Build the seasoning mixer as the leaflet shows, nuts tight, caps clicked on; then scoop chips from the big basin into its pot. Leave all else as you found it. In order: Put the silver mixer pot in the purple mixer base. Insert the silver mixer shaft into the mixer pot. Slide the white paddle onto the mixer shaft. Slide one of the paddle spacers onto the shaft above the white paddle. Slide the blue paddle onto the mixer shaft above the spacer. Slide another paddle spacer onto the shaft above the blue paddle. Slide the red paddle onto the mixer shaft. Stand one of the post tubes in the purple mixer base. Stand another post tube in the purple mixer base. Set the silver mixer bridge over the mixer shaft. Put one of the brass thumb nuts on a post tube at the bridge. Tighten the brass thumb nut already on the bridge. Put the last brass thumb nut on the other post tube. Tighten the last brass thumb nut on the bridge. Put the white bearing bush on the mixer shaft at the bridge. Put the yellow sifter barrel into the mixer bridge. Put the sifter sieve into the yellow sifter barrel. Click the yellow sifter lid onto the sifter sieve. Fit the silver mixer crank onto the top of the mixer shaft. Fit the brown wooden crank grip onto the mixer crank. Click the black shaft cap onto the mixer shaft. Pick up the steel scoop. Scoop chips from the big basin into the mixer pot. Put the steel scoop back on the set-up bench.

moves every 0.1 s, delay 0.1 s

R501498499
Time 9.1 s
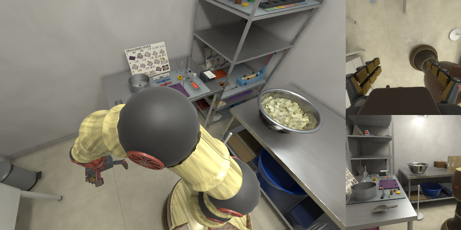C553 R423680292500600500591500541132e496538271 E477552

B501500500
B504499499
B507499497
R502499501 B511498496
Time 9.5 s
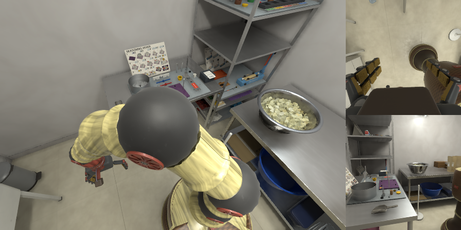C552 R422680292500600501591500541132e496538271 E477552

B515497495
B519496494
B522496493
B526495491
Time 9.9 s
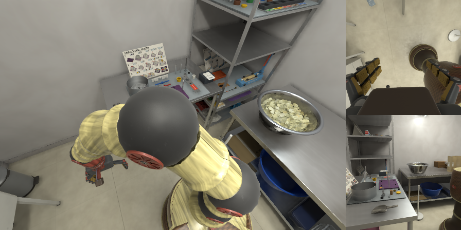C552 R423680292500600500591500541132e496538270 E477552

B529495490
R501498500 B532494489
B535493488
B538493488
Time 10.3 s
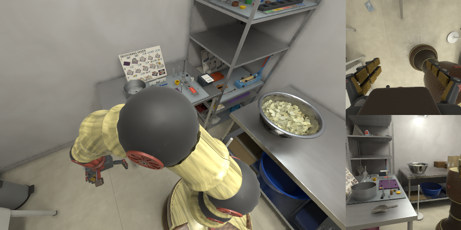C552 R423680292500600500591500541132e497538270 E477552

B540493487
B542492486
B544491485
B546491484
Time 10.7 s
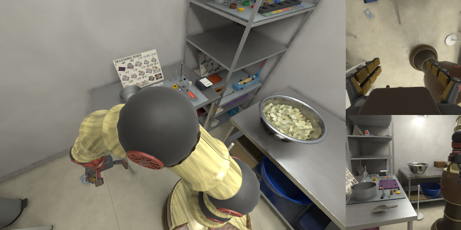C552 R423680292500600500591500541132e497538269 E477552

B548491484
B549491484
B549490484
B550490483
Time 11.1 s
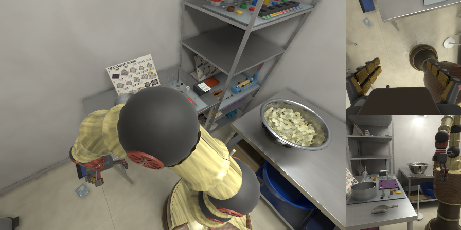C553 R423680292500600500591500541132e497538268 E477552

B550490483
B550490483
B550490483
B549491484
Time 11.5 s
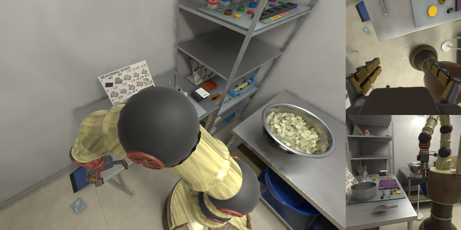C553 R423680292500600500591500541132e497538268 E477552

B548491484
B547491484
B545491485
B543492486
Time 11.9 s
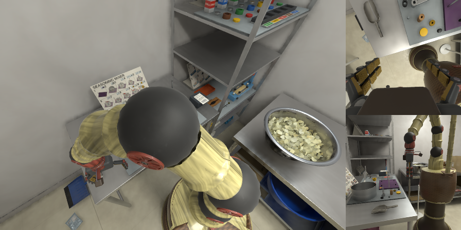C553 R423680291500600500591500541132e497538271 E477552

B542492486
B540492487
B537493488
B533494488
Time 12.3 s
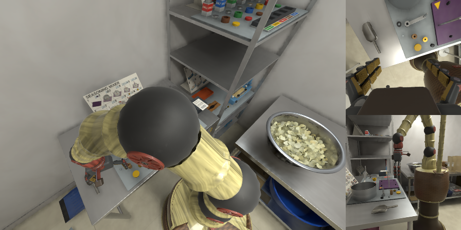C553 R423680291500600500591500541132e497538269 E477552

B530494489
B528495491
B525495492
B521496493
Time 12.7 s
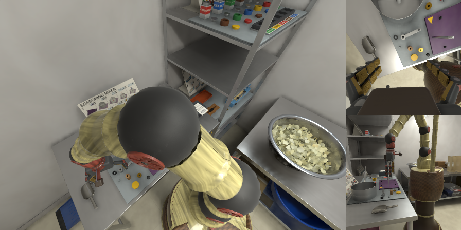C553 R423680291500600500591500541132e497538269 E477552

B517497494
B514498495
B510498497
B506499498
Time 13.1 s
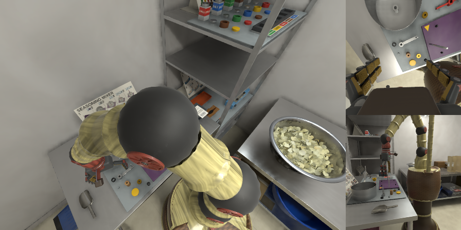C553 R423680291500600500591500541132e497538270 E477552

hold
hold
R503498501
R510498510500498500500
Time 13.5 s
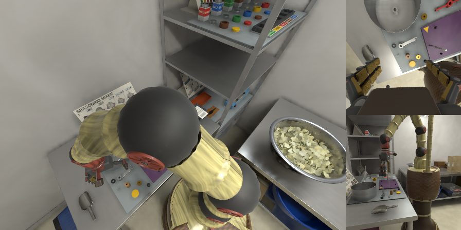C553 R423680292500600500591500541132e497538271 E477552

R519497521500496500500
R528497532500494500500
R534496538500492500500
R537496541500491500500
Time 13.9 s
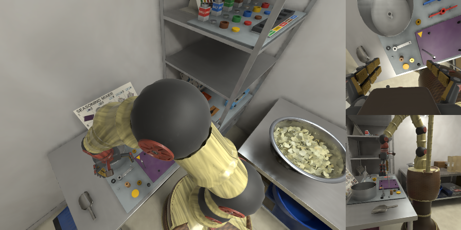C553 R431680302500600500588500547132e500537274 E477552

R537496541500491500500
R537496542501491500500
R537496542501492499500
R537495542501492499500
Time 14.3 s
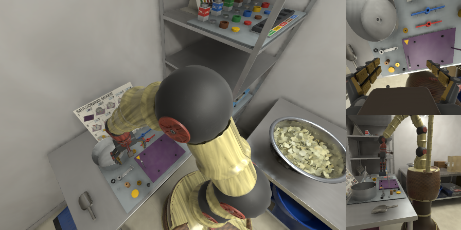C553 R447679321499600499580502559132e509535280 E477552

R536496541501492499500
R533496537501492499500
R528497531501493499500
R519497521502496499500
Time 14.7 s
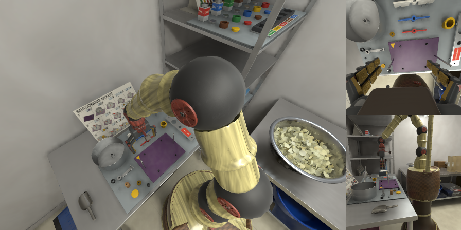C553 R459678335499600499574502567132e513535283 E477552

R512498512502498499500
R506498506
hold
R502498501
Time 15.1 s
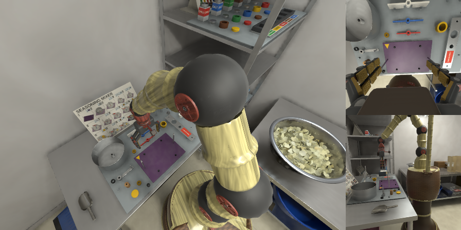C553 R463677341500600500572500570132e514535285 E477552

R502498500500499500500
hold
R501499499500500500500
R501499499
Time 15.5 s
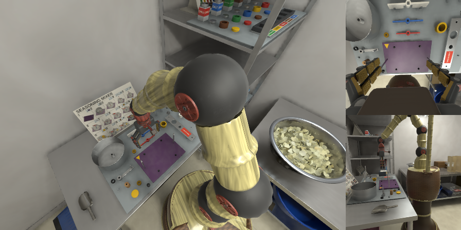C553 R463677341500600500571500570132e514535285 E477552

hold
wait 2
R502497500
R503497499
R503497499
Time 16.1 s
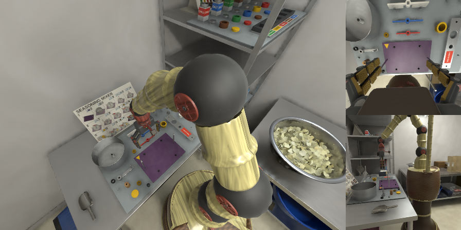C553 R463677341500600500571500570132e514535285 E477552

hold
R501498500
hold
B498500500
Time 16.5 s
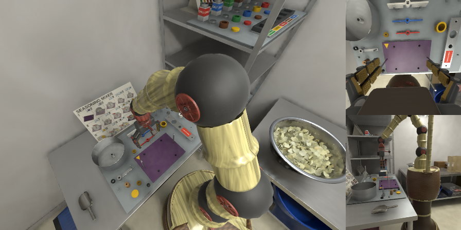C553 R464677341500600500571500570132e515535285 E477552

B488498500
B475497500
B469496500
B475497500
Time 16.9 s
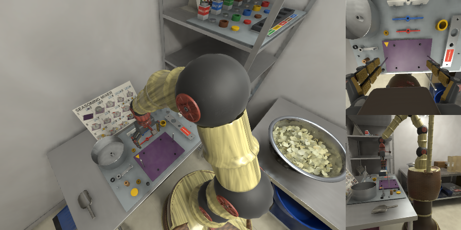C553 R464677339500600499572500570132e517535280 E477552

hold
hold
hold
hold
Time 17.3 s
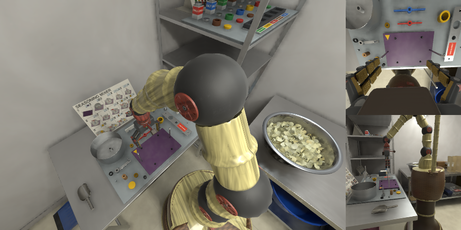C553 R463677342500600500571500570132e514535286 E477552

hold
hold
hold
hold
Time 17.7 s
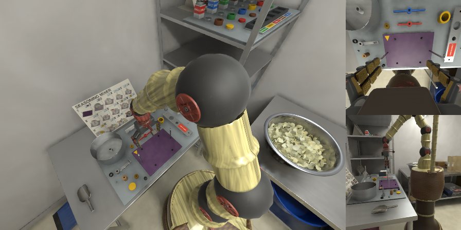C553 R464677341500600500571500570132e515535284 E477552

hold
hold
hold
E512500
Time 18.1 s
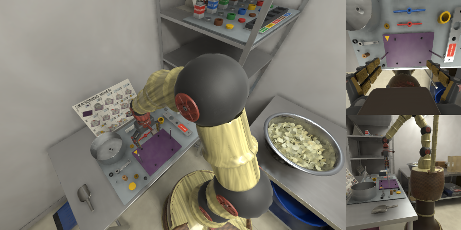C553 R464677341500600500571500570132e515535285 E477552

E539499
E572499
E597499
E603499
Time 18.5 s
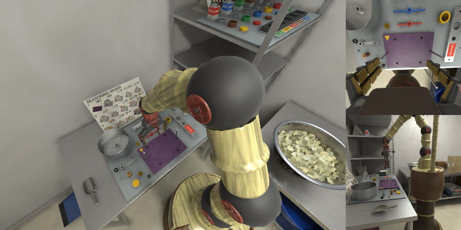C552 R484677345500600500582500557132e524535281 E486552

E586499
hold
hold
hold
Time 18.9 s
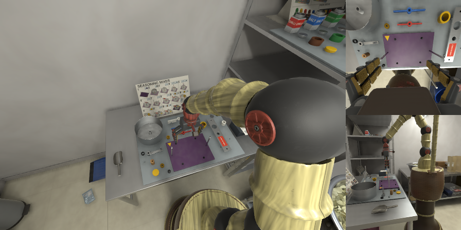C552 R522677344500600500596500527132e541535270 E505552

hold
hold
hold
hold
R490501506500500500460
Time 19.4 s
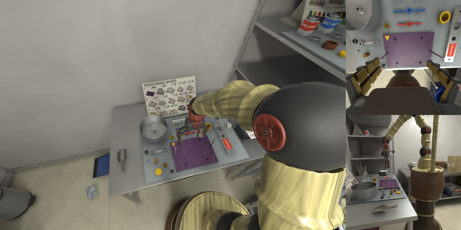C552 R526677343500600500597500524132e542535269 E507552

R478505513500500500460
R466508521500500500460
R459510525
R456510527
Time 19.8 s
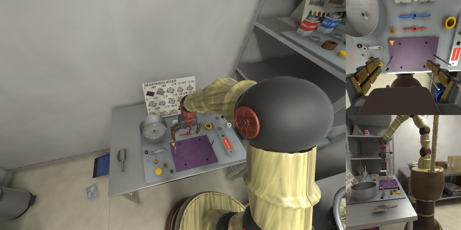C552 R513681351501600499597499524129e535540279 E507552

R456510526501500501460
R456510527501500501460
R455510527501500501460
R455510527501500502460
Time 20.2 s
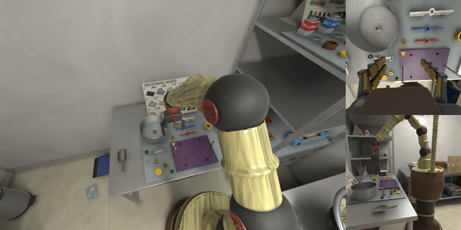C552 R497685361501600499597499524100e528545287 E507552

R455510527501500502460
R456510527501499501460
R457510527501499501463
R461509524501500501500
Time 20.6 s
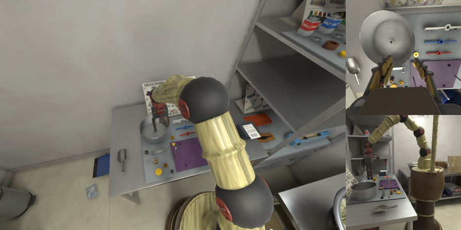C552 R478690372501600499597499525063e517555297 E507552

R467507520
R478504513
R487501508
R495498503
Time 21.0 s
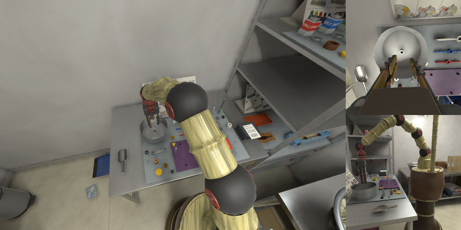C552 R465694380501600499597499524040e510564304 E507552

R499498500
hold
hold
R501511499
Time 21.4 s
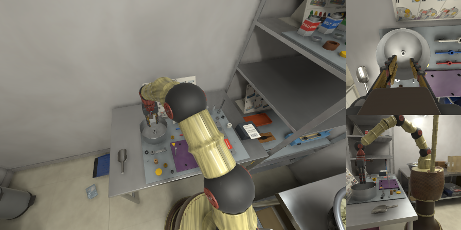C552 R464694381500600500597500524040e508565305 E507552

R501524499
R501531498
R500528499
R501527499
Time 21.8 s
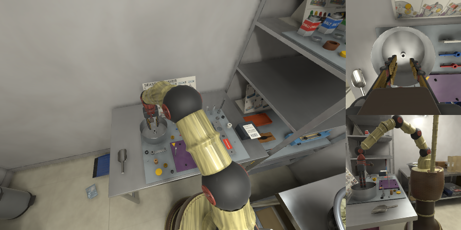C552 R464704381500600500597500524040e507569308 E507552

R502527498
R501528498
R501527499
R501521499
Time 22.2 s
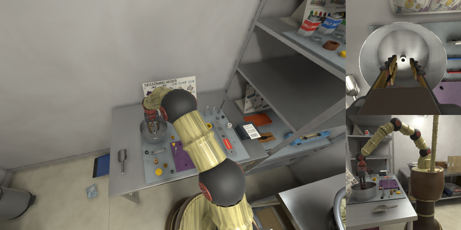C552 R464718380500600500597500524040e504578312 E507552

R501513499
R501506499
hold
R501499499
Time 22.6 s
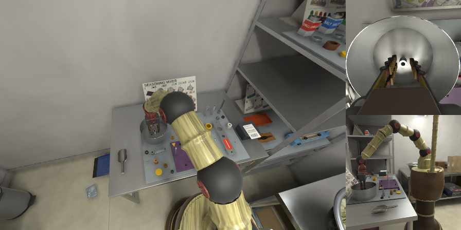C552 R464722380500600500597500524040e503580314 E507552

hold
hold
hold
R500498499500500501460
hold
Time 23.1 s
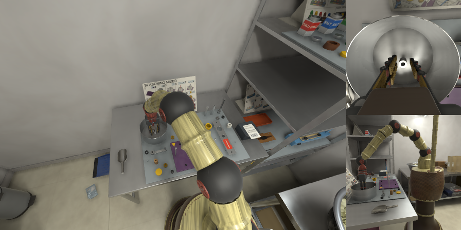C552 R464722380500600500597500524040e503580314 E507552

hold
hold
hold
hold
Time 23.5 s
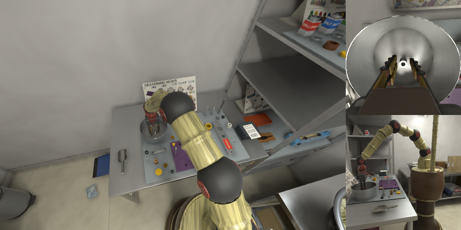C552 R464722380499600500597501524035e503580314 E507552

hold
hold
hold
hold
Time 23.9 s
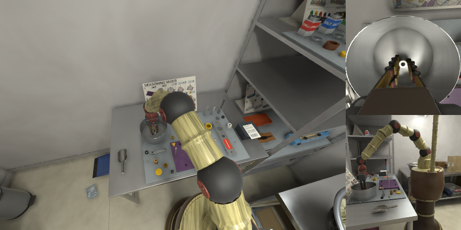C552 R464722380499600500597501524022e503580314 E507552

hold
hold
R502495498
R506486496
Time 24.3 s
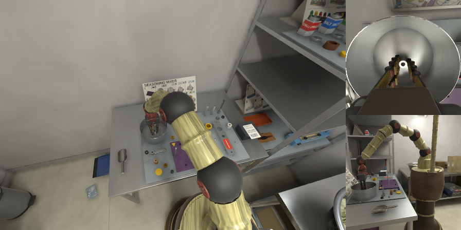C552 R464722380499600500597501524022e503580314 E507552

R511473493
R520458489501500500500
R529450484
R533450481
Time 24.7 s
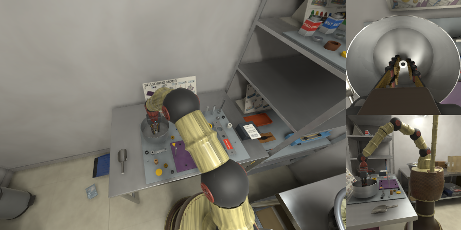C553 R471712376499600501597500524021e511568306 E507552

R534452481
R533454481
R533454481
R535455480
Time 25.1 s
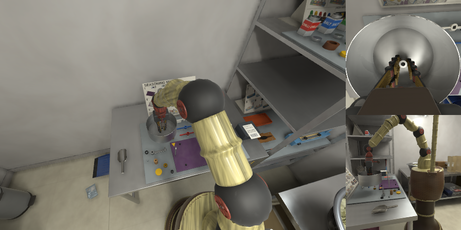C552 R484693370499600501597501524021e521553295 E507552

R538459479
R543470476
R547483473
R550492471
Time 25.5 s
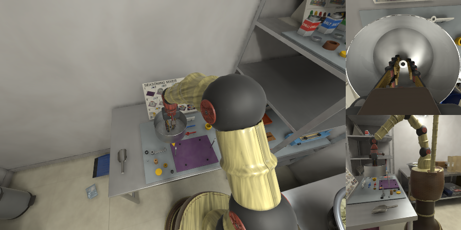C552 R500680361499600501597501524021e531543283 E507552

R551495472
R551497472
R549502472
R540517476
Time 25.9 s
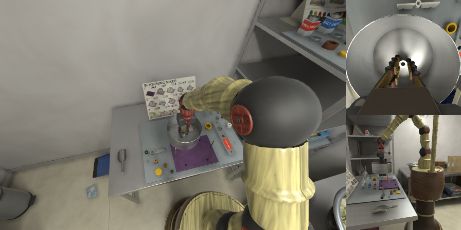C552 R518680351499600501597501524021e538539276 E507552

R530534482
R520547488
R514550492
R510546494
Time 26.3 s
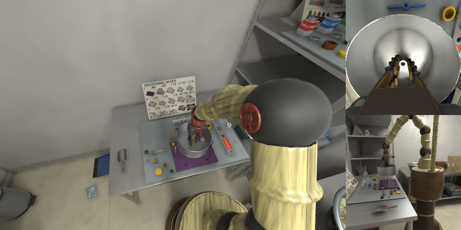C552 R531693345499600500597500524021e541542280 E507552

R508538494
R505525495
R502514497
R501504500
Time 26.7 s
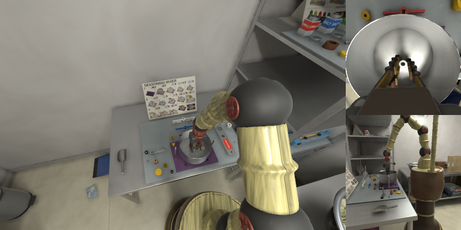C552 R534711342500600500597500524021e541550290 E507552

R501501499
hold
hold
hold
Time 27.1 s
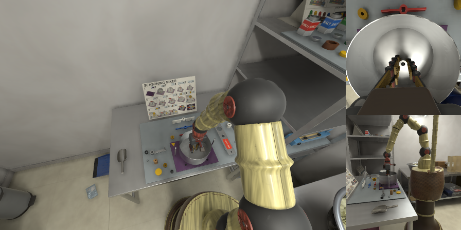C552 R534713342500600500597500524021e541552292 E507552

hold
R501497499501500501500
R501499499
R501500498
R500501499
R500501500
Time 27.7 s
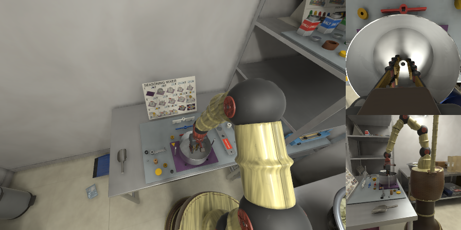C552 R534714342499600501597501525021e541552293 E507552

R501502499
R501502499
R501502498
R501501499
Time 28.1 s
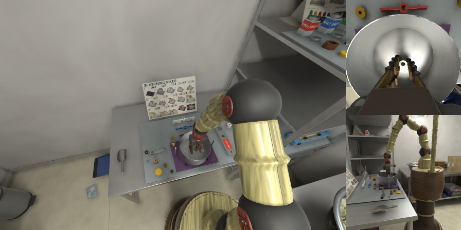C552 R534717342499600501597501524021e541554294 E507552

R501502498
R501502499
hold
R501498499
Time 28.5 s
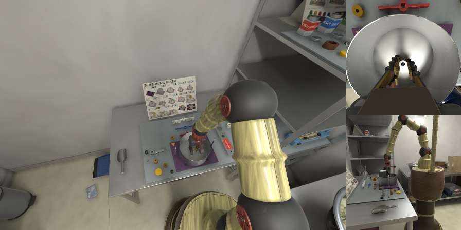C552 R534719342499600501597501524021e541555296 E507552

hold
R501496499
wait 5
R500496499500500500518
R500499499
hold
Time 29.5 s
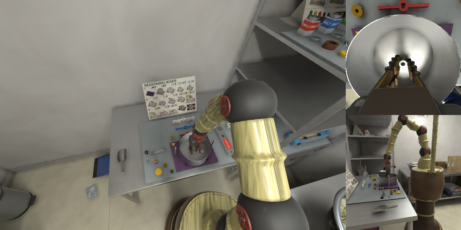C552 R534719342499600501597501524021e541555296 E507552

R501498499500500501500
hold
R501499498
hold
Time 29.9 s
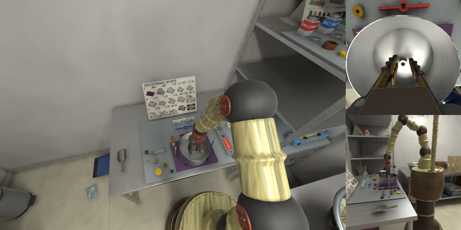C552 R534719343498600501597501524040e541555297 E507552

R501491498
R501477499
R501461500
R501451499
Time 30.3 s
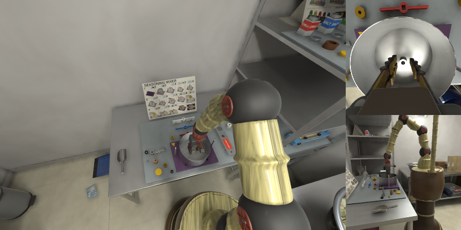C552 R534715342498600501597501524040e542553293 E507552

R505448506
R512452515
R520463529
R527477539
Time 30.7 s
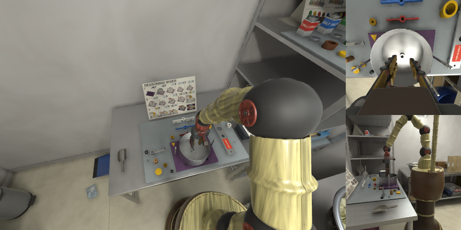C552 R537693347498600502597501524040e545542281 E507552

R532487545
R533490546
R533489544
R532488543
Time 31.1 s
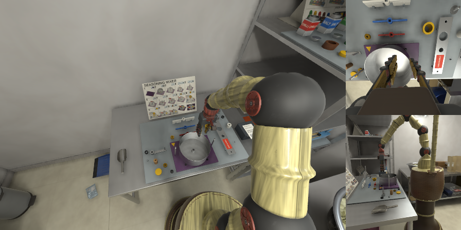C552 R549688365498600500597502524040e550546290 E507552

R532489543
R532489545
R533490545
R533489545
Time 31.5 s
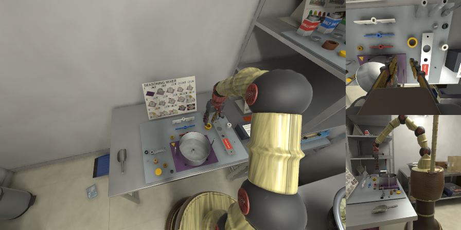C552 R562684384498600500597502524040e556552301 E507552

R533489544
R532488544
R532489544
R533489544
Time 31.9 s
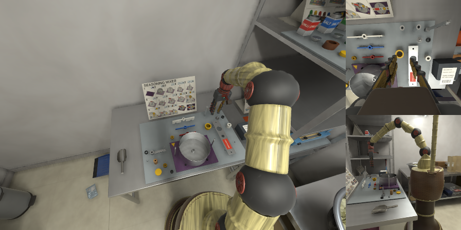C552 R574680400498600500597502524040e560559309 E507552

R533489544500500499500
R532489544
R529491541
R526491536
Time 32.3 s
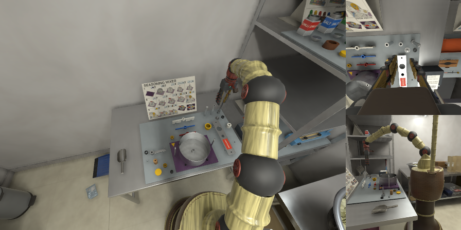C552 R587676419499600499597501524040e567572322 E507552

R520493526
R512495515
R505497506
R502496502
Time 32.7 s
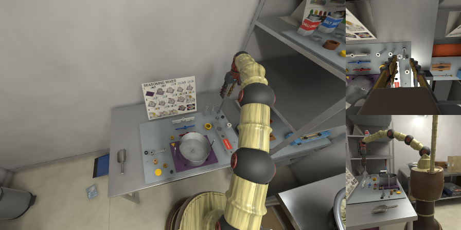C553 R595674431499600499597501524040e571586330 E507552

hold
hold
hold
hold
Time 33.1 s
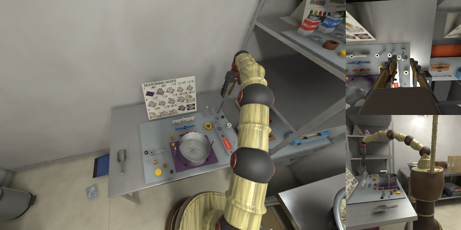C552 R596673432499600500597501524040e572586330 E507552

hold
R498498498
hold
hold
hold
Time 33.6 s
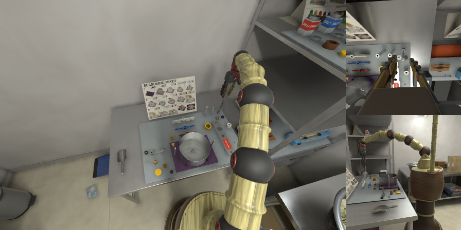C552 R596673432499600500597501524040e571586330 E507552

R500507496500504500490
R500516494500507500500
R501523494500507500500
R501523496501505499500
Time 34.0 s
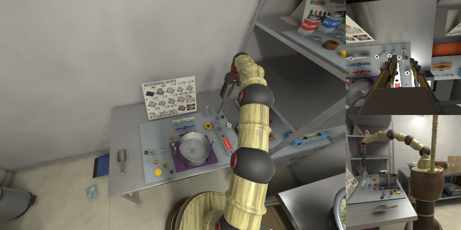C552 R596678431499600499598501518039e572587330 E507552

R500523497
R499524497
R500523498
R500523499
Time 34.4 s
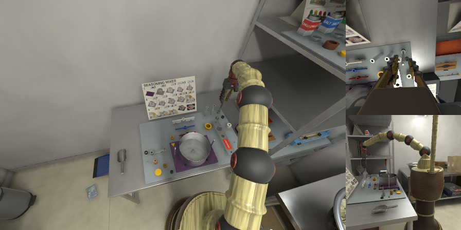C552 R596688430500600500599500515030e572589331 E507552

R500523499
R499522498
R500516498
R500509498
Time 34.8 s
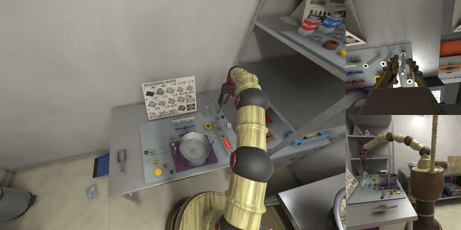C553 R596698430500600500599500515030e572593333 E507552

R500504498
hold
hold
hold
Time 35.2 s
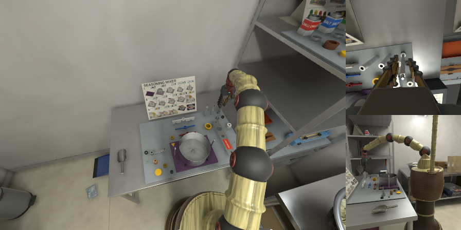C552 R596701430500600500599500515030e572595333 E507552

R500499499500500500470
hold
hold
hold
hold
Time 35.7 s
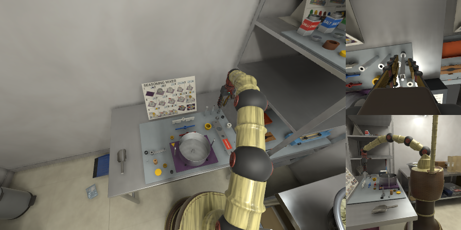C553 R596702430500600500599500515029e572595333 E507552

hold
hold
hold
hold
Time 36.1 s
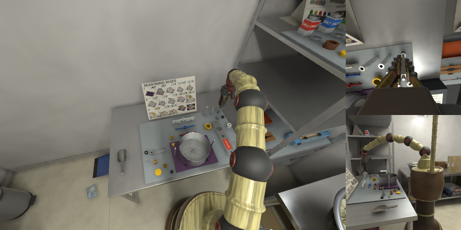C552 R596701430500600500599500515010e572595333 E507552

hold
R500496499
R500485498
R498473497
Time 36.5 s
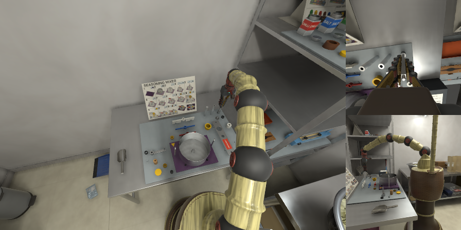C552 R596701430500600500599500515009e572595333 E507552

R492465488
R484466477
R476471465
R470478457
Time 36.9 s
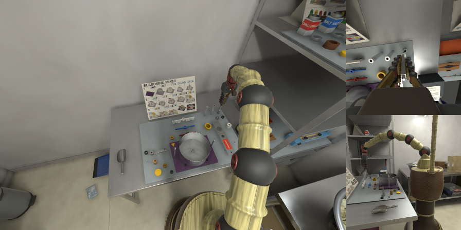C553 R591689424500600501599499515009e568579324 E507552

R468483453
R467483453
R468483453
R468483453
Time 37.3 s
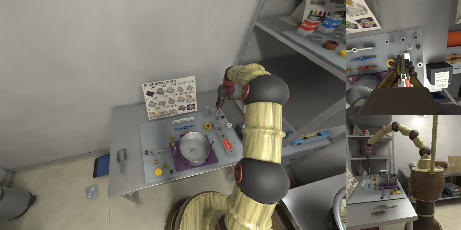C552 R579682406501600502599499515009e561561310 E507552

R468483453
R468483453
R467483453
R468483453
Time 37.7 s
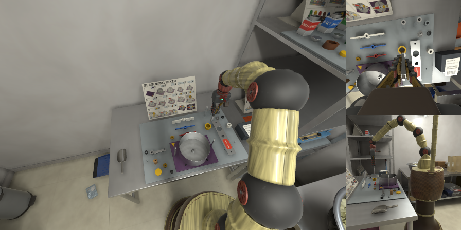C552 R567676389501600501599499515009e556551299 E507552

R468484453
R468486453
R468490453
R467494452
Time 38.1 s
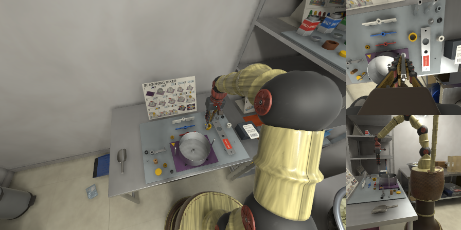C552 R554670370501600502599499515009e550541282 E507552

R467497452
R468500453
R472513458
R478527466
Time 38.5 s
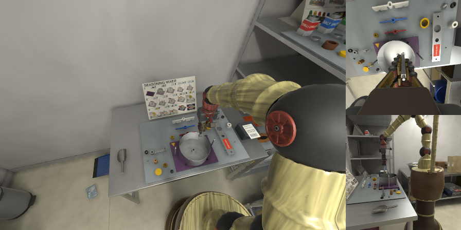C552 R540670351501600501599499515009e546535267 E507552

R488537481
R496538494
R500529499
R501517499
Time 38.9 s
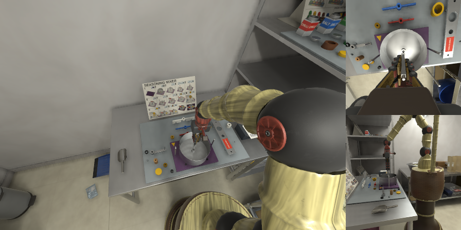C552 R534684342500600500599500515009e544538271 E507552

R501506497
R501501497
hold
hold
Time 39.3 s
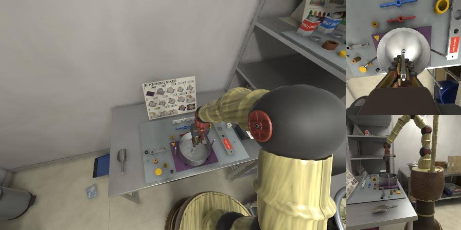C552 R534689342500600501599500515009e544540274 E507552

hold
hold
R501498499
R502498499
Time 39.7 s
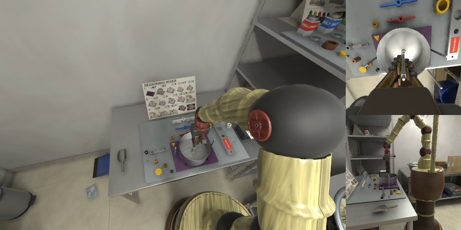C552 R534689342500600500599500515009e544540274 E507552

hold
hold
hold
R501498500500499500500
R500498500500497499500
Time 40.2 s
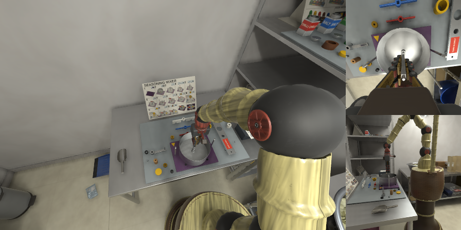C552 R534689342500600500599500516009e544540274 E507552

R500499500500496499500
R500500500
R501501499
hold
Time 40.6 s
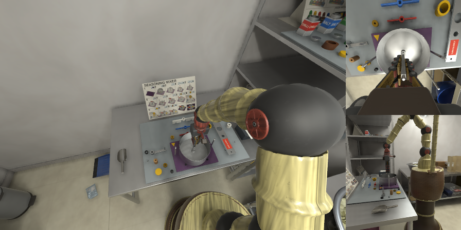C552 R534690343501600500598499519009e543541275 E507552

R501500499
R501500499
R501501499
R501502499
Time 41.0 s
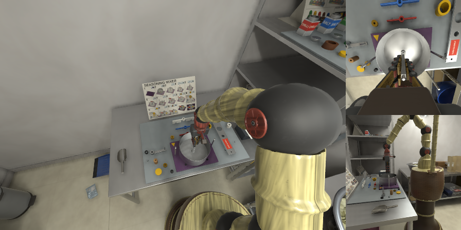C552 R534691343501600500598499519009e543541275 E507552

R501503499
R501503499
R501503499
R501503499
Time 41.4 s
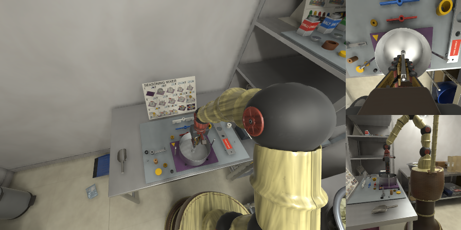C552 R534692343501600500598499519009e543542277 E507552

R501503499
R501503499
R501503499
R501503499
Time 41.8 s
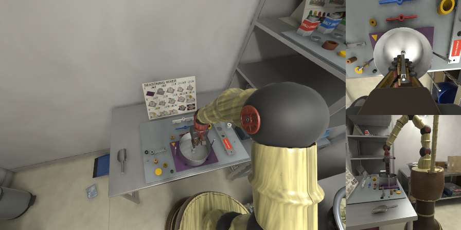C552 R534695342501600500598499519009e543543278 E507552

R500502499
R500503499
R501502499
hold
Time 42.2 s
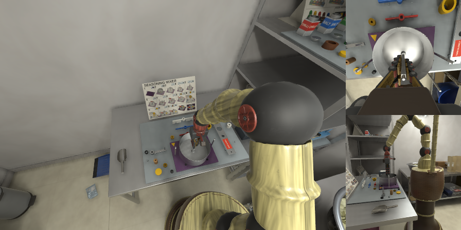C552 R534697342501600500598499519009e542543280 E507552

hold
hold
R501498498500500500529
hold
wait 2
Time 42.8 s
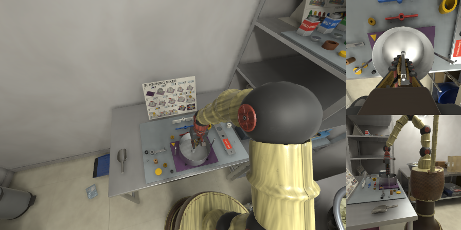C552 R534697342501600500598499519009e543544280 E507552

hold
hold
hold
hold
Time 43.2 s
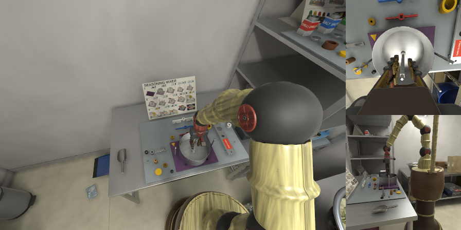C552 R534697342501600500598499519036e543544280 E507552

hold
hold
R500491500
R500478501500501500500
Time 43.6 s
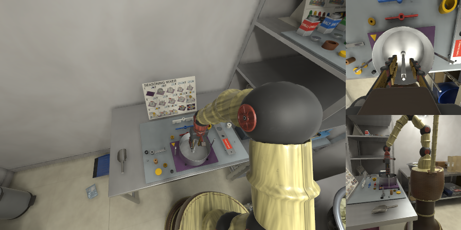C552 R534697342501600500598499519038e543543279 E507552

R500462505500503500500
R499450508500506500500
R498448513500509500500
R497456518500512500500
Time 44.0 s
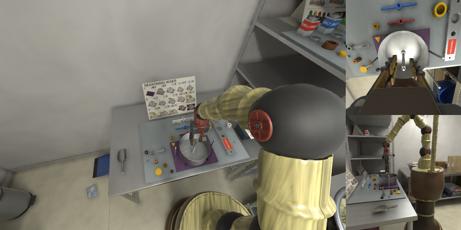C552 R533681345501600500599499513038e544537270 E507552

R496474523499516500500
R495495528499519500500
R494511530500520500500
R494517531500520500500
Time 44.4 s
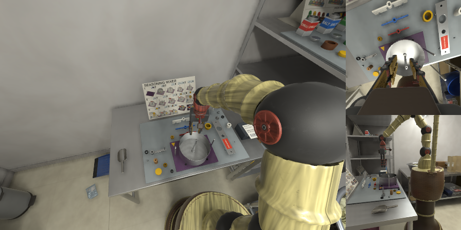C552 R531673356501600499599499490038e543539277 E507552

R495518530501520500500
R495518529501521500500
R495518529501521501500
R495518530501520501500
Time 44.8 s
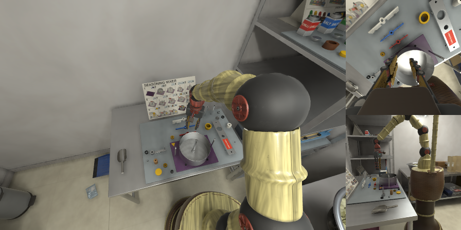C552 R528681368501600499592499461038e540546290 E507552

R495518530501520500500
R494518530501521500500
R494518530501521500500
R495519530501520500500
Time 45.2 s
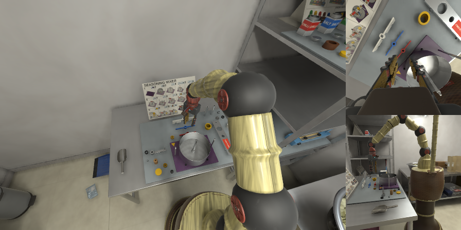C552 R526689381500600499576499435038e538555302 E507552

R495519530502520500500
R494518530502520500500
R494517529501520500500
R494518529501520500500
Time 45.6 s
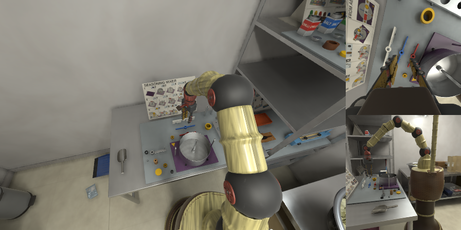C552 R523698394501600499555499416038e536565313 E507552

R495517528501520501500
R495515526501517501500
R497511519501513500500
R498507511501509500500
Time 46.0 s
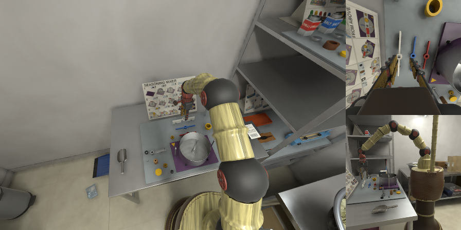C552 R521704404500600499533499406038e535573320 E507552

R499501506502505500500
R500499502
hold
hold
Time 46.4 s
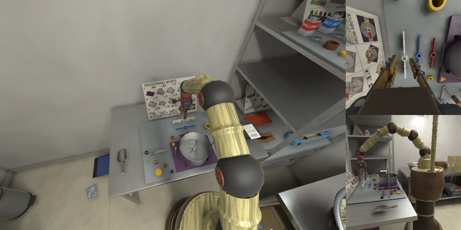C552 R520707408500600500524500403038e534577322 E507552

R501509497
R502519495500501500500
R502520495
R501512498
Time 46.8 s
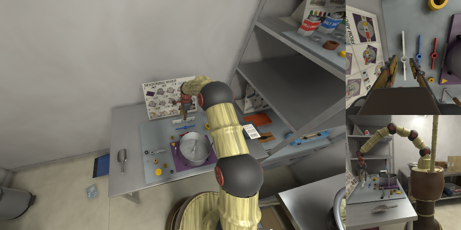C552 R520711407500600500524500403038e534579324 E507552

R500505498
R501502497
hold
R501498499
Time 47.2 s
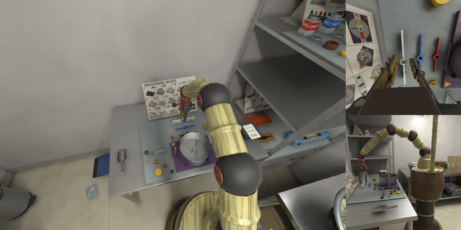C552 R520715407500600500524500403038e534581324 E507552

hold
hold
R501498499500500500462
hold
hold
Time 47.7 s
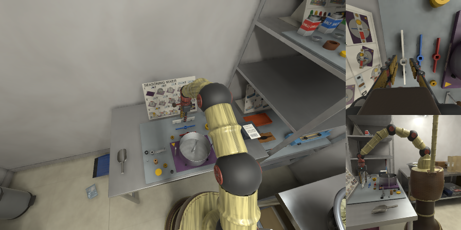C552 R520715407500600500524500403038e534581324 E507552

hold
hold
hold
hold
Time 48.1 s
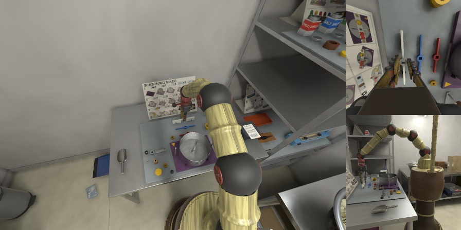C552 R520715407500600500524500403022e534581324 E507552

hold
hold
hold
R500497498
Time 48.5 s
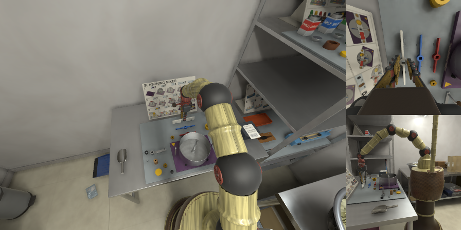C552 R520715407500600500524500403021e534581324 E507552

R500487498
R501474496
R504464486
R507462474
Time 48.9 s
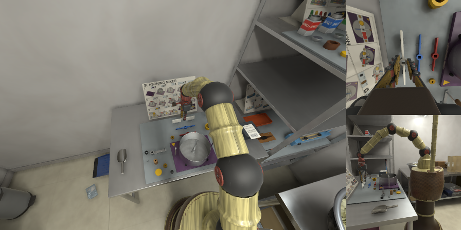C553 R520711406500600500524500403021e534577322 E507552

R509463463
R509465457
R510466454
R510467454
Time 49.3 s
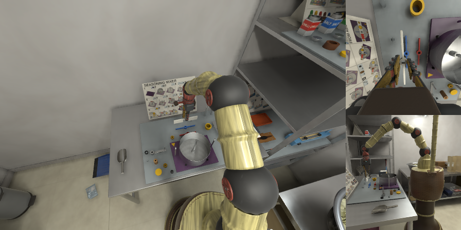C552 R523694391500600501524501403021e537558306 E507552

R511466455
R511466454
R511466454
R510466454
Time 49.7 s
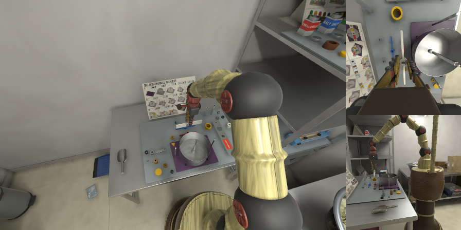C552 R528681373500600501524501403021e541545287 E507552

R510466455
R510466455
R511469453
R511476454
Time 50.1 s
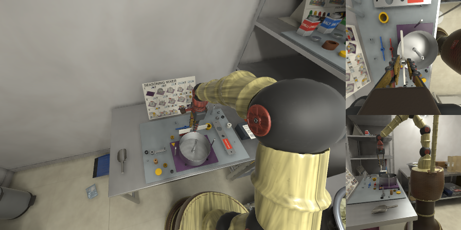C552 R531669357500600501524501403021e543537272 E507552

R508497466e503492480
R505518482e500501504
R502524494e498505515
R501516499e499505511
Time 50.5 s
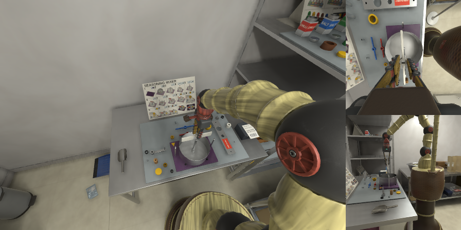C552 R534668344500600500524500403021e545534263 E507552

R501505499e499502505
R501501497e500501503
Re500501503
hold
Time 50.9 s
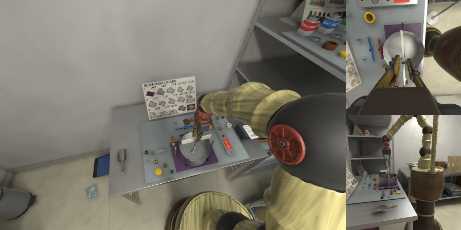C552 R534673343500600500524500403021e545535264 E507552

hold
hold
hold
R502498498
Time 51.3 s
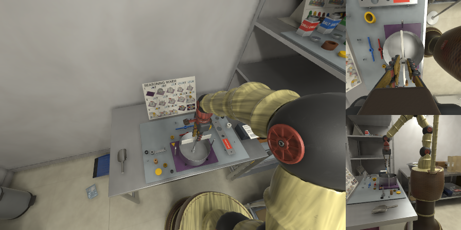C552 R534673343500600500524500403021e545535264 E507552

R502499497501499501500
R502500497
R502502498501500500500
R501503499
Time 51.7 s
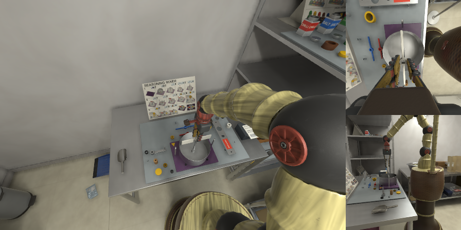C552 R534673343499600501524501403021e545535264 E507552

R501504499
R501504499
R501504499
R501503499
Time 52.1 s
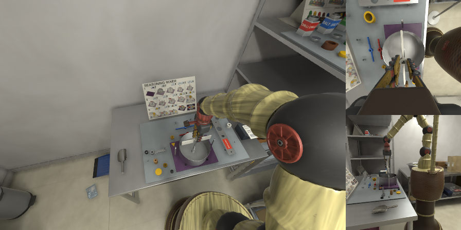C552 R535675343500600501524501403021e545536265 E507552

R501503499
R501503498
R501504498
R501503499
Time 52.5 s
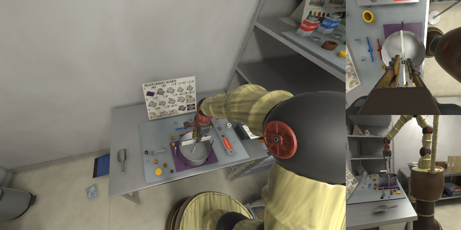C552 R535678343500600501524501403021e545536267 E507552

hold
hold
hold
R501510498
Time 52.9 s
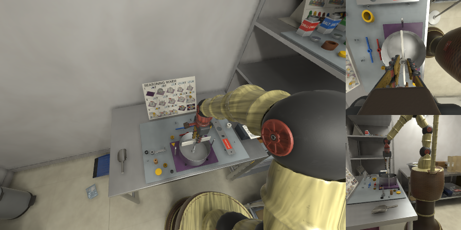C552 R535679343500600501524501403021e545537267 E507552

R501522498
R501532499
R501533500
R501534498
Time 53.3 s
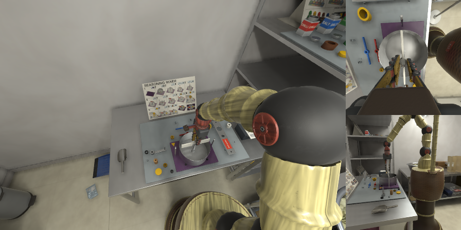C552 R535689343500600500524500403021e544541276 E507552

R501532498
R501532498
R501530498
R501523498
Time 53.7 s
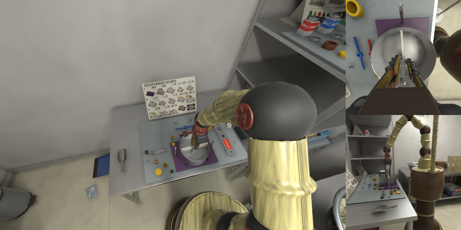C552 R535704343500600500524500403021e542548286 E507552

R501514498
R501505499
R501501499
hold
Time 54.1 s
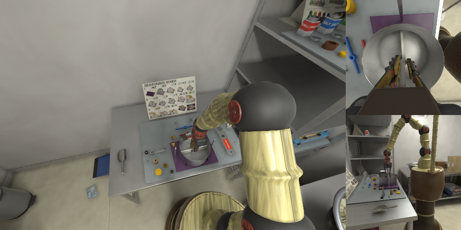C552 R535709342500600501524501403021e542550288 E507552

hold
R501498499500500500517
hold
hold
hold
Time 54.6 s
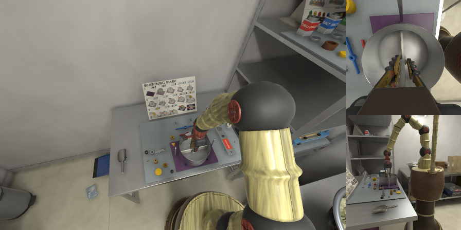C552 R535709342500600501524501403024e542550288 E507552

hold
hold
R500491499
R500478499
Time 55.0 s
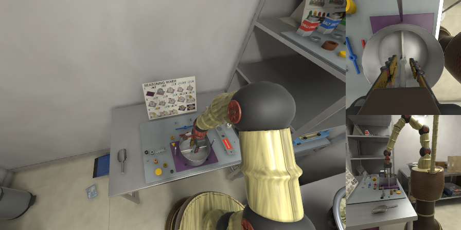C552 R535709342500600501524501403038e542550288 E507552

R500462499
R499449499
R496443499
R493441500
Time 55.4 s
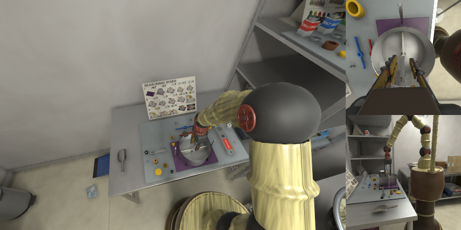C552 R534696342500600502524502403038e543543278 E507552

R486447499
R477457500
R465476499
R454498499
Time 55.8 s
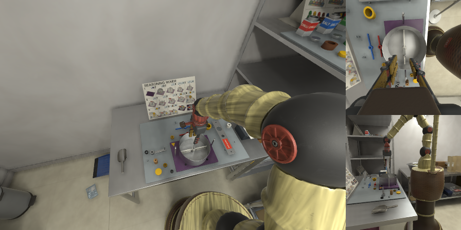C552 R526673343500600502524502403038e542535264 E507552

R447513499
R444518499
R445520499
R447522498
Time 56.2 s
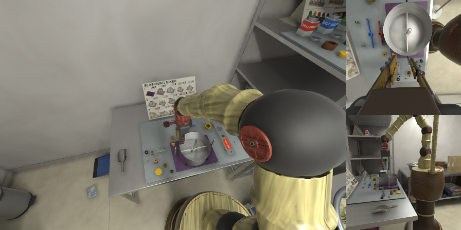C552 R505678342501600501524501403038e533539271 E507552

R450526498
R452531498
R454535498499500501500
R455536498
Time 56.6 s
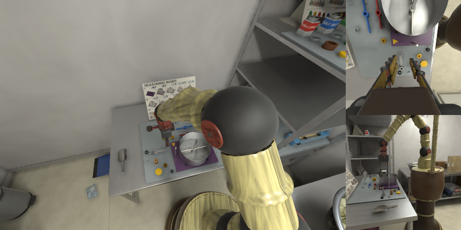C552 R486688342501600501524501403038e524544278 E507552

R455537499
R455537498
R458534498
R463530498
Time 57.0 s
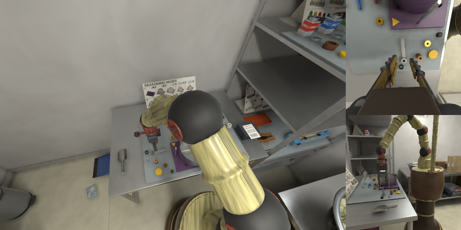C552 R465705342501600500524499403038e506558288 E507552

R471524498
R481516498
R490507499
R496502499
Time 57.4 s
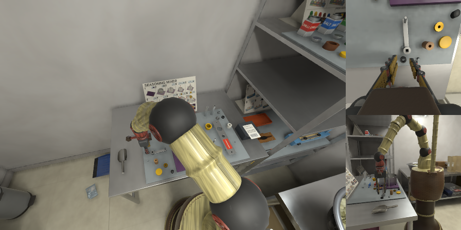C552 R455714341501600500524500403038e500564291 E507552

hold
hold
hold
R499511498
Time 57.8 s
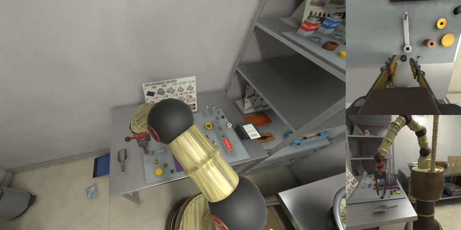C552 R454715341500600500524500403038e499565291 E507552

R498521498
R499522497
R500513499
R501506499
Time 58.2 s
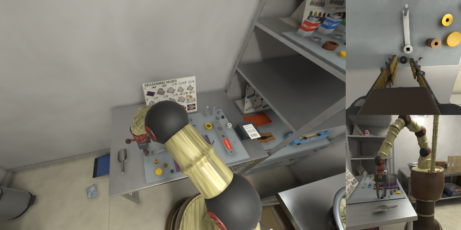C552 R453723341500600500524500403038e496570293 E507552

hold
R501499499
hold
hold
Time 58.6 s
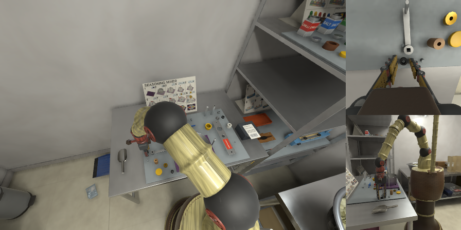C552 R453724341500600500524500403038e496570294 E507552

hold
R501498499500500500462
hold
hold
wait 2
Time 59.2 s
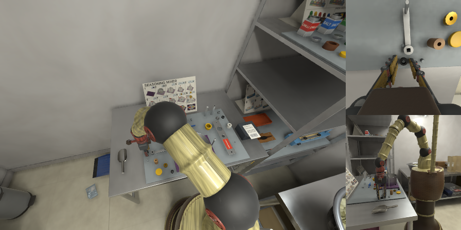C552 R453724341500600500524500403031e496571294 E507552

hold
hold
hold
hold
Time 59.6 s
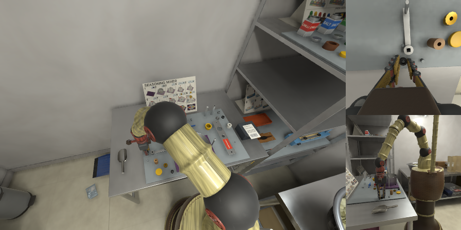C552 R453724341500600500524500403022e496571294 E507552

hold
R501497499
R502487499
R504475499
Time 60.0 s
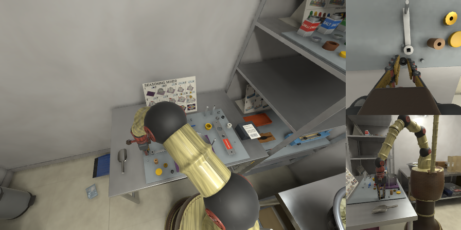C552 R453724341500600500524500403022e496570294 E507552

R515465499
R528462499
R537462499
R541463500
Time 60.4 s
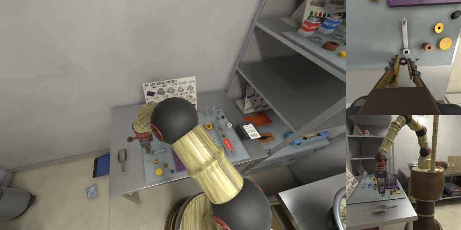C552 R461710341499600500524501403022e507558288 E507552

R542464500
R542464500
R542463499
R542463500
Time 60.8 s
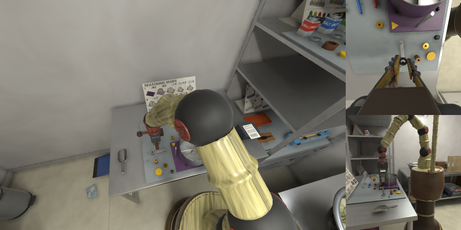C552 R475698341499600500524501403022e516550283 E507552

R543465500
R545468500
R547471500
R550475500
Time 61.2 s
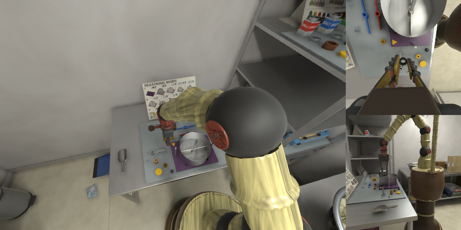C552 R495682342499600500524501403022e532540272 E507552

R551478500
R552480499
R552481500500500499500
R552485500
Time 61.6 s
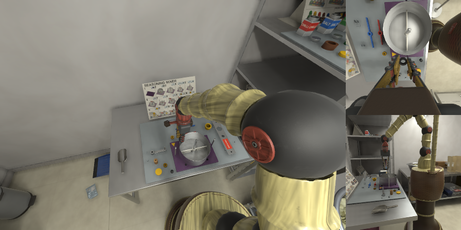C552 R513675342499600500524500403022e539537267 E507552

R547492500
R538499499
R523505499
R509507500
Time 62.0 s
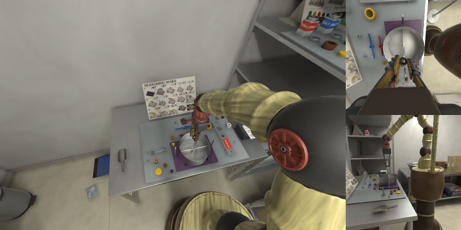C552 R532671343499600500524500403022e544535263 E507552

R502506500
hold
hold
hold
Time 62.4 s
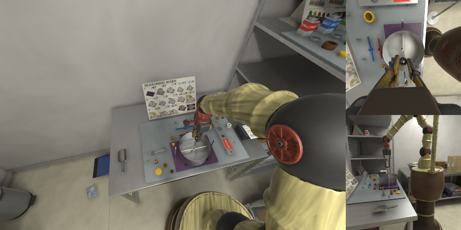C552 R534674343500600500524500403022e545536264 E507552

R501499499
hold
R500500499
hold
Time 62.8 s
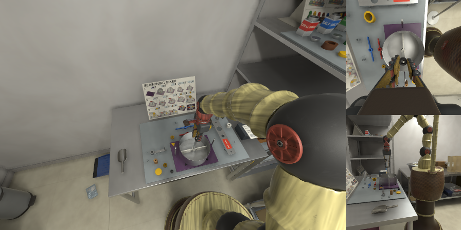C552 R534674343500600500524500403022e545536265 E507552

hold
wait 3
R502500498
R502502498
R501503498
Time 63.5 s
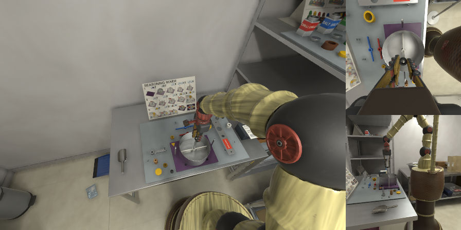C552 R534675343500600500524500403022e545536265 E507552

R501503499
R501504499
R501504499
R501504499
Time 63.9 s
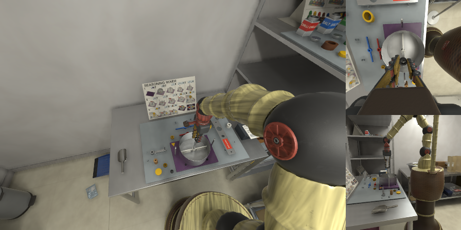C552 R534677343500600500524500403022e545536266 E507552

R501503499
R501503499
R501503499
R500503499
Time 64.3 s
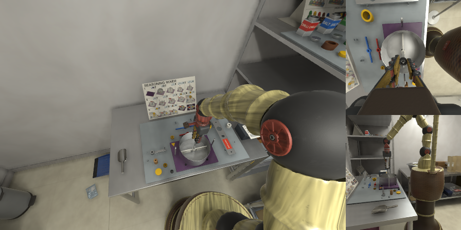C552 R534679343500600500524500403022e545537267 E507552

hold
R501500498
hold
hold
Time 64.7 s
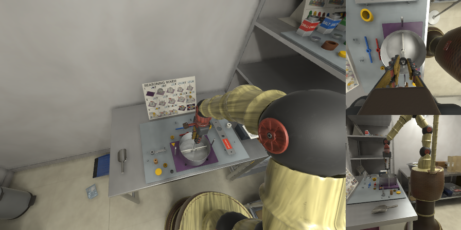C552 R534680342500600500524500403022e544537268 E507552

hold
hold
R501498499
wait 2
R501509498
R501520498
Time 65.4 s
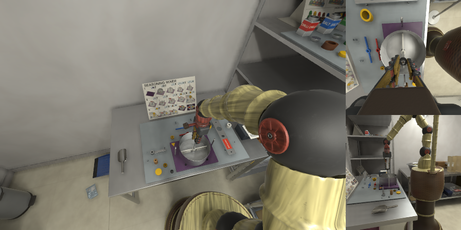C552 R534680343500600500524500403022e544538269 E507552

R501529499
R501530500
R501531499
R501531498
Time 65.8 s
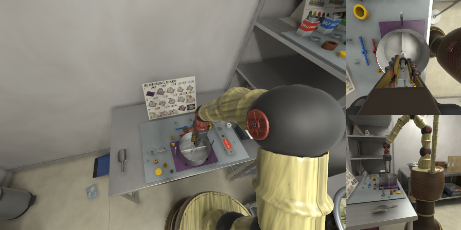C552 R534693342500600499524499403022e543543278 E507552

R501530498
R501527498
R501520499
R501512499
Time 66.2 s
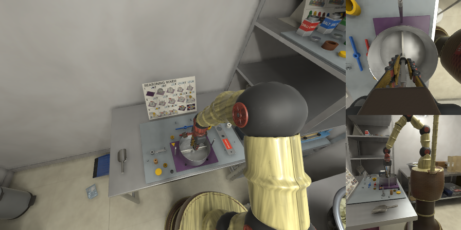C552 R534706342500600499524499403022e542549286 E507552

R501504499
hold
hold
hold
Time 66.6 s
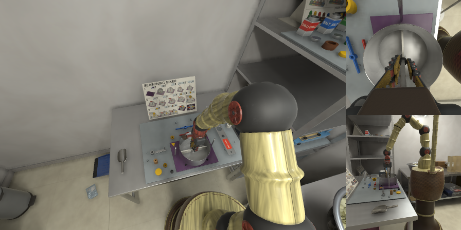C552 R534708342500600500524500403022e542550287 E507552

R500499499500500500516
hold
hold
hold
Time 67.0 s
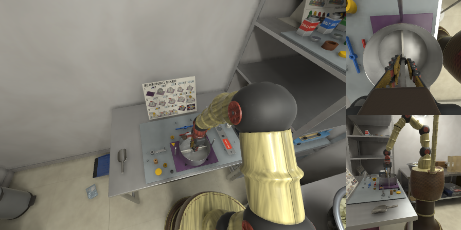C552 R534708342500600500524500403023e542550287 E507552

hold
hold
R501496499
R501484499
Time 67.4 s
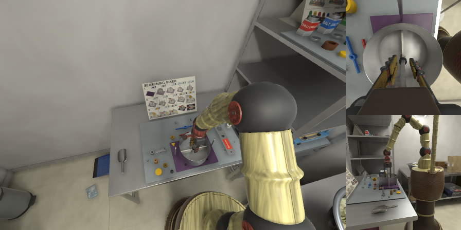C552 R534708342500600500524500403038e542550287 E507552

R501470499
R500455500
R500446501
R500441504
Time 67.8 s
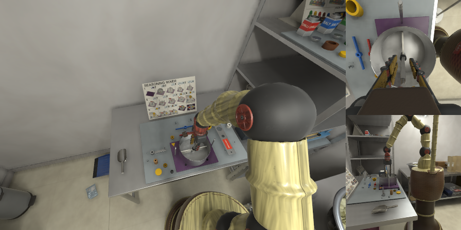C552 R534698342500600500524500403038e543544279 E507552

R499443508
R496454521
R494469535
R492495544
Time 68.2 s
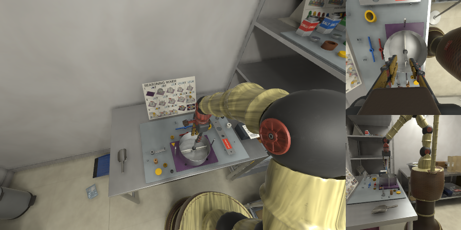C552 R533675347500600501524501403038e544537269 E507552

R491517548
R491532545
R492536542
R493539539
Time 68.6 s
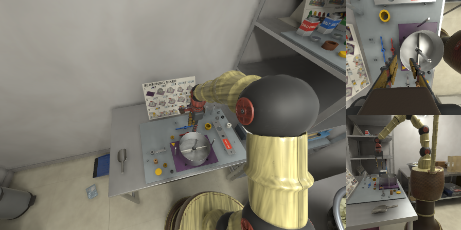C552 R529679365500600499524499403038e541544285 E507552

R493541537
R493544536
R494545534
R495542529
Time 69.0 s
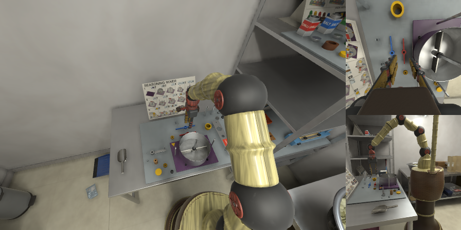C552 R526696381500600499524499403038e538557304 E507552

R496536523
R497525515
R499515509
R500506504
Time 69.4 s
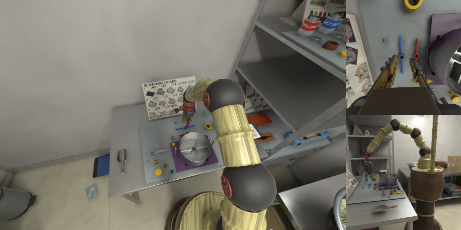C552 R524711391500600499524499403038e536570315 E507552

R501502501
hold
hold
hold
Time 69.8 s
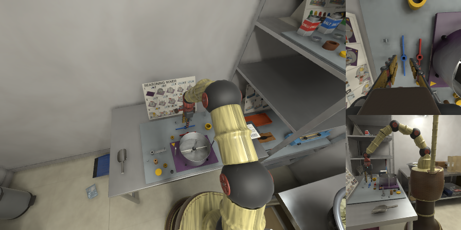C552 R523714393500600500524500403038e536572317 E507552

R501507498
R500515497
R500520496
R501517498
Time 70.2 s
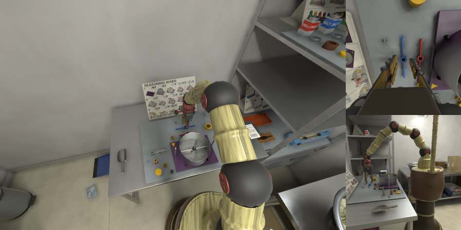C552 R523718393500600500524500403038e535574318 E507552

R501512498
R501506499
R501502499
hold
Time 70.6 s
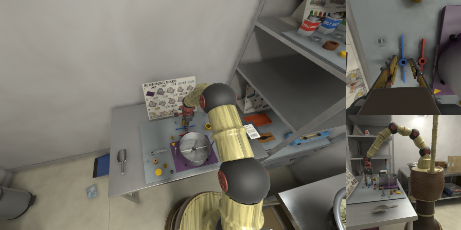C552 R523723392500600500524500403038e535577320 E507552

hold
hold
R500499499500500500462
hold
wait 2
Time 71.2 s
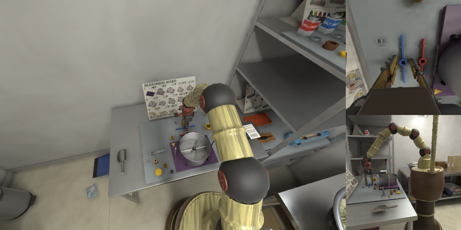C552 R523724392500600500524500403035e535578320 E507552

hold
hold
hold
hold
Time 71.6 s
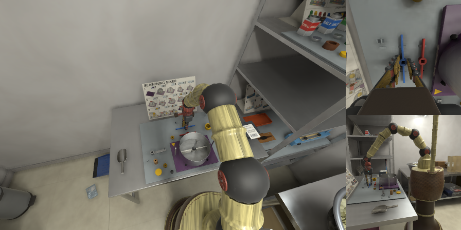C552 R523724392500600500524500403021e535578320 E507552

hold
hold
R501491498501499501500
R501479498501498501500
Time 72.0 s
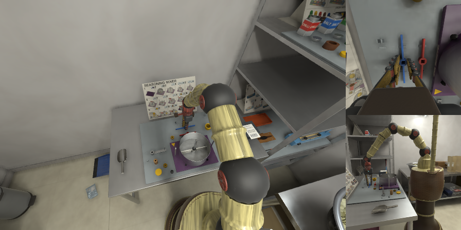C552 R523724392500600500524500403021e535577320 E507552

R502466494500495500500
R504458486499489500500
R505455480500484500500
R505456478500482500500
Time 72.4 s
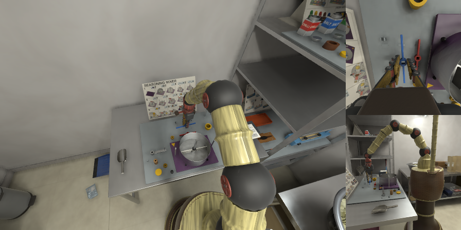C552 R524712389500600501532501405021e536569314 E507552

R505460477499481500500
R505464478499480500500
R506467478499479500500
R506468477499479500500
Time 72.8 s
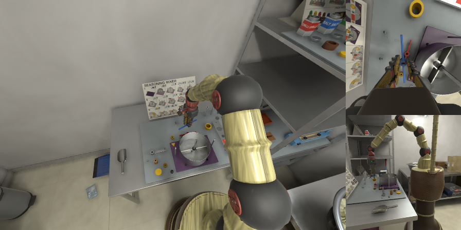C552 R526694380499600501559501420021e539554299 E507552

R506470476499480500500
R506472475499480500500
R505475476499480500500
R505476477500480500500
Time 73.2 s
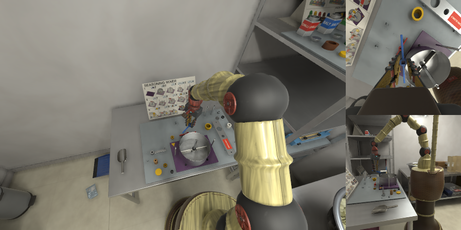C552 R528683370499600501580501440021e541546288 E507552

R505477478500480500500
R506479478499480500500
R506482478499480500500
R505486478499480500500
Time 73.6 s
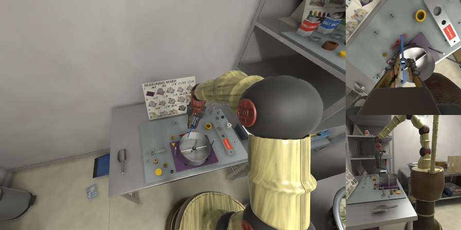C552 R530675363499600501593501462021e542541280 E507552

R505489476500480500500
R505492475500480500500
R506495475500480500500
R506497476499480500500
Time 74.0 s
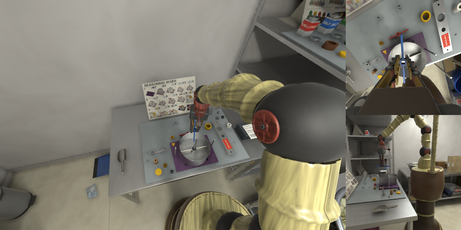C552 R532671354499600500600501491021e544537271 E507552

R506499477499482500500
R505501479500484500500
R504504484500488500500
R502507491500493499500
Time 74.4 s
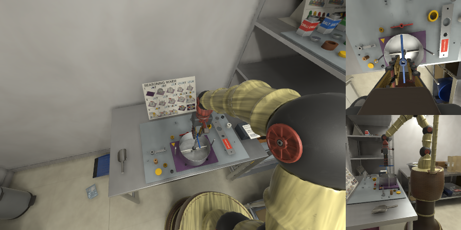C552 R534671345499600500599501517021e545535264 E507552

R501507497
R501504500500499500500
R501500499
hold
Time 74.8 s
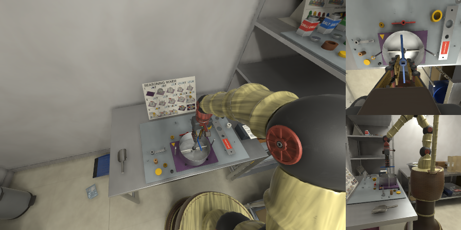C552 R534674343500600500597500524020e545536264 E507552

hold
hold
Re499499508
hold
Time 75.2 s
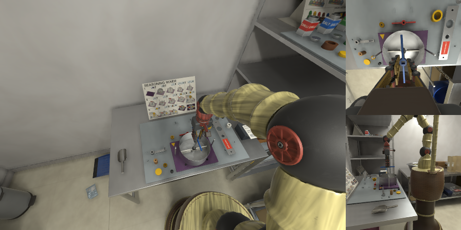C552 R534674343500600500597500524020e545536264 E507552

hold
hold
R501499499
R501499499500501500500
R502501499
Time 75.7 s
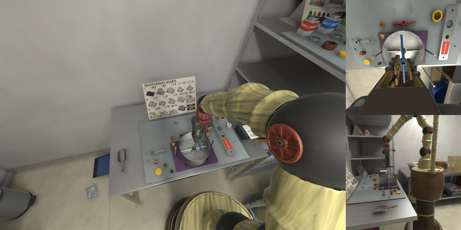C552 R534674343500600500597500524020e545536265 E507552

R502502499
R501504499
R501504499
R501504499500500500500
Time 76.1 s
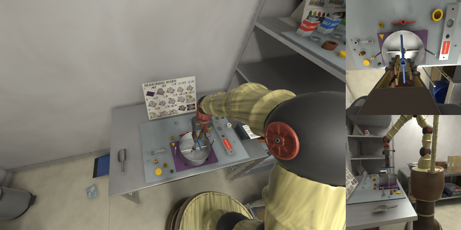C552 R534676343500600499597500523020e545536266 E507552

R501504498
R501504498
R501504498
R501504499
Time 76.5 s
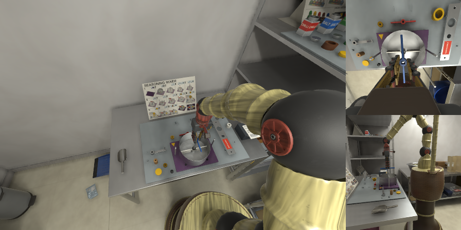C552 R534678343500600499597500523020e545537267 E507552

R501504499
R501503499
hold
hold
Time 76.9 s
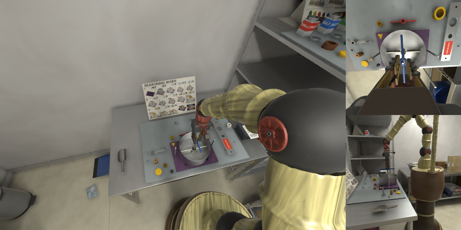C552 R534680343500600499597500523020e544537269 E507552

hold
R500511499
R501525499
R501535499
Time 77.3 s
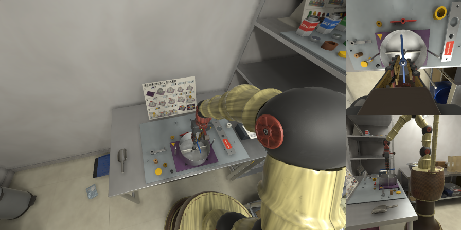C552 R534684343500600499597500523020e544538271 E507552

R501536499500500500500
R501535498
R501533497
R501526498
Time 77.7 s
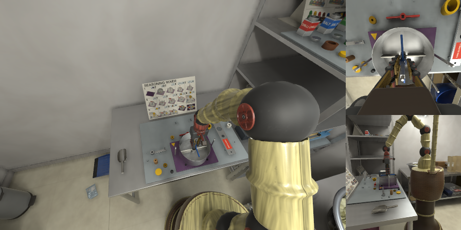C552 R534701343500600498597500523020e542546283 E507552

R501517498
R501507499
hold
hold
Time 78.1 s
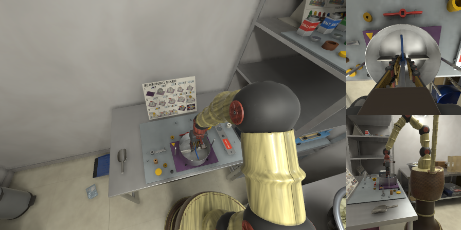C552 R534706343500600499597500523020e542549287 E507552

R501498499500500500517
hold
hold
hold
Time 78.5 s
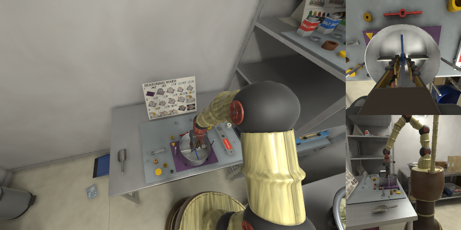C552 R534706343500600499597500523027e542549287 E507552

hold
hold
R500496499
R500485499
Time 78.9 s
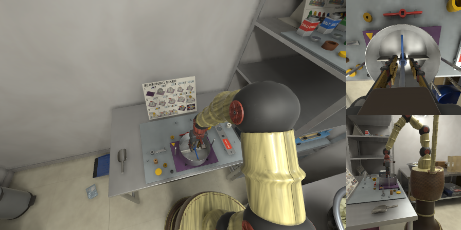C552 R534706343500600499597500523038e542549287 E507552

R501471499
R501457499
R501448499
R501443499500499500500
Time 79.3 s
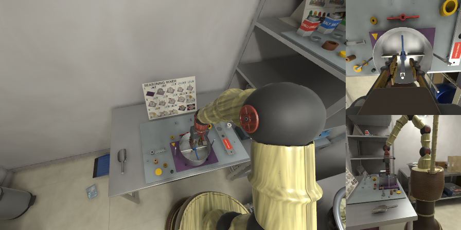C552 R534693342500600499597500523038e543543279 E507552

R503445502500498500500
R513457514499493500500
R525473527499488500500
R533492537499484500500
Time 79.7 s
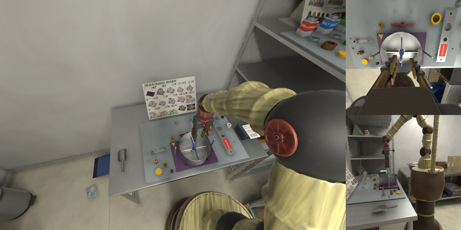C552 R539672349500600500595500532038e546536269 E507552

R536506539500482500500
R536516538500481500500
R535521537501481500500
R535523536501482499500
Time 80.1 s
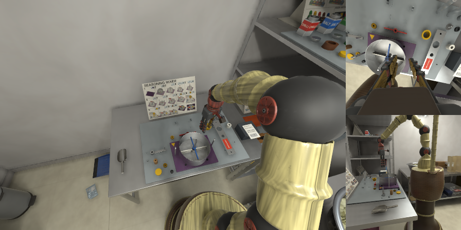C552 R553678364499600498583501556038e551542283 E507552

R535524536501482499500
R535524537501481500500
R535525537502481500500
R535524537502482500500
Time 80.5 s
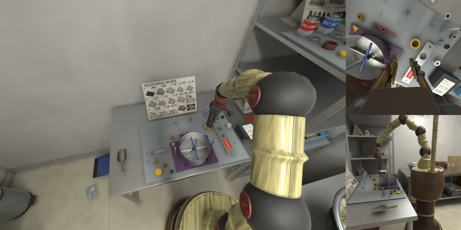C552 R567688380499600498565502576038e557553299 E507552

R534524536502482499500
R534524536501482499500
R535525536501482500500
R535525538502481500500
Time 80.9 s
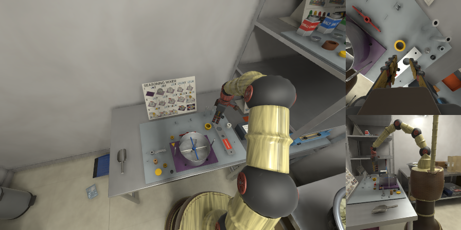C552 R579697393500600498547502588038e562562310 E507552

R535525537502481500500
R534524537502482500500
R533524535501482500500
R530522532502484499500
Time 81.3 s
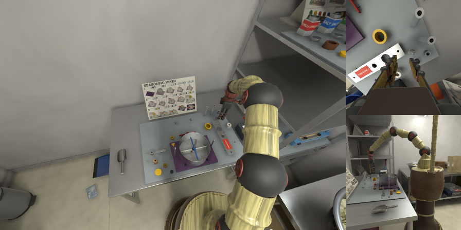C552 R593707409499600498522502597038e570578322 E507552

R526519527502486499500
R517512519502490499500
R510507511501494500500
R504502504
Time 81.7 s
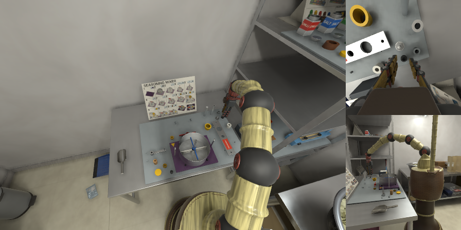C553 R601715419500600499505501600038e576593330 E507552

R502500501501499499500
hold
hold
hold
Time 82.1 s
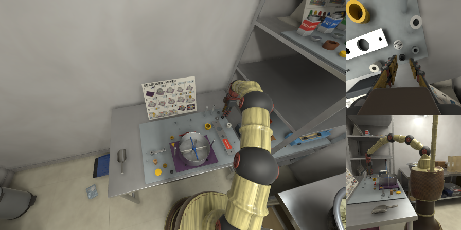C552 R603715420500600499503501600038e576595331 E507552

hold
R499498500
hold
R499498499
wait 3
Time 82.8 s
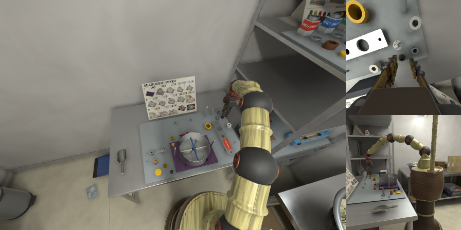C552 R602715420500600499503501600038e576595331 E507552

R499510496
R499520494
R499522494
R501513498501500500500
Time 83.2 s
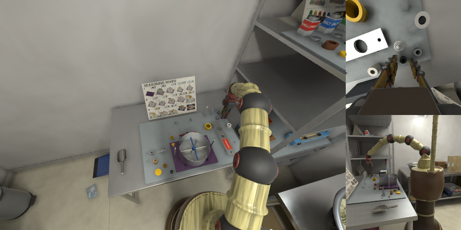C552 R602722419500600499503501600038e577598332 E507552

R500506498
R500502498
hold
hold
R499498499500500500462
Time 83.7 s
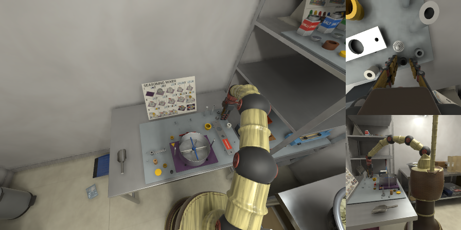C552 R602724419500600500503500600038e577600332 E507552

hold
hold
hold
hold
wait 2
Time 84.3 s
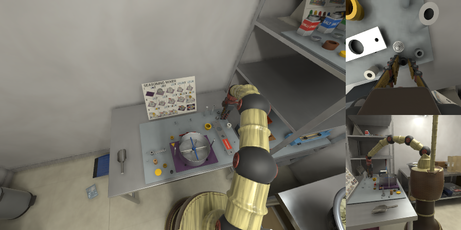C552 R602724419500600500503500600024e577600332 E507552

hold
hold
hold
R500492498
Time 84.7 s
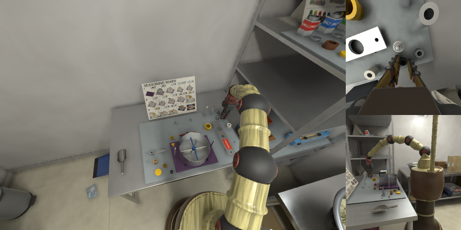C552 R602724419500600500503500600022e577600332 E507552

R499480498
R492469491
R480467478
R471469467
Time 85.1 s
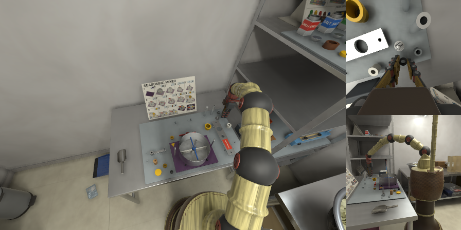C553 R600716416500600500503500600022e574589327 E507552

R467470462
R465471462
R465473462
R466473462
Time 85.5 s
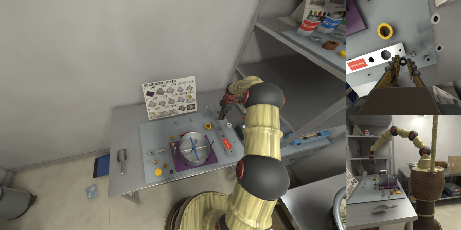C552 R589706404501600501503499600022e569575319 E507552

R466473461
R466472461
R466473461
R466472462
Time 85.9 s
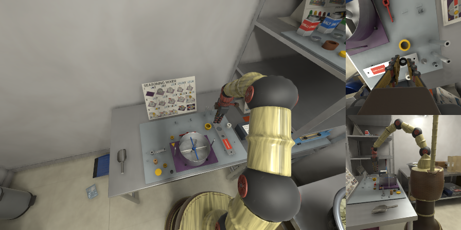C552 R573694386501600501503499600022e559556302 E507552

R466473462
R466473462
R466473462
R467472462
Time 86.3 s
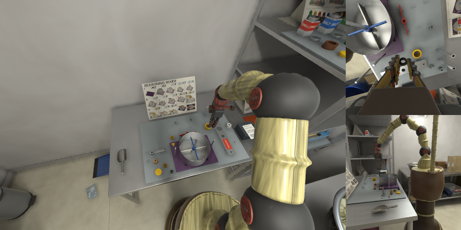C552 R559683371501600501503499600022e552545287 E507552

R467472462
R466475461
R465480460
R466487461
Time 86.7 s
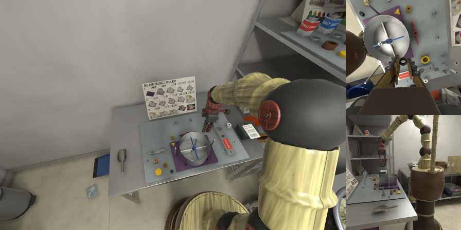C552 R547674357501600501503499600022e548539274 E507552

R470495465
R478502475
R489507488
R498507497
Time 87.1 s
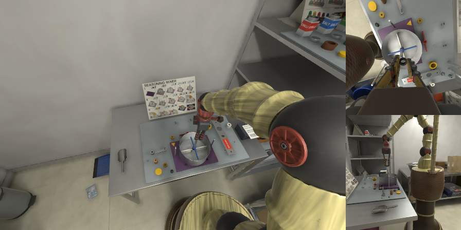C552 R535672344501600501503499600022e545535264 E507552

R501505499
hold
hold
hold
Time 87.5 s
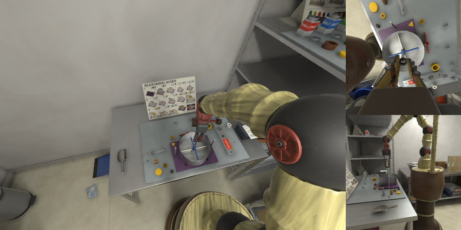C552 R534674343500600500503500600022e545536264 E507552

hold
R501499500
hold
hold
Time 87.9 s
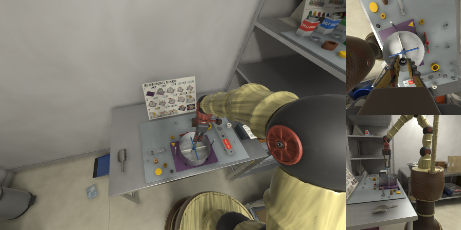C552 R534674343500600500503500600022e545536265 E507552

R502499499
hold
hold
hold
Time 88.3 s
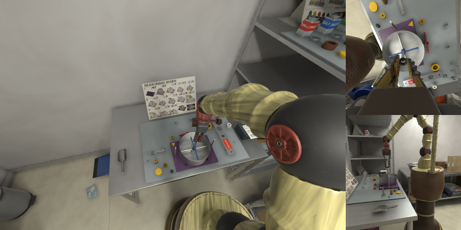C552 R534674343500600500503500600022e545536265 E507552

hold
R501499498500499500500
R501500498
R500502499
R500504499
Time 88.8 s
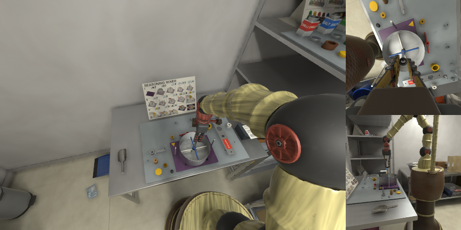C552 R534675343500600500502500600022e545536265 E507552

R501504499
R501504499
R501503499
R501504498
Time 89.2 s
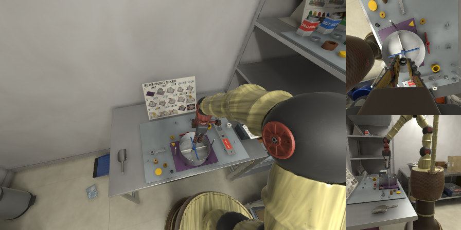C552 R534677343500600500502500600022e545537266 E507552

R501504498
R501504498
R501503499
R501502499
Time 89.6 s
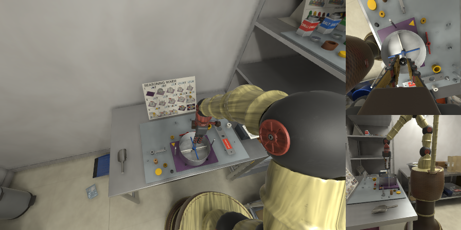C552 R534680343500600500502500600022e544538268 E507552

Re498500508
R501499499
hold
hold
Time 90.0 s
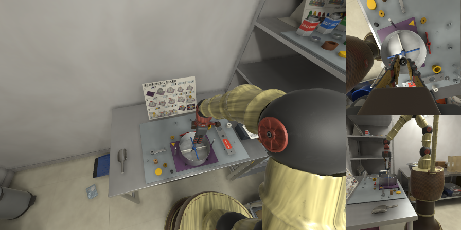C552 R534680343500600500502500600022e544537269 E507552

R501510499
R501521499
R501530499
R501531499
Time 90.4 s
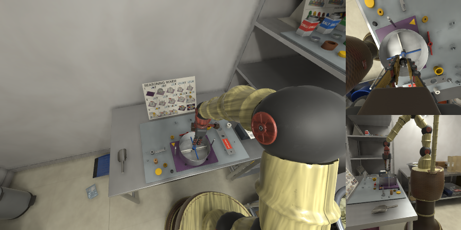C552 R534688343500600499502501600022e544540275 E507552

R501531498
R501528498
R501521498
R501514498
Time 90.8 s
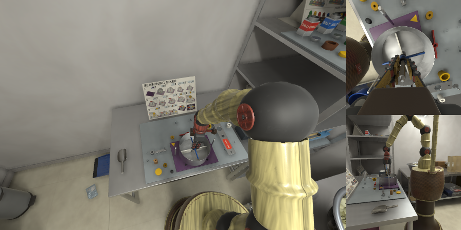C552 R534699343500600499502501600022e543545281 E507552

R501505499
hold
hold
hold
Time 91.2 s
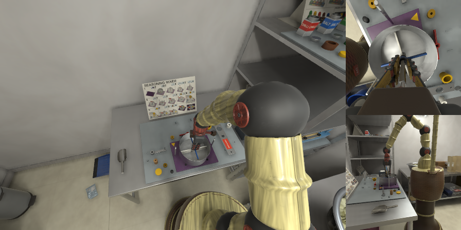C552 R534702343500600500502500600022e542547284 E507552

hold
R501499499500500500516
hold
hold
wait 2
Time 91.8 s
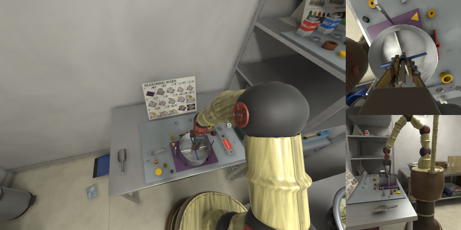C552 R534702343500600500502500600023e542547284 E507552

hold
hold
hold
R500491499
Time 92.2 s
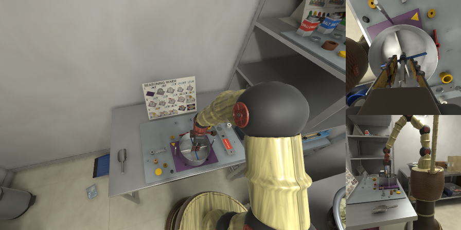C552 R534702343500600500502500600038e542547284 E507552

R500477499
R500461500
R500449501
R500444505500499500500
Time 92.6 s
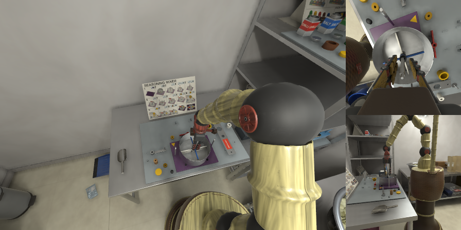C552 R534692343500600500502500600038e544540274 E507552

R499443511499497500500
R496457524499494500500
R493480541499492500500
R491507549499490500500
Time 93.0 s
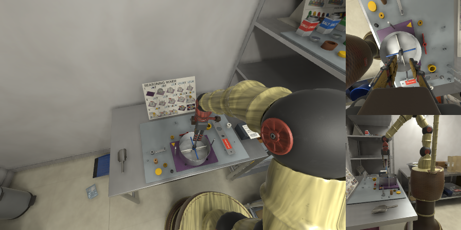C552 R533673348500600500498500600038e544536269 E507552

R492528546500491500500
R493539539501491500500
R494541536501492501500
R495544531501493501500
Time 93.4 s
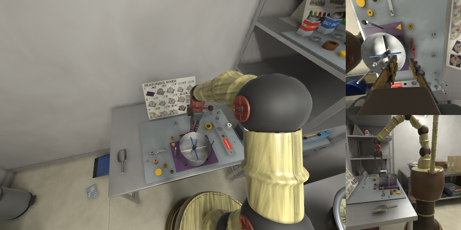C552 R529681366501600499485501599038e541545286 E507552

R497550524502494501500
R498551516502496500500
R499547509502498500500
R500537504
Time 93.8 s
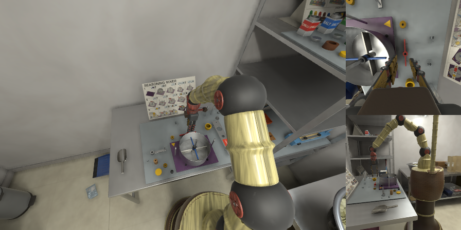C552 R527704378500600499476501597038e538561306 E507552

R501524500
R501511500
R501504500
R501502499
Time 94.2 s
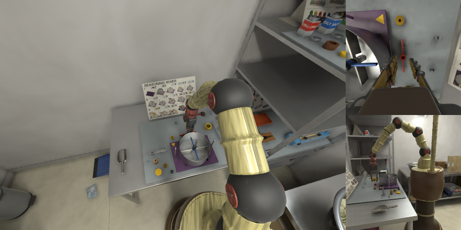C552 R527713379500600500476500597038e538565310 E507552

hold
R501499499
hold
hold
hold
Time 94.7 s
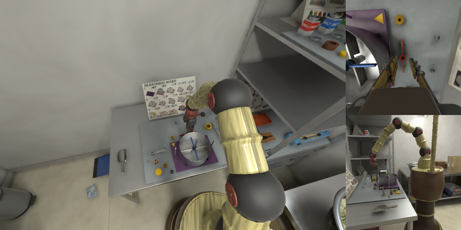C552 R527714379500600500476500597038e538565310 E507552

hold
R500498498
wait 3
R501506499500499500500
R501514499
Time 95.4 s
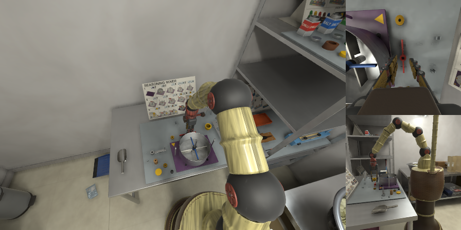C552 R527714379500600500476500597038e537566310 E507552

R501519498
R501518499
R501512499
R500506499
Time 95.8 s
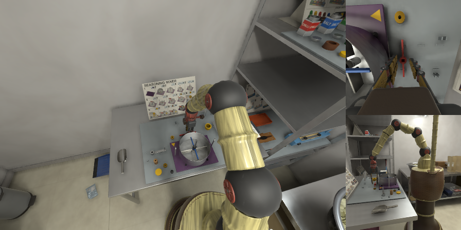C552 R527722378500600500475500597038e537570314 E507552

hold
R501500498
R501499499
hold
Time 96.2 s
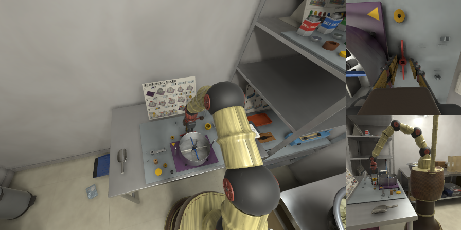C552 R527723378500600500475500597038e537571314 E507552

hold
hold
R501498499500500500462
hold
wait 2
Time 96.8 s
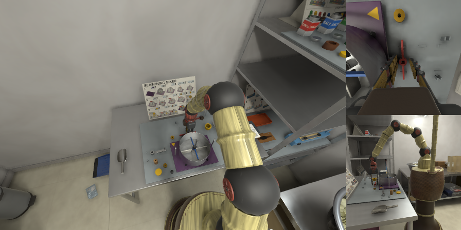C552 R527723378500600500475500597036e537571314 E507552

hold
hold
hold
hold
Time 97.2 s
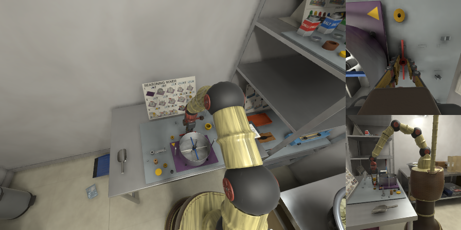C552 R527723378500600500475500597021e537571314 E507552

hold
hold
R501491499
R501479499
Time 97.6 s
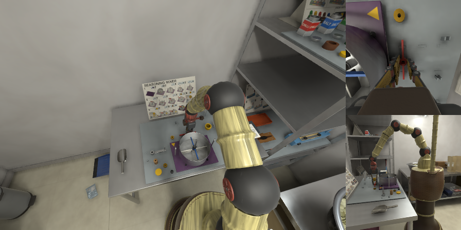C552 R527723378500600500475500597021e537571314 E507552

R501464498
R501453496
R501446494
R502443492
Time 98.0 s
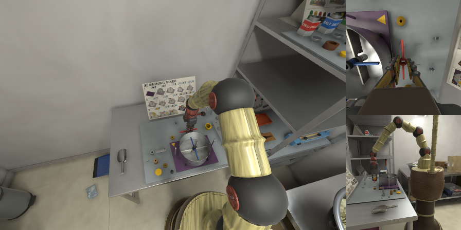C552 R527705377500600501475499597021e538560305 E507552

R503445485
R505449475
R507453466
R508455462
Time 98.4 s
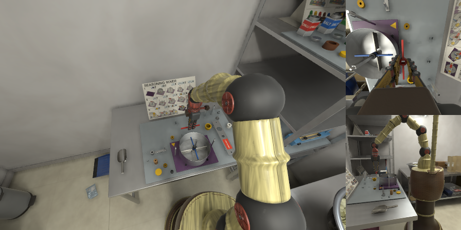C552 R528687370500600501475499597021e540550293 E507552

R509459459
R510467455
R510479454
R509491455
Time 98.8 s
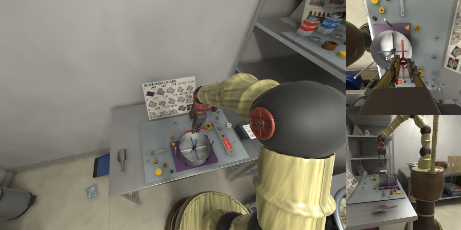C552 R533671352500600501475499597021e544537269 E507552

R507501466498499500500
R504507482
R502509494
R501506499500500500500
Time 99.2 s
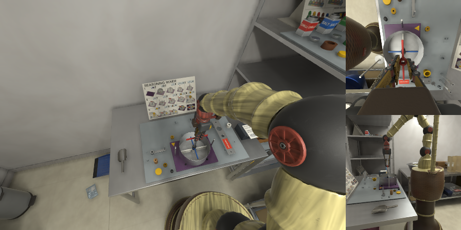C552 R534673343500600500474500597021e545535264 E507552

hold
hold
hold
hold
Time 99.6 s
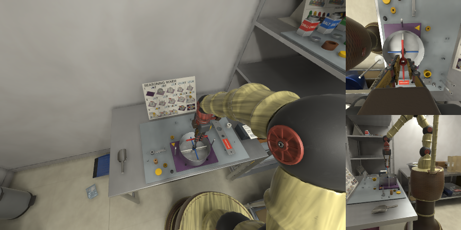C552 R534674343500600500474500597021e545536264 E507552

hold
hold
hold
R501499499
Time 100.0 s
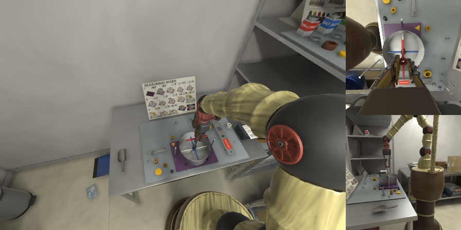C552 R534674343500600500474500597021e545536264 E507552

R500500499
R500502499500499501500
R501503499
R502504499
R501504499
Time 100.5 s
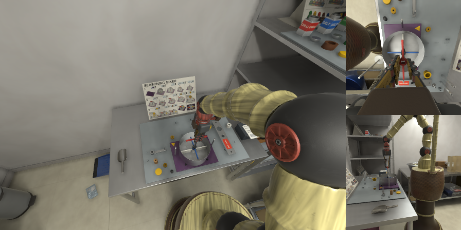C552 R534675343499600500474500596021e545536266 E507552

R501504499
R501504499
R501504499
R501503499
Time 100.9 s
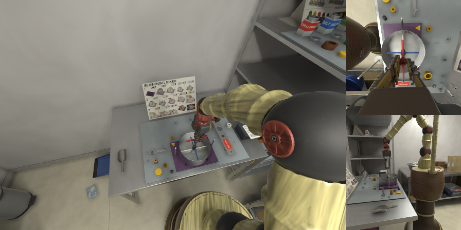C552 R534678343499600500474500596021e545537267 E507552

R501503499
R501504498
hold
hold
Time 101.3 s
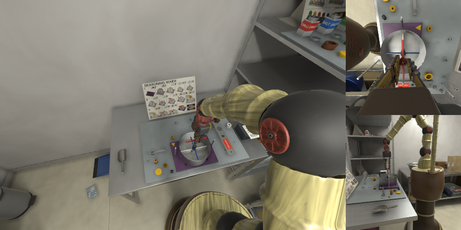C552 R534680343499600500474500596021e545538268 E507552

hold
R501508499
R501519499
R501527499
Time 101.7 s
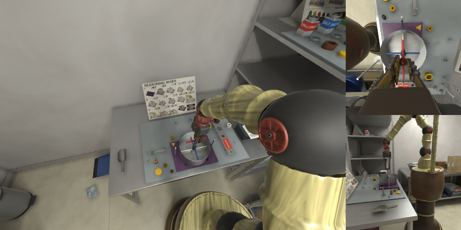C552 R534681343499600500474500596021e544538269 E507552

R501528500
R501528498
R501525498
R501518498
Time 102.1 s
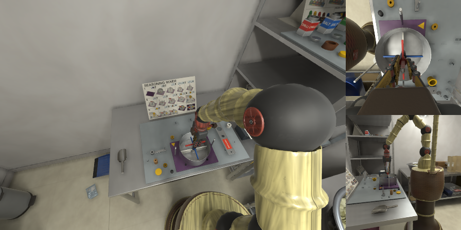C552 R534694343499600499474501596021e543543278 E507552

R501511498
R501504499
hold
hold
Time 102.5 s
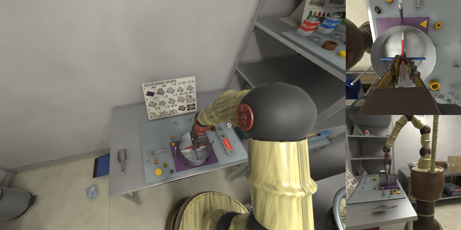C552 R534700343499600500474500596021e543545282 E507552

R501498499500500499515
hold
R500498499500500500500
hold
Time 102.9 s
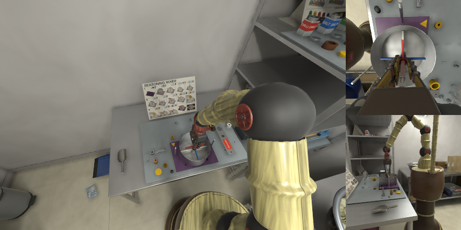C552 R534700343500600500473500596024e543545282 E507552

hold
hold
R501497499
R501485499
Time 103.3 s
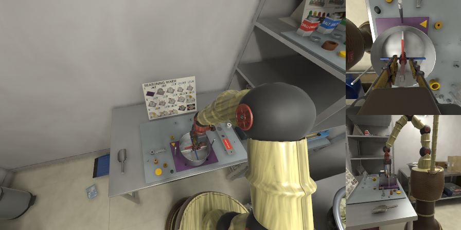C552 R534699343500600500474500596036e543545282 E507552

R501470499
R501454499
R501446500
R504447509
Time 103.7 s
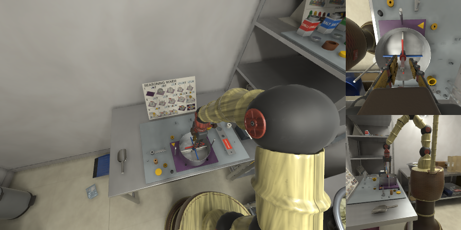C552 R534689342500600500474500596036e544541274 E507552

R509456521
R515475537
R520493549
R522507553
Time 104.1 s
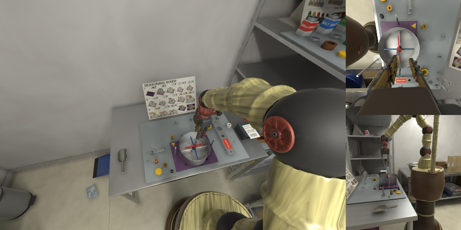C552 R538671354500600500474500596036e546538275 E507552

R522512553
R522513551
R522512551
R522513551
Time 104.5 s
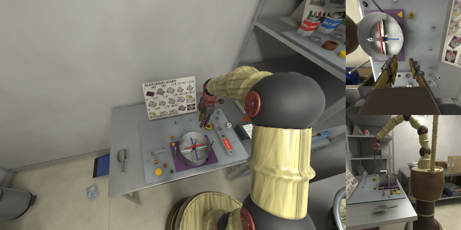C552 R546676373500600498474501596036e548545288 E507552

R521514552
R522514552
R522514552
R522514552
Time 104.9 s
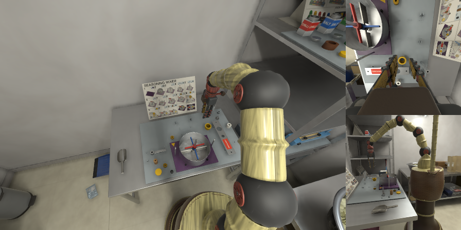C552 R554681395500600498474502596036e551557306 E507552

R521514551
R519512547
R517510540
R512507527
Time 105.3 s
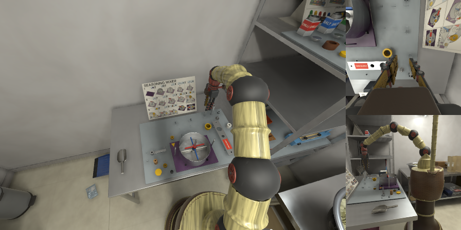C552 R562687415500600498474502596036e555572321 E507552

R507504515
R504500507
R502499502
hold
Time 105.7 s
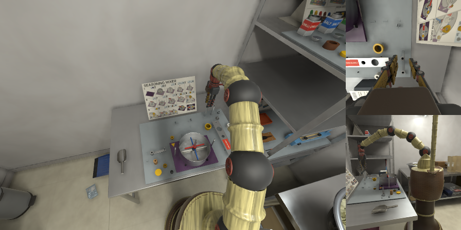C552 R565690424500600499474501596036e557580327 E507552

R501499500
hold
hold
R501508496501500500497
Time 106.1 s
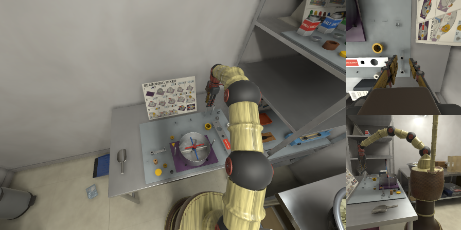C552 R566690424500600499474501597036e557580327 E507552

R501519494501500500497
R501525494500500500497
R501522498
R501517498500500500497
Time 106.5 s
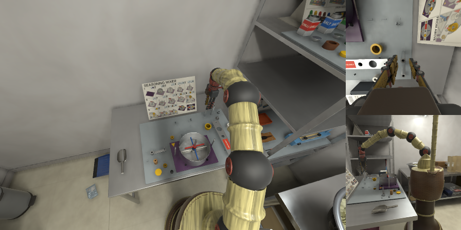C552 R566698423500600500474500596034e557583329 E507552

R501511498
R501504498
hold
hold
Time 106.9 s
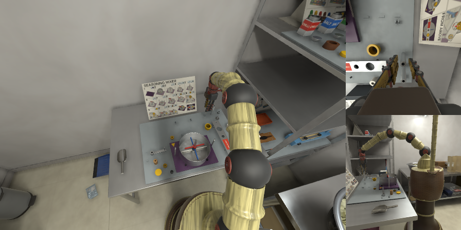C552 R566703423500600500474500596033e557585329 E507552

hold
R501499499
hold
R501498499500500500467
hold
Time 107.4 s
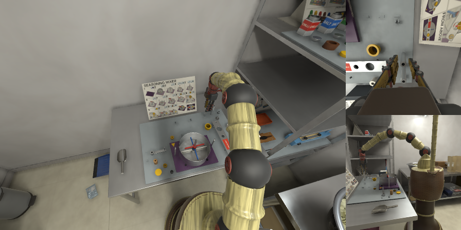C552 R566703423500600500474500596033e557585329 E507552

hold
hold
hold
hold
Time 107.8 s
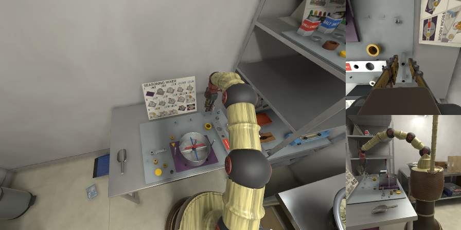C552 R566703423500600500474500596029e557585329 E507552

hold
hold
hold
hold
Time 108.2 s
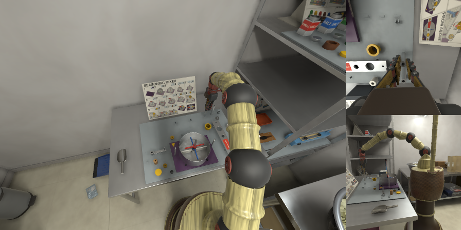C552 R566703423500600500474500596015e557585329 E507552

R500497498
R500487498
R500475498
R496466492
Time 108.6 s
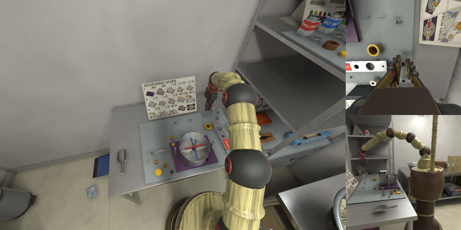C553 R566702423500600500474500596015e557584328 E507552

R490467483500500501500
R480471470
R474477462
R471480457
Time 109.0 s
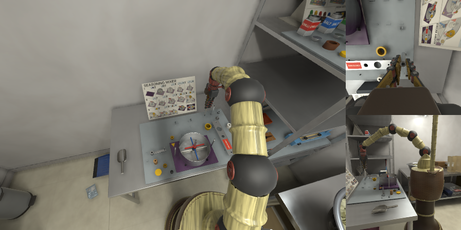C552 R560688415500600501474499597015e553569318 E507552

R471481457
R471481457499500500500
R472482457
R472481457
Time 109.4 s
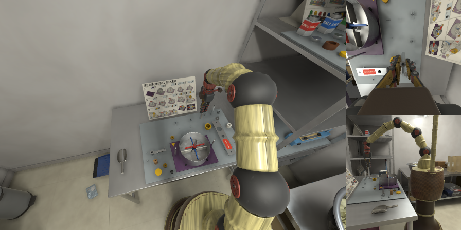C552 R549682400500600501474499597015e549558308 E507552

R471481457
R471481457
R471482457499501500500
R471482457
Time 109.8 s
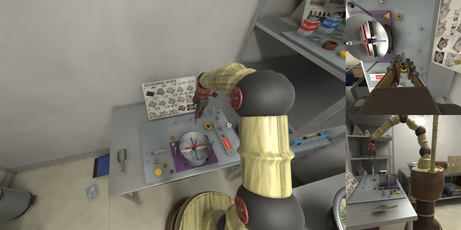C552 R537675382500600501474499597015e544548293 E507552

R471483456
R471484456
R470484456
R470484456
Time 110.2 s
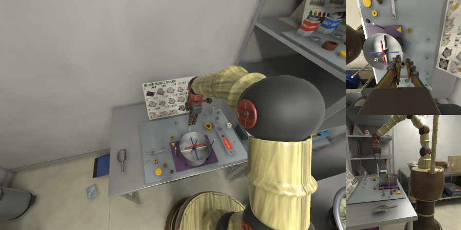C552 R524667363501600501475499597015e540539274 E507552

R470484457
R471485457
R471487458
R474492462
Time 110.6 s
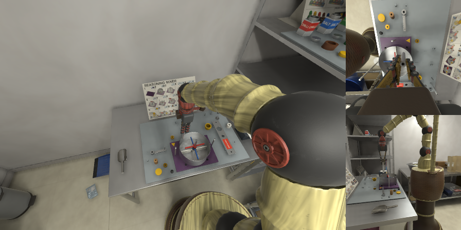C552 R513662347501600501475499597015e540535263 E507552

R479498468
R488504481
R496507492
R500506499499501501500
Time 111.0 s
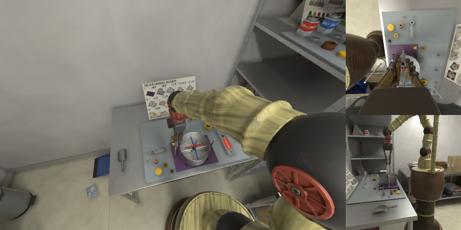C552 R504662335501600501475499597015e540533257 E507552

hold
R501499499
hold
hold
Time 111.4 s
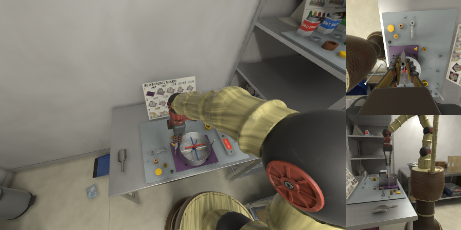C552 R504664335500600500476500597015e539534256 E507552

hold
hold
R501499500
R500499501499500501500
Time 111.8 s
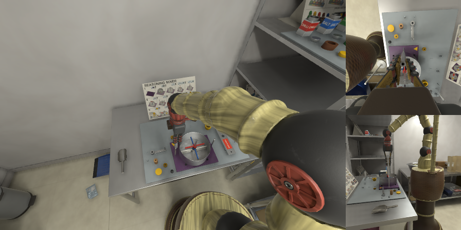C552 R504664335500600500475500597015e539534257 E507552

R500500500
R501502500
R501503498
R501503498
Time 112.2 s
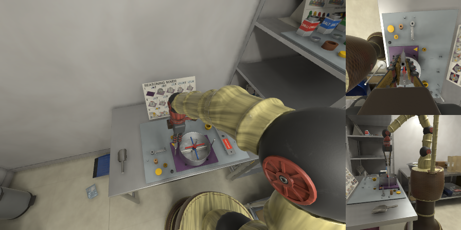C552 R503665335499600499476501597015e539534258 E507552

R501503499
R501503499
hold
hold
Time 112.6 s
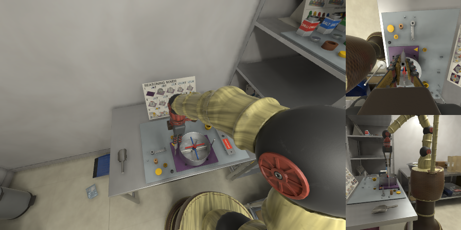C552 R503667335499600499475501597015e539534259 E507552

hold
R501510499
R501523499
R501533499
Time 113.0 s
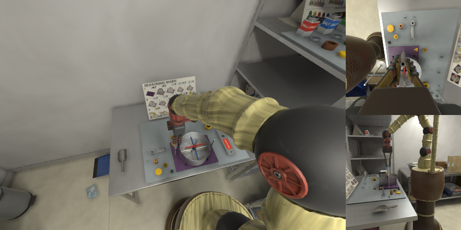C552 R503668335499600499475501597015e538535260 E507552

R501534499
R501534498
R502534498
R502533498
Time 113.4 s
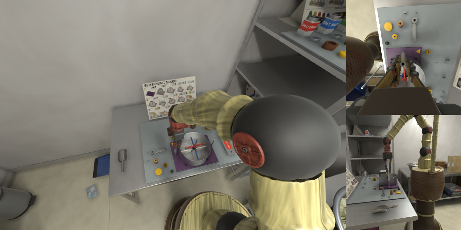C552 R503685335499600499475501597015e533541271 E507552

R502531499
R502524499
R502516499
R502507499
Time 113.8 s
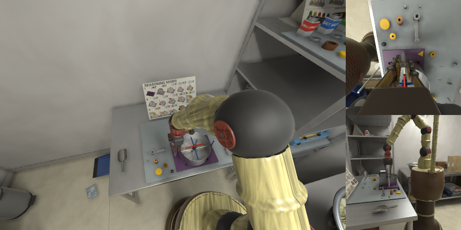C552 R504696335499600499475501597015e531545277 E507552

hold
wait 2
R501498499
hold
hold
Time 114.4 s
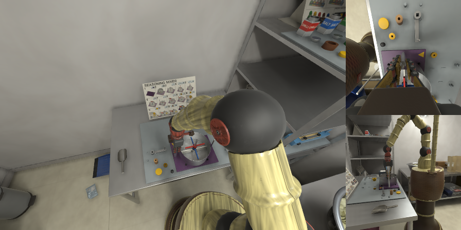C552 R504699335499600499475501597015e530546278 E507552

hold
R501498499
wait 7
R501498499500500500519
hold
hold
hold
hold
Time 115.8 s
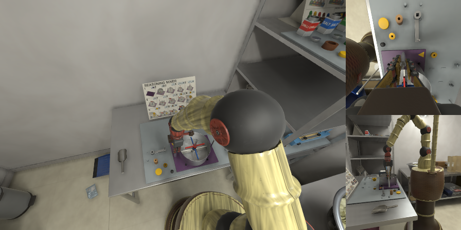C552 R503699335499600499475501597017e530546278 E507552

hold
hold
hold
R501497499
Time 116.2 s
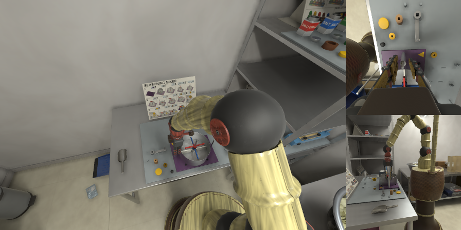C552 R503699335499600499475501597034e530546278 E507552

R501487499
R502473500
R508461507
R516458516
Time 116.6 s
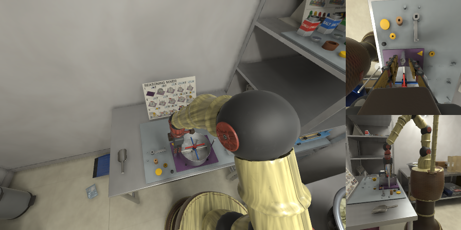C552 R505690336499600499475500597034e533542272 E507552

R525470529
R532487538
R536499542
R537502543
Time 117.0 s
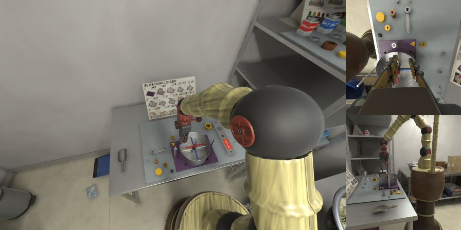C552 R516682351499600499475501597034e538542277 E507552

R537503542
R537503541
R537503542
R537503542
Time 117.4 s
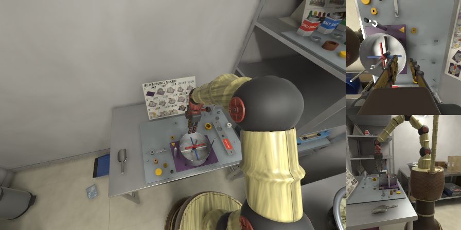C552 R531684368499600498475501597034e542547289 E507552

R537504542
R537504542502500499500
R537503543
R537503542
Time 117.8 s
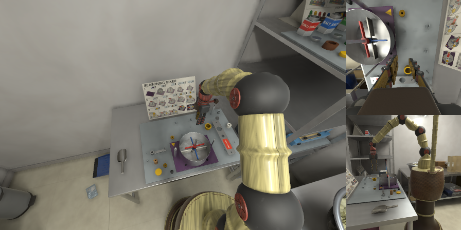C552 R543685383499600499475501597034e546552298 E507552

R538503542
R538503542
R537503542
R537504542
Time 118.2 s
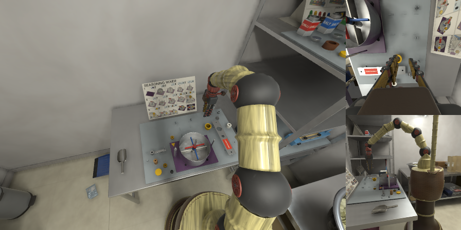C552 R560687403499600499475501597034e554564313 E507552

R537504542
R536503541
R533502537
R528502531
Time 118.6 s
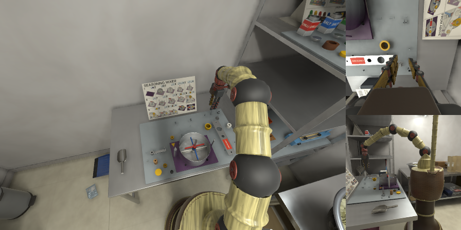C552 R574689421499600499475501597034e561578325 E507552

R520501521
R511500512
R505499505
R503498502
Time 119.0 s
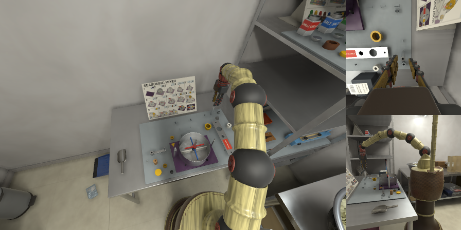C553 R580690427500600499475501597034e564584328 E507552

hold
hold
hold
hold
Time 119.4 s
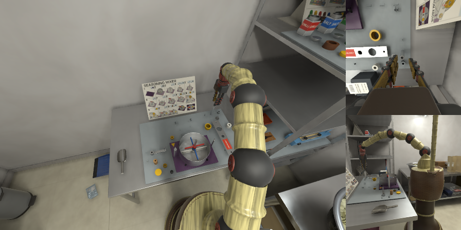C552 R580690428500600500476500597034e564585329 E507552

hold
R499499498
hold
R500498498
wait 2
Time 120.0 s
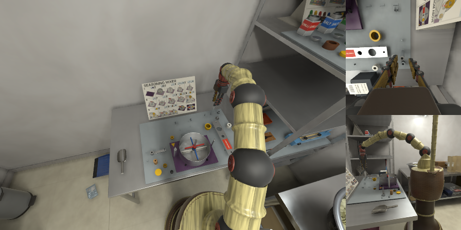C552 R580690428500600500476500597034e564585329 E507552

R501509497
R501519495501500500500
R500526495
R500522498
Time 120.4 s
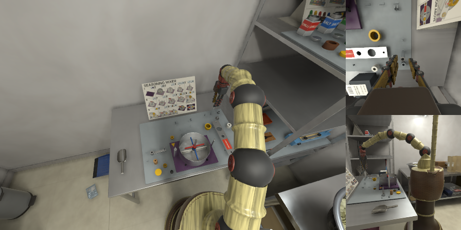C552 R580694427500600500476500597034e564586330 E507552

R500517498
R500510498
R501503498
R501501498
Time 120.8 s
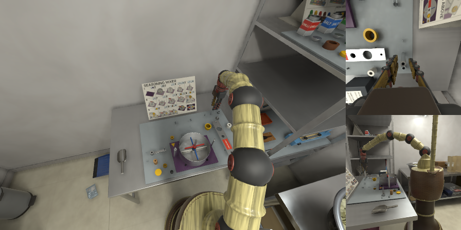C553 R580702427500600500475500597034e564589331 E507552

hold
hold
R500498499
hold
R500498499500500500466
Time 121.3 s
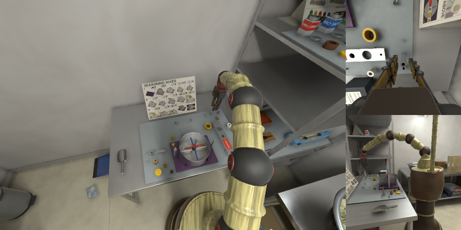C552 R580703427500600500476500597034e564590331 E507552

hold
hold
hold
hold
hold
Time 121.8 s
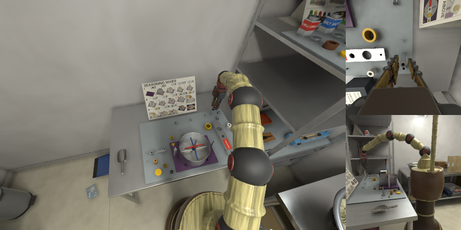C552 R580703427500600500476500597025e564590331 E507552

hold
hold
hold
hold
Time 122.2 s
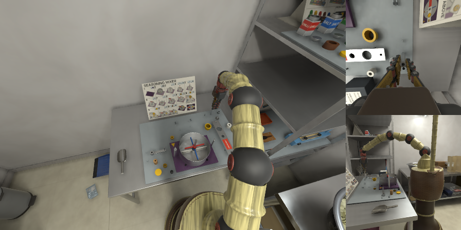C552 R580703427500600500475500597015e564590331 E507552

R500496498
R500485498
R500474497
R498465489
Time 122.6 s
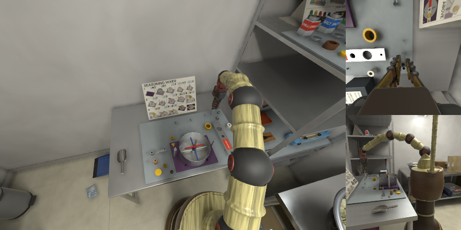C553 R580701426500600500476500597015e564588330 E507552

R496465477
R493467462
R491472453
R490475448
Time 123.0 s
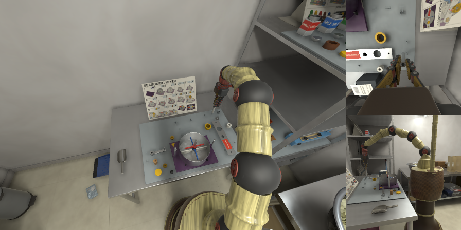C553 R578688418500600501476499597015e563575321 E507552

R490475447
R490475448
R489476448
R489476448
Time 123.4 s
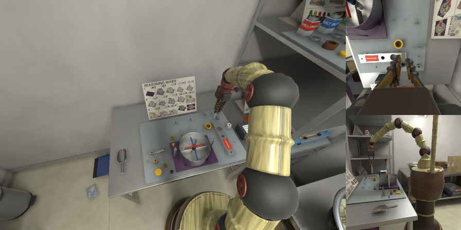C552 R574677395500600502476498597015e559554301 E507552

R490476448
R490475448
R490475447
R490476447
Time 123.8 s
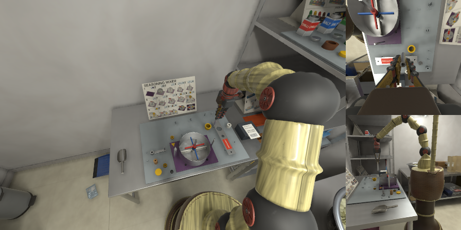C552 R570669377500600502476498597015e556544287 E507552

R490477449
R491485453
R492494459
R495503475
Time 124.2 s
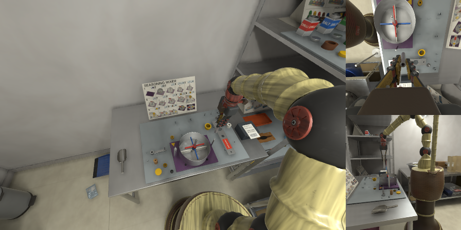C552 R566660357500600502476498597015e553536267 E507552

R498507490
R501507498
R501504499
hold
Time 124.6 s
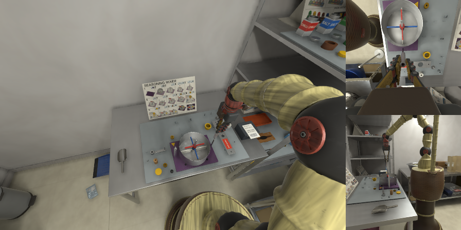C552 R565663351500600500475500597015e553535264 E507552

hold
hold
hold
hold
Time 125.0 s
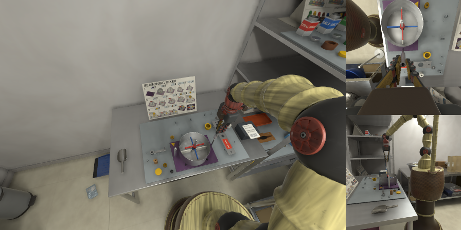C552 R565663350500600500475500597015e553535264 E507552

hold
R501498499
R502498499
hold
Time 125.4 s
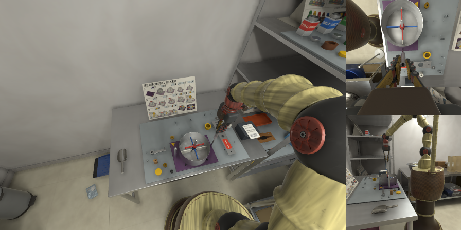C552 R565663350500600500475500597015e553535264 E507552

R501499499
hold
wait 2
R501499498499501501500
R501500498
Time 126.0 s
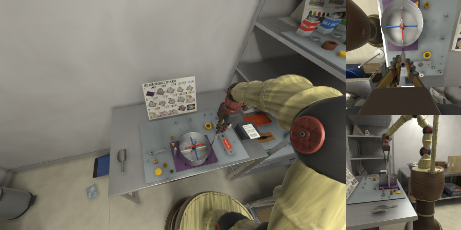C552 R565663350500600500476500597015e553535264 E507552

R501502498
R501503499
R501504498
R501504499
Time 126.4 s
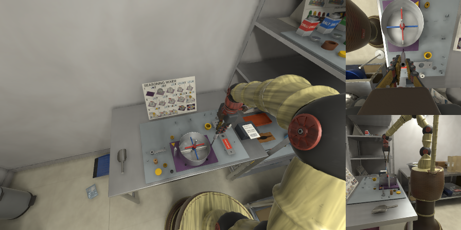C552 R565665350499600499476501597015e553536265 E507552

R501504499
R501504499
R500504498
R500503498
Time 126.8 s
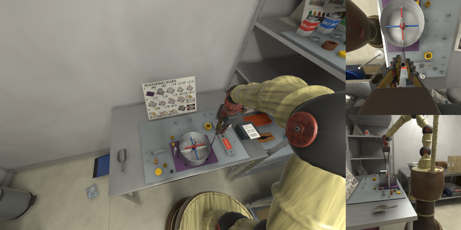C552 R565668350499600499476500597015e553536267 E507552

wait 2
R501498499
hold
R501505499
R501517499
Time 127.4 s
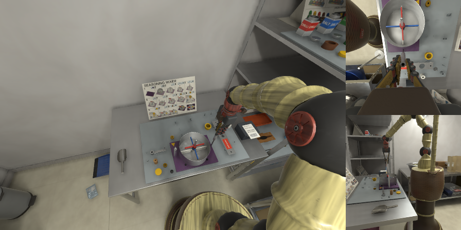C552 R565669350499600499476500597015e553537267 E507552

R501528499
R501533499
R500534498
R500534498
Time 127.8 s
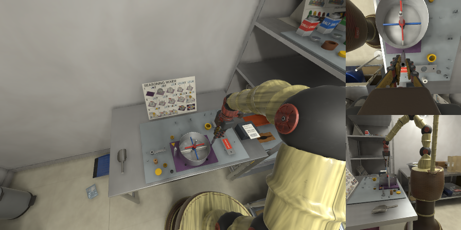C552 R565681350499600499476501597015e554540273 E507552

R501534498
R501533498
R501528498
R500520499
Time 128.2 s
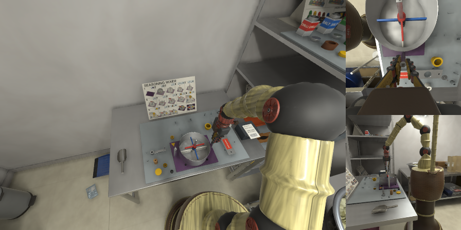C552 R565696350499600499476501597015e556546282 E507552

R500510499
R500503499
hold
R501500499
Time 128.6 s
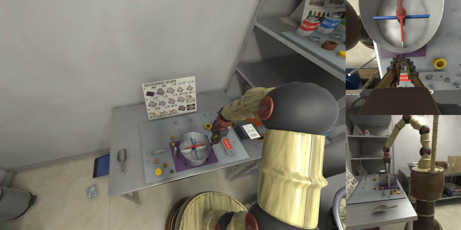C552 R565700350499600500476500597015e556548286 E507552

hold
R501499499
hold
hold
hold
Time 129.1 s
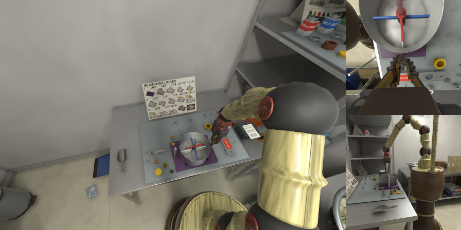C552 R565700350499600499476500597015e556548286 E507552

R500499499500500500540
R500499499500500500540
R500499499500500500540
R501499499500500500540
R501498499500500500540
R501498499501500500540
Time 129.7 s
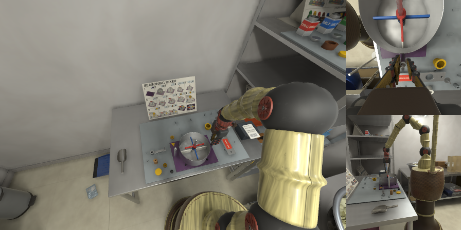C552 R565700350499600499476501597023e556548286 E507552

R500498499501500500539
hold
hold
hold
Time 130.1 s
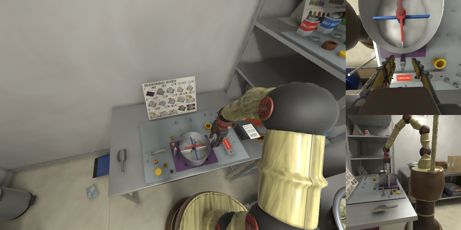C552 R565700350499600500476500597062e556548285 E507552

hold
hold
R502494499500501500500
R503484501500504500500
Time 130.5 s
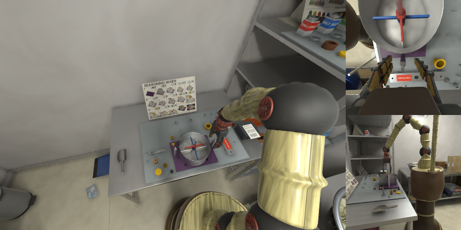C552 R565699350499600500477500597070e556548285 E507552

R506473503500508500500
R509465506500513500500
R512465508500517500500
R513472510500519500500
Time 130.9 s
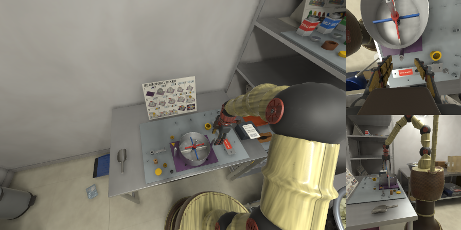C552 R567688352499600500490500600070e556544281 E507552

R512484509499519500500
R512493509499519500500
R512498509500519500500
R513498509500519500500
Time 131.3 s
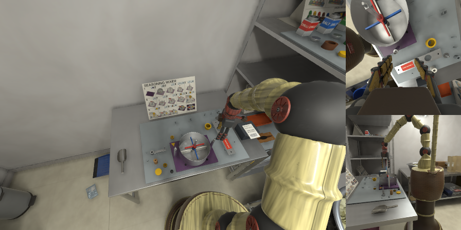C552 R572683356499600499518501598070e557543280 E507552

R512498509500519499500
R512499509500519499500
R512501508500519500500
R512504509501519500500
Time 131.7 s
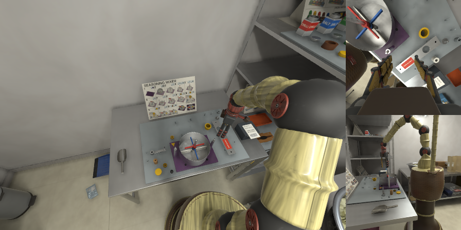C552 R578683361499600500548501588070e560545284 E507552

R512511508500519499500
R512518509500519499500
R512524509500519500500
R512526509501519500500
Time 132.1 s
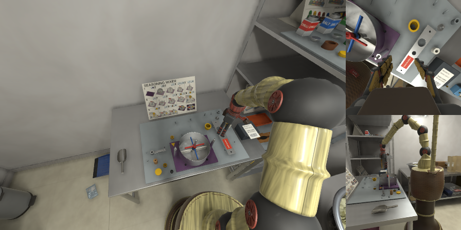C552 R582689365500600499567501574070e562548289 E507552

R512525508501519499500
R512525508500519499500
R512525509500519499500
R512526509501519500500
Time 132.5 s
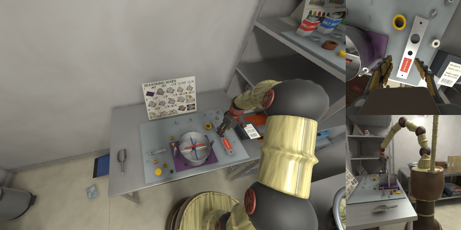C552 R587700369500600499585501552070e566555297 E507552

R511524508501518500500
R510521507501516499500
R508516505500512499500
R505510503500508500500
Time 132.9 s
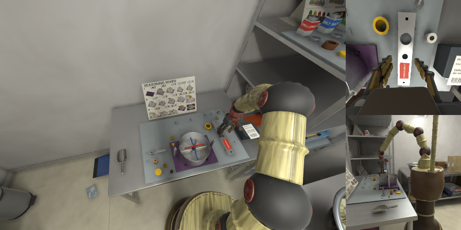C552 R591711372500600500596500530070e570563304 E507552

R502504502501505500500
R501501501
hold
hold
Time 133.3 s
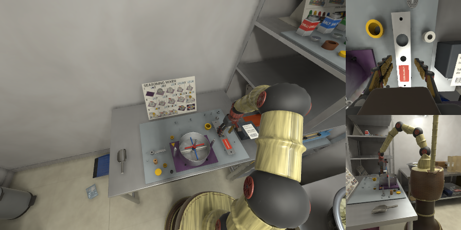C552 R592713373500600500597500524070e571565306 E507552

hold
hold
hold
R499498499
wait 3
R500509497
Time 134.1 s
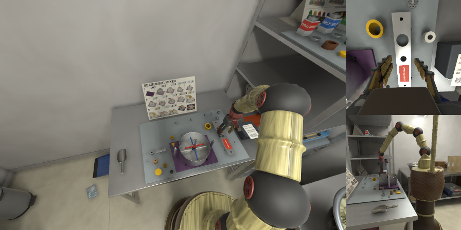C552 R592713373500600500597500524070e571565306 E507552

R501520496
R501521496
R501513498
R500505499
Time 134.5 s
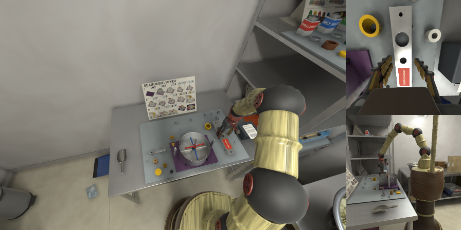C552 R592720373500600500597500524070e572569309 E507552

R499502498
hold
R500499499
hold
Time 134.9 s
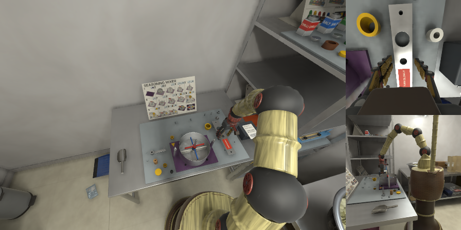C552 R592722372500600500597500524070e572570309 E507552

hold
R500499499500500500460
R500498499500500500460
R500498499500500500460
hold
R500499499500500500460
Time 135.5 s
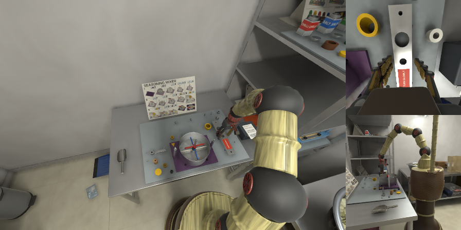C552 R592722373500600500597500524065e572570309 E507552

R500499499500500500460
R500499499500500500460
R500499499500500500490
R500499499500500500490
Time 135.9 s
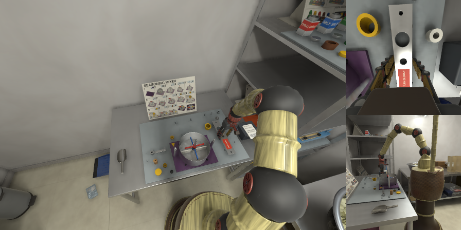C552 R592722373500600500597500524055e572570310 E507552

R500499499500500500490
R500497499
R499487499500499500500
R498473498500497500500
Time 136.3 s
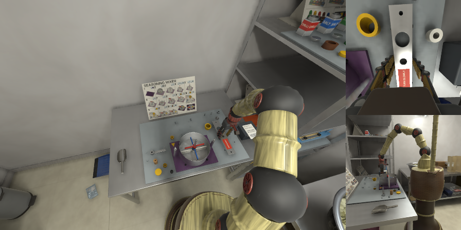C552 R592721372500600500597500524055e572570309 E507552

R491459495500493500500
R483452490500488500500
R477449488500484500500
R476449487500482500500
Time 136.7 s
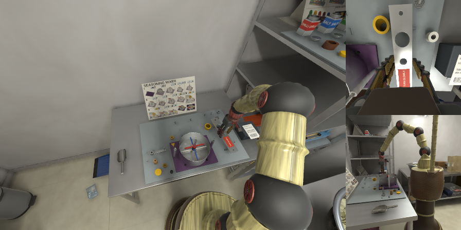C552 R589708370500600500594500533055e568561302 E507552

R476452488499481500500
R477457488499481501500
R477463488499481501500
R476469487500481501500
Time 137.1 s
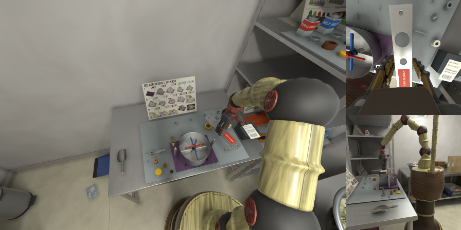C552 R579689366501600500582499557055e561549290 E507552

R474475486500481500500
R472479485499481500500
R473483485499481501500
R474484486500480501500
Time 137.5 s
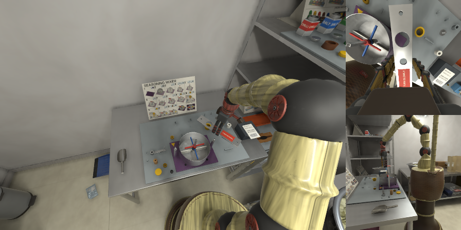C552 R567678360501600500560499580055e554541278 E507552

R475486486500480501500
R476486486500481500500
R476488486499481501500
R476489486500481501500
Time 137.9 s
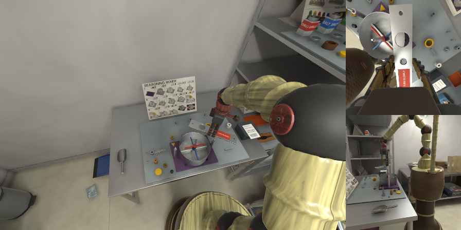C552 R558674355501600500539499592055e551539272 E507552

R476492486500481501500
R476494486500481500500
R475496486500481500500
R475498486500481501500
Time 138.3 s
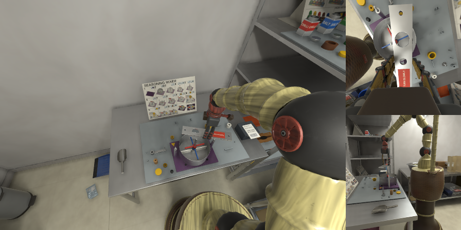C552 R547671349501600500511500599055e548537266 E507552

R474505484499481501500
R474513484500482501500
R482523488500486500500
R492529494500491501500
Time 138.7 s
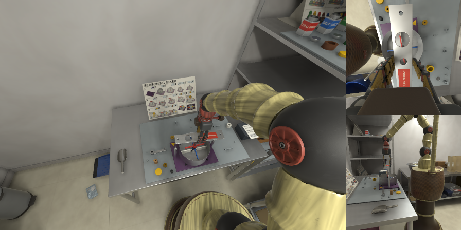C552 R536674343501600500484500599055e545536264 E507552

R499524498
R501514500
R502504499
R501501498
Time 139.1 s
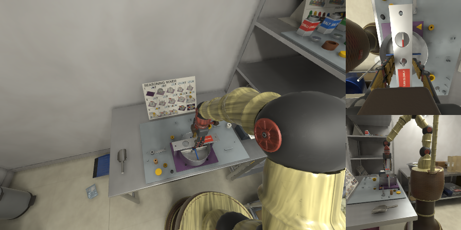C552 R534684342500600500476500597055e544540269 E507552

hold
hold
hold
hold
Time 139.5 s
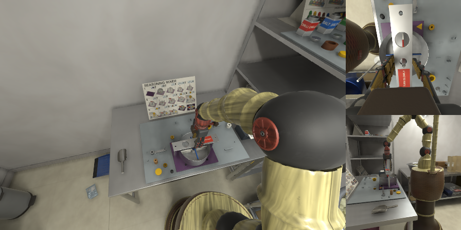C552 R534685342500600500476500597055e544540270 E507552

hold
R502497498
hold
hold
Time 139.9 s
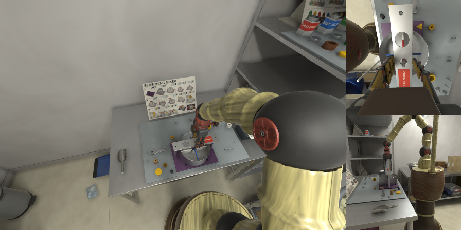C552 R534685342500600500476500597055e544540270 E507552

R501498499
hold
hold
R501498499499499499500
R500499499498499498500
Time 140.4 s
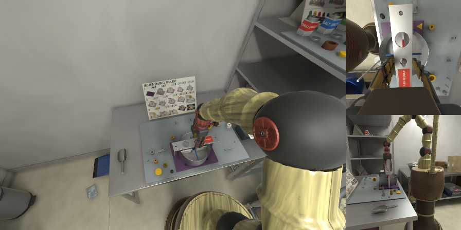C552 R534685342500600500476500597055e544540270 E507552

R500500500
R500502500
R501502498
R501502498
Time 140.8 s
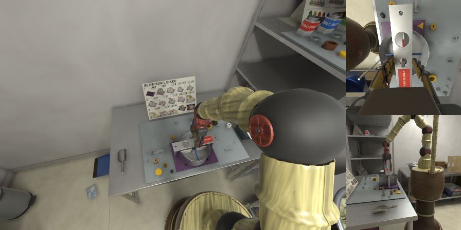C552 R534686342502600498475502597055e543541272 E507552

R501503498
R501504498
R501498499500500500500
R501495500500500501500
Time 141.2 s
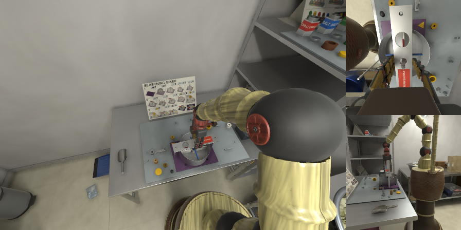C552 R534688342502600498476502597055e543541273 E507552

hold
hold
R501497499
hold
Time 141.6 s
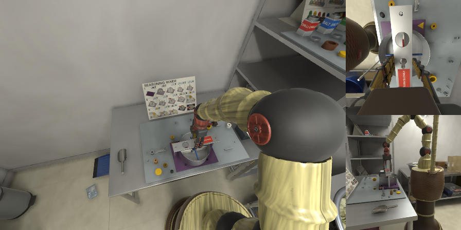C552 R534687342502600498475502597055e543541273 E507552

hold
R501494498
R501490498
R501489499
R501493499
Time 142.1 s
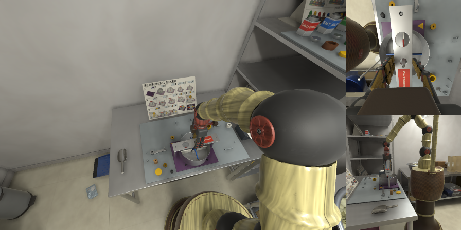C552 R534685342502600498475502597055e544540271 E507552

R501496499
hold
hold
hold
R501498499499500502500
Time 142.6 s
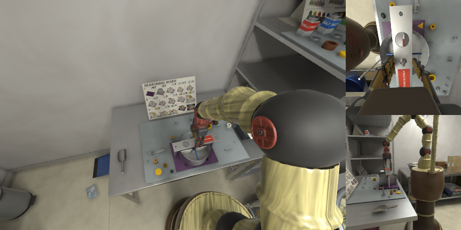C552 R534684342502600498475502597055e544540271 E507552

R501498500499500504500
R501500500499500504500
R501502499
R501503498
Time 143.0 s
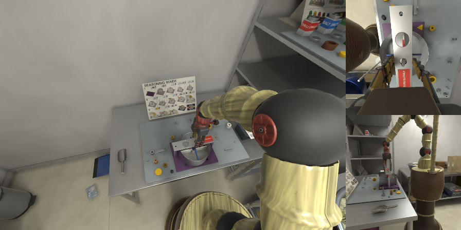C552 R534685342497600496475503597055e544541272 E507552

R501503498
R501503498
R501504498
R501502499
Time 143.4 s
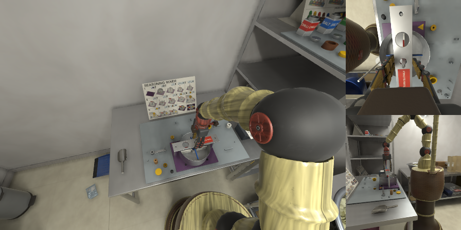C552 R534687342498600497475503597055e544541273 E507552

hold
hold
R501497499
hold
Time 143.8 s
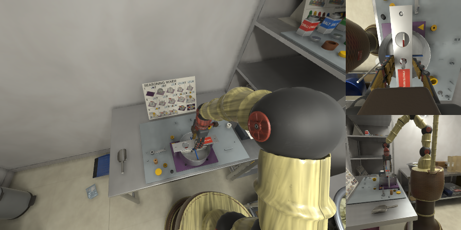C552 R534688342497600497475503597055e544541274 E507552

R501501499
R501506499
R501508499
R501505499499500500500
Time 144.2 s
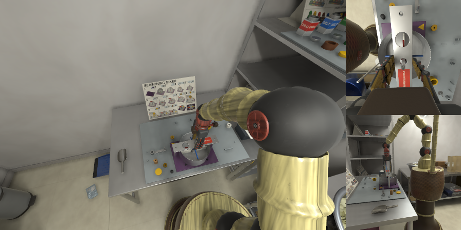C552 R534690342497600497475503597055e544542275 E507552

R501501499
R501499499
hold
hold
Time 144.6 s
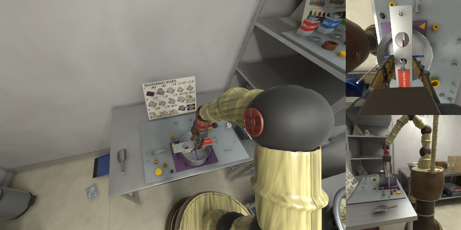C552 R534692342497600496475504597055e544543277 E507552

R501498499500500500513
hold
hold
hold
hold
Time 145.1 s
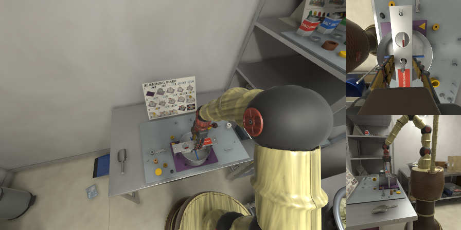C552 R534692342497600495475504597057e544543277 E507552

hold
hold
R500499499
R500495499
R500483500
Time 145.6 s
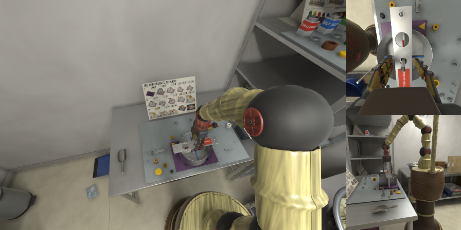C552 R534692342498600495475504597068e544543277 E507552

R498470502
R492458506501500500500
R484456511
R474464520501499499500
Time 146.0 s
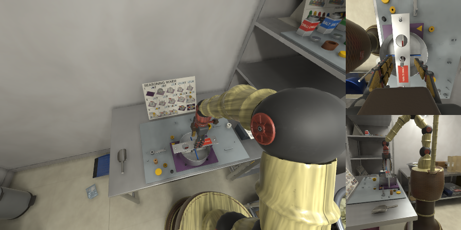C552 R532679344498600497475503597068e544538269 E507552

R466481527
R463503530500500500500
R465519529501500500500
R468531524
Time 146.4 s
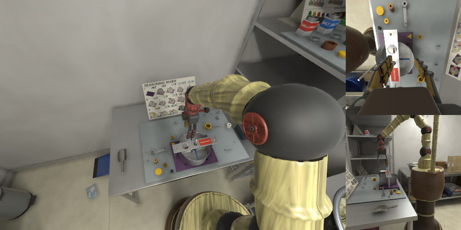C552 R519673354499600497475502597068e540540275 E507552

R471536522502500500500
R473540520
R475542519
R480546515502500501500
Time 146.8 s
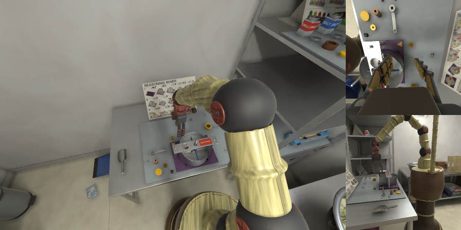C552 R505690365500600498475502597068e529552293 E507552

R485548511
R490544507
R493536505
R496524503
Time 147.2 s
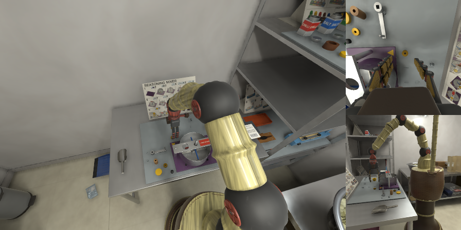C552 R500706369500600499475501597068e525561301 E507552

R498513500501500500500
R499504500
R500501499
hold
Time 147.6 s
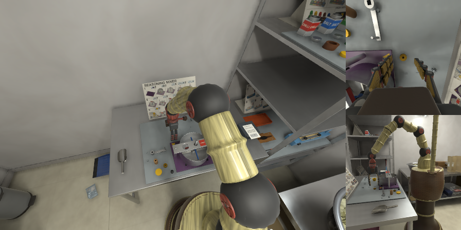C552 R498714370500600499475501597068e523566305 E507552

hold
hold
R501499499501500500472
hold
hold
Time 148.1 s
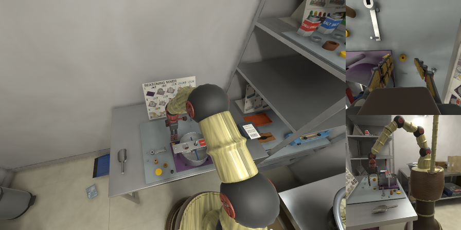C552 R498714370500600500475500597068e523566305 E507552

hold
hold
hold
hold
hold
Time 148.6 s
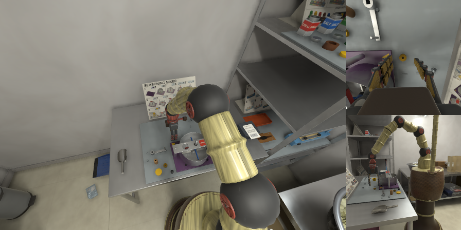C552 R498714370500600500475500597067e523566305 E507552

hold
hold
hold
hold
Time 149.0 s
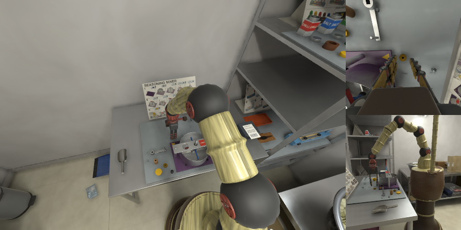C552 R498714370500600500475500597040e523566305 E507552

R501501499
R500512498
R500521497500501500500
R501521497
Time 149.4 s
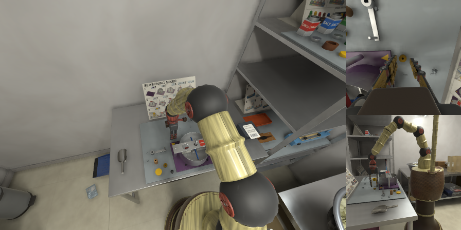C552 R498719370500600500475500597040e522569307 E507552

R501513499
R501505499
R501501498
hold
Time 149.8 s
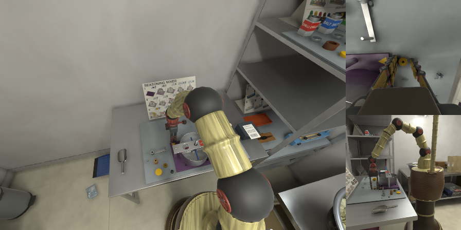C552 R498724370500600500476500597040e521571309 E507552

hold
R501498500500500500460
hold
hold
hold
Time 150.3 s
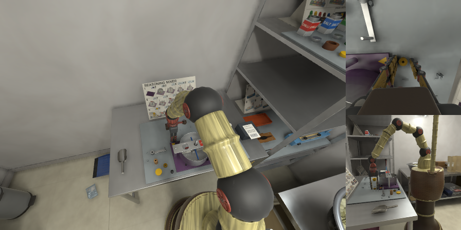C552 R498724370500600500475500597040e521572309 E507552

hold
hold
hold
hold
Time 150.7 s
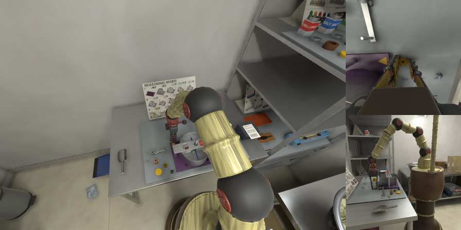C552 R498724370500600500476500597026e521572309 E507552

hold
hold
hold
R500489498
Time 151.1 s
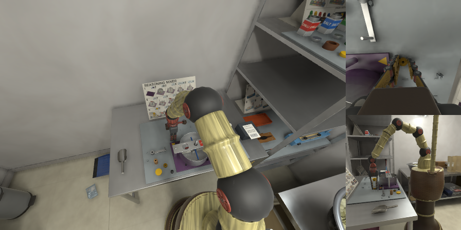C552 R498724370500600500476500597025e521572309 E507552

R500476498
R501461493
R503452486500499500500
R504446481
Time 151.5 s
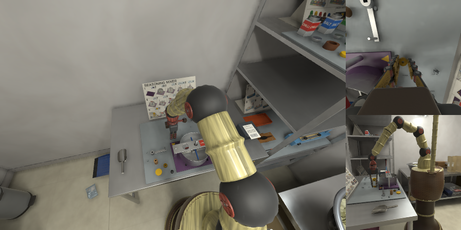C552 R498713368500600501475499597025e524562301 E507552

R504444479499499500500
R505447473499498500500
R506452467
R508461458499498500500
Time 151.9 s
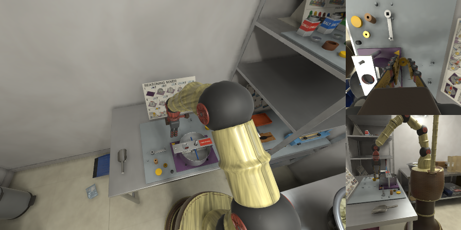C552 R499694361500600501474499596025e528551289 E507552

R508469452499498500500
R508481450499497500500
R508493454
R507503468498498499500
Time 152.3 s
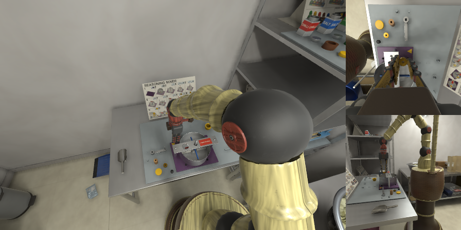C552 R502681343499600502471498596025e534540271 E507552

R504508484
R501507496
R500504499
R501500498
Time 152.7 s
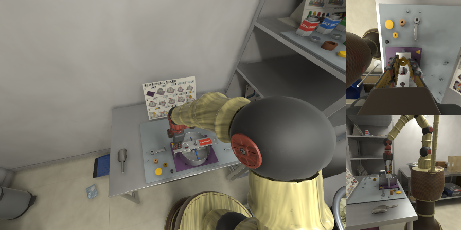C552 R504683335500600500469500595025e534540268 E507552

hold
hold
hold
hold
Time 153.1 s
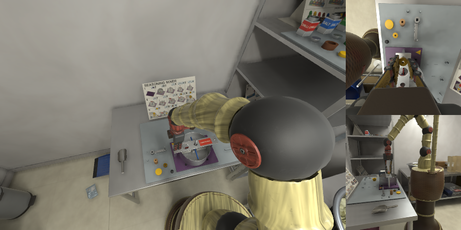C552 R504684335500600500469500595025e534540268 E507552

hold
hold
R500499499500501501500
R499500499
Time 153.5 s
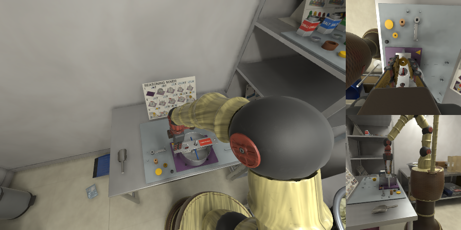C552 R504684335500600500469500595025e534540268 E507552

R500501499
R500502499
R501503499
R501504499
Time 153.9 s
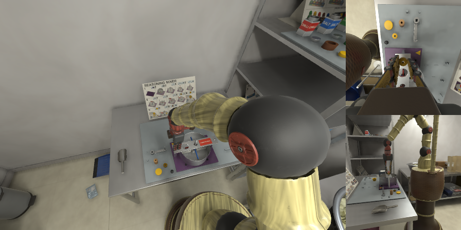C552 R503685335499600500470500595025e534540269 E507552

R501503499
R501503499
R501503499
R501503499
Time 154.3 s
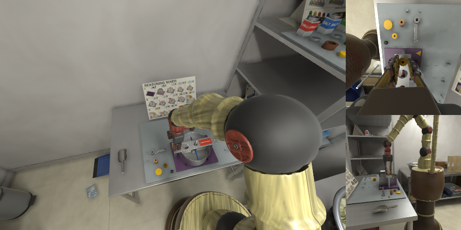C552 R503687335499600500470500595025e533541270 E507552

R501502499
R501502499
hold
hold
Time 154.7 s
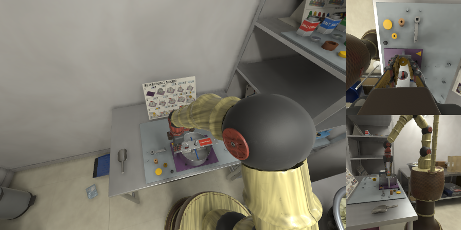C552 R503689335499600500470500595025e533542271 E507552

R501499499500522500500
R501499499500544499500
R501499499500554499500
R501499499500554500500
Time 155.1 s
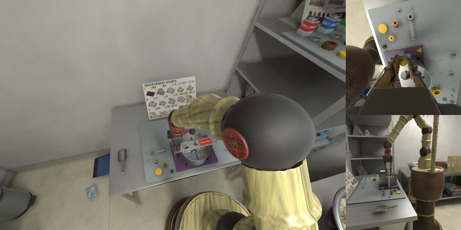C552 R503689335500600500499500600025e533542271 E507552

R501499499500554500500
R501499499500554500500
R501499499500555500500
R501499499500555500500
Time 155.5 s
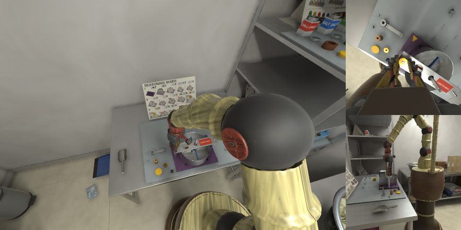C552 R503689335500600500570500572025e533542271 E507552

R501499500500554499500
R501499500500554499500
R501499500500555499500
R501499500501555500500
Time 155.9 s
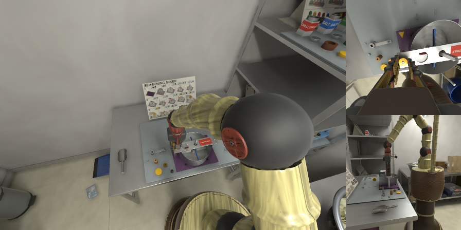C552 R503689335500600500600500501025e533542272 E507552

R501499500501555499500
R501499500500554499500
R501499500500554499500
R501499500500555500500
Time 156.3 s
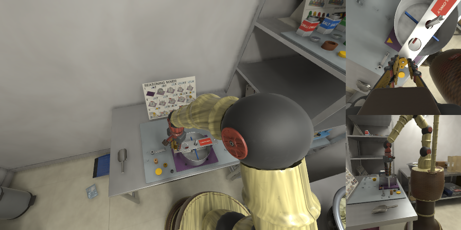C552 R503689335500600500571500430025e533542272 E507552

R501499500500555499500
R501499500500554499500
R501499501500554499500
R501499501500555500500
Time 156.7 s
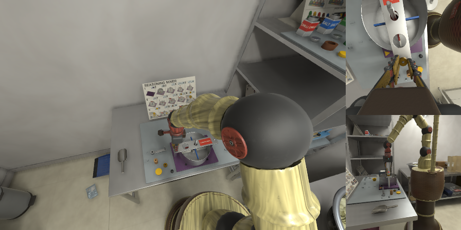C552 R503689335500600500491500400025e533542272 E507552

R501499501500555499500
R502499500500551499500
R502499500501532500500
R502499500501512500500
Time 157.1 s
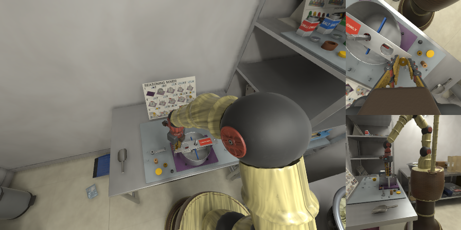C552 R503689335500600499431499428025e533542272 E507552

hold
hold
R501498499500500500500
hold
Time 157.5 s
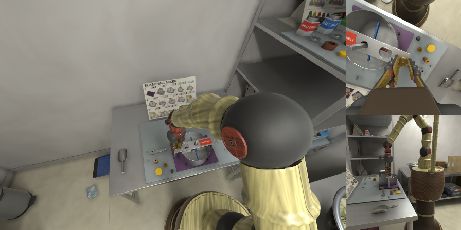C552 R503689335500600499423499436025e533542272 E507552

hold
hold
R501498499500500500500
hold
hold
hold
R501498499500500500510
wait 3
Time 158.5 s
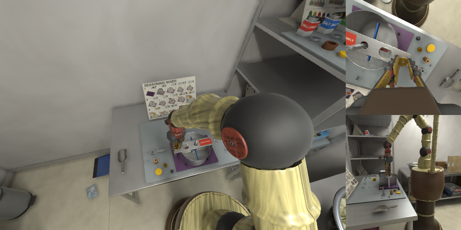C552 R503689334500600499423499436025e533542271 E507552

hold
hold
hold
R501499499501485500500
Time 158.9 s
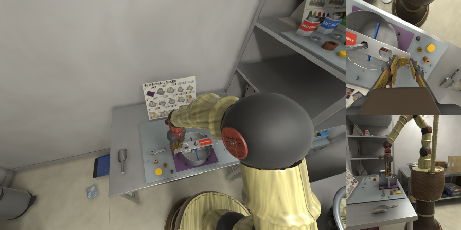C552 R503689335500600499423499436035e533542271 E507552

R502500500501463500500
R502499500500448500500
R501499500500444500500
R501498499500444500500
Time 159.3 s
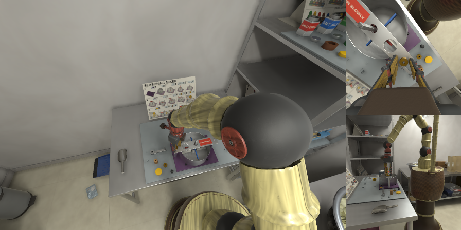C552 R503689335500600500467500406035e532542272 E507552

R501499498500444500500
R501498498500443501500
R501498499500443501500
R501498499500444501500
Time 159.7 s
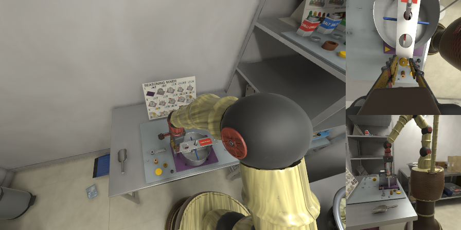C552 R503689335500600500555500416035e533542271 E507552

R501498499500444500500
R501499499500443500500
R501499499500443500500
R501498499500444500500
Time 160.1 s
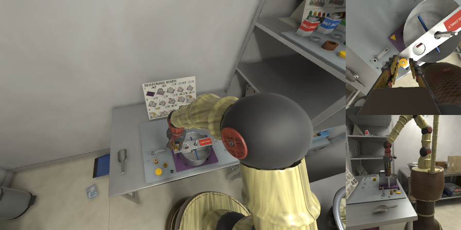C552 R503689335500600500598500483035e532542271 E507552

R501498499500444501500
R501498499500444501500
R501499499500443500500
R500499499501443500500
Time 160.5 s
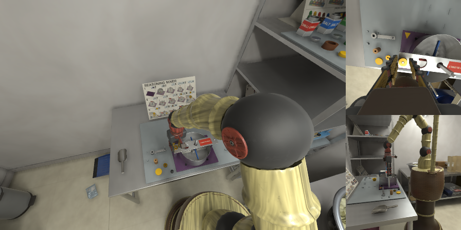C552 R503689335500600500586500551035e533542271 E507552

R500498499500444501500
R501498499500444501500
R501498499500443500500
R501499498501443500500
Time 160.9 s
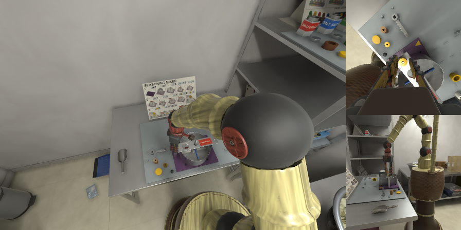C552 R503689335500600500522500598035e533542271 E507552

R501498499501444500500
R501498499500444501500
R501498499500444501500
R501499499500443500500
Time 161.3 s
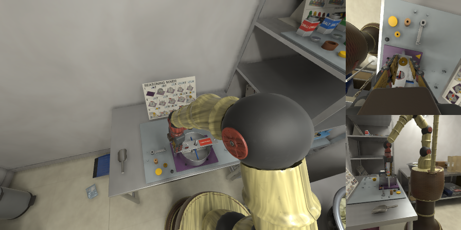C552 R503689335499600500436500577035e533542271 E507552

R501499499500443500500
R500498499500444500500
R501498499500444501500
R501498498500458501500
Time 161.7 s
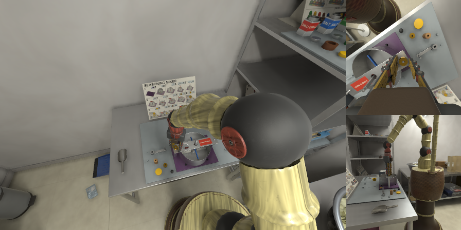C552 R503689335500600500401500516035e532542272 E507552

R501498498500479500500
hold
R501499499
hold
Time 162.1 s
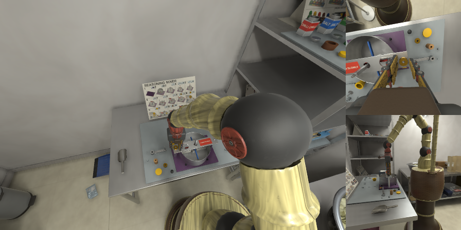C552 R503689335500600500401500487035e532542272 E507552

hold
R501497499500501501465
R500497498
R500497498501500500500
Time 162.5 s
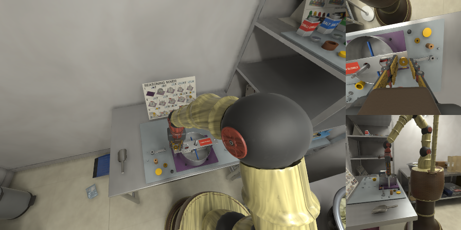C552 R503689335500600499401499488035e533542271 E507552

R501498499501503500500
R501498499500522500500
R501498499500543500500
R501498499500554499500
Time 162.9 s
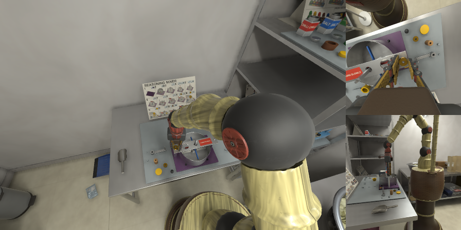C552 R503689335500600500402500518026e533542271 E507552

R501498499500557499500
R502498499500557499500
R502499499500556499500
R502499499500556499500
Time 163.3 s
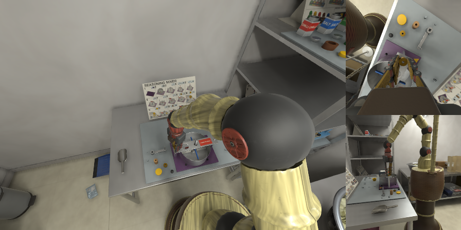C552 R503689335500600500446500584025e533542271 E507552

R502499499500557499500
R501498499500557499500
R501498498500556499500
R501498498500556499500
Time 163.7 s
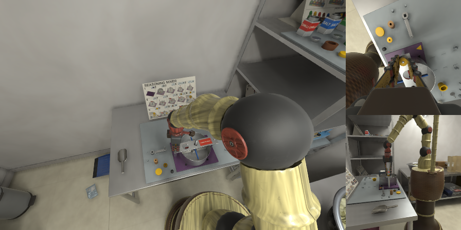C552 R503689335501600500514500599025e533542271 E507552

R501498498500557499500
R501498498500557499500
R501498498500556499500
R501498498500556499500
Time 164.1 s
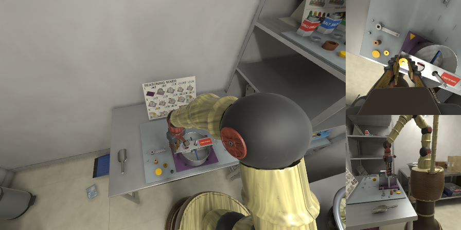C552 R503689334501600499582500558025e532542271 E507552

R501498498500557499500
R501498498500557499500
R500498498500556498500
R500498499500556498500
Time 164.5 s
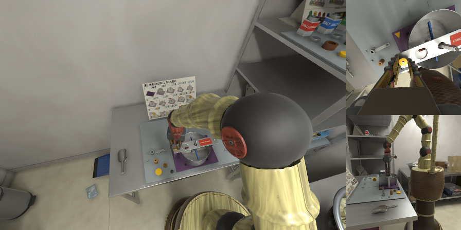C552 R503689334500600499598500480025e532542271 E507552

R500498499500557499500
R500499499500557499500
R500499499500556499500
R500499499500556499500
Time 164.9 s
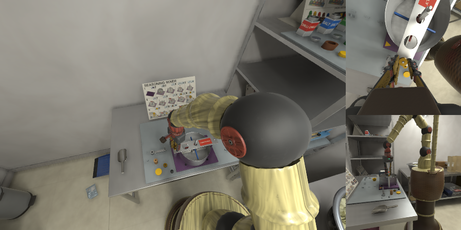C552 R503689335500600499544499410025e532542272 E507552

R500499499500557499500
R500499499500557499500
R500499499500556499500
R501499500500556499500
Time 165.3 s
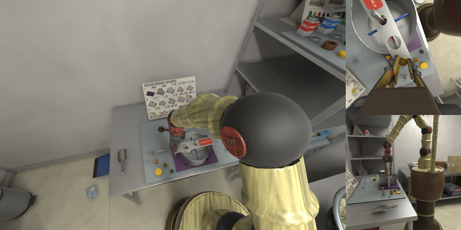C552 R503689335500600499475499403025e532542272 E507552

R501499500501553499500
R501499500501534500500
R501499500501513500500
hold
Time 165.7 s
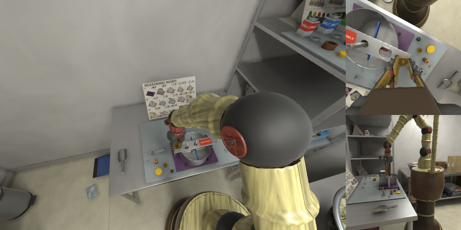C552 R503689335499600499424499435025e533542272 E507552

hold
R501498500500500500510
hold
hold
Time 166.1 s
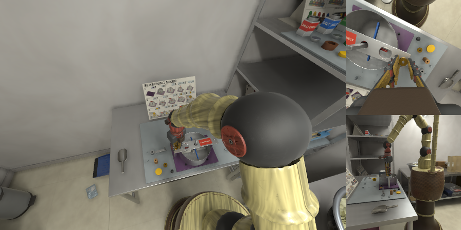C552 R503689335500600499424499436025e533542272 E507552

R501498499501499500500
R501499498
hold
R501498499500496500500
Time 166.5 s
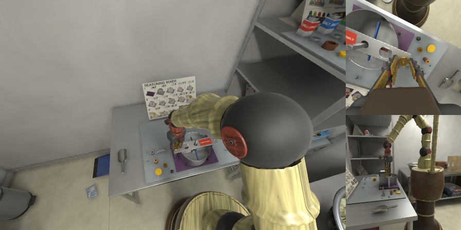C552 R503689335500600499424499435035e532542272 E507552

R501498499500477500500
R501498499500457501500
R501499499500446501500
R501499499500444501500
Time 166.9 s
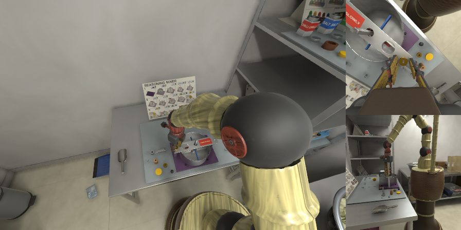C552 R503689335500600499456499410035e532542272 E507552

R501499499500443501500
R501498499500443501500
R501498499500444500500
R501498498500444500500
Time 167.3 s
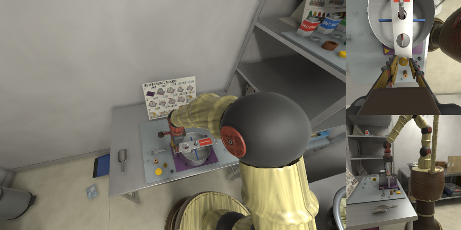C552 R503689335500600499545499411035e532542272 E507552

R501498498500444501500
R501498499499444501500
R501499499499444501500
R501499499500443501500
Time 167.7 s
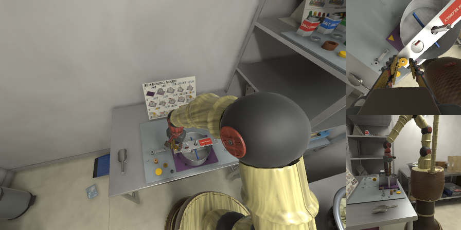C552 R503689335501600498592498461035e532542272 E507552

R501499499500443501500
R501498499500444501500
R501498499500444501500
R501498499500444501500
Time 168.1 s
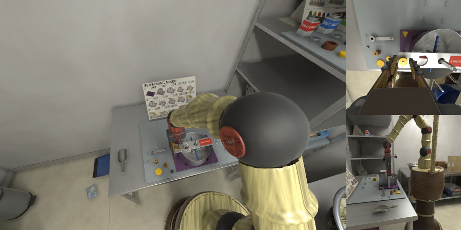C552 R503689335501600499591499541035e532542272 E507552

R501498499500444500500
R501499499500444500500
R500499499500443501500
R501499499500443501500
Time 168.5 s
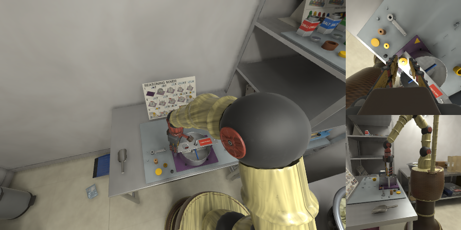C552 R503689335502600500533500594035e532542272 E507552

R501498499500444501500
R501498499500444501500
R501498499500444501500
R501498499500443501500
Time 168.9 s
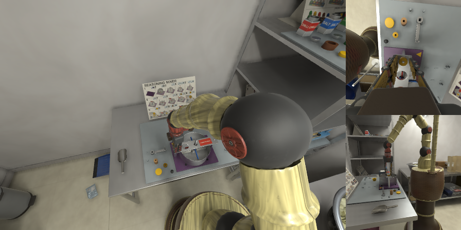C552 R503689335500600500446500584035e532542271 E507552

R501498499500443501500
R500498499500444501500
R500498499500444501500
R501499498500447500500
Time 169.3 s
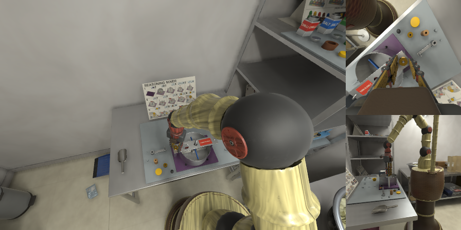C552 R503689335500600500402500518035e532542271 E507552

R501499498500466500500
hold
R501498499
hold
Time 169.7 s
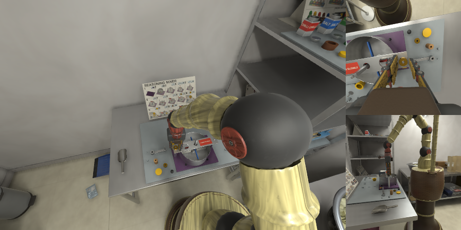C552 R503689335500600500401500488035e532542271 E507552

R501498499500500500465
hold
hold
hold
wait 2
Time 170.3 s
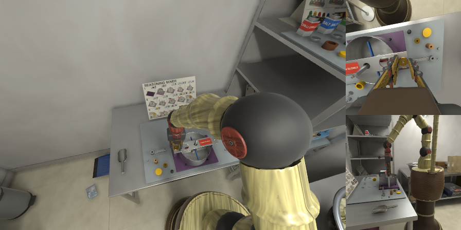C552 R503689335500600500401500488026e532542271 E507552

hold
hold
hold
hold
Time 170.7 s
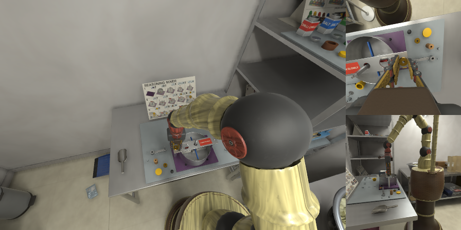C552 R503689335500600500401500488025e532542271 E507552

R501498499500504501500
R501499499501522500500
R501499499501543500500
R501499499500554500500
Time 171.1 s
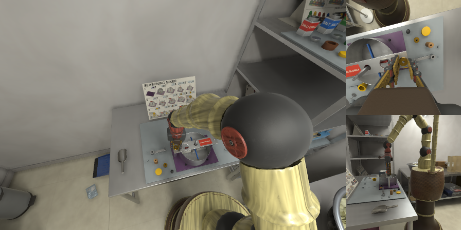C552 R503689335500600500400500508025e532542271 E507552

R501499499500556500500
R501499499500556499500
R501499499500557499500
R501499499500557499500
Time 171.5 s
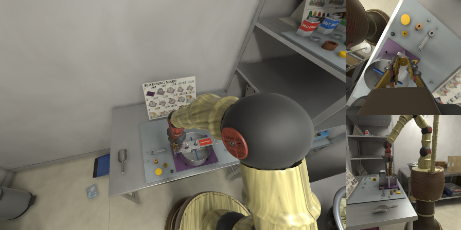C552 R503689335500600500430500571025e532542271 E507552

R501499499500556499500
R501499499500556499500
R501499499500556499500
R501499499500557499500
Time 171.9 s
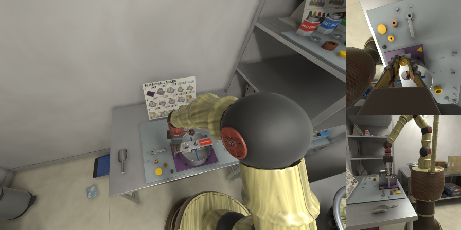C552 R503689335501600500514500599025e532542272 E507552

R501499499500557499500
R501499499500556499500
R501499499500556499500
R501499499501557499500
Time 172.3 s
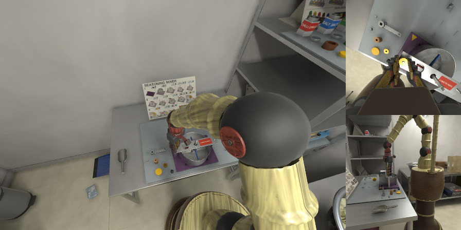C552 R503689335501600499581500558025e532542272 E507552

R501498499501557499500
R501498499501556499500
R501498499500556499500
R501498499500556499500
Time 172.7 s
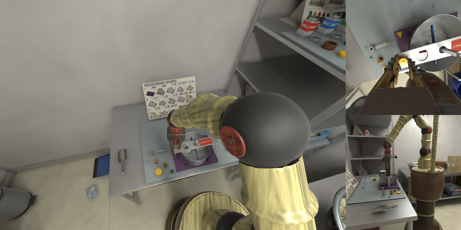C552 R503689335500600499598500481025e532542272 E507552

R501498499500556499500
R501498499500557499500
R501499499500557499500
R501499499500556499500
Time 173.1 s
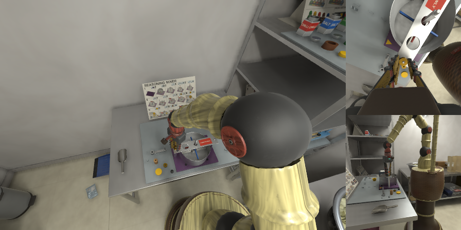C552 R503690335499600499562500421025e532542272 E507552

R501499499500556499500
R501499499499556499500
R501499499499557499500
R501499499500557499500
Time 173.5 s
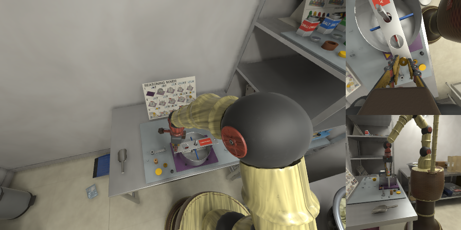C552 R503690335499600499475499403025e532542272 E507552

R501498499500553499500
R501498499500534499500
hold
hold
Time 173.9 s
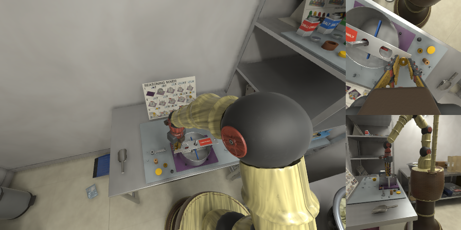C552 R503690335500600499424499435025e533542272 E507552

R501498499500500500500
hold
hold
R501498499500500500510
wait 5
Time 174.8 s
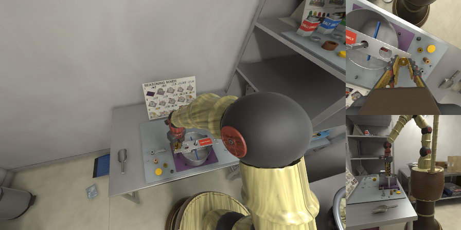C552 R503690335500600499424499435027e533542272 E507552

hold
hold
R500499499500496500500
R501499499500477500500
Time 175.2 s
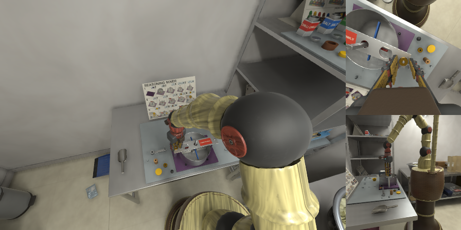C552 R503689335500600499425499434035e532542272 E507552

R501499499500457501500
R501498498500446501500
R501498498500444501500
R501498498500444500500
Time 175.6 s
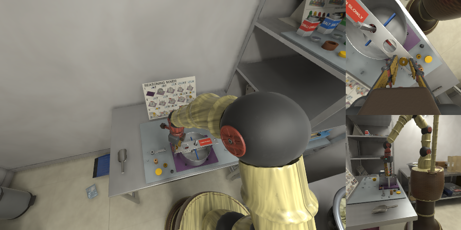C552 R503690335500600499466499406035e532542272 E507552

R501498499500444501500
R501498499500443501500
R501499499500443501500
R501499499500444500500
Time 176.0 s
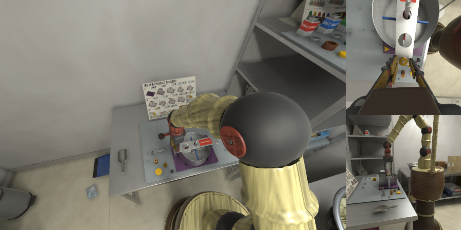C552 R503689335500600499545499411035e532542272 E507552

R501499499500444500500
R501498499500444501500
R501498499500444501500
R501498499500444501500
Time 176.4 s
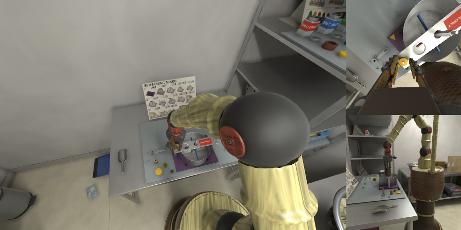C552 R503690335501600499598499481035e532542272 E507552

R501498499500443500500
R501499499500443500500
R501499499500444501500
R501499499500444501500
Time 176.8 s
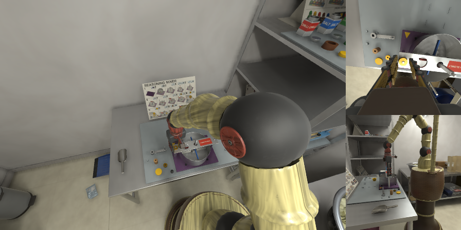C552 R503690335501600500581499559035e532542272 E507552

R501498499500444501500
R501498499500444500500
R501498499500444500500
R500498499500443501500
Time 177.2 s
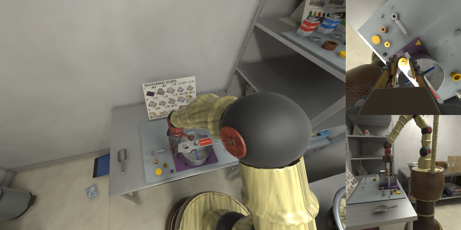C552 R503690335501600500513500599035e532542272 E507552

R500498499500443501500
R501498499500444501500
R501499499500444501500
R501499499500444501500
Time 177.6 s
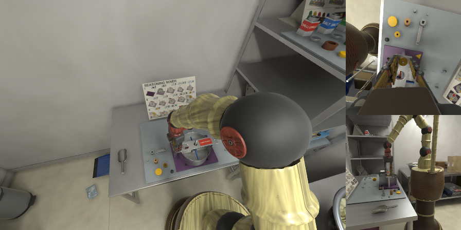C552 R503689335500600500445500584035e532542272 E507552

R501499499500444500500
R501498498500443500500
R501498498500447501500
R501498499500466501500
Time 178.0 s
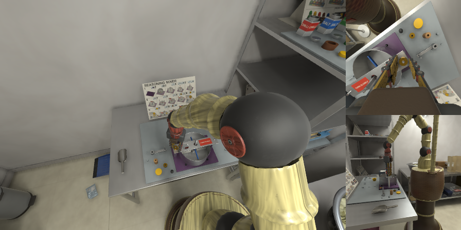C552 R503690335500600500400500508035e532542272 E507552

hold
hold
hold
R501498498500500500465
hold
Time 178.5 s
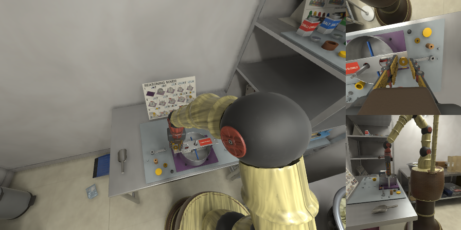C552 R503690335500600500401500488035e532542272 E507552

hold
hold
hold
hold
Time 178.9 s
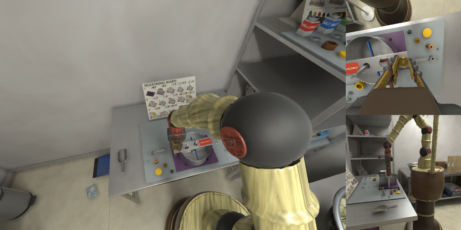C552 R503689335500600499401500487026e532542272 E507552

hold
hold
hold
hold
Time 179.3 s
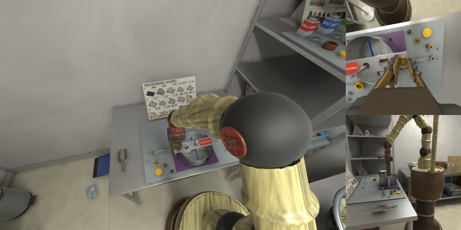C552 R503689335500600499401500487025e533542272 E507552

R501499499501512500500
R501499499501534500500
R501499499500550500500
R501499499500556499500
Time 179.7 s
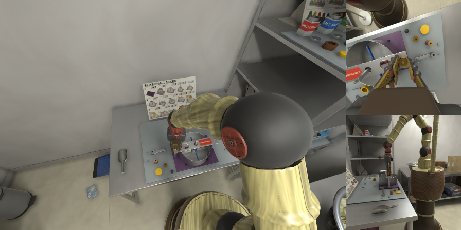C552 R503690335500600500402500518025e533542272 E507552

R501499499500556499500
R501499499500556499500
R501499499500557499500
R501499499500557499500
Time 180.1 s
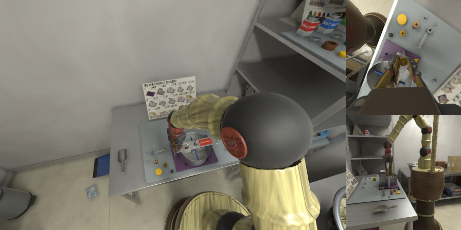C552 R503690335500600500446500584025e532542271 E507552

R501499499499557500500
R501499499499556500500
R501499499500556499500
R501499499500557499500
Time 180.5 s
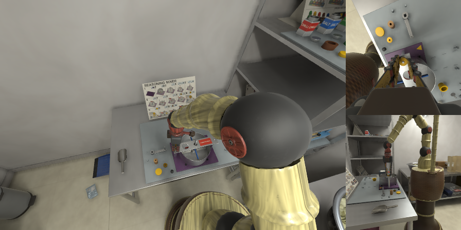C552 R503690335500600500514500599025e532542272 E507552

R501499499500557500500
R501499499500557500500
R500499499500556500500
R500499499500556500500
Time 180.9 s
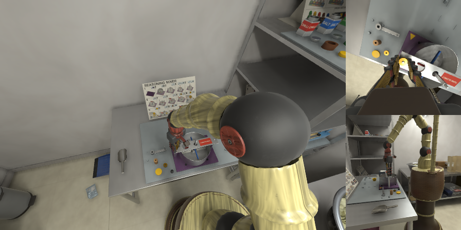C552 R503690335501600499587500549025e532542272 E507552

R500499499500557499500
R500499499500557499500
R500499499500556499500
R500499499501556499500
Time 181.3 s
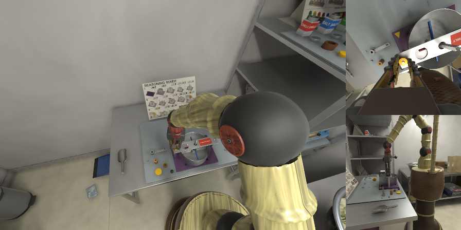C552 R503690335500600499598499480025e532542272 E507552

R501499499501557499500
R501499499500557499500
R501499500500556499500
R501499500500556499500
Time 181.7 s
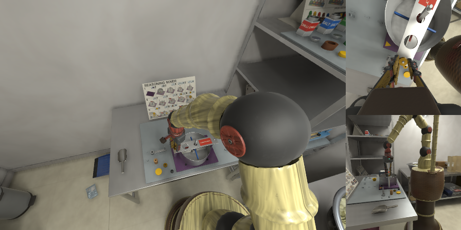C552 R503690335500600499553500415025e532542272 E507552

R501499500500556499500
R501499500500557499500
R501499499500557499500
R501499499500556499500
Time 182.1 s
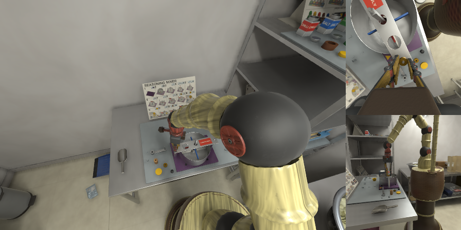C552 R503690335500600499474499403025e532542272 E507552

R501498499500544500500
R501498499500523500500
hold
hold
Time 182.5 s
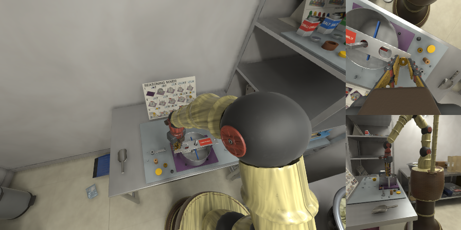C552 R503690335500600500424499435025e532542272 E507552

hold
R501498499500500500510
hold
hold
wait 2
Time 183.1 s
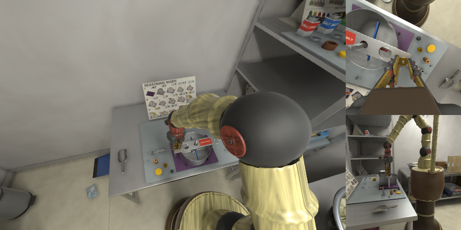C552 R503690335500600499424499435026e532542272 E507552

hold
R501499499
hold
R501499499500487500500
R501498499500466500500
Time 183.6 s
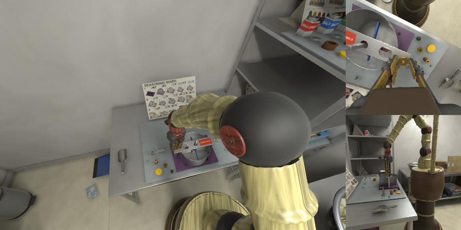C552 R503690335500600499424499435035e532542272 E507552

R501498499500450501500
R501498498500444501500
R501498498500444501500
R501498499500444501500
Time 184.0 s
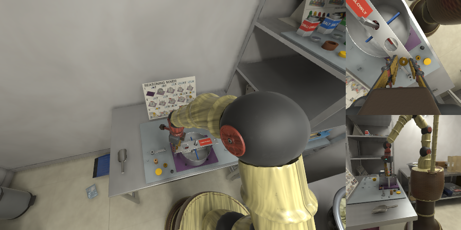C552 R503690335500600499485499401035e532542272 E507552

R501499499500443501500
R501499499500443501500
R501499499500444501500
R501498499500444501500
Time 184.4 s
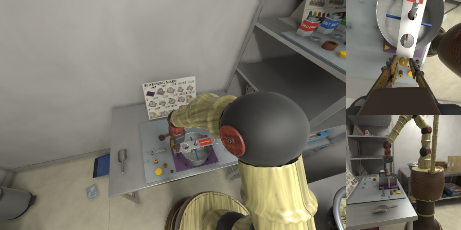C552 R503690335500600499554499416035e532542272 E507552

R501498498500443500500
R501498499501443500500
R501499499500444501500
R501499499500444501500
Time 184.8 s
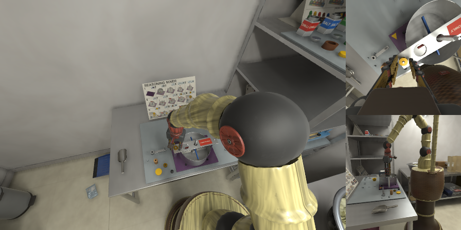C552 R503690335501600500600499491035e532542272 E507552

R501498499500444501500
R501498499500444501500
R501498499500444501500
R501499499500443500500
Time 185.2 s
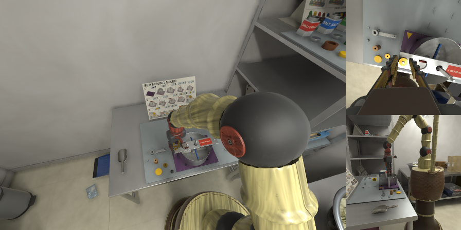C552 R503690335500600499581500558035e532542272 E507552

R501499499500443500500
R501498498500443501500
R501498499500444501500
R501498499501444501500
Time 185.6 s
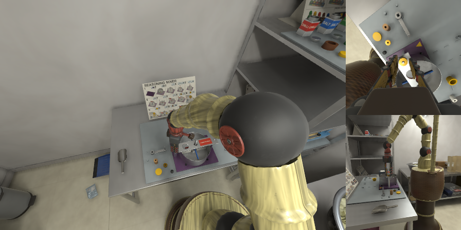C552 R503690335501600499513501599035e532542272 E507552

R500499499501444501500
R501498499500444501500
R501498499500443500500
R501498499500443501500
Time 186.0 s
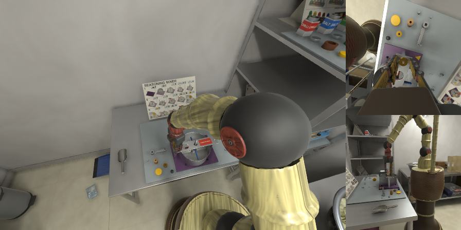C552 R503690335500600500430500571035e532542272 E507552

R500499498500444501500
R501499499500444501500
R501498499500455500500
R501498499500477500500
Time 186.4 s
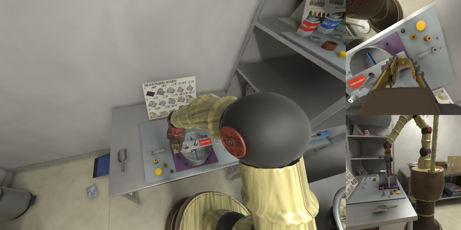C552 R503690335500600500400500507035e532542272 E507552

hold
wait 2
R501498499500500500465
hold
hold
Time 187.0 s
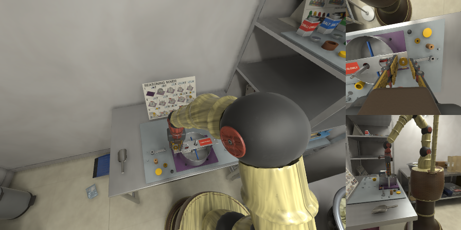C552 R503690335500600499401500487035e532542272 E507552

hold
hold
hold
hold
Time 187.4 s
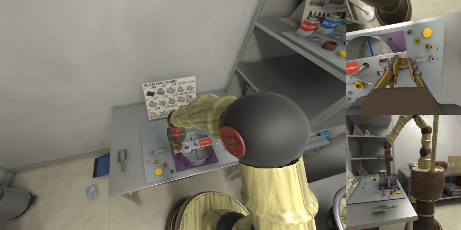C552 R503690335500600499401500487026e532542272 E507552

hold
hold
hold
R502499499501512500500
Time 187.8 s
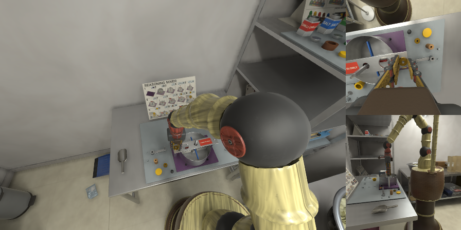C552 R503690335500600499401500487025e532542272 E507552

R502499499501532500500
R502499499500548500500
R502499499500553499500
R501499499500554499500
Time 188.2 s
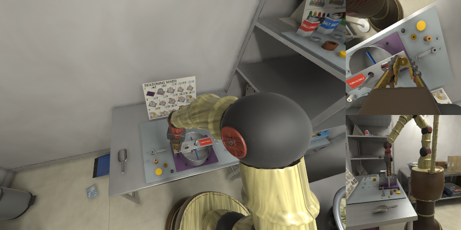C552 R503690335500600500406500535025e533542272 E507552

R501499499500554499500
R501499498500554499500
R501499498500554499500
R501499498499554499500
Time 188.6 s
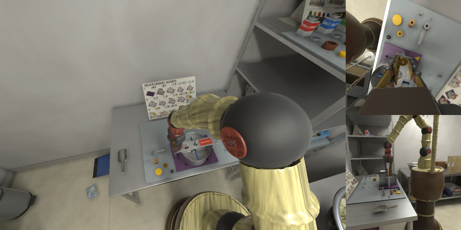C552 R503690335500600501449499586025e532542272 E507552

R501499498499554499500
R501499498499554499500
R501499498500553499500
R501499498500553500500
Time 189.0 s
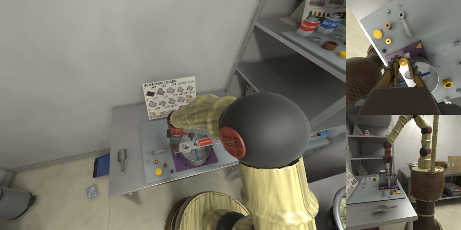C552 R503690335501600500524500597025e532542272 E507552

R501499498500554500500
R501499498500554499500
R500499499500554499500
R500499499500554499500
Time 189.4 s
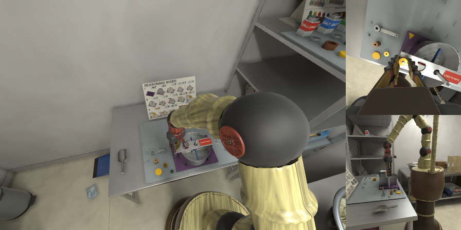C552 R503690335501600499585500553025e532542272 E507552

R500499499501554499500
R500499499501548499500
R500499499500538499500
R500499499500531500500
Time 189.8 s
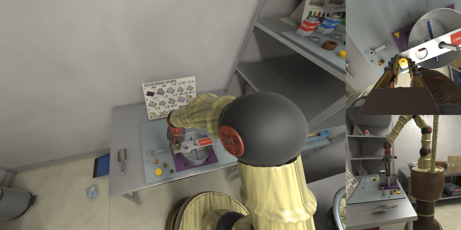C552 R503690335501600499598499481025e532542272 E507552

R500499499500529500500
R500499499500528500500
R500499499500528499500
R500499499500528499500
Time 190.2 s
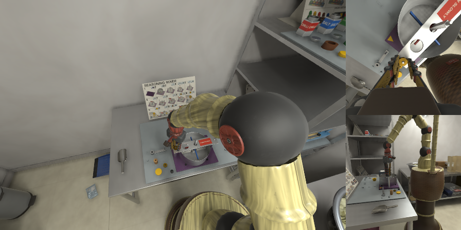C552 R503690335500600499582499442025e532542273 E507552

R500499499500529500500
R500499499500525500500
R501498500500518500500
R501498500500512500500
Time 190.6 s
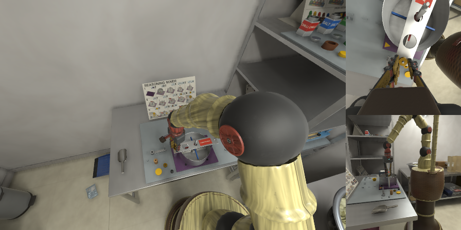C552 R503690335500600498554499416025e532542273 E507552

R501498500501510500500
R502498500501510500500
R502498500500510500500
R502498499500510500500
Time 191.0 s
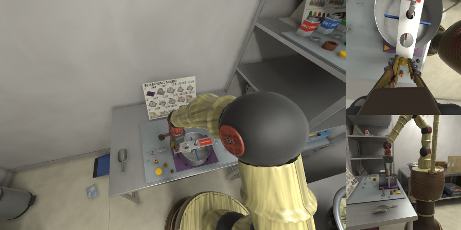C552 R503690335500600499540499408024e532542273 E507552

R502498499500510499500
R501498499500497500500
hold
hold
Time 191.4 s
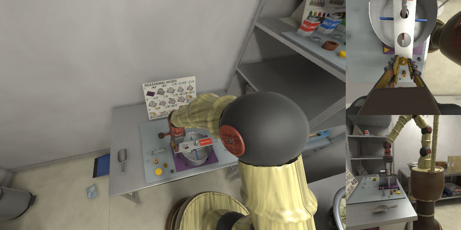C552 R503690335499600499533499406024e533542272 E507552

hold
hold
R502498499500506500500
R502498499500515500500
R502498499500520499500
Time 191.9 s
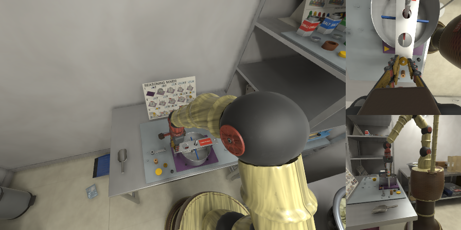C552 R503690335499600498530499405024e533542272 E507552

R502498499500521499500
R502498499500517499500
R502498499500512499500
R502498499500509499500
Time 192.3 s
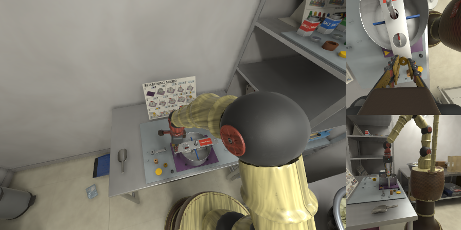C552 R503690335499600499507499400025e533542272 E507552

R502498499500509500500
R501498498500509500500
R501498498500509500500
R501498498500508500500
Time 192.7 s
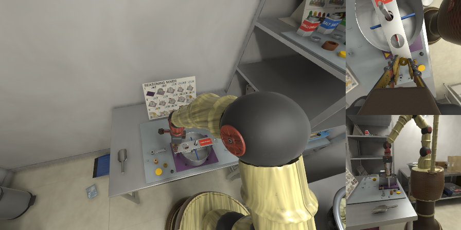C552 R503690335499600499498499400025e533542272 E507552

R500498499499508500500
R500498499499507500500
R500498499500507500500
R500498499500508500500
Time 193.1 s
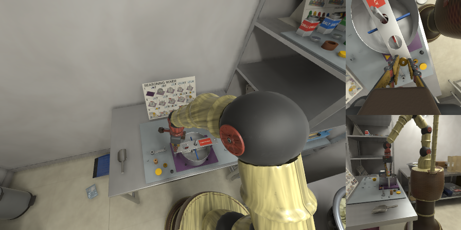C552 R503690334499600498487498401025e532542272 E507552

R500498499500508500500
hold
hold
hold
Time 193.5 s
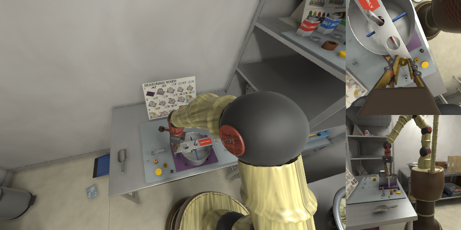C552 R503690334500600499479499402025e532542272 E507552

R500498499500501500515
hold
hold
hold
hold
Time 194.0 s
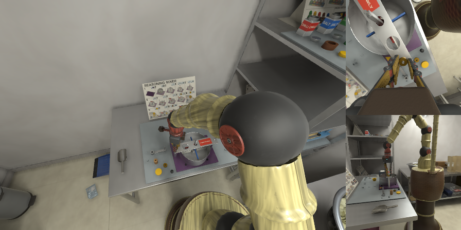C552 R503690334500600499479499402029e532542272 E507552

hold
R502492499
R501481499500499501500
R498476496500495501500
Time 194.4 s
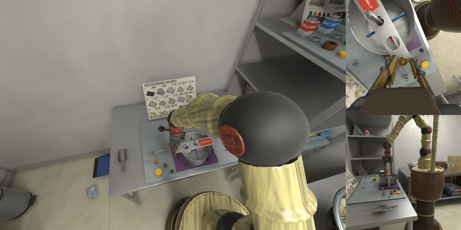C552 R503689334500600498478498402040e532542272 E507552

R492480491500488500500
R488489487500483499500
R487495487500482500500
R488498487500482500500
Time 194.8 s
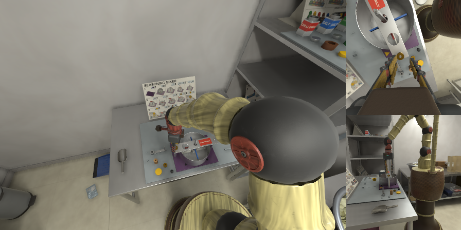C552 R500682332500600499493499400040e533539266 E507552

R489499487500482500500
R489501486500481500500
R488504486500481501500
R488515487500483501500
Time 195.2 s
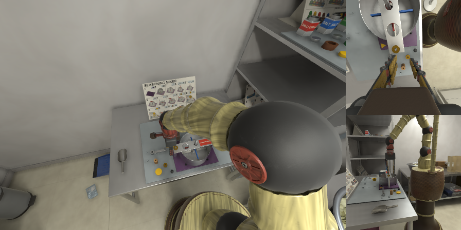C552 R494682326501600499523499403040e532538264 E507552

R491531489501486501500
R493544491500488500500
R494549492500489500500
R494546493501490501500
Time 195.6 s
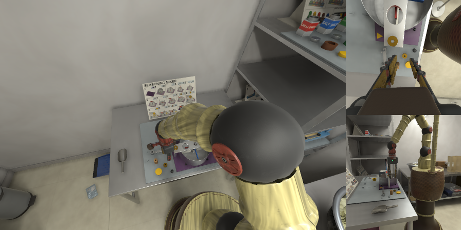C552 R490694323501600500541499409040e526543269 E507552

R495539492501491501500
R497529493501493501500
R498518495501496501500
R499508498501498501500
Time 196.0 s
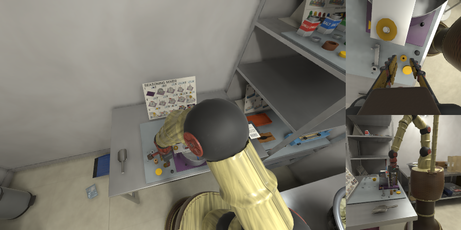C552 R488713319501600500553499415040e518552278 E507552

R500503499
hold
hold
hold
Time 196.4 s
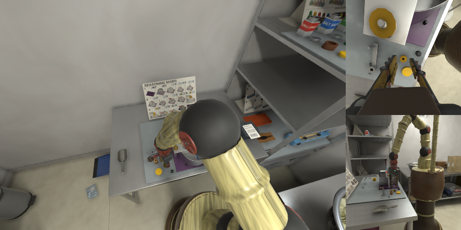C552 R487714319500600500554500416040e517553279 E507552

R500510497
R499521497
R499523497499501500500
R499514499
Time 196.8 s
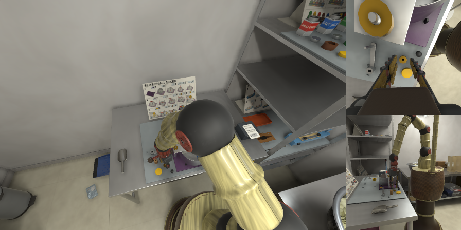C552 R487720319501600500554500416040e513557283 E507552

R501507498
hold
R501499499
hold
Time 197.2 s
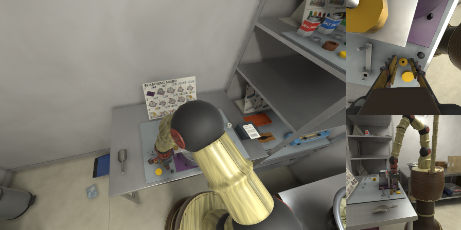C552 R487724318500600500553499415040e513559284 E507552

hold
hold
R501498499500500500460
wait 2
R501499499
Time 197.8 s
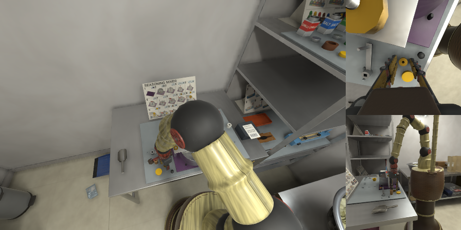C552 R487724319500600500553499415040e513559284 E507552

hold
hold
hold
hold
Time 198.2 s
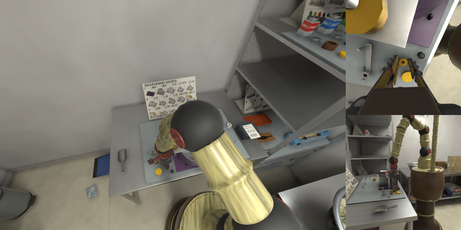C552 R487724319500600499553499415025e513559284 E507552

hold
hold
R501496499
R501486499
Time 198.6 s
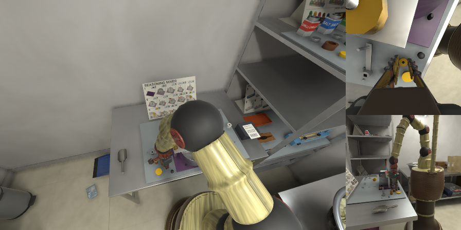C552 R487724319500600500553499415025e513559284 E507552

R502473500501498501500
R505458501500496501500
R510450502500494500500
R513445504500492499500
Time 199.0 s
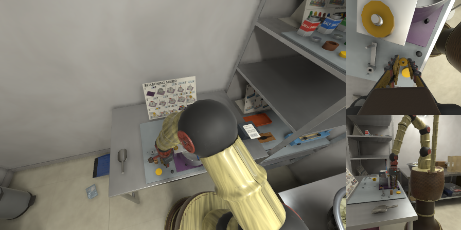C552 R488711319499600500556501417024e521549275 E507552

R515445505499490499500
R515445506499489499500
R518449507499488499500
R522461508500484499500
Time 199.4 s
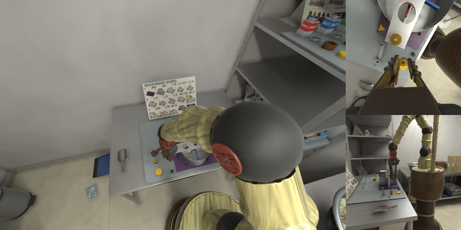C552 R494689322499600500567501426024e532539263 E507552

R527475510499481500500
R529484511499480500500
R529486511500480499500
R529487510501480499500
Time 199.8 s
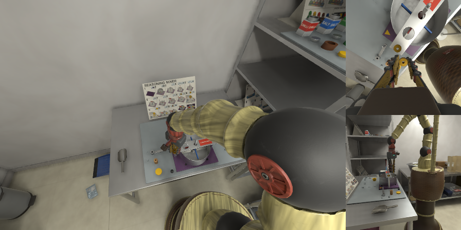C552 R504679326499600499584501446024e538536259 E507552

R529487509501480499500
R530487510500480499500
R529487511500480499500
R529488511500480499500
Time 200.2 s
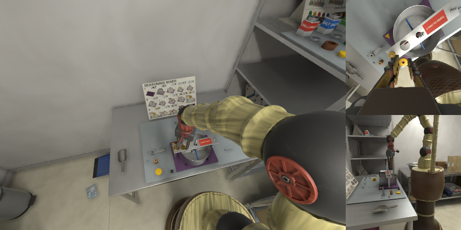C552 R515675330499600500595500469024e541535258 E507552

R529489511501480500500
R529490510501480500500
R529492510500481499500
R529494510500481499500
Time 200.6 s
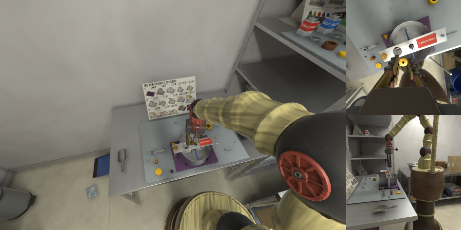C552 R528671336499600500600501501024e545534257 E507552

R529497510500480499500
R529498510501480499500
R529499510501480499500
R529501510500480500500
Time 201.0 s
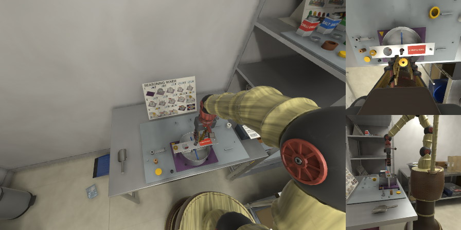C552 R538670340500600500597500526024e547534259 E507552

R529504510500480500500
R529508510501481499500
R529512509501481499500
R529514509501480499500
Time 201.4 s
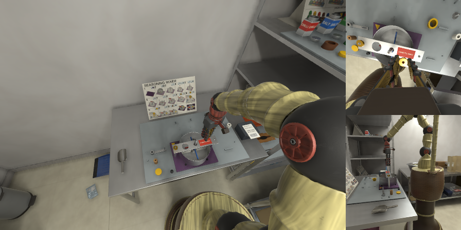C552 R551673345500600500583500555024e550536266 E507552

R528515510501480500500
R526515509500482500500
R522515507500486499500
R514513504501491499500
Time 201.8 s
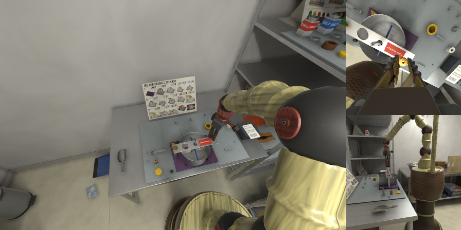C552 R562680349499600499566501576024e554540274 E507552

R506510500
R501505499501499500500
R500502499
R500500499
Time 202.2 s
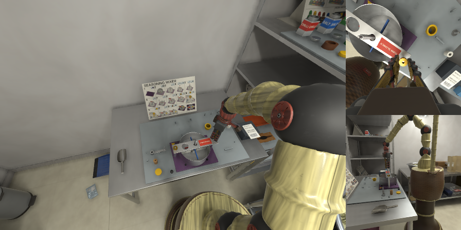C552 R565684350500600500561500579024e554541276 E507552

hold
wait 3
R502499498
R503500498
R503501498
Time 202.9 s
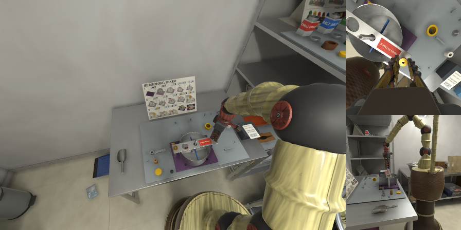C552 R565684350500600500561500579024e555541276 E507552

R502503498
R501504499
R501504499
R501498499
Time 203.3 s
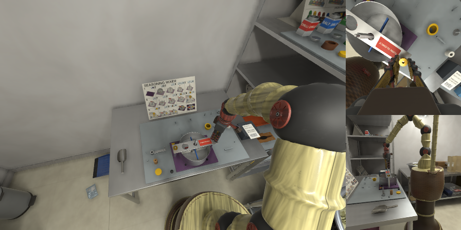C552 R565686350500600500561500579024e555542277 E507552

hold
hold
R500499499
hold
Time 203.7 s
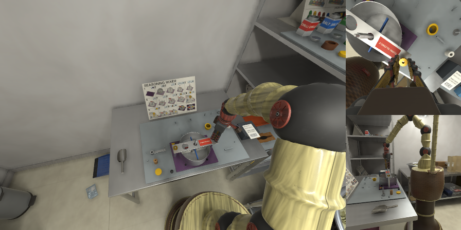C552 R565686350500600500561500579024e555542277 E507552

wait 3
R501500499
R501501499
R501502499
hold
R500501499
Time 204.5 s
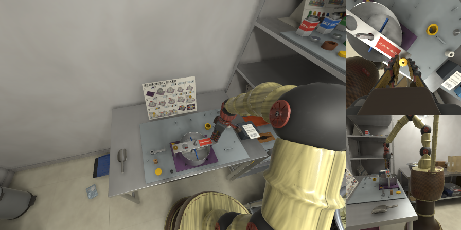C552 R565686350500600500561500579024e555542277 E507552

R501501499
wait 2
R502500499
R501500498
R500501497
hold
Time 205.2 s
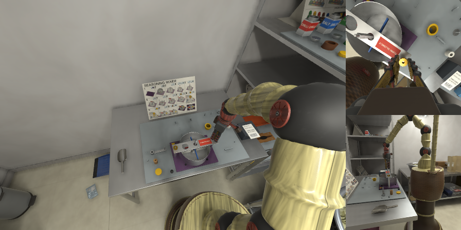C552 R566686350500600500561500579024e555542277 E507552

R500500498
R499501499
hold
hold
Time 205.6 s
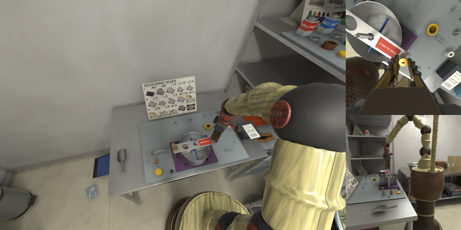C552 R565686350500600500561500579024e554542277 E507552

R500501499
R500501500
R501501500
R502500500
hold
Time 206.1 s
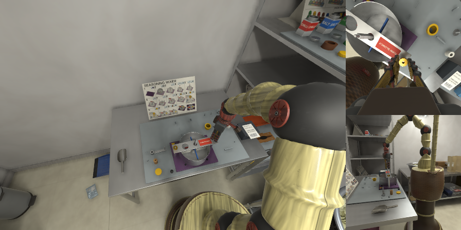C552 R565686351500600500561500579024e555542278 E507552

R503501499
R503501498
R503500497
R502500495
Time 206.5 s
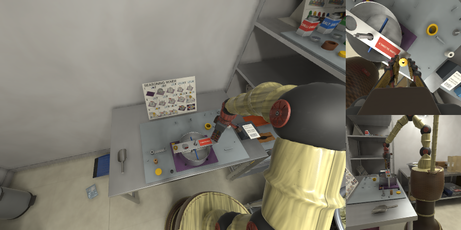C552 R566686350500600500561500579024e555542277 E507552

hold
R500501495
R498501496
R498501497
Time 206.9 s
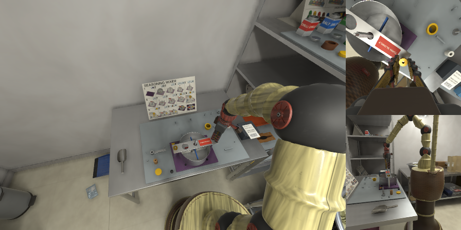C552 R566686350500600501561499579024e555542276 E507552

R497501498
hold
R498501498
R498501499
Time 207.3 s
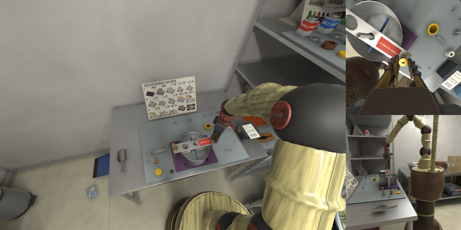C552 R565686350500600500561499579024e554542276 E507552

R498501500
R499501501
hold
R500501498
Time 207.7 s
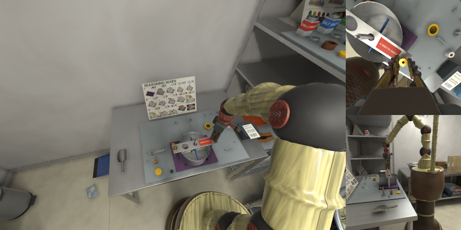C552 R564686350500600500561500579024e554542277 E507552

hold
hold
R500500498
R500501498
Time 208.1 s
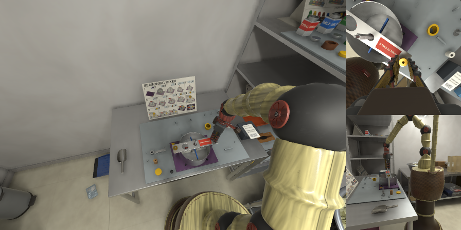C552 R565687350500600500561500579024e554542277 E507552

R500502498500499499500
R501501499
R501501499500500500500
hold
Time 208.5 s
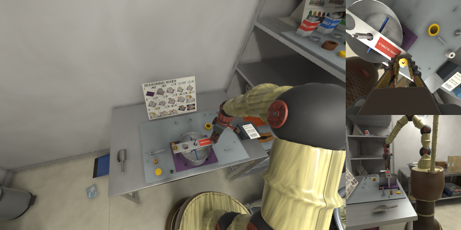C552 R565688350501600500561499580024e555542278 E507552

R501501499
R501501499
R501501499
R501500499
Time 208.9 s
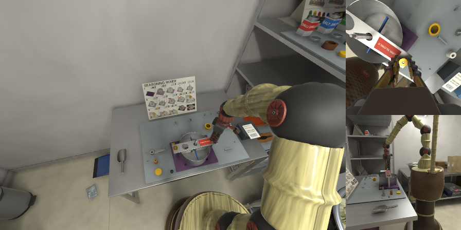C552 R565689350501600500561499579025e555543278 E507552

R501501498
hold
R500502499
hold
hold
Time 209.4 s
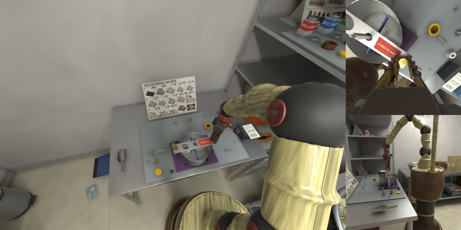C552 R565689350501600500561499579024e555543279 E507552

R501501499
hold
hold
R501498499
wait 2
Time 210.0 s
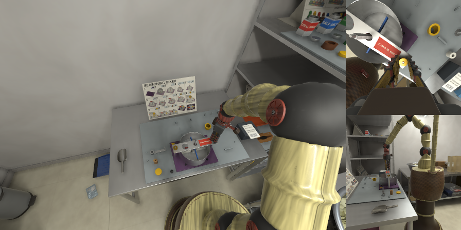C552 R565689350501600500561499579024e555543279 E507552

hold
hold
R501498499500522500500
R501499499500543500500
R501499499501553500500
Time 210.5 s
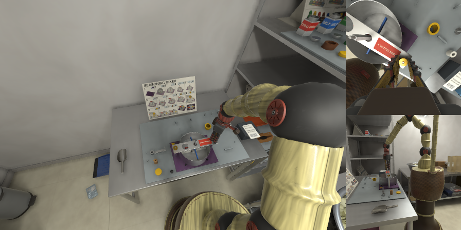C552 R565689350501600500576499565024e555543279 E507552

R501499499501554500500
R500499499500554500500
R500499499500554500500
R500499499501554500500
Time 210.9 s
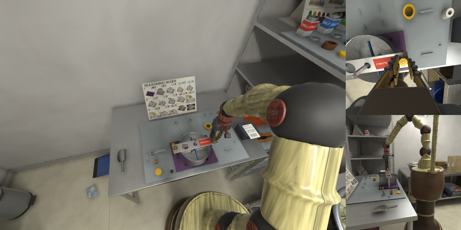C552 R565689350501600500600499494024e554543279 E507552

R500499499501555500500
R500499499501554500500
R500499499501554500500
R500499499501554500500
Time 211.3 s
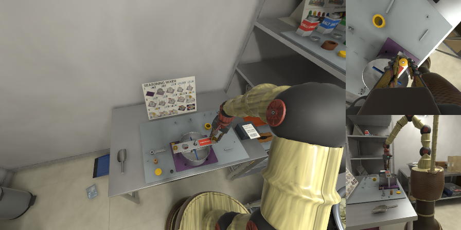C552 R565689350501600500574500432024e554543279 E507552

R499499499501554500500
R499499500501554500500
R499499500501555500500
R499499500501555500500
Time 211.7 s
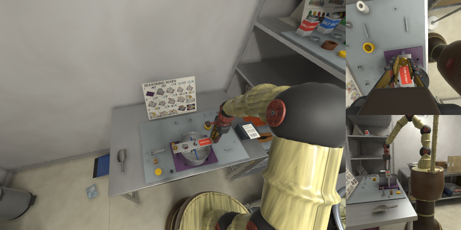C552 R565689350501600500505500400024e554543279 E507552

R500499500501554500500
R500499500501554500500
R500499500501554499500
R500499500501554499500
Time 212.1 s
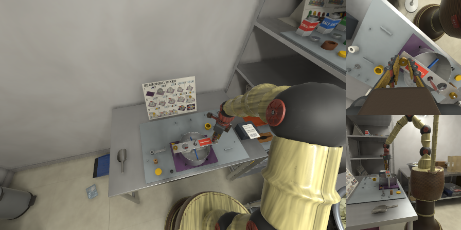C552 R565689350501600500433500426024e555543279 E507552

R500499500501551499500
R500499500501533500500
hold
hold
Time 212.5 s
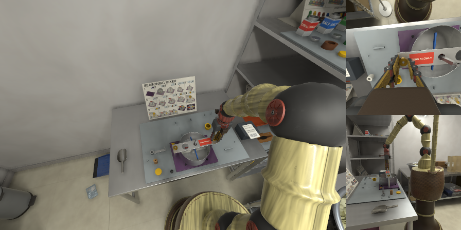C552 R565689350501600500401500483024e555543279 E507552

hold
R501498499500500500500
hold
hold
hold
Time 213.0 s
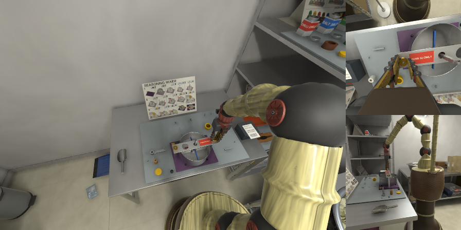C552 R565689349501600499401500485024e555543279 E507552

R500499499500500500510
hold
hold
hold
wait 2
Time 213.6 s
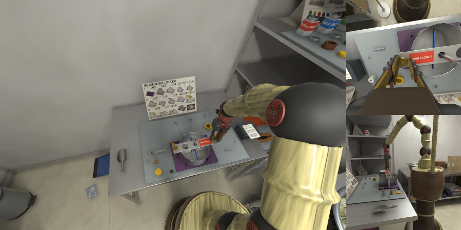C552 R565689350501600499401501485035e555543279 E507552

R501498499501491500500
R501498499501470500500
R501498500500452500500
R501499500500445500500
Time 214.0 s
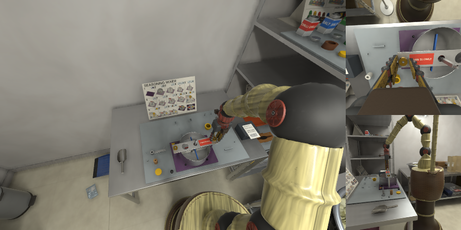C552 R565689350501600500409501459035e555543279 E507552

R501499500500444500500
R501499499500444500500
R501498499500443500500
R501498498500443500500
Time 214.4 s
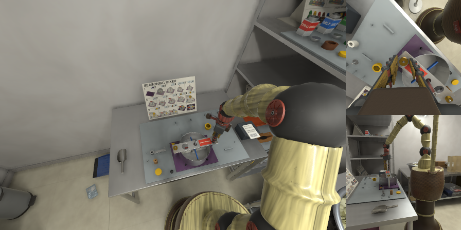C552 R565689350501600500467501406035e554543279 E507552

R501498498500444500500
R501498499499444500500
R501499499499444500500
R500499499500443500500
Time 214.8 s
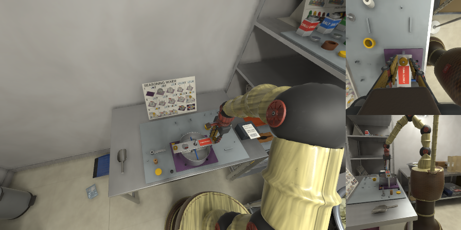C552 R565689350501600501537500407035e555543279 E507552

R500499499500443500500
R501498499500444500500
R501498499499444500500
R501498499499444500500
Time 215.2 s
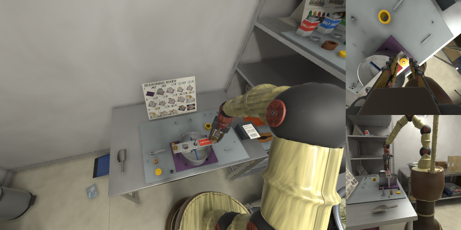C552 R565689350501600501596499472035e555543279 E507552

R501499499500443500500
R501499499500443501500
R500499499500444500500
R500498499500444500500
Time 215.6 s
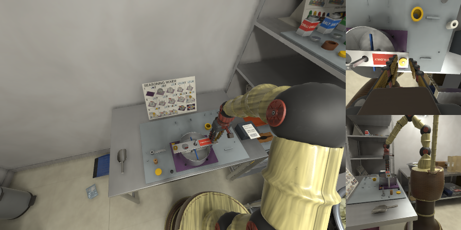C552 R565689350501600501591499542035e555543279 E507552

R500498499500443500500
R501498499500443500500
R501499499500444500500
R501499499499444500500
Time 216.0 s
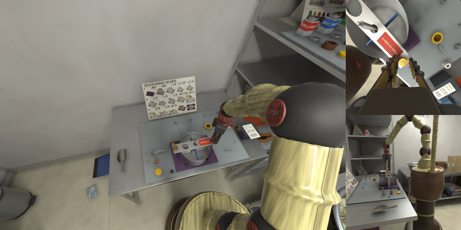C552 R565689350501600501531499595035e555543279 E507552

R501499499499444500500
R501498499500444500500
R500498498500443500500
R500498498500443500500
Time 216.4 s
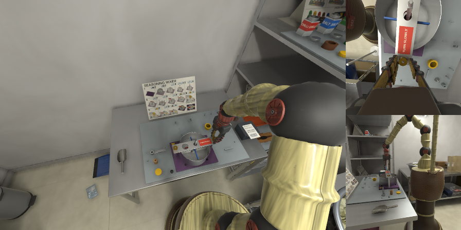C552 R565689350501600500453501588035e555543279 E507552

R501499499500452500500
R501499499500473501500
hold
hold
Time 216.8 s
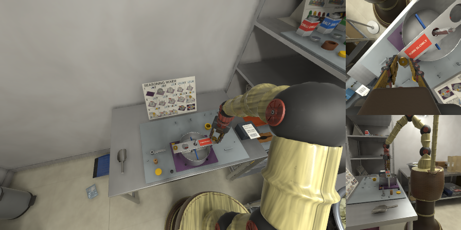C552 R565689350501600500409501542035e555543279 E507552

hold
R501498499500500500465
hold
R501498499
R501498499500504500500
R501498499500523500500
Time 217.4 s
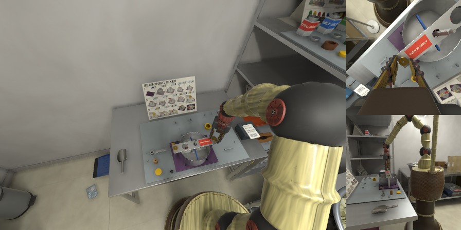C552 R565689350501600500409501541033e555543279 E507552

R501498499501543499500
R500499498501554499500
R500499498500557500500
R500499498500557500500
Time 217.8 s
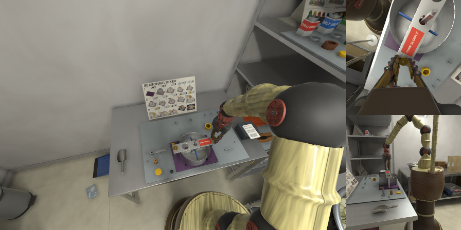C552 R565689350501600500441501581025e554543278 E507552

R500499499500557500500
R500499499500556500500
R500499499500556500500
R500499499500557500500
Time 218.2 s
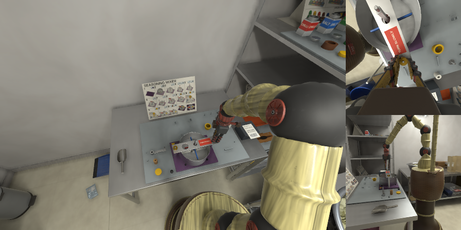C552 R565689350501600500518500598024e554543279 E507552

R500499499501557500500
R500499500501557499500
R500499500500556499500
R500499500501556500500
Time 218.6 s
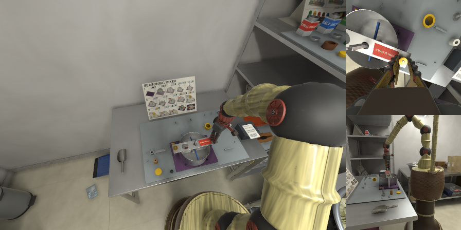C552 R565689350501600499584500554024e555543279 E507552

R500499500501557500500
R500499500501557499500
R500499500501556499500
R501499500501556499500
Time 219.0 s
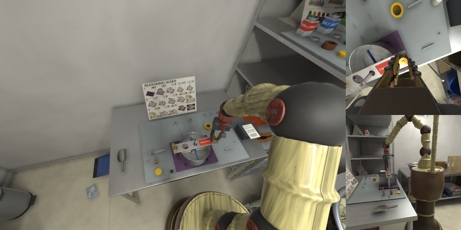C552 R565689350500600499594499466024e555543279 E507552

R501499500501557499500
R501499500500557499500
R501498500500557499500
R501498500501557499500
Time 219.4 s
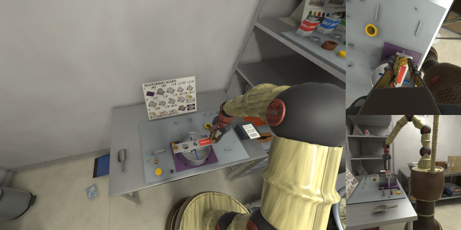C552 R565689350500600500549499413024e555543279 E507552

R502498500501556499500
R502498500500556499500
R502498499501557500500
R502498499501557499500
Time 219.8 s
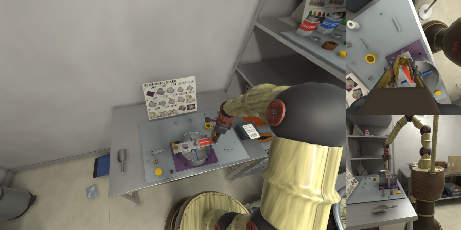C552 R565689350500600500470500405024e555543279 E507552

R502498499500556499500
R502498499500556499500
R501498498501553499500
R501498498501534499500
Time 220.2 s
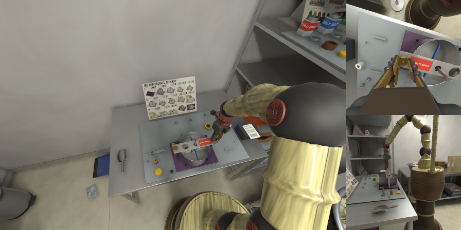C552 R565689350500600500410500456024e555543279 E507552

R501498498500514499500
hold
hold
R501498498500499500510
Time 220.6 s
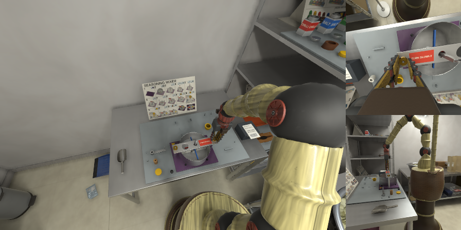C552 R565689350500600500401500486024e555543278 E507552

hold
hold
hold
hold
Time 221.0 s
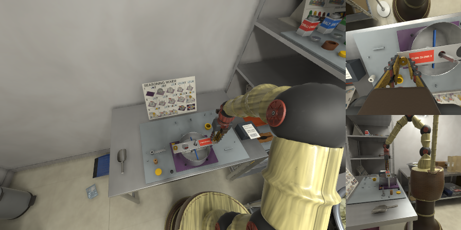C552 R565689350500600500401500486025e555543278 E507552

hold
hold
hold
R501499499500496500500
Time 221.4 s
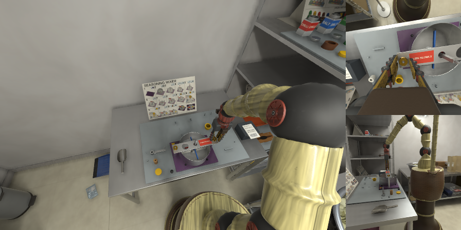C552 R565689350501600500401501485035e555543279 E507552

R501499499500477500500
R501499499500457500500
R500498499500446500500
R500498499500444500500
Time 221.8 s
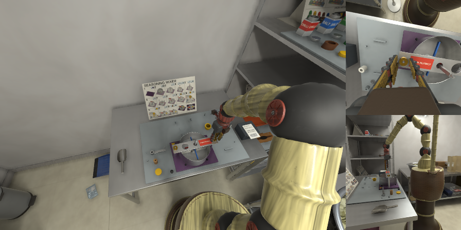C552 R565689350501600500421501439035e555543279 E507552

R501498499500443501500
R501499499500443501500
R501499499500444501500
R501499499500444500500
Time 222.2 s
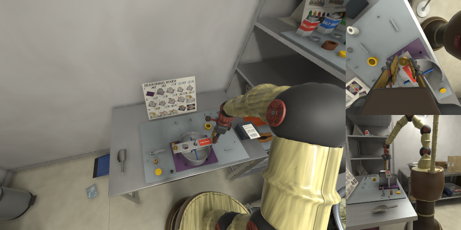C552 R565689350500600500481500402035e555543279 E507552

R501498499500443500500
R500498498500443500500
R500498498500444500500
R501499499499444500500
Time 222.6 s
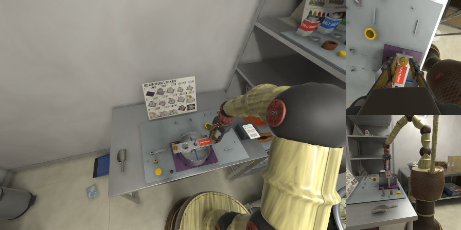C552 R565689350501600500566500425035e555543278 E507552

R501499499499443500500
R501499499500443501500
R501498499500444501500
R501498499500444500500
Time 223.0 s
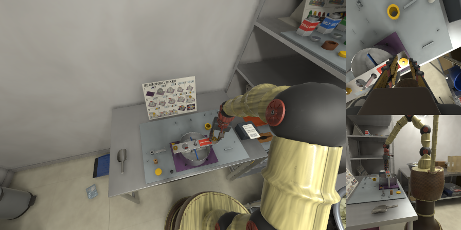C552 R565689350501600500600499497035e555543279 E507552

R501498499500443500500
R501499499500443500500
R501499499500444501500
R500499499500444500500
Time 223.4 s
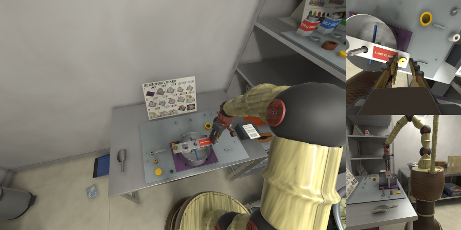C552 R565689350501600500571500570035e555543279 E507552

R501498499500444500500
R500498499500443500500
R501498499500443500500
R501499499500443500500
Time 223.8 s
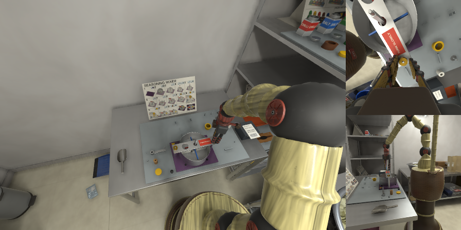C552 R565689350501600500497500600035e555543279 E507552

R501499499499444501500
R501498499499444501500
R501498499500444500500
R500499498500447500500
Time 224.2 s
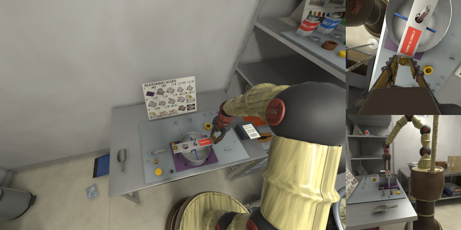C552 R565689350501600500433501574035e555543279 E507552

R500499498500466500500
R501498499500487501500
hold
R501499499500500500500
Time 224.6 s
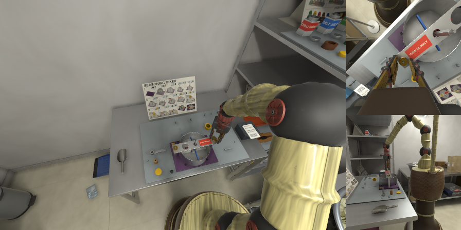C552 R565689350501600500409501541035e555543279 E507552

R500499499
hold
hold
hold
R501498499501500500465
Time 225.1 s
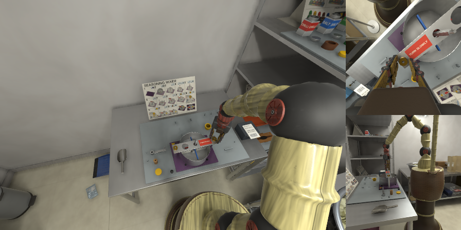C552 R565689350501600500409501541035e555543279 E507552

hold
hold
hold
hold
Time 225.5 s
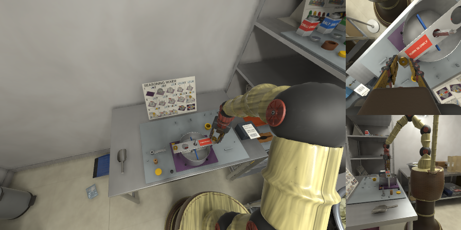C552 R565689350501600500409501541033e555543279 E507552

hold
hold
hold
hold
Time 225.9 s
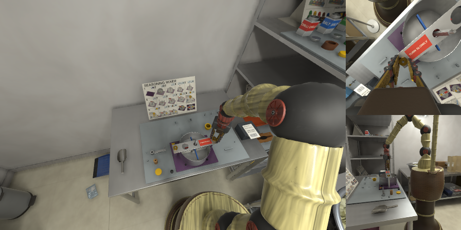C552 R565689350501600500409501541025e555543279 E507552

hold
R501499499500512500500
R501499499500534500500
R501499498500550500500
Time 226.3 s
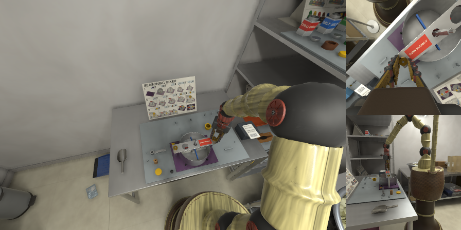C552 R565689350501600500414501552025e555543279 E507552

R501499498500556500500
R501499498500557499500
R501499498501557499500
R501499498501556499500
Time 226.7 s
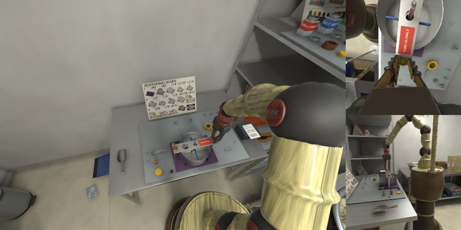C552 R565689350502600500478500597025e554543278 E507552

R501499498500556500500
R500499499501557500500
R500499499501557500500
R500499499501556500500
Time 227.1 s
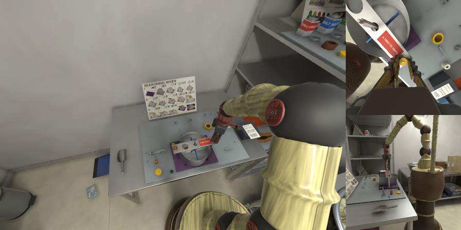C552 R565689350502600500556499583025e554543279 E507552

R500499499501556500500
R500499499501557499500
R500499499501557499500
R500499499501556499500
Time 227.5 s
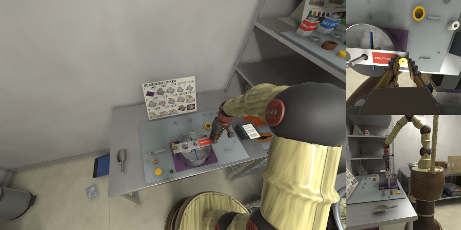C552 R565689350501600499599499517025e554543279 E507552

R500499499501556499500
R500499500501557499500
R500499500500557499500
R500499500500556499500
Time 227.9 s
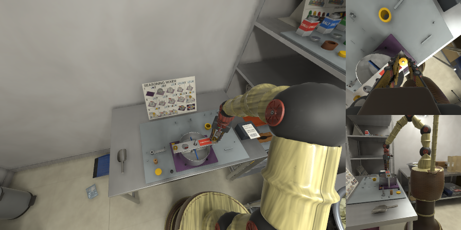C552 R565689350501600499586499448025e554543279 E507552

R501499500501556499500
R501499500501557499500
R501499500501557499500
R501499500501556499500
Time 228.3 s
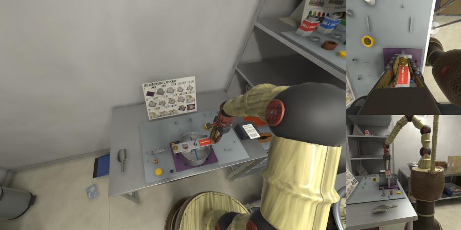C552 R565689350501600499511499401025e555544280 E507552

R501499500501556499500
R501499500501557499500
R501499500501557499500
R501499499501556499500
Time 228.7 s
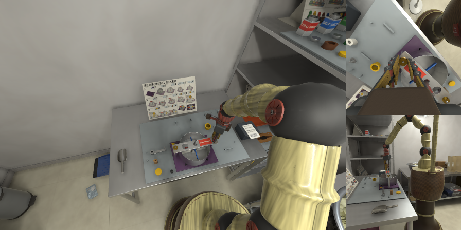C552 R565689350500600499435500424025e555544280 E507552

R501499499501556499500
R501499499501544499500
R501498499501523499500
hold
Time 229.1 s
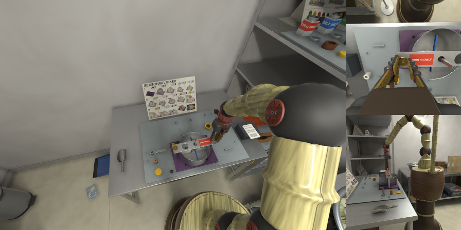C552 R565689350500600499402500479025e555544279 E507552

hold
hold
R501498499500500499510
hold
hold
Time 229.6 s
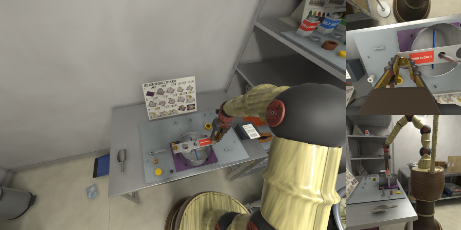C552 R565689350500600500401500485025e555544279 E507552

hold
hold
hold
R501499499500488500500
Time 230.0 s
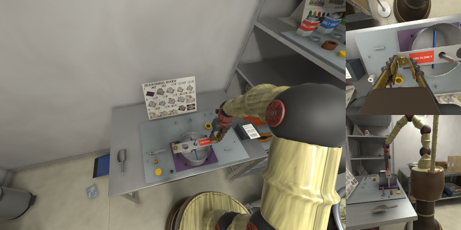C552 R565689350501600500401501485035e555543279 E507552

R501499499500466501500
R501499499500450501500
R501499498500444501500
R501498498500444500500
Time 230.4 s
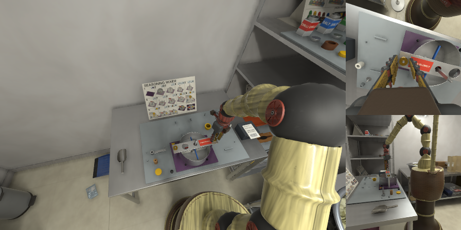C552 R565690350500600500428500430035e555544279 E507552

R501498499500444500500
R500498499499444500500
R500499499499443501500
R501499499499443501500
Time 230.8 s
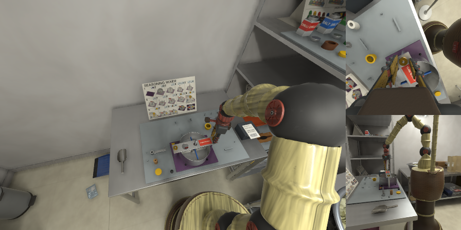C552 R565689350501600499501499400035e555544279 E507552

R502499499500444501500
R501498499500444501500
R501498498500444500500
R501498499500444500500
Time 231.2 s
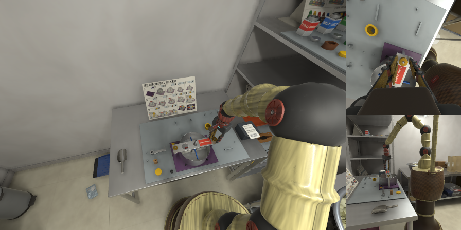C552 R565689350501600499566499425035e555544279 E507552

R500499499499444500500
R501499499499444501500
R501499499499444501500
R501498499500444501500
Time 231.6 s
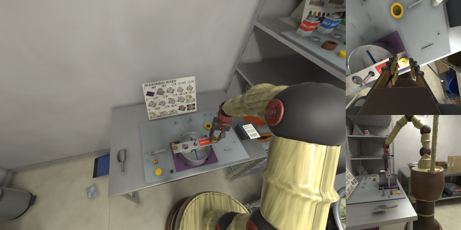C552 R565689350501600499600499496035e555544279 E507552

R500498499500443500500
R501498499500443500500
R501499499500444501500
R501499499500444501500
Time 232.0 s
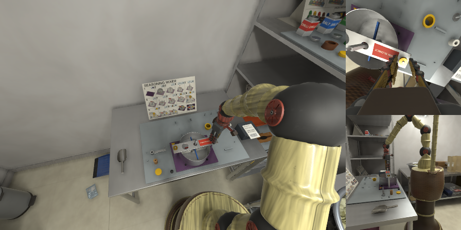C552 R565689350502600500571499570035e554543279 E507552

R501499499500444500500
R500498499500444500500
R500498499499444501500
R501498499499443501500
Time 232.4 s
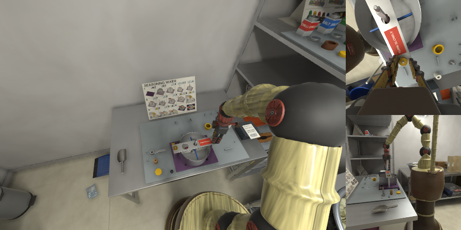C552 R565689350501600500488500599035e555543279 E507552

R501499499500443501500
R501499499500444501500
R501498499500444500500
R501498499500456500500
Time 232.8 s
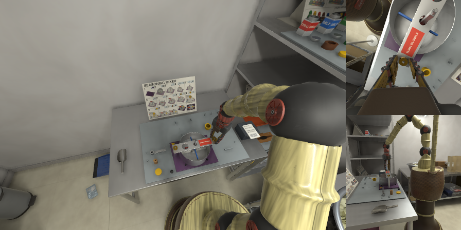C552 R565690350501600500426501567035e555543279 E507552

R500498499500477500500
hold
hold
hold
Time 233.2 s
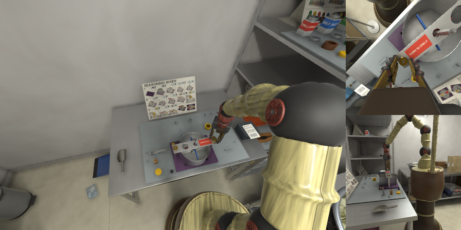C552 R565689350501600500409501542035e555543279 E507552

R501499498500500500465
hold
hold
R501499499
hold
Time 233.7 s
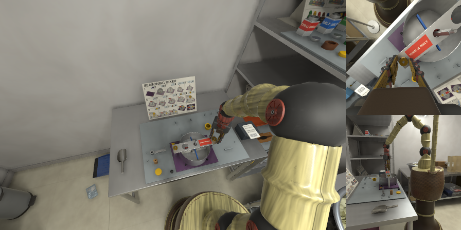C552 R565690350501600500409501542033e555543279 E507552

hold
hold
hold
hold
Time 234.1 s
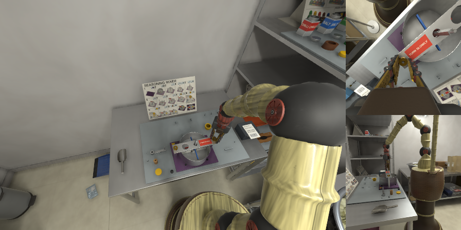C552 R565690350501600500409501542025e555543279 E507552

hold
hold
hold
R501498498500513500500
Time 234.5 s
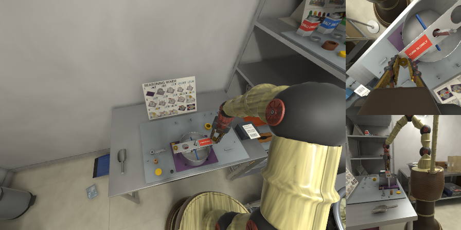C552 R565690350501600500409501542025e555543279 E507552

R501498498501534500500
R501498498501550500500
R501498498501556500500
R501498498501557500500
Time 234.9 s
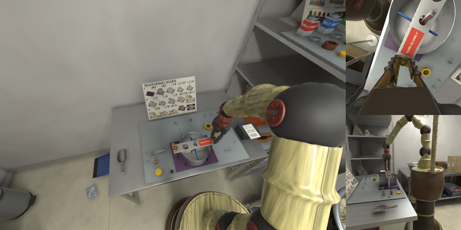C552 R565690350501600500441500581025e555543279 E507552

R501498498501557500500
R501498498501557500500
R501499498501557500500
R501498498501557500500
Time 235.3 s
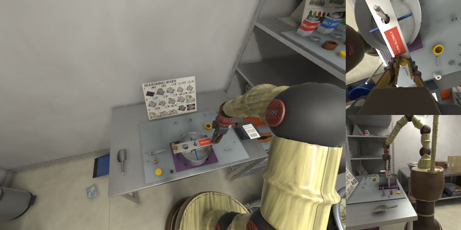C552 R565690350501600500528499596025e555543279 E507552

R501498498501557500500
R501498498501557499500
R501498498501557499500
R500498498501557499500
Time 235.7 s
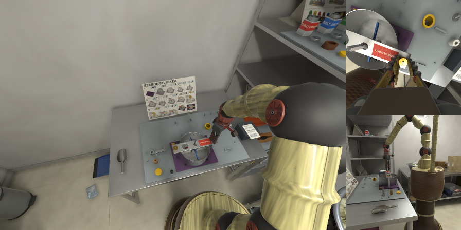C552 R565690350502600500584499554025e555543279 E507552

R500498498501557500500
R500499499501557499500
R500499499501556499500
R500499499501556500500
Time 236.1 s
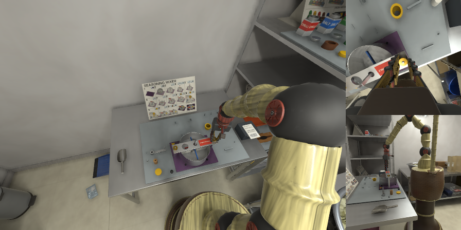C552 R565690350502600500597498476025e554543279 E507552

R500498499501557500500
R500498499501557500500
R500498499501556500500
R501498499501556500500
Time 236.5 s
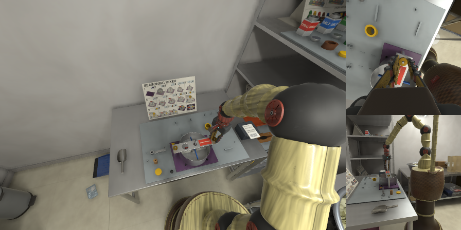C552 R565690350502600499540499408025e554544279 E507552

R501498499501557500500
R501498499501557499500
R501498499501556499500
R501498499501556499500
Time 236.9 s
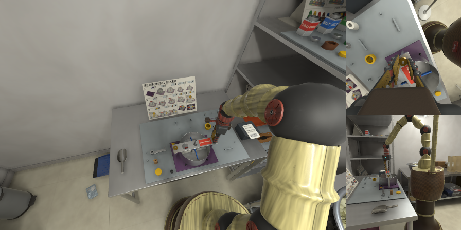C552 R565690350501600499461499408025e555544279 E507552

R501498499501556499500
R501499499501556499500
R501499499501556499500
R501499499501545499500
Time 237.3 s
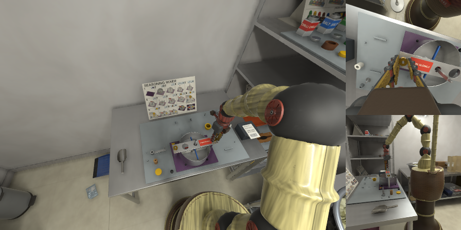C552 R565690350500600499410500456025e555544279 E507552

R501498499501523499500
hold
hold
R501498499500500499510
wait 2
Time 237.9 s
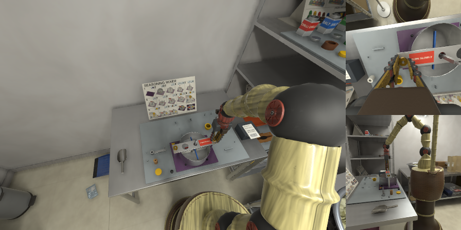C552 R565690350500600499401500485025e555544279 E507552

hold
hold
hold
hold
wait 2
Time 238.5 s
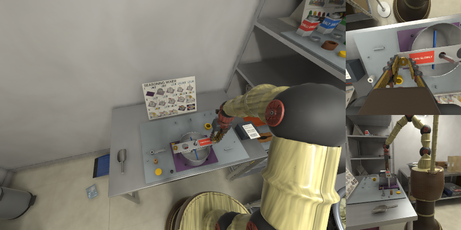C552 R565690350501600499401501485032e555544279 E507552

hold
R501499499500496500500
R501499499500477500500
R501499499500457500500
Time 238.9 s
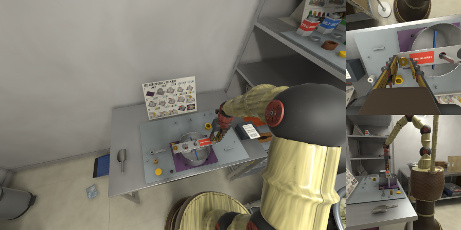C552 R565690350501600499402501479035e555544279 E507552

R501499498500446500500
R501498498500444501500
R501498499499444501500
R501498499499444500500
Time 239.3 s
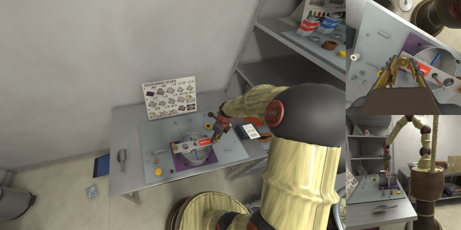C552 R565690349501600500436501424035e555544279 E507552

R501499499499444500500
R500499499500444500500
R501499499500444501500
R501498499499443501500
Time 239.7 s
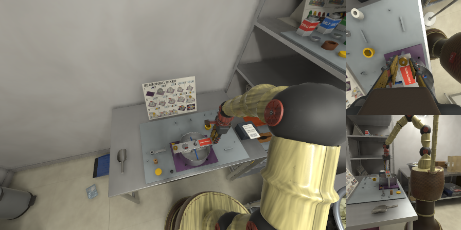C552 R565690350502600500511499401035e554544279 E507552

R501498499499443500500
R501499499500444500500
R501499498500444500500
R501498499499444501500
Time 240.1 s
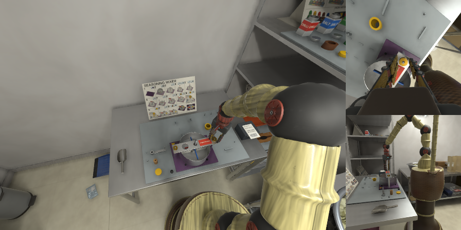C552 R565690350502600500580498440035e554544279 E507552

R500498499499444500500
R501499500499444500500
R501499499500443500500
R501498499500444501500
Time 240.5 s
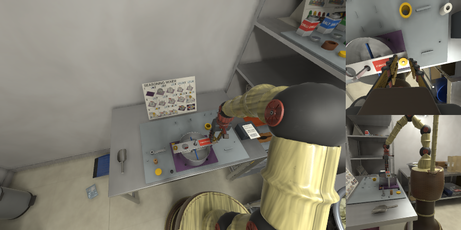C552 R565690350502600500599498516035e554543279 E507552

R500498498499444501500
R501498499499444500500
R501499499500443500500
R500499499500443500500
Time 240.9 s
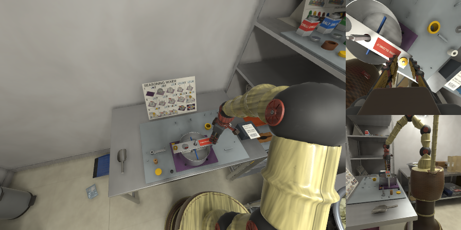C552 R565690350502600500556499583035e555543279 E507552

R500498499500444500500
R501498499499444501500
R501498499499444501500
R501499499500444500500
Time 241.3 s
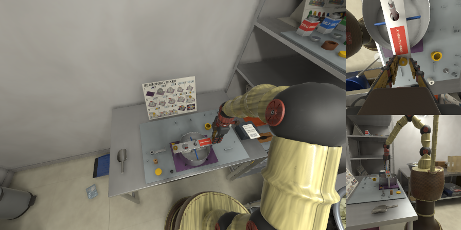C552 R565690350501600500478500598035e555543279 E507552

R500499499500444500500
R500499498500447500500
R501498499500466500500
R501498499500487500500
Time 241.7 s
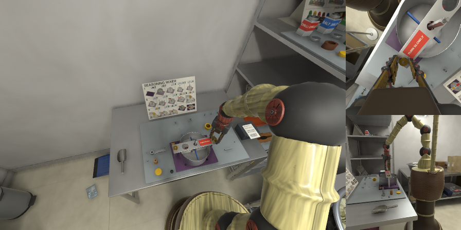C552 R565690350501600500415501553035e555543279 E507552

hold
hold
R501499499500500501465
hold
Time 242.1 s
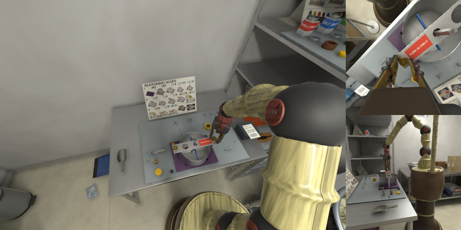C552 R565690350501600500409501542035e555543279 E507552

R501498499500500500500
hold
hold
hold
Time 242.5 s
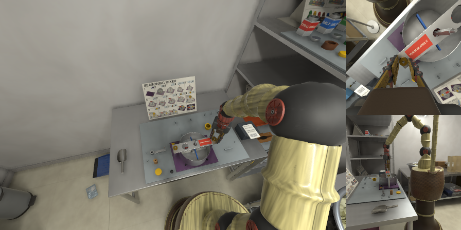C552 R565690350501600500409501542026e555543279 E507552

hold
R501499499
hold
hold
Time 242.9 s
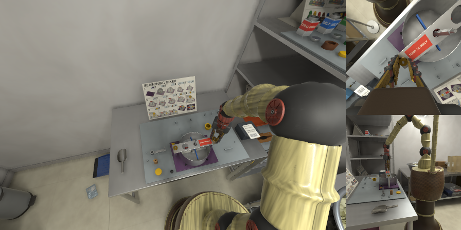C552 R565690350501600500409501542025e555543279 E507552

R501499499500504500500
R501499499500522500500
R501499499501541500500
R501499499501551500500
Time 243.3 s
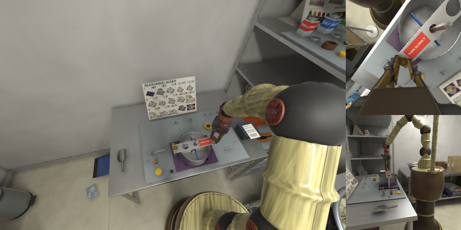C552 R565690350501600500420501560025e555543279 E507552

R501499499501554500500
R501499499501554500500
R501499499501554500500
R501499499501554500500
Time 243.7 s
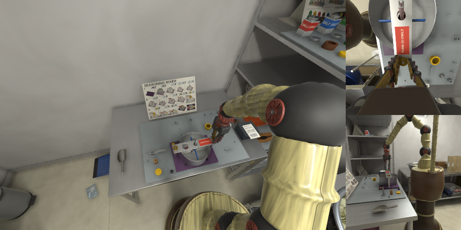C552 R565690350501600500494500600025e555543279 E507552

R501499499501554500500
R501499498501554500500
R501499498501554499500
R501499498501554499500
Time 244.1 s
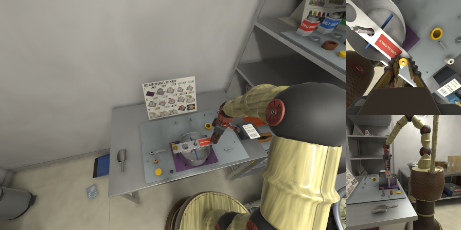C552 R565690350501600500566499575025e555543279 E507552

R501499498501554500500
R501499498501554500500
R501499498501554500500
R501499498500554500500
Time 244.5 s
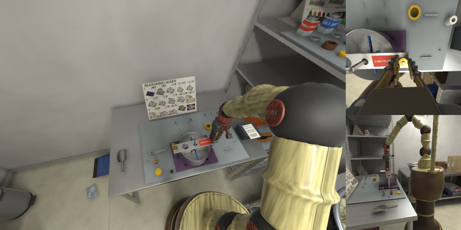C552 R565690350502600501600498507024e555543279 E507552

R501499498500554500500
R501499498500554500500
R500499498501554499500
R500499499501554499500
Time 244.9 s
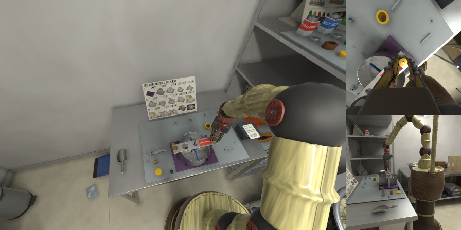C552 R565690350502600500576499435024e554543279 E507552

R500499499501552500500
R500499499500543501500
R500499499501534500500
R500499499501529500500
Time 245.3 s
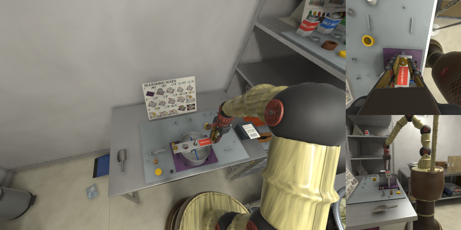C552 R565690350502600500528499404024e554544279 E507552

R500499499501528500500
R500499499501528500500
R500499499501527500500
R500499499501527500500
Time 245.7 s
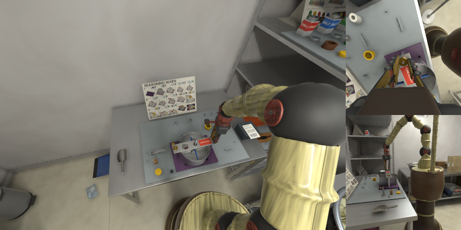C552 R565690350502600499484500401024e554544279 E507552

R500499499501527500500
R500499499501521500500
R501499500500514500500
R501499499500494500500
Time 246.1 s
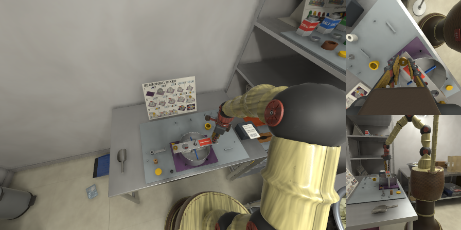C552 R565690350502600500456500410025e555544280 E507552

hold
hold
hold
hold
R500498499500507500500
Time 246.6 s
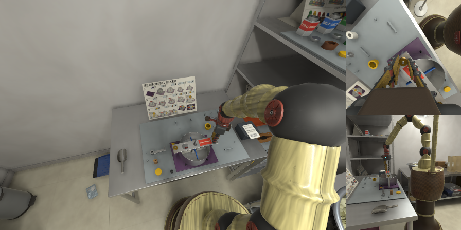C552 R565690350502600500464500407025e555544279 E507552

R500498499500515500500
R501498499500521500500
R501498499501522500500
R501498499501522500500
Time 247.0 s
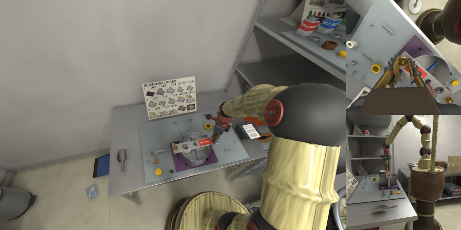C552 R565690349502600499445500416025e555544279 E507552

R501498499500521500500
R502498498500521500500
R502498498500520500500
R502499497500513500500
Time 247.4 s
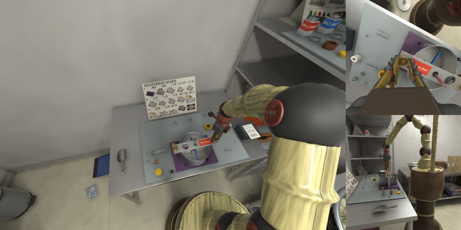C552 R565690350501600500421501438025e555544279 E507552

hold
hold
R501498499500500500500
hold
hold
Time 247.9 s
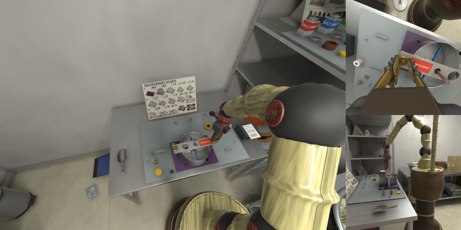C552 R565690350501600500419501441024e555544279 E507552

hold
R501498499500500500521
hold
hold
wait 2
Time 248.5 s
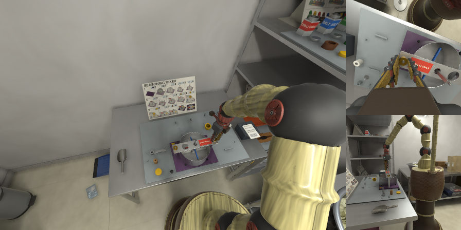C552 R565690350501600500419501441027e555544279 E507552

R501499498
hold
hold
R501497499
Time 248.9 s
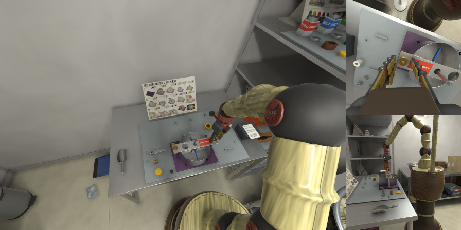C552 R565690350501600500419501441046e555544279 E507552

R501488499500501500500
R503476501
R515475512
R529485527
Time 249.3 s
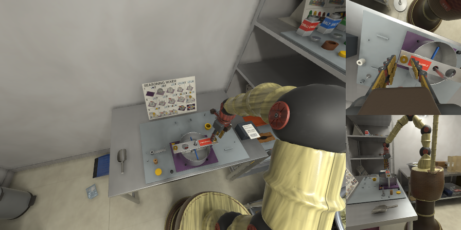C552 R567683352501600500418501442046e555542277 E507552

R537501537
R538512540
R536520537
R534524535501500500500
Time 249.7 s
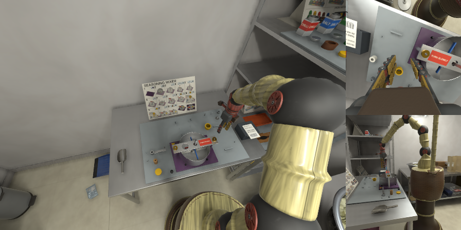C552 R580686366501600499418500442046e560547286 E507552

R534525534
R535525535
R534526535
R534527535501500500500
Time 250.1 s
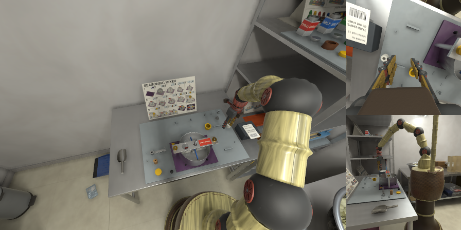C552 R594697381500600499418499442046e569559302 E507552

R531525532
R527520528
R518514519
R511507511
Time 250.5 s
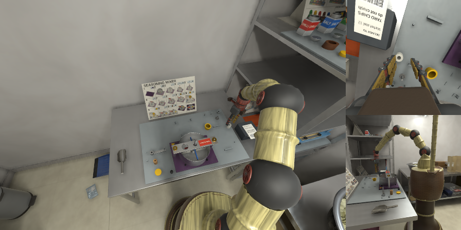C552 R606707393499600498418498442046e577573313 E507552

R505503504
R501500502
hold
R499499500
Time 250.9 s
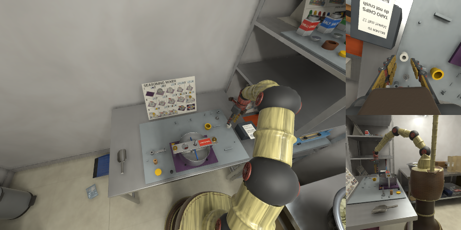C552 R608709396500600499418499442046e579576316 E507552

hold
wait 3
R499498499
R498498499
hold
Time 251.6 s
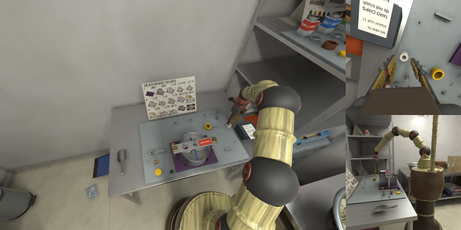C552 R608709396500600500418500442046e579576316 E507552

hold
R499498499
hold
R499502498
R500511496
R500520495500501500500
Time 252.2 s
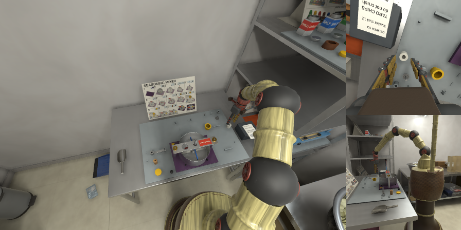C552 R608710396500600500418500442046e579577317 E507552

R500523496
R499520498
R499513499501500500500
R499508499
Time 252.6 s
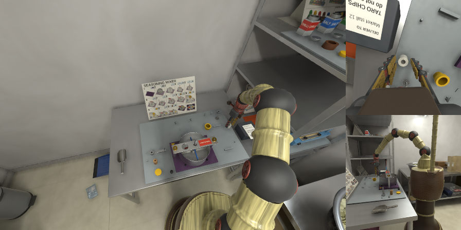C552 R608718395500600499418499443046e580581319 E507552

R500503499
hold
hold
hold
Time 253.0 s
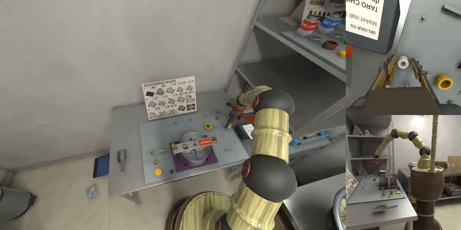C552 R608721395500600500418500443046e580583319 E507552

R499498499500500500460
R499498499500500500460
R499499499500500500460
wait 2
R500498499500500500460
R500497499500500500464
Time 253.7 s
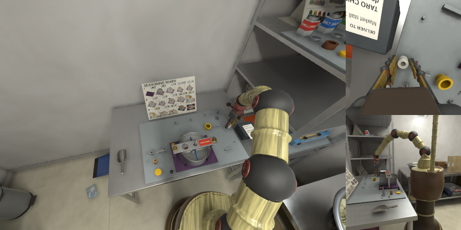C552 R608721395500600500418500443031e580583319 E507552

hold
hold
hold
R499494499
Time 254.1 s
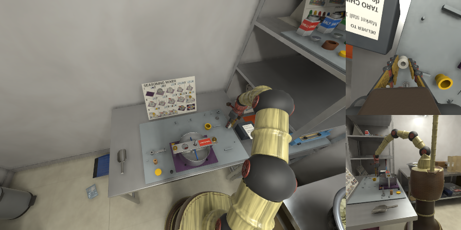C552 R608721395499600500418499443029e580583319 E507552

R498482498
R493471494500499500500
R480465485500497500500
R468465477500496500500
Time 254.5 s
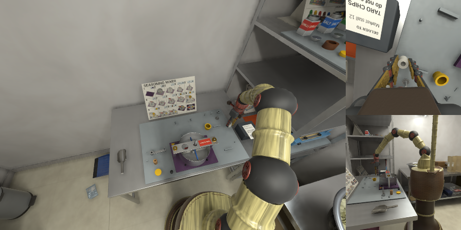C552 R606713393500600500419500442029e577575314 E507552

R461466473500495500500
R460467472499495500500
R460468472499495500500
R460469472499495501500
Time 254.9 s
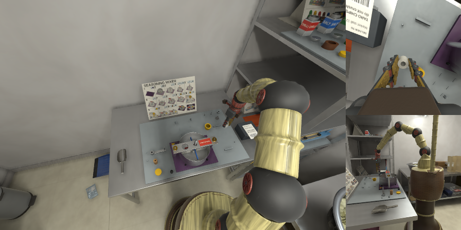C552 R591700383501600501423501437029e567560303 E507552

R460468472499495501500
R460468471499495501500
R459469471499494501500
R459470470499494501500
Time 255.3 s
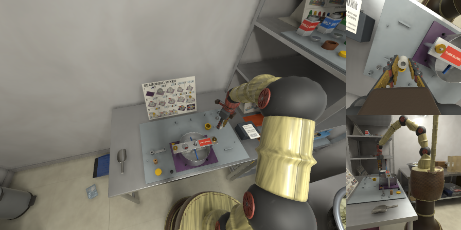C552 R576689373501600501427501432029e560551293 E507552

R459471470498494501500
R458473470498495501500
R458474470499495501500
R458475469499494501500
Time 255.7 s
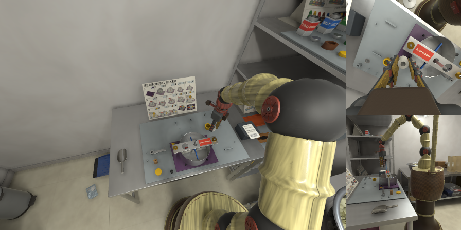C552 R557676359501600501433501425029e551540275 E507552

R457476469499494501500
R458482470499494501500
R462490472499495501500
R471499478499496501500
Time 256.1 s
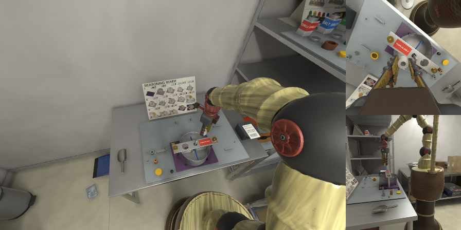C552 R542668349501600501439501420029e547536265 E507552

R484506488
R495508496
R500506499
hold
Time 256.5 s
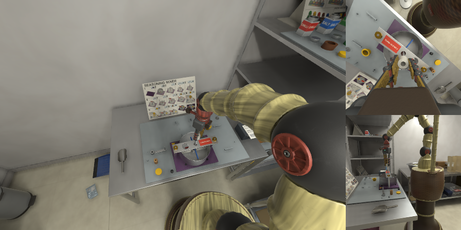C552 R534671343500600500442500418029e545536262 E507552

hold
hold
hold
hold
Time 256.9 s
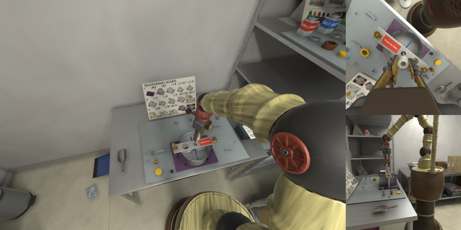C552 R534671343500600500442500418029e545536262 E507552

hold
hold
R502499499
R503499499
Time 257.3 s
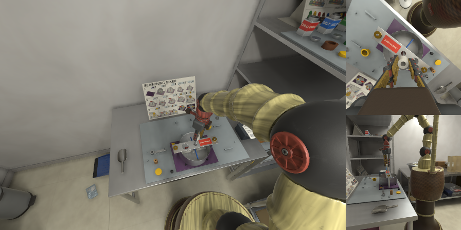C552 R534671343500600500442500418029e545536262 E507552

hold
hold
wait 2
R500499498500501501500
R500500498
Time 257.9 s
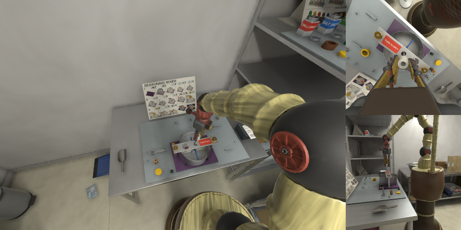C552 R534671343500600500442500418029e545536262 E507552

R501502498
R501503498
R501504499
R501504499
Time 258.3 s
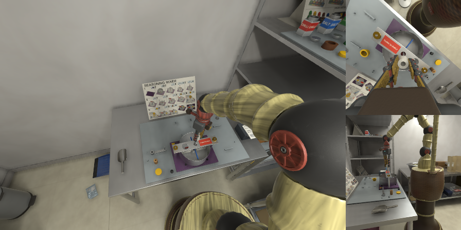C552 R534672343499600500442499419028e545536263 E507552

R501504499
R501503499
R501503499
R501504499
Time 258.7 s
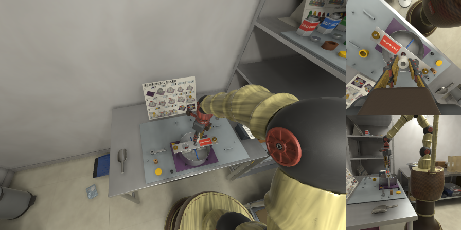C552 R534675343499600500442499419028e545537265 E507552

R501504498
R501503498
hold
R501499499
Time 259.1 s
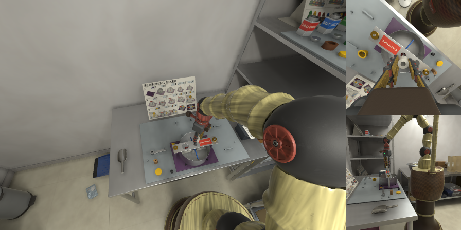C552 R534677342499600500442499419028e545537265 E507552

hold
hold
R501506499
R501514498
R501519498
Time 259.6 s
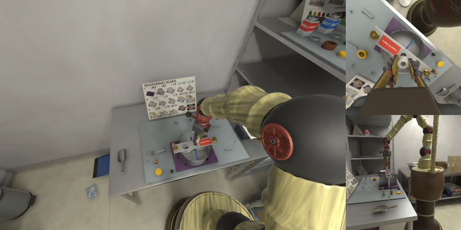C552 R534679343499600500442499419028e545538266 E507552

R501518498
R501513498
R501506498
R501501498
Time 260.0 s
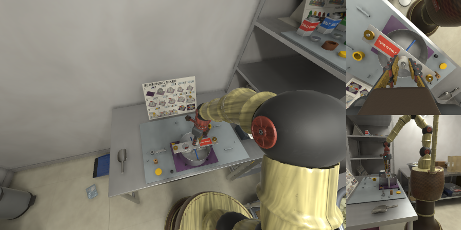C552 R534686342499600499442499419028e544540271 E507552

R501500498
hold
hold
hold
hold
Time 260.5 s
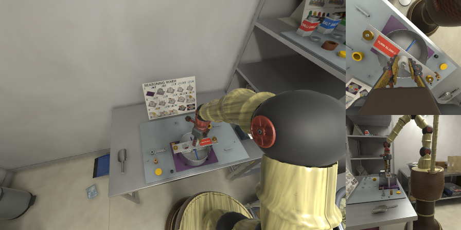C552 R534687342499600500442499419028e544541272 E507552

R501499499
R501500499
R501502499
R501503499
R501503499
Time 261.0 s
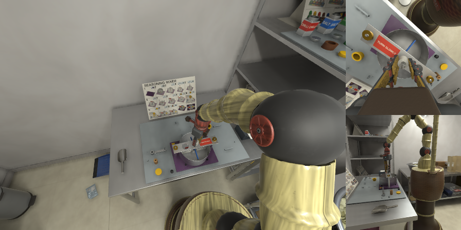C552 R534688342499600500442499419028e544541272 E507552

R501503499
R501503499
R501502498
hold
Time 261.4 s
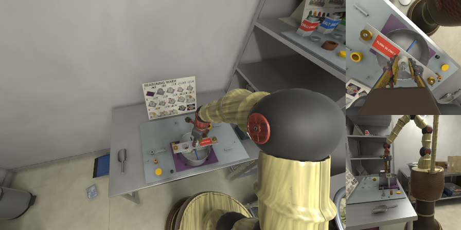C552 R534690342499600500442499419028e544542274 E507552

hold
R501500499499500500535
hold
hold
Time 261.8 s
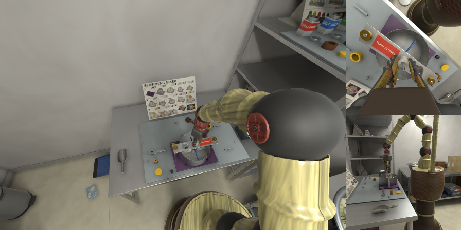C552 R534690342499600499442499419029e544542274 E507552

hold
hold
hold
hold
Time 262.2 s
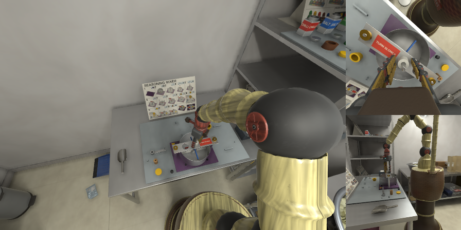C552 R534690342499600499442499419052e544542274 E507552

hold
hold
hold
R501491500
R502478501
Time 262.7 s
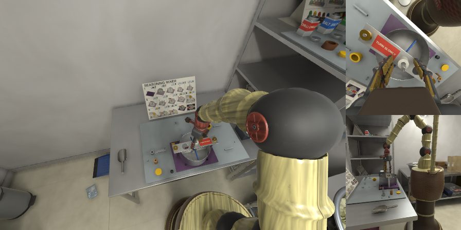C552 R534689342499600499442499419064e544542274 E507552

R505464506
R509455511500499501500
R516460523500498501500
R524475535500497500500
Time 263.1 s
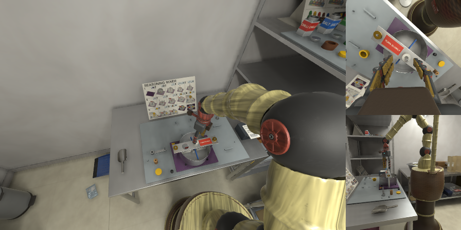C552 R538673348499600500443499418064e546537268 E507552

R528498542
R528519542500498499500
R526531538501497499500
R524535534501497500500
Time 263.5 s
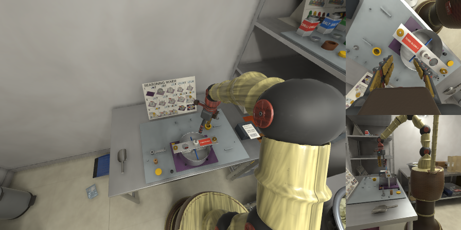C552 R547677363499600499445498416064e548541279 E507552

R524536533501497500500
R524537533502497499500
R524537534502497499500
R524537534
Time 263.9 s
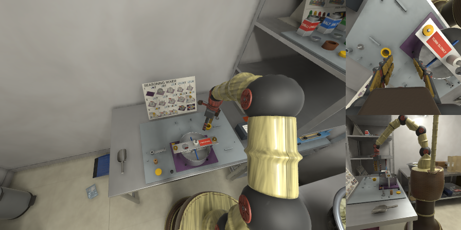C552 R557692377499600499449498414064e552552296 E507552

R523535533501498500500
R520531529502498499500
R516523521502498499500
R510514513
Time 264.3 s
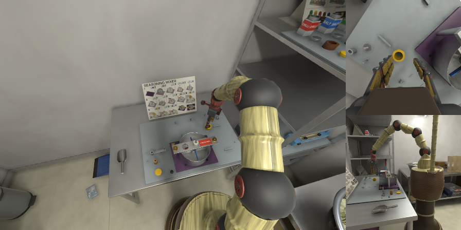C552 R565706390500600499451499413064e556566311 E507552

R505506506
R502502502
R502500500
R501500500
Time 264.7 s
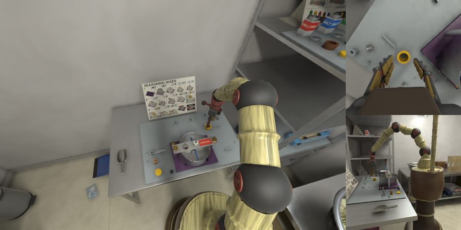C552 R567709393500600500452500412064e558570315 E507552

hold
hold
hold
R501511497
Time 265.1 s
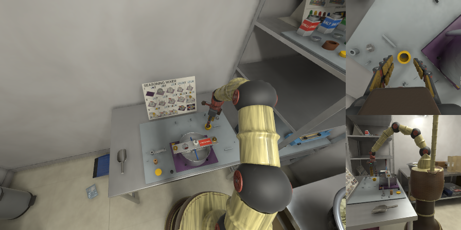C552 R567710393500600500452500412064e558570315 E507552

R501522496500499500500
R501524496
R500514499
R500506498
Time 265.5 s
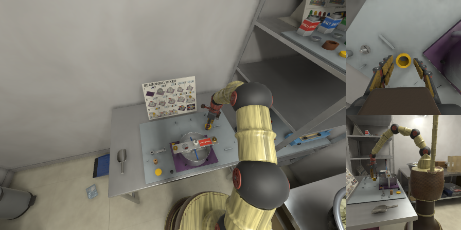C552 R567718393500600499453499412064e558574317 E507552

R500502497
R501499498
hold
hold
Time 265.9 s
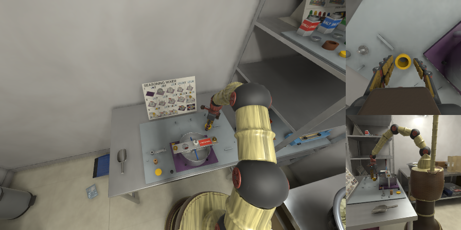C552 R567719392500600500453500412064e558575318 E507552

hold
R500498499501500500460
R500498499501500500460
R501498499500500500460
hold
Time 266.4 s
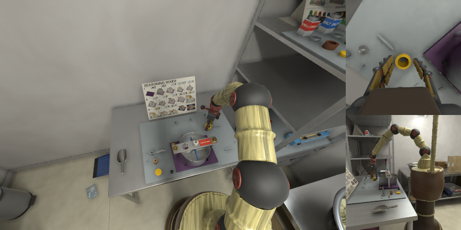C552 R567719392500600500453500412059e558575318 E507552

R501499499500500500460
R500499499500500500460
R500499499500500500490
R500499499500500501490
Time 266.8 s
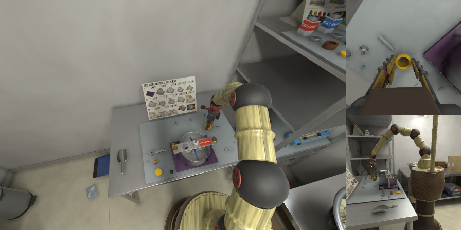C552 R567719393500600500453500412048e558575318 E507552

R501499499500500501490
hold
R501492498
R500481498
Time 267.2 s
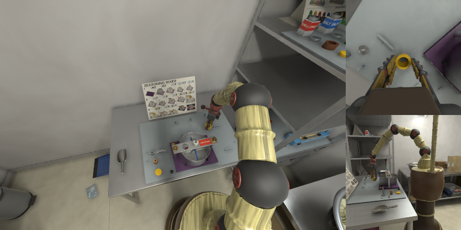C552 R567719393499600500453499412047e559575318 E507552

R495469493501499500500
R487462484500498500500
R480460476500496500500
R475460472499496500500
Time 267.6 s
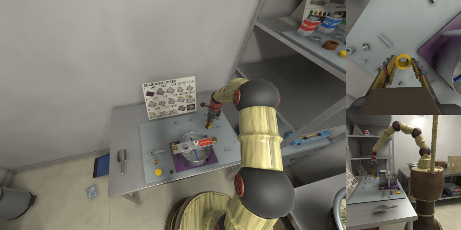C552 R562705387500600501455501411047e555564309 E507552

R474462470499496500500
R474462470499495500500
R474462469499495500500
R473462469499495501500
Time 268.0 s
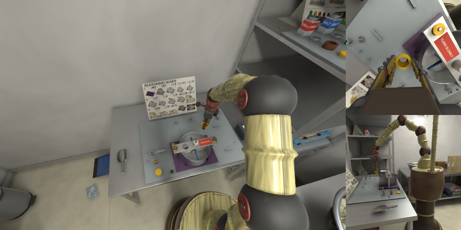C552 R551689375501600501461501408047e550551294 E507552

R473462469499495501500
R473462469499495501500
R473463468499495501500
R472466467498495501500
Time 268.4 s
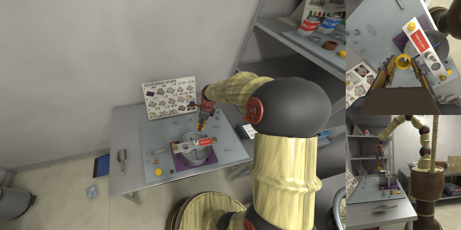C552 R541676364500600501467501406047e547543282 E507552

R470471465498495500500
R467479463499495500500
R467494462499494501500
R469512464499494501500
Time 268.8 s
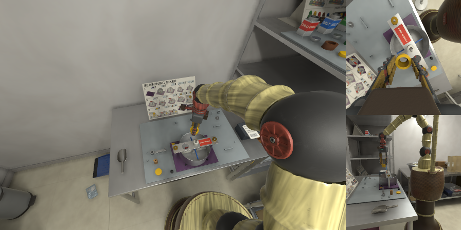C552 R529666350501600501474501403047e544536266 E507552

R475525470499496501500
R482530478499497501500
R490527486
R496519494
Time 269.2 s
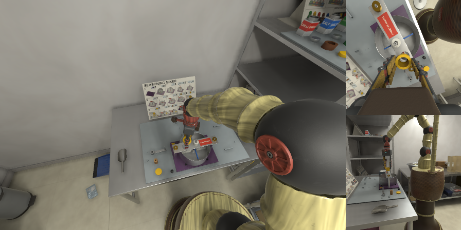C552 R519677339500600500480500402047e541537264 E507552

R500510498
R501503498
R501500498
hold
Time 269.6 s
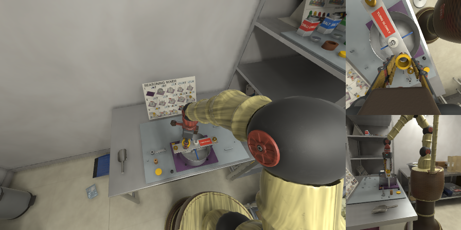C552 R518681338500600500480500402047e540538266 E507552

hold
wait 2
R501499499500499500500
R500500499
R500502499
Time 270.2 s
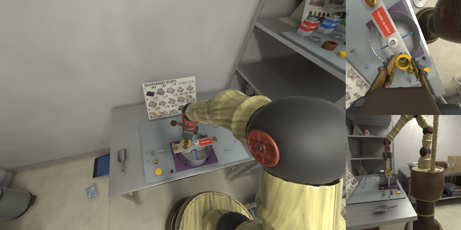C552 R518681338500600500481500402047e540539267 E507552

R501503499
R501503499
R501503499
R501503499
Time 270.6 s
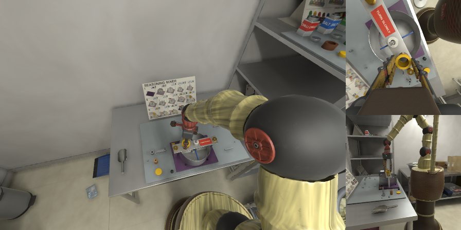C552 R518683338500600500481500402047e539539268 E507552

R501503499
R501502499
R501502499
R501501499
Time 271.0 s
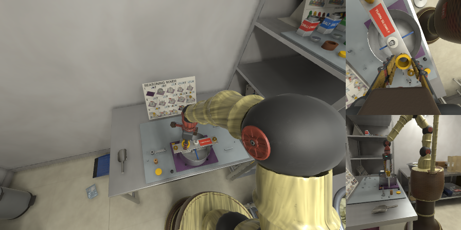C552 R518685338500600500481500402047e539540269 E507552

R501501499
R501500499
R501501499
R501498499
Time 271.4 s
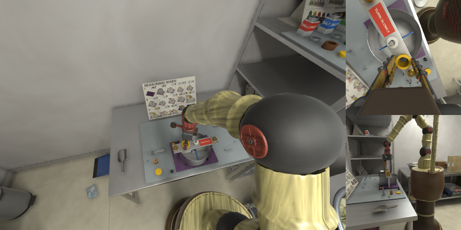C552 R518686339500600500481500402047e539540270 E507552

hold
hold
hold
hold
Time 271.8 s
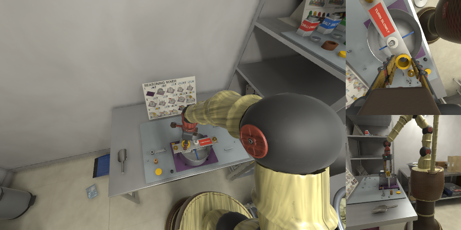C552 R518686338500600500481500402047e539540269 E507552

hold
R501493498
R500488499
R500487499
R501491499
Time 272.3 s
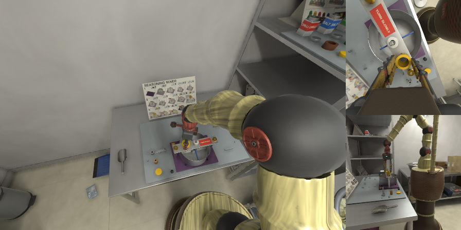C552 R518683338500600500481500402047e539539268 E507552

R501495499
R501497499
hold
hold
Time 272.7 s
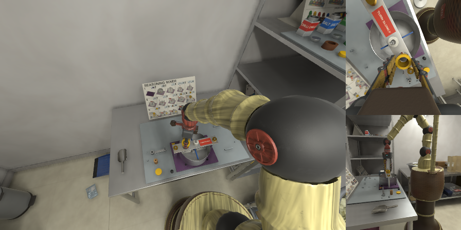C552 R518681338500600500481500402047e540539267 E507552

hold
R501499498499500500500
R501501498
R501503499
R501504499
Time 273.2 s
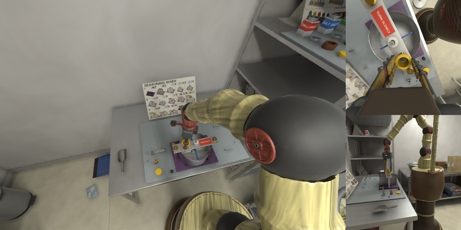C552 R518682338500600499481499402047e540539267 E507552

R501503499
R501503499
R501504499
R501504499
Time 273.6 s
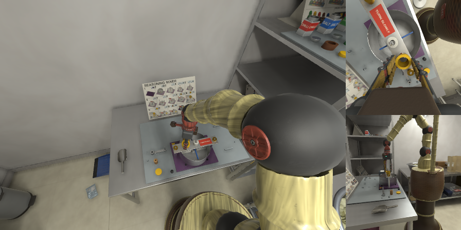C552 R518685338500600499481499402047e539540269 E507552

R501502499
R501500499
R501500498
R501501498
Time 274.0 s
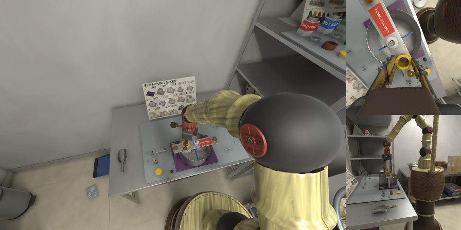C552 R518686338500600499481499402047e539540270 E507552

R501502499
R501503499
R501504499
R501504499
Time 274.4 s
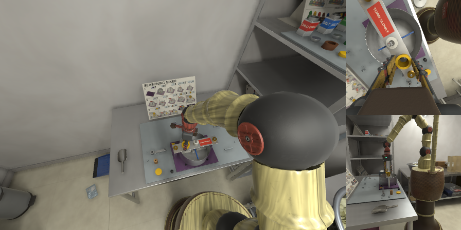C552 R518687338500600499481499402047e539541271 E507552

R501504499
R501504499
R501504499
R501502499
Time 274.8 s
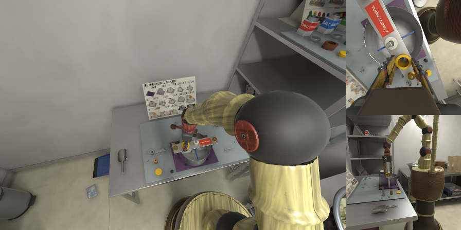C552 R518690338500600499481499402047e538542272 E507552

R501500498
hold
hold
hold
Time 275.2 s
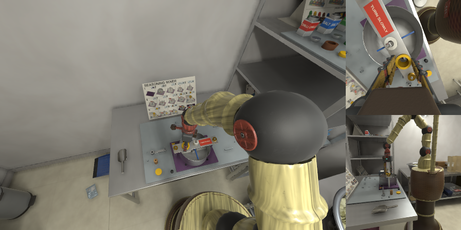C552 R518691338500600499481499402047e538542273 E507552

R501499499500500500513
hold
hold
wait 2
R500498499
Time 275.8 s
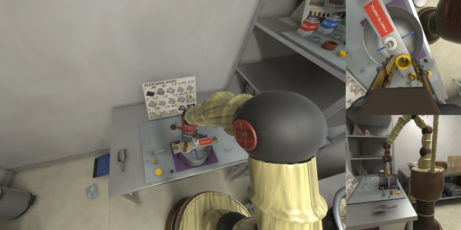C552 R518691338500600499481499402055e538542273 E507552

hold
hold
R502491500
R503478501
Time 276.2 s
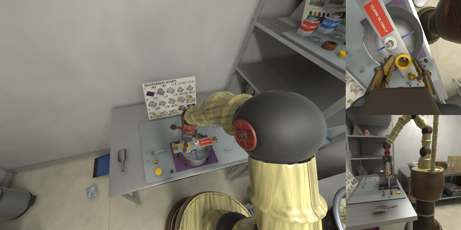C552 R518690338500600499481499402060e538542273 E507552

R509466508
R519460518
R528463529
R534472536500500500500
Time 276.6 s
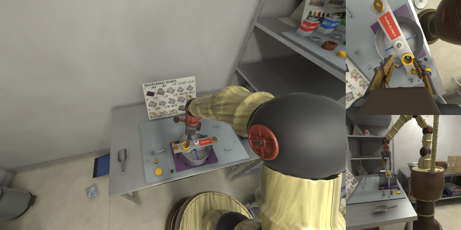C552 R523677344500600499481499402060e541539268 E507552

R537486539
R538500540
R538511539
R537519539
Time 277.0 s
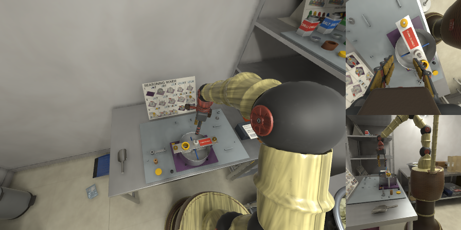C552 R538673360499600498481498402060e545540275 E507552

R537524538
R536526537
R536525537
R536525537
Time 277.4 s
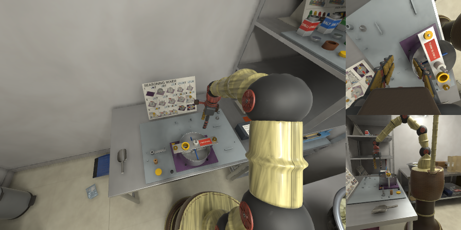C552 R553683376499600498481498402060e550548292 E507552

R537526537
R537526537
R536525538
R536525537502500499500
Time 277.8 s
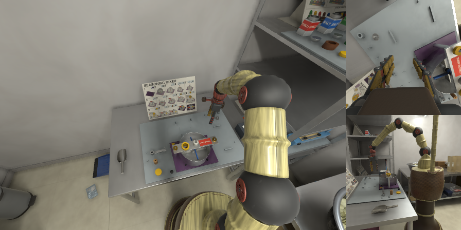C552 R567694392499600498481498402060e557560307 E507552

R536526537
R536525538
R534524535
R530522532502500500500
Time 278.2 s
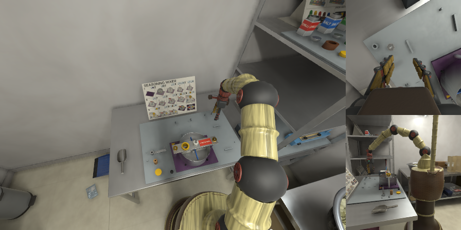C552 R583705409500600498481498402060e566579323 E507552

R524517524
R515510515
R508504507
R503501503
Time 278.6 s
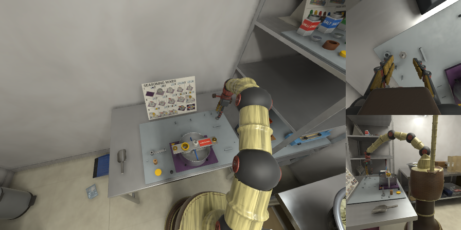C553 R590711416499600499481499402060e569588327 E507552

R501500501
hold
hold
hold
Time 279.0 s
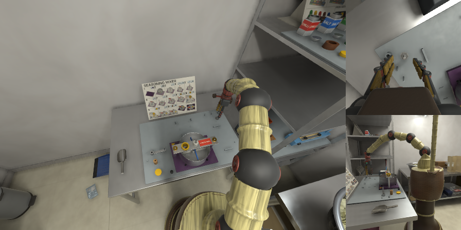C552 R591711417500600500481500402060e570589328 E507552

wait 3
R499498499
hold
hold
R500498498
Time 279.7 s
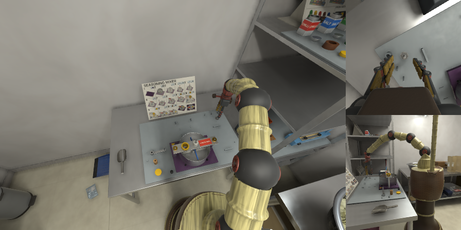C552 R590711417500600500481500402060e570589328 E507552

hold
R500500498500500500466
R501509496
R501519494
R501520495
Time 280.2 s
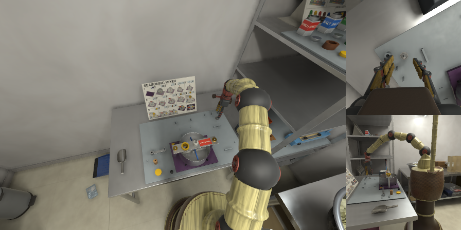C552 R591714417500600499481499402060e570591329 E507552

R501513498
R500505499
R500502498
hold
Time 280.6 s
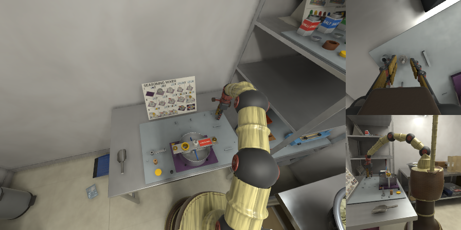C552 R591720416500600499481499402037e571593329 E507552

hold
hold
R500498499500500500474
hold
hold
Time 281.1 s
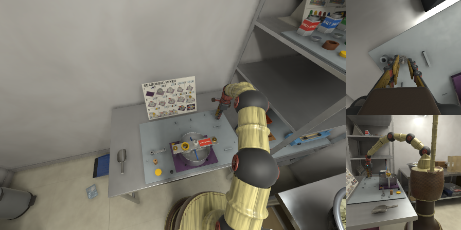C552 R591720416500600499481499402026e571593330 E507552

hold
hold
hold
hold
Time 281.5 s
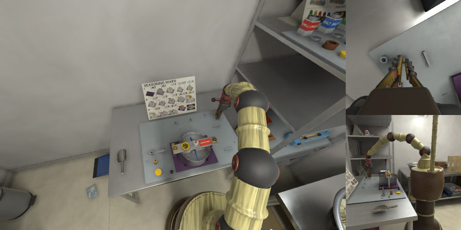C552 R591720416500600499481499402007e571593330 E507552

hold
hold
hold
R499491499
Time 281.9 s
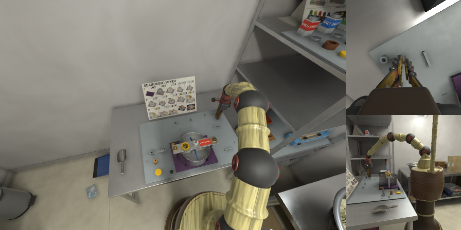C552 R591720416500600499481499402006e571593330 E507552

R499480498
R492470491
R482467479
R472468469
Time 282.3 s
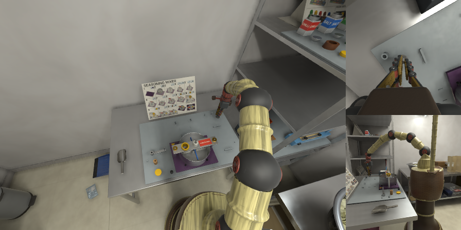C553 R588712413500600500481500402005e569588327 E507552

R467470465
R465472463
R466473463
R467472463
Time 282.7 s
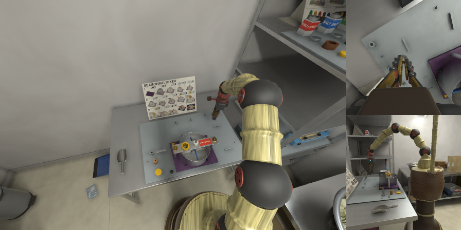C552 R574699398500600501481501402005e561567313 E507552

R467472463
R466472463
R466472463
R466472463
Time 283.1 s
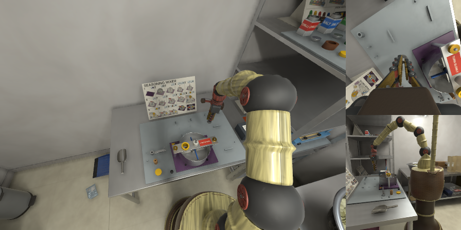C552 R562689385500600501481501402005e555557303 E507552

R467472463
R467472463
R467472463
R467472463
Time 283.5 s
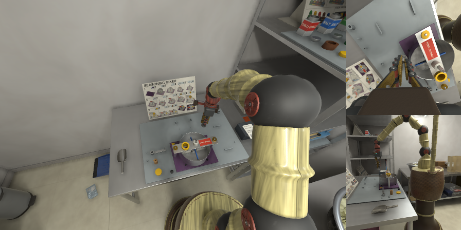C552 R548678370500600501481501402005e549546288 E507552

R467472464
R466475463
R464480461
R464492461
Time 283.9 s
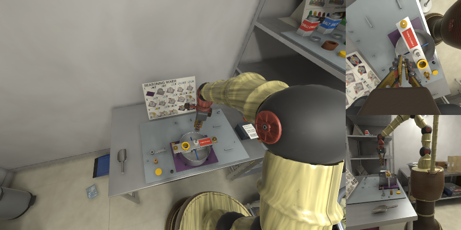C552 R534668355500600501481501402005e545538272 E507552

R466507462
R471521467
R478528476
R487527485
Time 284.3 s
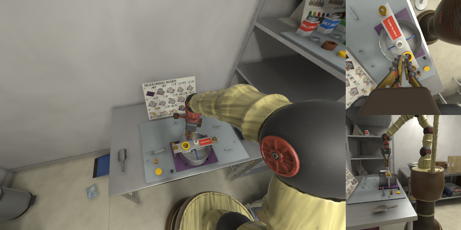C552 R521673341501600500481500402005e542536263 E507552

R495519492
R499510497500500500500
R501504499
hold
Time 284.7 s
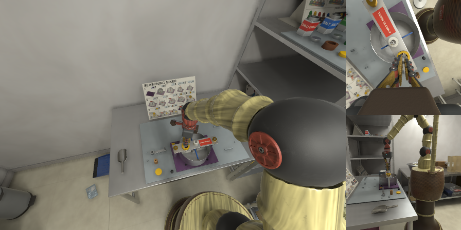C552 R518680338500600499481499402005e540538266 E507552

hold
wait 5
R501499498
R501499498500500501500
R500500498
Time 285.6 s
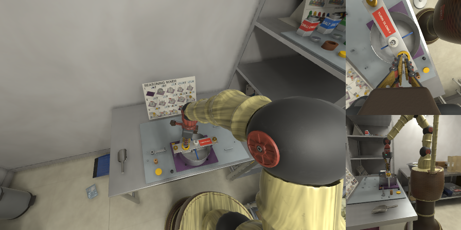C552 R518681338500600499481500402005e540539266 E507552

R500502498
R501503498
R501503498
R501502499
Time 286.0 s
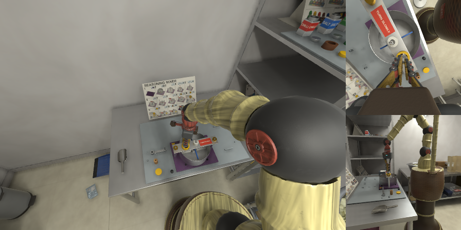C552 R518682338500600499481499402005e540539267 E507552

R501502499
R501501499
hold
R501501499
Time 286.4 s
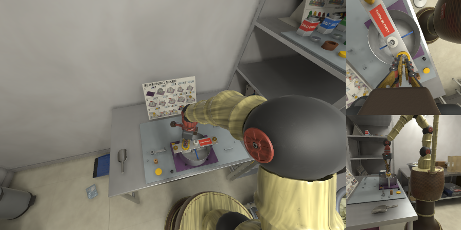C552 R518683338500600499481499402005e539539268 E507552

R501502499
R501504499
R501503499
R501504499
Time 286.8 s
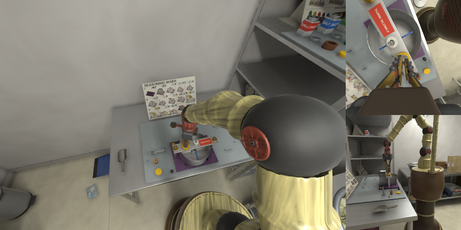C552 R518685338500600499481499402005e539540269 E507552

R501503498
R501503498
R501503499
R501503499
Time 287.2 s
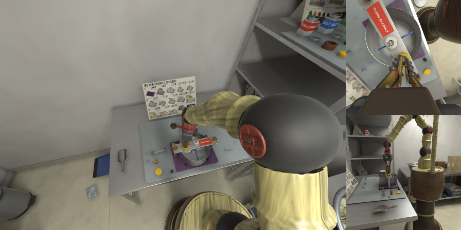C552 R518687338500600499481499402005e539541270 E507552

hold
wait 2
R501498499500500500540
R501498499500500500540
R501498499501500500540
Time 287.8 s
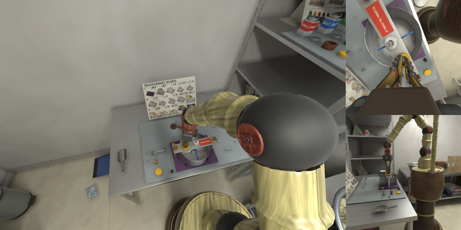C552 R518688338500600499481499402005e539541271 E507552

R501498499501500500540
R501498499500500500540
R501499499500500500540
R501499500
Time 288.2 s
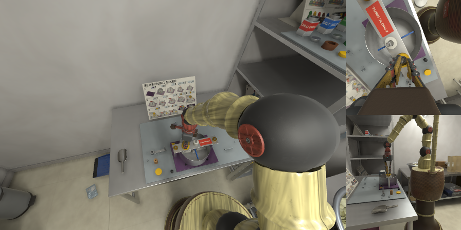C552 R518688338500600500481500402023e539541271 E507552

hold
hold
hold
hold
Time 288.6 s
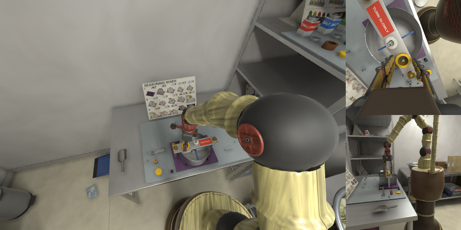C552 R518688338500600500481500402055e539541270 E507552

hold
R498493497
R494484495500501500500
R484481488500503500500
R471486477500506500500
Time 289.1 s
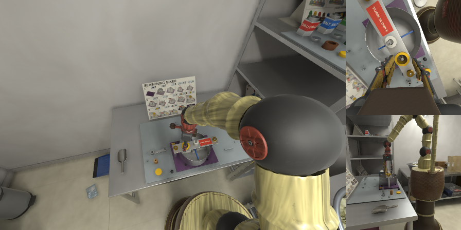C552 R517685337500600500481500402055e539540268 E507552

R460493470500508500500
R456496469500508500500
R457501469499508501500
R459508470499507501500
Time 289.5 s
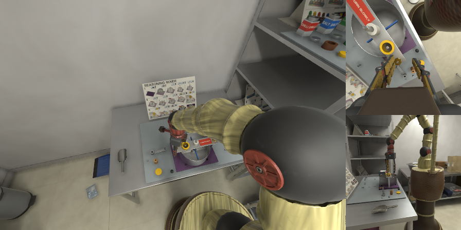C552 R502682327501600501471501404055e536538261 E507552

R464520474500507501500
R471534479500506501500
R478543483499504501500
R481547484499504501500
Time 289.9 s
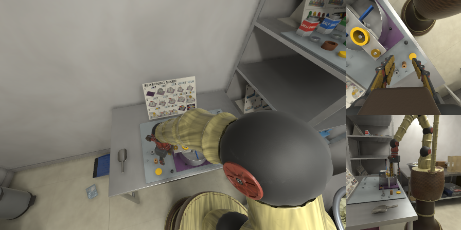C552 R487690317501600501462501408055e528541263 E507552

R483544486500504501500
R485539487
R489529490500502502500
R494518493
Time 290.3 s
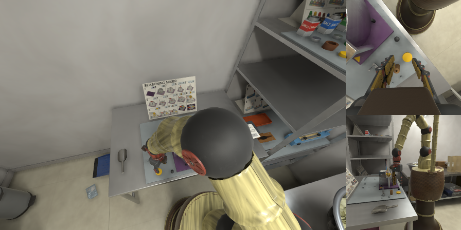C552 R479708311501600500458500409055e516549271 E507552

R497508496501501501500
R500503497
R500501499
hold
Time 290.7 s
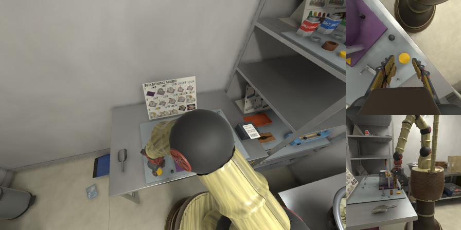C552 R477714309500600500456501410055e512553273 E507552

hold
hold
hold
R500510497
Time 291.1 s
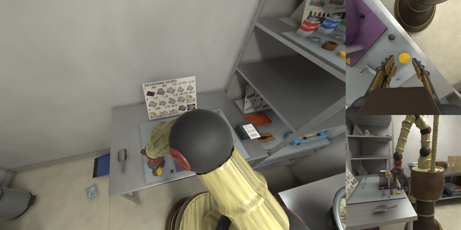C552 R477714309500600500456500410055e512553273 E507552

R499521497
R499522497
R499513499
R501506498
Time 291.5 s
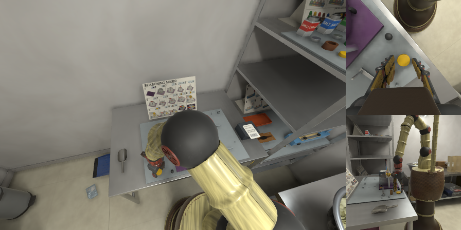C552 R476722308500600500456500410055e508557276 E507552

R501502499500500501500
hold
hold
hold
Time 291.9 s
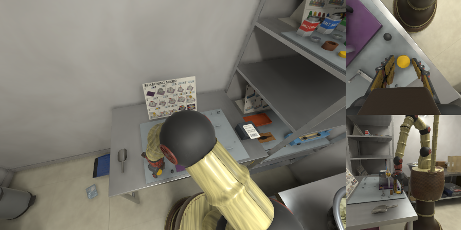C552 R476723308500600500456500410055e507559278 E507552

R501498499500500500460
R501498499500500500460
R501498499500500500460
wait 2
R501499499500500500460
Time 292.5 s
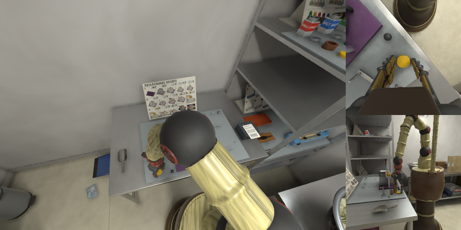C552 R476723308500600500456500410043e507559278 E507552

R501499499500500500460
R501499499500500500490
R501499499500500500490
R501499499500500500490
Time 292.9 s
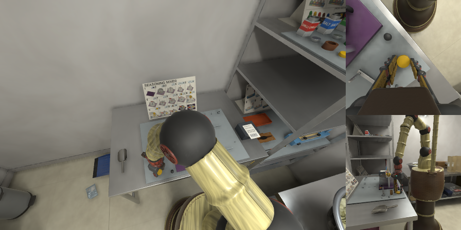C552 R476723309500600500456500410041e507559278 E507552

R501492499
R501481499
R504468502
R510460505500499500500
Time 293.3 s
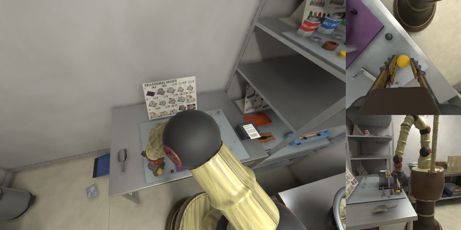C552 R477719308500600500456500410040e509557276 E507552

R515454509500497500500
R518452511500496500500
R519451513500497500500
R519451512500497499500
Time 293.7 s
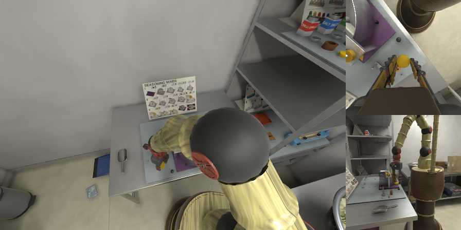C552 R483698314498600500460500408040e524544266 E507552

R523454514499496499500
R529461519500495499500
R536472524500494499500
R541483527500493499500
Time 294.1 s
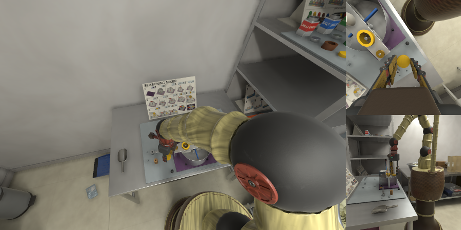C552 R495682322499600500466500406040e534538260 E507552

R543492529500492499500
R544497530500492499500
R541500527500493499500
R536502523501494499500
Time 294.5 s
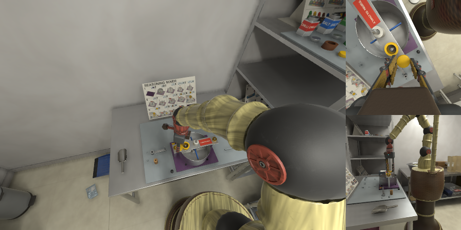C552 R512680334499600499477498403040e539538264 E507552

R526504515501496499500
R513507507501498499500
R504507501
R501504499
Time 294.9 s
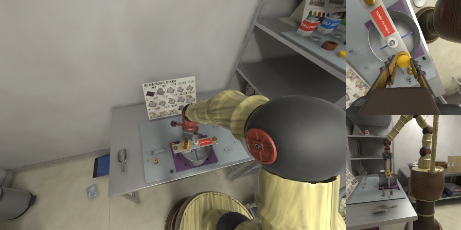C552 R518683338500600500480499402040e539539268 E507552

hold
hold
R501499499
hold
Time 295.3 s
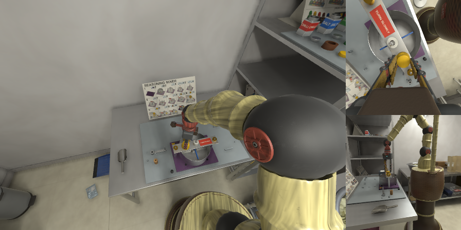C552 R518684338500600500480500402040e539539268 E507552

hold
R501499499500499500500
R501499500
R501500500
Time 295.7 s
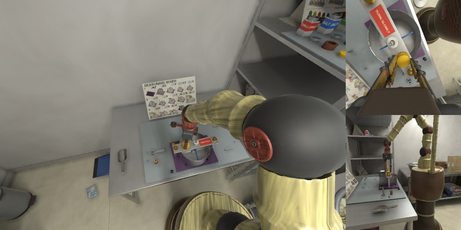C552 R518684338500600500481500402040e539539268 E507552

R501502499
R501503499
R501504499
R501503499
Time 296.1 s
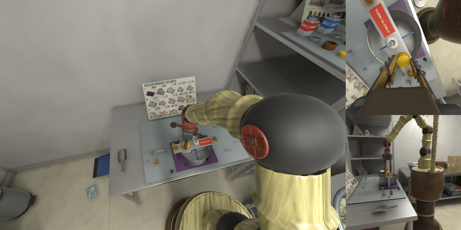C552 R518686339500600500481500402040e539540270 E507552

hold
R501500499
R501500499
R501501499
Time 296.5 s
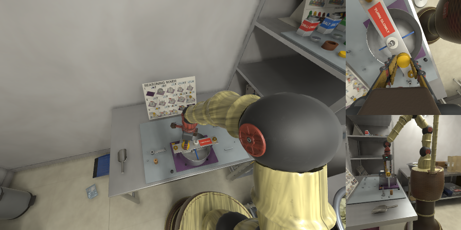C552 R518687338500600500481500402040e539540270 E507552

R500502499
R500503499
R501505499
hold
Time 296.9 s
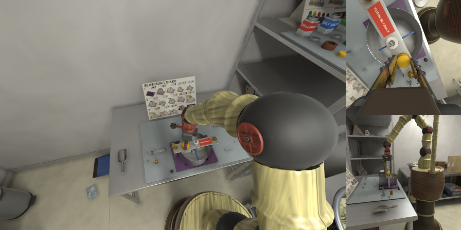C552 R518688339500600500481500402040e538541271 E507552

R501505499
hold
hold
R501499499
hold
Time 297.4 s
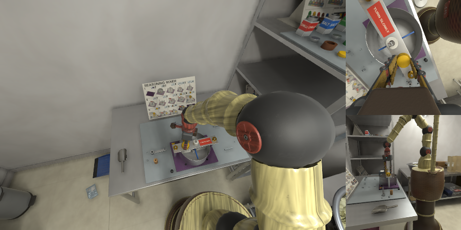C552 R518688339500600499481499402040e538541272 E507552

hold
hold
R501498498
hold
hold
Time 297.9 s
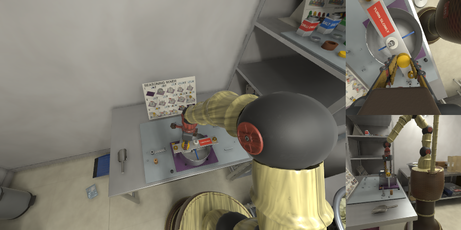C552 R518688339500600500481500402040e539541271 E507552

hold
R501498499500500500513
hold
hold
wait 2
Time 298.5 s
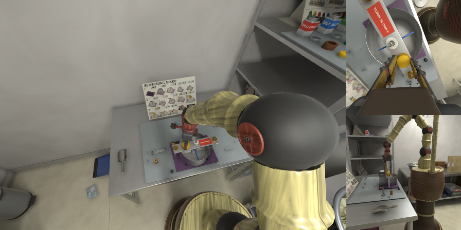C552 R519688338500600500481500402044e539541271 E507552

hold
R500497499
R498489499
R491483500
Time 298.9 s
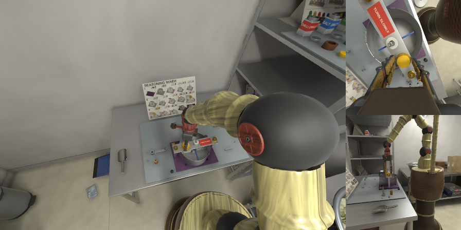C552 R518687338500600499481499402054e539541271 E507552

R474486500
R458494500500501500500
R449501501500502500500
R448506502
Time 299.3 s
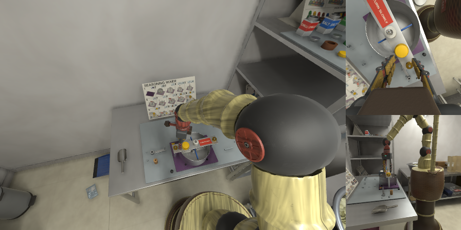C552 R508683339500600500481500402054e535540270 E507552

R452515501500501501500
R456524501500501501500
R460533500500502501500
R462537500
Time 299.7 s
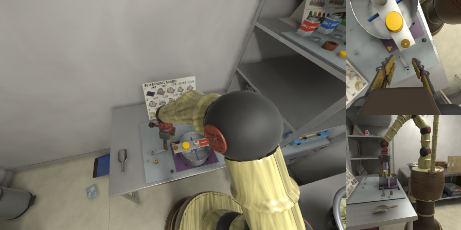C552 R486691340501600500479500402054e522547279 E507552

R464538500501501501500
R465536500
R469532499501501501500
R475526499
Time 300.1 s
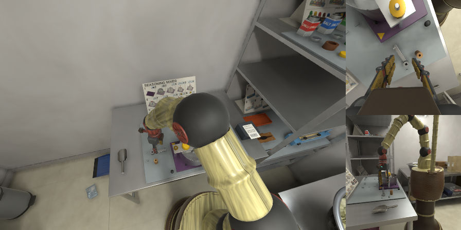C552 R472705340501600500477500403054e512555285 E507552

R485517499
R492509499
R497504499
hold
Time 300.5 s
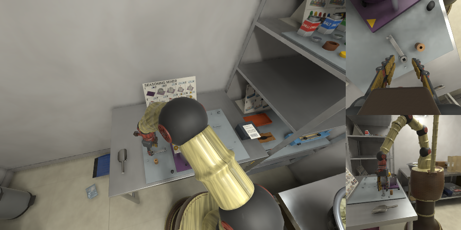C552 R464713340501600500477501403054e506562289 E507552

R500499500
hold
hold
hold
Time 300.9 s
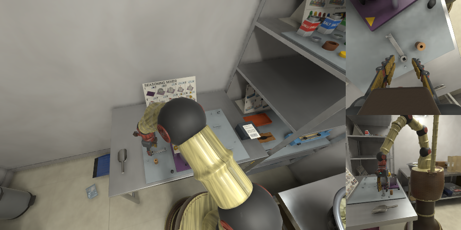C552 R464714340500600501477501403054e505562289 E507552

R500510497500500501486
R499521496
R500522497
R500513499
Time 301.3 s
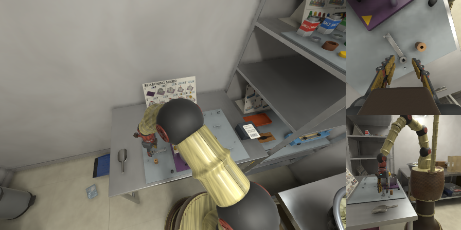C552 R463718340500600500477500403054e504565291 E507552

R501506499
R501502498
hold
hold
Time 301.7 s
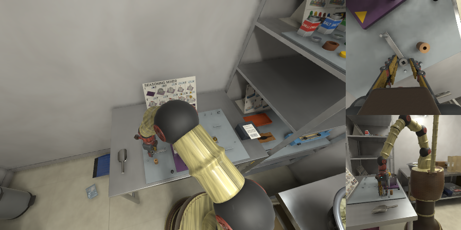C552 R463722339500600501477500403040e503567292 E507552

hold
R501499499499500500460
hold
hold
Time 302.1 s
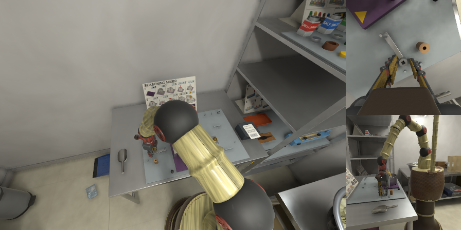C552 R463722340500600500477500403040e502567292 E507552

hold
hold
hold
hold
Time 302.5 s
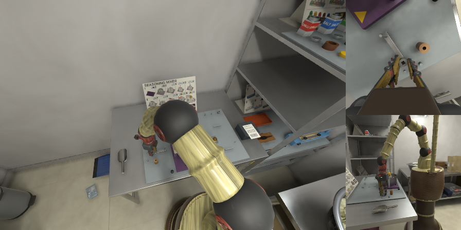C552 R463722339500600500477500403024e502567292 E507552

hold
hold
hold
R501492499
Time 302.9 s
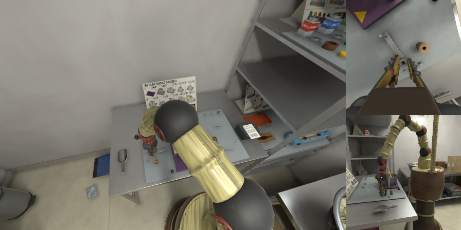C552 R463723339500600500477500403023e502567293 E507552

R502481499501498500500
R508468500501495500500
R518459499500490500500
R526456500500485500500
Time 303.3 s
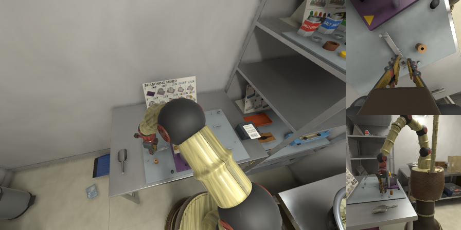C552 R466714339500600501482501402023e506563289 E507552

R531457500500482500500
R533459500499481499500
R532460500499480499500
R532460500500480499500
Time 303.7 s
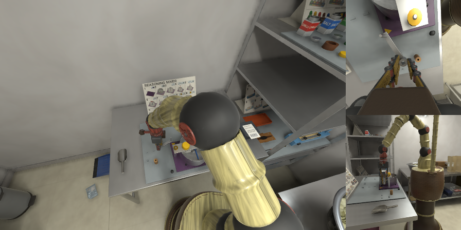C552 R478697340499600500507500400023e517551282 E507552

R532461500500480499500
R533466500500480499500
R533474500499480499500
R533480500499480499500
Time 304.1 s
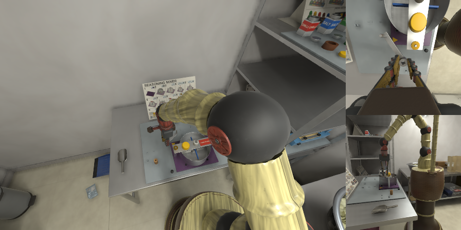C552 R492682341499600500538501408023e530542272 E507552

R533484500500480499500
R533485500501481499500
R533485500500481500500
R533485500500480500500
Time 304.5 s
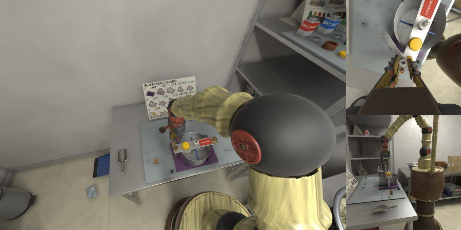C552 R504677341499600500560501420023e535539268 E507552

R532485500500480499500
R532485500501481499500
R532486500500481499500
R533488500500480499500
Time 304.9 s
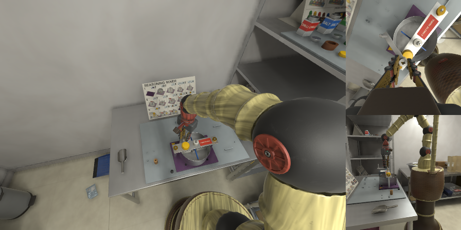C552 R517672342499600500580501440023e540537264 E507552

R533491500500480499500
R531496500501482500500
R528499500501484500500
R521503499500488499500
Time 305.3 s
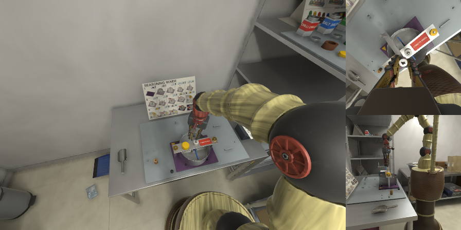C552 R530670342499600500593501464023e544535261 E507552

R511506499500494499500
R503507499
R500503499
R501500499
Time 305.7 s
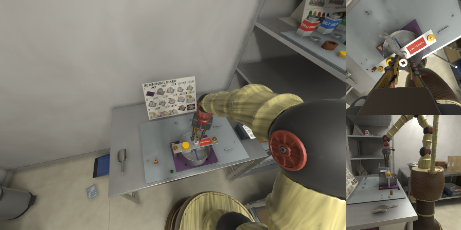C552 R534673342500600499596500471023e545536263 E507552

hold
hold
hold
hold
R501498499501499500500
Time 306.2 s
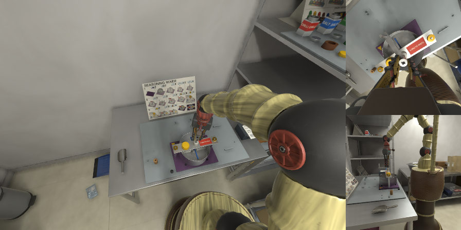C552 R534673342500600499596500471023e545536263 E507552

hold
R501500498501499499500
R501502498
R501503499
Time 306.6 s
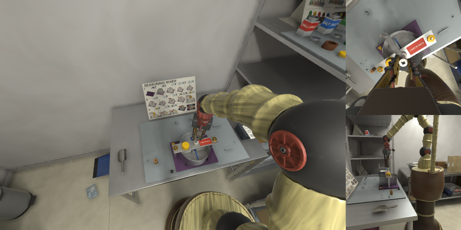C552 R534673342500600500596500472023e545536263 E507552

R501503499
R501503499
R501503498
R501503498
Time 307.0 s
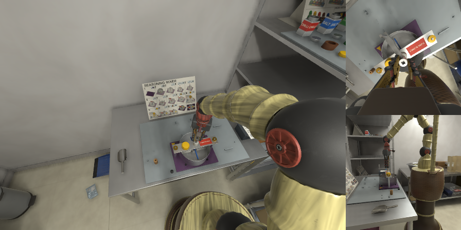C552 R534675342501600500596499473023e545537264 E507552

R501504498
R501504499
R501503499
R501501499
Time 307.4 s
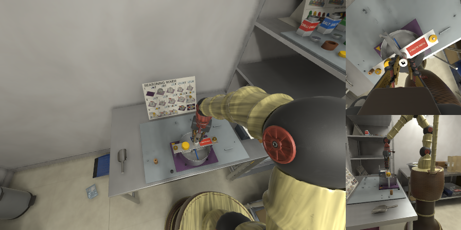C552 R534678342501600500596499473023e545538265 E507552

hold
hold
R501498499
hold
R501501499
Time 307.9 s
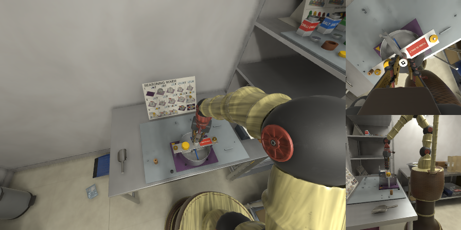C552 R534679342501600500596499473023e545538266 E507552

R501505499
R501507499
R501505499
R501502499
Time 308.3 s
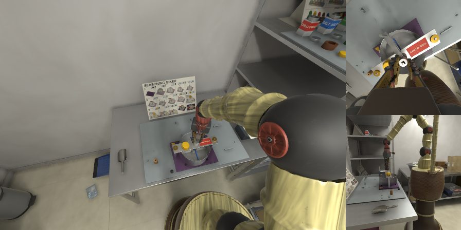C552 R534681342501600500596499473023e544539268 E507552

hold
hold
hold
R500498499500500500517
hold
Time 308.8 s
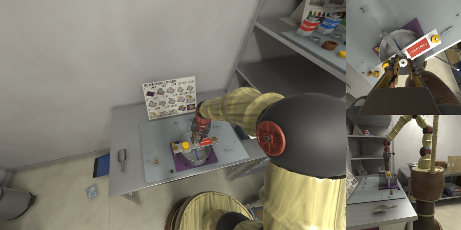C552 R535682342501600500596499473023e544539268 E507552

hold
hold
R501499498
hold
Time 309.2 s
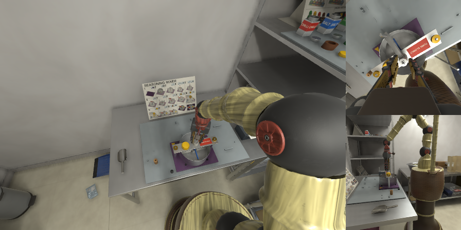C552 R534682342501600500596499473037e544539268 E507552

R501492499
R501478499
R490471496
R473474491
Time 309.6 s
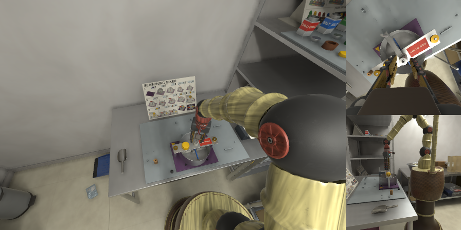C552 R534677342501600500596499473040e545537263 E507552

R457486486
R450499486
R448509485
R449515485
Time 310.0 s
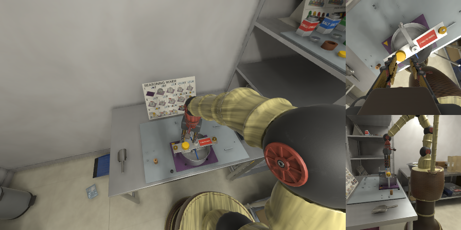C552 R519672338501600501596499473040e541536261 E507552

R450517485
R450518484
R453522485
R457529487
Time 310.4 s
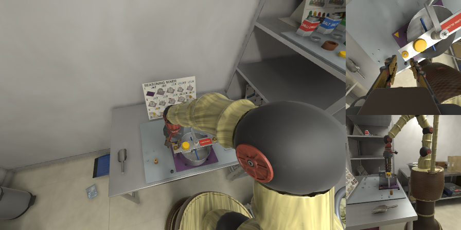C552 R495680331502600500596498473040e531539266 E507552

R463537489
R466542489
R470542490
R474537491
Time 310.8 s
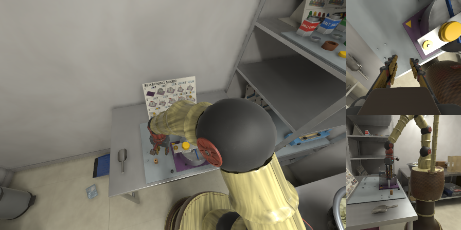C552 R479696327502600500596498473040e518548274 E507552

R481528493
R489517495
R494509497
R498503498
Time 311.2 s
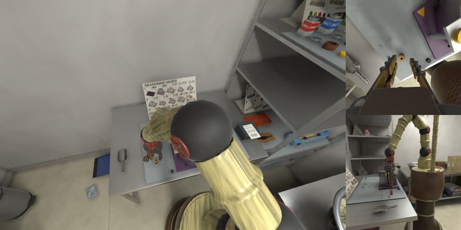C552 R473706324501600500596499473040e513552278 E507552

R500501499
hold
hold
hold
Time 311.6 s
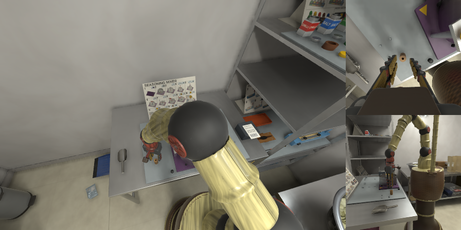C552 R471708324500600500596500473040e512553278 E507552

R500508498
R499519497500501501500
R500525497
R500522499
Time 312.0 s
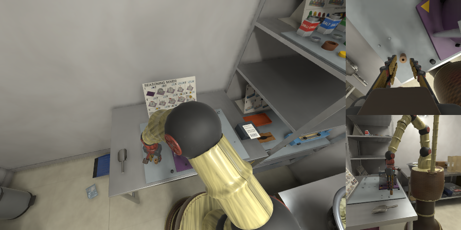C552 R471713324500600500596500472040e510555280 E507552

R501515499
R501509498
R501504498
R501501499
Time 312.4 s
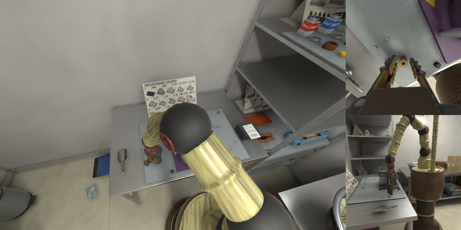C552 R471720324500600500596500472040e507560284 E507552

hold
hold
hold
R501499499500500500460
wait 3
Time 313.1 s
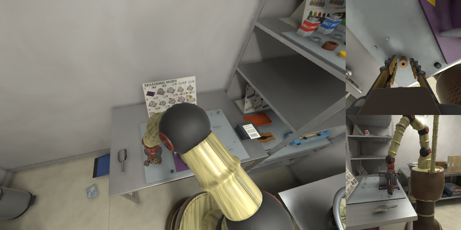C552 R471720324500600500596500472040e507561284 E507552

hold
hold
hold
hold
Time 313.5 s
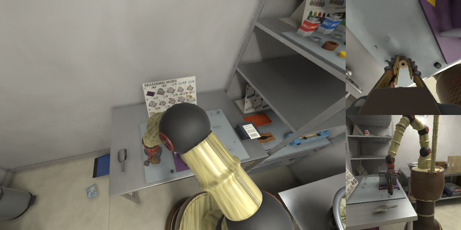C552 R471720324500600500596500472024e507561284 E507552

hold
hold
R501491499
R501479499
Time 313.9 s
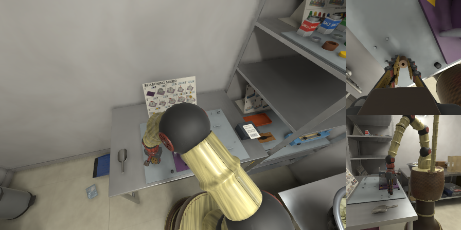C552 R471720324500600500596500472023e507561284 E507552

R506465503
R515456508
R522452514
R526451516
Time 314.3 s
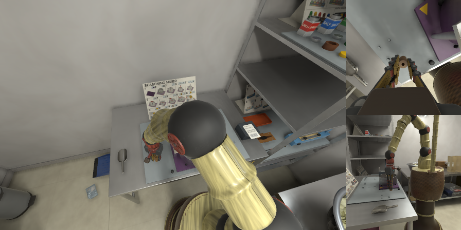C552 R475706326499600500596501472023e517550278 E507552

R527451518
R527451518
R530455520
R535461523
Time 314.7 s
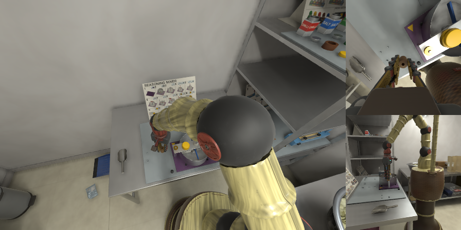C552 R484689333499600500596501472023e525544272 E507552

R541468526
R543471529
R544474529
R544475529
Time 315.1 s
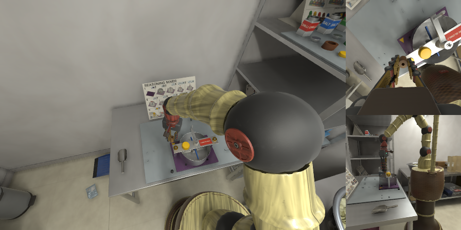C552 R500675344499600500596501472023e534539270 E507552

R545475529
R545475530
R543482528
R539492525
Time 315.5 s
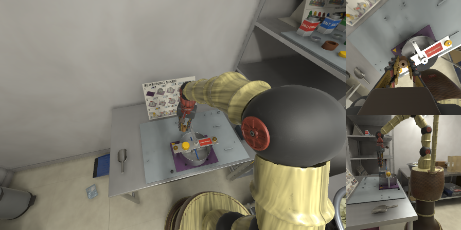C552 R518665356499600500596501472023e540538271 E507552

R529502518
R515508508
R504508501
R500505498501500500500
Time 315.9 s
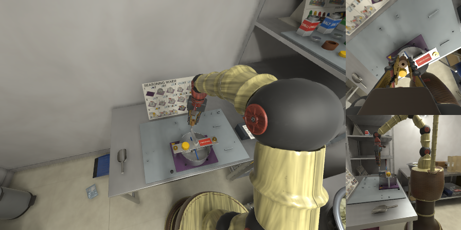C552 R529666364500600499596500472023e542540276 E507552

hold
hold
hold
hold
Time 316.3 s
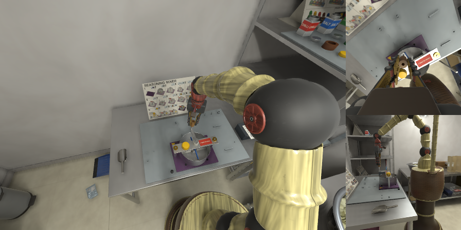C552 R529667364500600500596500472023e543540277 E507552

hold
R501499499
R502499499
R502501499
R501502499
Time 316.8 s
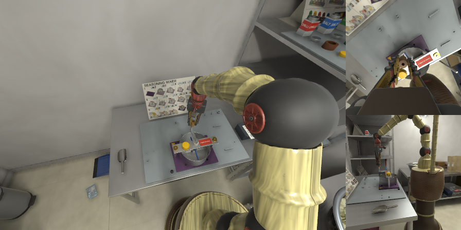C552 R529667364500600500596500472023e543540277 E507552

R501503499
R501503499
R501503498
R501503498
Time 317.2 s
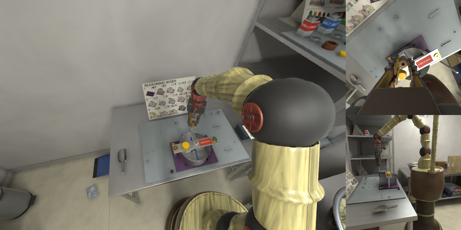C552 R529669364500600500596500472023e542541278 E507552

R501502499
R501502499
R501501499
hold
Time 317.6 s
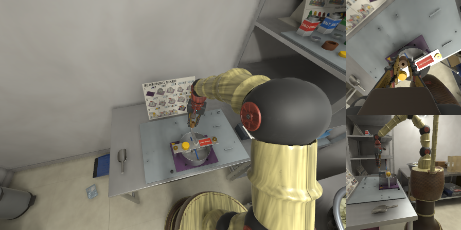C552 R529670364500600500596500472023e542541279 E507552

hold
R501508498
R501517498
R501519498
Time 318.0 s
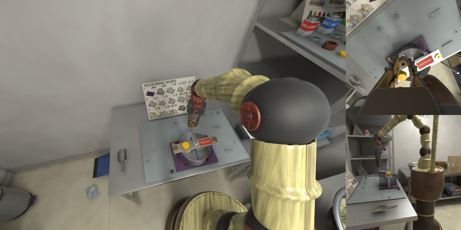C552 R529672364500600500596500472023e542541279 E507552

R501512499500500500500
R501504498
hold
hold
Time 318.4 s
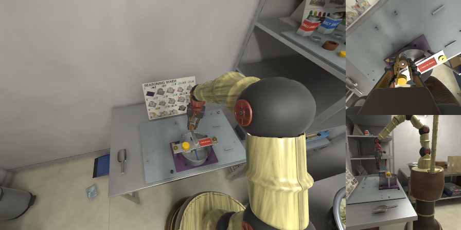C552 R529678364500600499596500472023e542543282 E507552

hold
R501498499500500500515
hold
hold
hold
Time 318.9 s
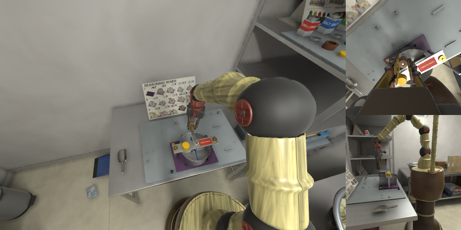C552 R529678364500600500596500472023e542543282 E507552

hold
hold
hold
hold
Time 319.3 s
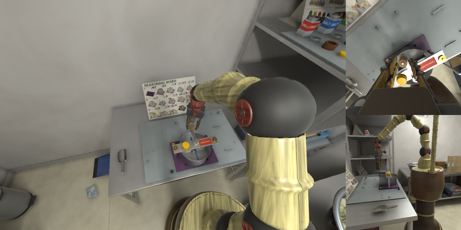C552 R529678364500600500596500472038e542544282 E507552

R501497499
R501486499
R499474497
R492471484500504500500
R484480469500508500500
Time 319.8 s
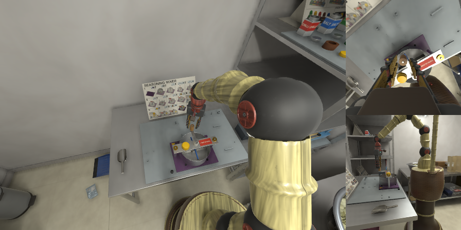C552 R529673364500600500596500472038e542542279 E507552

R478495458500511500500
R475508455500512500500
R475516454499512500500
R475516455499512500500
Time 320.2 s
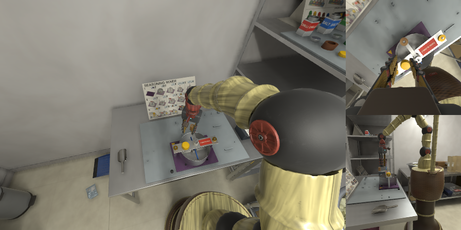C552 R521670349500600501591500458038e541537268 E507552

R475516454499513501500
R475516453500513501500
R476517453500512501500
R476519455500512501500
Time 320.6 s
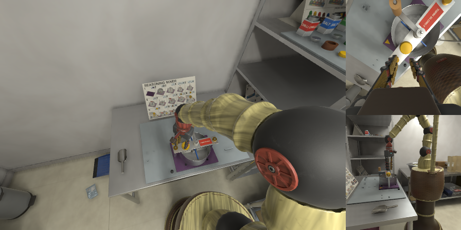C552 R509679328501600501581500441038e539536258 E507552

R480529463499510501500
R486540472499507501500
R491548481499505501500
R494550487500504501500
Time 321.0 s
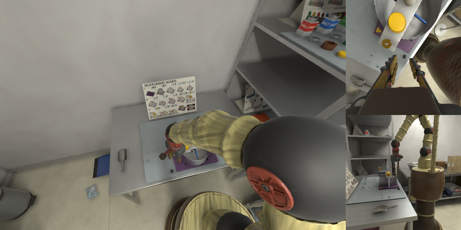C552 R501690316501600501573500432038e535539260 E507552

R496545489500503501500
R497538491500502501500
R498525493
R499514496
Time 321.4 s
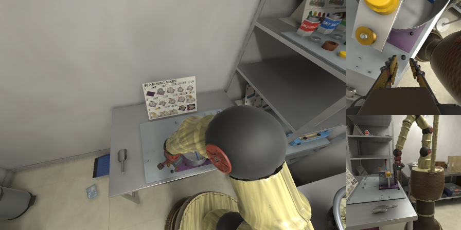C552 R499709311501600500570499428038e526547270 E507552

R500506498
hold
R501500499
hold
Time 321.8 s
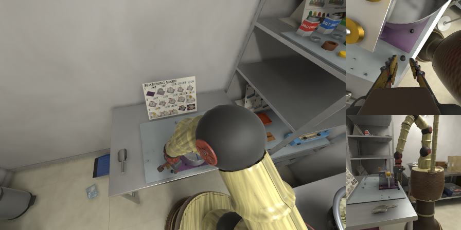C552 R498714310500600500570500428038e524550273 E507552

hold
hold
R499507498500501500496
R498515498
R499520498
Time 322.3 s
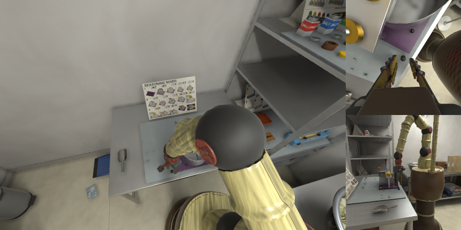C552 R498716310500600500569500428038e521552276 E507552

R499519499501500500500
R501514498
R500507498
R501502498
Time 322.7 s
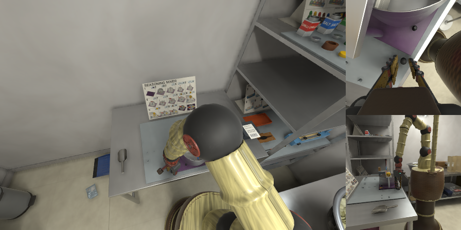C552 R498723309500600500569500428034e519556279 E507552

hold
R501499499
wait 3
R501499499500500500466
hold
hold
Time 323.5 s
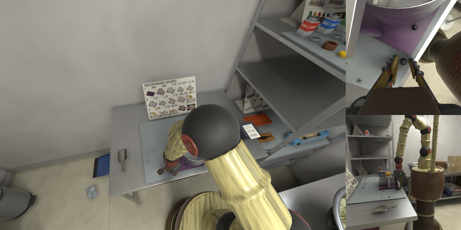C552 R498724309500600500569500428034e518557280 E507552

hold
hold
hold
hold
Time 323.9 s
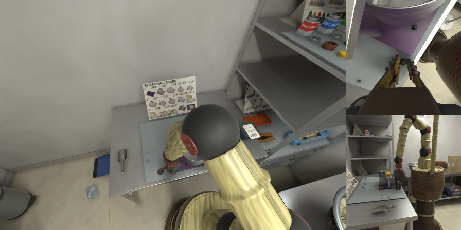C552 R498724309500600500569500428018e518557280 E507552

hold
hold
hold
R501491500
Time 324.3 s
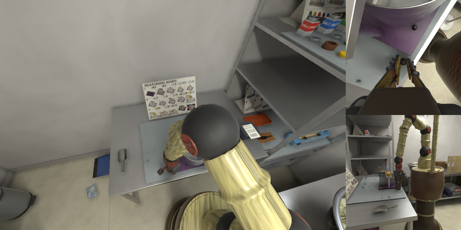C552 R498724309500600500569500428017e518557280 E507552

R501479500
R502465501
R505455502
R507448504
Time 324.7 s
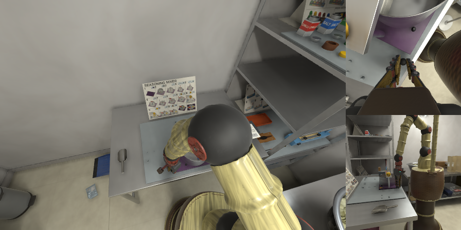C552 R498715310500600501569501428017e525549271 E507552

R508445507
R510445509
R514447512
R521453518
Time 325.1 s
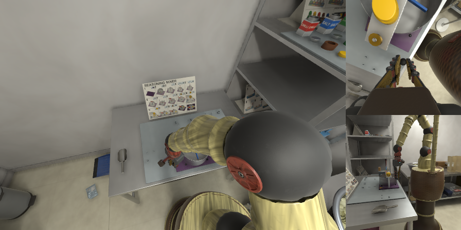C552 R502693313500600501569501428017e536538258 E507552

R530463525
R536471531
R539475534
R540476534500500499500
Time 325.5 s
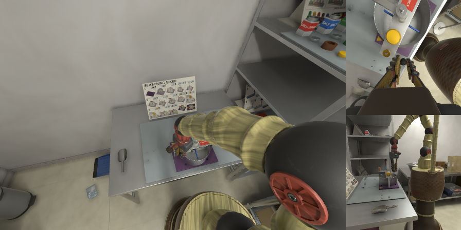C552 R512679323499600500569501428017e541535255 E507552

R541477534
R539483532
R536491529
R526501521
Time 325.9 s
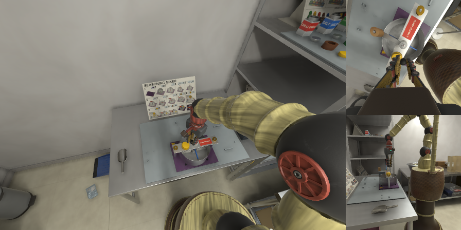C552 R529670338499600500569500427017e545535260 E507552

R514506511
R505507502
R501504499
R501501498
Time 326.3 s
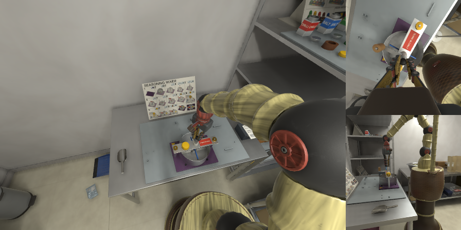C552 R534673342500600500569500427017e545536262 E507552

hold
hold
hold
hold
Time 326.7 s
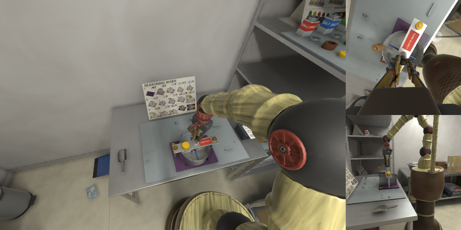C552 R534673342500600500569500428017e545536263 E507552

R500499499
hold
R501501498
R501503498
R501504499
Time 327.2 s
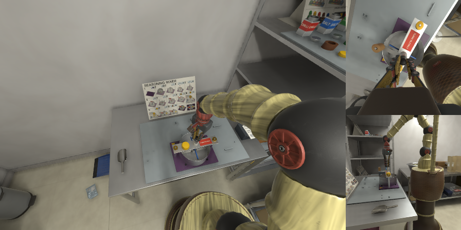C552 R534674343500600500569500428017e545536263 E507552

R501503499
R501503499
R501504499
R501504499
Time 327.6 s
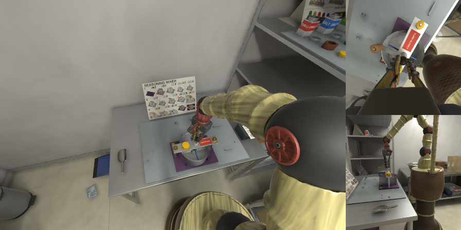C552 R534676342500600500569500428017e545537265 E507552

R501503499
R501503499
R501504498
R501505498
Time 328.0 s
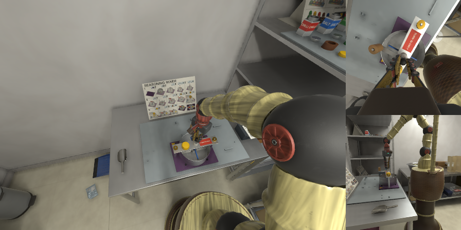C552 R534678343500600500569500428017e545537266 E507552

hold
hold
R501499499
hold
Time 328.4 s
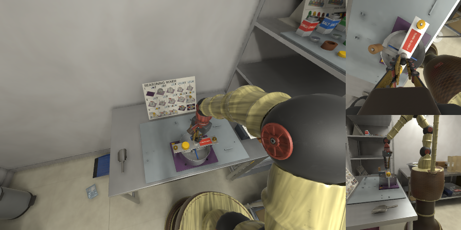C552 R534678343500600500569500428017e545538267 E507552

hold
hold
R501498498
hold
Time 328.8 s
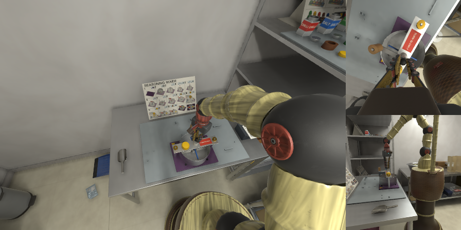C552 R534678343500600500569500428017e545537266 E507552

hold
hold
R501498499500500500519
hold
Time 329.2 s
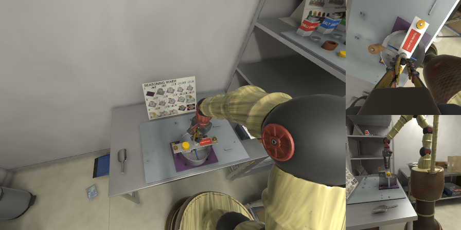C552 R534678342501600500569499428017e545537266 E507552

hold
hold
hold
hold
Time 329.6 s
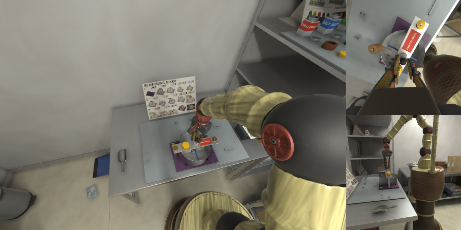C552 R534678342501600500569499428029e545537266 E507552

hold
hold
hold
R500492499500499500500
R498483498501498500500
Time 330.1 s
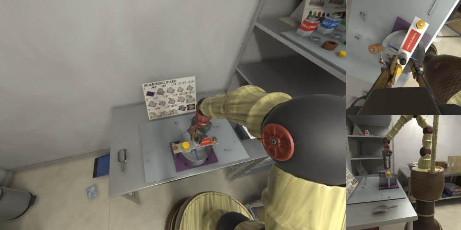C552 R534677342501600500569499428036e545537265 E507552

R485480495502495499500
R466486490503491498500
R453498487503488497500
R450509487504487497500
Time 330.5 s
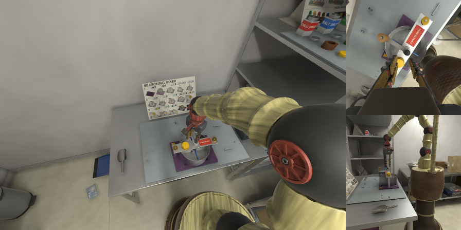C552 R524672340503600503575500434036e543535260 E507552

R451517487504486497500
R451519487504486498500
R451519487505486499500
R451519487505486499500
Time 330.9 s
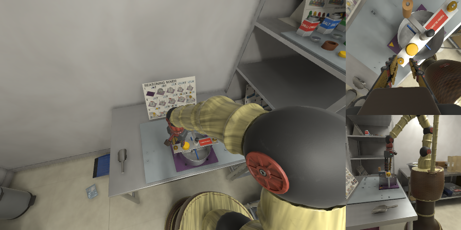C552 R504679335507599510587499450036e536537261 E507552

R450519486505486500500
R450520487505486500500
R451519487505487500500
R451520487505487501500
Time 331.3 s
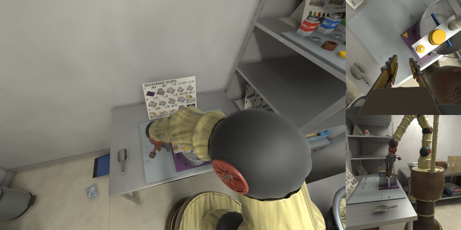C552 R483687330506598519595500469036e526541263 E507552

R450519487505486501500
R450520487505486501500
R450519488506486501500
R451520487506486501500
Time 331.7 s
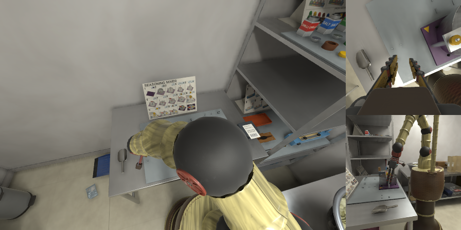C552 R462696325503596527599501487036e514547264 E507552

R450520487505486501500
R450520487505486501500
R450520488505486501500
R450519488506486501500
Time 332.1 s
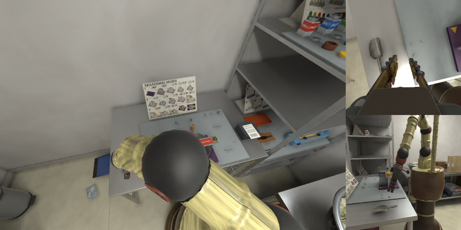C552 R439705319496594535600500510036e499558263 E507552

R454517488505487501500
R460515489504488501500
R470511492503491502500
R481507495502494502500
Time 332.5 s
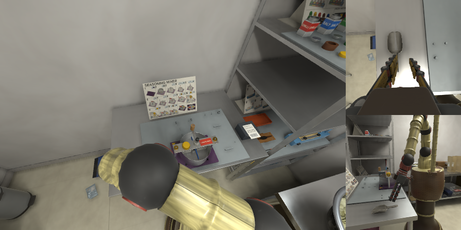C552 R423711315491592539597499524036e491565262 E507552

R491503497501497501500
R496500499501498501500
hold
hold
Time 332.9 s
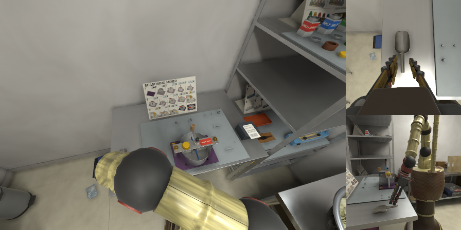C552 R419713314488591540596500529036e488568261 E507552

hold
R501500499
R499509498500501500500
R498518497500502500500
R499523499
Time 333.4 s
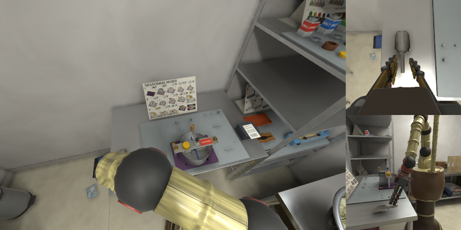C552 R418716314488591540596500528036e485571262 E507552

R500521501
R500515501
R501509500
R500503500
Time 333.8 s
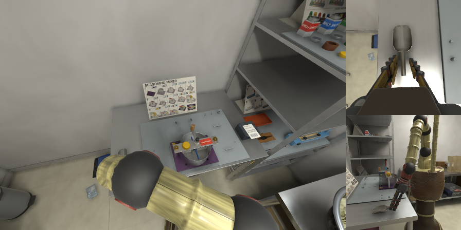C552 R418724314489591540596500527036e483577263 E507552

hold
hold
R501501499500500500464
hold
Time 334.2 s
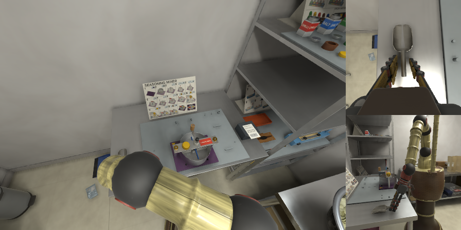C552 R418725315488591540596500527036e483577263 E507552

hold
hold
R502500499501500499500
hold
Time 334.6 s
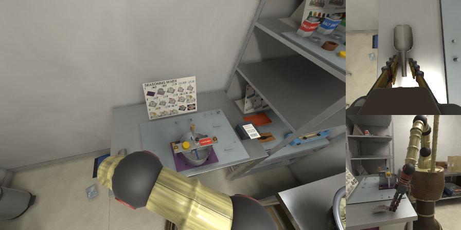C552 R417725315488591540596501527032e483577263 E507552

hold
hold
hold
hold
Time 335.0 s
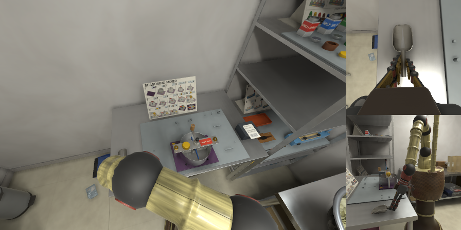C552 R418725314488591541596500527013e483577263 E507552

hold
hold
R502496499
R502491499
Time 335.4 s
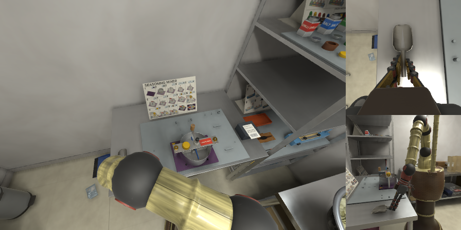C552 R418725314488591541596500527013e483577263 E507552

R501481500
R500471499
R500464499
R500462499
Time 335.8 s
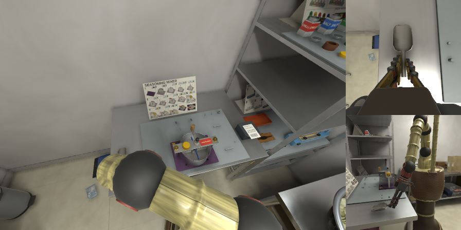C552 R418719314489591541596500527013e486573262 E507552

R500468499
R500478499
R501488499
R501494500
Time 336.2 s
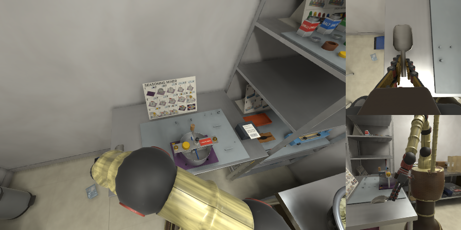C552 R418706314489591541596500527013e490564260 E507552

R501496500
hold
hold
hold
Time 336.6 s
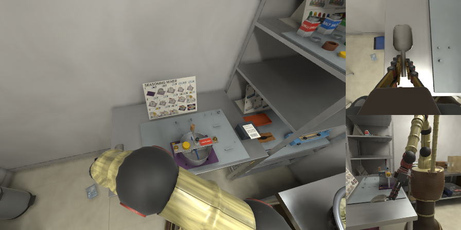C552 R418706315489591541596500527013e490564260 E507552

E494500
E474500
E444500
E410500
E380500
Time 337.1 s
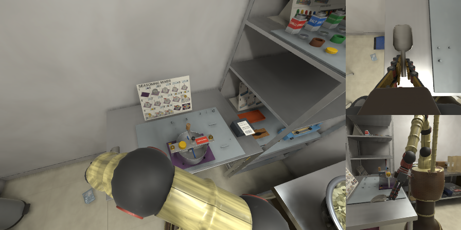C552 R411706307486591540594500535013e488564259 E502552

E357500
R501498499 E345500
E345500
E355500
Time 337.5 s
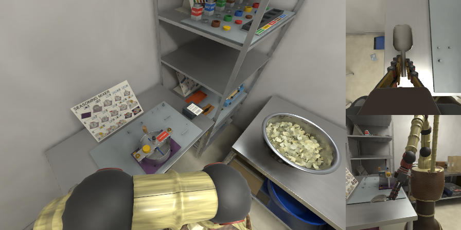C552 R382706250467591526562500578013e473564248 E471552

E376500
E406500
E442500
hold
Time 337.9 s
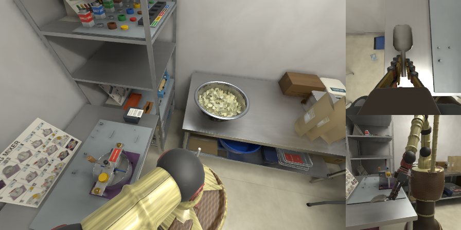C552 R389706180458591503507500600013e465564229 E437552

hold
hold
hold
hold
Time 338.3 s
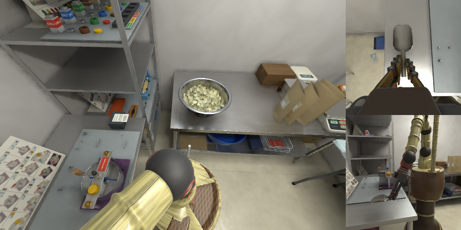C552 R392706173458591501501500600013e465564227 E433552

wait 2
R501493500e496496495
R501486500e496488495
R501477500e497481496
R502473502e497477496
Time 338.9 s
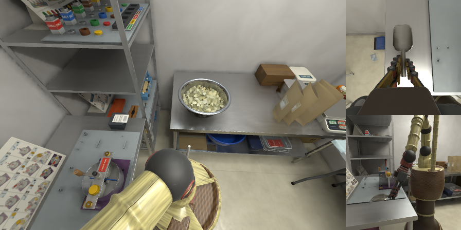C552 R392706173458591501501500600013e465564227 E433552

R502469501e498475497
R502471501e498477497
R501477501e497481496
R501484500e496487495
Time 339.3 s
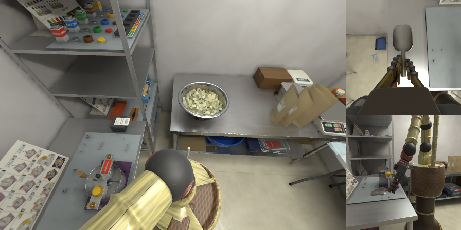C552 R393705173458591501501500600013e465562227 E433552

hold
hold
hold
hold
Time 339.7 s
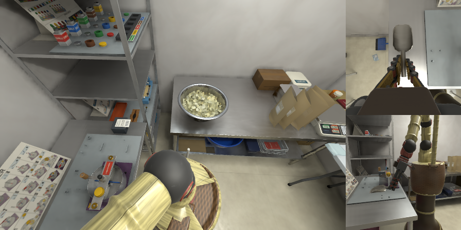C552 R393707173458591501501500600013e465564226 E433552

hold
R501483501
R501468501500501500500
R502452503500503500500
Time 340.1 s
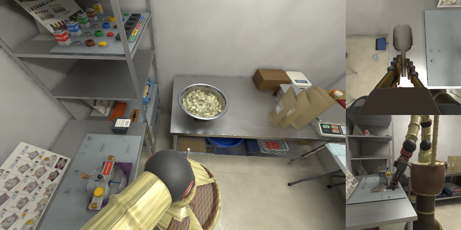C552 R393702173458591500501500600013e467560229 E433552

R503447509500505500500
R503452523500507500500
R504464540500509500500
R505478552500512500500
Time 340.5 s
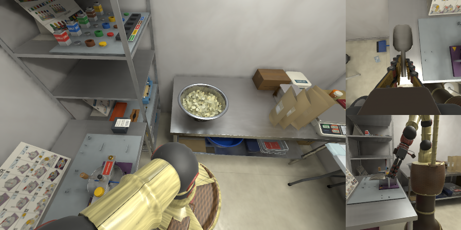C552 R393685177458591503507500600013e471551236 E433552

R506487557501515500500
R506492559501516499500
R506493559501516499500
R507493560501517500500
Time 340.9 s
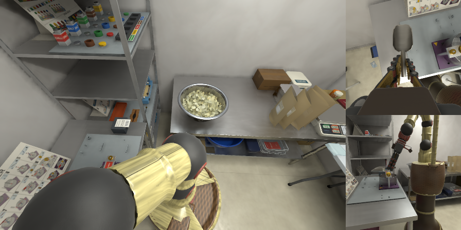C552 R394679199460591510526501597013e477545248 E433552

R507493560501517500500
R506493560501517500500
R504494560501517500500
R502495560501517500500
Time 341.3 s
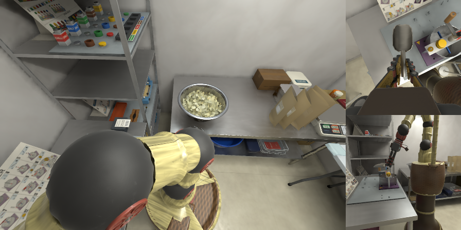C552 R396676226464591520550501587013e482541261 E433552

R501496559501517500500
R500496559501517500500
R498497560501517500500
R496497560501517500500
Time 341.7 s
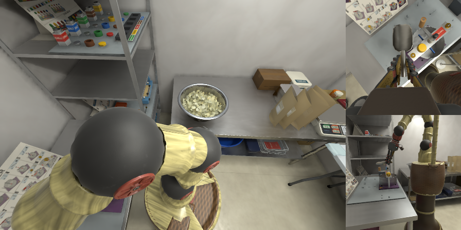C552 R396675248470592526567501574013e484540266 E433552

R496498560502517500500
R498499559502517501500
R501499559502517501500
R505498559501517501500
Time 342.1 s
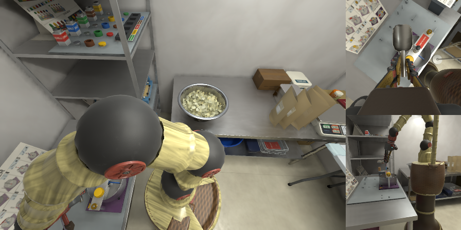C552 R393675275478592533584500554013e483540272 E433552

R508498560501517500500
R512498559501517500500
R515498558502516500500
R518498557502515500500
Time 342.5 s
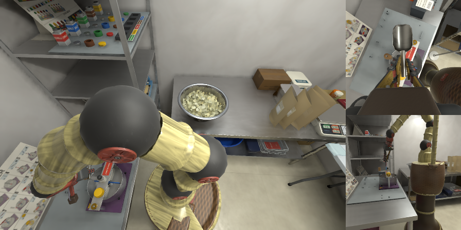C552 R395675296486592537594500535013e482540275 E433552

R520499557502515500500
R522499556501515500500
R524498555501515500500
R528498553502514500500
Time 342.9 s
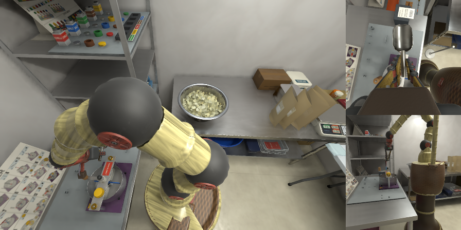C552 R403675319494592539599500515013e483540280 E433552

R531498551502514500500
R534499549501514500500
R536498548501514500500
R538499547502513499500
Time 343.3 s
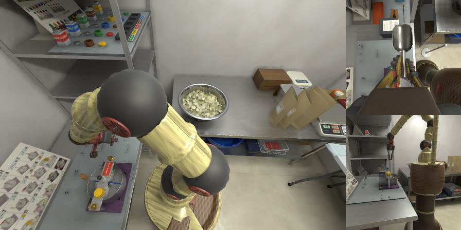C552 R416675343502592539600501492013e485540286 E433552

R540500545502513499500
R542503543501513500500
R544506540501512500500
R546509537501512499500e499502516
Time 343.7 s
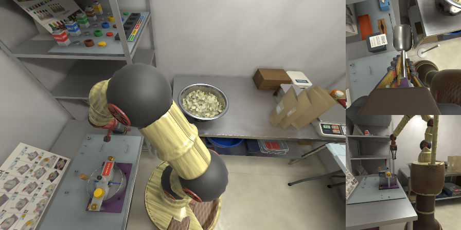C552 R432676361509592538597501474013e487541290 E433552

R548511534502512499500e498504517
R549513531502511499500
R550515528501511499500
R551514526500510500500
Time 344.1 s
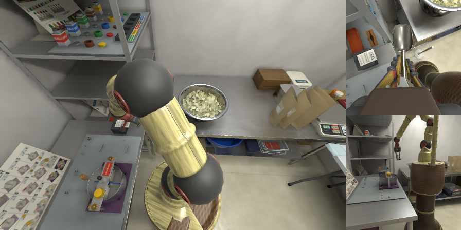C552 R449682374515592537592500461013e487542295 E433552

R551513526498509501500
R553510525498508502500
R553506525498508502500
R554501524497508502500
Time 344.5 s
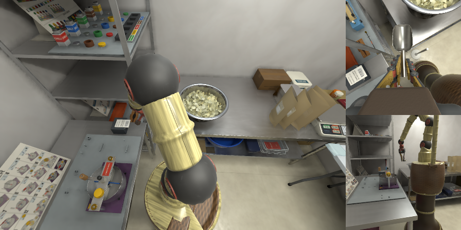C552 R472688386518593531585501448013e491544305 E433552

R553497524497508502500
R553493523496507502500
R554491521496506502500
R554489521495505504500
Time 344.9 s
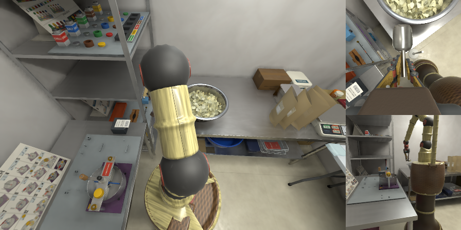C552 R491688395517596524580501440013e496543311 E433552

R553490521493505505500
R550491523490504508500
R546494524487503511500
R542496527485502512500
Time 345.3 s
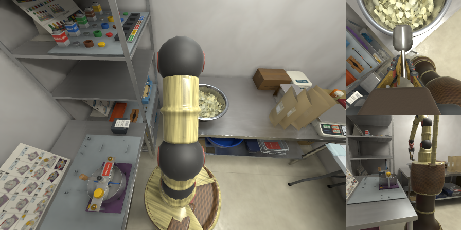C552 R514684406507599510576501435013e508545325 E433552

R539499530485502513500
R533500529486502513500
R527501525487501513500
R521500520488500511500
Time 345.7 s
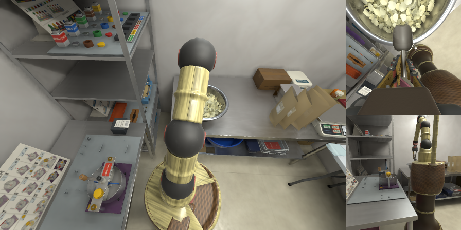C552 R528684416490599490574500433013e517554340 E433552

R516500515489500510500
R511500510493500507500
R507500505496500504500
R503498501
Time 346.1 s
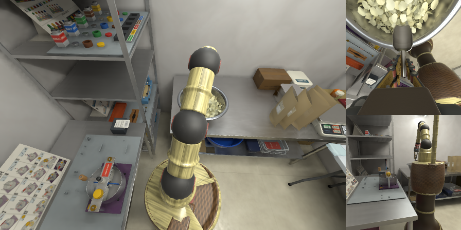C552 R535685424476593473574500433013e526568354 E433552

R501498500499500501500
R501498500500500500500
hold
hold
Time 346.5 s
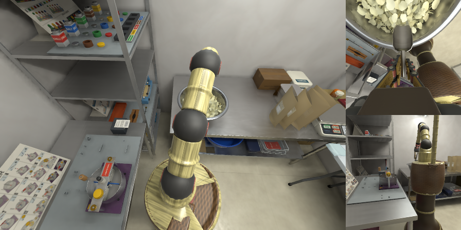C552 R535685425475593472574500433013e527569356 E433552

hold
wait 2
R500498497
R500498496
hold
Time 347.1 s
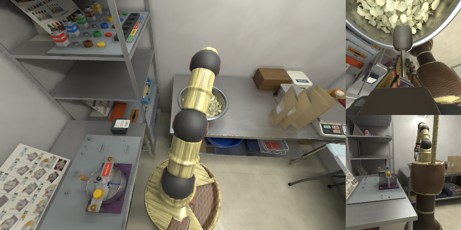C552 R535685424475593472574500433013e527569355 E433552

hold
hold
R502508507499501501500
R503519515498501503500
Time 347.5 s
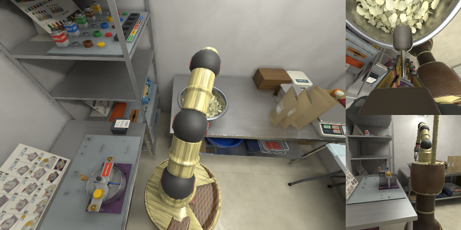C552 R535685424475593472574500433013e527570356 E433552

R505526517
R506525515
R507521510502500498500
R508520506504500496500
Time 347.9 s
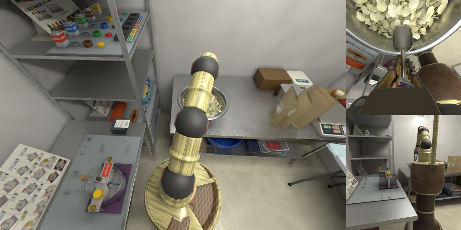C552 R537696431472591470574500432013e530581363 E433552

R508519506506500495500
R508520506507500494500
R509521507507500494500
R509521507508500493500
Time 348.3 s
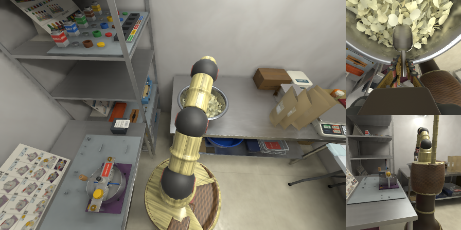C552 R540705435479595477574500432013e530584365 E433552

R510520508508500492500
R510518510509500492500
R511517511510500491500
R514514513511500491500
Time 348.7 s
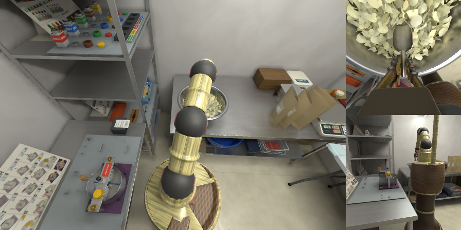C552 R544714439489599488574500432013e529584365 E433552

R515512514511500490500
R516511514512500489500
R514509512513500487500
R512506510514500486500
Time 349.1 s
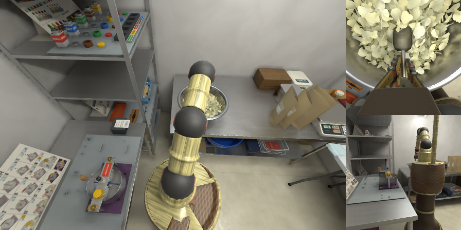C552 R550720445501600501574500432013e528584364 E433552

R508503507515500485500
R505503502515500486500
R498502496514500487500
R493501491512500489500
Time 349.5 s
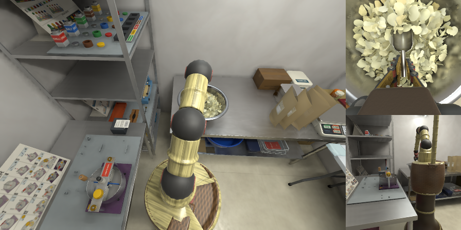C552 R553722448520596522574500432013e523582360 E433552

R487499486508500493500
R485497482505500495500
R484492481505500496500
R485485482505501495500
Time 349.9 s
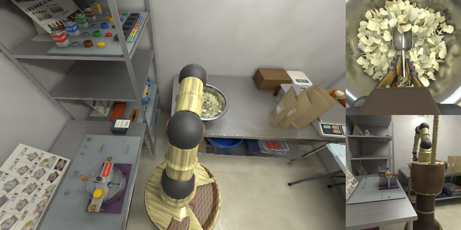C552 R549723444530589534574500432013e517582353 E433552

R488471489505506494500
R491460496505512494500
R493457503503517496500
R494460506501519498500
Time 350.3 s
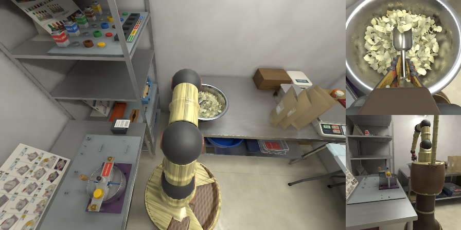C552 R543713440540584538568501427013e510579342 E433552

R494461507500521499500
R493461506500521499500
R493463504500519499500
R494469503499516499500
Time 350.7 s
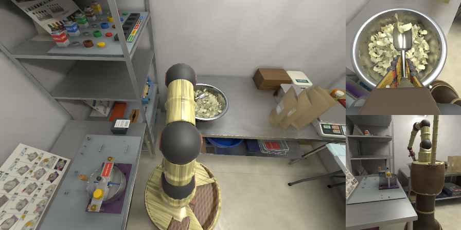C552 R540695443552582524541501409013e504573343 E433552

R496477502500511500500
R498487500500507500500
R500493499
R500495499
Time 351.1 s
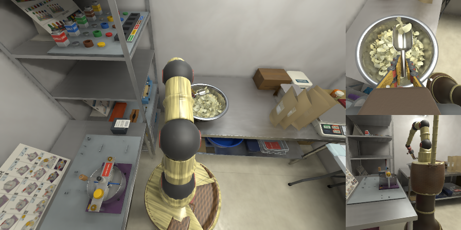C552 R539688444555582517529501404013e503572344 E433552

hold
hold
R501498499500501500500
hold
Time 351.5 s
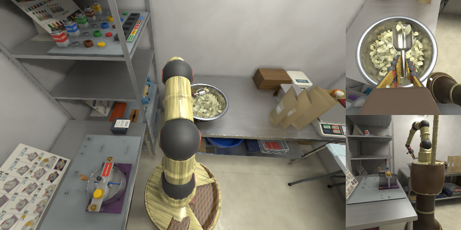C552 R539687444555582516528500404013e502572345 E433552

hold
hold
hold
hold
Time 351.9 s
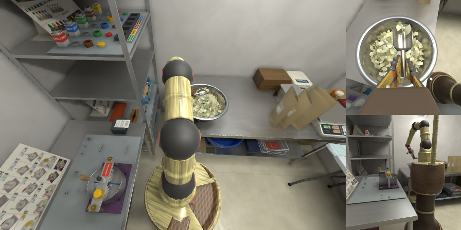C552 R539687444555582516527500404013e503572345 E433552

R491499488500498499500
R481500477499497499500
R470500465498496498500
R464500459497495499500
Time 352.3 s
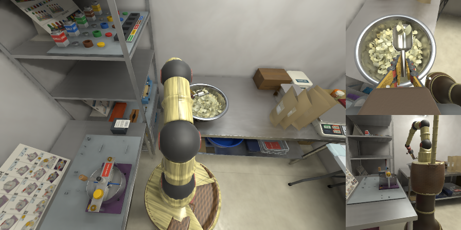C552 R535688439555582517529500404013e500570341 E433552

R462501457497495499500
R463502457497495499500
R463502457496495498500
R462502457496495498500
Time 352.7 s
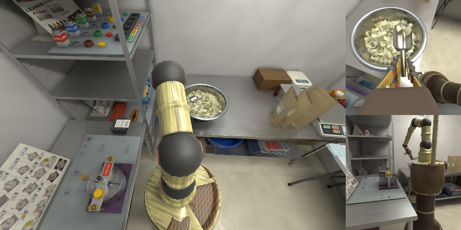C552 R520688424556581519537496407013e495565331 E433552

R461502458496495499500
R461502457496495499500
R461501458497494499500
R459501460498493499500
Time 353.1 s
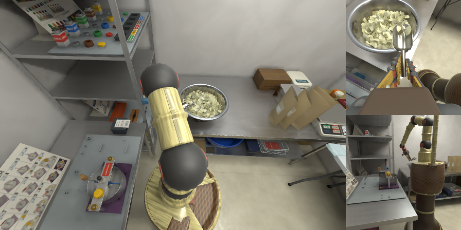C552 R504690406556580520544491411013e489561321 E433552

R456501463498492500500
R454501467498492500500
R451501471498492500500
R449500474498492499500
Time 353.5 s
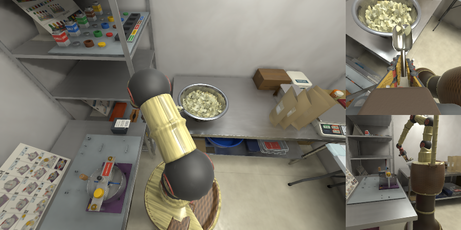C552 R485691391555580525554489416013e483559312 E433552

R448498476498491499500
R447497477498490500500
R448494476499489501500
R450491474500489501500
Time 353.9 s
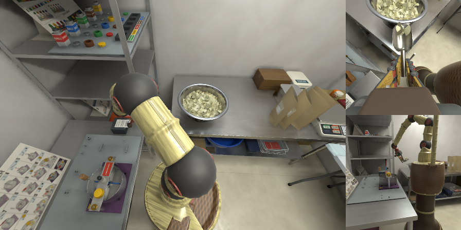C552 R462691380552579531566486426013e475559306 E433552

R452488472500489501500
R453485470499489501500
R455482468499490500500
R457481466499490500500
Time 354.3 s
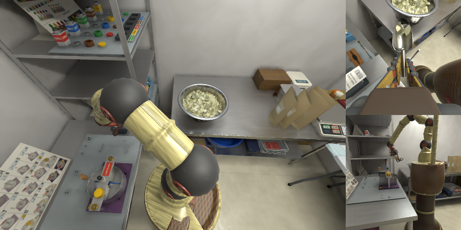C552 R444687370547579539576487436013e472557300 E433552

R458481464499490500500
R460482463499489501500
R462484460499489501500
R464487458499489500500
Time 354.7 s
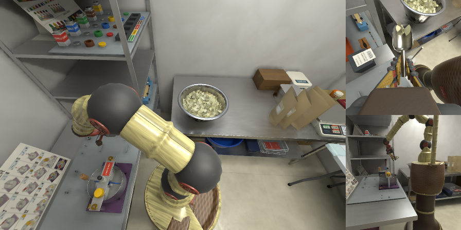C552 R427680355540580545584487448013e470554292 E433552

R466491455499489500500
R467495453499489500500
R471498452499489500500
R475500450499489500500
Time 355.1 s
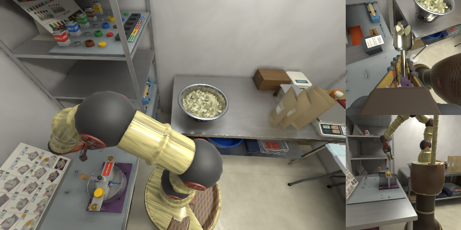C552 R412676336533580551592487462013e468553284 E433552

R483503447499489500500
R490506446499489501500
R500509446499488501500
R508511446499488500500
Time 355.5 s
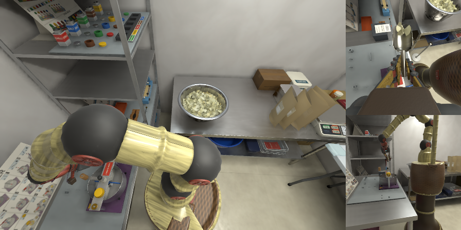C552 R404678312522579556597487480013e468553274 E433552

R516514448499489500500
R520516449499489500500
R522517451498488500500
R522518451497487500500
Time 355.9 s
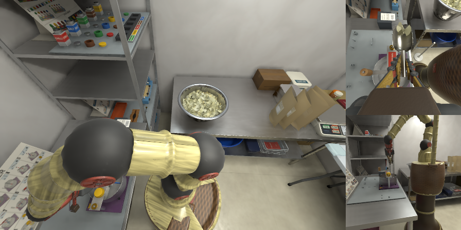C552 R409684293513579559599487495013e471554269 E433552

R523521453497486501500
R524524455497485501500
R524528457497485501500
R524530459496485501500
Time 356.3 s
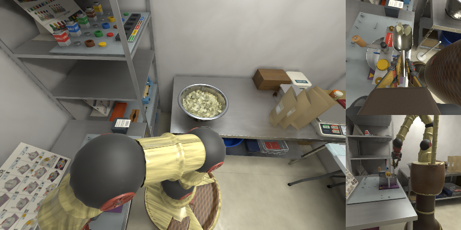C552 R420694271498581559598489518013e477556260 E433552

R522528464496485501500
R519524470496486502500
R513516479496490501500
R508509488497494500500
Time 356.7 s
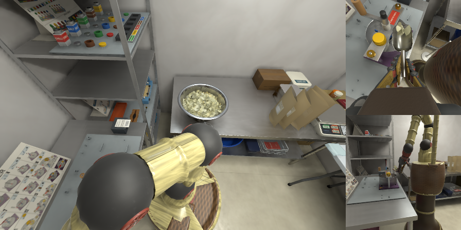C552 R427705258486582555593492536013e480559256 E433552

R504504494498497500500
R502502497
hold
hold
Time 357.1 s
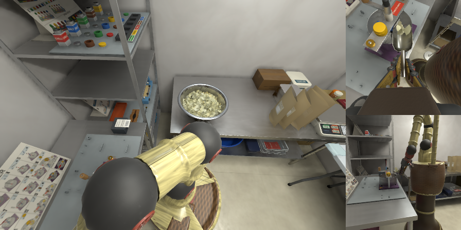C552 R429708254482584552590493542013e481560255 E433552

hold
R502498501
hold
R501500500496499500500
R501501499491499500500
R500499500485500499500
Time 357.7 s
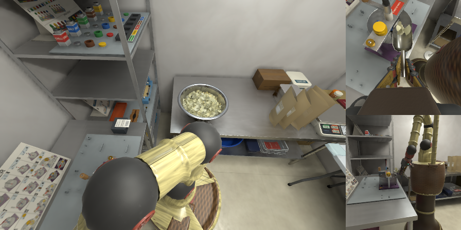C552 R429708254482586548590494543013e482559258 E433552

R500496502483501497500
R498490503482501495500
R497484505482502493500
R495481506482502492500
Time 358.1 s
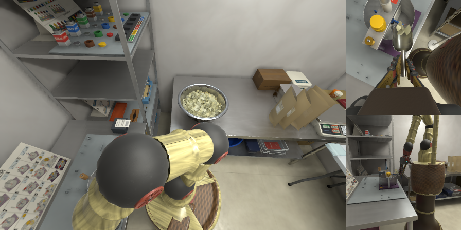C552 R428706254488596526590500543013e486551266 E433552

R495481508483502492500
R495481509483501492500
R495481511483501493500
R494482512483502493500
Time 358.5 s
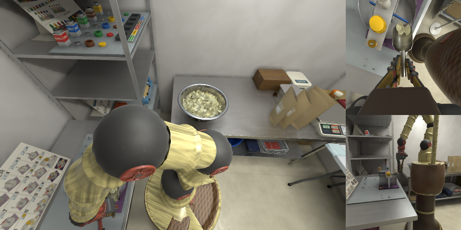C552 R426699258500600500591500541013e485544273 E433552

R493483513482502493500
R492483514482502493500
R491483515482502493500
R492485516482502493500
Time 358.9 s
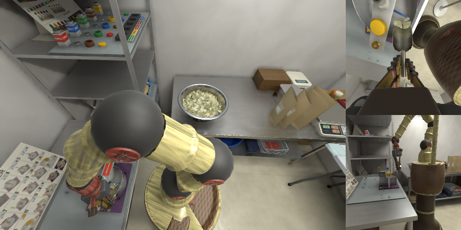C552 R422692264510596474593501537013e480545279 E433552

R493487517482503493500
R493488518483503494500
R493489519483503494500
R494491520482503494500
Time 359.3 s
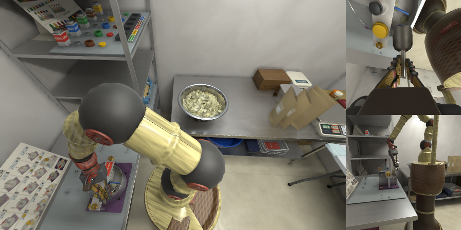C552 R419688270516587453594501534013e473547285 E433552

R495494521482503494500
R495496521482503494500
R495496522482503494500
R496497522481503495500
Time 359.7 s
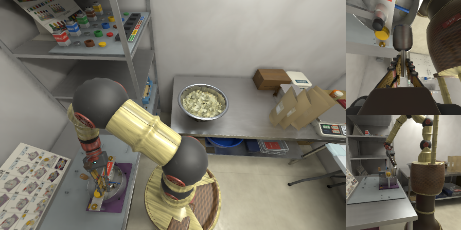C552 R416685279521567429596501529013e458557301 E433552

R496498522481503495500
R497500521481503495500
R497502521482503495500
R498504521482503495500
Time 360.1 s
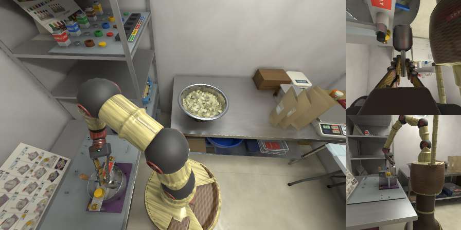C552 R413685288521544413597501524013e448571316 E433552

R499505521481503495500
R499506520481504496500
R499507520481503496500
R500508517483502497500
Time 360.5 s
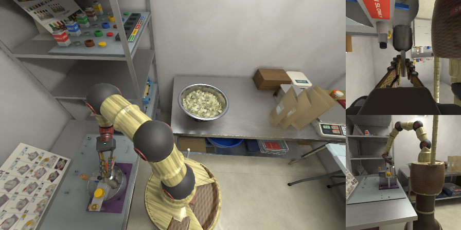C552 R412687296519521404598500520013e443584327 E433552

R500507514486502497500
R501504508490502498500
R501502504494501499500
hold
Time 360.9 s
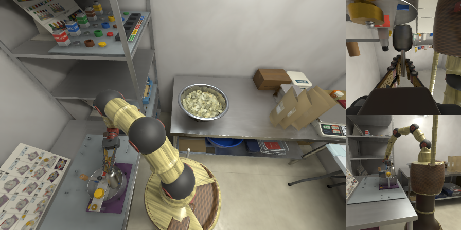C552 R412690302517498401599500517013e439600336 E433552

R500499499
R500499499500500499500
R501499499
hold
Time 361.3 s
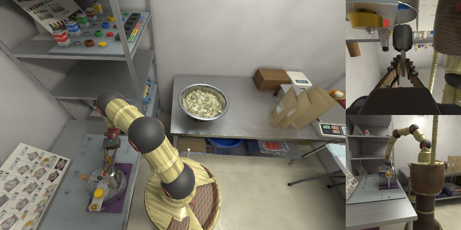C552 R412690303517497401599500517013e438600337 E433552

hold
hold
hold
R501499499
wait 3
R502496495504498502500
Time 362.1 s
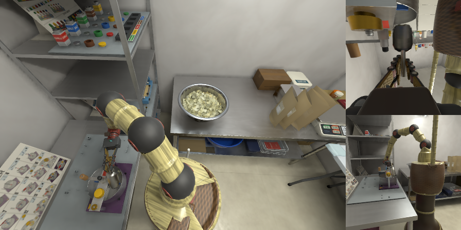C552 R412691303516497401599500517013e438601337 E433552

R503494489509497503500
R503491483514495504500
R504490480517494504500
R503489480519494505500
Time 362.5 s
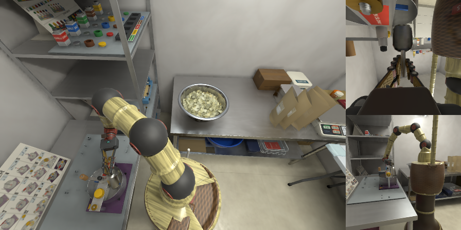C552 R413689298521512403598501521013e440593332 E433552

R504490480519495505500
R504490481519495506500
R504492481519496506500
R504493482519497506500
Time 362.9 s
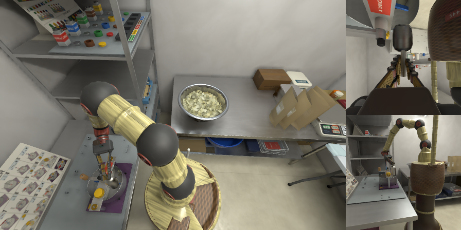C552 R414685290526539412596502529013e445574319 E433552

R506494482519497506500e525469464
R507496482519497506500
R508498481519497505500
R508499482518497505500
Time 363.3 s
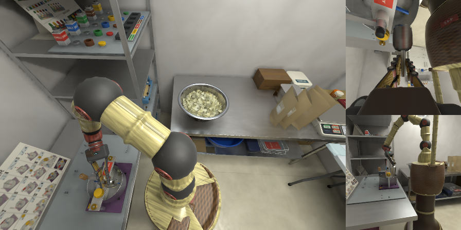C552 R416683283525564427594502533013e456559304 E433552

R508500483518497506500
R509502483519498506500
R510502483519499507500
R511503484518499507500
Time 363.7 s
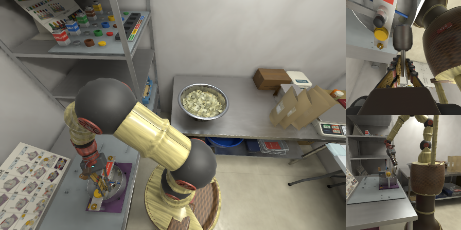C552 R419684275521583448593500537013e469549290 E433552

R510503485518500507500
R509503486518501507500
R508503488519501507500
R507504489519501507500
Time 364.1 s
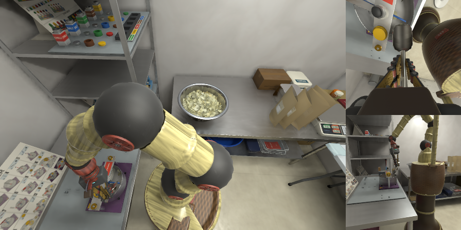C552 R422686269511596473593500537013e483543280 E433552

R506505490518501506500
R505506491518501506500
R505507492518502507500
R505507492518503507500
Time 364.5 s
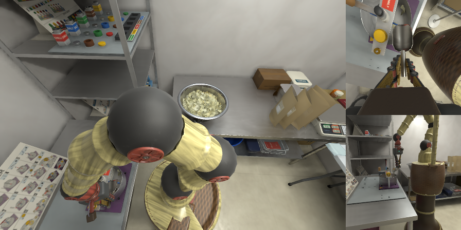C552 R423689265501600500594499535013e490541275 E433552

R504507493518504506500
R501502497518505506500
R498495503518506506500
R492481513514509505500
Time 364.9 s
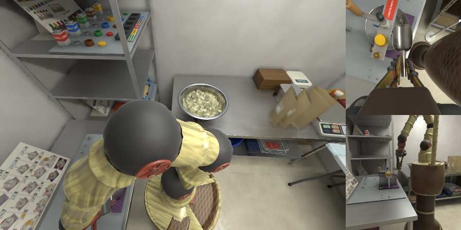C552 R424691263492595529596499528013e489544270 E433552

R488471523510512503500
R482469535506514501500
R478475543504516500500
R475483548503517500500
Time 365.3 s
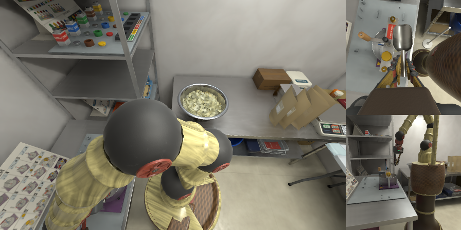C552 R417681273495592539599500512013e489543271 E433552

R474489549502516501500
R475492550502515501500
R477492552501515500500
R483492555501515500500
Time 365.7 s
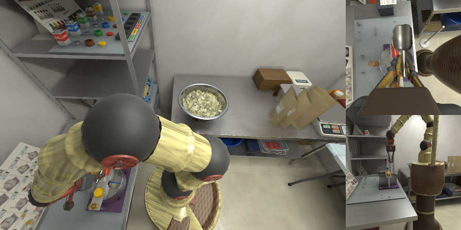C552 R406677293505592540599499489013e482543274 E433552

R490493557501514501500
R500495557501514501500
R509495556501514501500
R519497555501513500500
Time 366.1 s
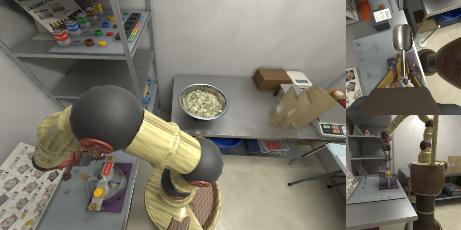C552 R404675319514592537594499466013e474545281 E433552

R525498553501512500500
R530501551501510500500
R532504549501509500500
R535507547501509500500
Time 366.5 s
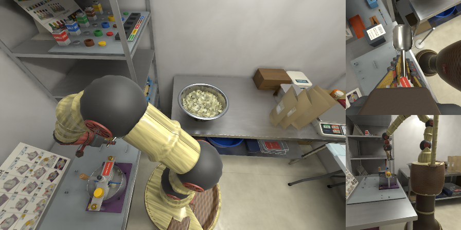C552 R412676337519592535589500454013e475545286 E433552

R536510545501509500500
R539513542501509500500
R540515540501508499500
R542516538501507499500
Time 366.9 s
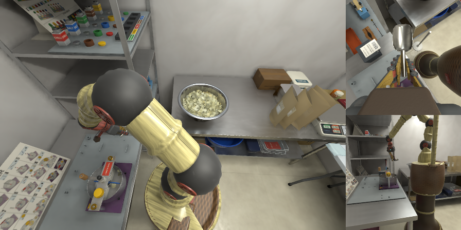C552 R429682358524592532581500442013e477546294 E433552

R543517536501506500500
R546515534501506500500
R549512531501506500500
R551508529501505500500
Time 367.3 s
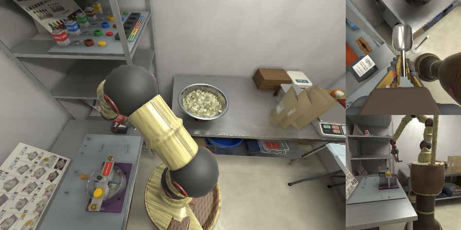C552 R446689372526592530576500435013e480549301 E433552

R552505527501505500500
R553502524500504500500
R554499522499503500500
R554497521498502501500
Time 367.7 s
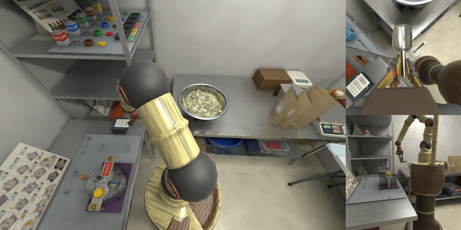C552 R467690383527592528572500431013e486548305 E433552

R555496519497501502500
R555494517497501503500
R556492516497501503500
R556490515497501503500
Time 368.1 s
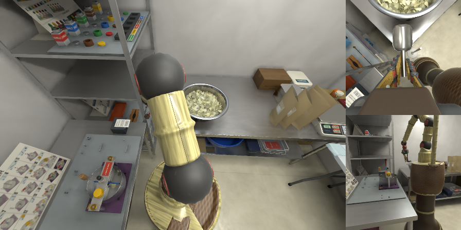C552 R489689391523595523572500430013e495546308 E433552

R556489513496500503500
R555489512494499505500
R553489512492498508500
R550490514490498510500
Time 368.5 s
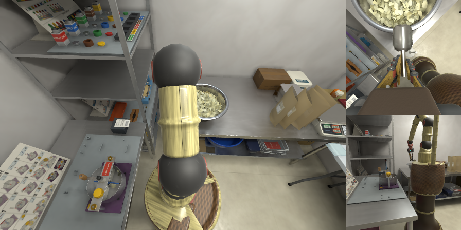C552 R512685397514598514573500431013e504543314 E433552

R545492517488499512500
R541496522486499513500
R537499526486499513500
R531500526486499513500
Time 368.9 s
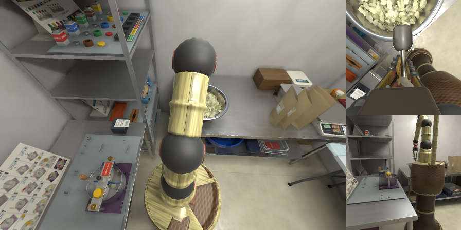C552 R529684406495600494574500433013e515549330 E433552

R525500523487500513500
R520500519488500512500
R517500515490500510500
R510500508
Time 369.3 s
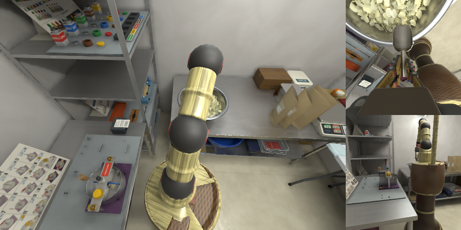C552 R536685414480595478574500433013e524559343 E433552

R503499501499500501500
hold
hold
hold
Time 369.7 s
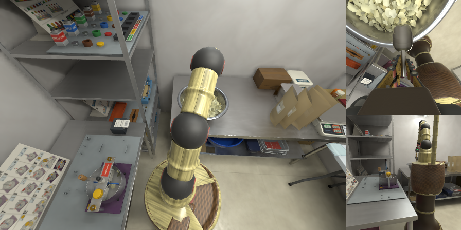C552 R538685415477594475574500433013e527563348 E433552

hold
R501500501
R501499501
hold
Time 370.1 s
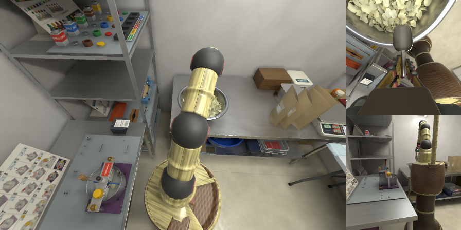C552 R538685416477594475574500433013e527563348 E433552

hold
hold
hold
R502499500499500501500
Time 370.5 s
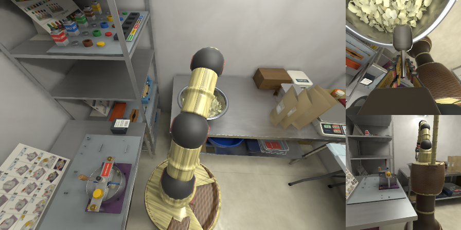C552 R538685416477594475574500433013e527564348 E433552

R504499502498500502500
R504499502498500502500
R503498501
R501498499
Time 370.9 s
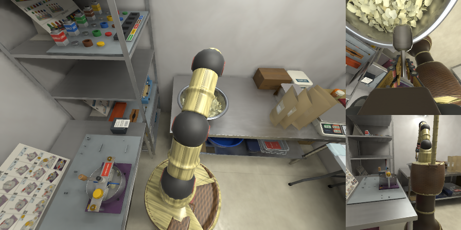C552 R539685417475593472574500433013e528566350 E433552

R500498498500500500500
R500498498
hold
hold
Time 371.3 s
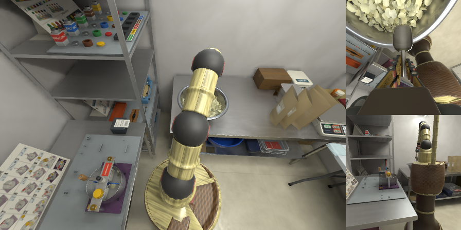C552 R539685417475593472574500433013e528566351 E433552

hold
R500497498
R500497497
hold
hold
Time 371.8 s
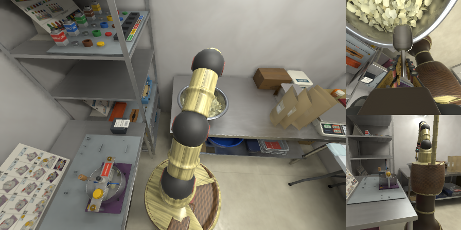C552 R539685417475593472574500433013e528566350 E433552

R501498498
hold
R504503502499500501500
R509511509498500502500
R513519514498501503500
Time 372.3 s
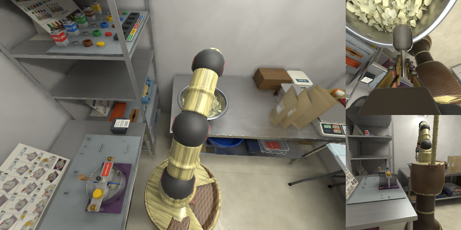C552 R540686418475592471574500433013e530569354 E433552

R514523515
R512522512501500500500
R510520508503500498500
R508518506504500496500
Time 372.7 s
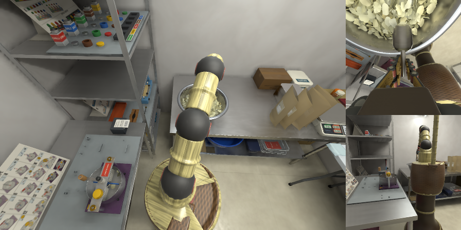C552 R544695423472591470574500433013e533577358 E433552

R508519506505500495500
R507519507506500494500
R507520507507500494500
R508519507507500494500
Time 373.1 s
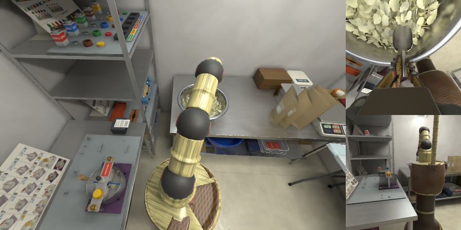C552 R548705427479595477574500432013e533581360 E433552

R509519507508500493500
R510517509509500492500
R511516510509500492500
R512515511509500491500
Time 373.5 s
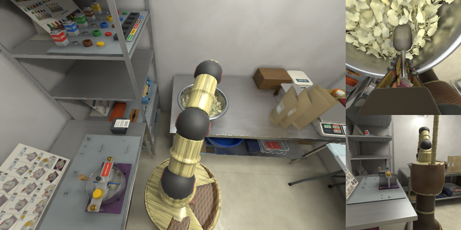C552 R552713431488598487574500433013e533582360 E433552

R514513513510500490500
R514511514512500489500
R514508513513500489500
R513506511513500488500
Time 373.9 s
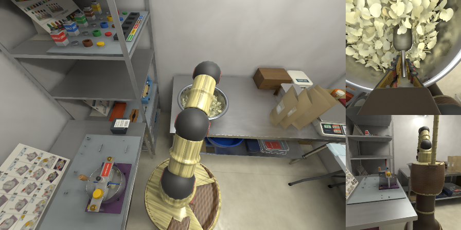C552 R557720437501600502574500433013e531582359 E433552

R511504509514500487500
R507503504514500486500
R502503499514500486500
R496502494513500488500
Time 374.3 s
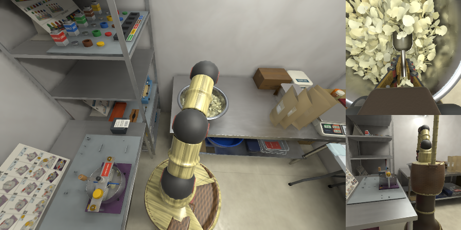C552 R561722441517597518574500433013e528580357 E433552

R491501490510500491500
R488499486507500494500
R486498483504500496500
R485492482504500496500
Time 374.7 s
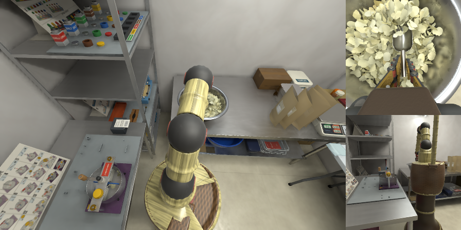C552 R558723438529590532574500433013e522581349 E433552

R486483484505501495500
R486472490506505494500
R485463501505511494500
R484459511503516496500
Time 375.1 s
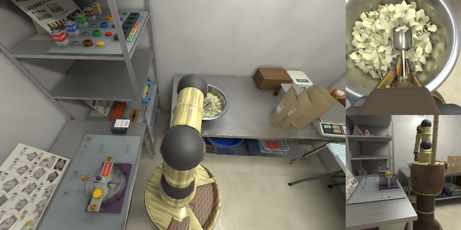C552 R551715433538584538571500429013e512580335 E433552

R484460516501518498500
R484462516500519499500
R484461515500520499500
R484462513500519499500
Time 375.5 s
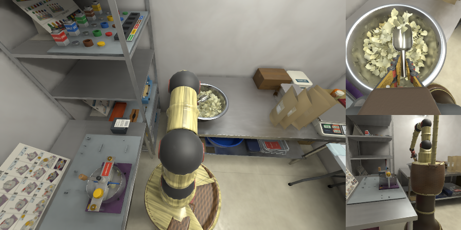C552 R545701438548582530553500415013e508577337 E433552

R485466511500516500500
R489475508500512500500
R494483505500508500500
R497491502500504500500
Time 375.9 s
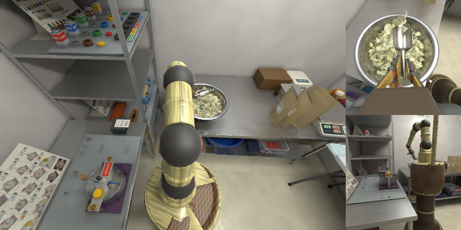C552 R539688443554582519532500405013e503575341 E433552

R499494500500502500500
R500496499
hold
hold
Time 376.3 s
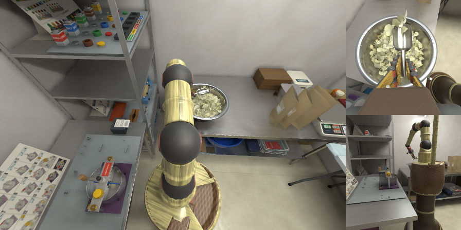C552 R538686444555582516528500404013e502575342 E433552

hold
hold
hold
R504497500501502504500
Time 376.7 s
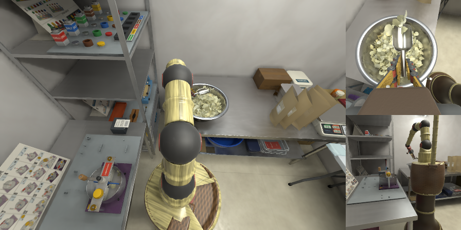C552 R538686444555582516528500404013e502575342 E433552

R507496502501504509500
R511494504500505515500
R514494504500506518500
R515493505500507519500
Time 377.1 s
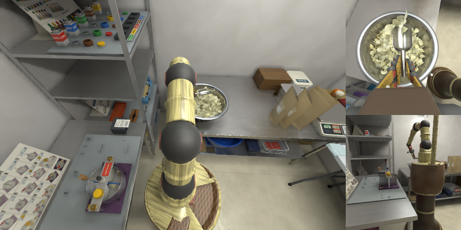C552 R541685445543589513522503403013e509573344 E433552

R514494505500507519500
R514493506500507519500
R514493505500507519500
R514493505501507519500
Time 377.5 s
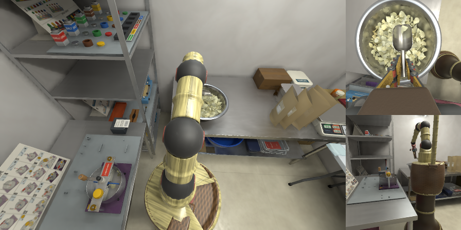C552 R546684448521597509512507401013e516573346 E433552

R514493505501507519500
R515493505500507520500
R515493505500507520500
R515493505500507519500
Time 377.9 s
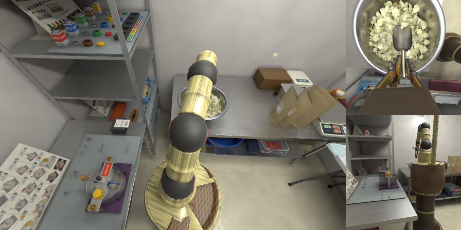C552 R552681450495600508500508400013e527576350 E433552

R514493505500507519500
R514493505500508519500
R515494505500508520500
R516497505501507520500
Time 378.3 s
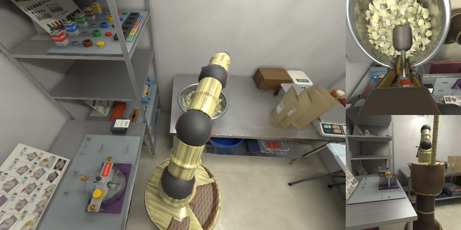C552 R557679453469595509488506401013e538583354 E433552

R517501505501506519500
R513508503501505516500
R507515501501504513500
R503521499501503509500
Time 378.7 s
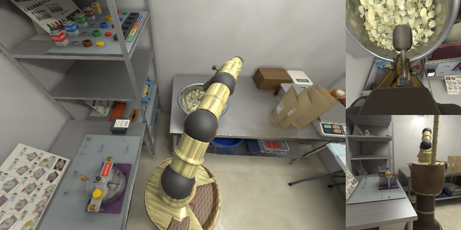C552 R563680456446583513478502402013e550595358 E433552

R502525498501501506500
R502527498501500504500
R501529498501500504500
R499528499501501504500
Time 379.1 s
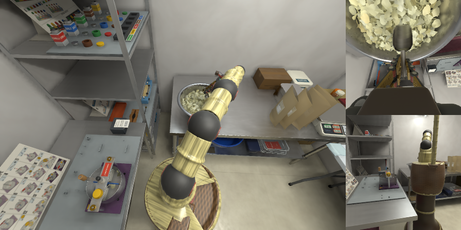C552 R565693456437576515476500403013e556607360 E433552

R496528499501501504500
R490525500502500504500
R485521501502500504500
R478512504502500505500
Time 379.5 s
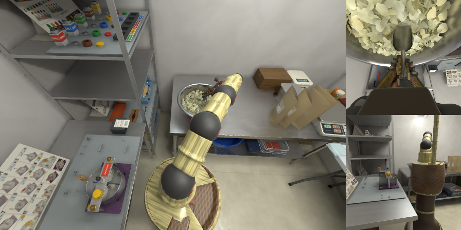C552 R562704456433572517476500403013e557615361 E433552

R473503505501500506500
R470495506501500506500
R472489506502501507500
R477482505502500507500
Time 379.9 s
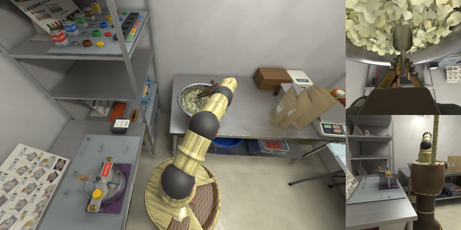C552 R552706458427566518476500403013e554615363 E433552

R482477503502500506500
R488472502501500504500
R492469501501500502500
R494468500
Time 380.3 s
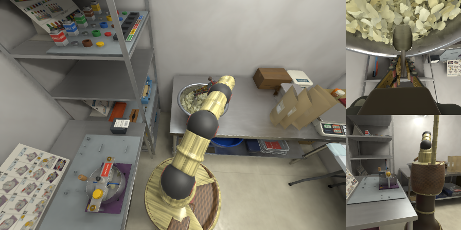C552 R545697460423561519476500403013e552609362 E433552

R493469500500500498500
R493470500499500496500
R492470501498499495500
R492474500498499493500
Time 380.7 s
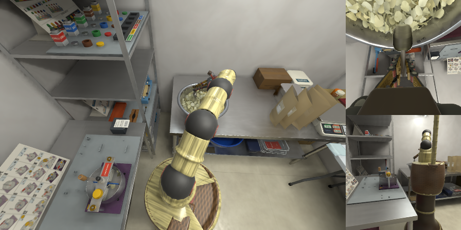C552 R543685461425563519475500403013e548599361 E433552

R493479500499498490500
R495484497500496486500
R495489494500495482500
R496495491500495480500
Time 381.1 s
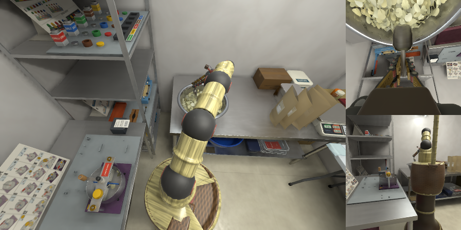C552 R540677461436575516479503402013e541589358 E433552

R496499489499495480500
R497502488499494480500
R497504489500494480500
R499504489500494480500
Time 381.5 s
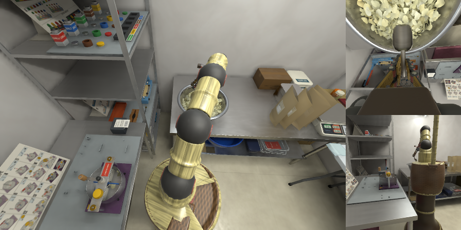C552 R539678457455589512487507401013e535581356 E433552

R499504489500494480500
R499504489500494480500
R499504489500494480500
R499503490500494480500
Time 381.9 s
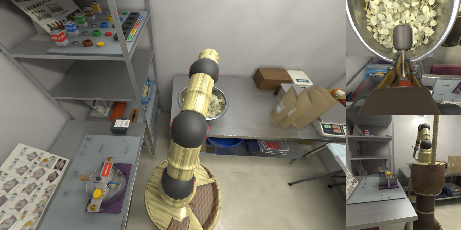C552 R539680453484598510499510401013e523573351 E433552

R499503490500494480500
R499504490500494480500
R499504489500494480500
R499504489500494480500
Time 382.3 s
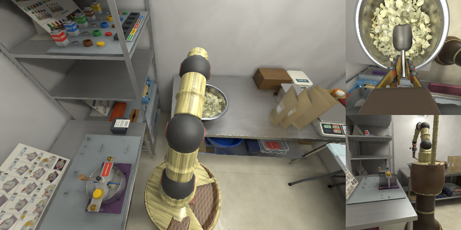C552 R539682450511599510511509401013e515569348 E433552

R499504489500494480500
R500503489500494480500
R500503489500494480500
R499503491500495482500
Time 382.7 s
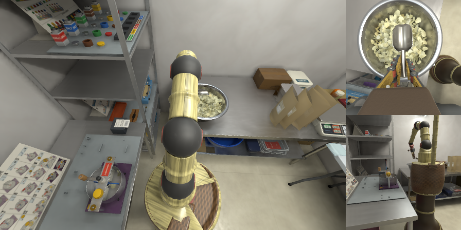C552 R538684447534593513520506402013e509569345 E433552

R499503492500496485500
R500501494500497489500
R501500495500498493500
Re496519495
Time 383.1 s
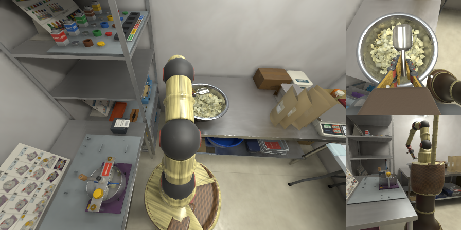C552 R538686444553584516527501404013e503571344 E433552

R501499498500500499500
R500499498500500499500
hold
R500498498
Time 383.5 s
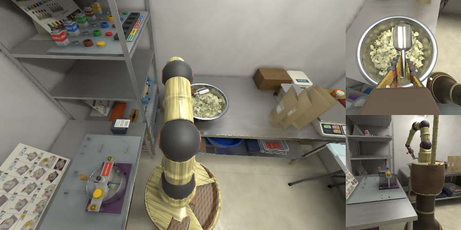C552 R538686444555582516528500404013e502572344 E433552

hold
hold
hold
R499498497498498504500
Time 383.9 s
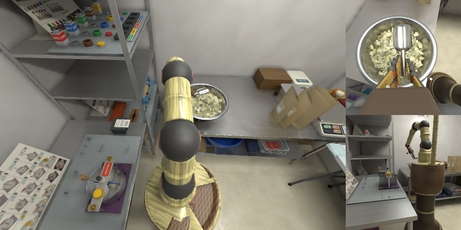C552 R538686444555582516528500404013e502572344 E433552

R496498495496495508500
R494497493493493512500
R492497491492492514500
R492498490491492515500
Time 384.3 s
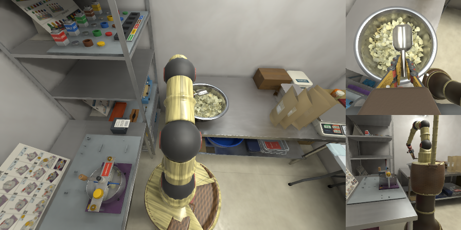C552 R536686442544589513535497406013e504569343 E433552

R492498490491491516500
R491498490490491516500
R491497491490491516500
R491497491490491516500
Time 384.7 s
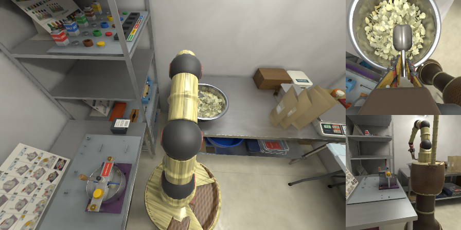C552 R532686438522597505548493412013e509566343 E433552

R491497490491491516500
R492497489491491516500
R492497489490491516500
R491498490490492516500
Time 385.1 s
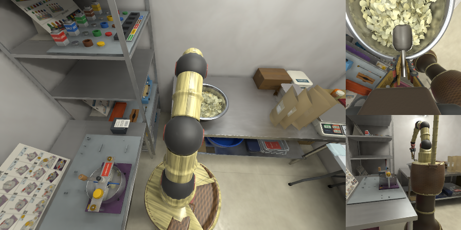C552 R528685435500600493560494421013e514567346 E433552

R491500491490492516500
R495502494490492516500
R500506498490492516500
R507512504492494512500
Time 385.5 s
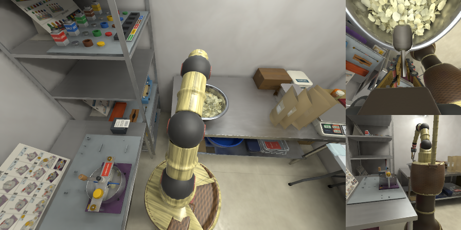C552 R526687432478594475571498430013e521576356 E433552

R511518510495496507500
R512521511
R511521509
R510520508503500498500
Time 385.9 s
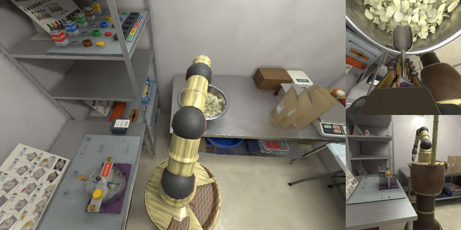C552 R529694436473591469574499433013e525586362 E433552

R509520507505500496500
R509520507506500495500
R508520507507500494500
R508521507508500494500
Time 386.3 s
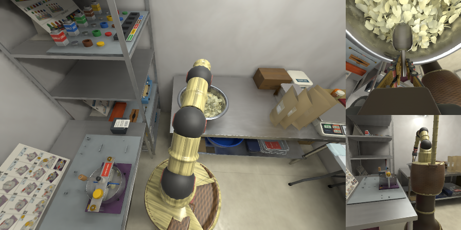C552 R533703440478594475574500433013e526591365 E433552

R508520507508500493500
R509519507508500492500
R511517510509500491500
R512516511510500491500
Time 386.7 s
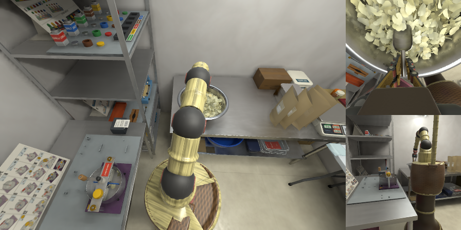C552 R536713444487598486574500433013e525592365 E433552

R514514513511500491500
R516511513511500490500
R516509514512500489500
R514507513514500488500
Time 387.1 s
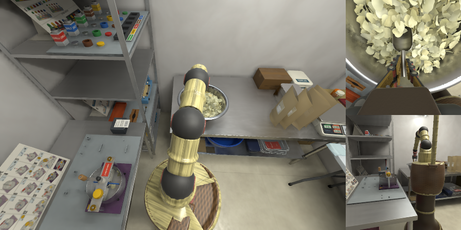C552 R543720451502600502574500433013e523592363 E433552

R511505510515500486500
R507503505515500485500
R503503501515500486500
R498502496514500487500
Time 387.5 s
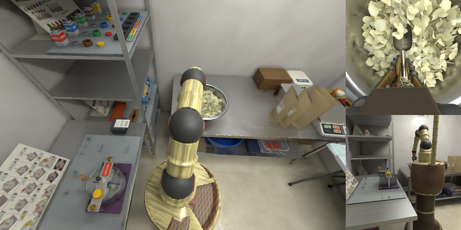C552 R546722454519596520574500433013e519590359 E433552

R492501490511500489500
R487499486508500493500
R485497482505500496500
R485491481504500496500
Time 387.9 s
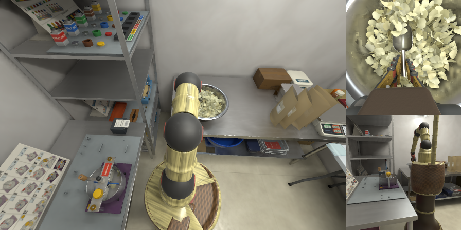C552 R543723450530589534574500433013e513589352 E433552

R486483482505501495500
R491470487505506494500
R496460493505512495500
R500456497503517496500
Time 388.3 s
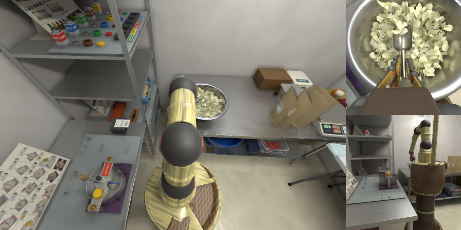C552 R538712445540583538568501427013e507585340 E433552

R501458498500520498500
R501459499500521499500
R501460499500521499500
R501463497500519499500
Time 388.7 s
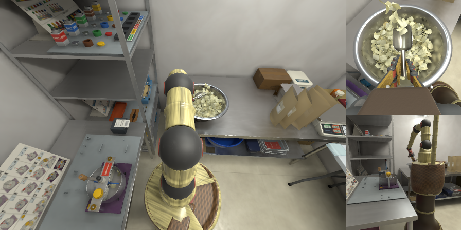C552 R538696444551582526545501411013e503580339 E433552

R501468497499516500500
R501477498499511500500
R501486499500506500500
R501493498500503499500
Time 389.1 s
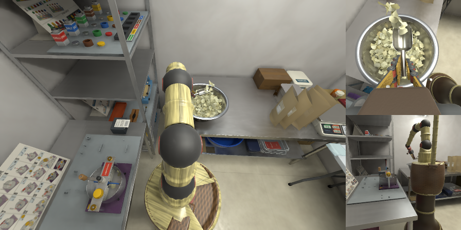C552 R538687444555582517530500405013e503578340 E433552

R501495498
hold
hold
hold
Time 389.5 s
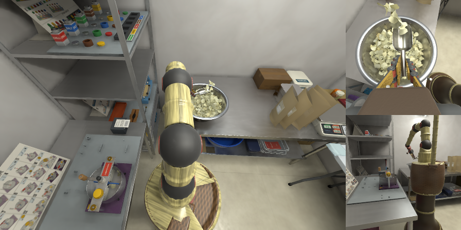C552 R538686444555582516528500404013e502578341 E433552

hold
hold
R503497500501502505500
R507496502501504510500
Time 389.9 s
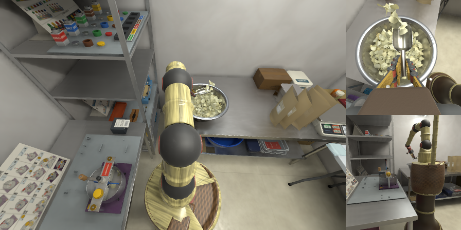C552 R538686444555582516528500404013e502578341 E433552

R512494504500506515500
R514494505500506517500
R514493506500507519500
R514494505500507519500
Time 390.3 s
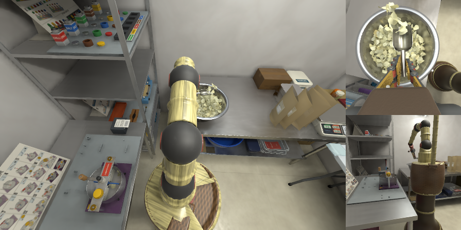C552 R543685446537592512520505402013e508576342 E433552

R514493505501507519500
R514493505501507519500
R514492505500507519500
R515493505500507519500
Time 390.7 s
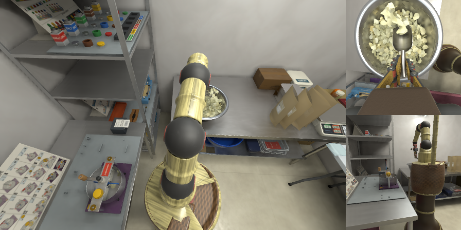C552 R548683449512599509507508401013e518576346 E433552

R515494506500507520500
R514493506500507520500
R514493505500507519500
R515493505501507519500
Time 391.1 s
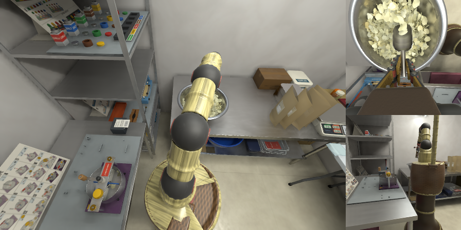C552 R553681451485598508495507400013e529580350 E433552

R515493504500508519500
R515493505500507519500
R516496506500507519500
R517501505501507519500
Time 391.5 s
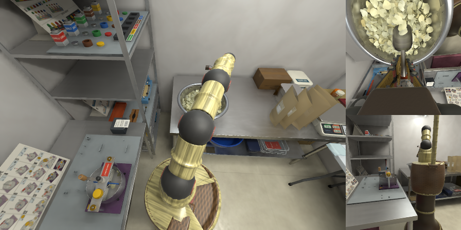C552 R560679455457590511482503402013e544590356 E433552

R513508503501506517500
R507514500501504514500
R503521498501502510500
R502525498501501506500
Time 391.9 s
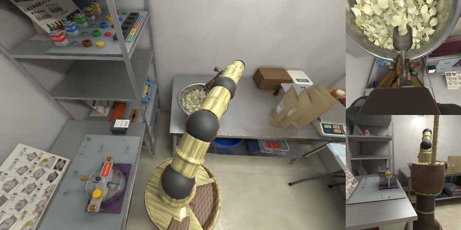C552 R564683456441580514476500403013e551599357 E433552

R502528498501501504500
R501528498501500504500
R499528499501500504500
R497527500502500503500
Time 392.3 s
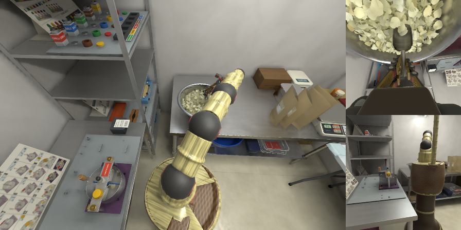C552 R565697455435574515476499403013e557611360 E433552

R491526501502501503500
R485522501501501504500
R478513503501500506500
R473503506502500506500
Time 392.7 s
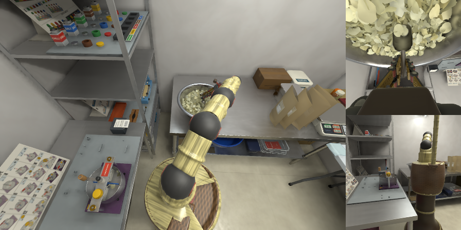C552 R561706456432571517475499403013e557616361 E433552

R470496506502500507500
R471490506502500507500
R477482504502500506500
R482476503502500505500
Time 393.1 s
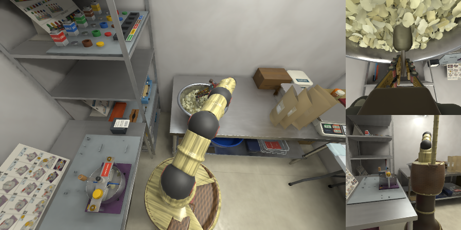C552 R550705459425564518476500403013e554617362 E433552

R488471502501500504500
R492469500
R494468500500500500500
R494469500500500498500
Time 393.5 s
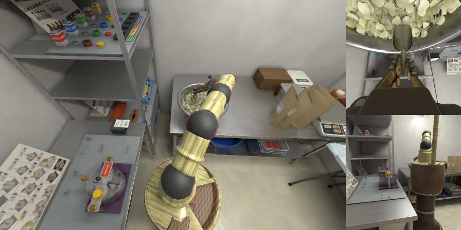C552 R545692460423561519475500403013e551609361 E433552

R493470501499500497500
R492470501499500495500
R492474501499499493500
R493479499499498490500
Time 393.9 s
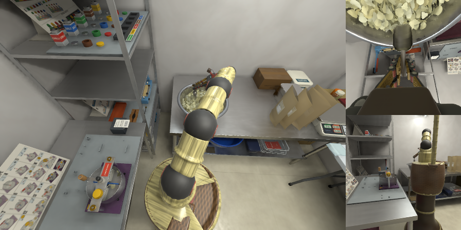C552 R542681461427566519476500403013e547598360 E433552

R495485497499496486500
R496489495499495482500
R495494491499495480500
R495498489500494480500
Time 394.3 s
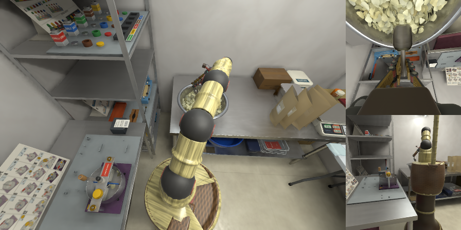C552 R540677460441579515481504402013e541591358 E433552

R496502487500494480500
R498504488500494480500
R499505489500494480500
R499505490500494480500
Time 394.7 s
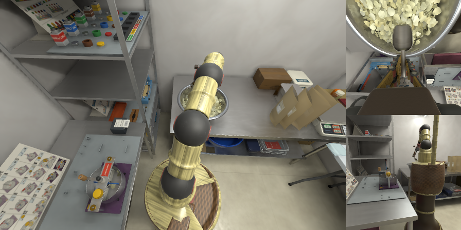C552 R539679456467594511492509401013e530579353 E433552

R499504490500494480500
R499503489500494480500
R499503489500494480500
R499504489500494480500
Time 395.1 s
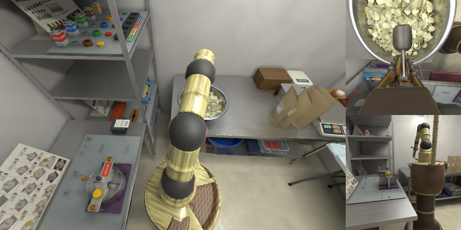C552 R539681452494599510503510401013e521573349 E433552

R499504489500494480500
R499504489500494480500
R499504490500494480500
R499504490500494480500
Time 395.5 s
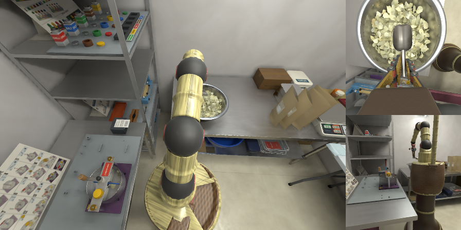C552 R539683449518598511513509401013e515571347 E433552

R499504490500494480500
R499504489500494480500
R500503490500495482500
R500502491500496485500
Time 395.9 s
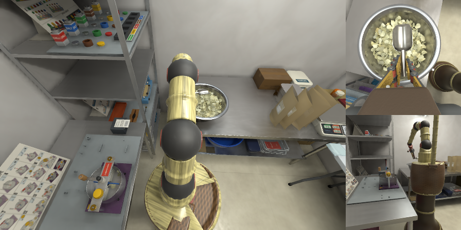C552 R538685446543589514524504403013e507571344 E433552

R500501493500497489500
R501501495500498493500
Re496530490
R501499498500500499500
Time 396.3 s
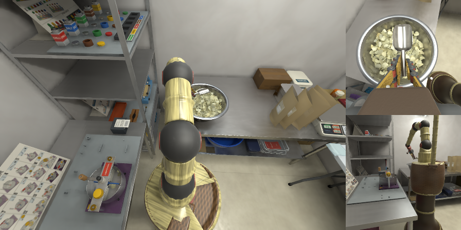C552 R538686444554582517528501404013e503573343 E433552

R500498498500500499500
Re499529490
R500498498
hold
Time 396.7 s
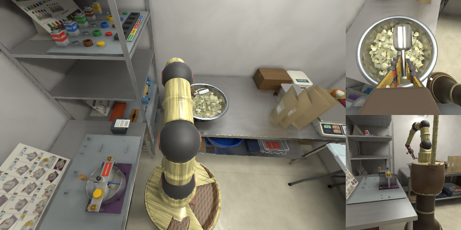C552 R538686444555582516528501404013e502573343 E433552

R501498497500500501500
R502498493498498504500
R503498489495496507500
R504497483493493511500
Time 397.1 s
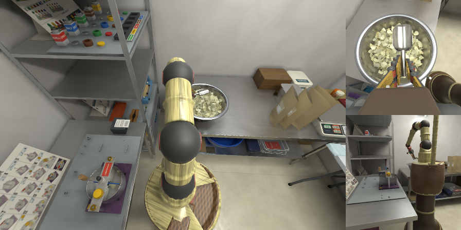C552 R538686442552584516530499405013e503572342 E433552

R505497479492492514500
R506497478491492516500
R506497478490491516500
R505497479490491516500
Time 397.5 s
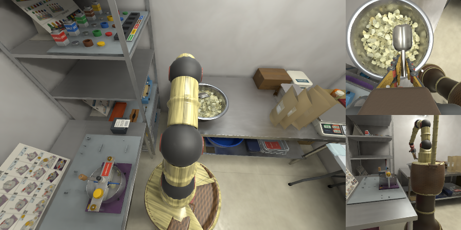C552 R540686434530595509543494410013e510565339 E433552

R504498478490491516500
R505497477490491516500
R505497477491491516500
R505497477491491516500
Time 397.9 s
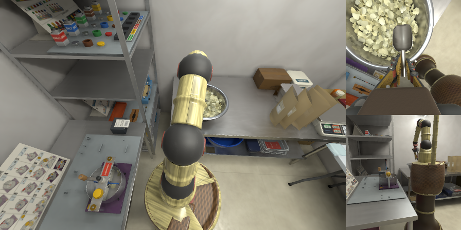C552 R542685425508600498556494417013e518563338 E433552

R505497477490491515500
R505497477490491515500
R506498478490491516500
R509501480490492516500
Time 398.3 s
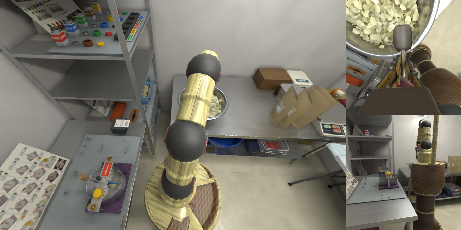C552 R544685417490598485566496425013e523564340 E433552

R512505484490493515500
R515511496492494511500
R516517507494496507500
R514520512
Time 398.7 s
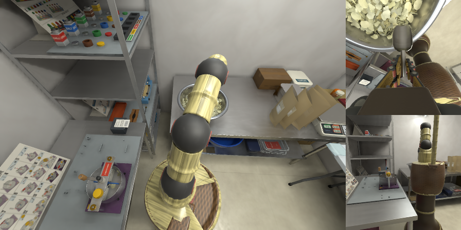C552 R549688414474592471573499432013e532572347 E433552

R511521511500500500500
R509520509504500498500
R508520507506500496500
R508520506506500494500
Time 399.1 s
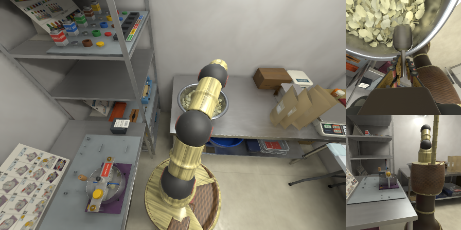C552 R554699419475593473574500432013e536582353 E433552

R508521507506500493500
R507521508507500493500
R508520508508500493500
R509518508509500492500
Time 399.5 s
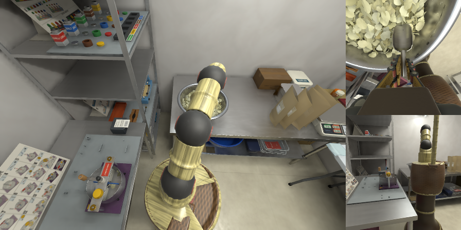C552 R557707422482596480574499433013e536583354 E433552

R511517509510500492500
R512515512510500491500
R514514513510500490500
R515512515511500489500
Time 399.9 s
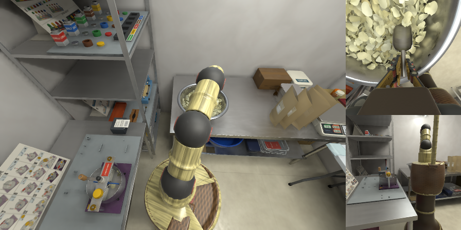C552 R561715427494600492574500432013e535584353 E433552

R515510514513500489500
R513506513514500488500
R510505509515500486500
R506503505515500485500
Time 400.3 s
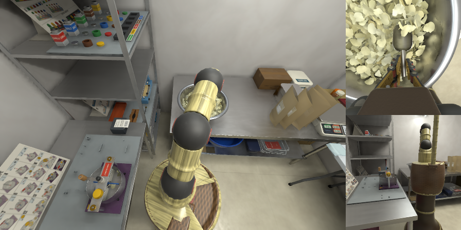C552 R567720433512598513574500432013e531583349 E433552

R502503500515500486500
R497502495513500488500
R491501490511500490500
R486499485507500493500
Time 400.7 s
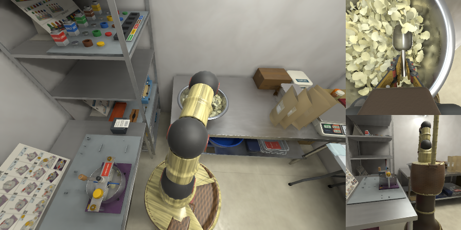C552 R567722433527592529574500432013e527583344 E433552

R484496482504500496500
R484489482504500496500
R485482485506501495500
R482471496506506494500e480498477
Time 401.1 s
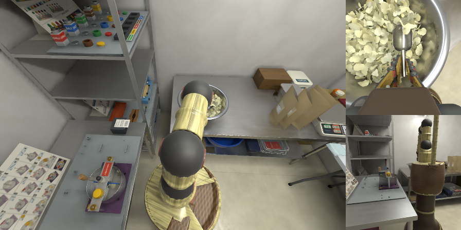C552 R561719427533587536574500432013e520584333 E433552

R479463508504512495500
R477459520502517496500
R475462524501520498500
R473462526500520499500
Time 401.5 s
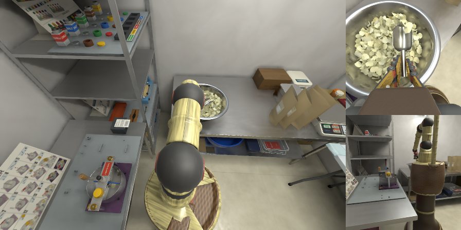C552 R551703433547582532557500418013e510582329 E433552

R472461524500520500500
R475464521500518500500
R479469517500515500500
R486478511500511500500
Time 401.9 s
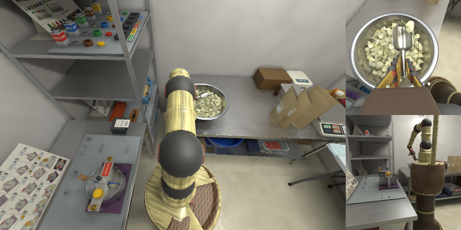C552 R542691441553582520536500407013e505581334 E433552

R492486506501507500500
R497493502
R499495501
R500497500500500500500
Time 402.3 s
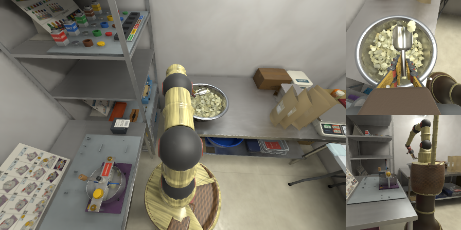C552 R538686443555582516528500404013e503581338 E433552

hold
hold
hold
hold
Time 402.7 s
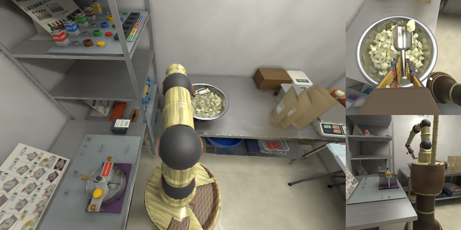C552 R538686444555582516528500404013e502581339 E433552

hold
hold
hold
hold
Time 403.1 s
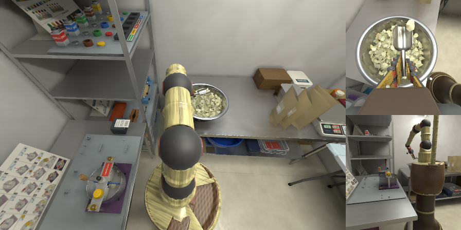C552 R538686444555582516528500404013e502581339 E433552

hold
hold
hold
hold
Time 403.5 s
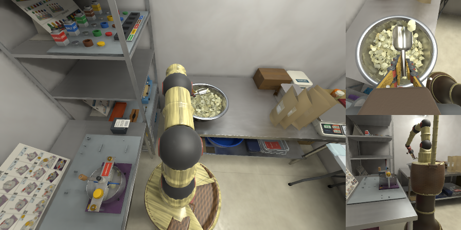C552 R538686444555582516528500404013e502581339 E433552

R503499500501500495500
R505500502503500490500
R506502503504500486500
R507502505505500483500
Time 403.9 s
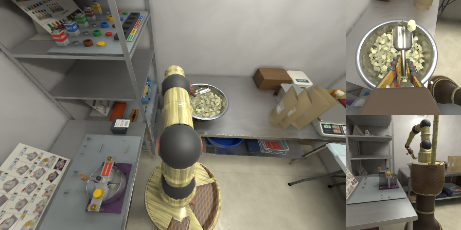C552 R540687445564575518528500404013e500584340 E433552

R508503506506500481500
R509503506506500481500
R509503505505499481500e491524515
R509502505505499481500e491525518
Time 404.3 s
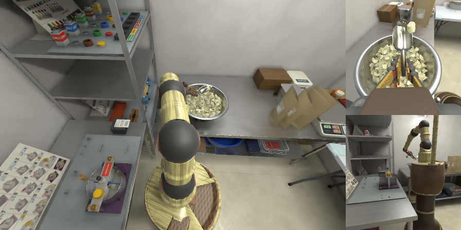C552 R543688448579557522527500404013e498592343 E433552

R508502505506499480500
R508503505506500481500
R507501505505499483500
R506501504504499486500
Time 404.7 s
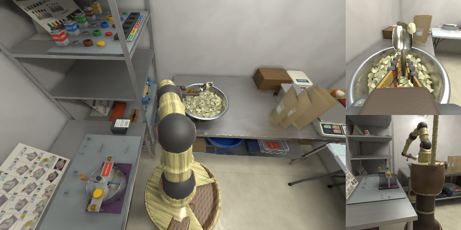C552 R546690451592530526527500404013e494605350 E433552

R504500502503499490500
R503499500502500493500
hold
hold
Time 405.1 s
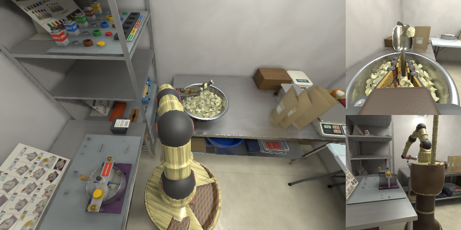C552 R547691451594519527528500404013e493610352 E433552

hold
hold
hold
R490498490499499503500
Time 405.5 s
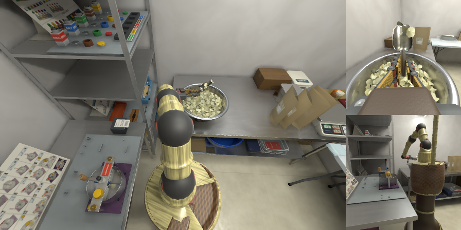C552 R547691452594519527528500404013e493611352 E433552

R479498479496498507500
R468496468494497510500
R462496462492497513500
R458497460491497514500
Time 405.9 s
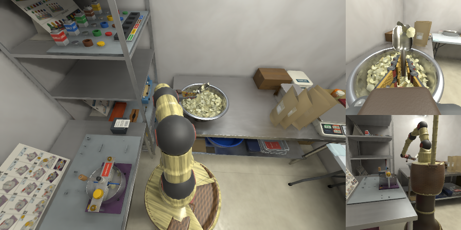C552 R535691441589533530533496406013e490599342 E433552

R458498461490498514500
R458499461490498514500
R458498461491498515500
R458497460491497515500
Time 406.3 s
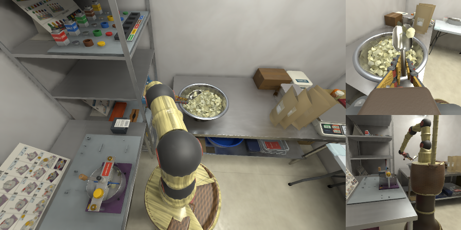C552 R520691427581551529538491408013e488588333 E433552

R457497460491497514500
R457497460491496512500
R456497462493495509500
R454498465494494508500e493487477
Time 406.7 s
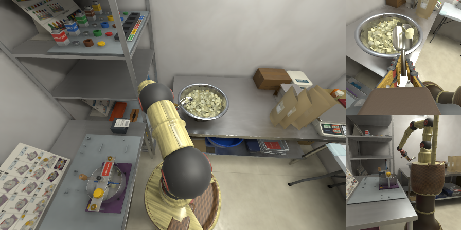C552 R502690411568568527546488412013e486577320 E433552

R452498468494494507500e493491480
R450498471494494507500
R449499474494494507500
R448499476495493506500
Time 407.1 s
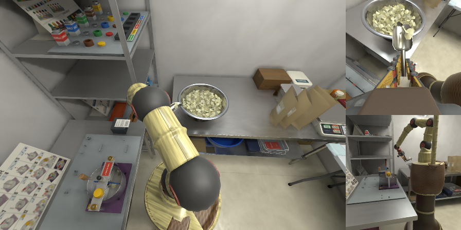C552 R479690398558577528557487419013e483571310 E433552

R447498478497492504500
R446496478498491502500
R447495477499491501500
R449493475499490501500
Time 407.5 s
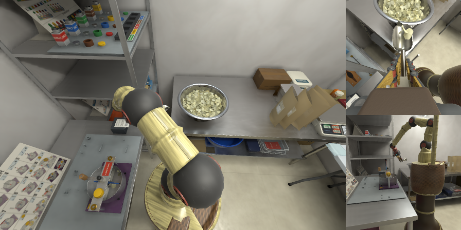C552 R460689390552579531565486426013e479570307 E433552

R450491473500490501500
R452487470500490501500
R455485468499491500500
R457482467499491500500
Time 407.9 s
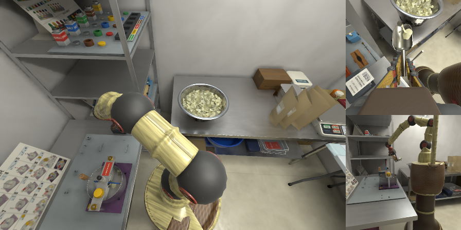C552 R439686379547579539576487436013e474569301 E433552

R458482466499491500500
R458482464499490501500e492497484
R460484461499490500500e492498484
R462486459500490500500e491499484
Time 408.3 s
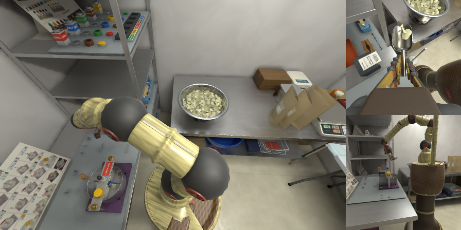C552 R422678364541580544584487447013e472565294 E433552

R463488458500491500500e490498485
R466492456499491500500e489500485
R468495454499490500500e489500485
R470497452499490500500e490501484
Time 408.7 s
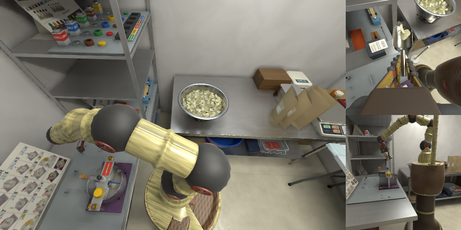C552 R407675346535579550590486459013e469565288 E433552

R473498450499490501500e490502484
R479501448499490501500e493502483
R486503447499490500500e497501482
R497506446499490500500e503501482
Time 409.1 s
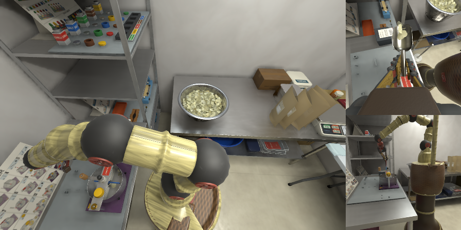C552 R396675325527580555595487473013e467565281 E433552

R507509446499489500500e509500482
R517511448499490500500e514499484
R524512450499491500500e516499486
R527513452499491500500e517500487
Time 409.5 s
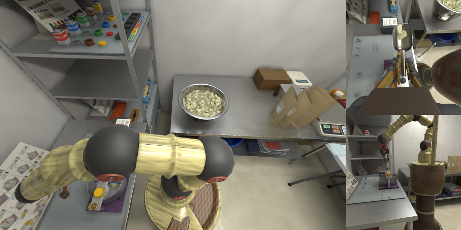C552 R400679303518579558598487487013e472564274 E433552

R529514453499491499500e517500488
R529515453499489500500e517500490
R529516453498488500500e518500491
R528519455497487501500e515499490
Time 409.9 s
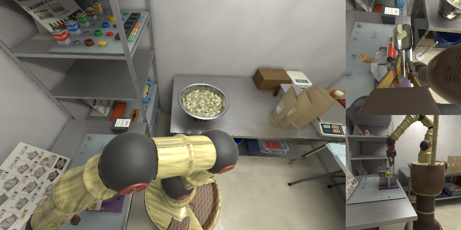C552 R411686283508580560599488503013e480564269 E433552

R528523457497486501500
R527526458497485501500
R526530460497485501500
R522528465496486501500
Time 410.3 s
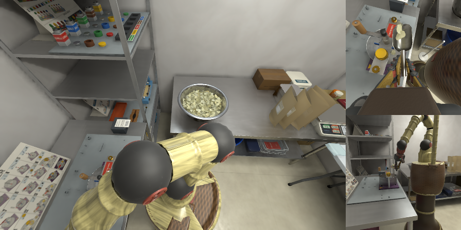C552 R422698263492581558596490527013e487566264 E433552

R519524470496487501500
R514516479496490501500
R509510488498494501500
R504504495498497500500
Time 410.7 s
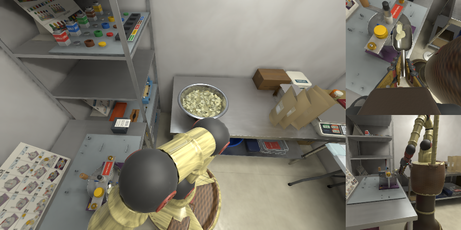C552 R428706254483583553591493540013e489568263 E433552

R503501498
Re488490488
hold
hold
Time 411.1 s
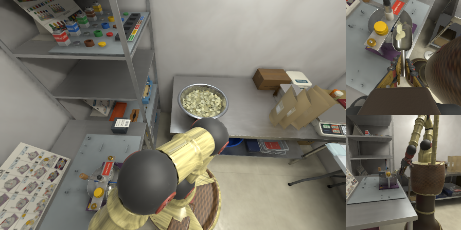C552 R428707253482584552591493542013e488568262 E433552

hold
hold
hold
R501498501
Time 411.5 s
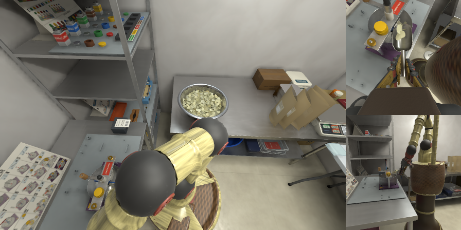C552 R428707253482584552591493542013e488567261 E433552

R502498502
hold
R502499502
R501499501
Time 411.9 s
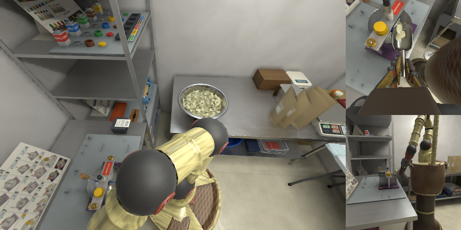C552 R429707253482584552591493542013e488567262 E433552

hold
R501499500499500501500
R502500501495499501500
R502501502489499500500
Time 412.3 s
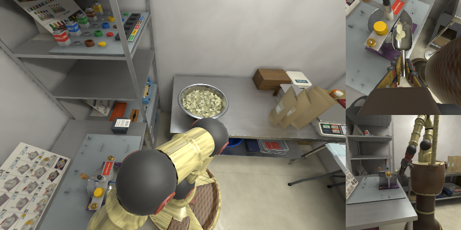C552 R429708253482584551591494542013e488567262 E433552

R501499503484500498500
R499494503482501496500
R497488504482501494500
R496483505483501493500
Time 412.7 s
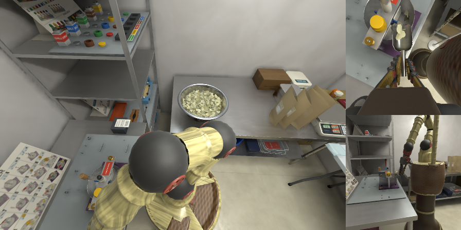C552 R428706254487595527590500543013e494560271 E433552

R496481507483502492500
R496481508483502492500
R494481510483501492500
R494481512483501492500
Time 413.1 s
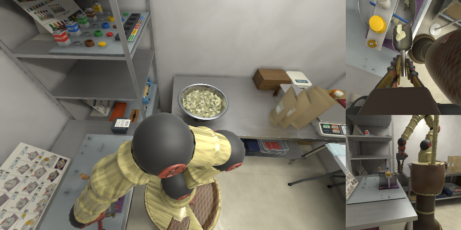C552 R426699258499600502591500541013e495554274 E433552

R493481512482502493500
R493483513482502493500
R493483514483502493500
R492484515483502493500
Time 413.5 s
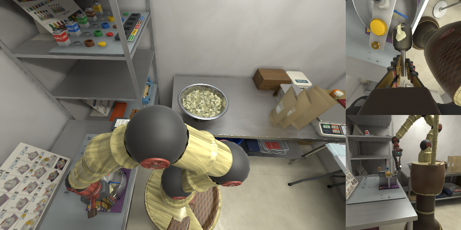C552 R422693263508597479592500538013e493553276 E433552

R492486517482503494500
R493488518482503494500
R493488519482503494500
R493489519482503494500
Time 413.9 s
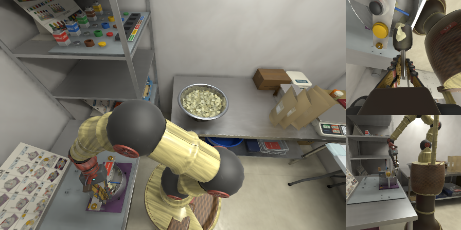C552 R419687270517586451594501534013e480555284 E433552

R494492520482503494500
R495495521482503494500
R495496522482503494500
R495496522482503494500
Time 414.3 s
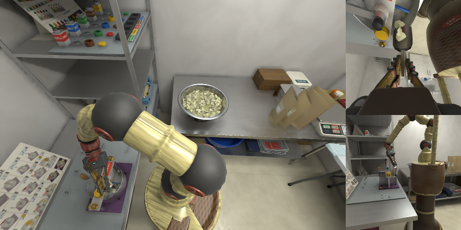C552 R416685279521568430596501529013e467562296 E433552

R495497522482503495500
R496498521482504495500
R497500521482504495500
R498502521481503495500
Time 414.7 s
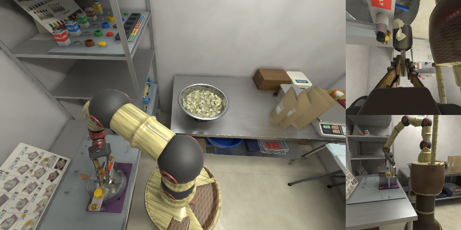C552 R414684287521548415597500525013e458570306 E433552

R498504522481503496500
R498506521481503496500
R499507520481503496500
R500508519482503496500
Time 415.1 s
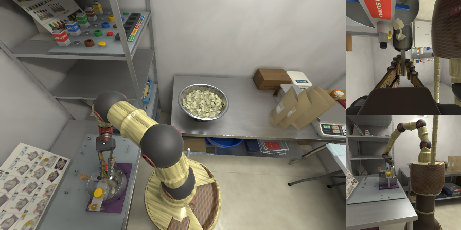C552 R412686296520522405598501520013e449585320 E433552

R500507516484503497500
R500506512487502498500
R501504507492501498500
R501501503496500498500
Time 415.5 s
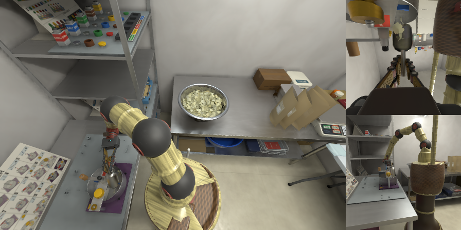C552 R412690303517499401599500517013e444603331 E433552

R501499500498500499500
hold
hold
hold
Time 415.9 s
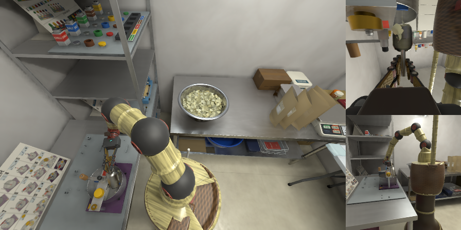C552 R412690303517497401599500517013e443604332 E433552

hold
hold
R500498498
hold
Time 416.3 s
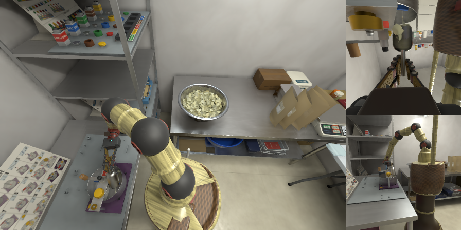C552 R412690303517497401599500517013e443604332 E433552

hold
hold
R504493498504502501500
R506486497508505501500
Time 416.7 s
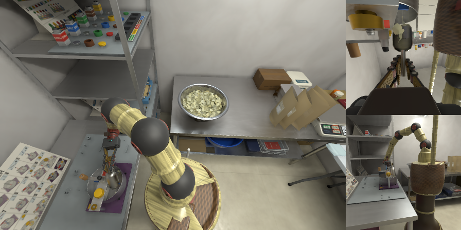C552 R412690302516499401599500516013e445602332 E433552

R508481497513507502500
R508480497515508501500
R506480499517508501500
R504482499517508500500
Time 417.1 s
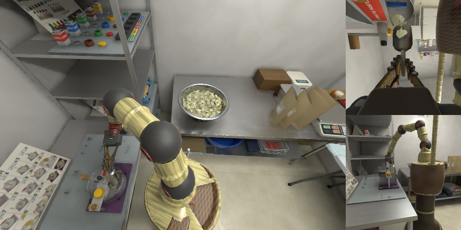C552 R414683302505516401600500505013e452589328 E433552

R502485498518507500500
R501489497518505500500
R499493496517502500500
R498496495514501499500
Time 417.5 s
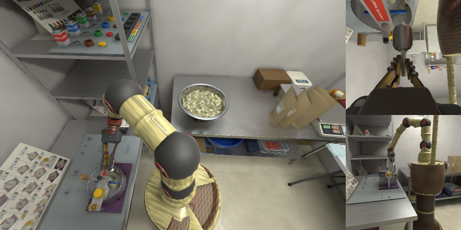C552 R414678301496544410600500496013e466568315 E433552

R497497497510500499500
R499498498506500500500
hold
R501498500501500500500
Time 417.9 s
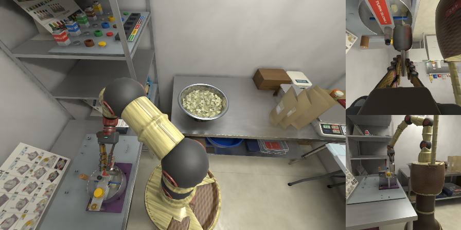C552 R413678300496553415600500496013e468565311 E433552

R501498500
hold
hold
hold
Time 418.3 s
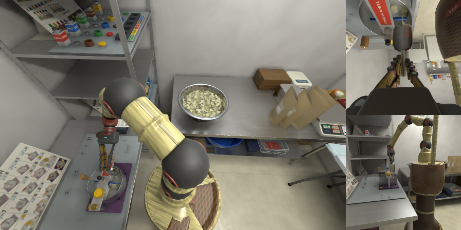C552 R413678300497553415600500496013e468564310 E433552

hold
hold
R500498500
R499498502500501500500
R496499504498501501500
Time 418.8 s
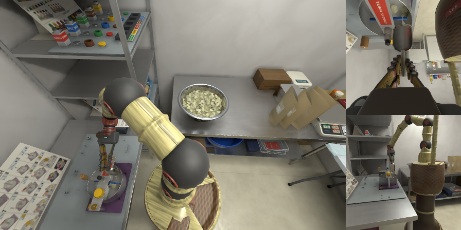C552 R413677300496553415600500496013e468564310 E433552

R494499506496501501500
R492500507494500501500
R491499509493500500500
R492500510492500500500
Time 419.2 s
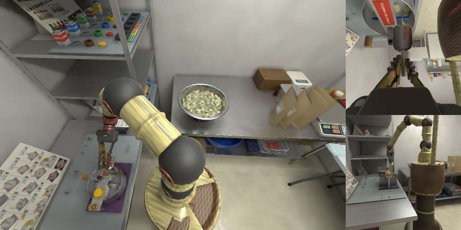C552 R410678303495549413600500495013e465567314 E433552

R493500511491501501500
R493501512489501501500
R493502513488500501500
R493503514488500501500
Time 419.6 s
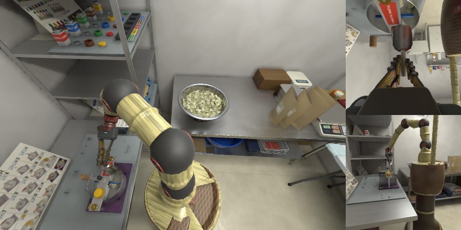C552 R407678307495537407600500495013e460575322 E433552

R494501512490501501500
R499491503497501501500
R506482492506500500500
R514481480514500499500
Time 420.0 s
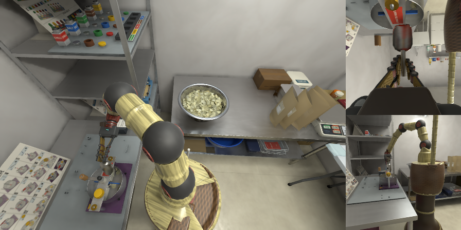C552 R405678311494526403600500494013e459578325 E433552

R519487474518499499500
R519492473519499499500
R516496474519498499500e526470457
R512501474519497498500e525475457
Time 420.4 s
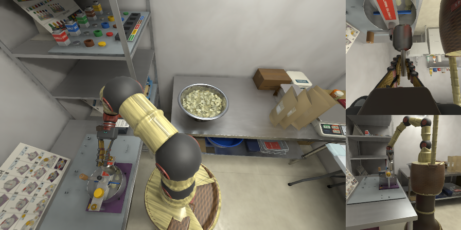C552 R411673303495546411600501494013e466566314 E433552

R508503473519496499500
R506503475517496499500
R505503478514496500500
R504502485510498500500
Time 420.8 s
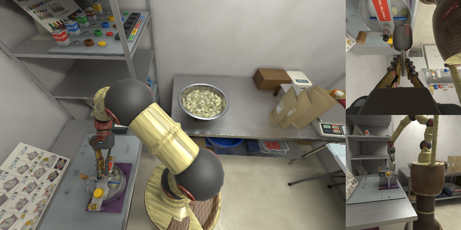C552 R414674292500570428600500500013e478554295 E433552

R503500492506499500500
R502499497
R502498499501500500500
R502499500
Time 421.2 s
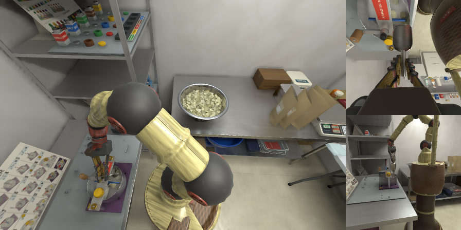C552 R415675288501575434600500502013e480553292 E433552

hold
hold
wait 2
R502498501
R502498502
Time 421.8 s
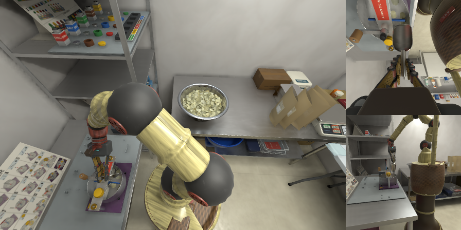C552 R415675288501576435600500501013e481553292 E433552

hold
hold
hold
R502499496505499500500
R502499493510499500500
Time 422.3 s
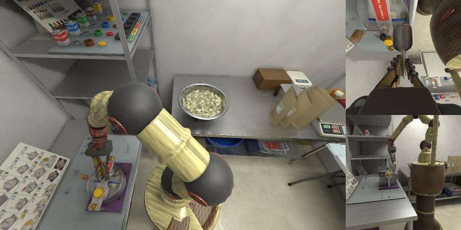C552 R415675288501576435600500501013e481553292 E433552

R503498489516498501500
R503498486519498501500
R503497485520498501500
R503498487520499501500
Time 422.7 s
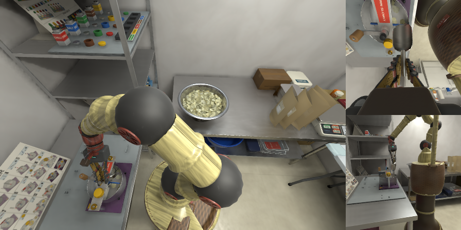C552 R416675284502587451600500504013e489549284 E433552

R503499489520499500500
R503499491520500500500
R502499495520500500500
R502500498519501500500e508500496
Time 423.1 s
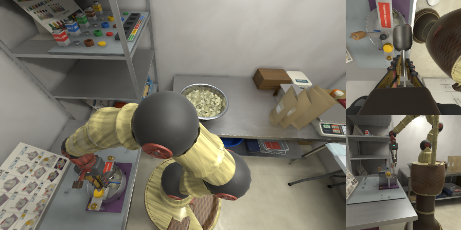C552 R416675279501598479600500505013e498546278 E433552

R501501502519501501500
R501503506520501501500
R499504511520502500500
R498506516520504499500
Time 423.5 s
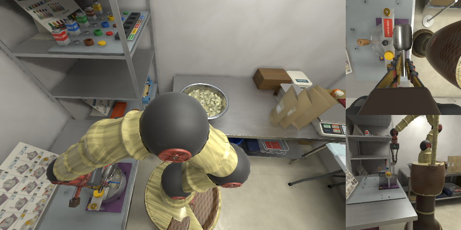C552 R416676280500600508600500504013e500545277 E433552

R496504520520505500500
R495502523519506500500
R491498533513511500500
R487496544507516500500
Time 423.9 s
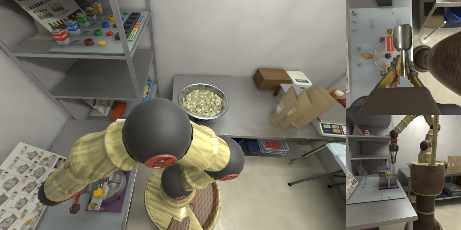C552 R414678287502594535600499497013e493547275 E433552

R483495552503519500500
R482495555502520500500
R482494556501520500500
R485494556501519500500
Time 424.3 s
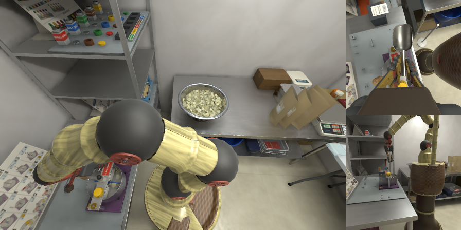C552 R406677306512592538596499471013e481549277 E433552

R491495557501519500500
R498495557501518501500
R509496557501518501500
R519497556501518500500
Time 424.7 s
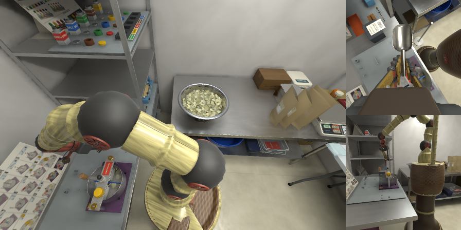C552 R402675332523592533583499444013e470552287 E433552

R528498552501518500500
R534498549501516500500
R538499547501513500500
R540500545500511499500
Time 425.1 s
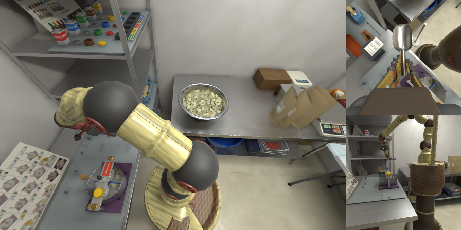C552 R413675353530592527567500426013e470553295 E433552

R542502542500509499500
R544505540501509499500
R547509537501509499500
R548511534500508500500
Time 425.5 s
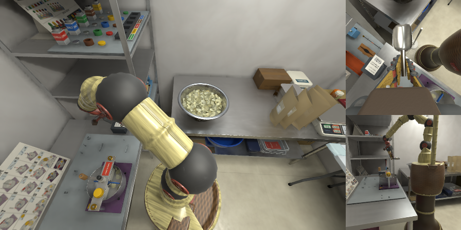C552 R429677371533592522556500417013e474554302 E433552

R550513531500507500500
R550514529501506500500
R551515527500502500500
R551514526499498501500
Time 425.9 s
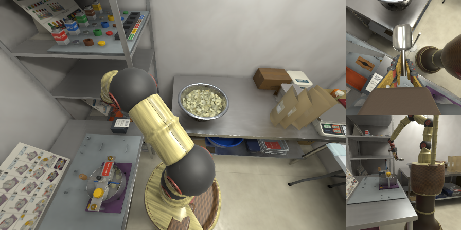C552 R446682383535592519549500413013e477555307 E433552

R553511524498496503500
R554507522498496503500
R555501521498496503500
R556497519497495503500
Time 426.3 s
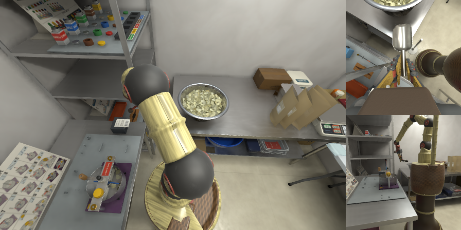C552 R467687394531594518552499415013e485555311 E433552

R556493517497493504500
R556491515496491505500
R556489514495490506500
R554490514494490508500
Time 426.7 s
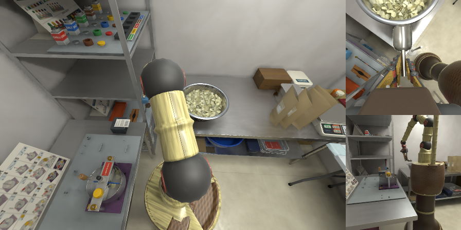C552 R489686402523596516561499420013e494552313 E433552

R550491517492492510500
R546493519489493512500
R541496523487494514500
R537499527487495514500
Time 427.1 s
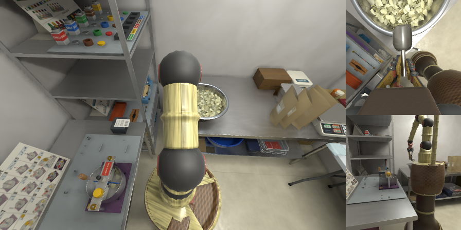C552 R510683410507600505570499429013e505552322 E433552

R532500527487496514500
R527500524487498513500
R521500519488499512500
R516500515490500510500
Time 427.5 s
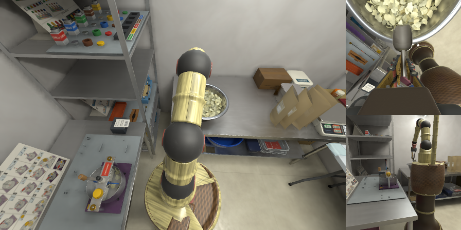C552 R524683421484597482574500433013e518566346 E433552

R511500510493500507500
R507499505496500504500
R503498501498500502500
hold
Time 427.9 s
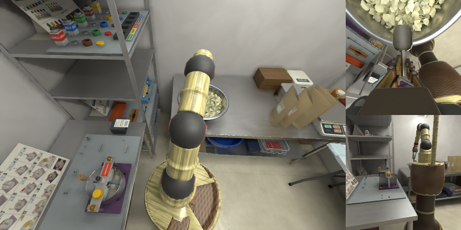C552 R528684425475593473574500433013e522572352 E433552

R500498499
hold
hold
R501499499
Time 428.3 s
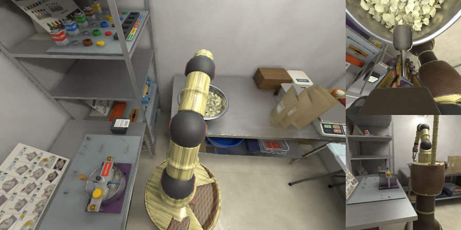C552 R528684426475593472574500433013e523573353 E433552

hold
hold
R500497497
hold
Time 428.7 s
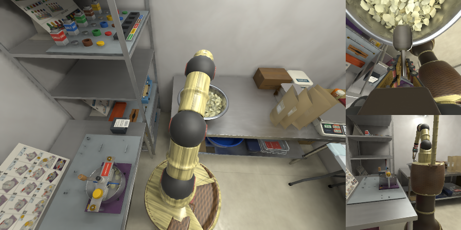C552 R528684426475593472574500433013e523573353 E433552

R500498497
hold
hold
hold
R507507505499501501500
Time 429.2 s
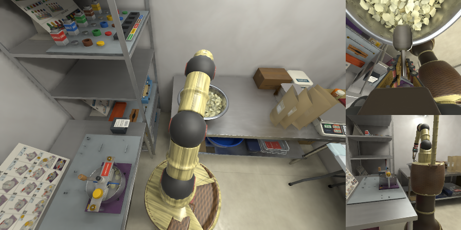C552 R528684425475593472574500433013e523573353 E433552

R513516511497501503500
R517524514
R517525515
R513523511502500499500
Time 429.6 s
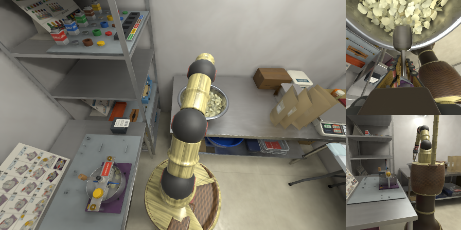C552 R533692430472591469574500433013e528584361 E433552

R509519507503500497500
R508518505505500496500
R508519507506500495500
R509520508506500494500
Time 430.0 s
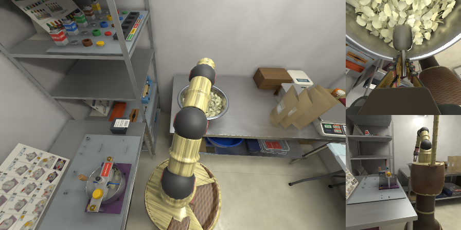C552 R536700434474592472574500433013e528588363 E433552

R509520508507500494500
R508520507508500494500
R508519506508500493500
R510517508509500492500
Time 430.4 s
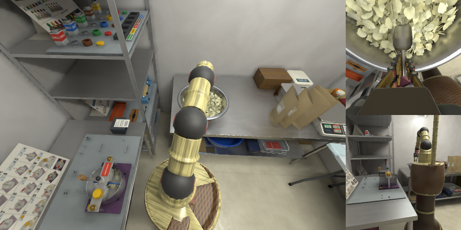C552 R540710438482596480574500433013e528590363 E433552

R511516510509500491500
R513514512510500491500
R514512514511500490500
R515510514512500489500
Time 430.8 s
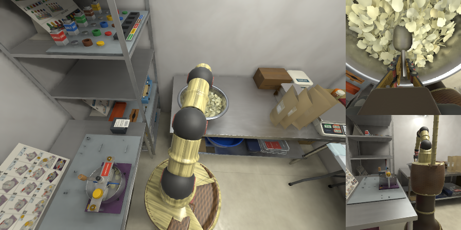C552 R545718443495600494574500433013e526590362 E433552

R515508513512500488500
R513506511514500487500
R510503508515500487500
R505503503515500486500
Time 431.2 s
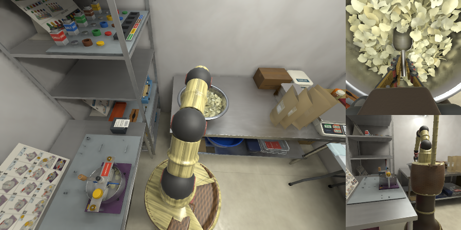C552 R550722449509599509574500433013e524590360 E433552

R501502498514500486500
R495502493512500488500
R490500489510500491500
R487498485506500495500
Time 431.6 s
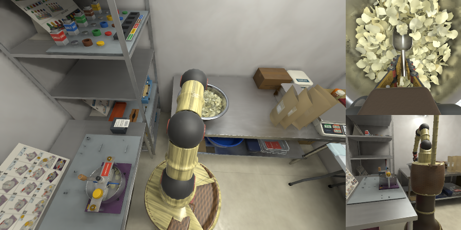C552 R550724449526592528574500433013e518588354 E433552

R485495482504500497500
R486489482504501496500
R487480484505502494500
R490468491505507494500
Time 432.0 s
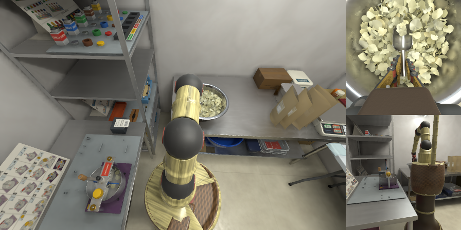C552 R544721442533587536574500432013e511586341 E433552

R493459498505513495500
R495456503502518497500
R496459503500520498500
R495459504500520499500
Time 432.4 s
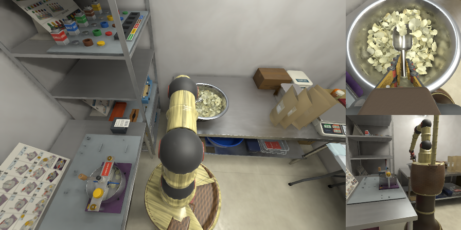C552 R541707442544583535562500422013e507583337 E433552

R496460503500519499500
R496463503500518500500
R497469502500515500500
R498478501500511500500
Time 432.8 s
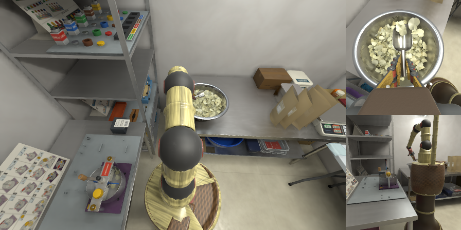C552 R539692443553582522538500408013e504579339 E433552

R499486500500506499500
R500492499500503499500
hold
R500497499500501500500
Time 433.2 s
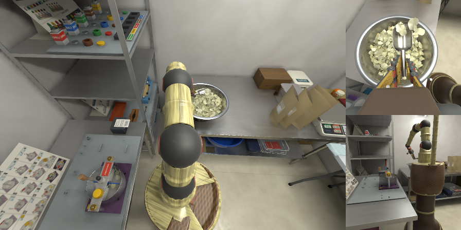C552 R539686444555582516528500404013e503578340 E433552

hold
Re500512497
Re500512496
hold
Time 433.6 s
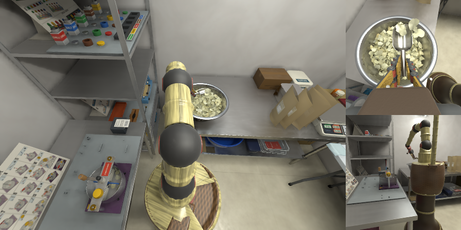C552 R538686444555582516527500404013e503580340 E433552

R501497498
hold
hold
hold
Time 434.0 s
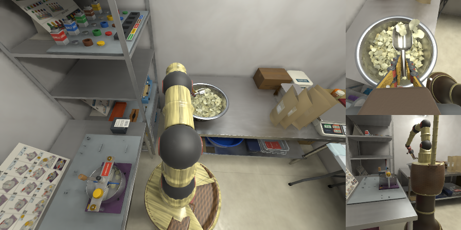C552 R539685444555582516527500404013e503580340 E433552

R502499500501500496500
R505500502503500491500
R507503503504500486500
R508503505505500483500
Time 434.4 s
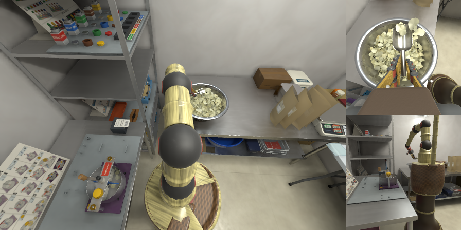C552 R540686445562577518527500404013e501583341 E433552

R508503505505499481500
R509503506505499480500
R509503505505500480500
R509503505506500481500
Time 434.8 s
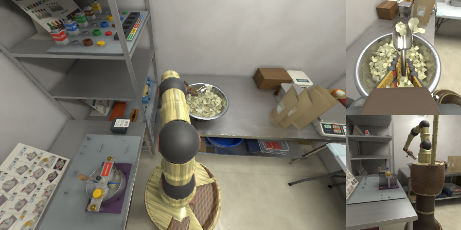C552 R543688448579557522527499404013e497593345 E433552

R508502506506499481500
R508502505506499481500
R507502505505499483500
R506502503504499485500
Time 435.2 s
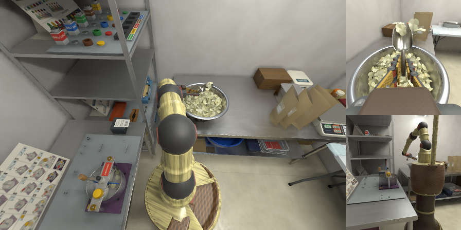C552 R546690450590536525527500404013e495602348 E433552

R504500502503500490500
R503499500502500494500
R502498499501500497500
hold
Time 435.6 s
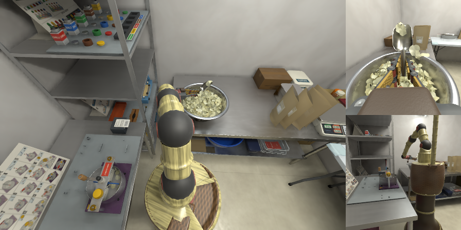C552 R548691452594520527527500404013e494610351 E433552

hold
hold
hold
R490498490498499503500e496495493
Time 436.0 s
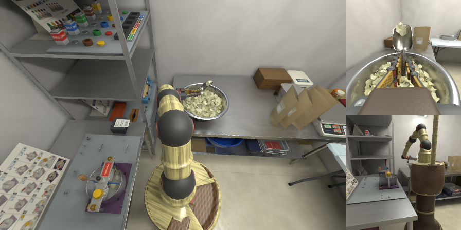C552 R548691452594519527527500404013e494611352 E433552

R479497479496498507500
R467495468494497510500
R462496462492497513500
R458497461491497514500
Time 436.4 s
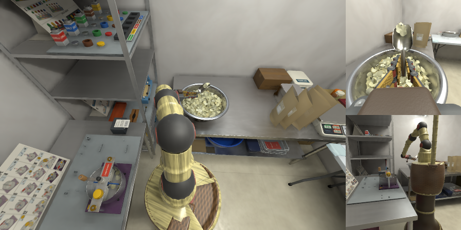C552 R540691444591528529531497405013e491604344 E433552

R458498461491498514500
R458499461490498514500
R458498461490497515500
R457497460490497515500
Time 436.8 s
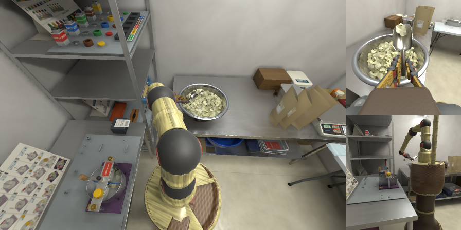C552 R520691427581551529538491408013e488586328 E433552

R457497459491497514500
R457497460492496512500
R456497462493495509500
R454498465493494508500
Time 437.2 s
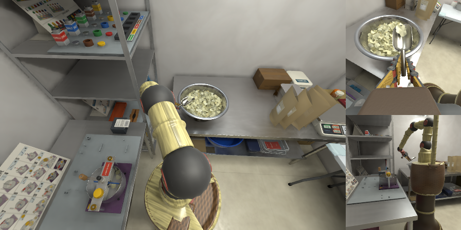C552 R502690412568568527546489412013e486576317 E433552

R452498468494494507500
R450498471494494507500
R449498473494494507500
R447498476495493506500
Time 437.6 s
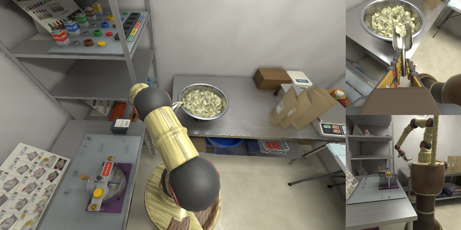C552 R485690400560575528555487417013e484572311 E433552

R447498478497492504500
R447497479499491502500
R447495478499491501500
R448492475499491501500
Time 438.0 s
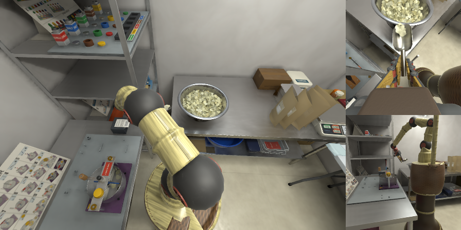C552 R463690391553579531564486425013e479571306 E433552

R450490473500490501500
R453487470500490501500
R455484468499490500500
R456482466499491500500
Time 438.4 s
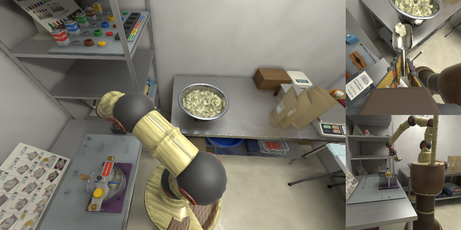C552 R442687380547579538575487435013e475569301 E433552

R457481465499491500500
R459482464500491500500
R460483463500491501500
R462486460499490501500
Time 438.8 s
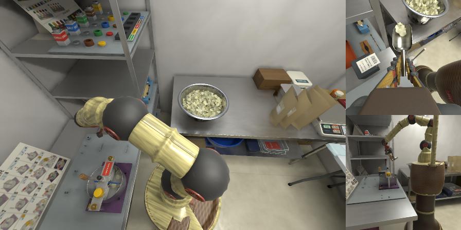C552 R422679364541579545584486447013e471566293 E433552

R464488458499490500500
R466492455499490500500
R467495453499491500500
R470497452499491500500
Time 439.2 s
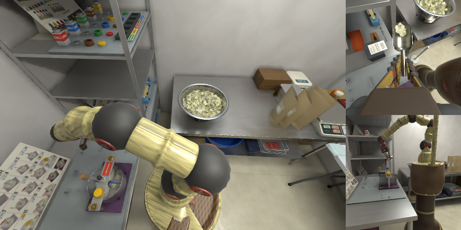C552 R409675349535580549590487458013e469564288 E433552

R473498451500490500500
R479500449500490500500
R486503446499489500500
R497506445499489501500
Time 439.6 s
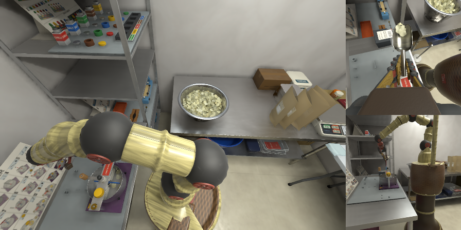C552 R397675325527579555595486473013e467564279 E433552

R507508446499490501500
R517510448499490500500
R524512450499491499500
R528513452499491499500
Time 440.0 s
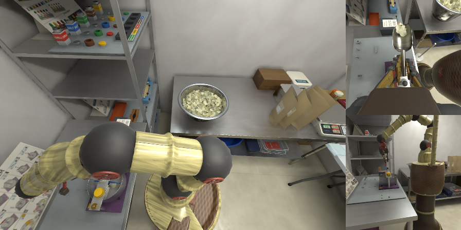C552 R400680303518579558598487488013e473563272 E433552

R529514453499491500500
R529515453498489500500
R529516454498488500500
R528519455497487501500
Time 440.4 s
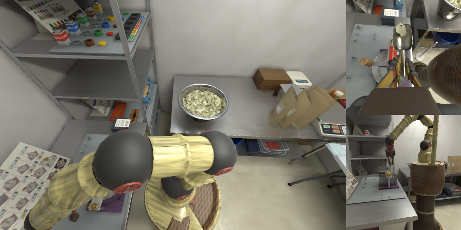C552 R409685286510580560599487501013e479563269 E433552

R527523457497486501500
R527527458497486501500
R526529460497485501500e506506487
R523528464496485501500
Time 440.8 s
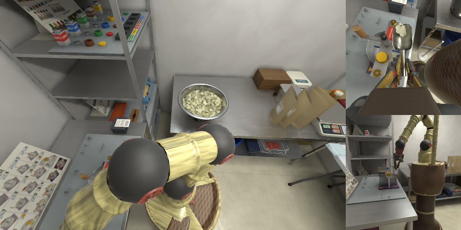C552 R421696265494581558597490524013e486565264 E433552

R520524470496486501500
R514517480497490501500
R509509489498494501500
R505504495
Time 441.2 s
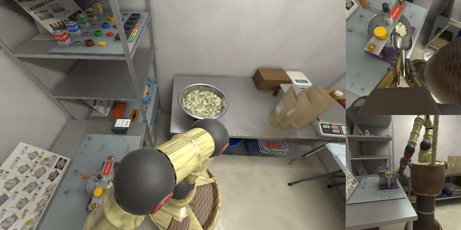C552 R428705255483583554591492540013e488567262 E433552

R502501498499499500500
Re491491492
hold
R502498500
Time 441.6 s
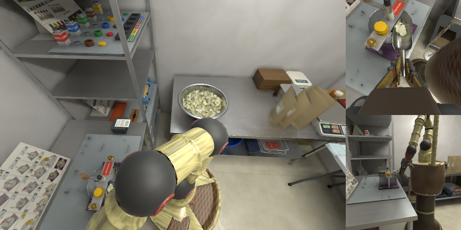C552 R428707253482584552590493543013e487566260 E433552

hold
hold
hold
R501499502
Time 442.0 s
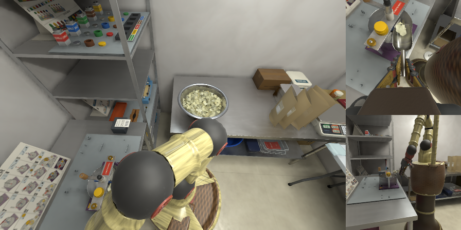C552 R429707253482584552590493542013e487566260 E433552

R502499503
Re496495497
hold
hold
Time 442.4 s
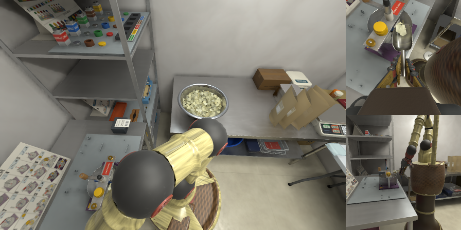C552 R429707254482584552590493542013e487566260 E433552

hold
hold
hold
hold
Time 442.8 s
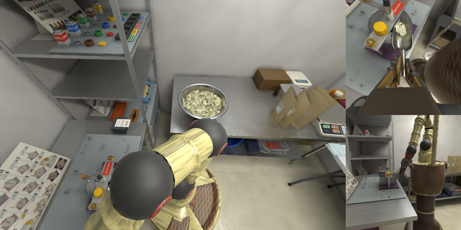C552 R429707254482584552590493542013e487565260 E433552

hold
hold
R501500500495500500500
R501501501490500500500
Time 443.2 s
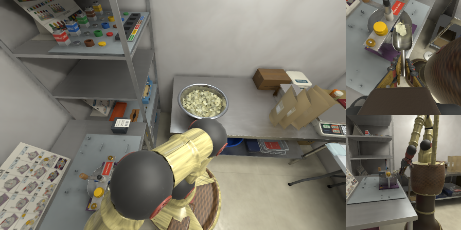C552 R429707254482584552590493543013e487565260 E433552

R501500502486500499500
R501497503483501497500
R499490504482501495500
R497484505482502493500
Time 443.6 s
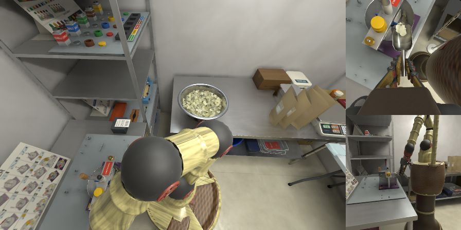C552 R429708254484592535590499543013e491561267 E433552

R496481506482502492500
R495481507483502492500
R495481509483501493500
R494481511483501493500
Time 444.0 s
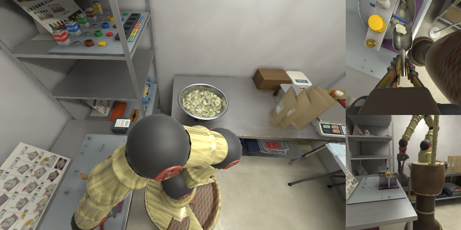C552 R426700257497600507591500541013e494552274 E433552

R494481513482501493500
R493482513482502492500
R492483514483502493500
R491484515483502493500
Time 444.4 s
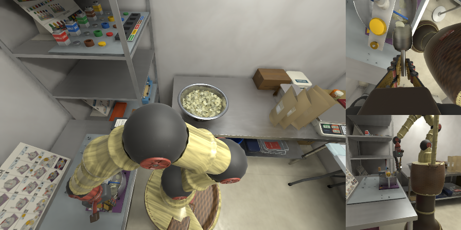C552 R424694262506598484592500539013e492551276 E433552

R492485516482503493500
R493487517482503493500
R493488519482503494500
R493489519483503494500
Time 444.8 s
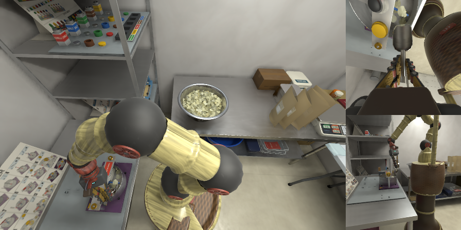C552 R420688269516588456594500535013e479553284 E433552

R494491520482503494500
R495494520482503494500
R495496522482503494500
R495496522482503495500
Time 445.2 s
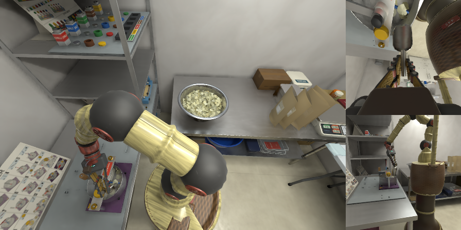C552 R417685276520574436595501531013e469558292 E433552

R496496522482503495500
R496497522482504495500
R497500521481503495500
R497502521481503495500
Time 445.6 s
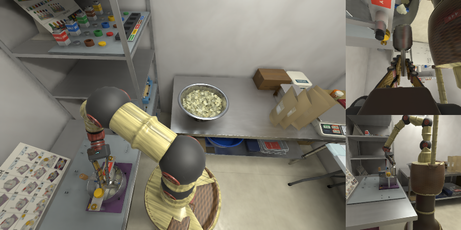C552 R414684285522553418597501526013e458568306 E433552

R498504521481503495500
R498505521481503496500
R499506520481503496500
R499507520482503496500
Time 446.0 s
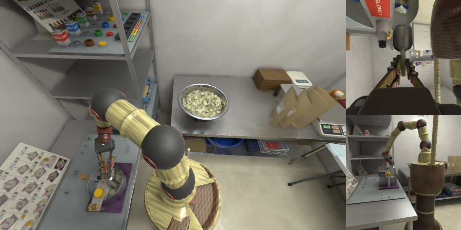C552 R413686295520524405598501521013e447587324 E433552

R500508517484503496500
R500507514486503497500
R501504508490502498500
R501502504494501499500
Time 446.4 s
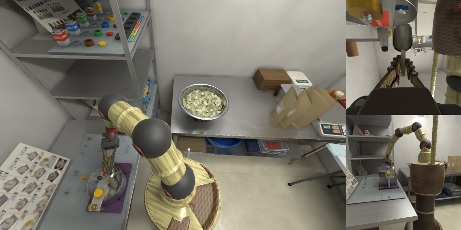C552 R412689302517503402598500517013e444599331 E433552

hold
R500499499499500500500
hold
hold
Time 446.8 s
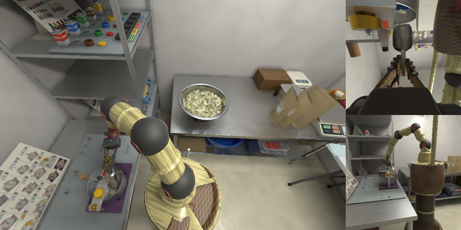C552 R412690303516497401599500516013e442603333 E433552

R501499499
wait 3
R501499498
hold
R501498498
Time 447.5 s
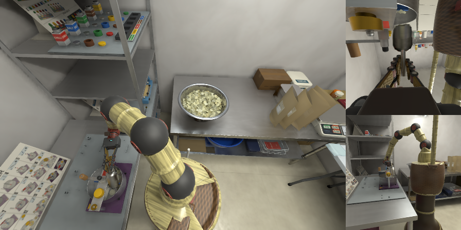C552 R412690303516497401599500516013e442603333 E433552

hold
hold
hold
R501497495503498501500
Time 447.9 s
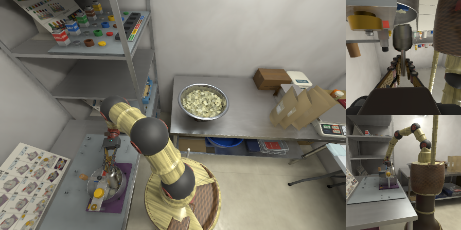C552 R412690303516497401599500516013e442603333 E433552

R502495490508497502500
R503492484513495503500
R504490482516495504500
R504489481517494505500
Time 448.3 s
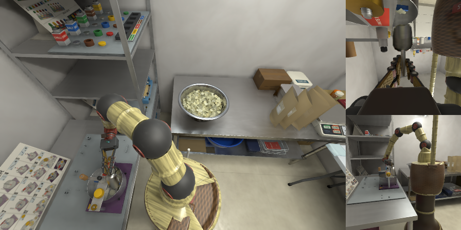C552 R413688298521510403598501521013e444596329 E433552

R504489481518494505500
R503490481518494505500
R503490482518494505500
R504491483517495505500
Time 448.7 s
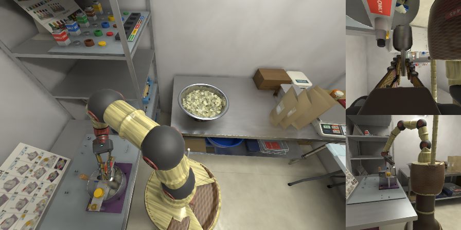C552 R414684290528539412595501531013e450576313 E433552

R505492483517496505500e520471467
R506494483518497505500e524474467
R507496483518497505500
R508499483518498506500
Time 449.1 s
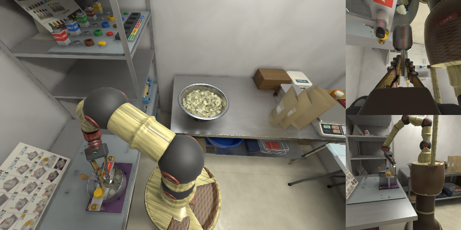C552 R415682284528560425594500535013e458566303 E433552

R508502484517498506500
R509503484517499507500
R509503485517500507500
R509503485518500507500
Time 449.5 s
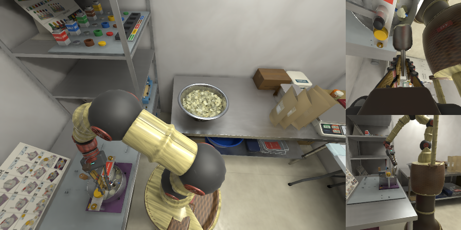C552 R418684277523579443593500537013e471557291 E433552

R509503485518500506500
R509503485518500506500
R509503485517500507500
R508502487514500507500
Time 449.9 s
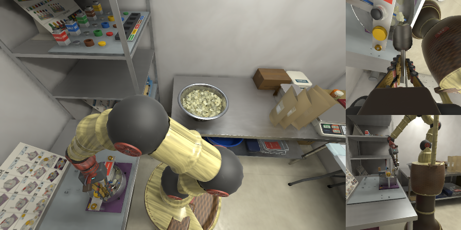C552 R421686271515593466593499537013e485551281 E433552

R507501489512500506500
R505500493508500503500
R503499496505500502500
R502499499
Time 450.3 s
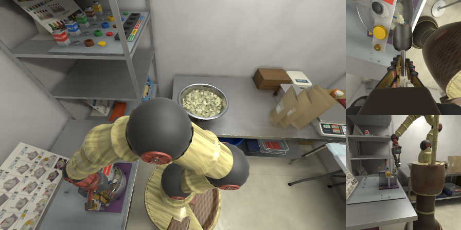C552 R423687266508598481593500537013e494549277 E433552

hold
R503498500500500500500
hold
hold
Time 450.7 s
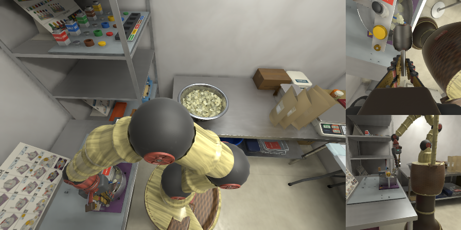C552 R423687266507598482593500537013e496549277 E433552

hold
hold
R501499501
R501499502
R501499503
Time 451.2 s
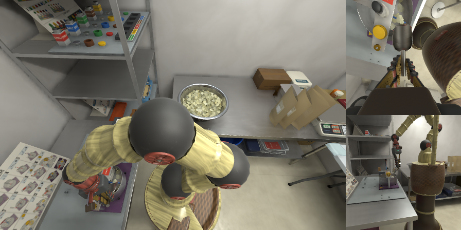C552 R423687266507598482593500537013e496549277 E433552

hold
hold
hold
R501496496504503501500
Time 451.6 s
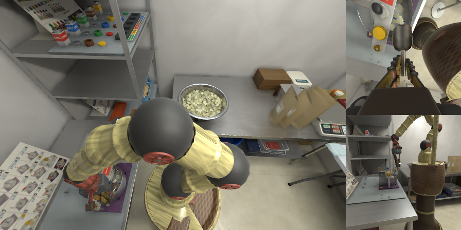C552 R423687267507598482593500537013e495549277 E433552

R500494493508505503500
R501496490514506504500e512499497
R503500490516505505500
R505506491518501506500
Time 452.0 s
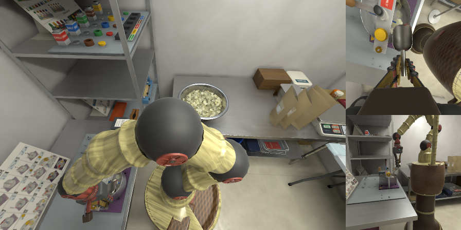C552 R423686263502600496595499530013e499547276 E433552

R507510493518498507500
R510514491518496506500
R511512485517494506500
R511502476515493506500
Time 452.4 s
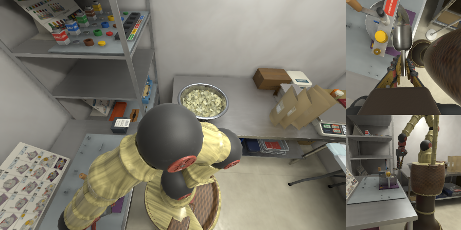C552 R425691259493597522594499533013e499549274 E433552

R511492467511492505500
R510485457506489503500
R509484450503486501500
R501487446501483500500
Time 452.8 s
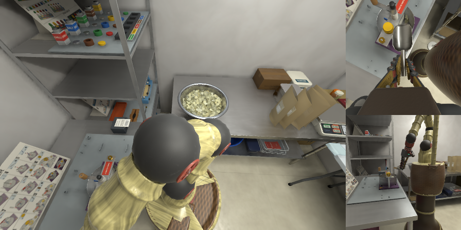C552 R430687241480592535587501549013e497551270 E433552

R492493446500481500500
R481501448500481500500
R475506452500481500500
R472508456499481500500
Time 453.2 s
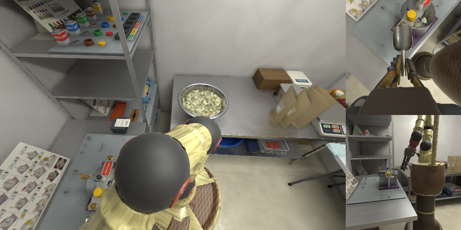C552 R425686221472591531573499568013e493552262 E433552

R472508459498480500500
R472508460498479500500
R472509459499479500500
R471509459499479501500
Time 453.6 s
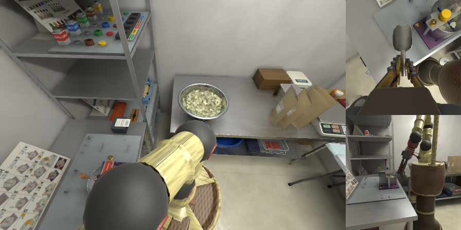C552 R413691204465591521551499586013e485556251 E433552

R471509458499480501500
R471509458498481500500
R471511459499482500500
R472521462499483501500
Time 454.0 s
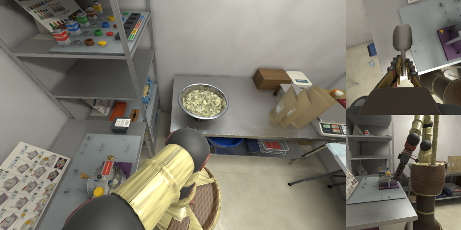C552 R402695186461592511525499597013e477561241 E433552

R475531466498485501500
R483543478498487501500
R490550489499489501500
R497555498499493501500
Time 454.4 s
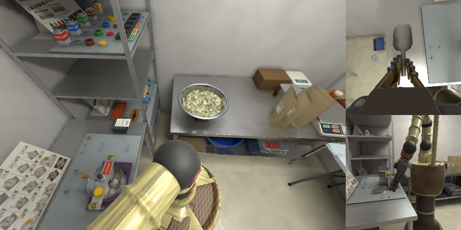C552 R394711173460591503505499600013e469571231 E433552

R499554502
R500550503
R500543503
R500529503
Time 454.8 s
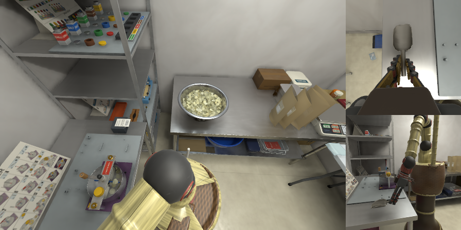C552 R393733172459591501501499600013e463586224 E433552

R500517503
R500506503
R500502502
hold
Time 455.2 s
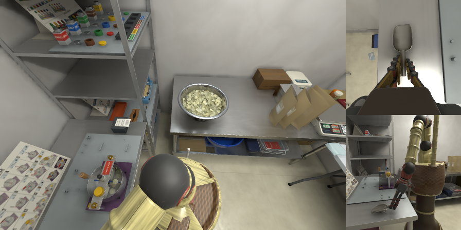C552 R393740173459591500501500600013e461593223 E433552

hold
R501499501
hold
hold
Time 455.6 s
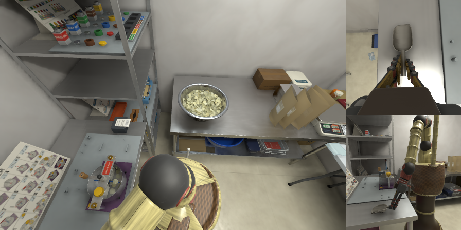C552 R393740173459591500501500600013e461593223 E433552

R501499501
R501501501
R501502501
R502498501
R502497501
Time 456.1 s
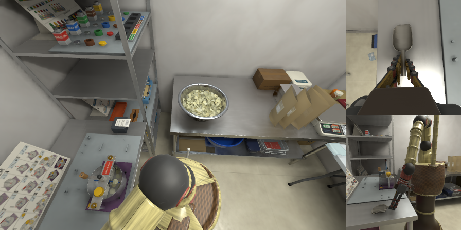C552 R392741173458591500501500600013e461594222 E433552

hold
hold
hold
hold
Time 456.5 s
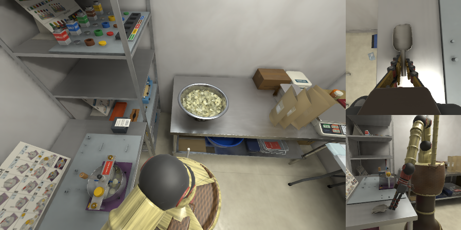C552 R393741173459591500501500600013e461594223 E433552

R501498500500500500510
R501498501500500500507
hold
R501498501
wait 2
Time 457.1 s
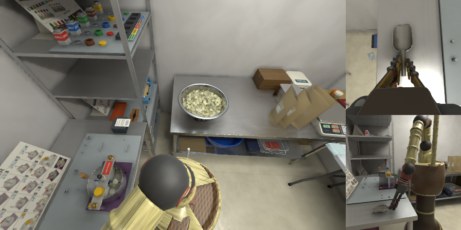C552 R393741173459591500501500600017e461594223 E433552

hold
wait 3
R501497500
hold
hold
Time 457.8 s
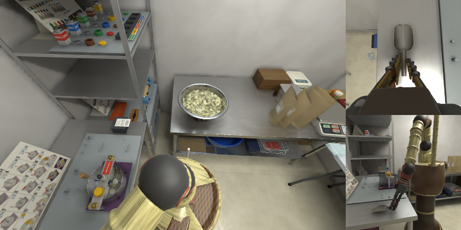C552 R392741173459591500501500600020e461593222 E433552

hold
R506487500500500500525
R510474500
R509459500
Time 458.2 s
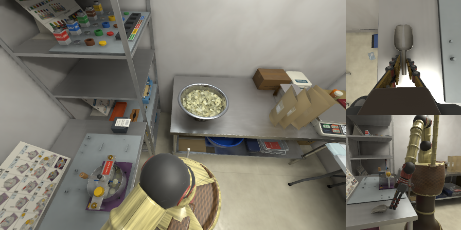C552 R395736173459591500501500600020e463590224 E433552

R505452502
R500447501
R499448501
R499453500
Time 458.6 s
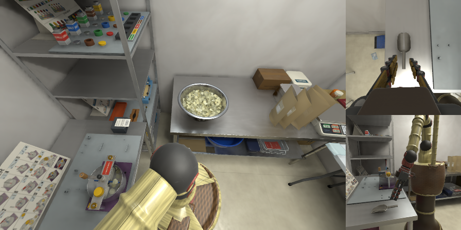C552 R395718173459591500501501600042e466579228 E433552

R500461500
R501473501
R501483501
R501492501501501500500
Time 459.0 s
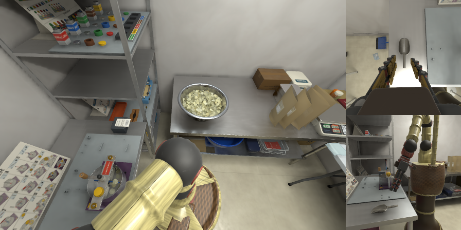C552 R395705173459591500501500600045e470569232 E433552

R500495500
hold
hold
hold
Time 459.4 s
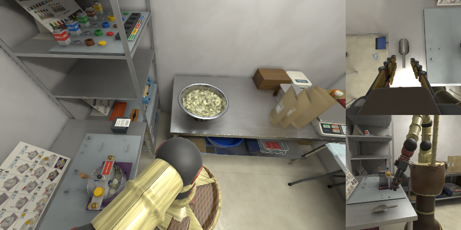C552 R395704173459591501502500600045e470568233 E433552

hold
hold
hold
hold
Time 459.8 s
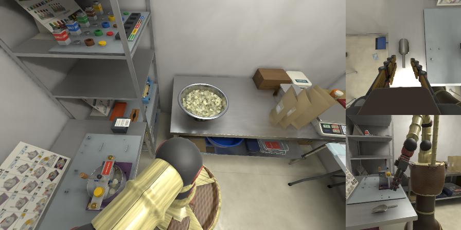C552 R394704173459591501502500600045e470568233 E433552

hold
hold
hold
hold
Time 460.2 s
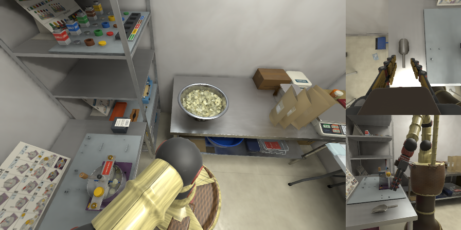C552 R394704173459591501502500600045e470568233 E433552

done
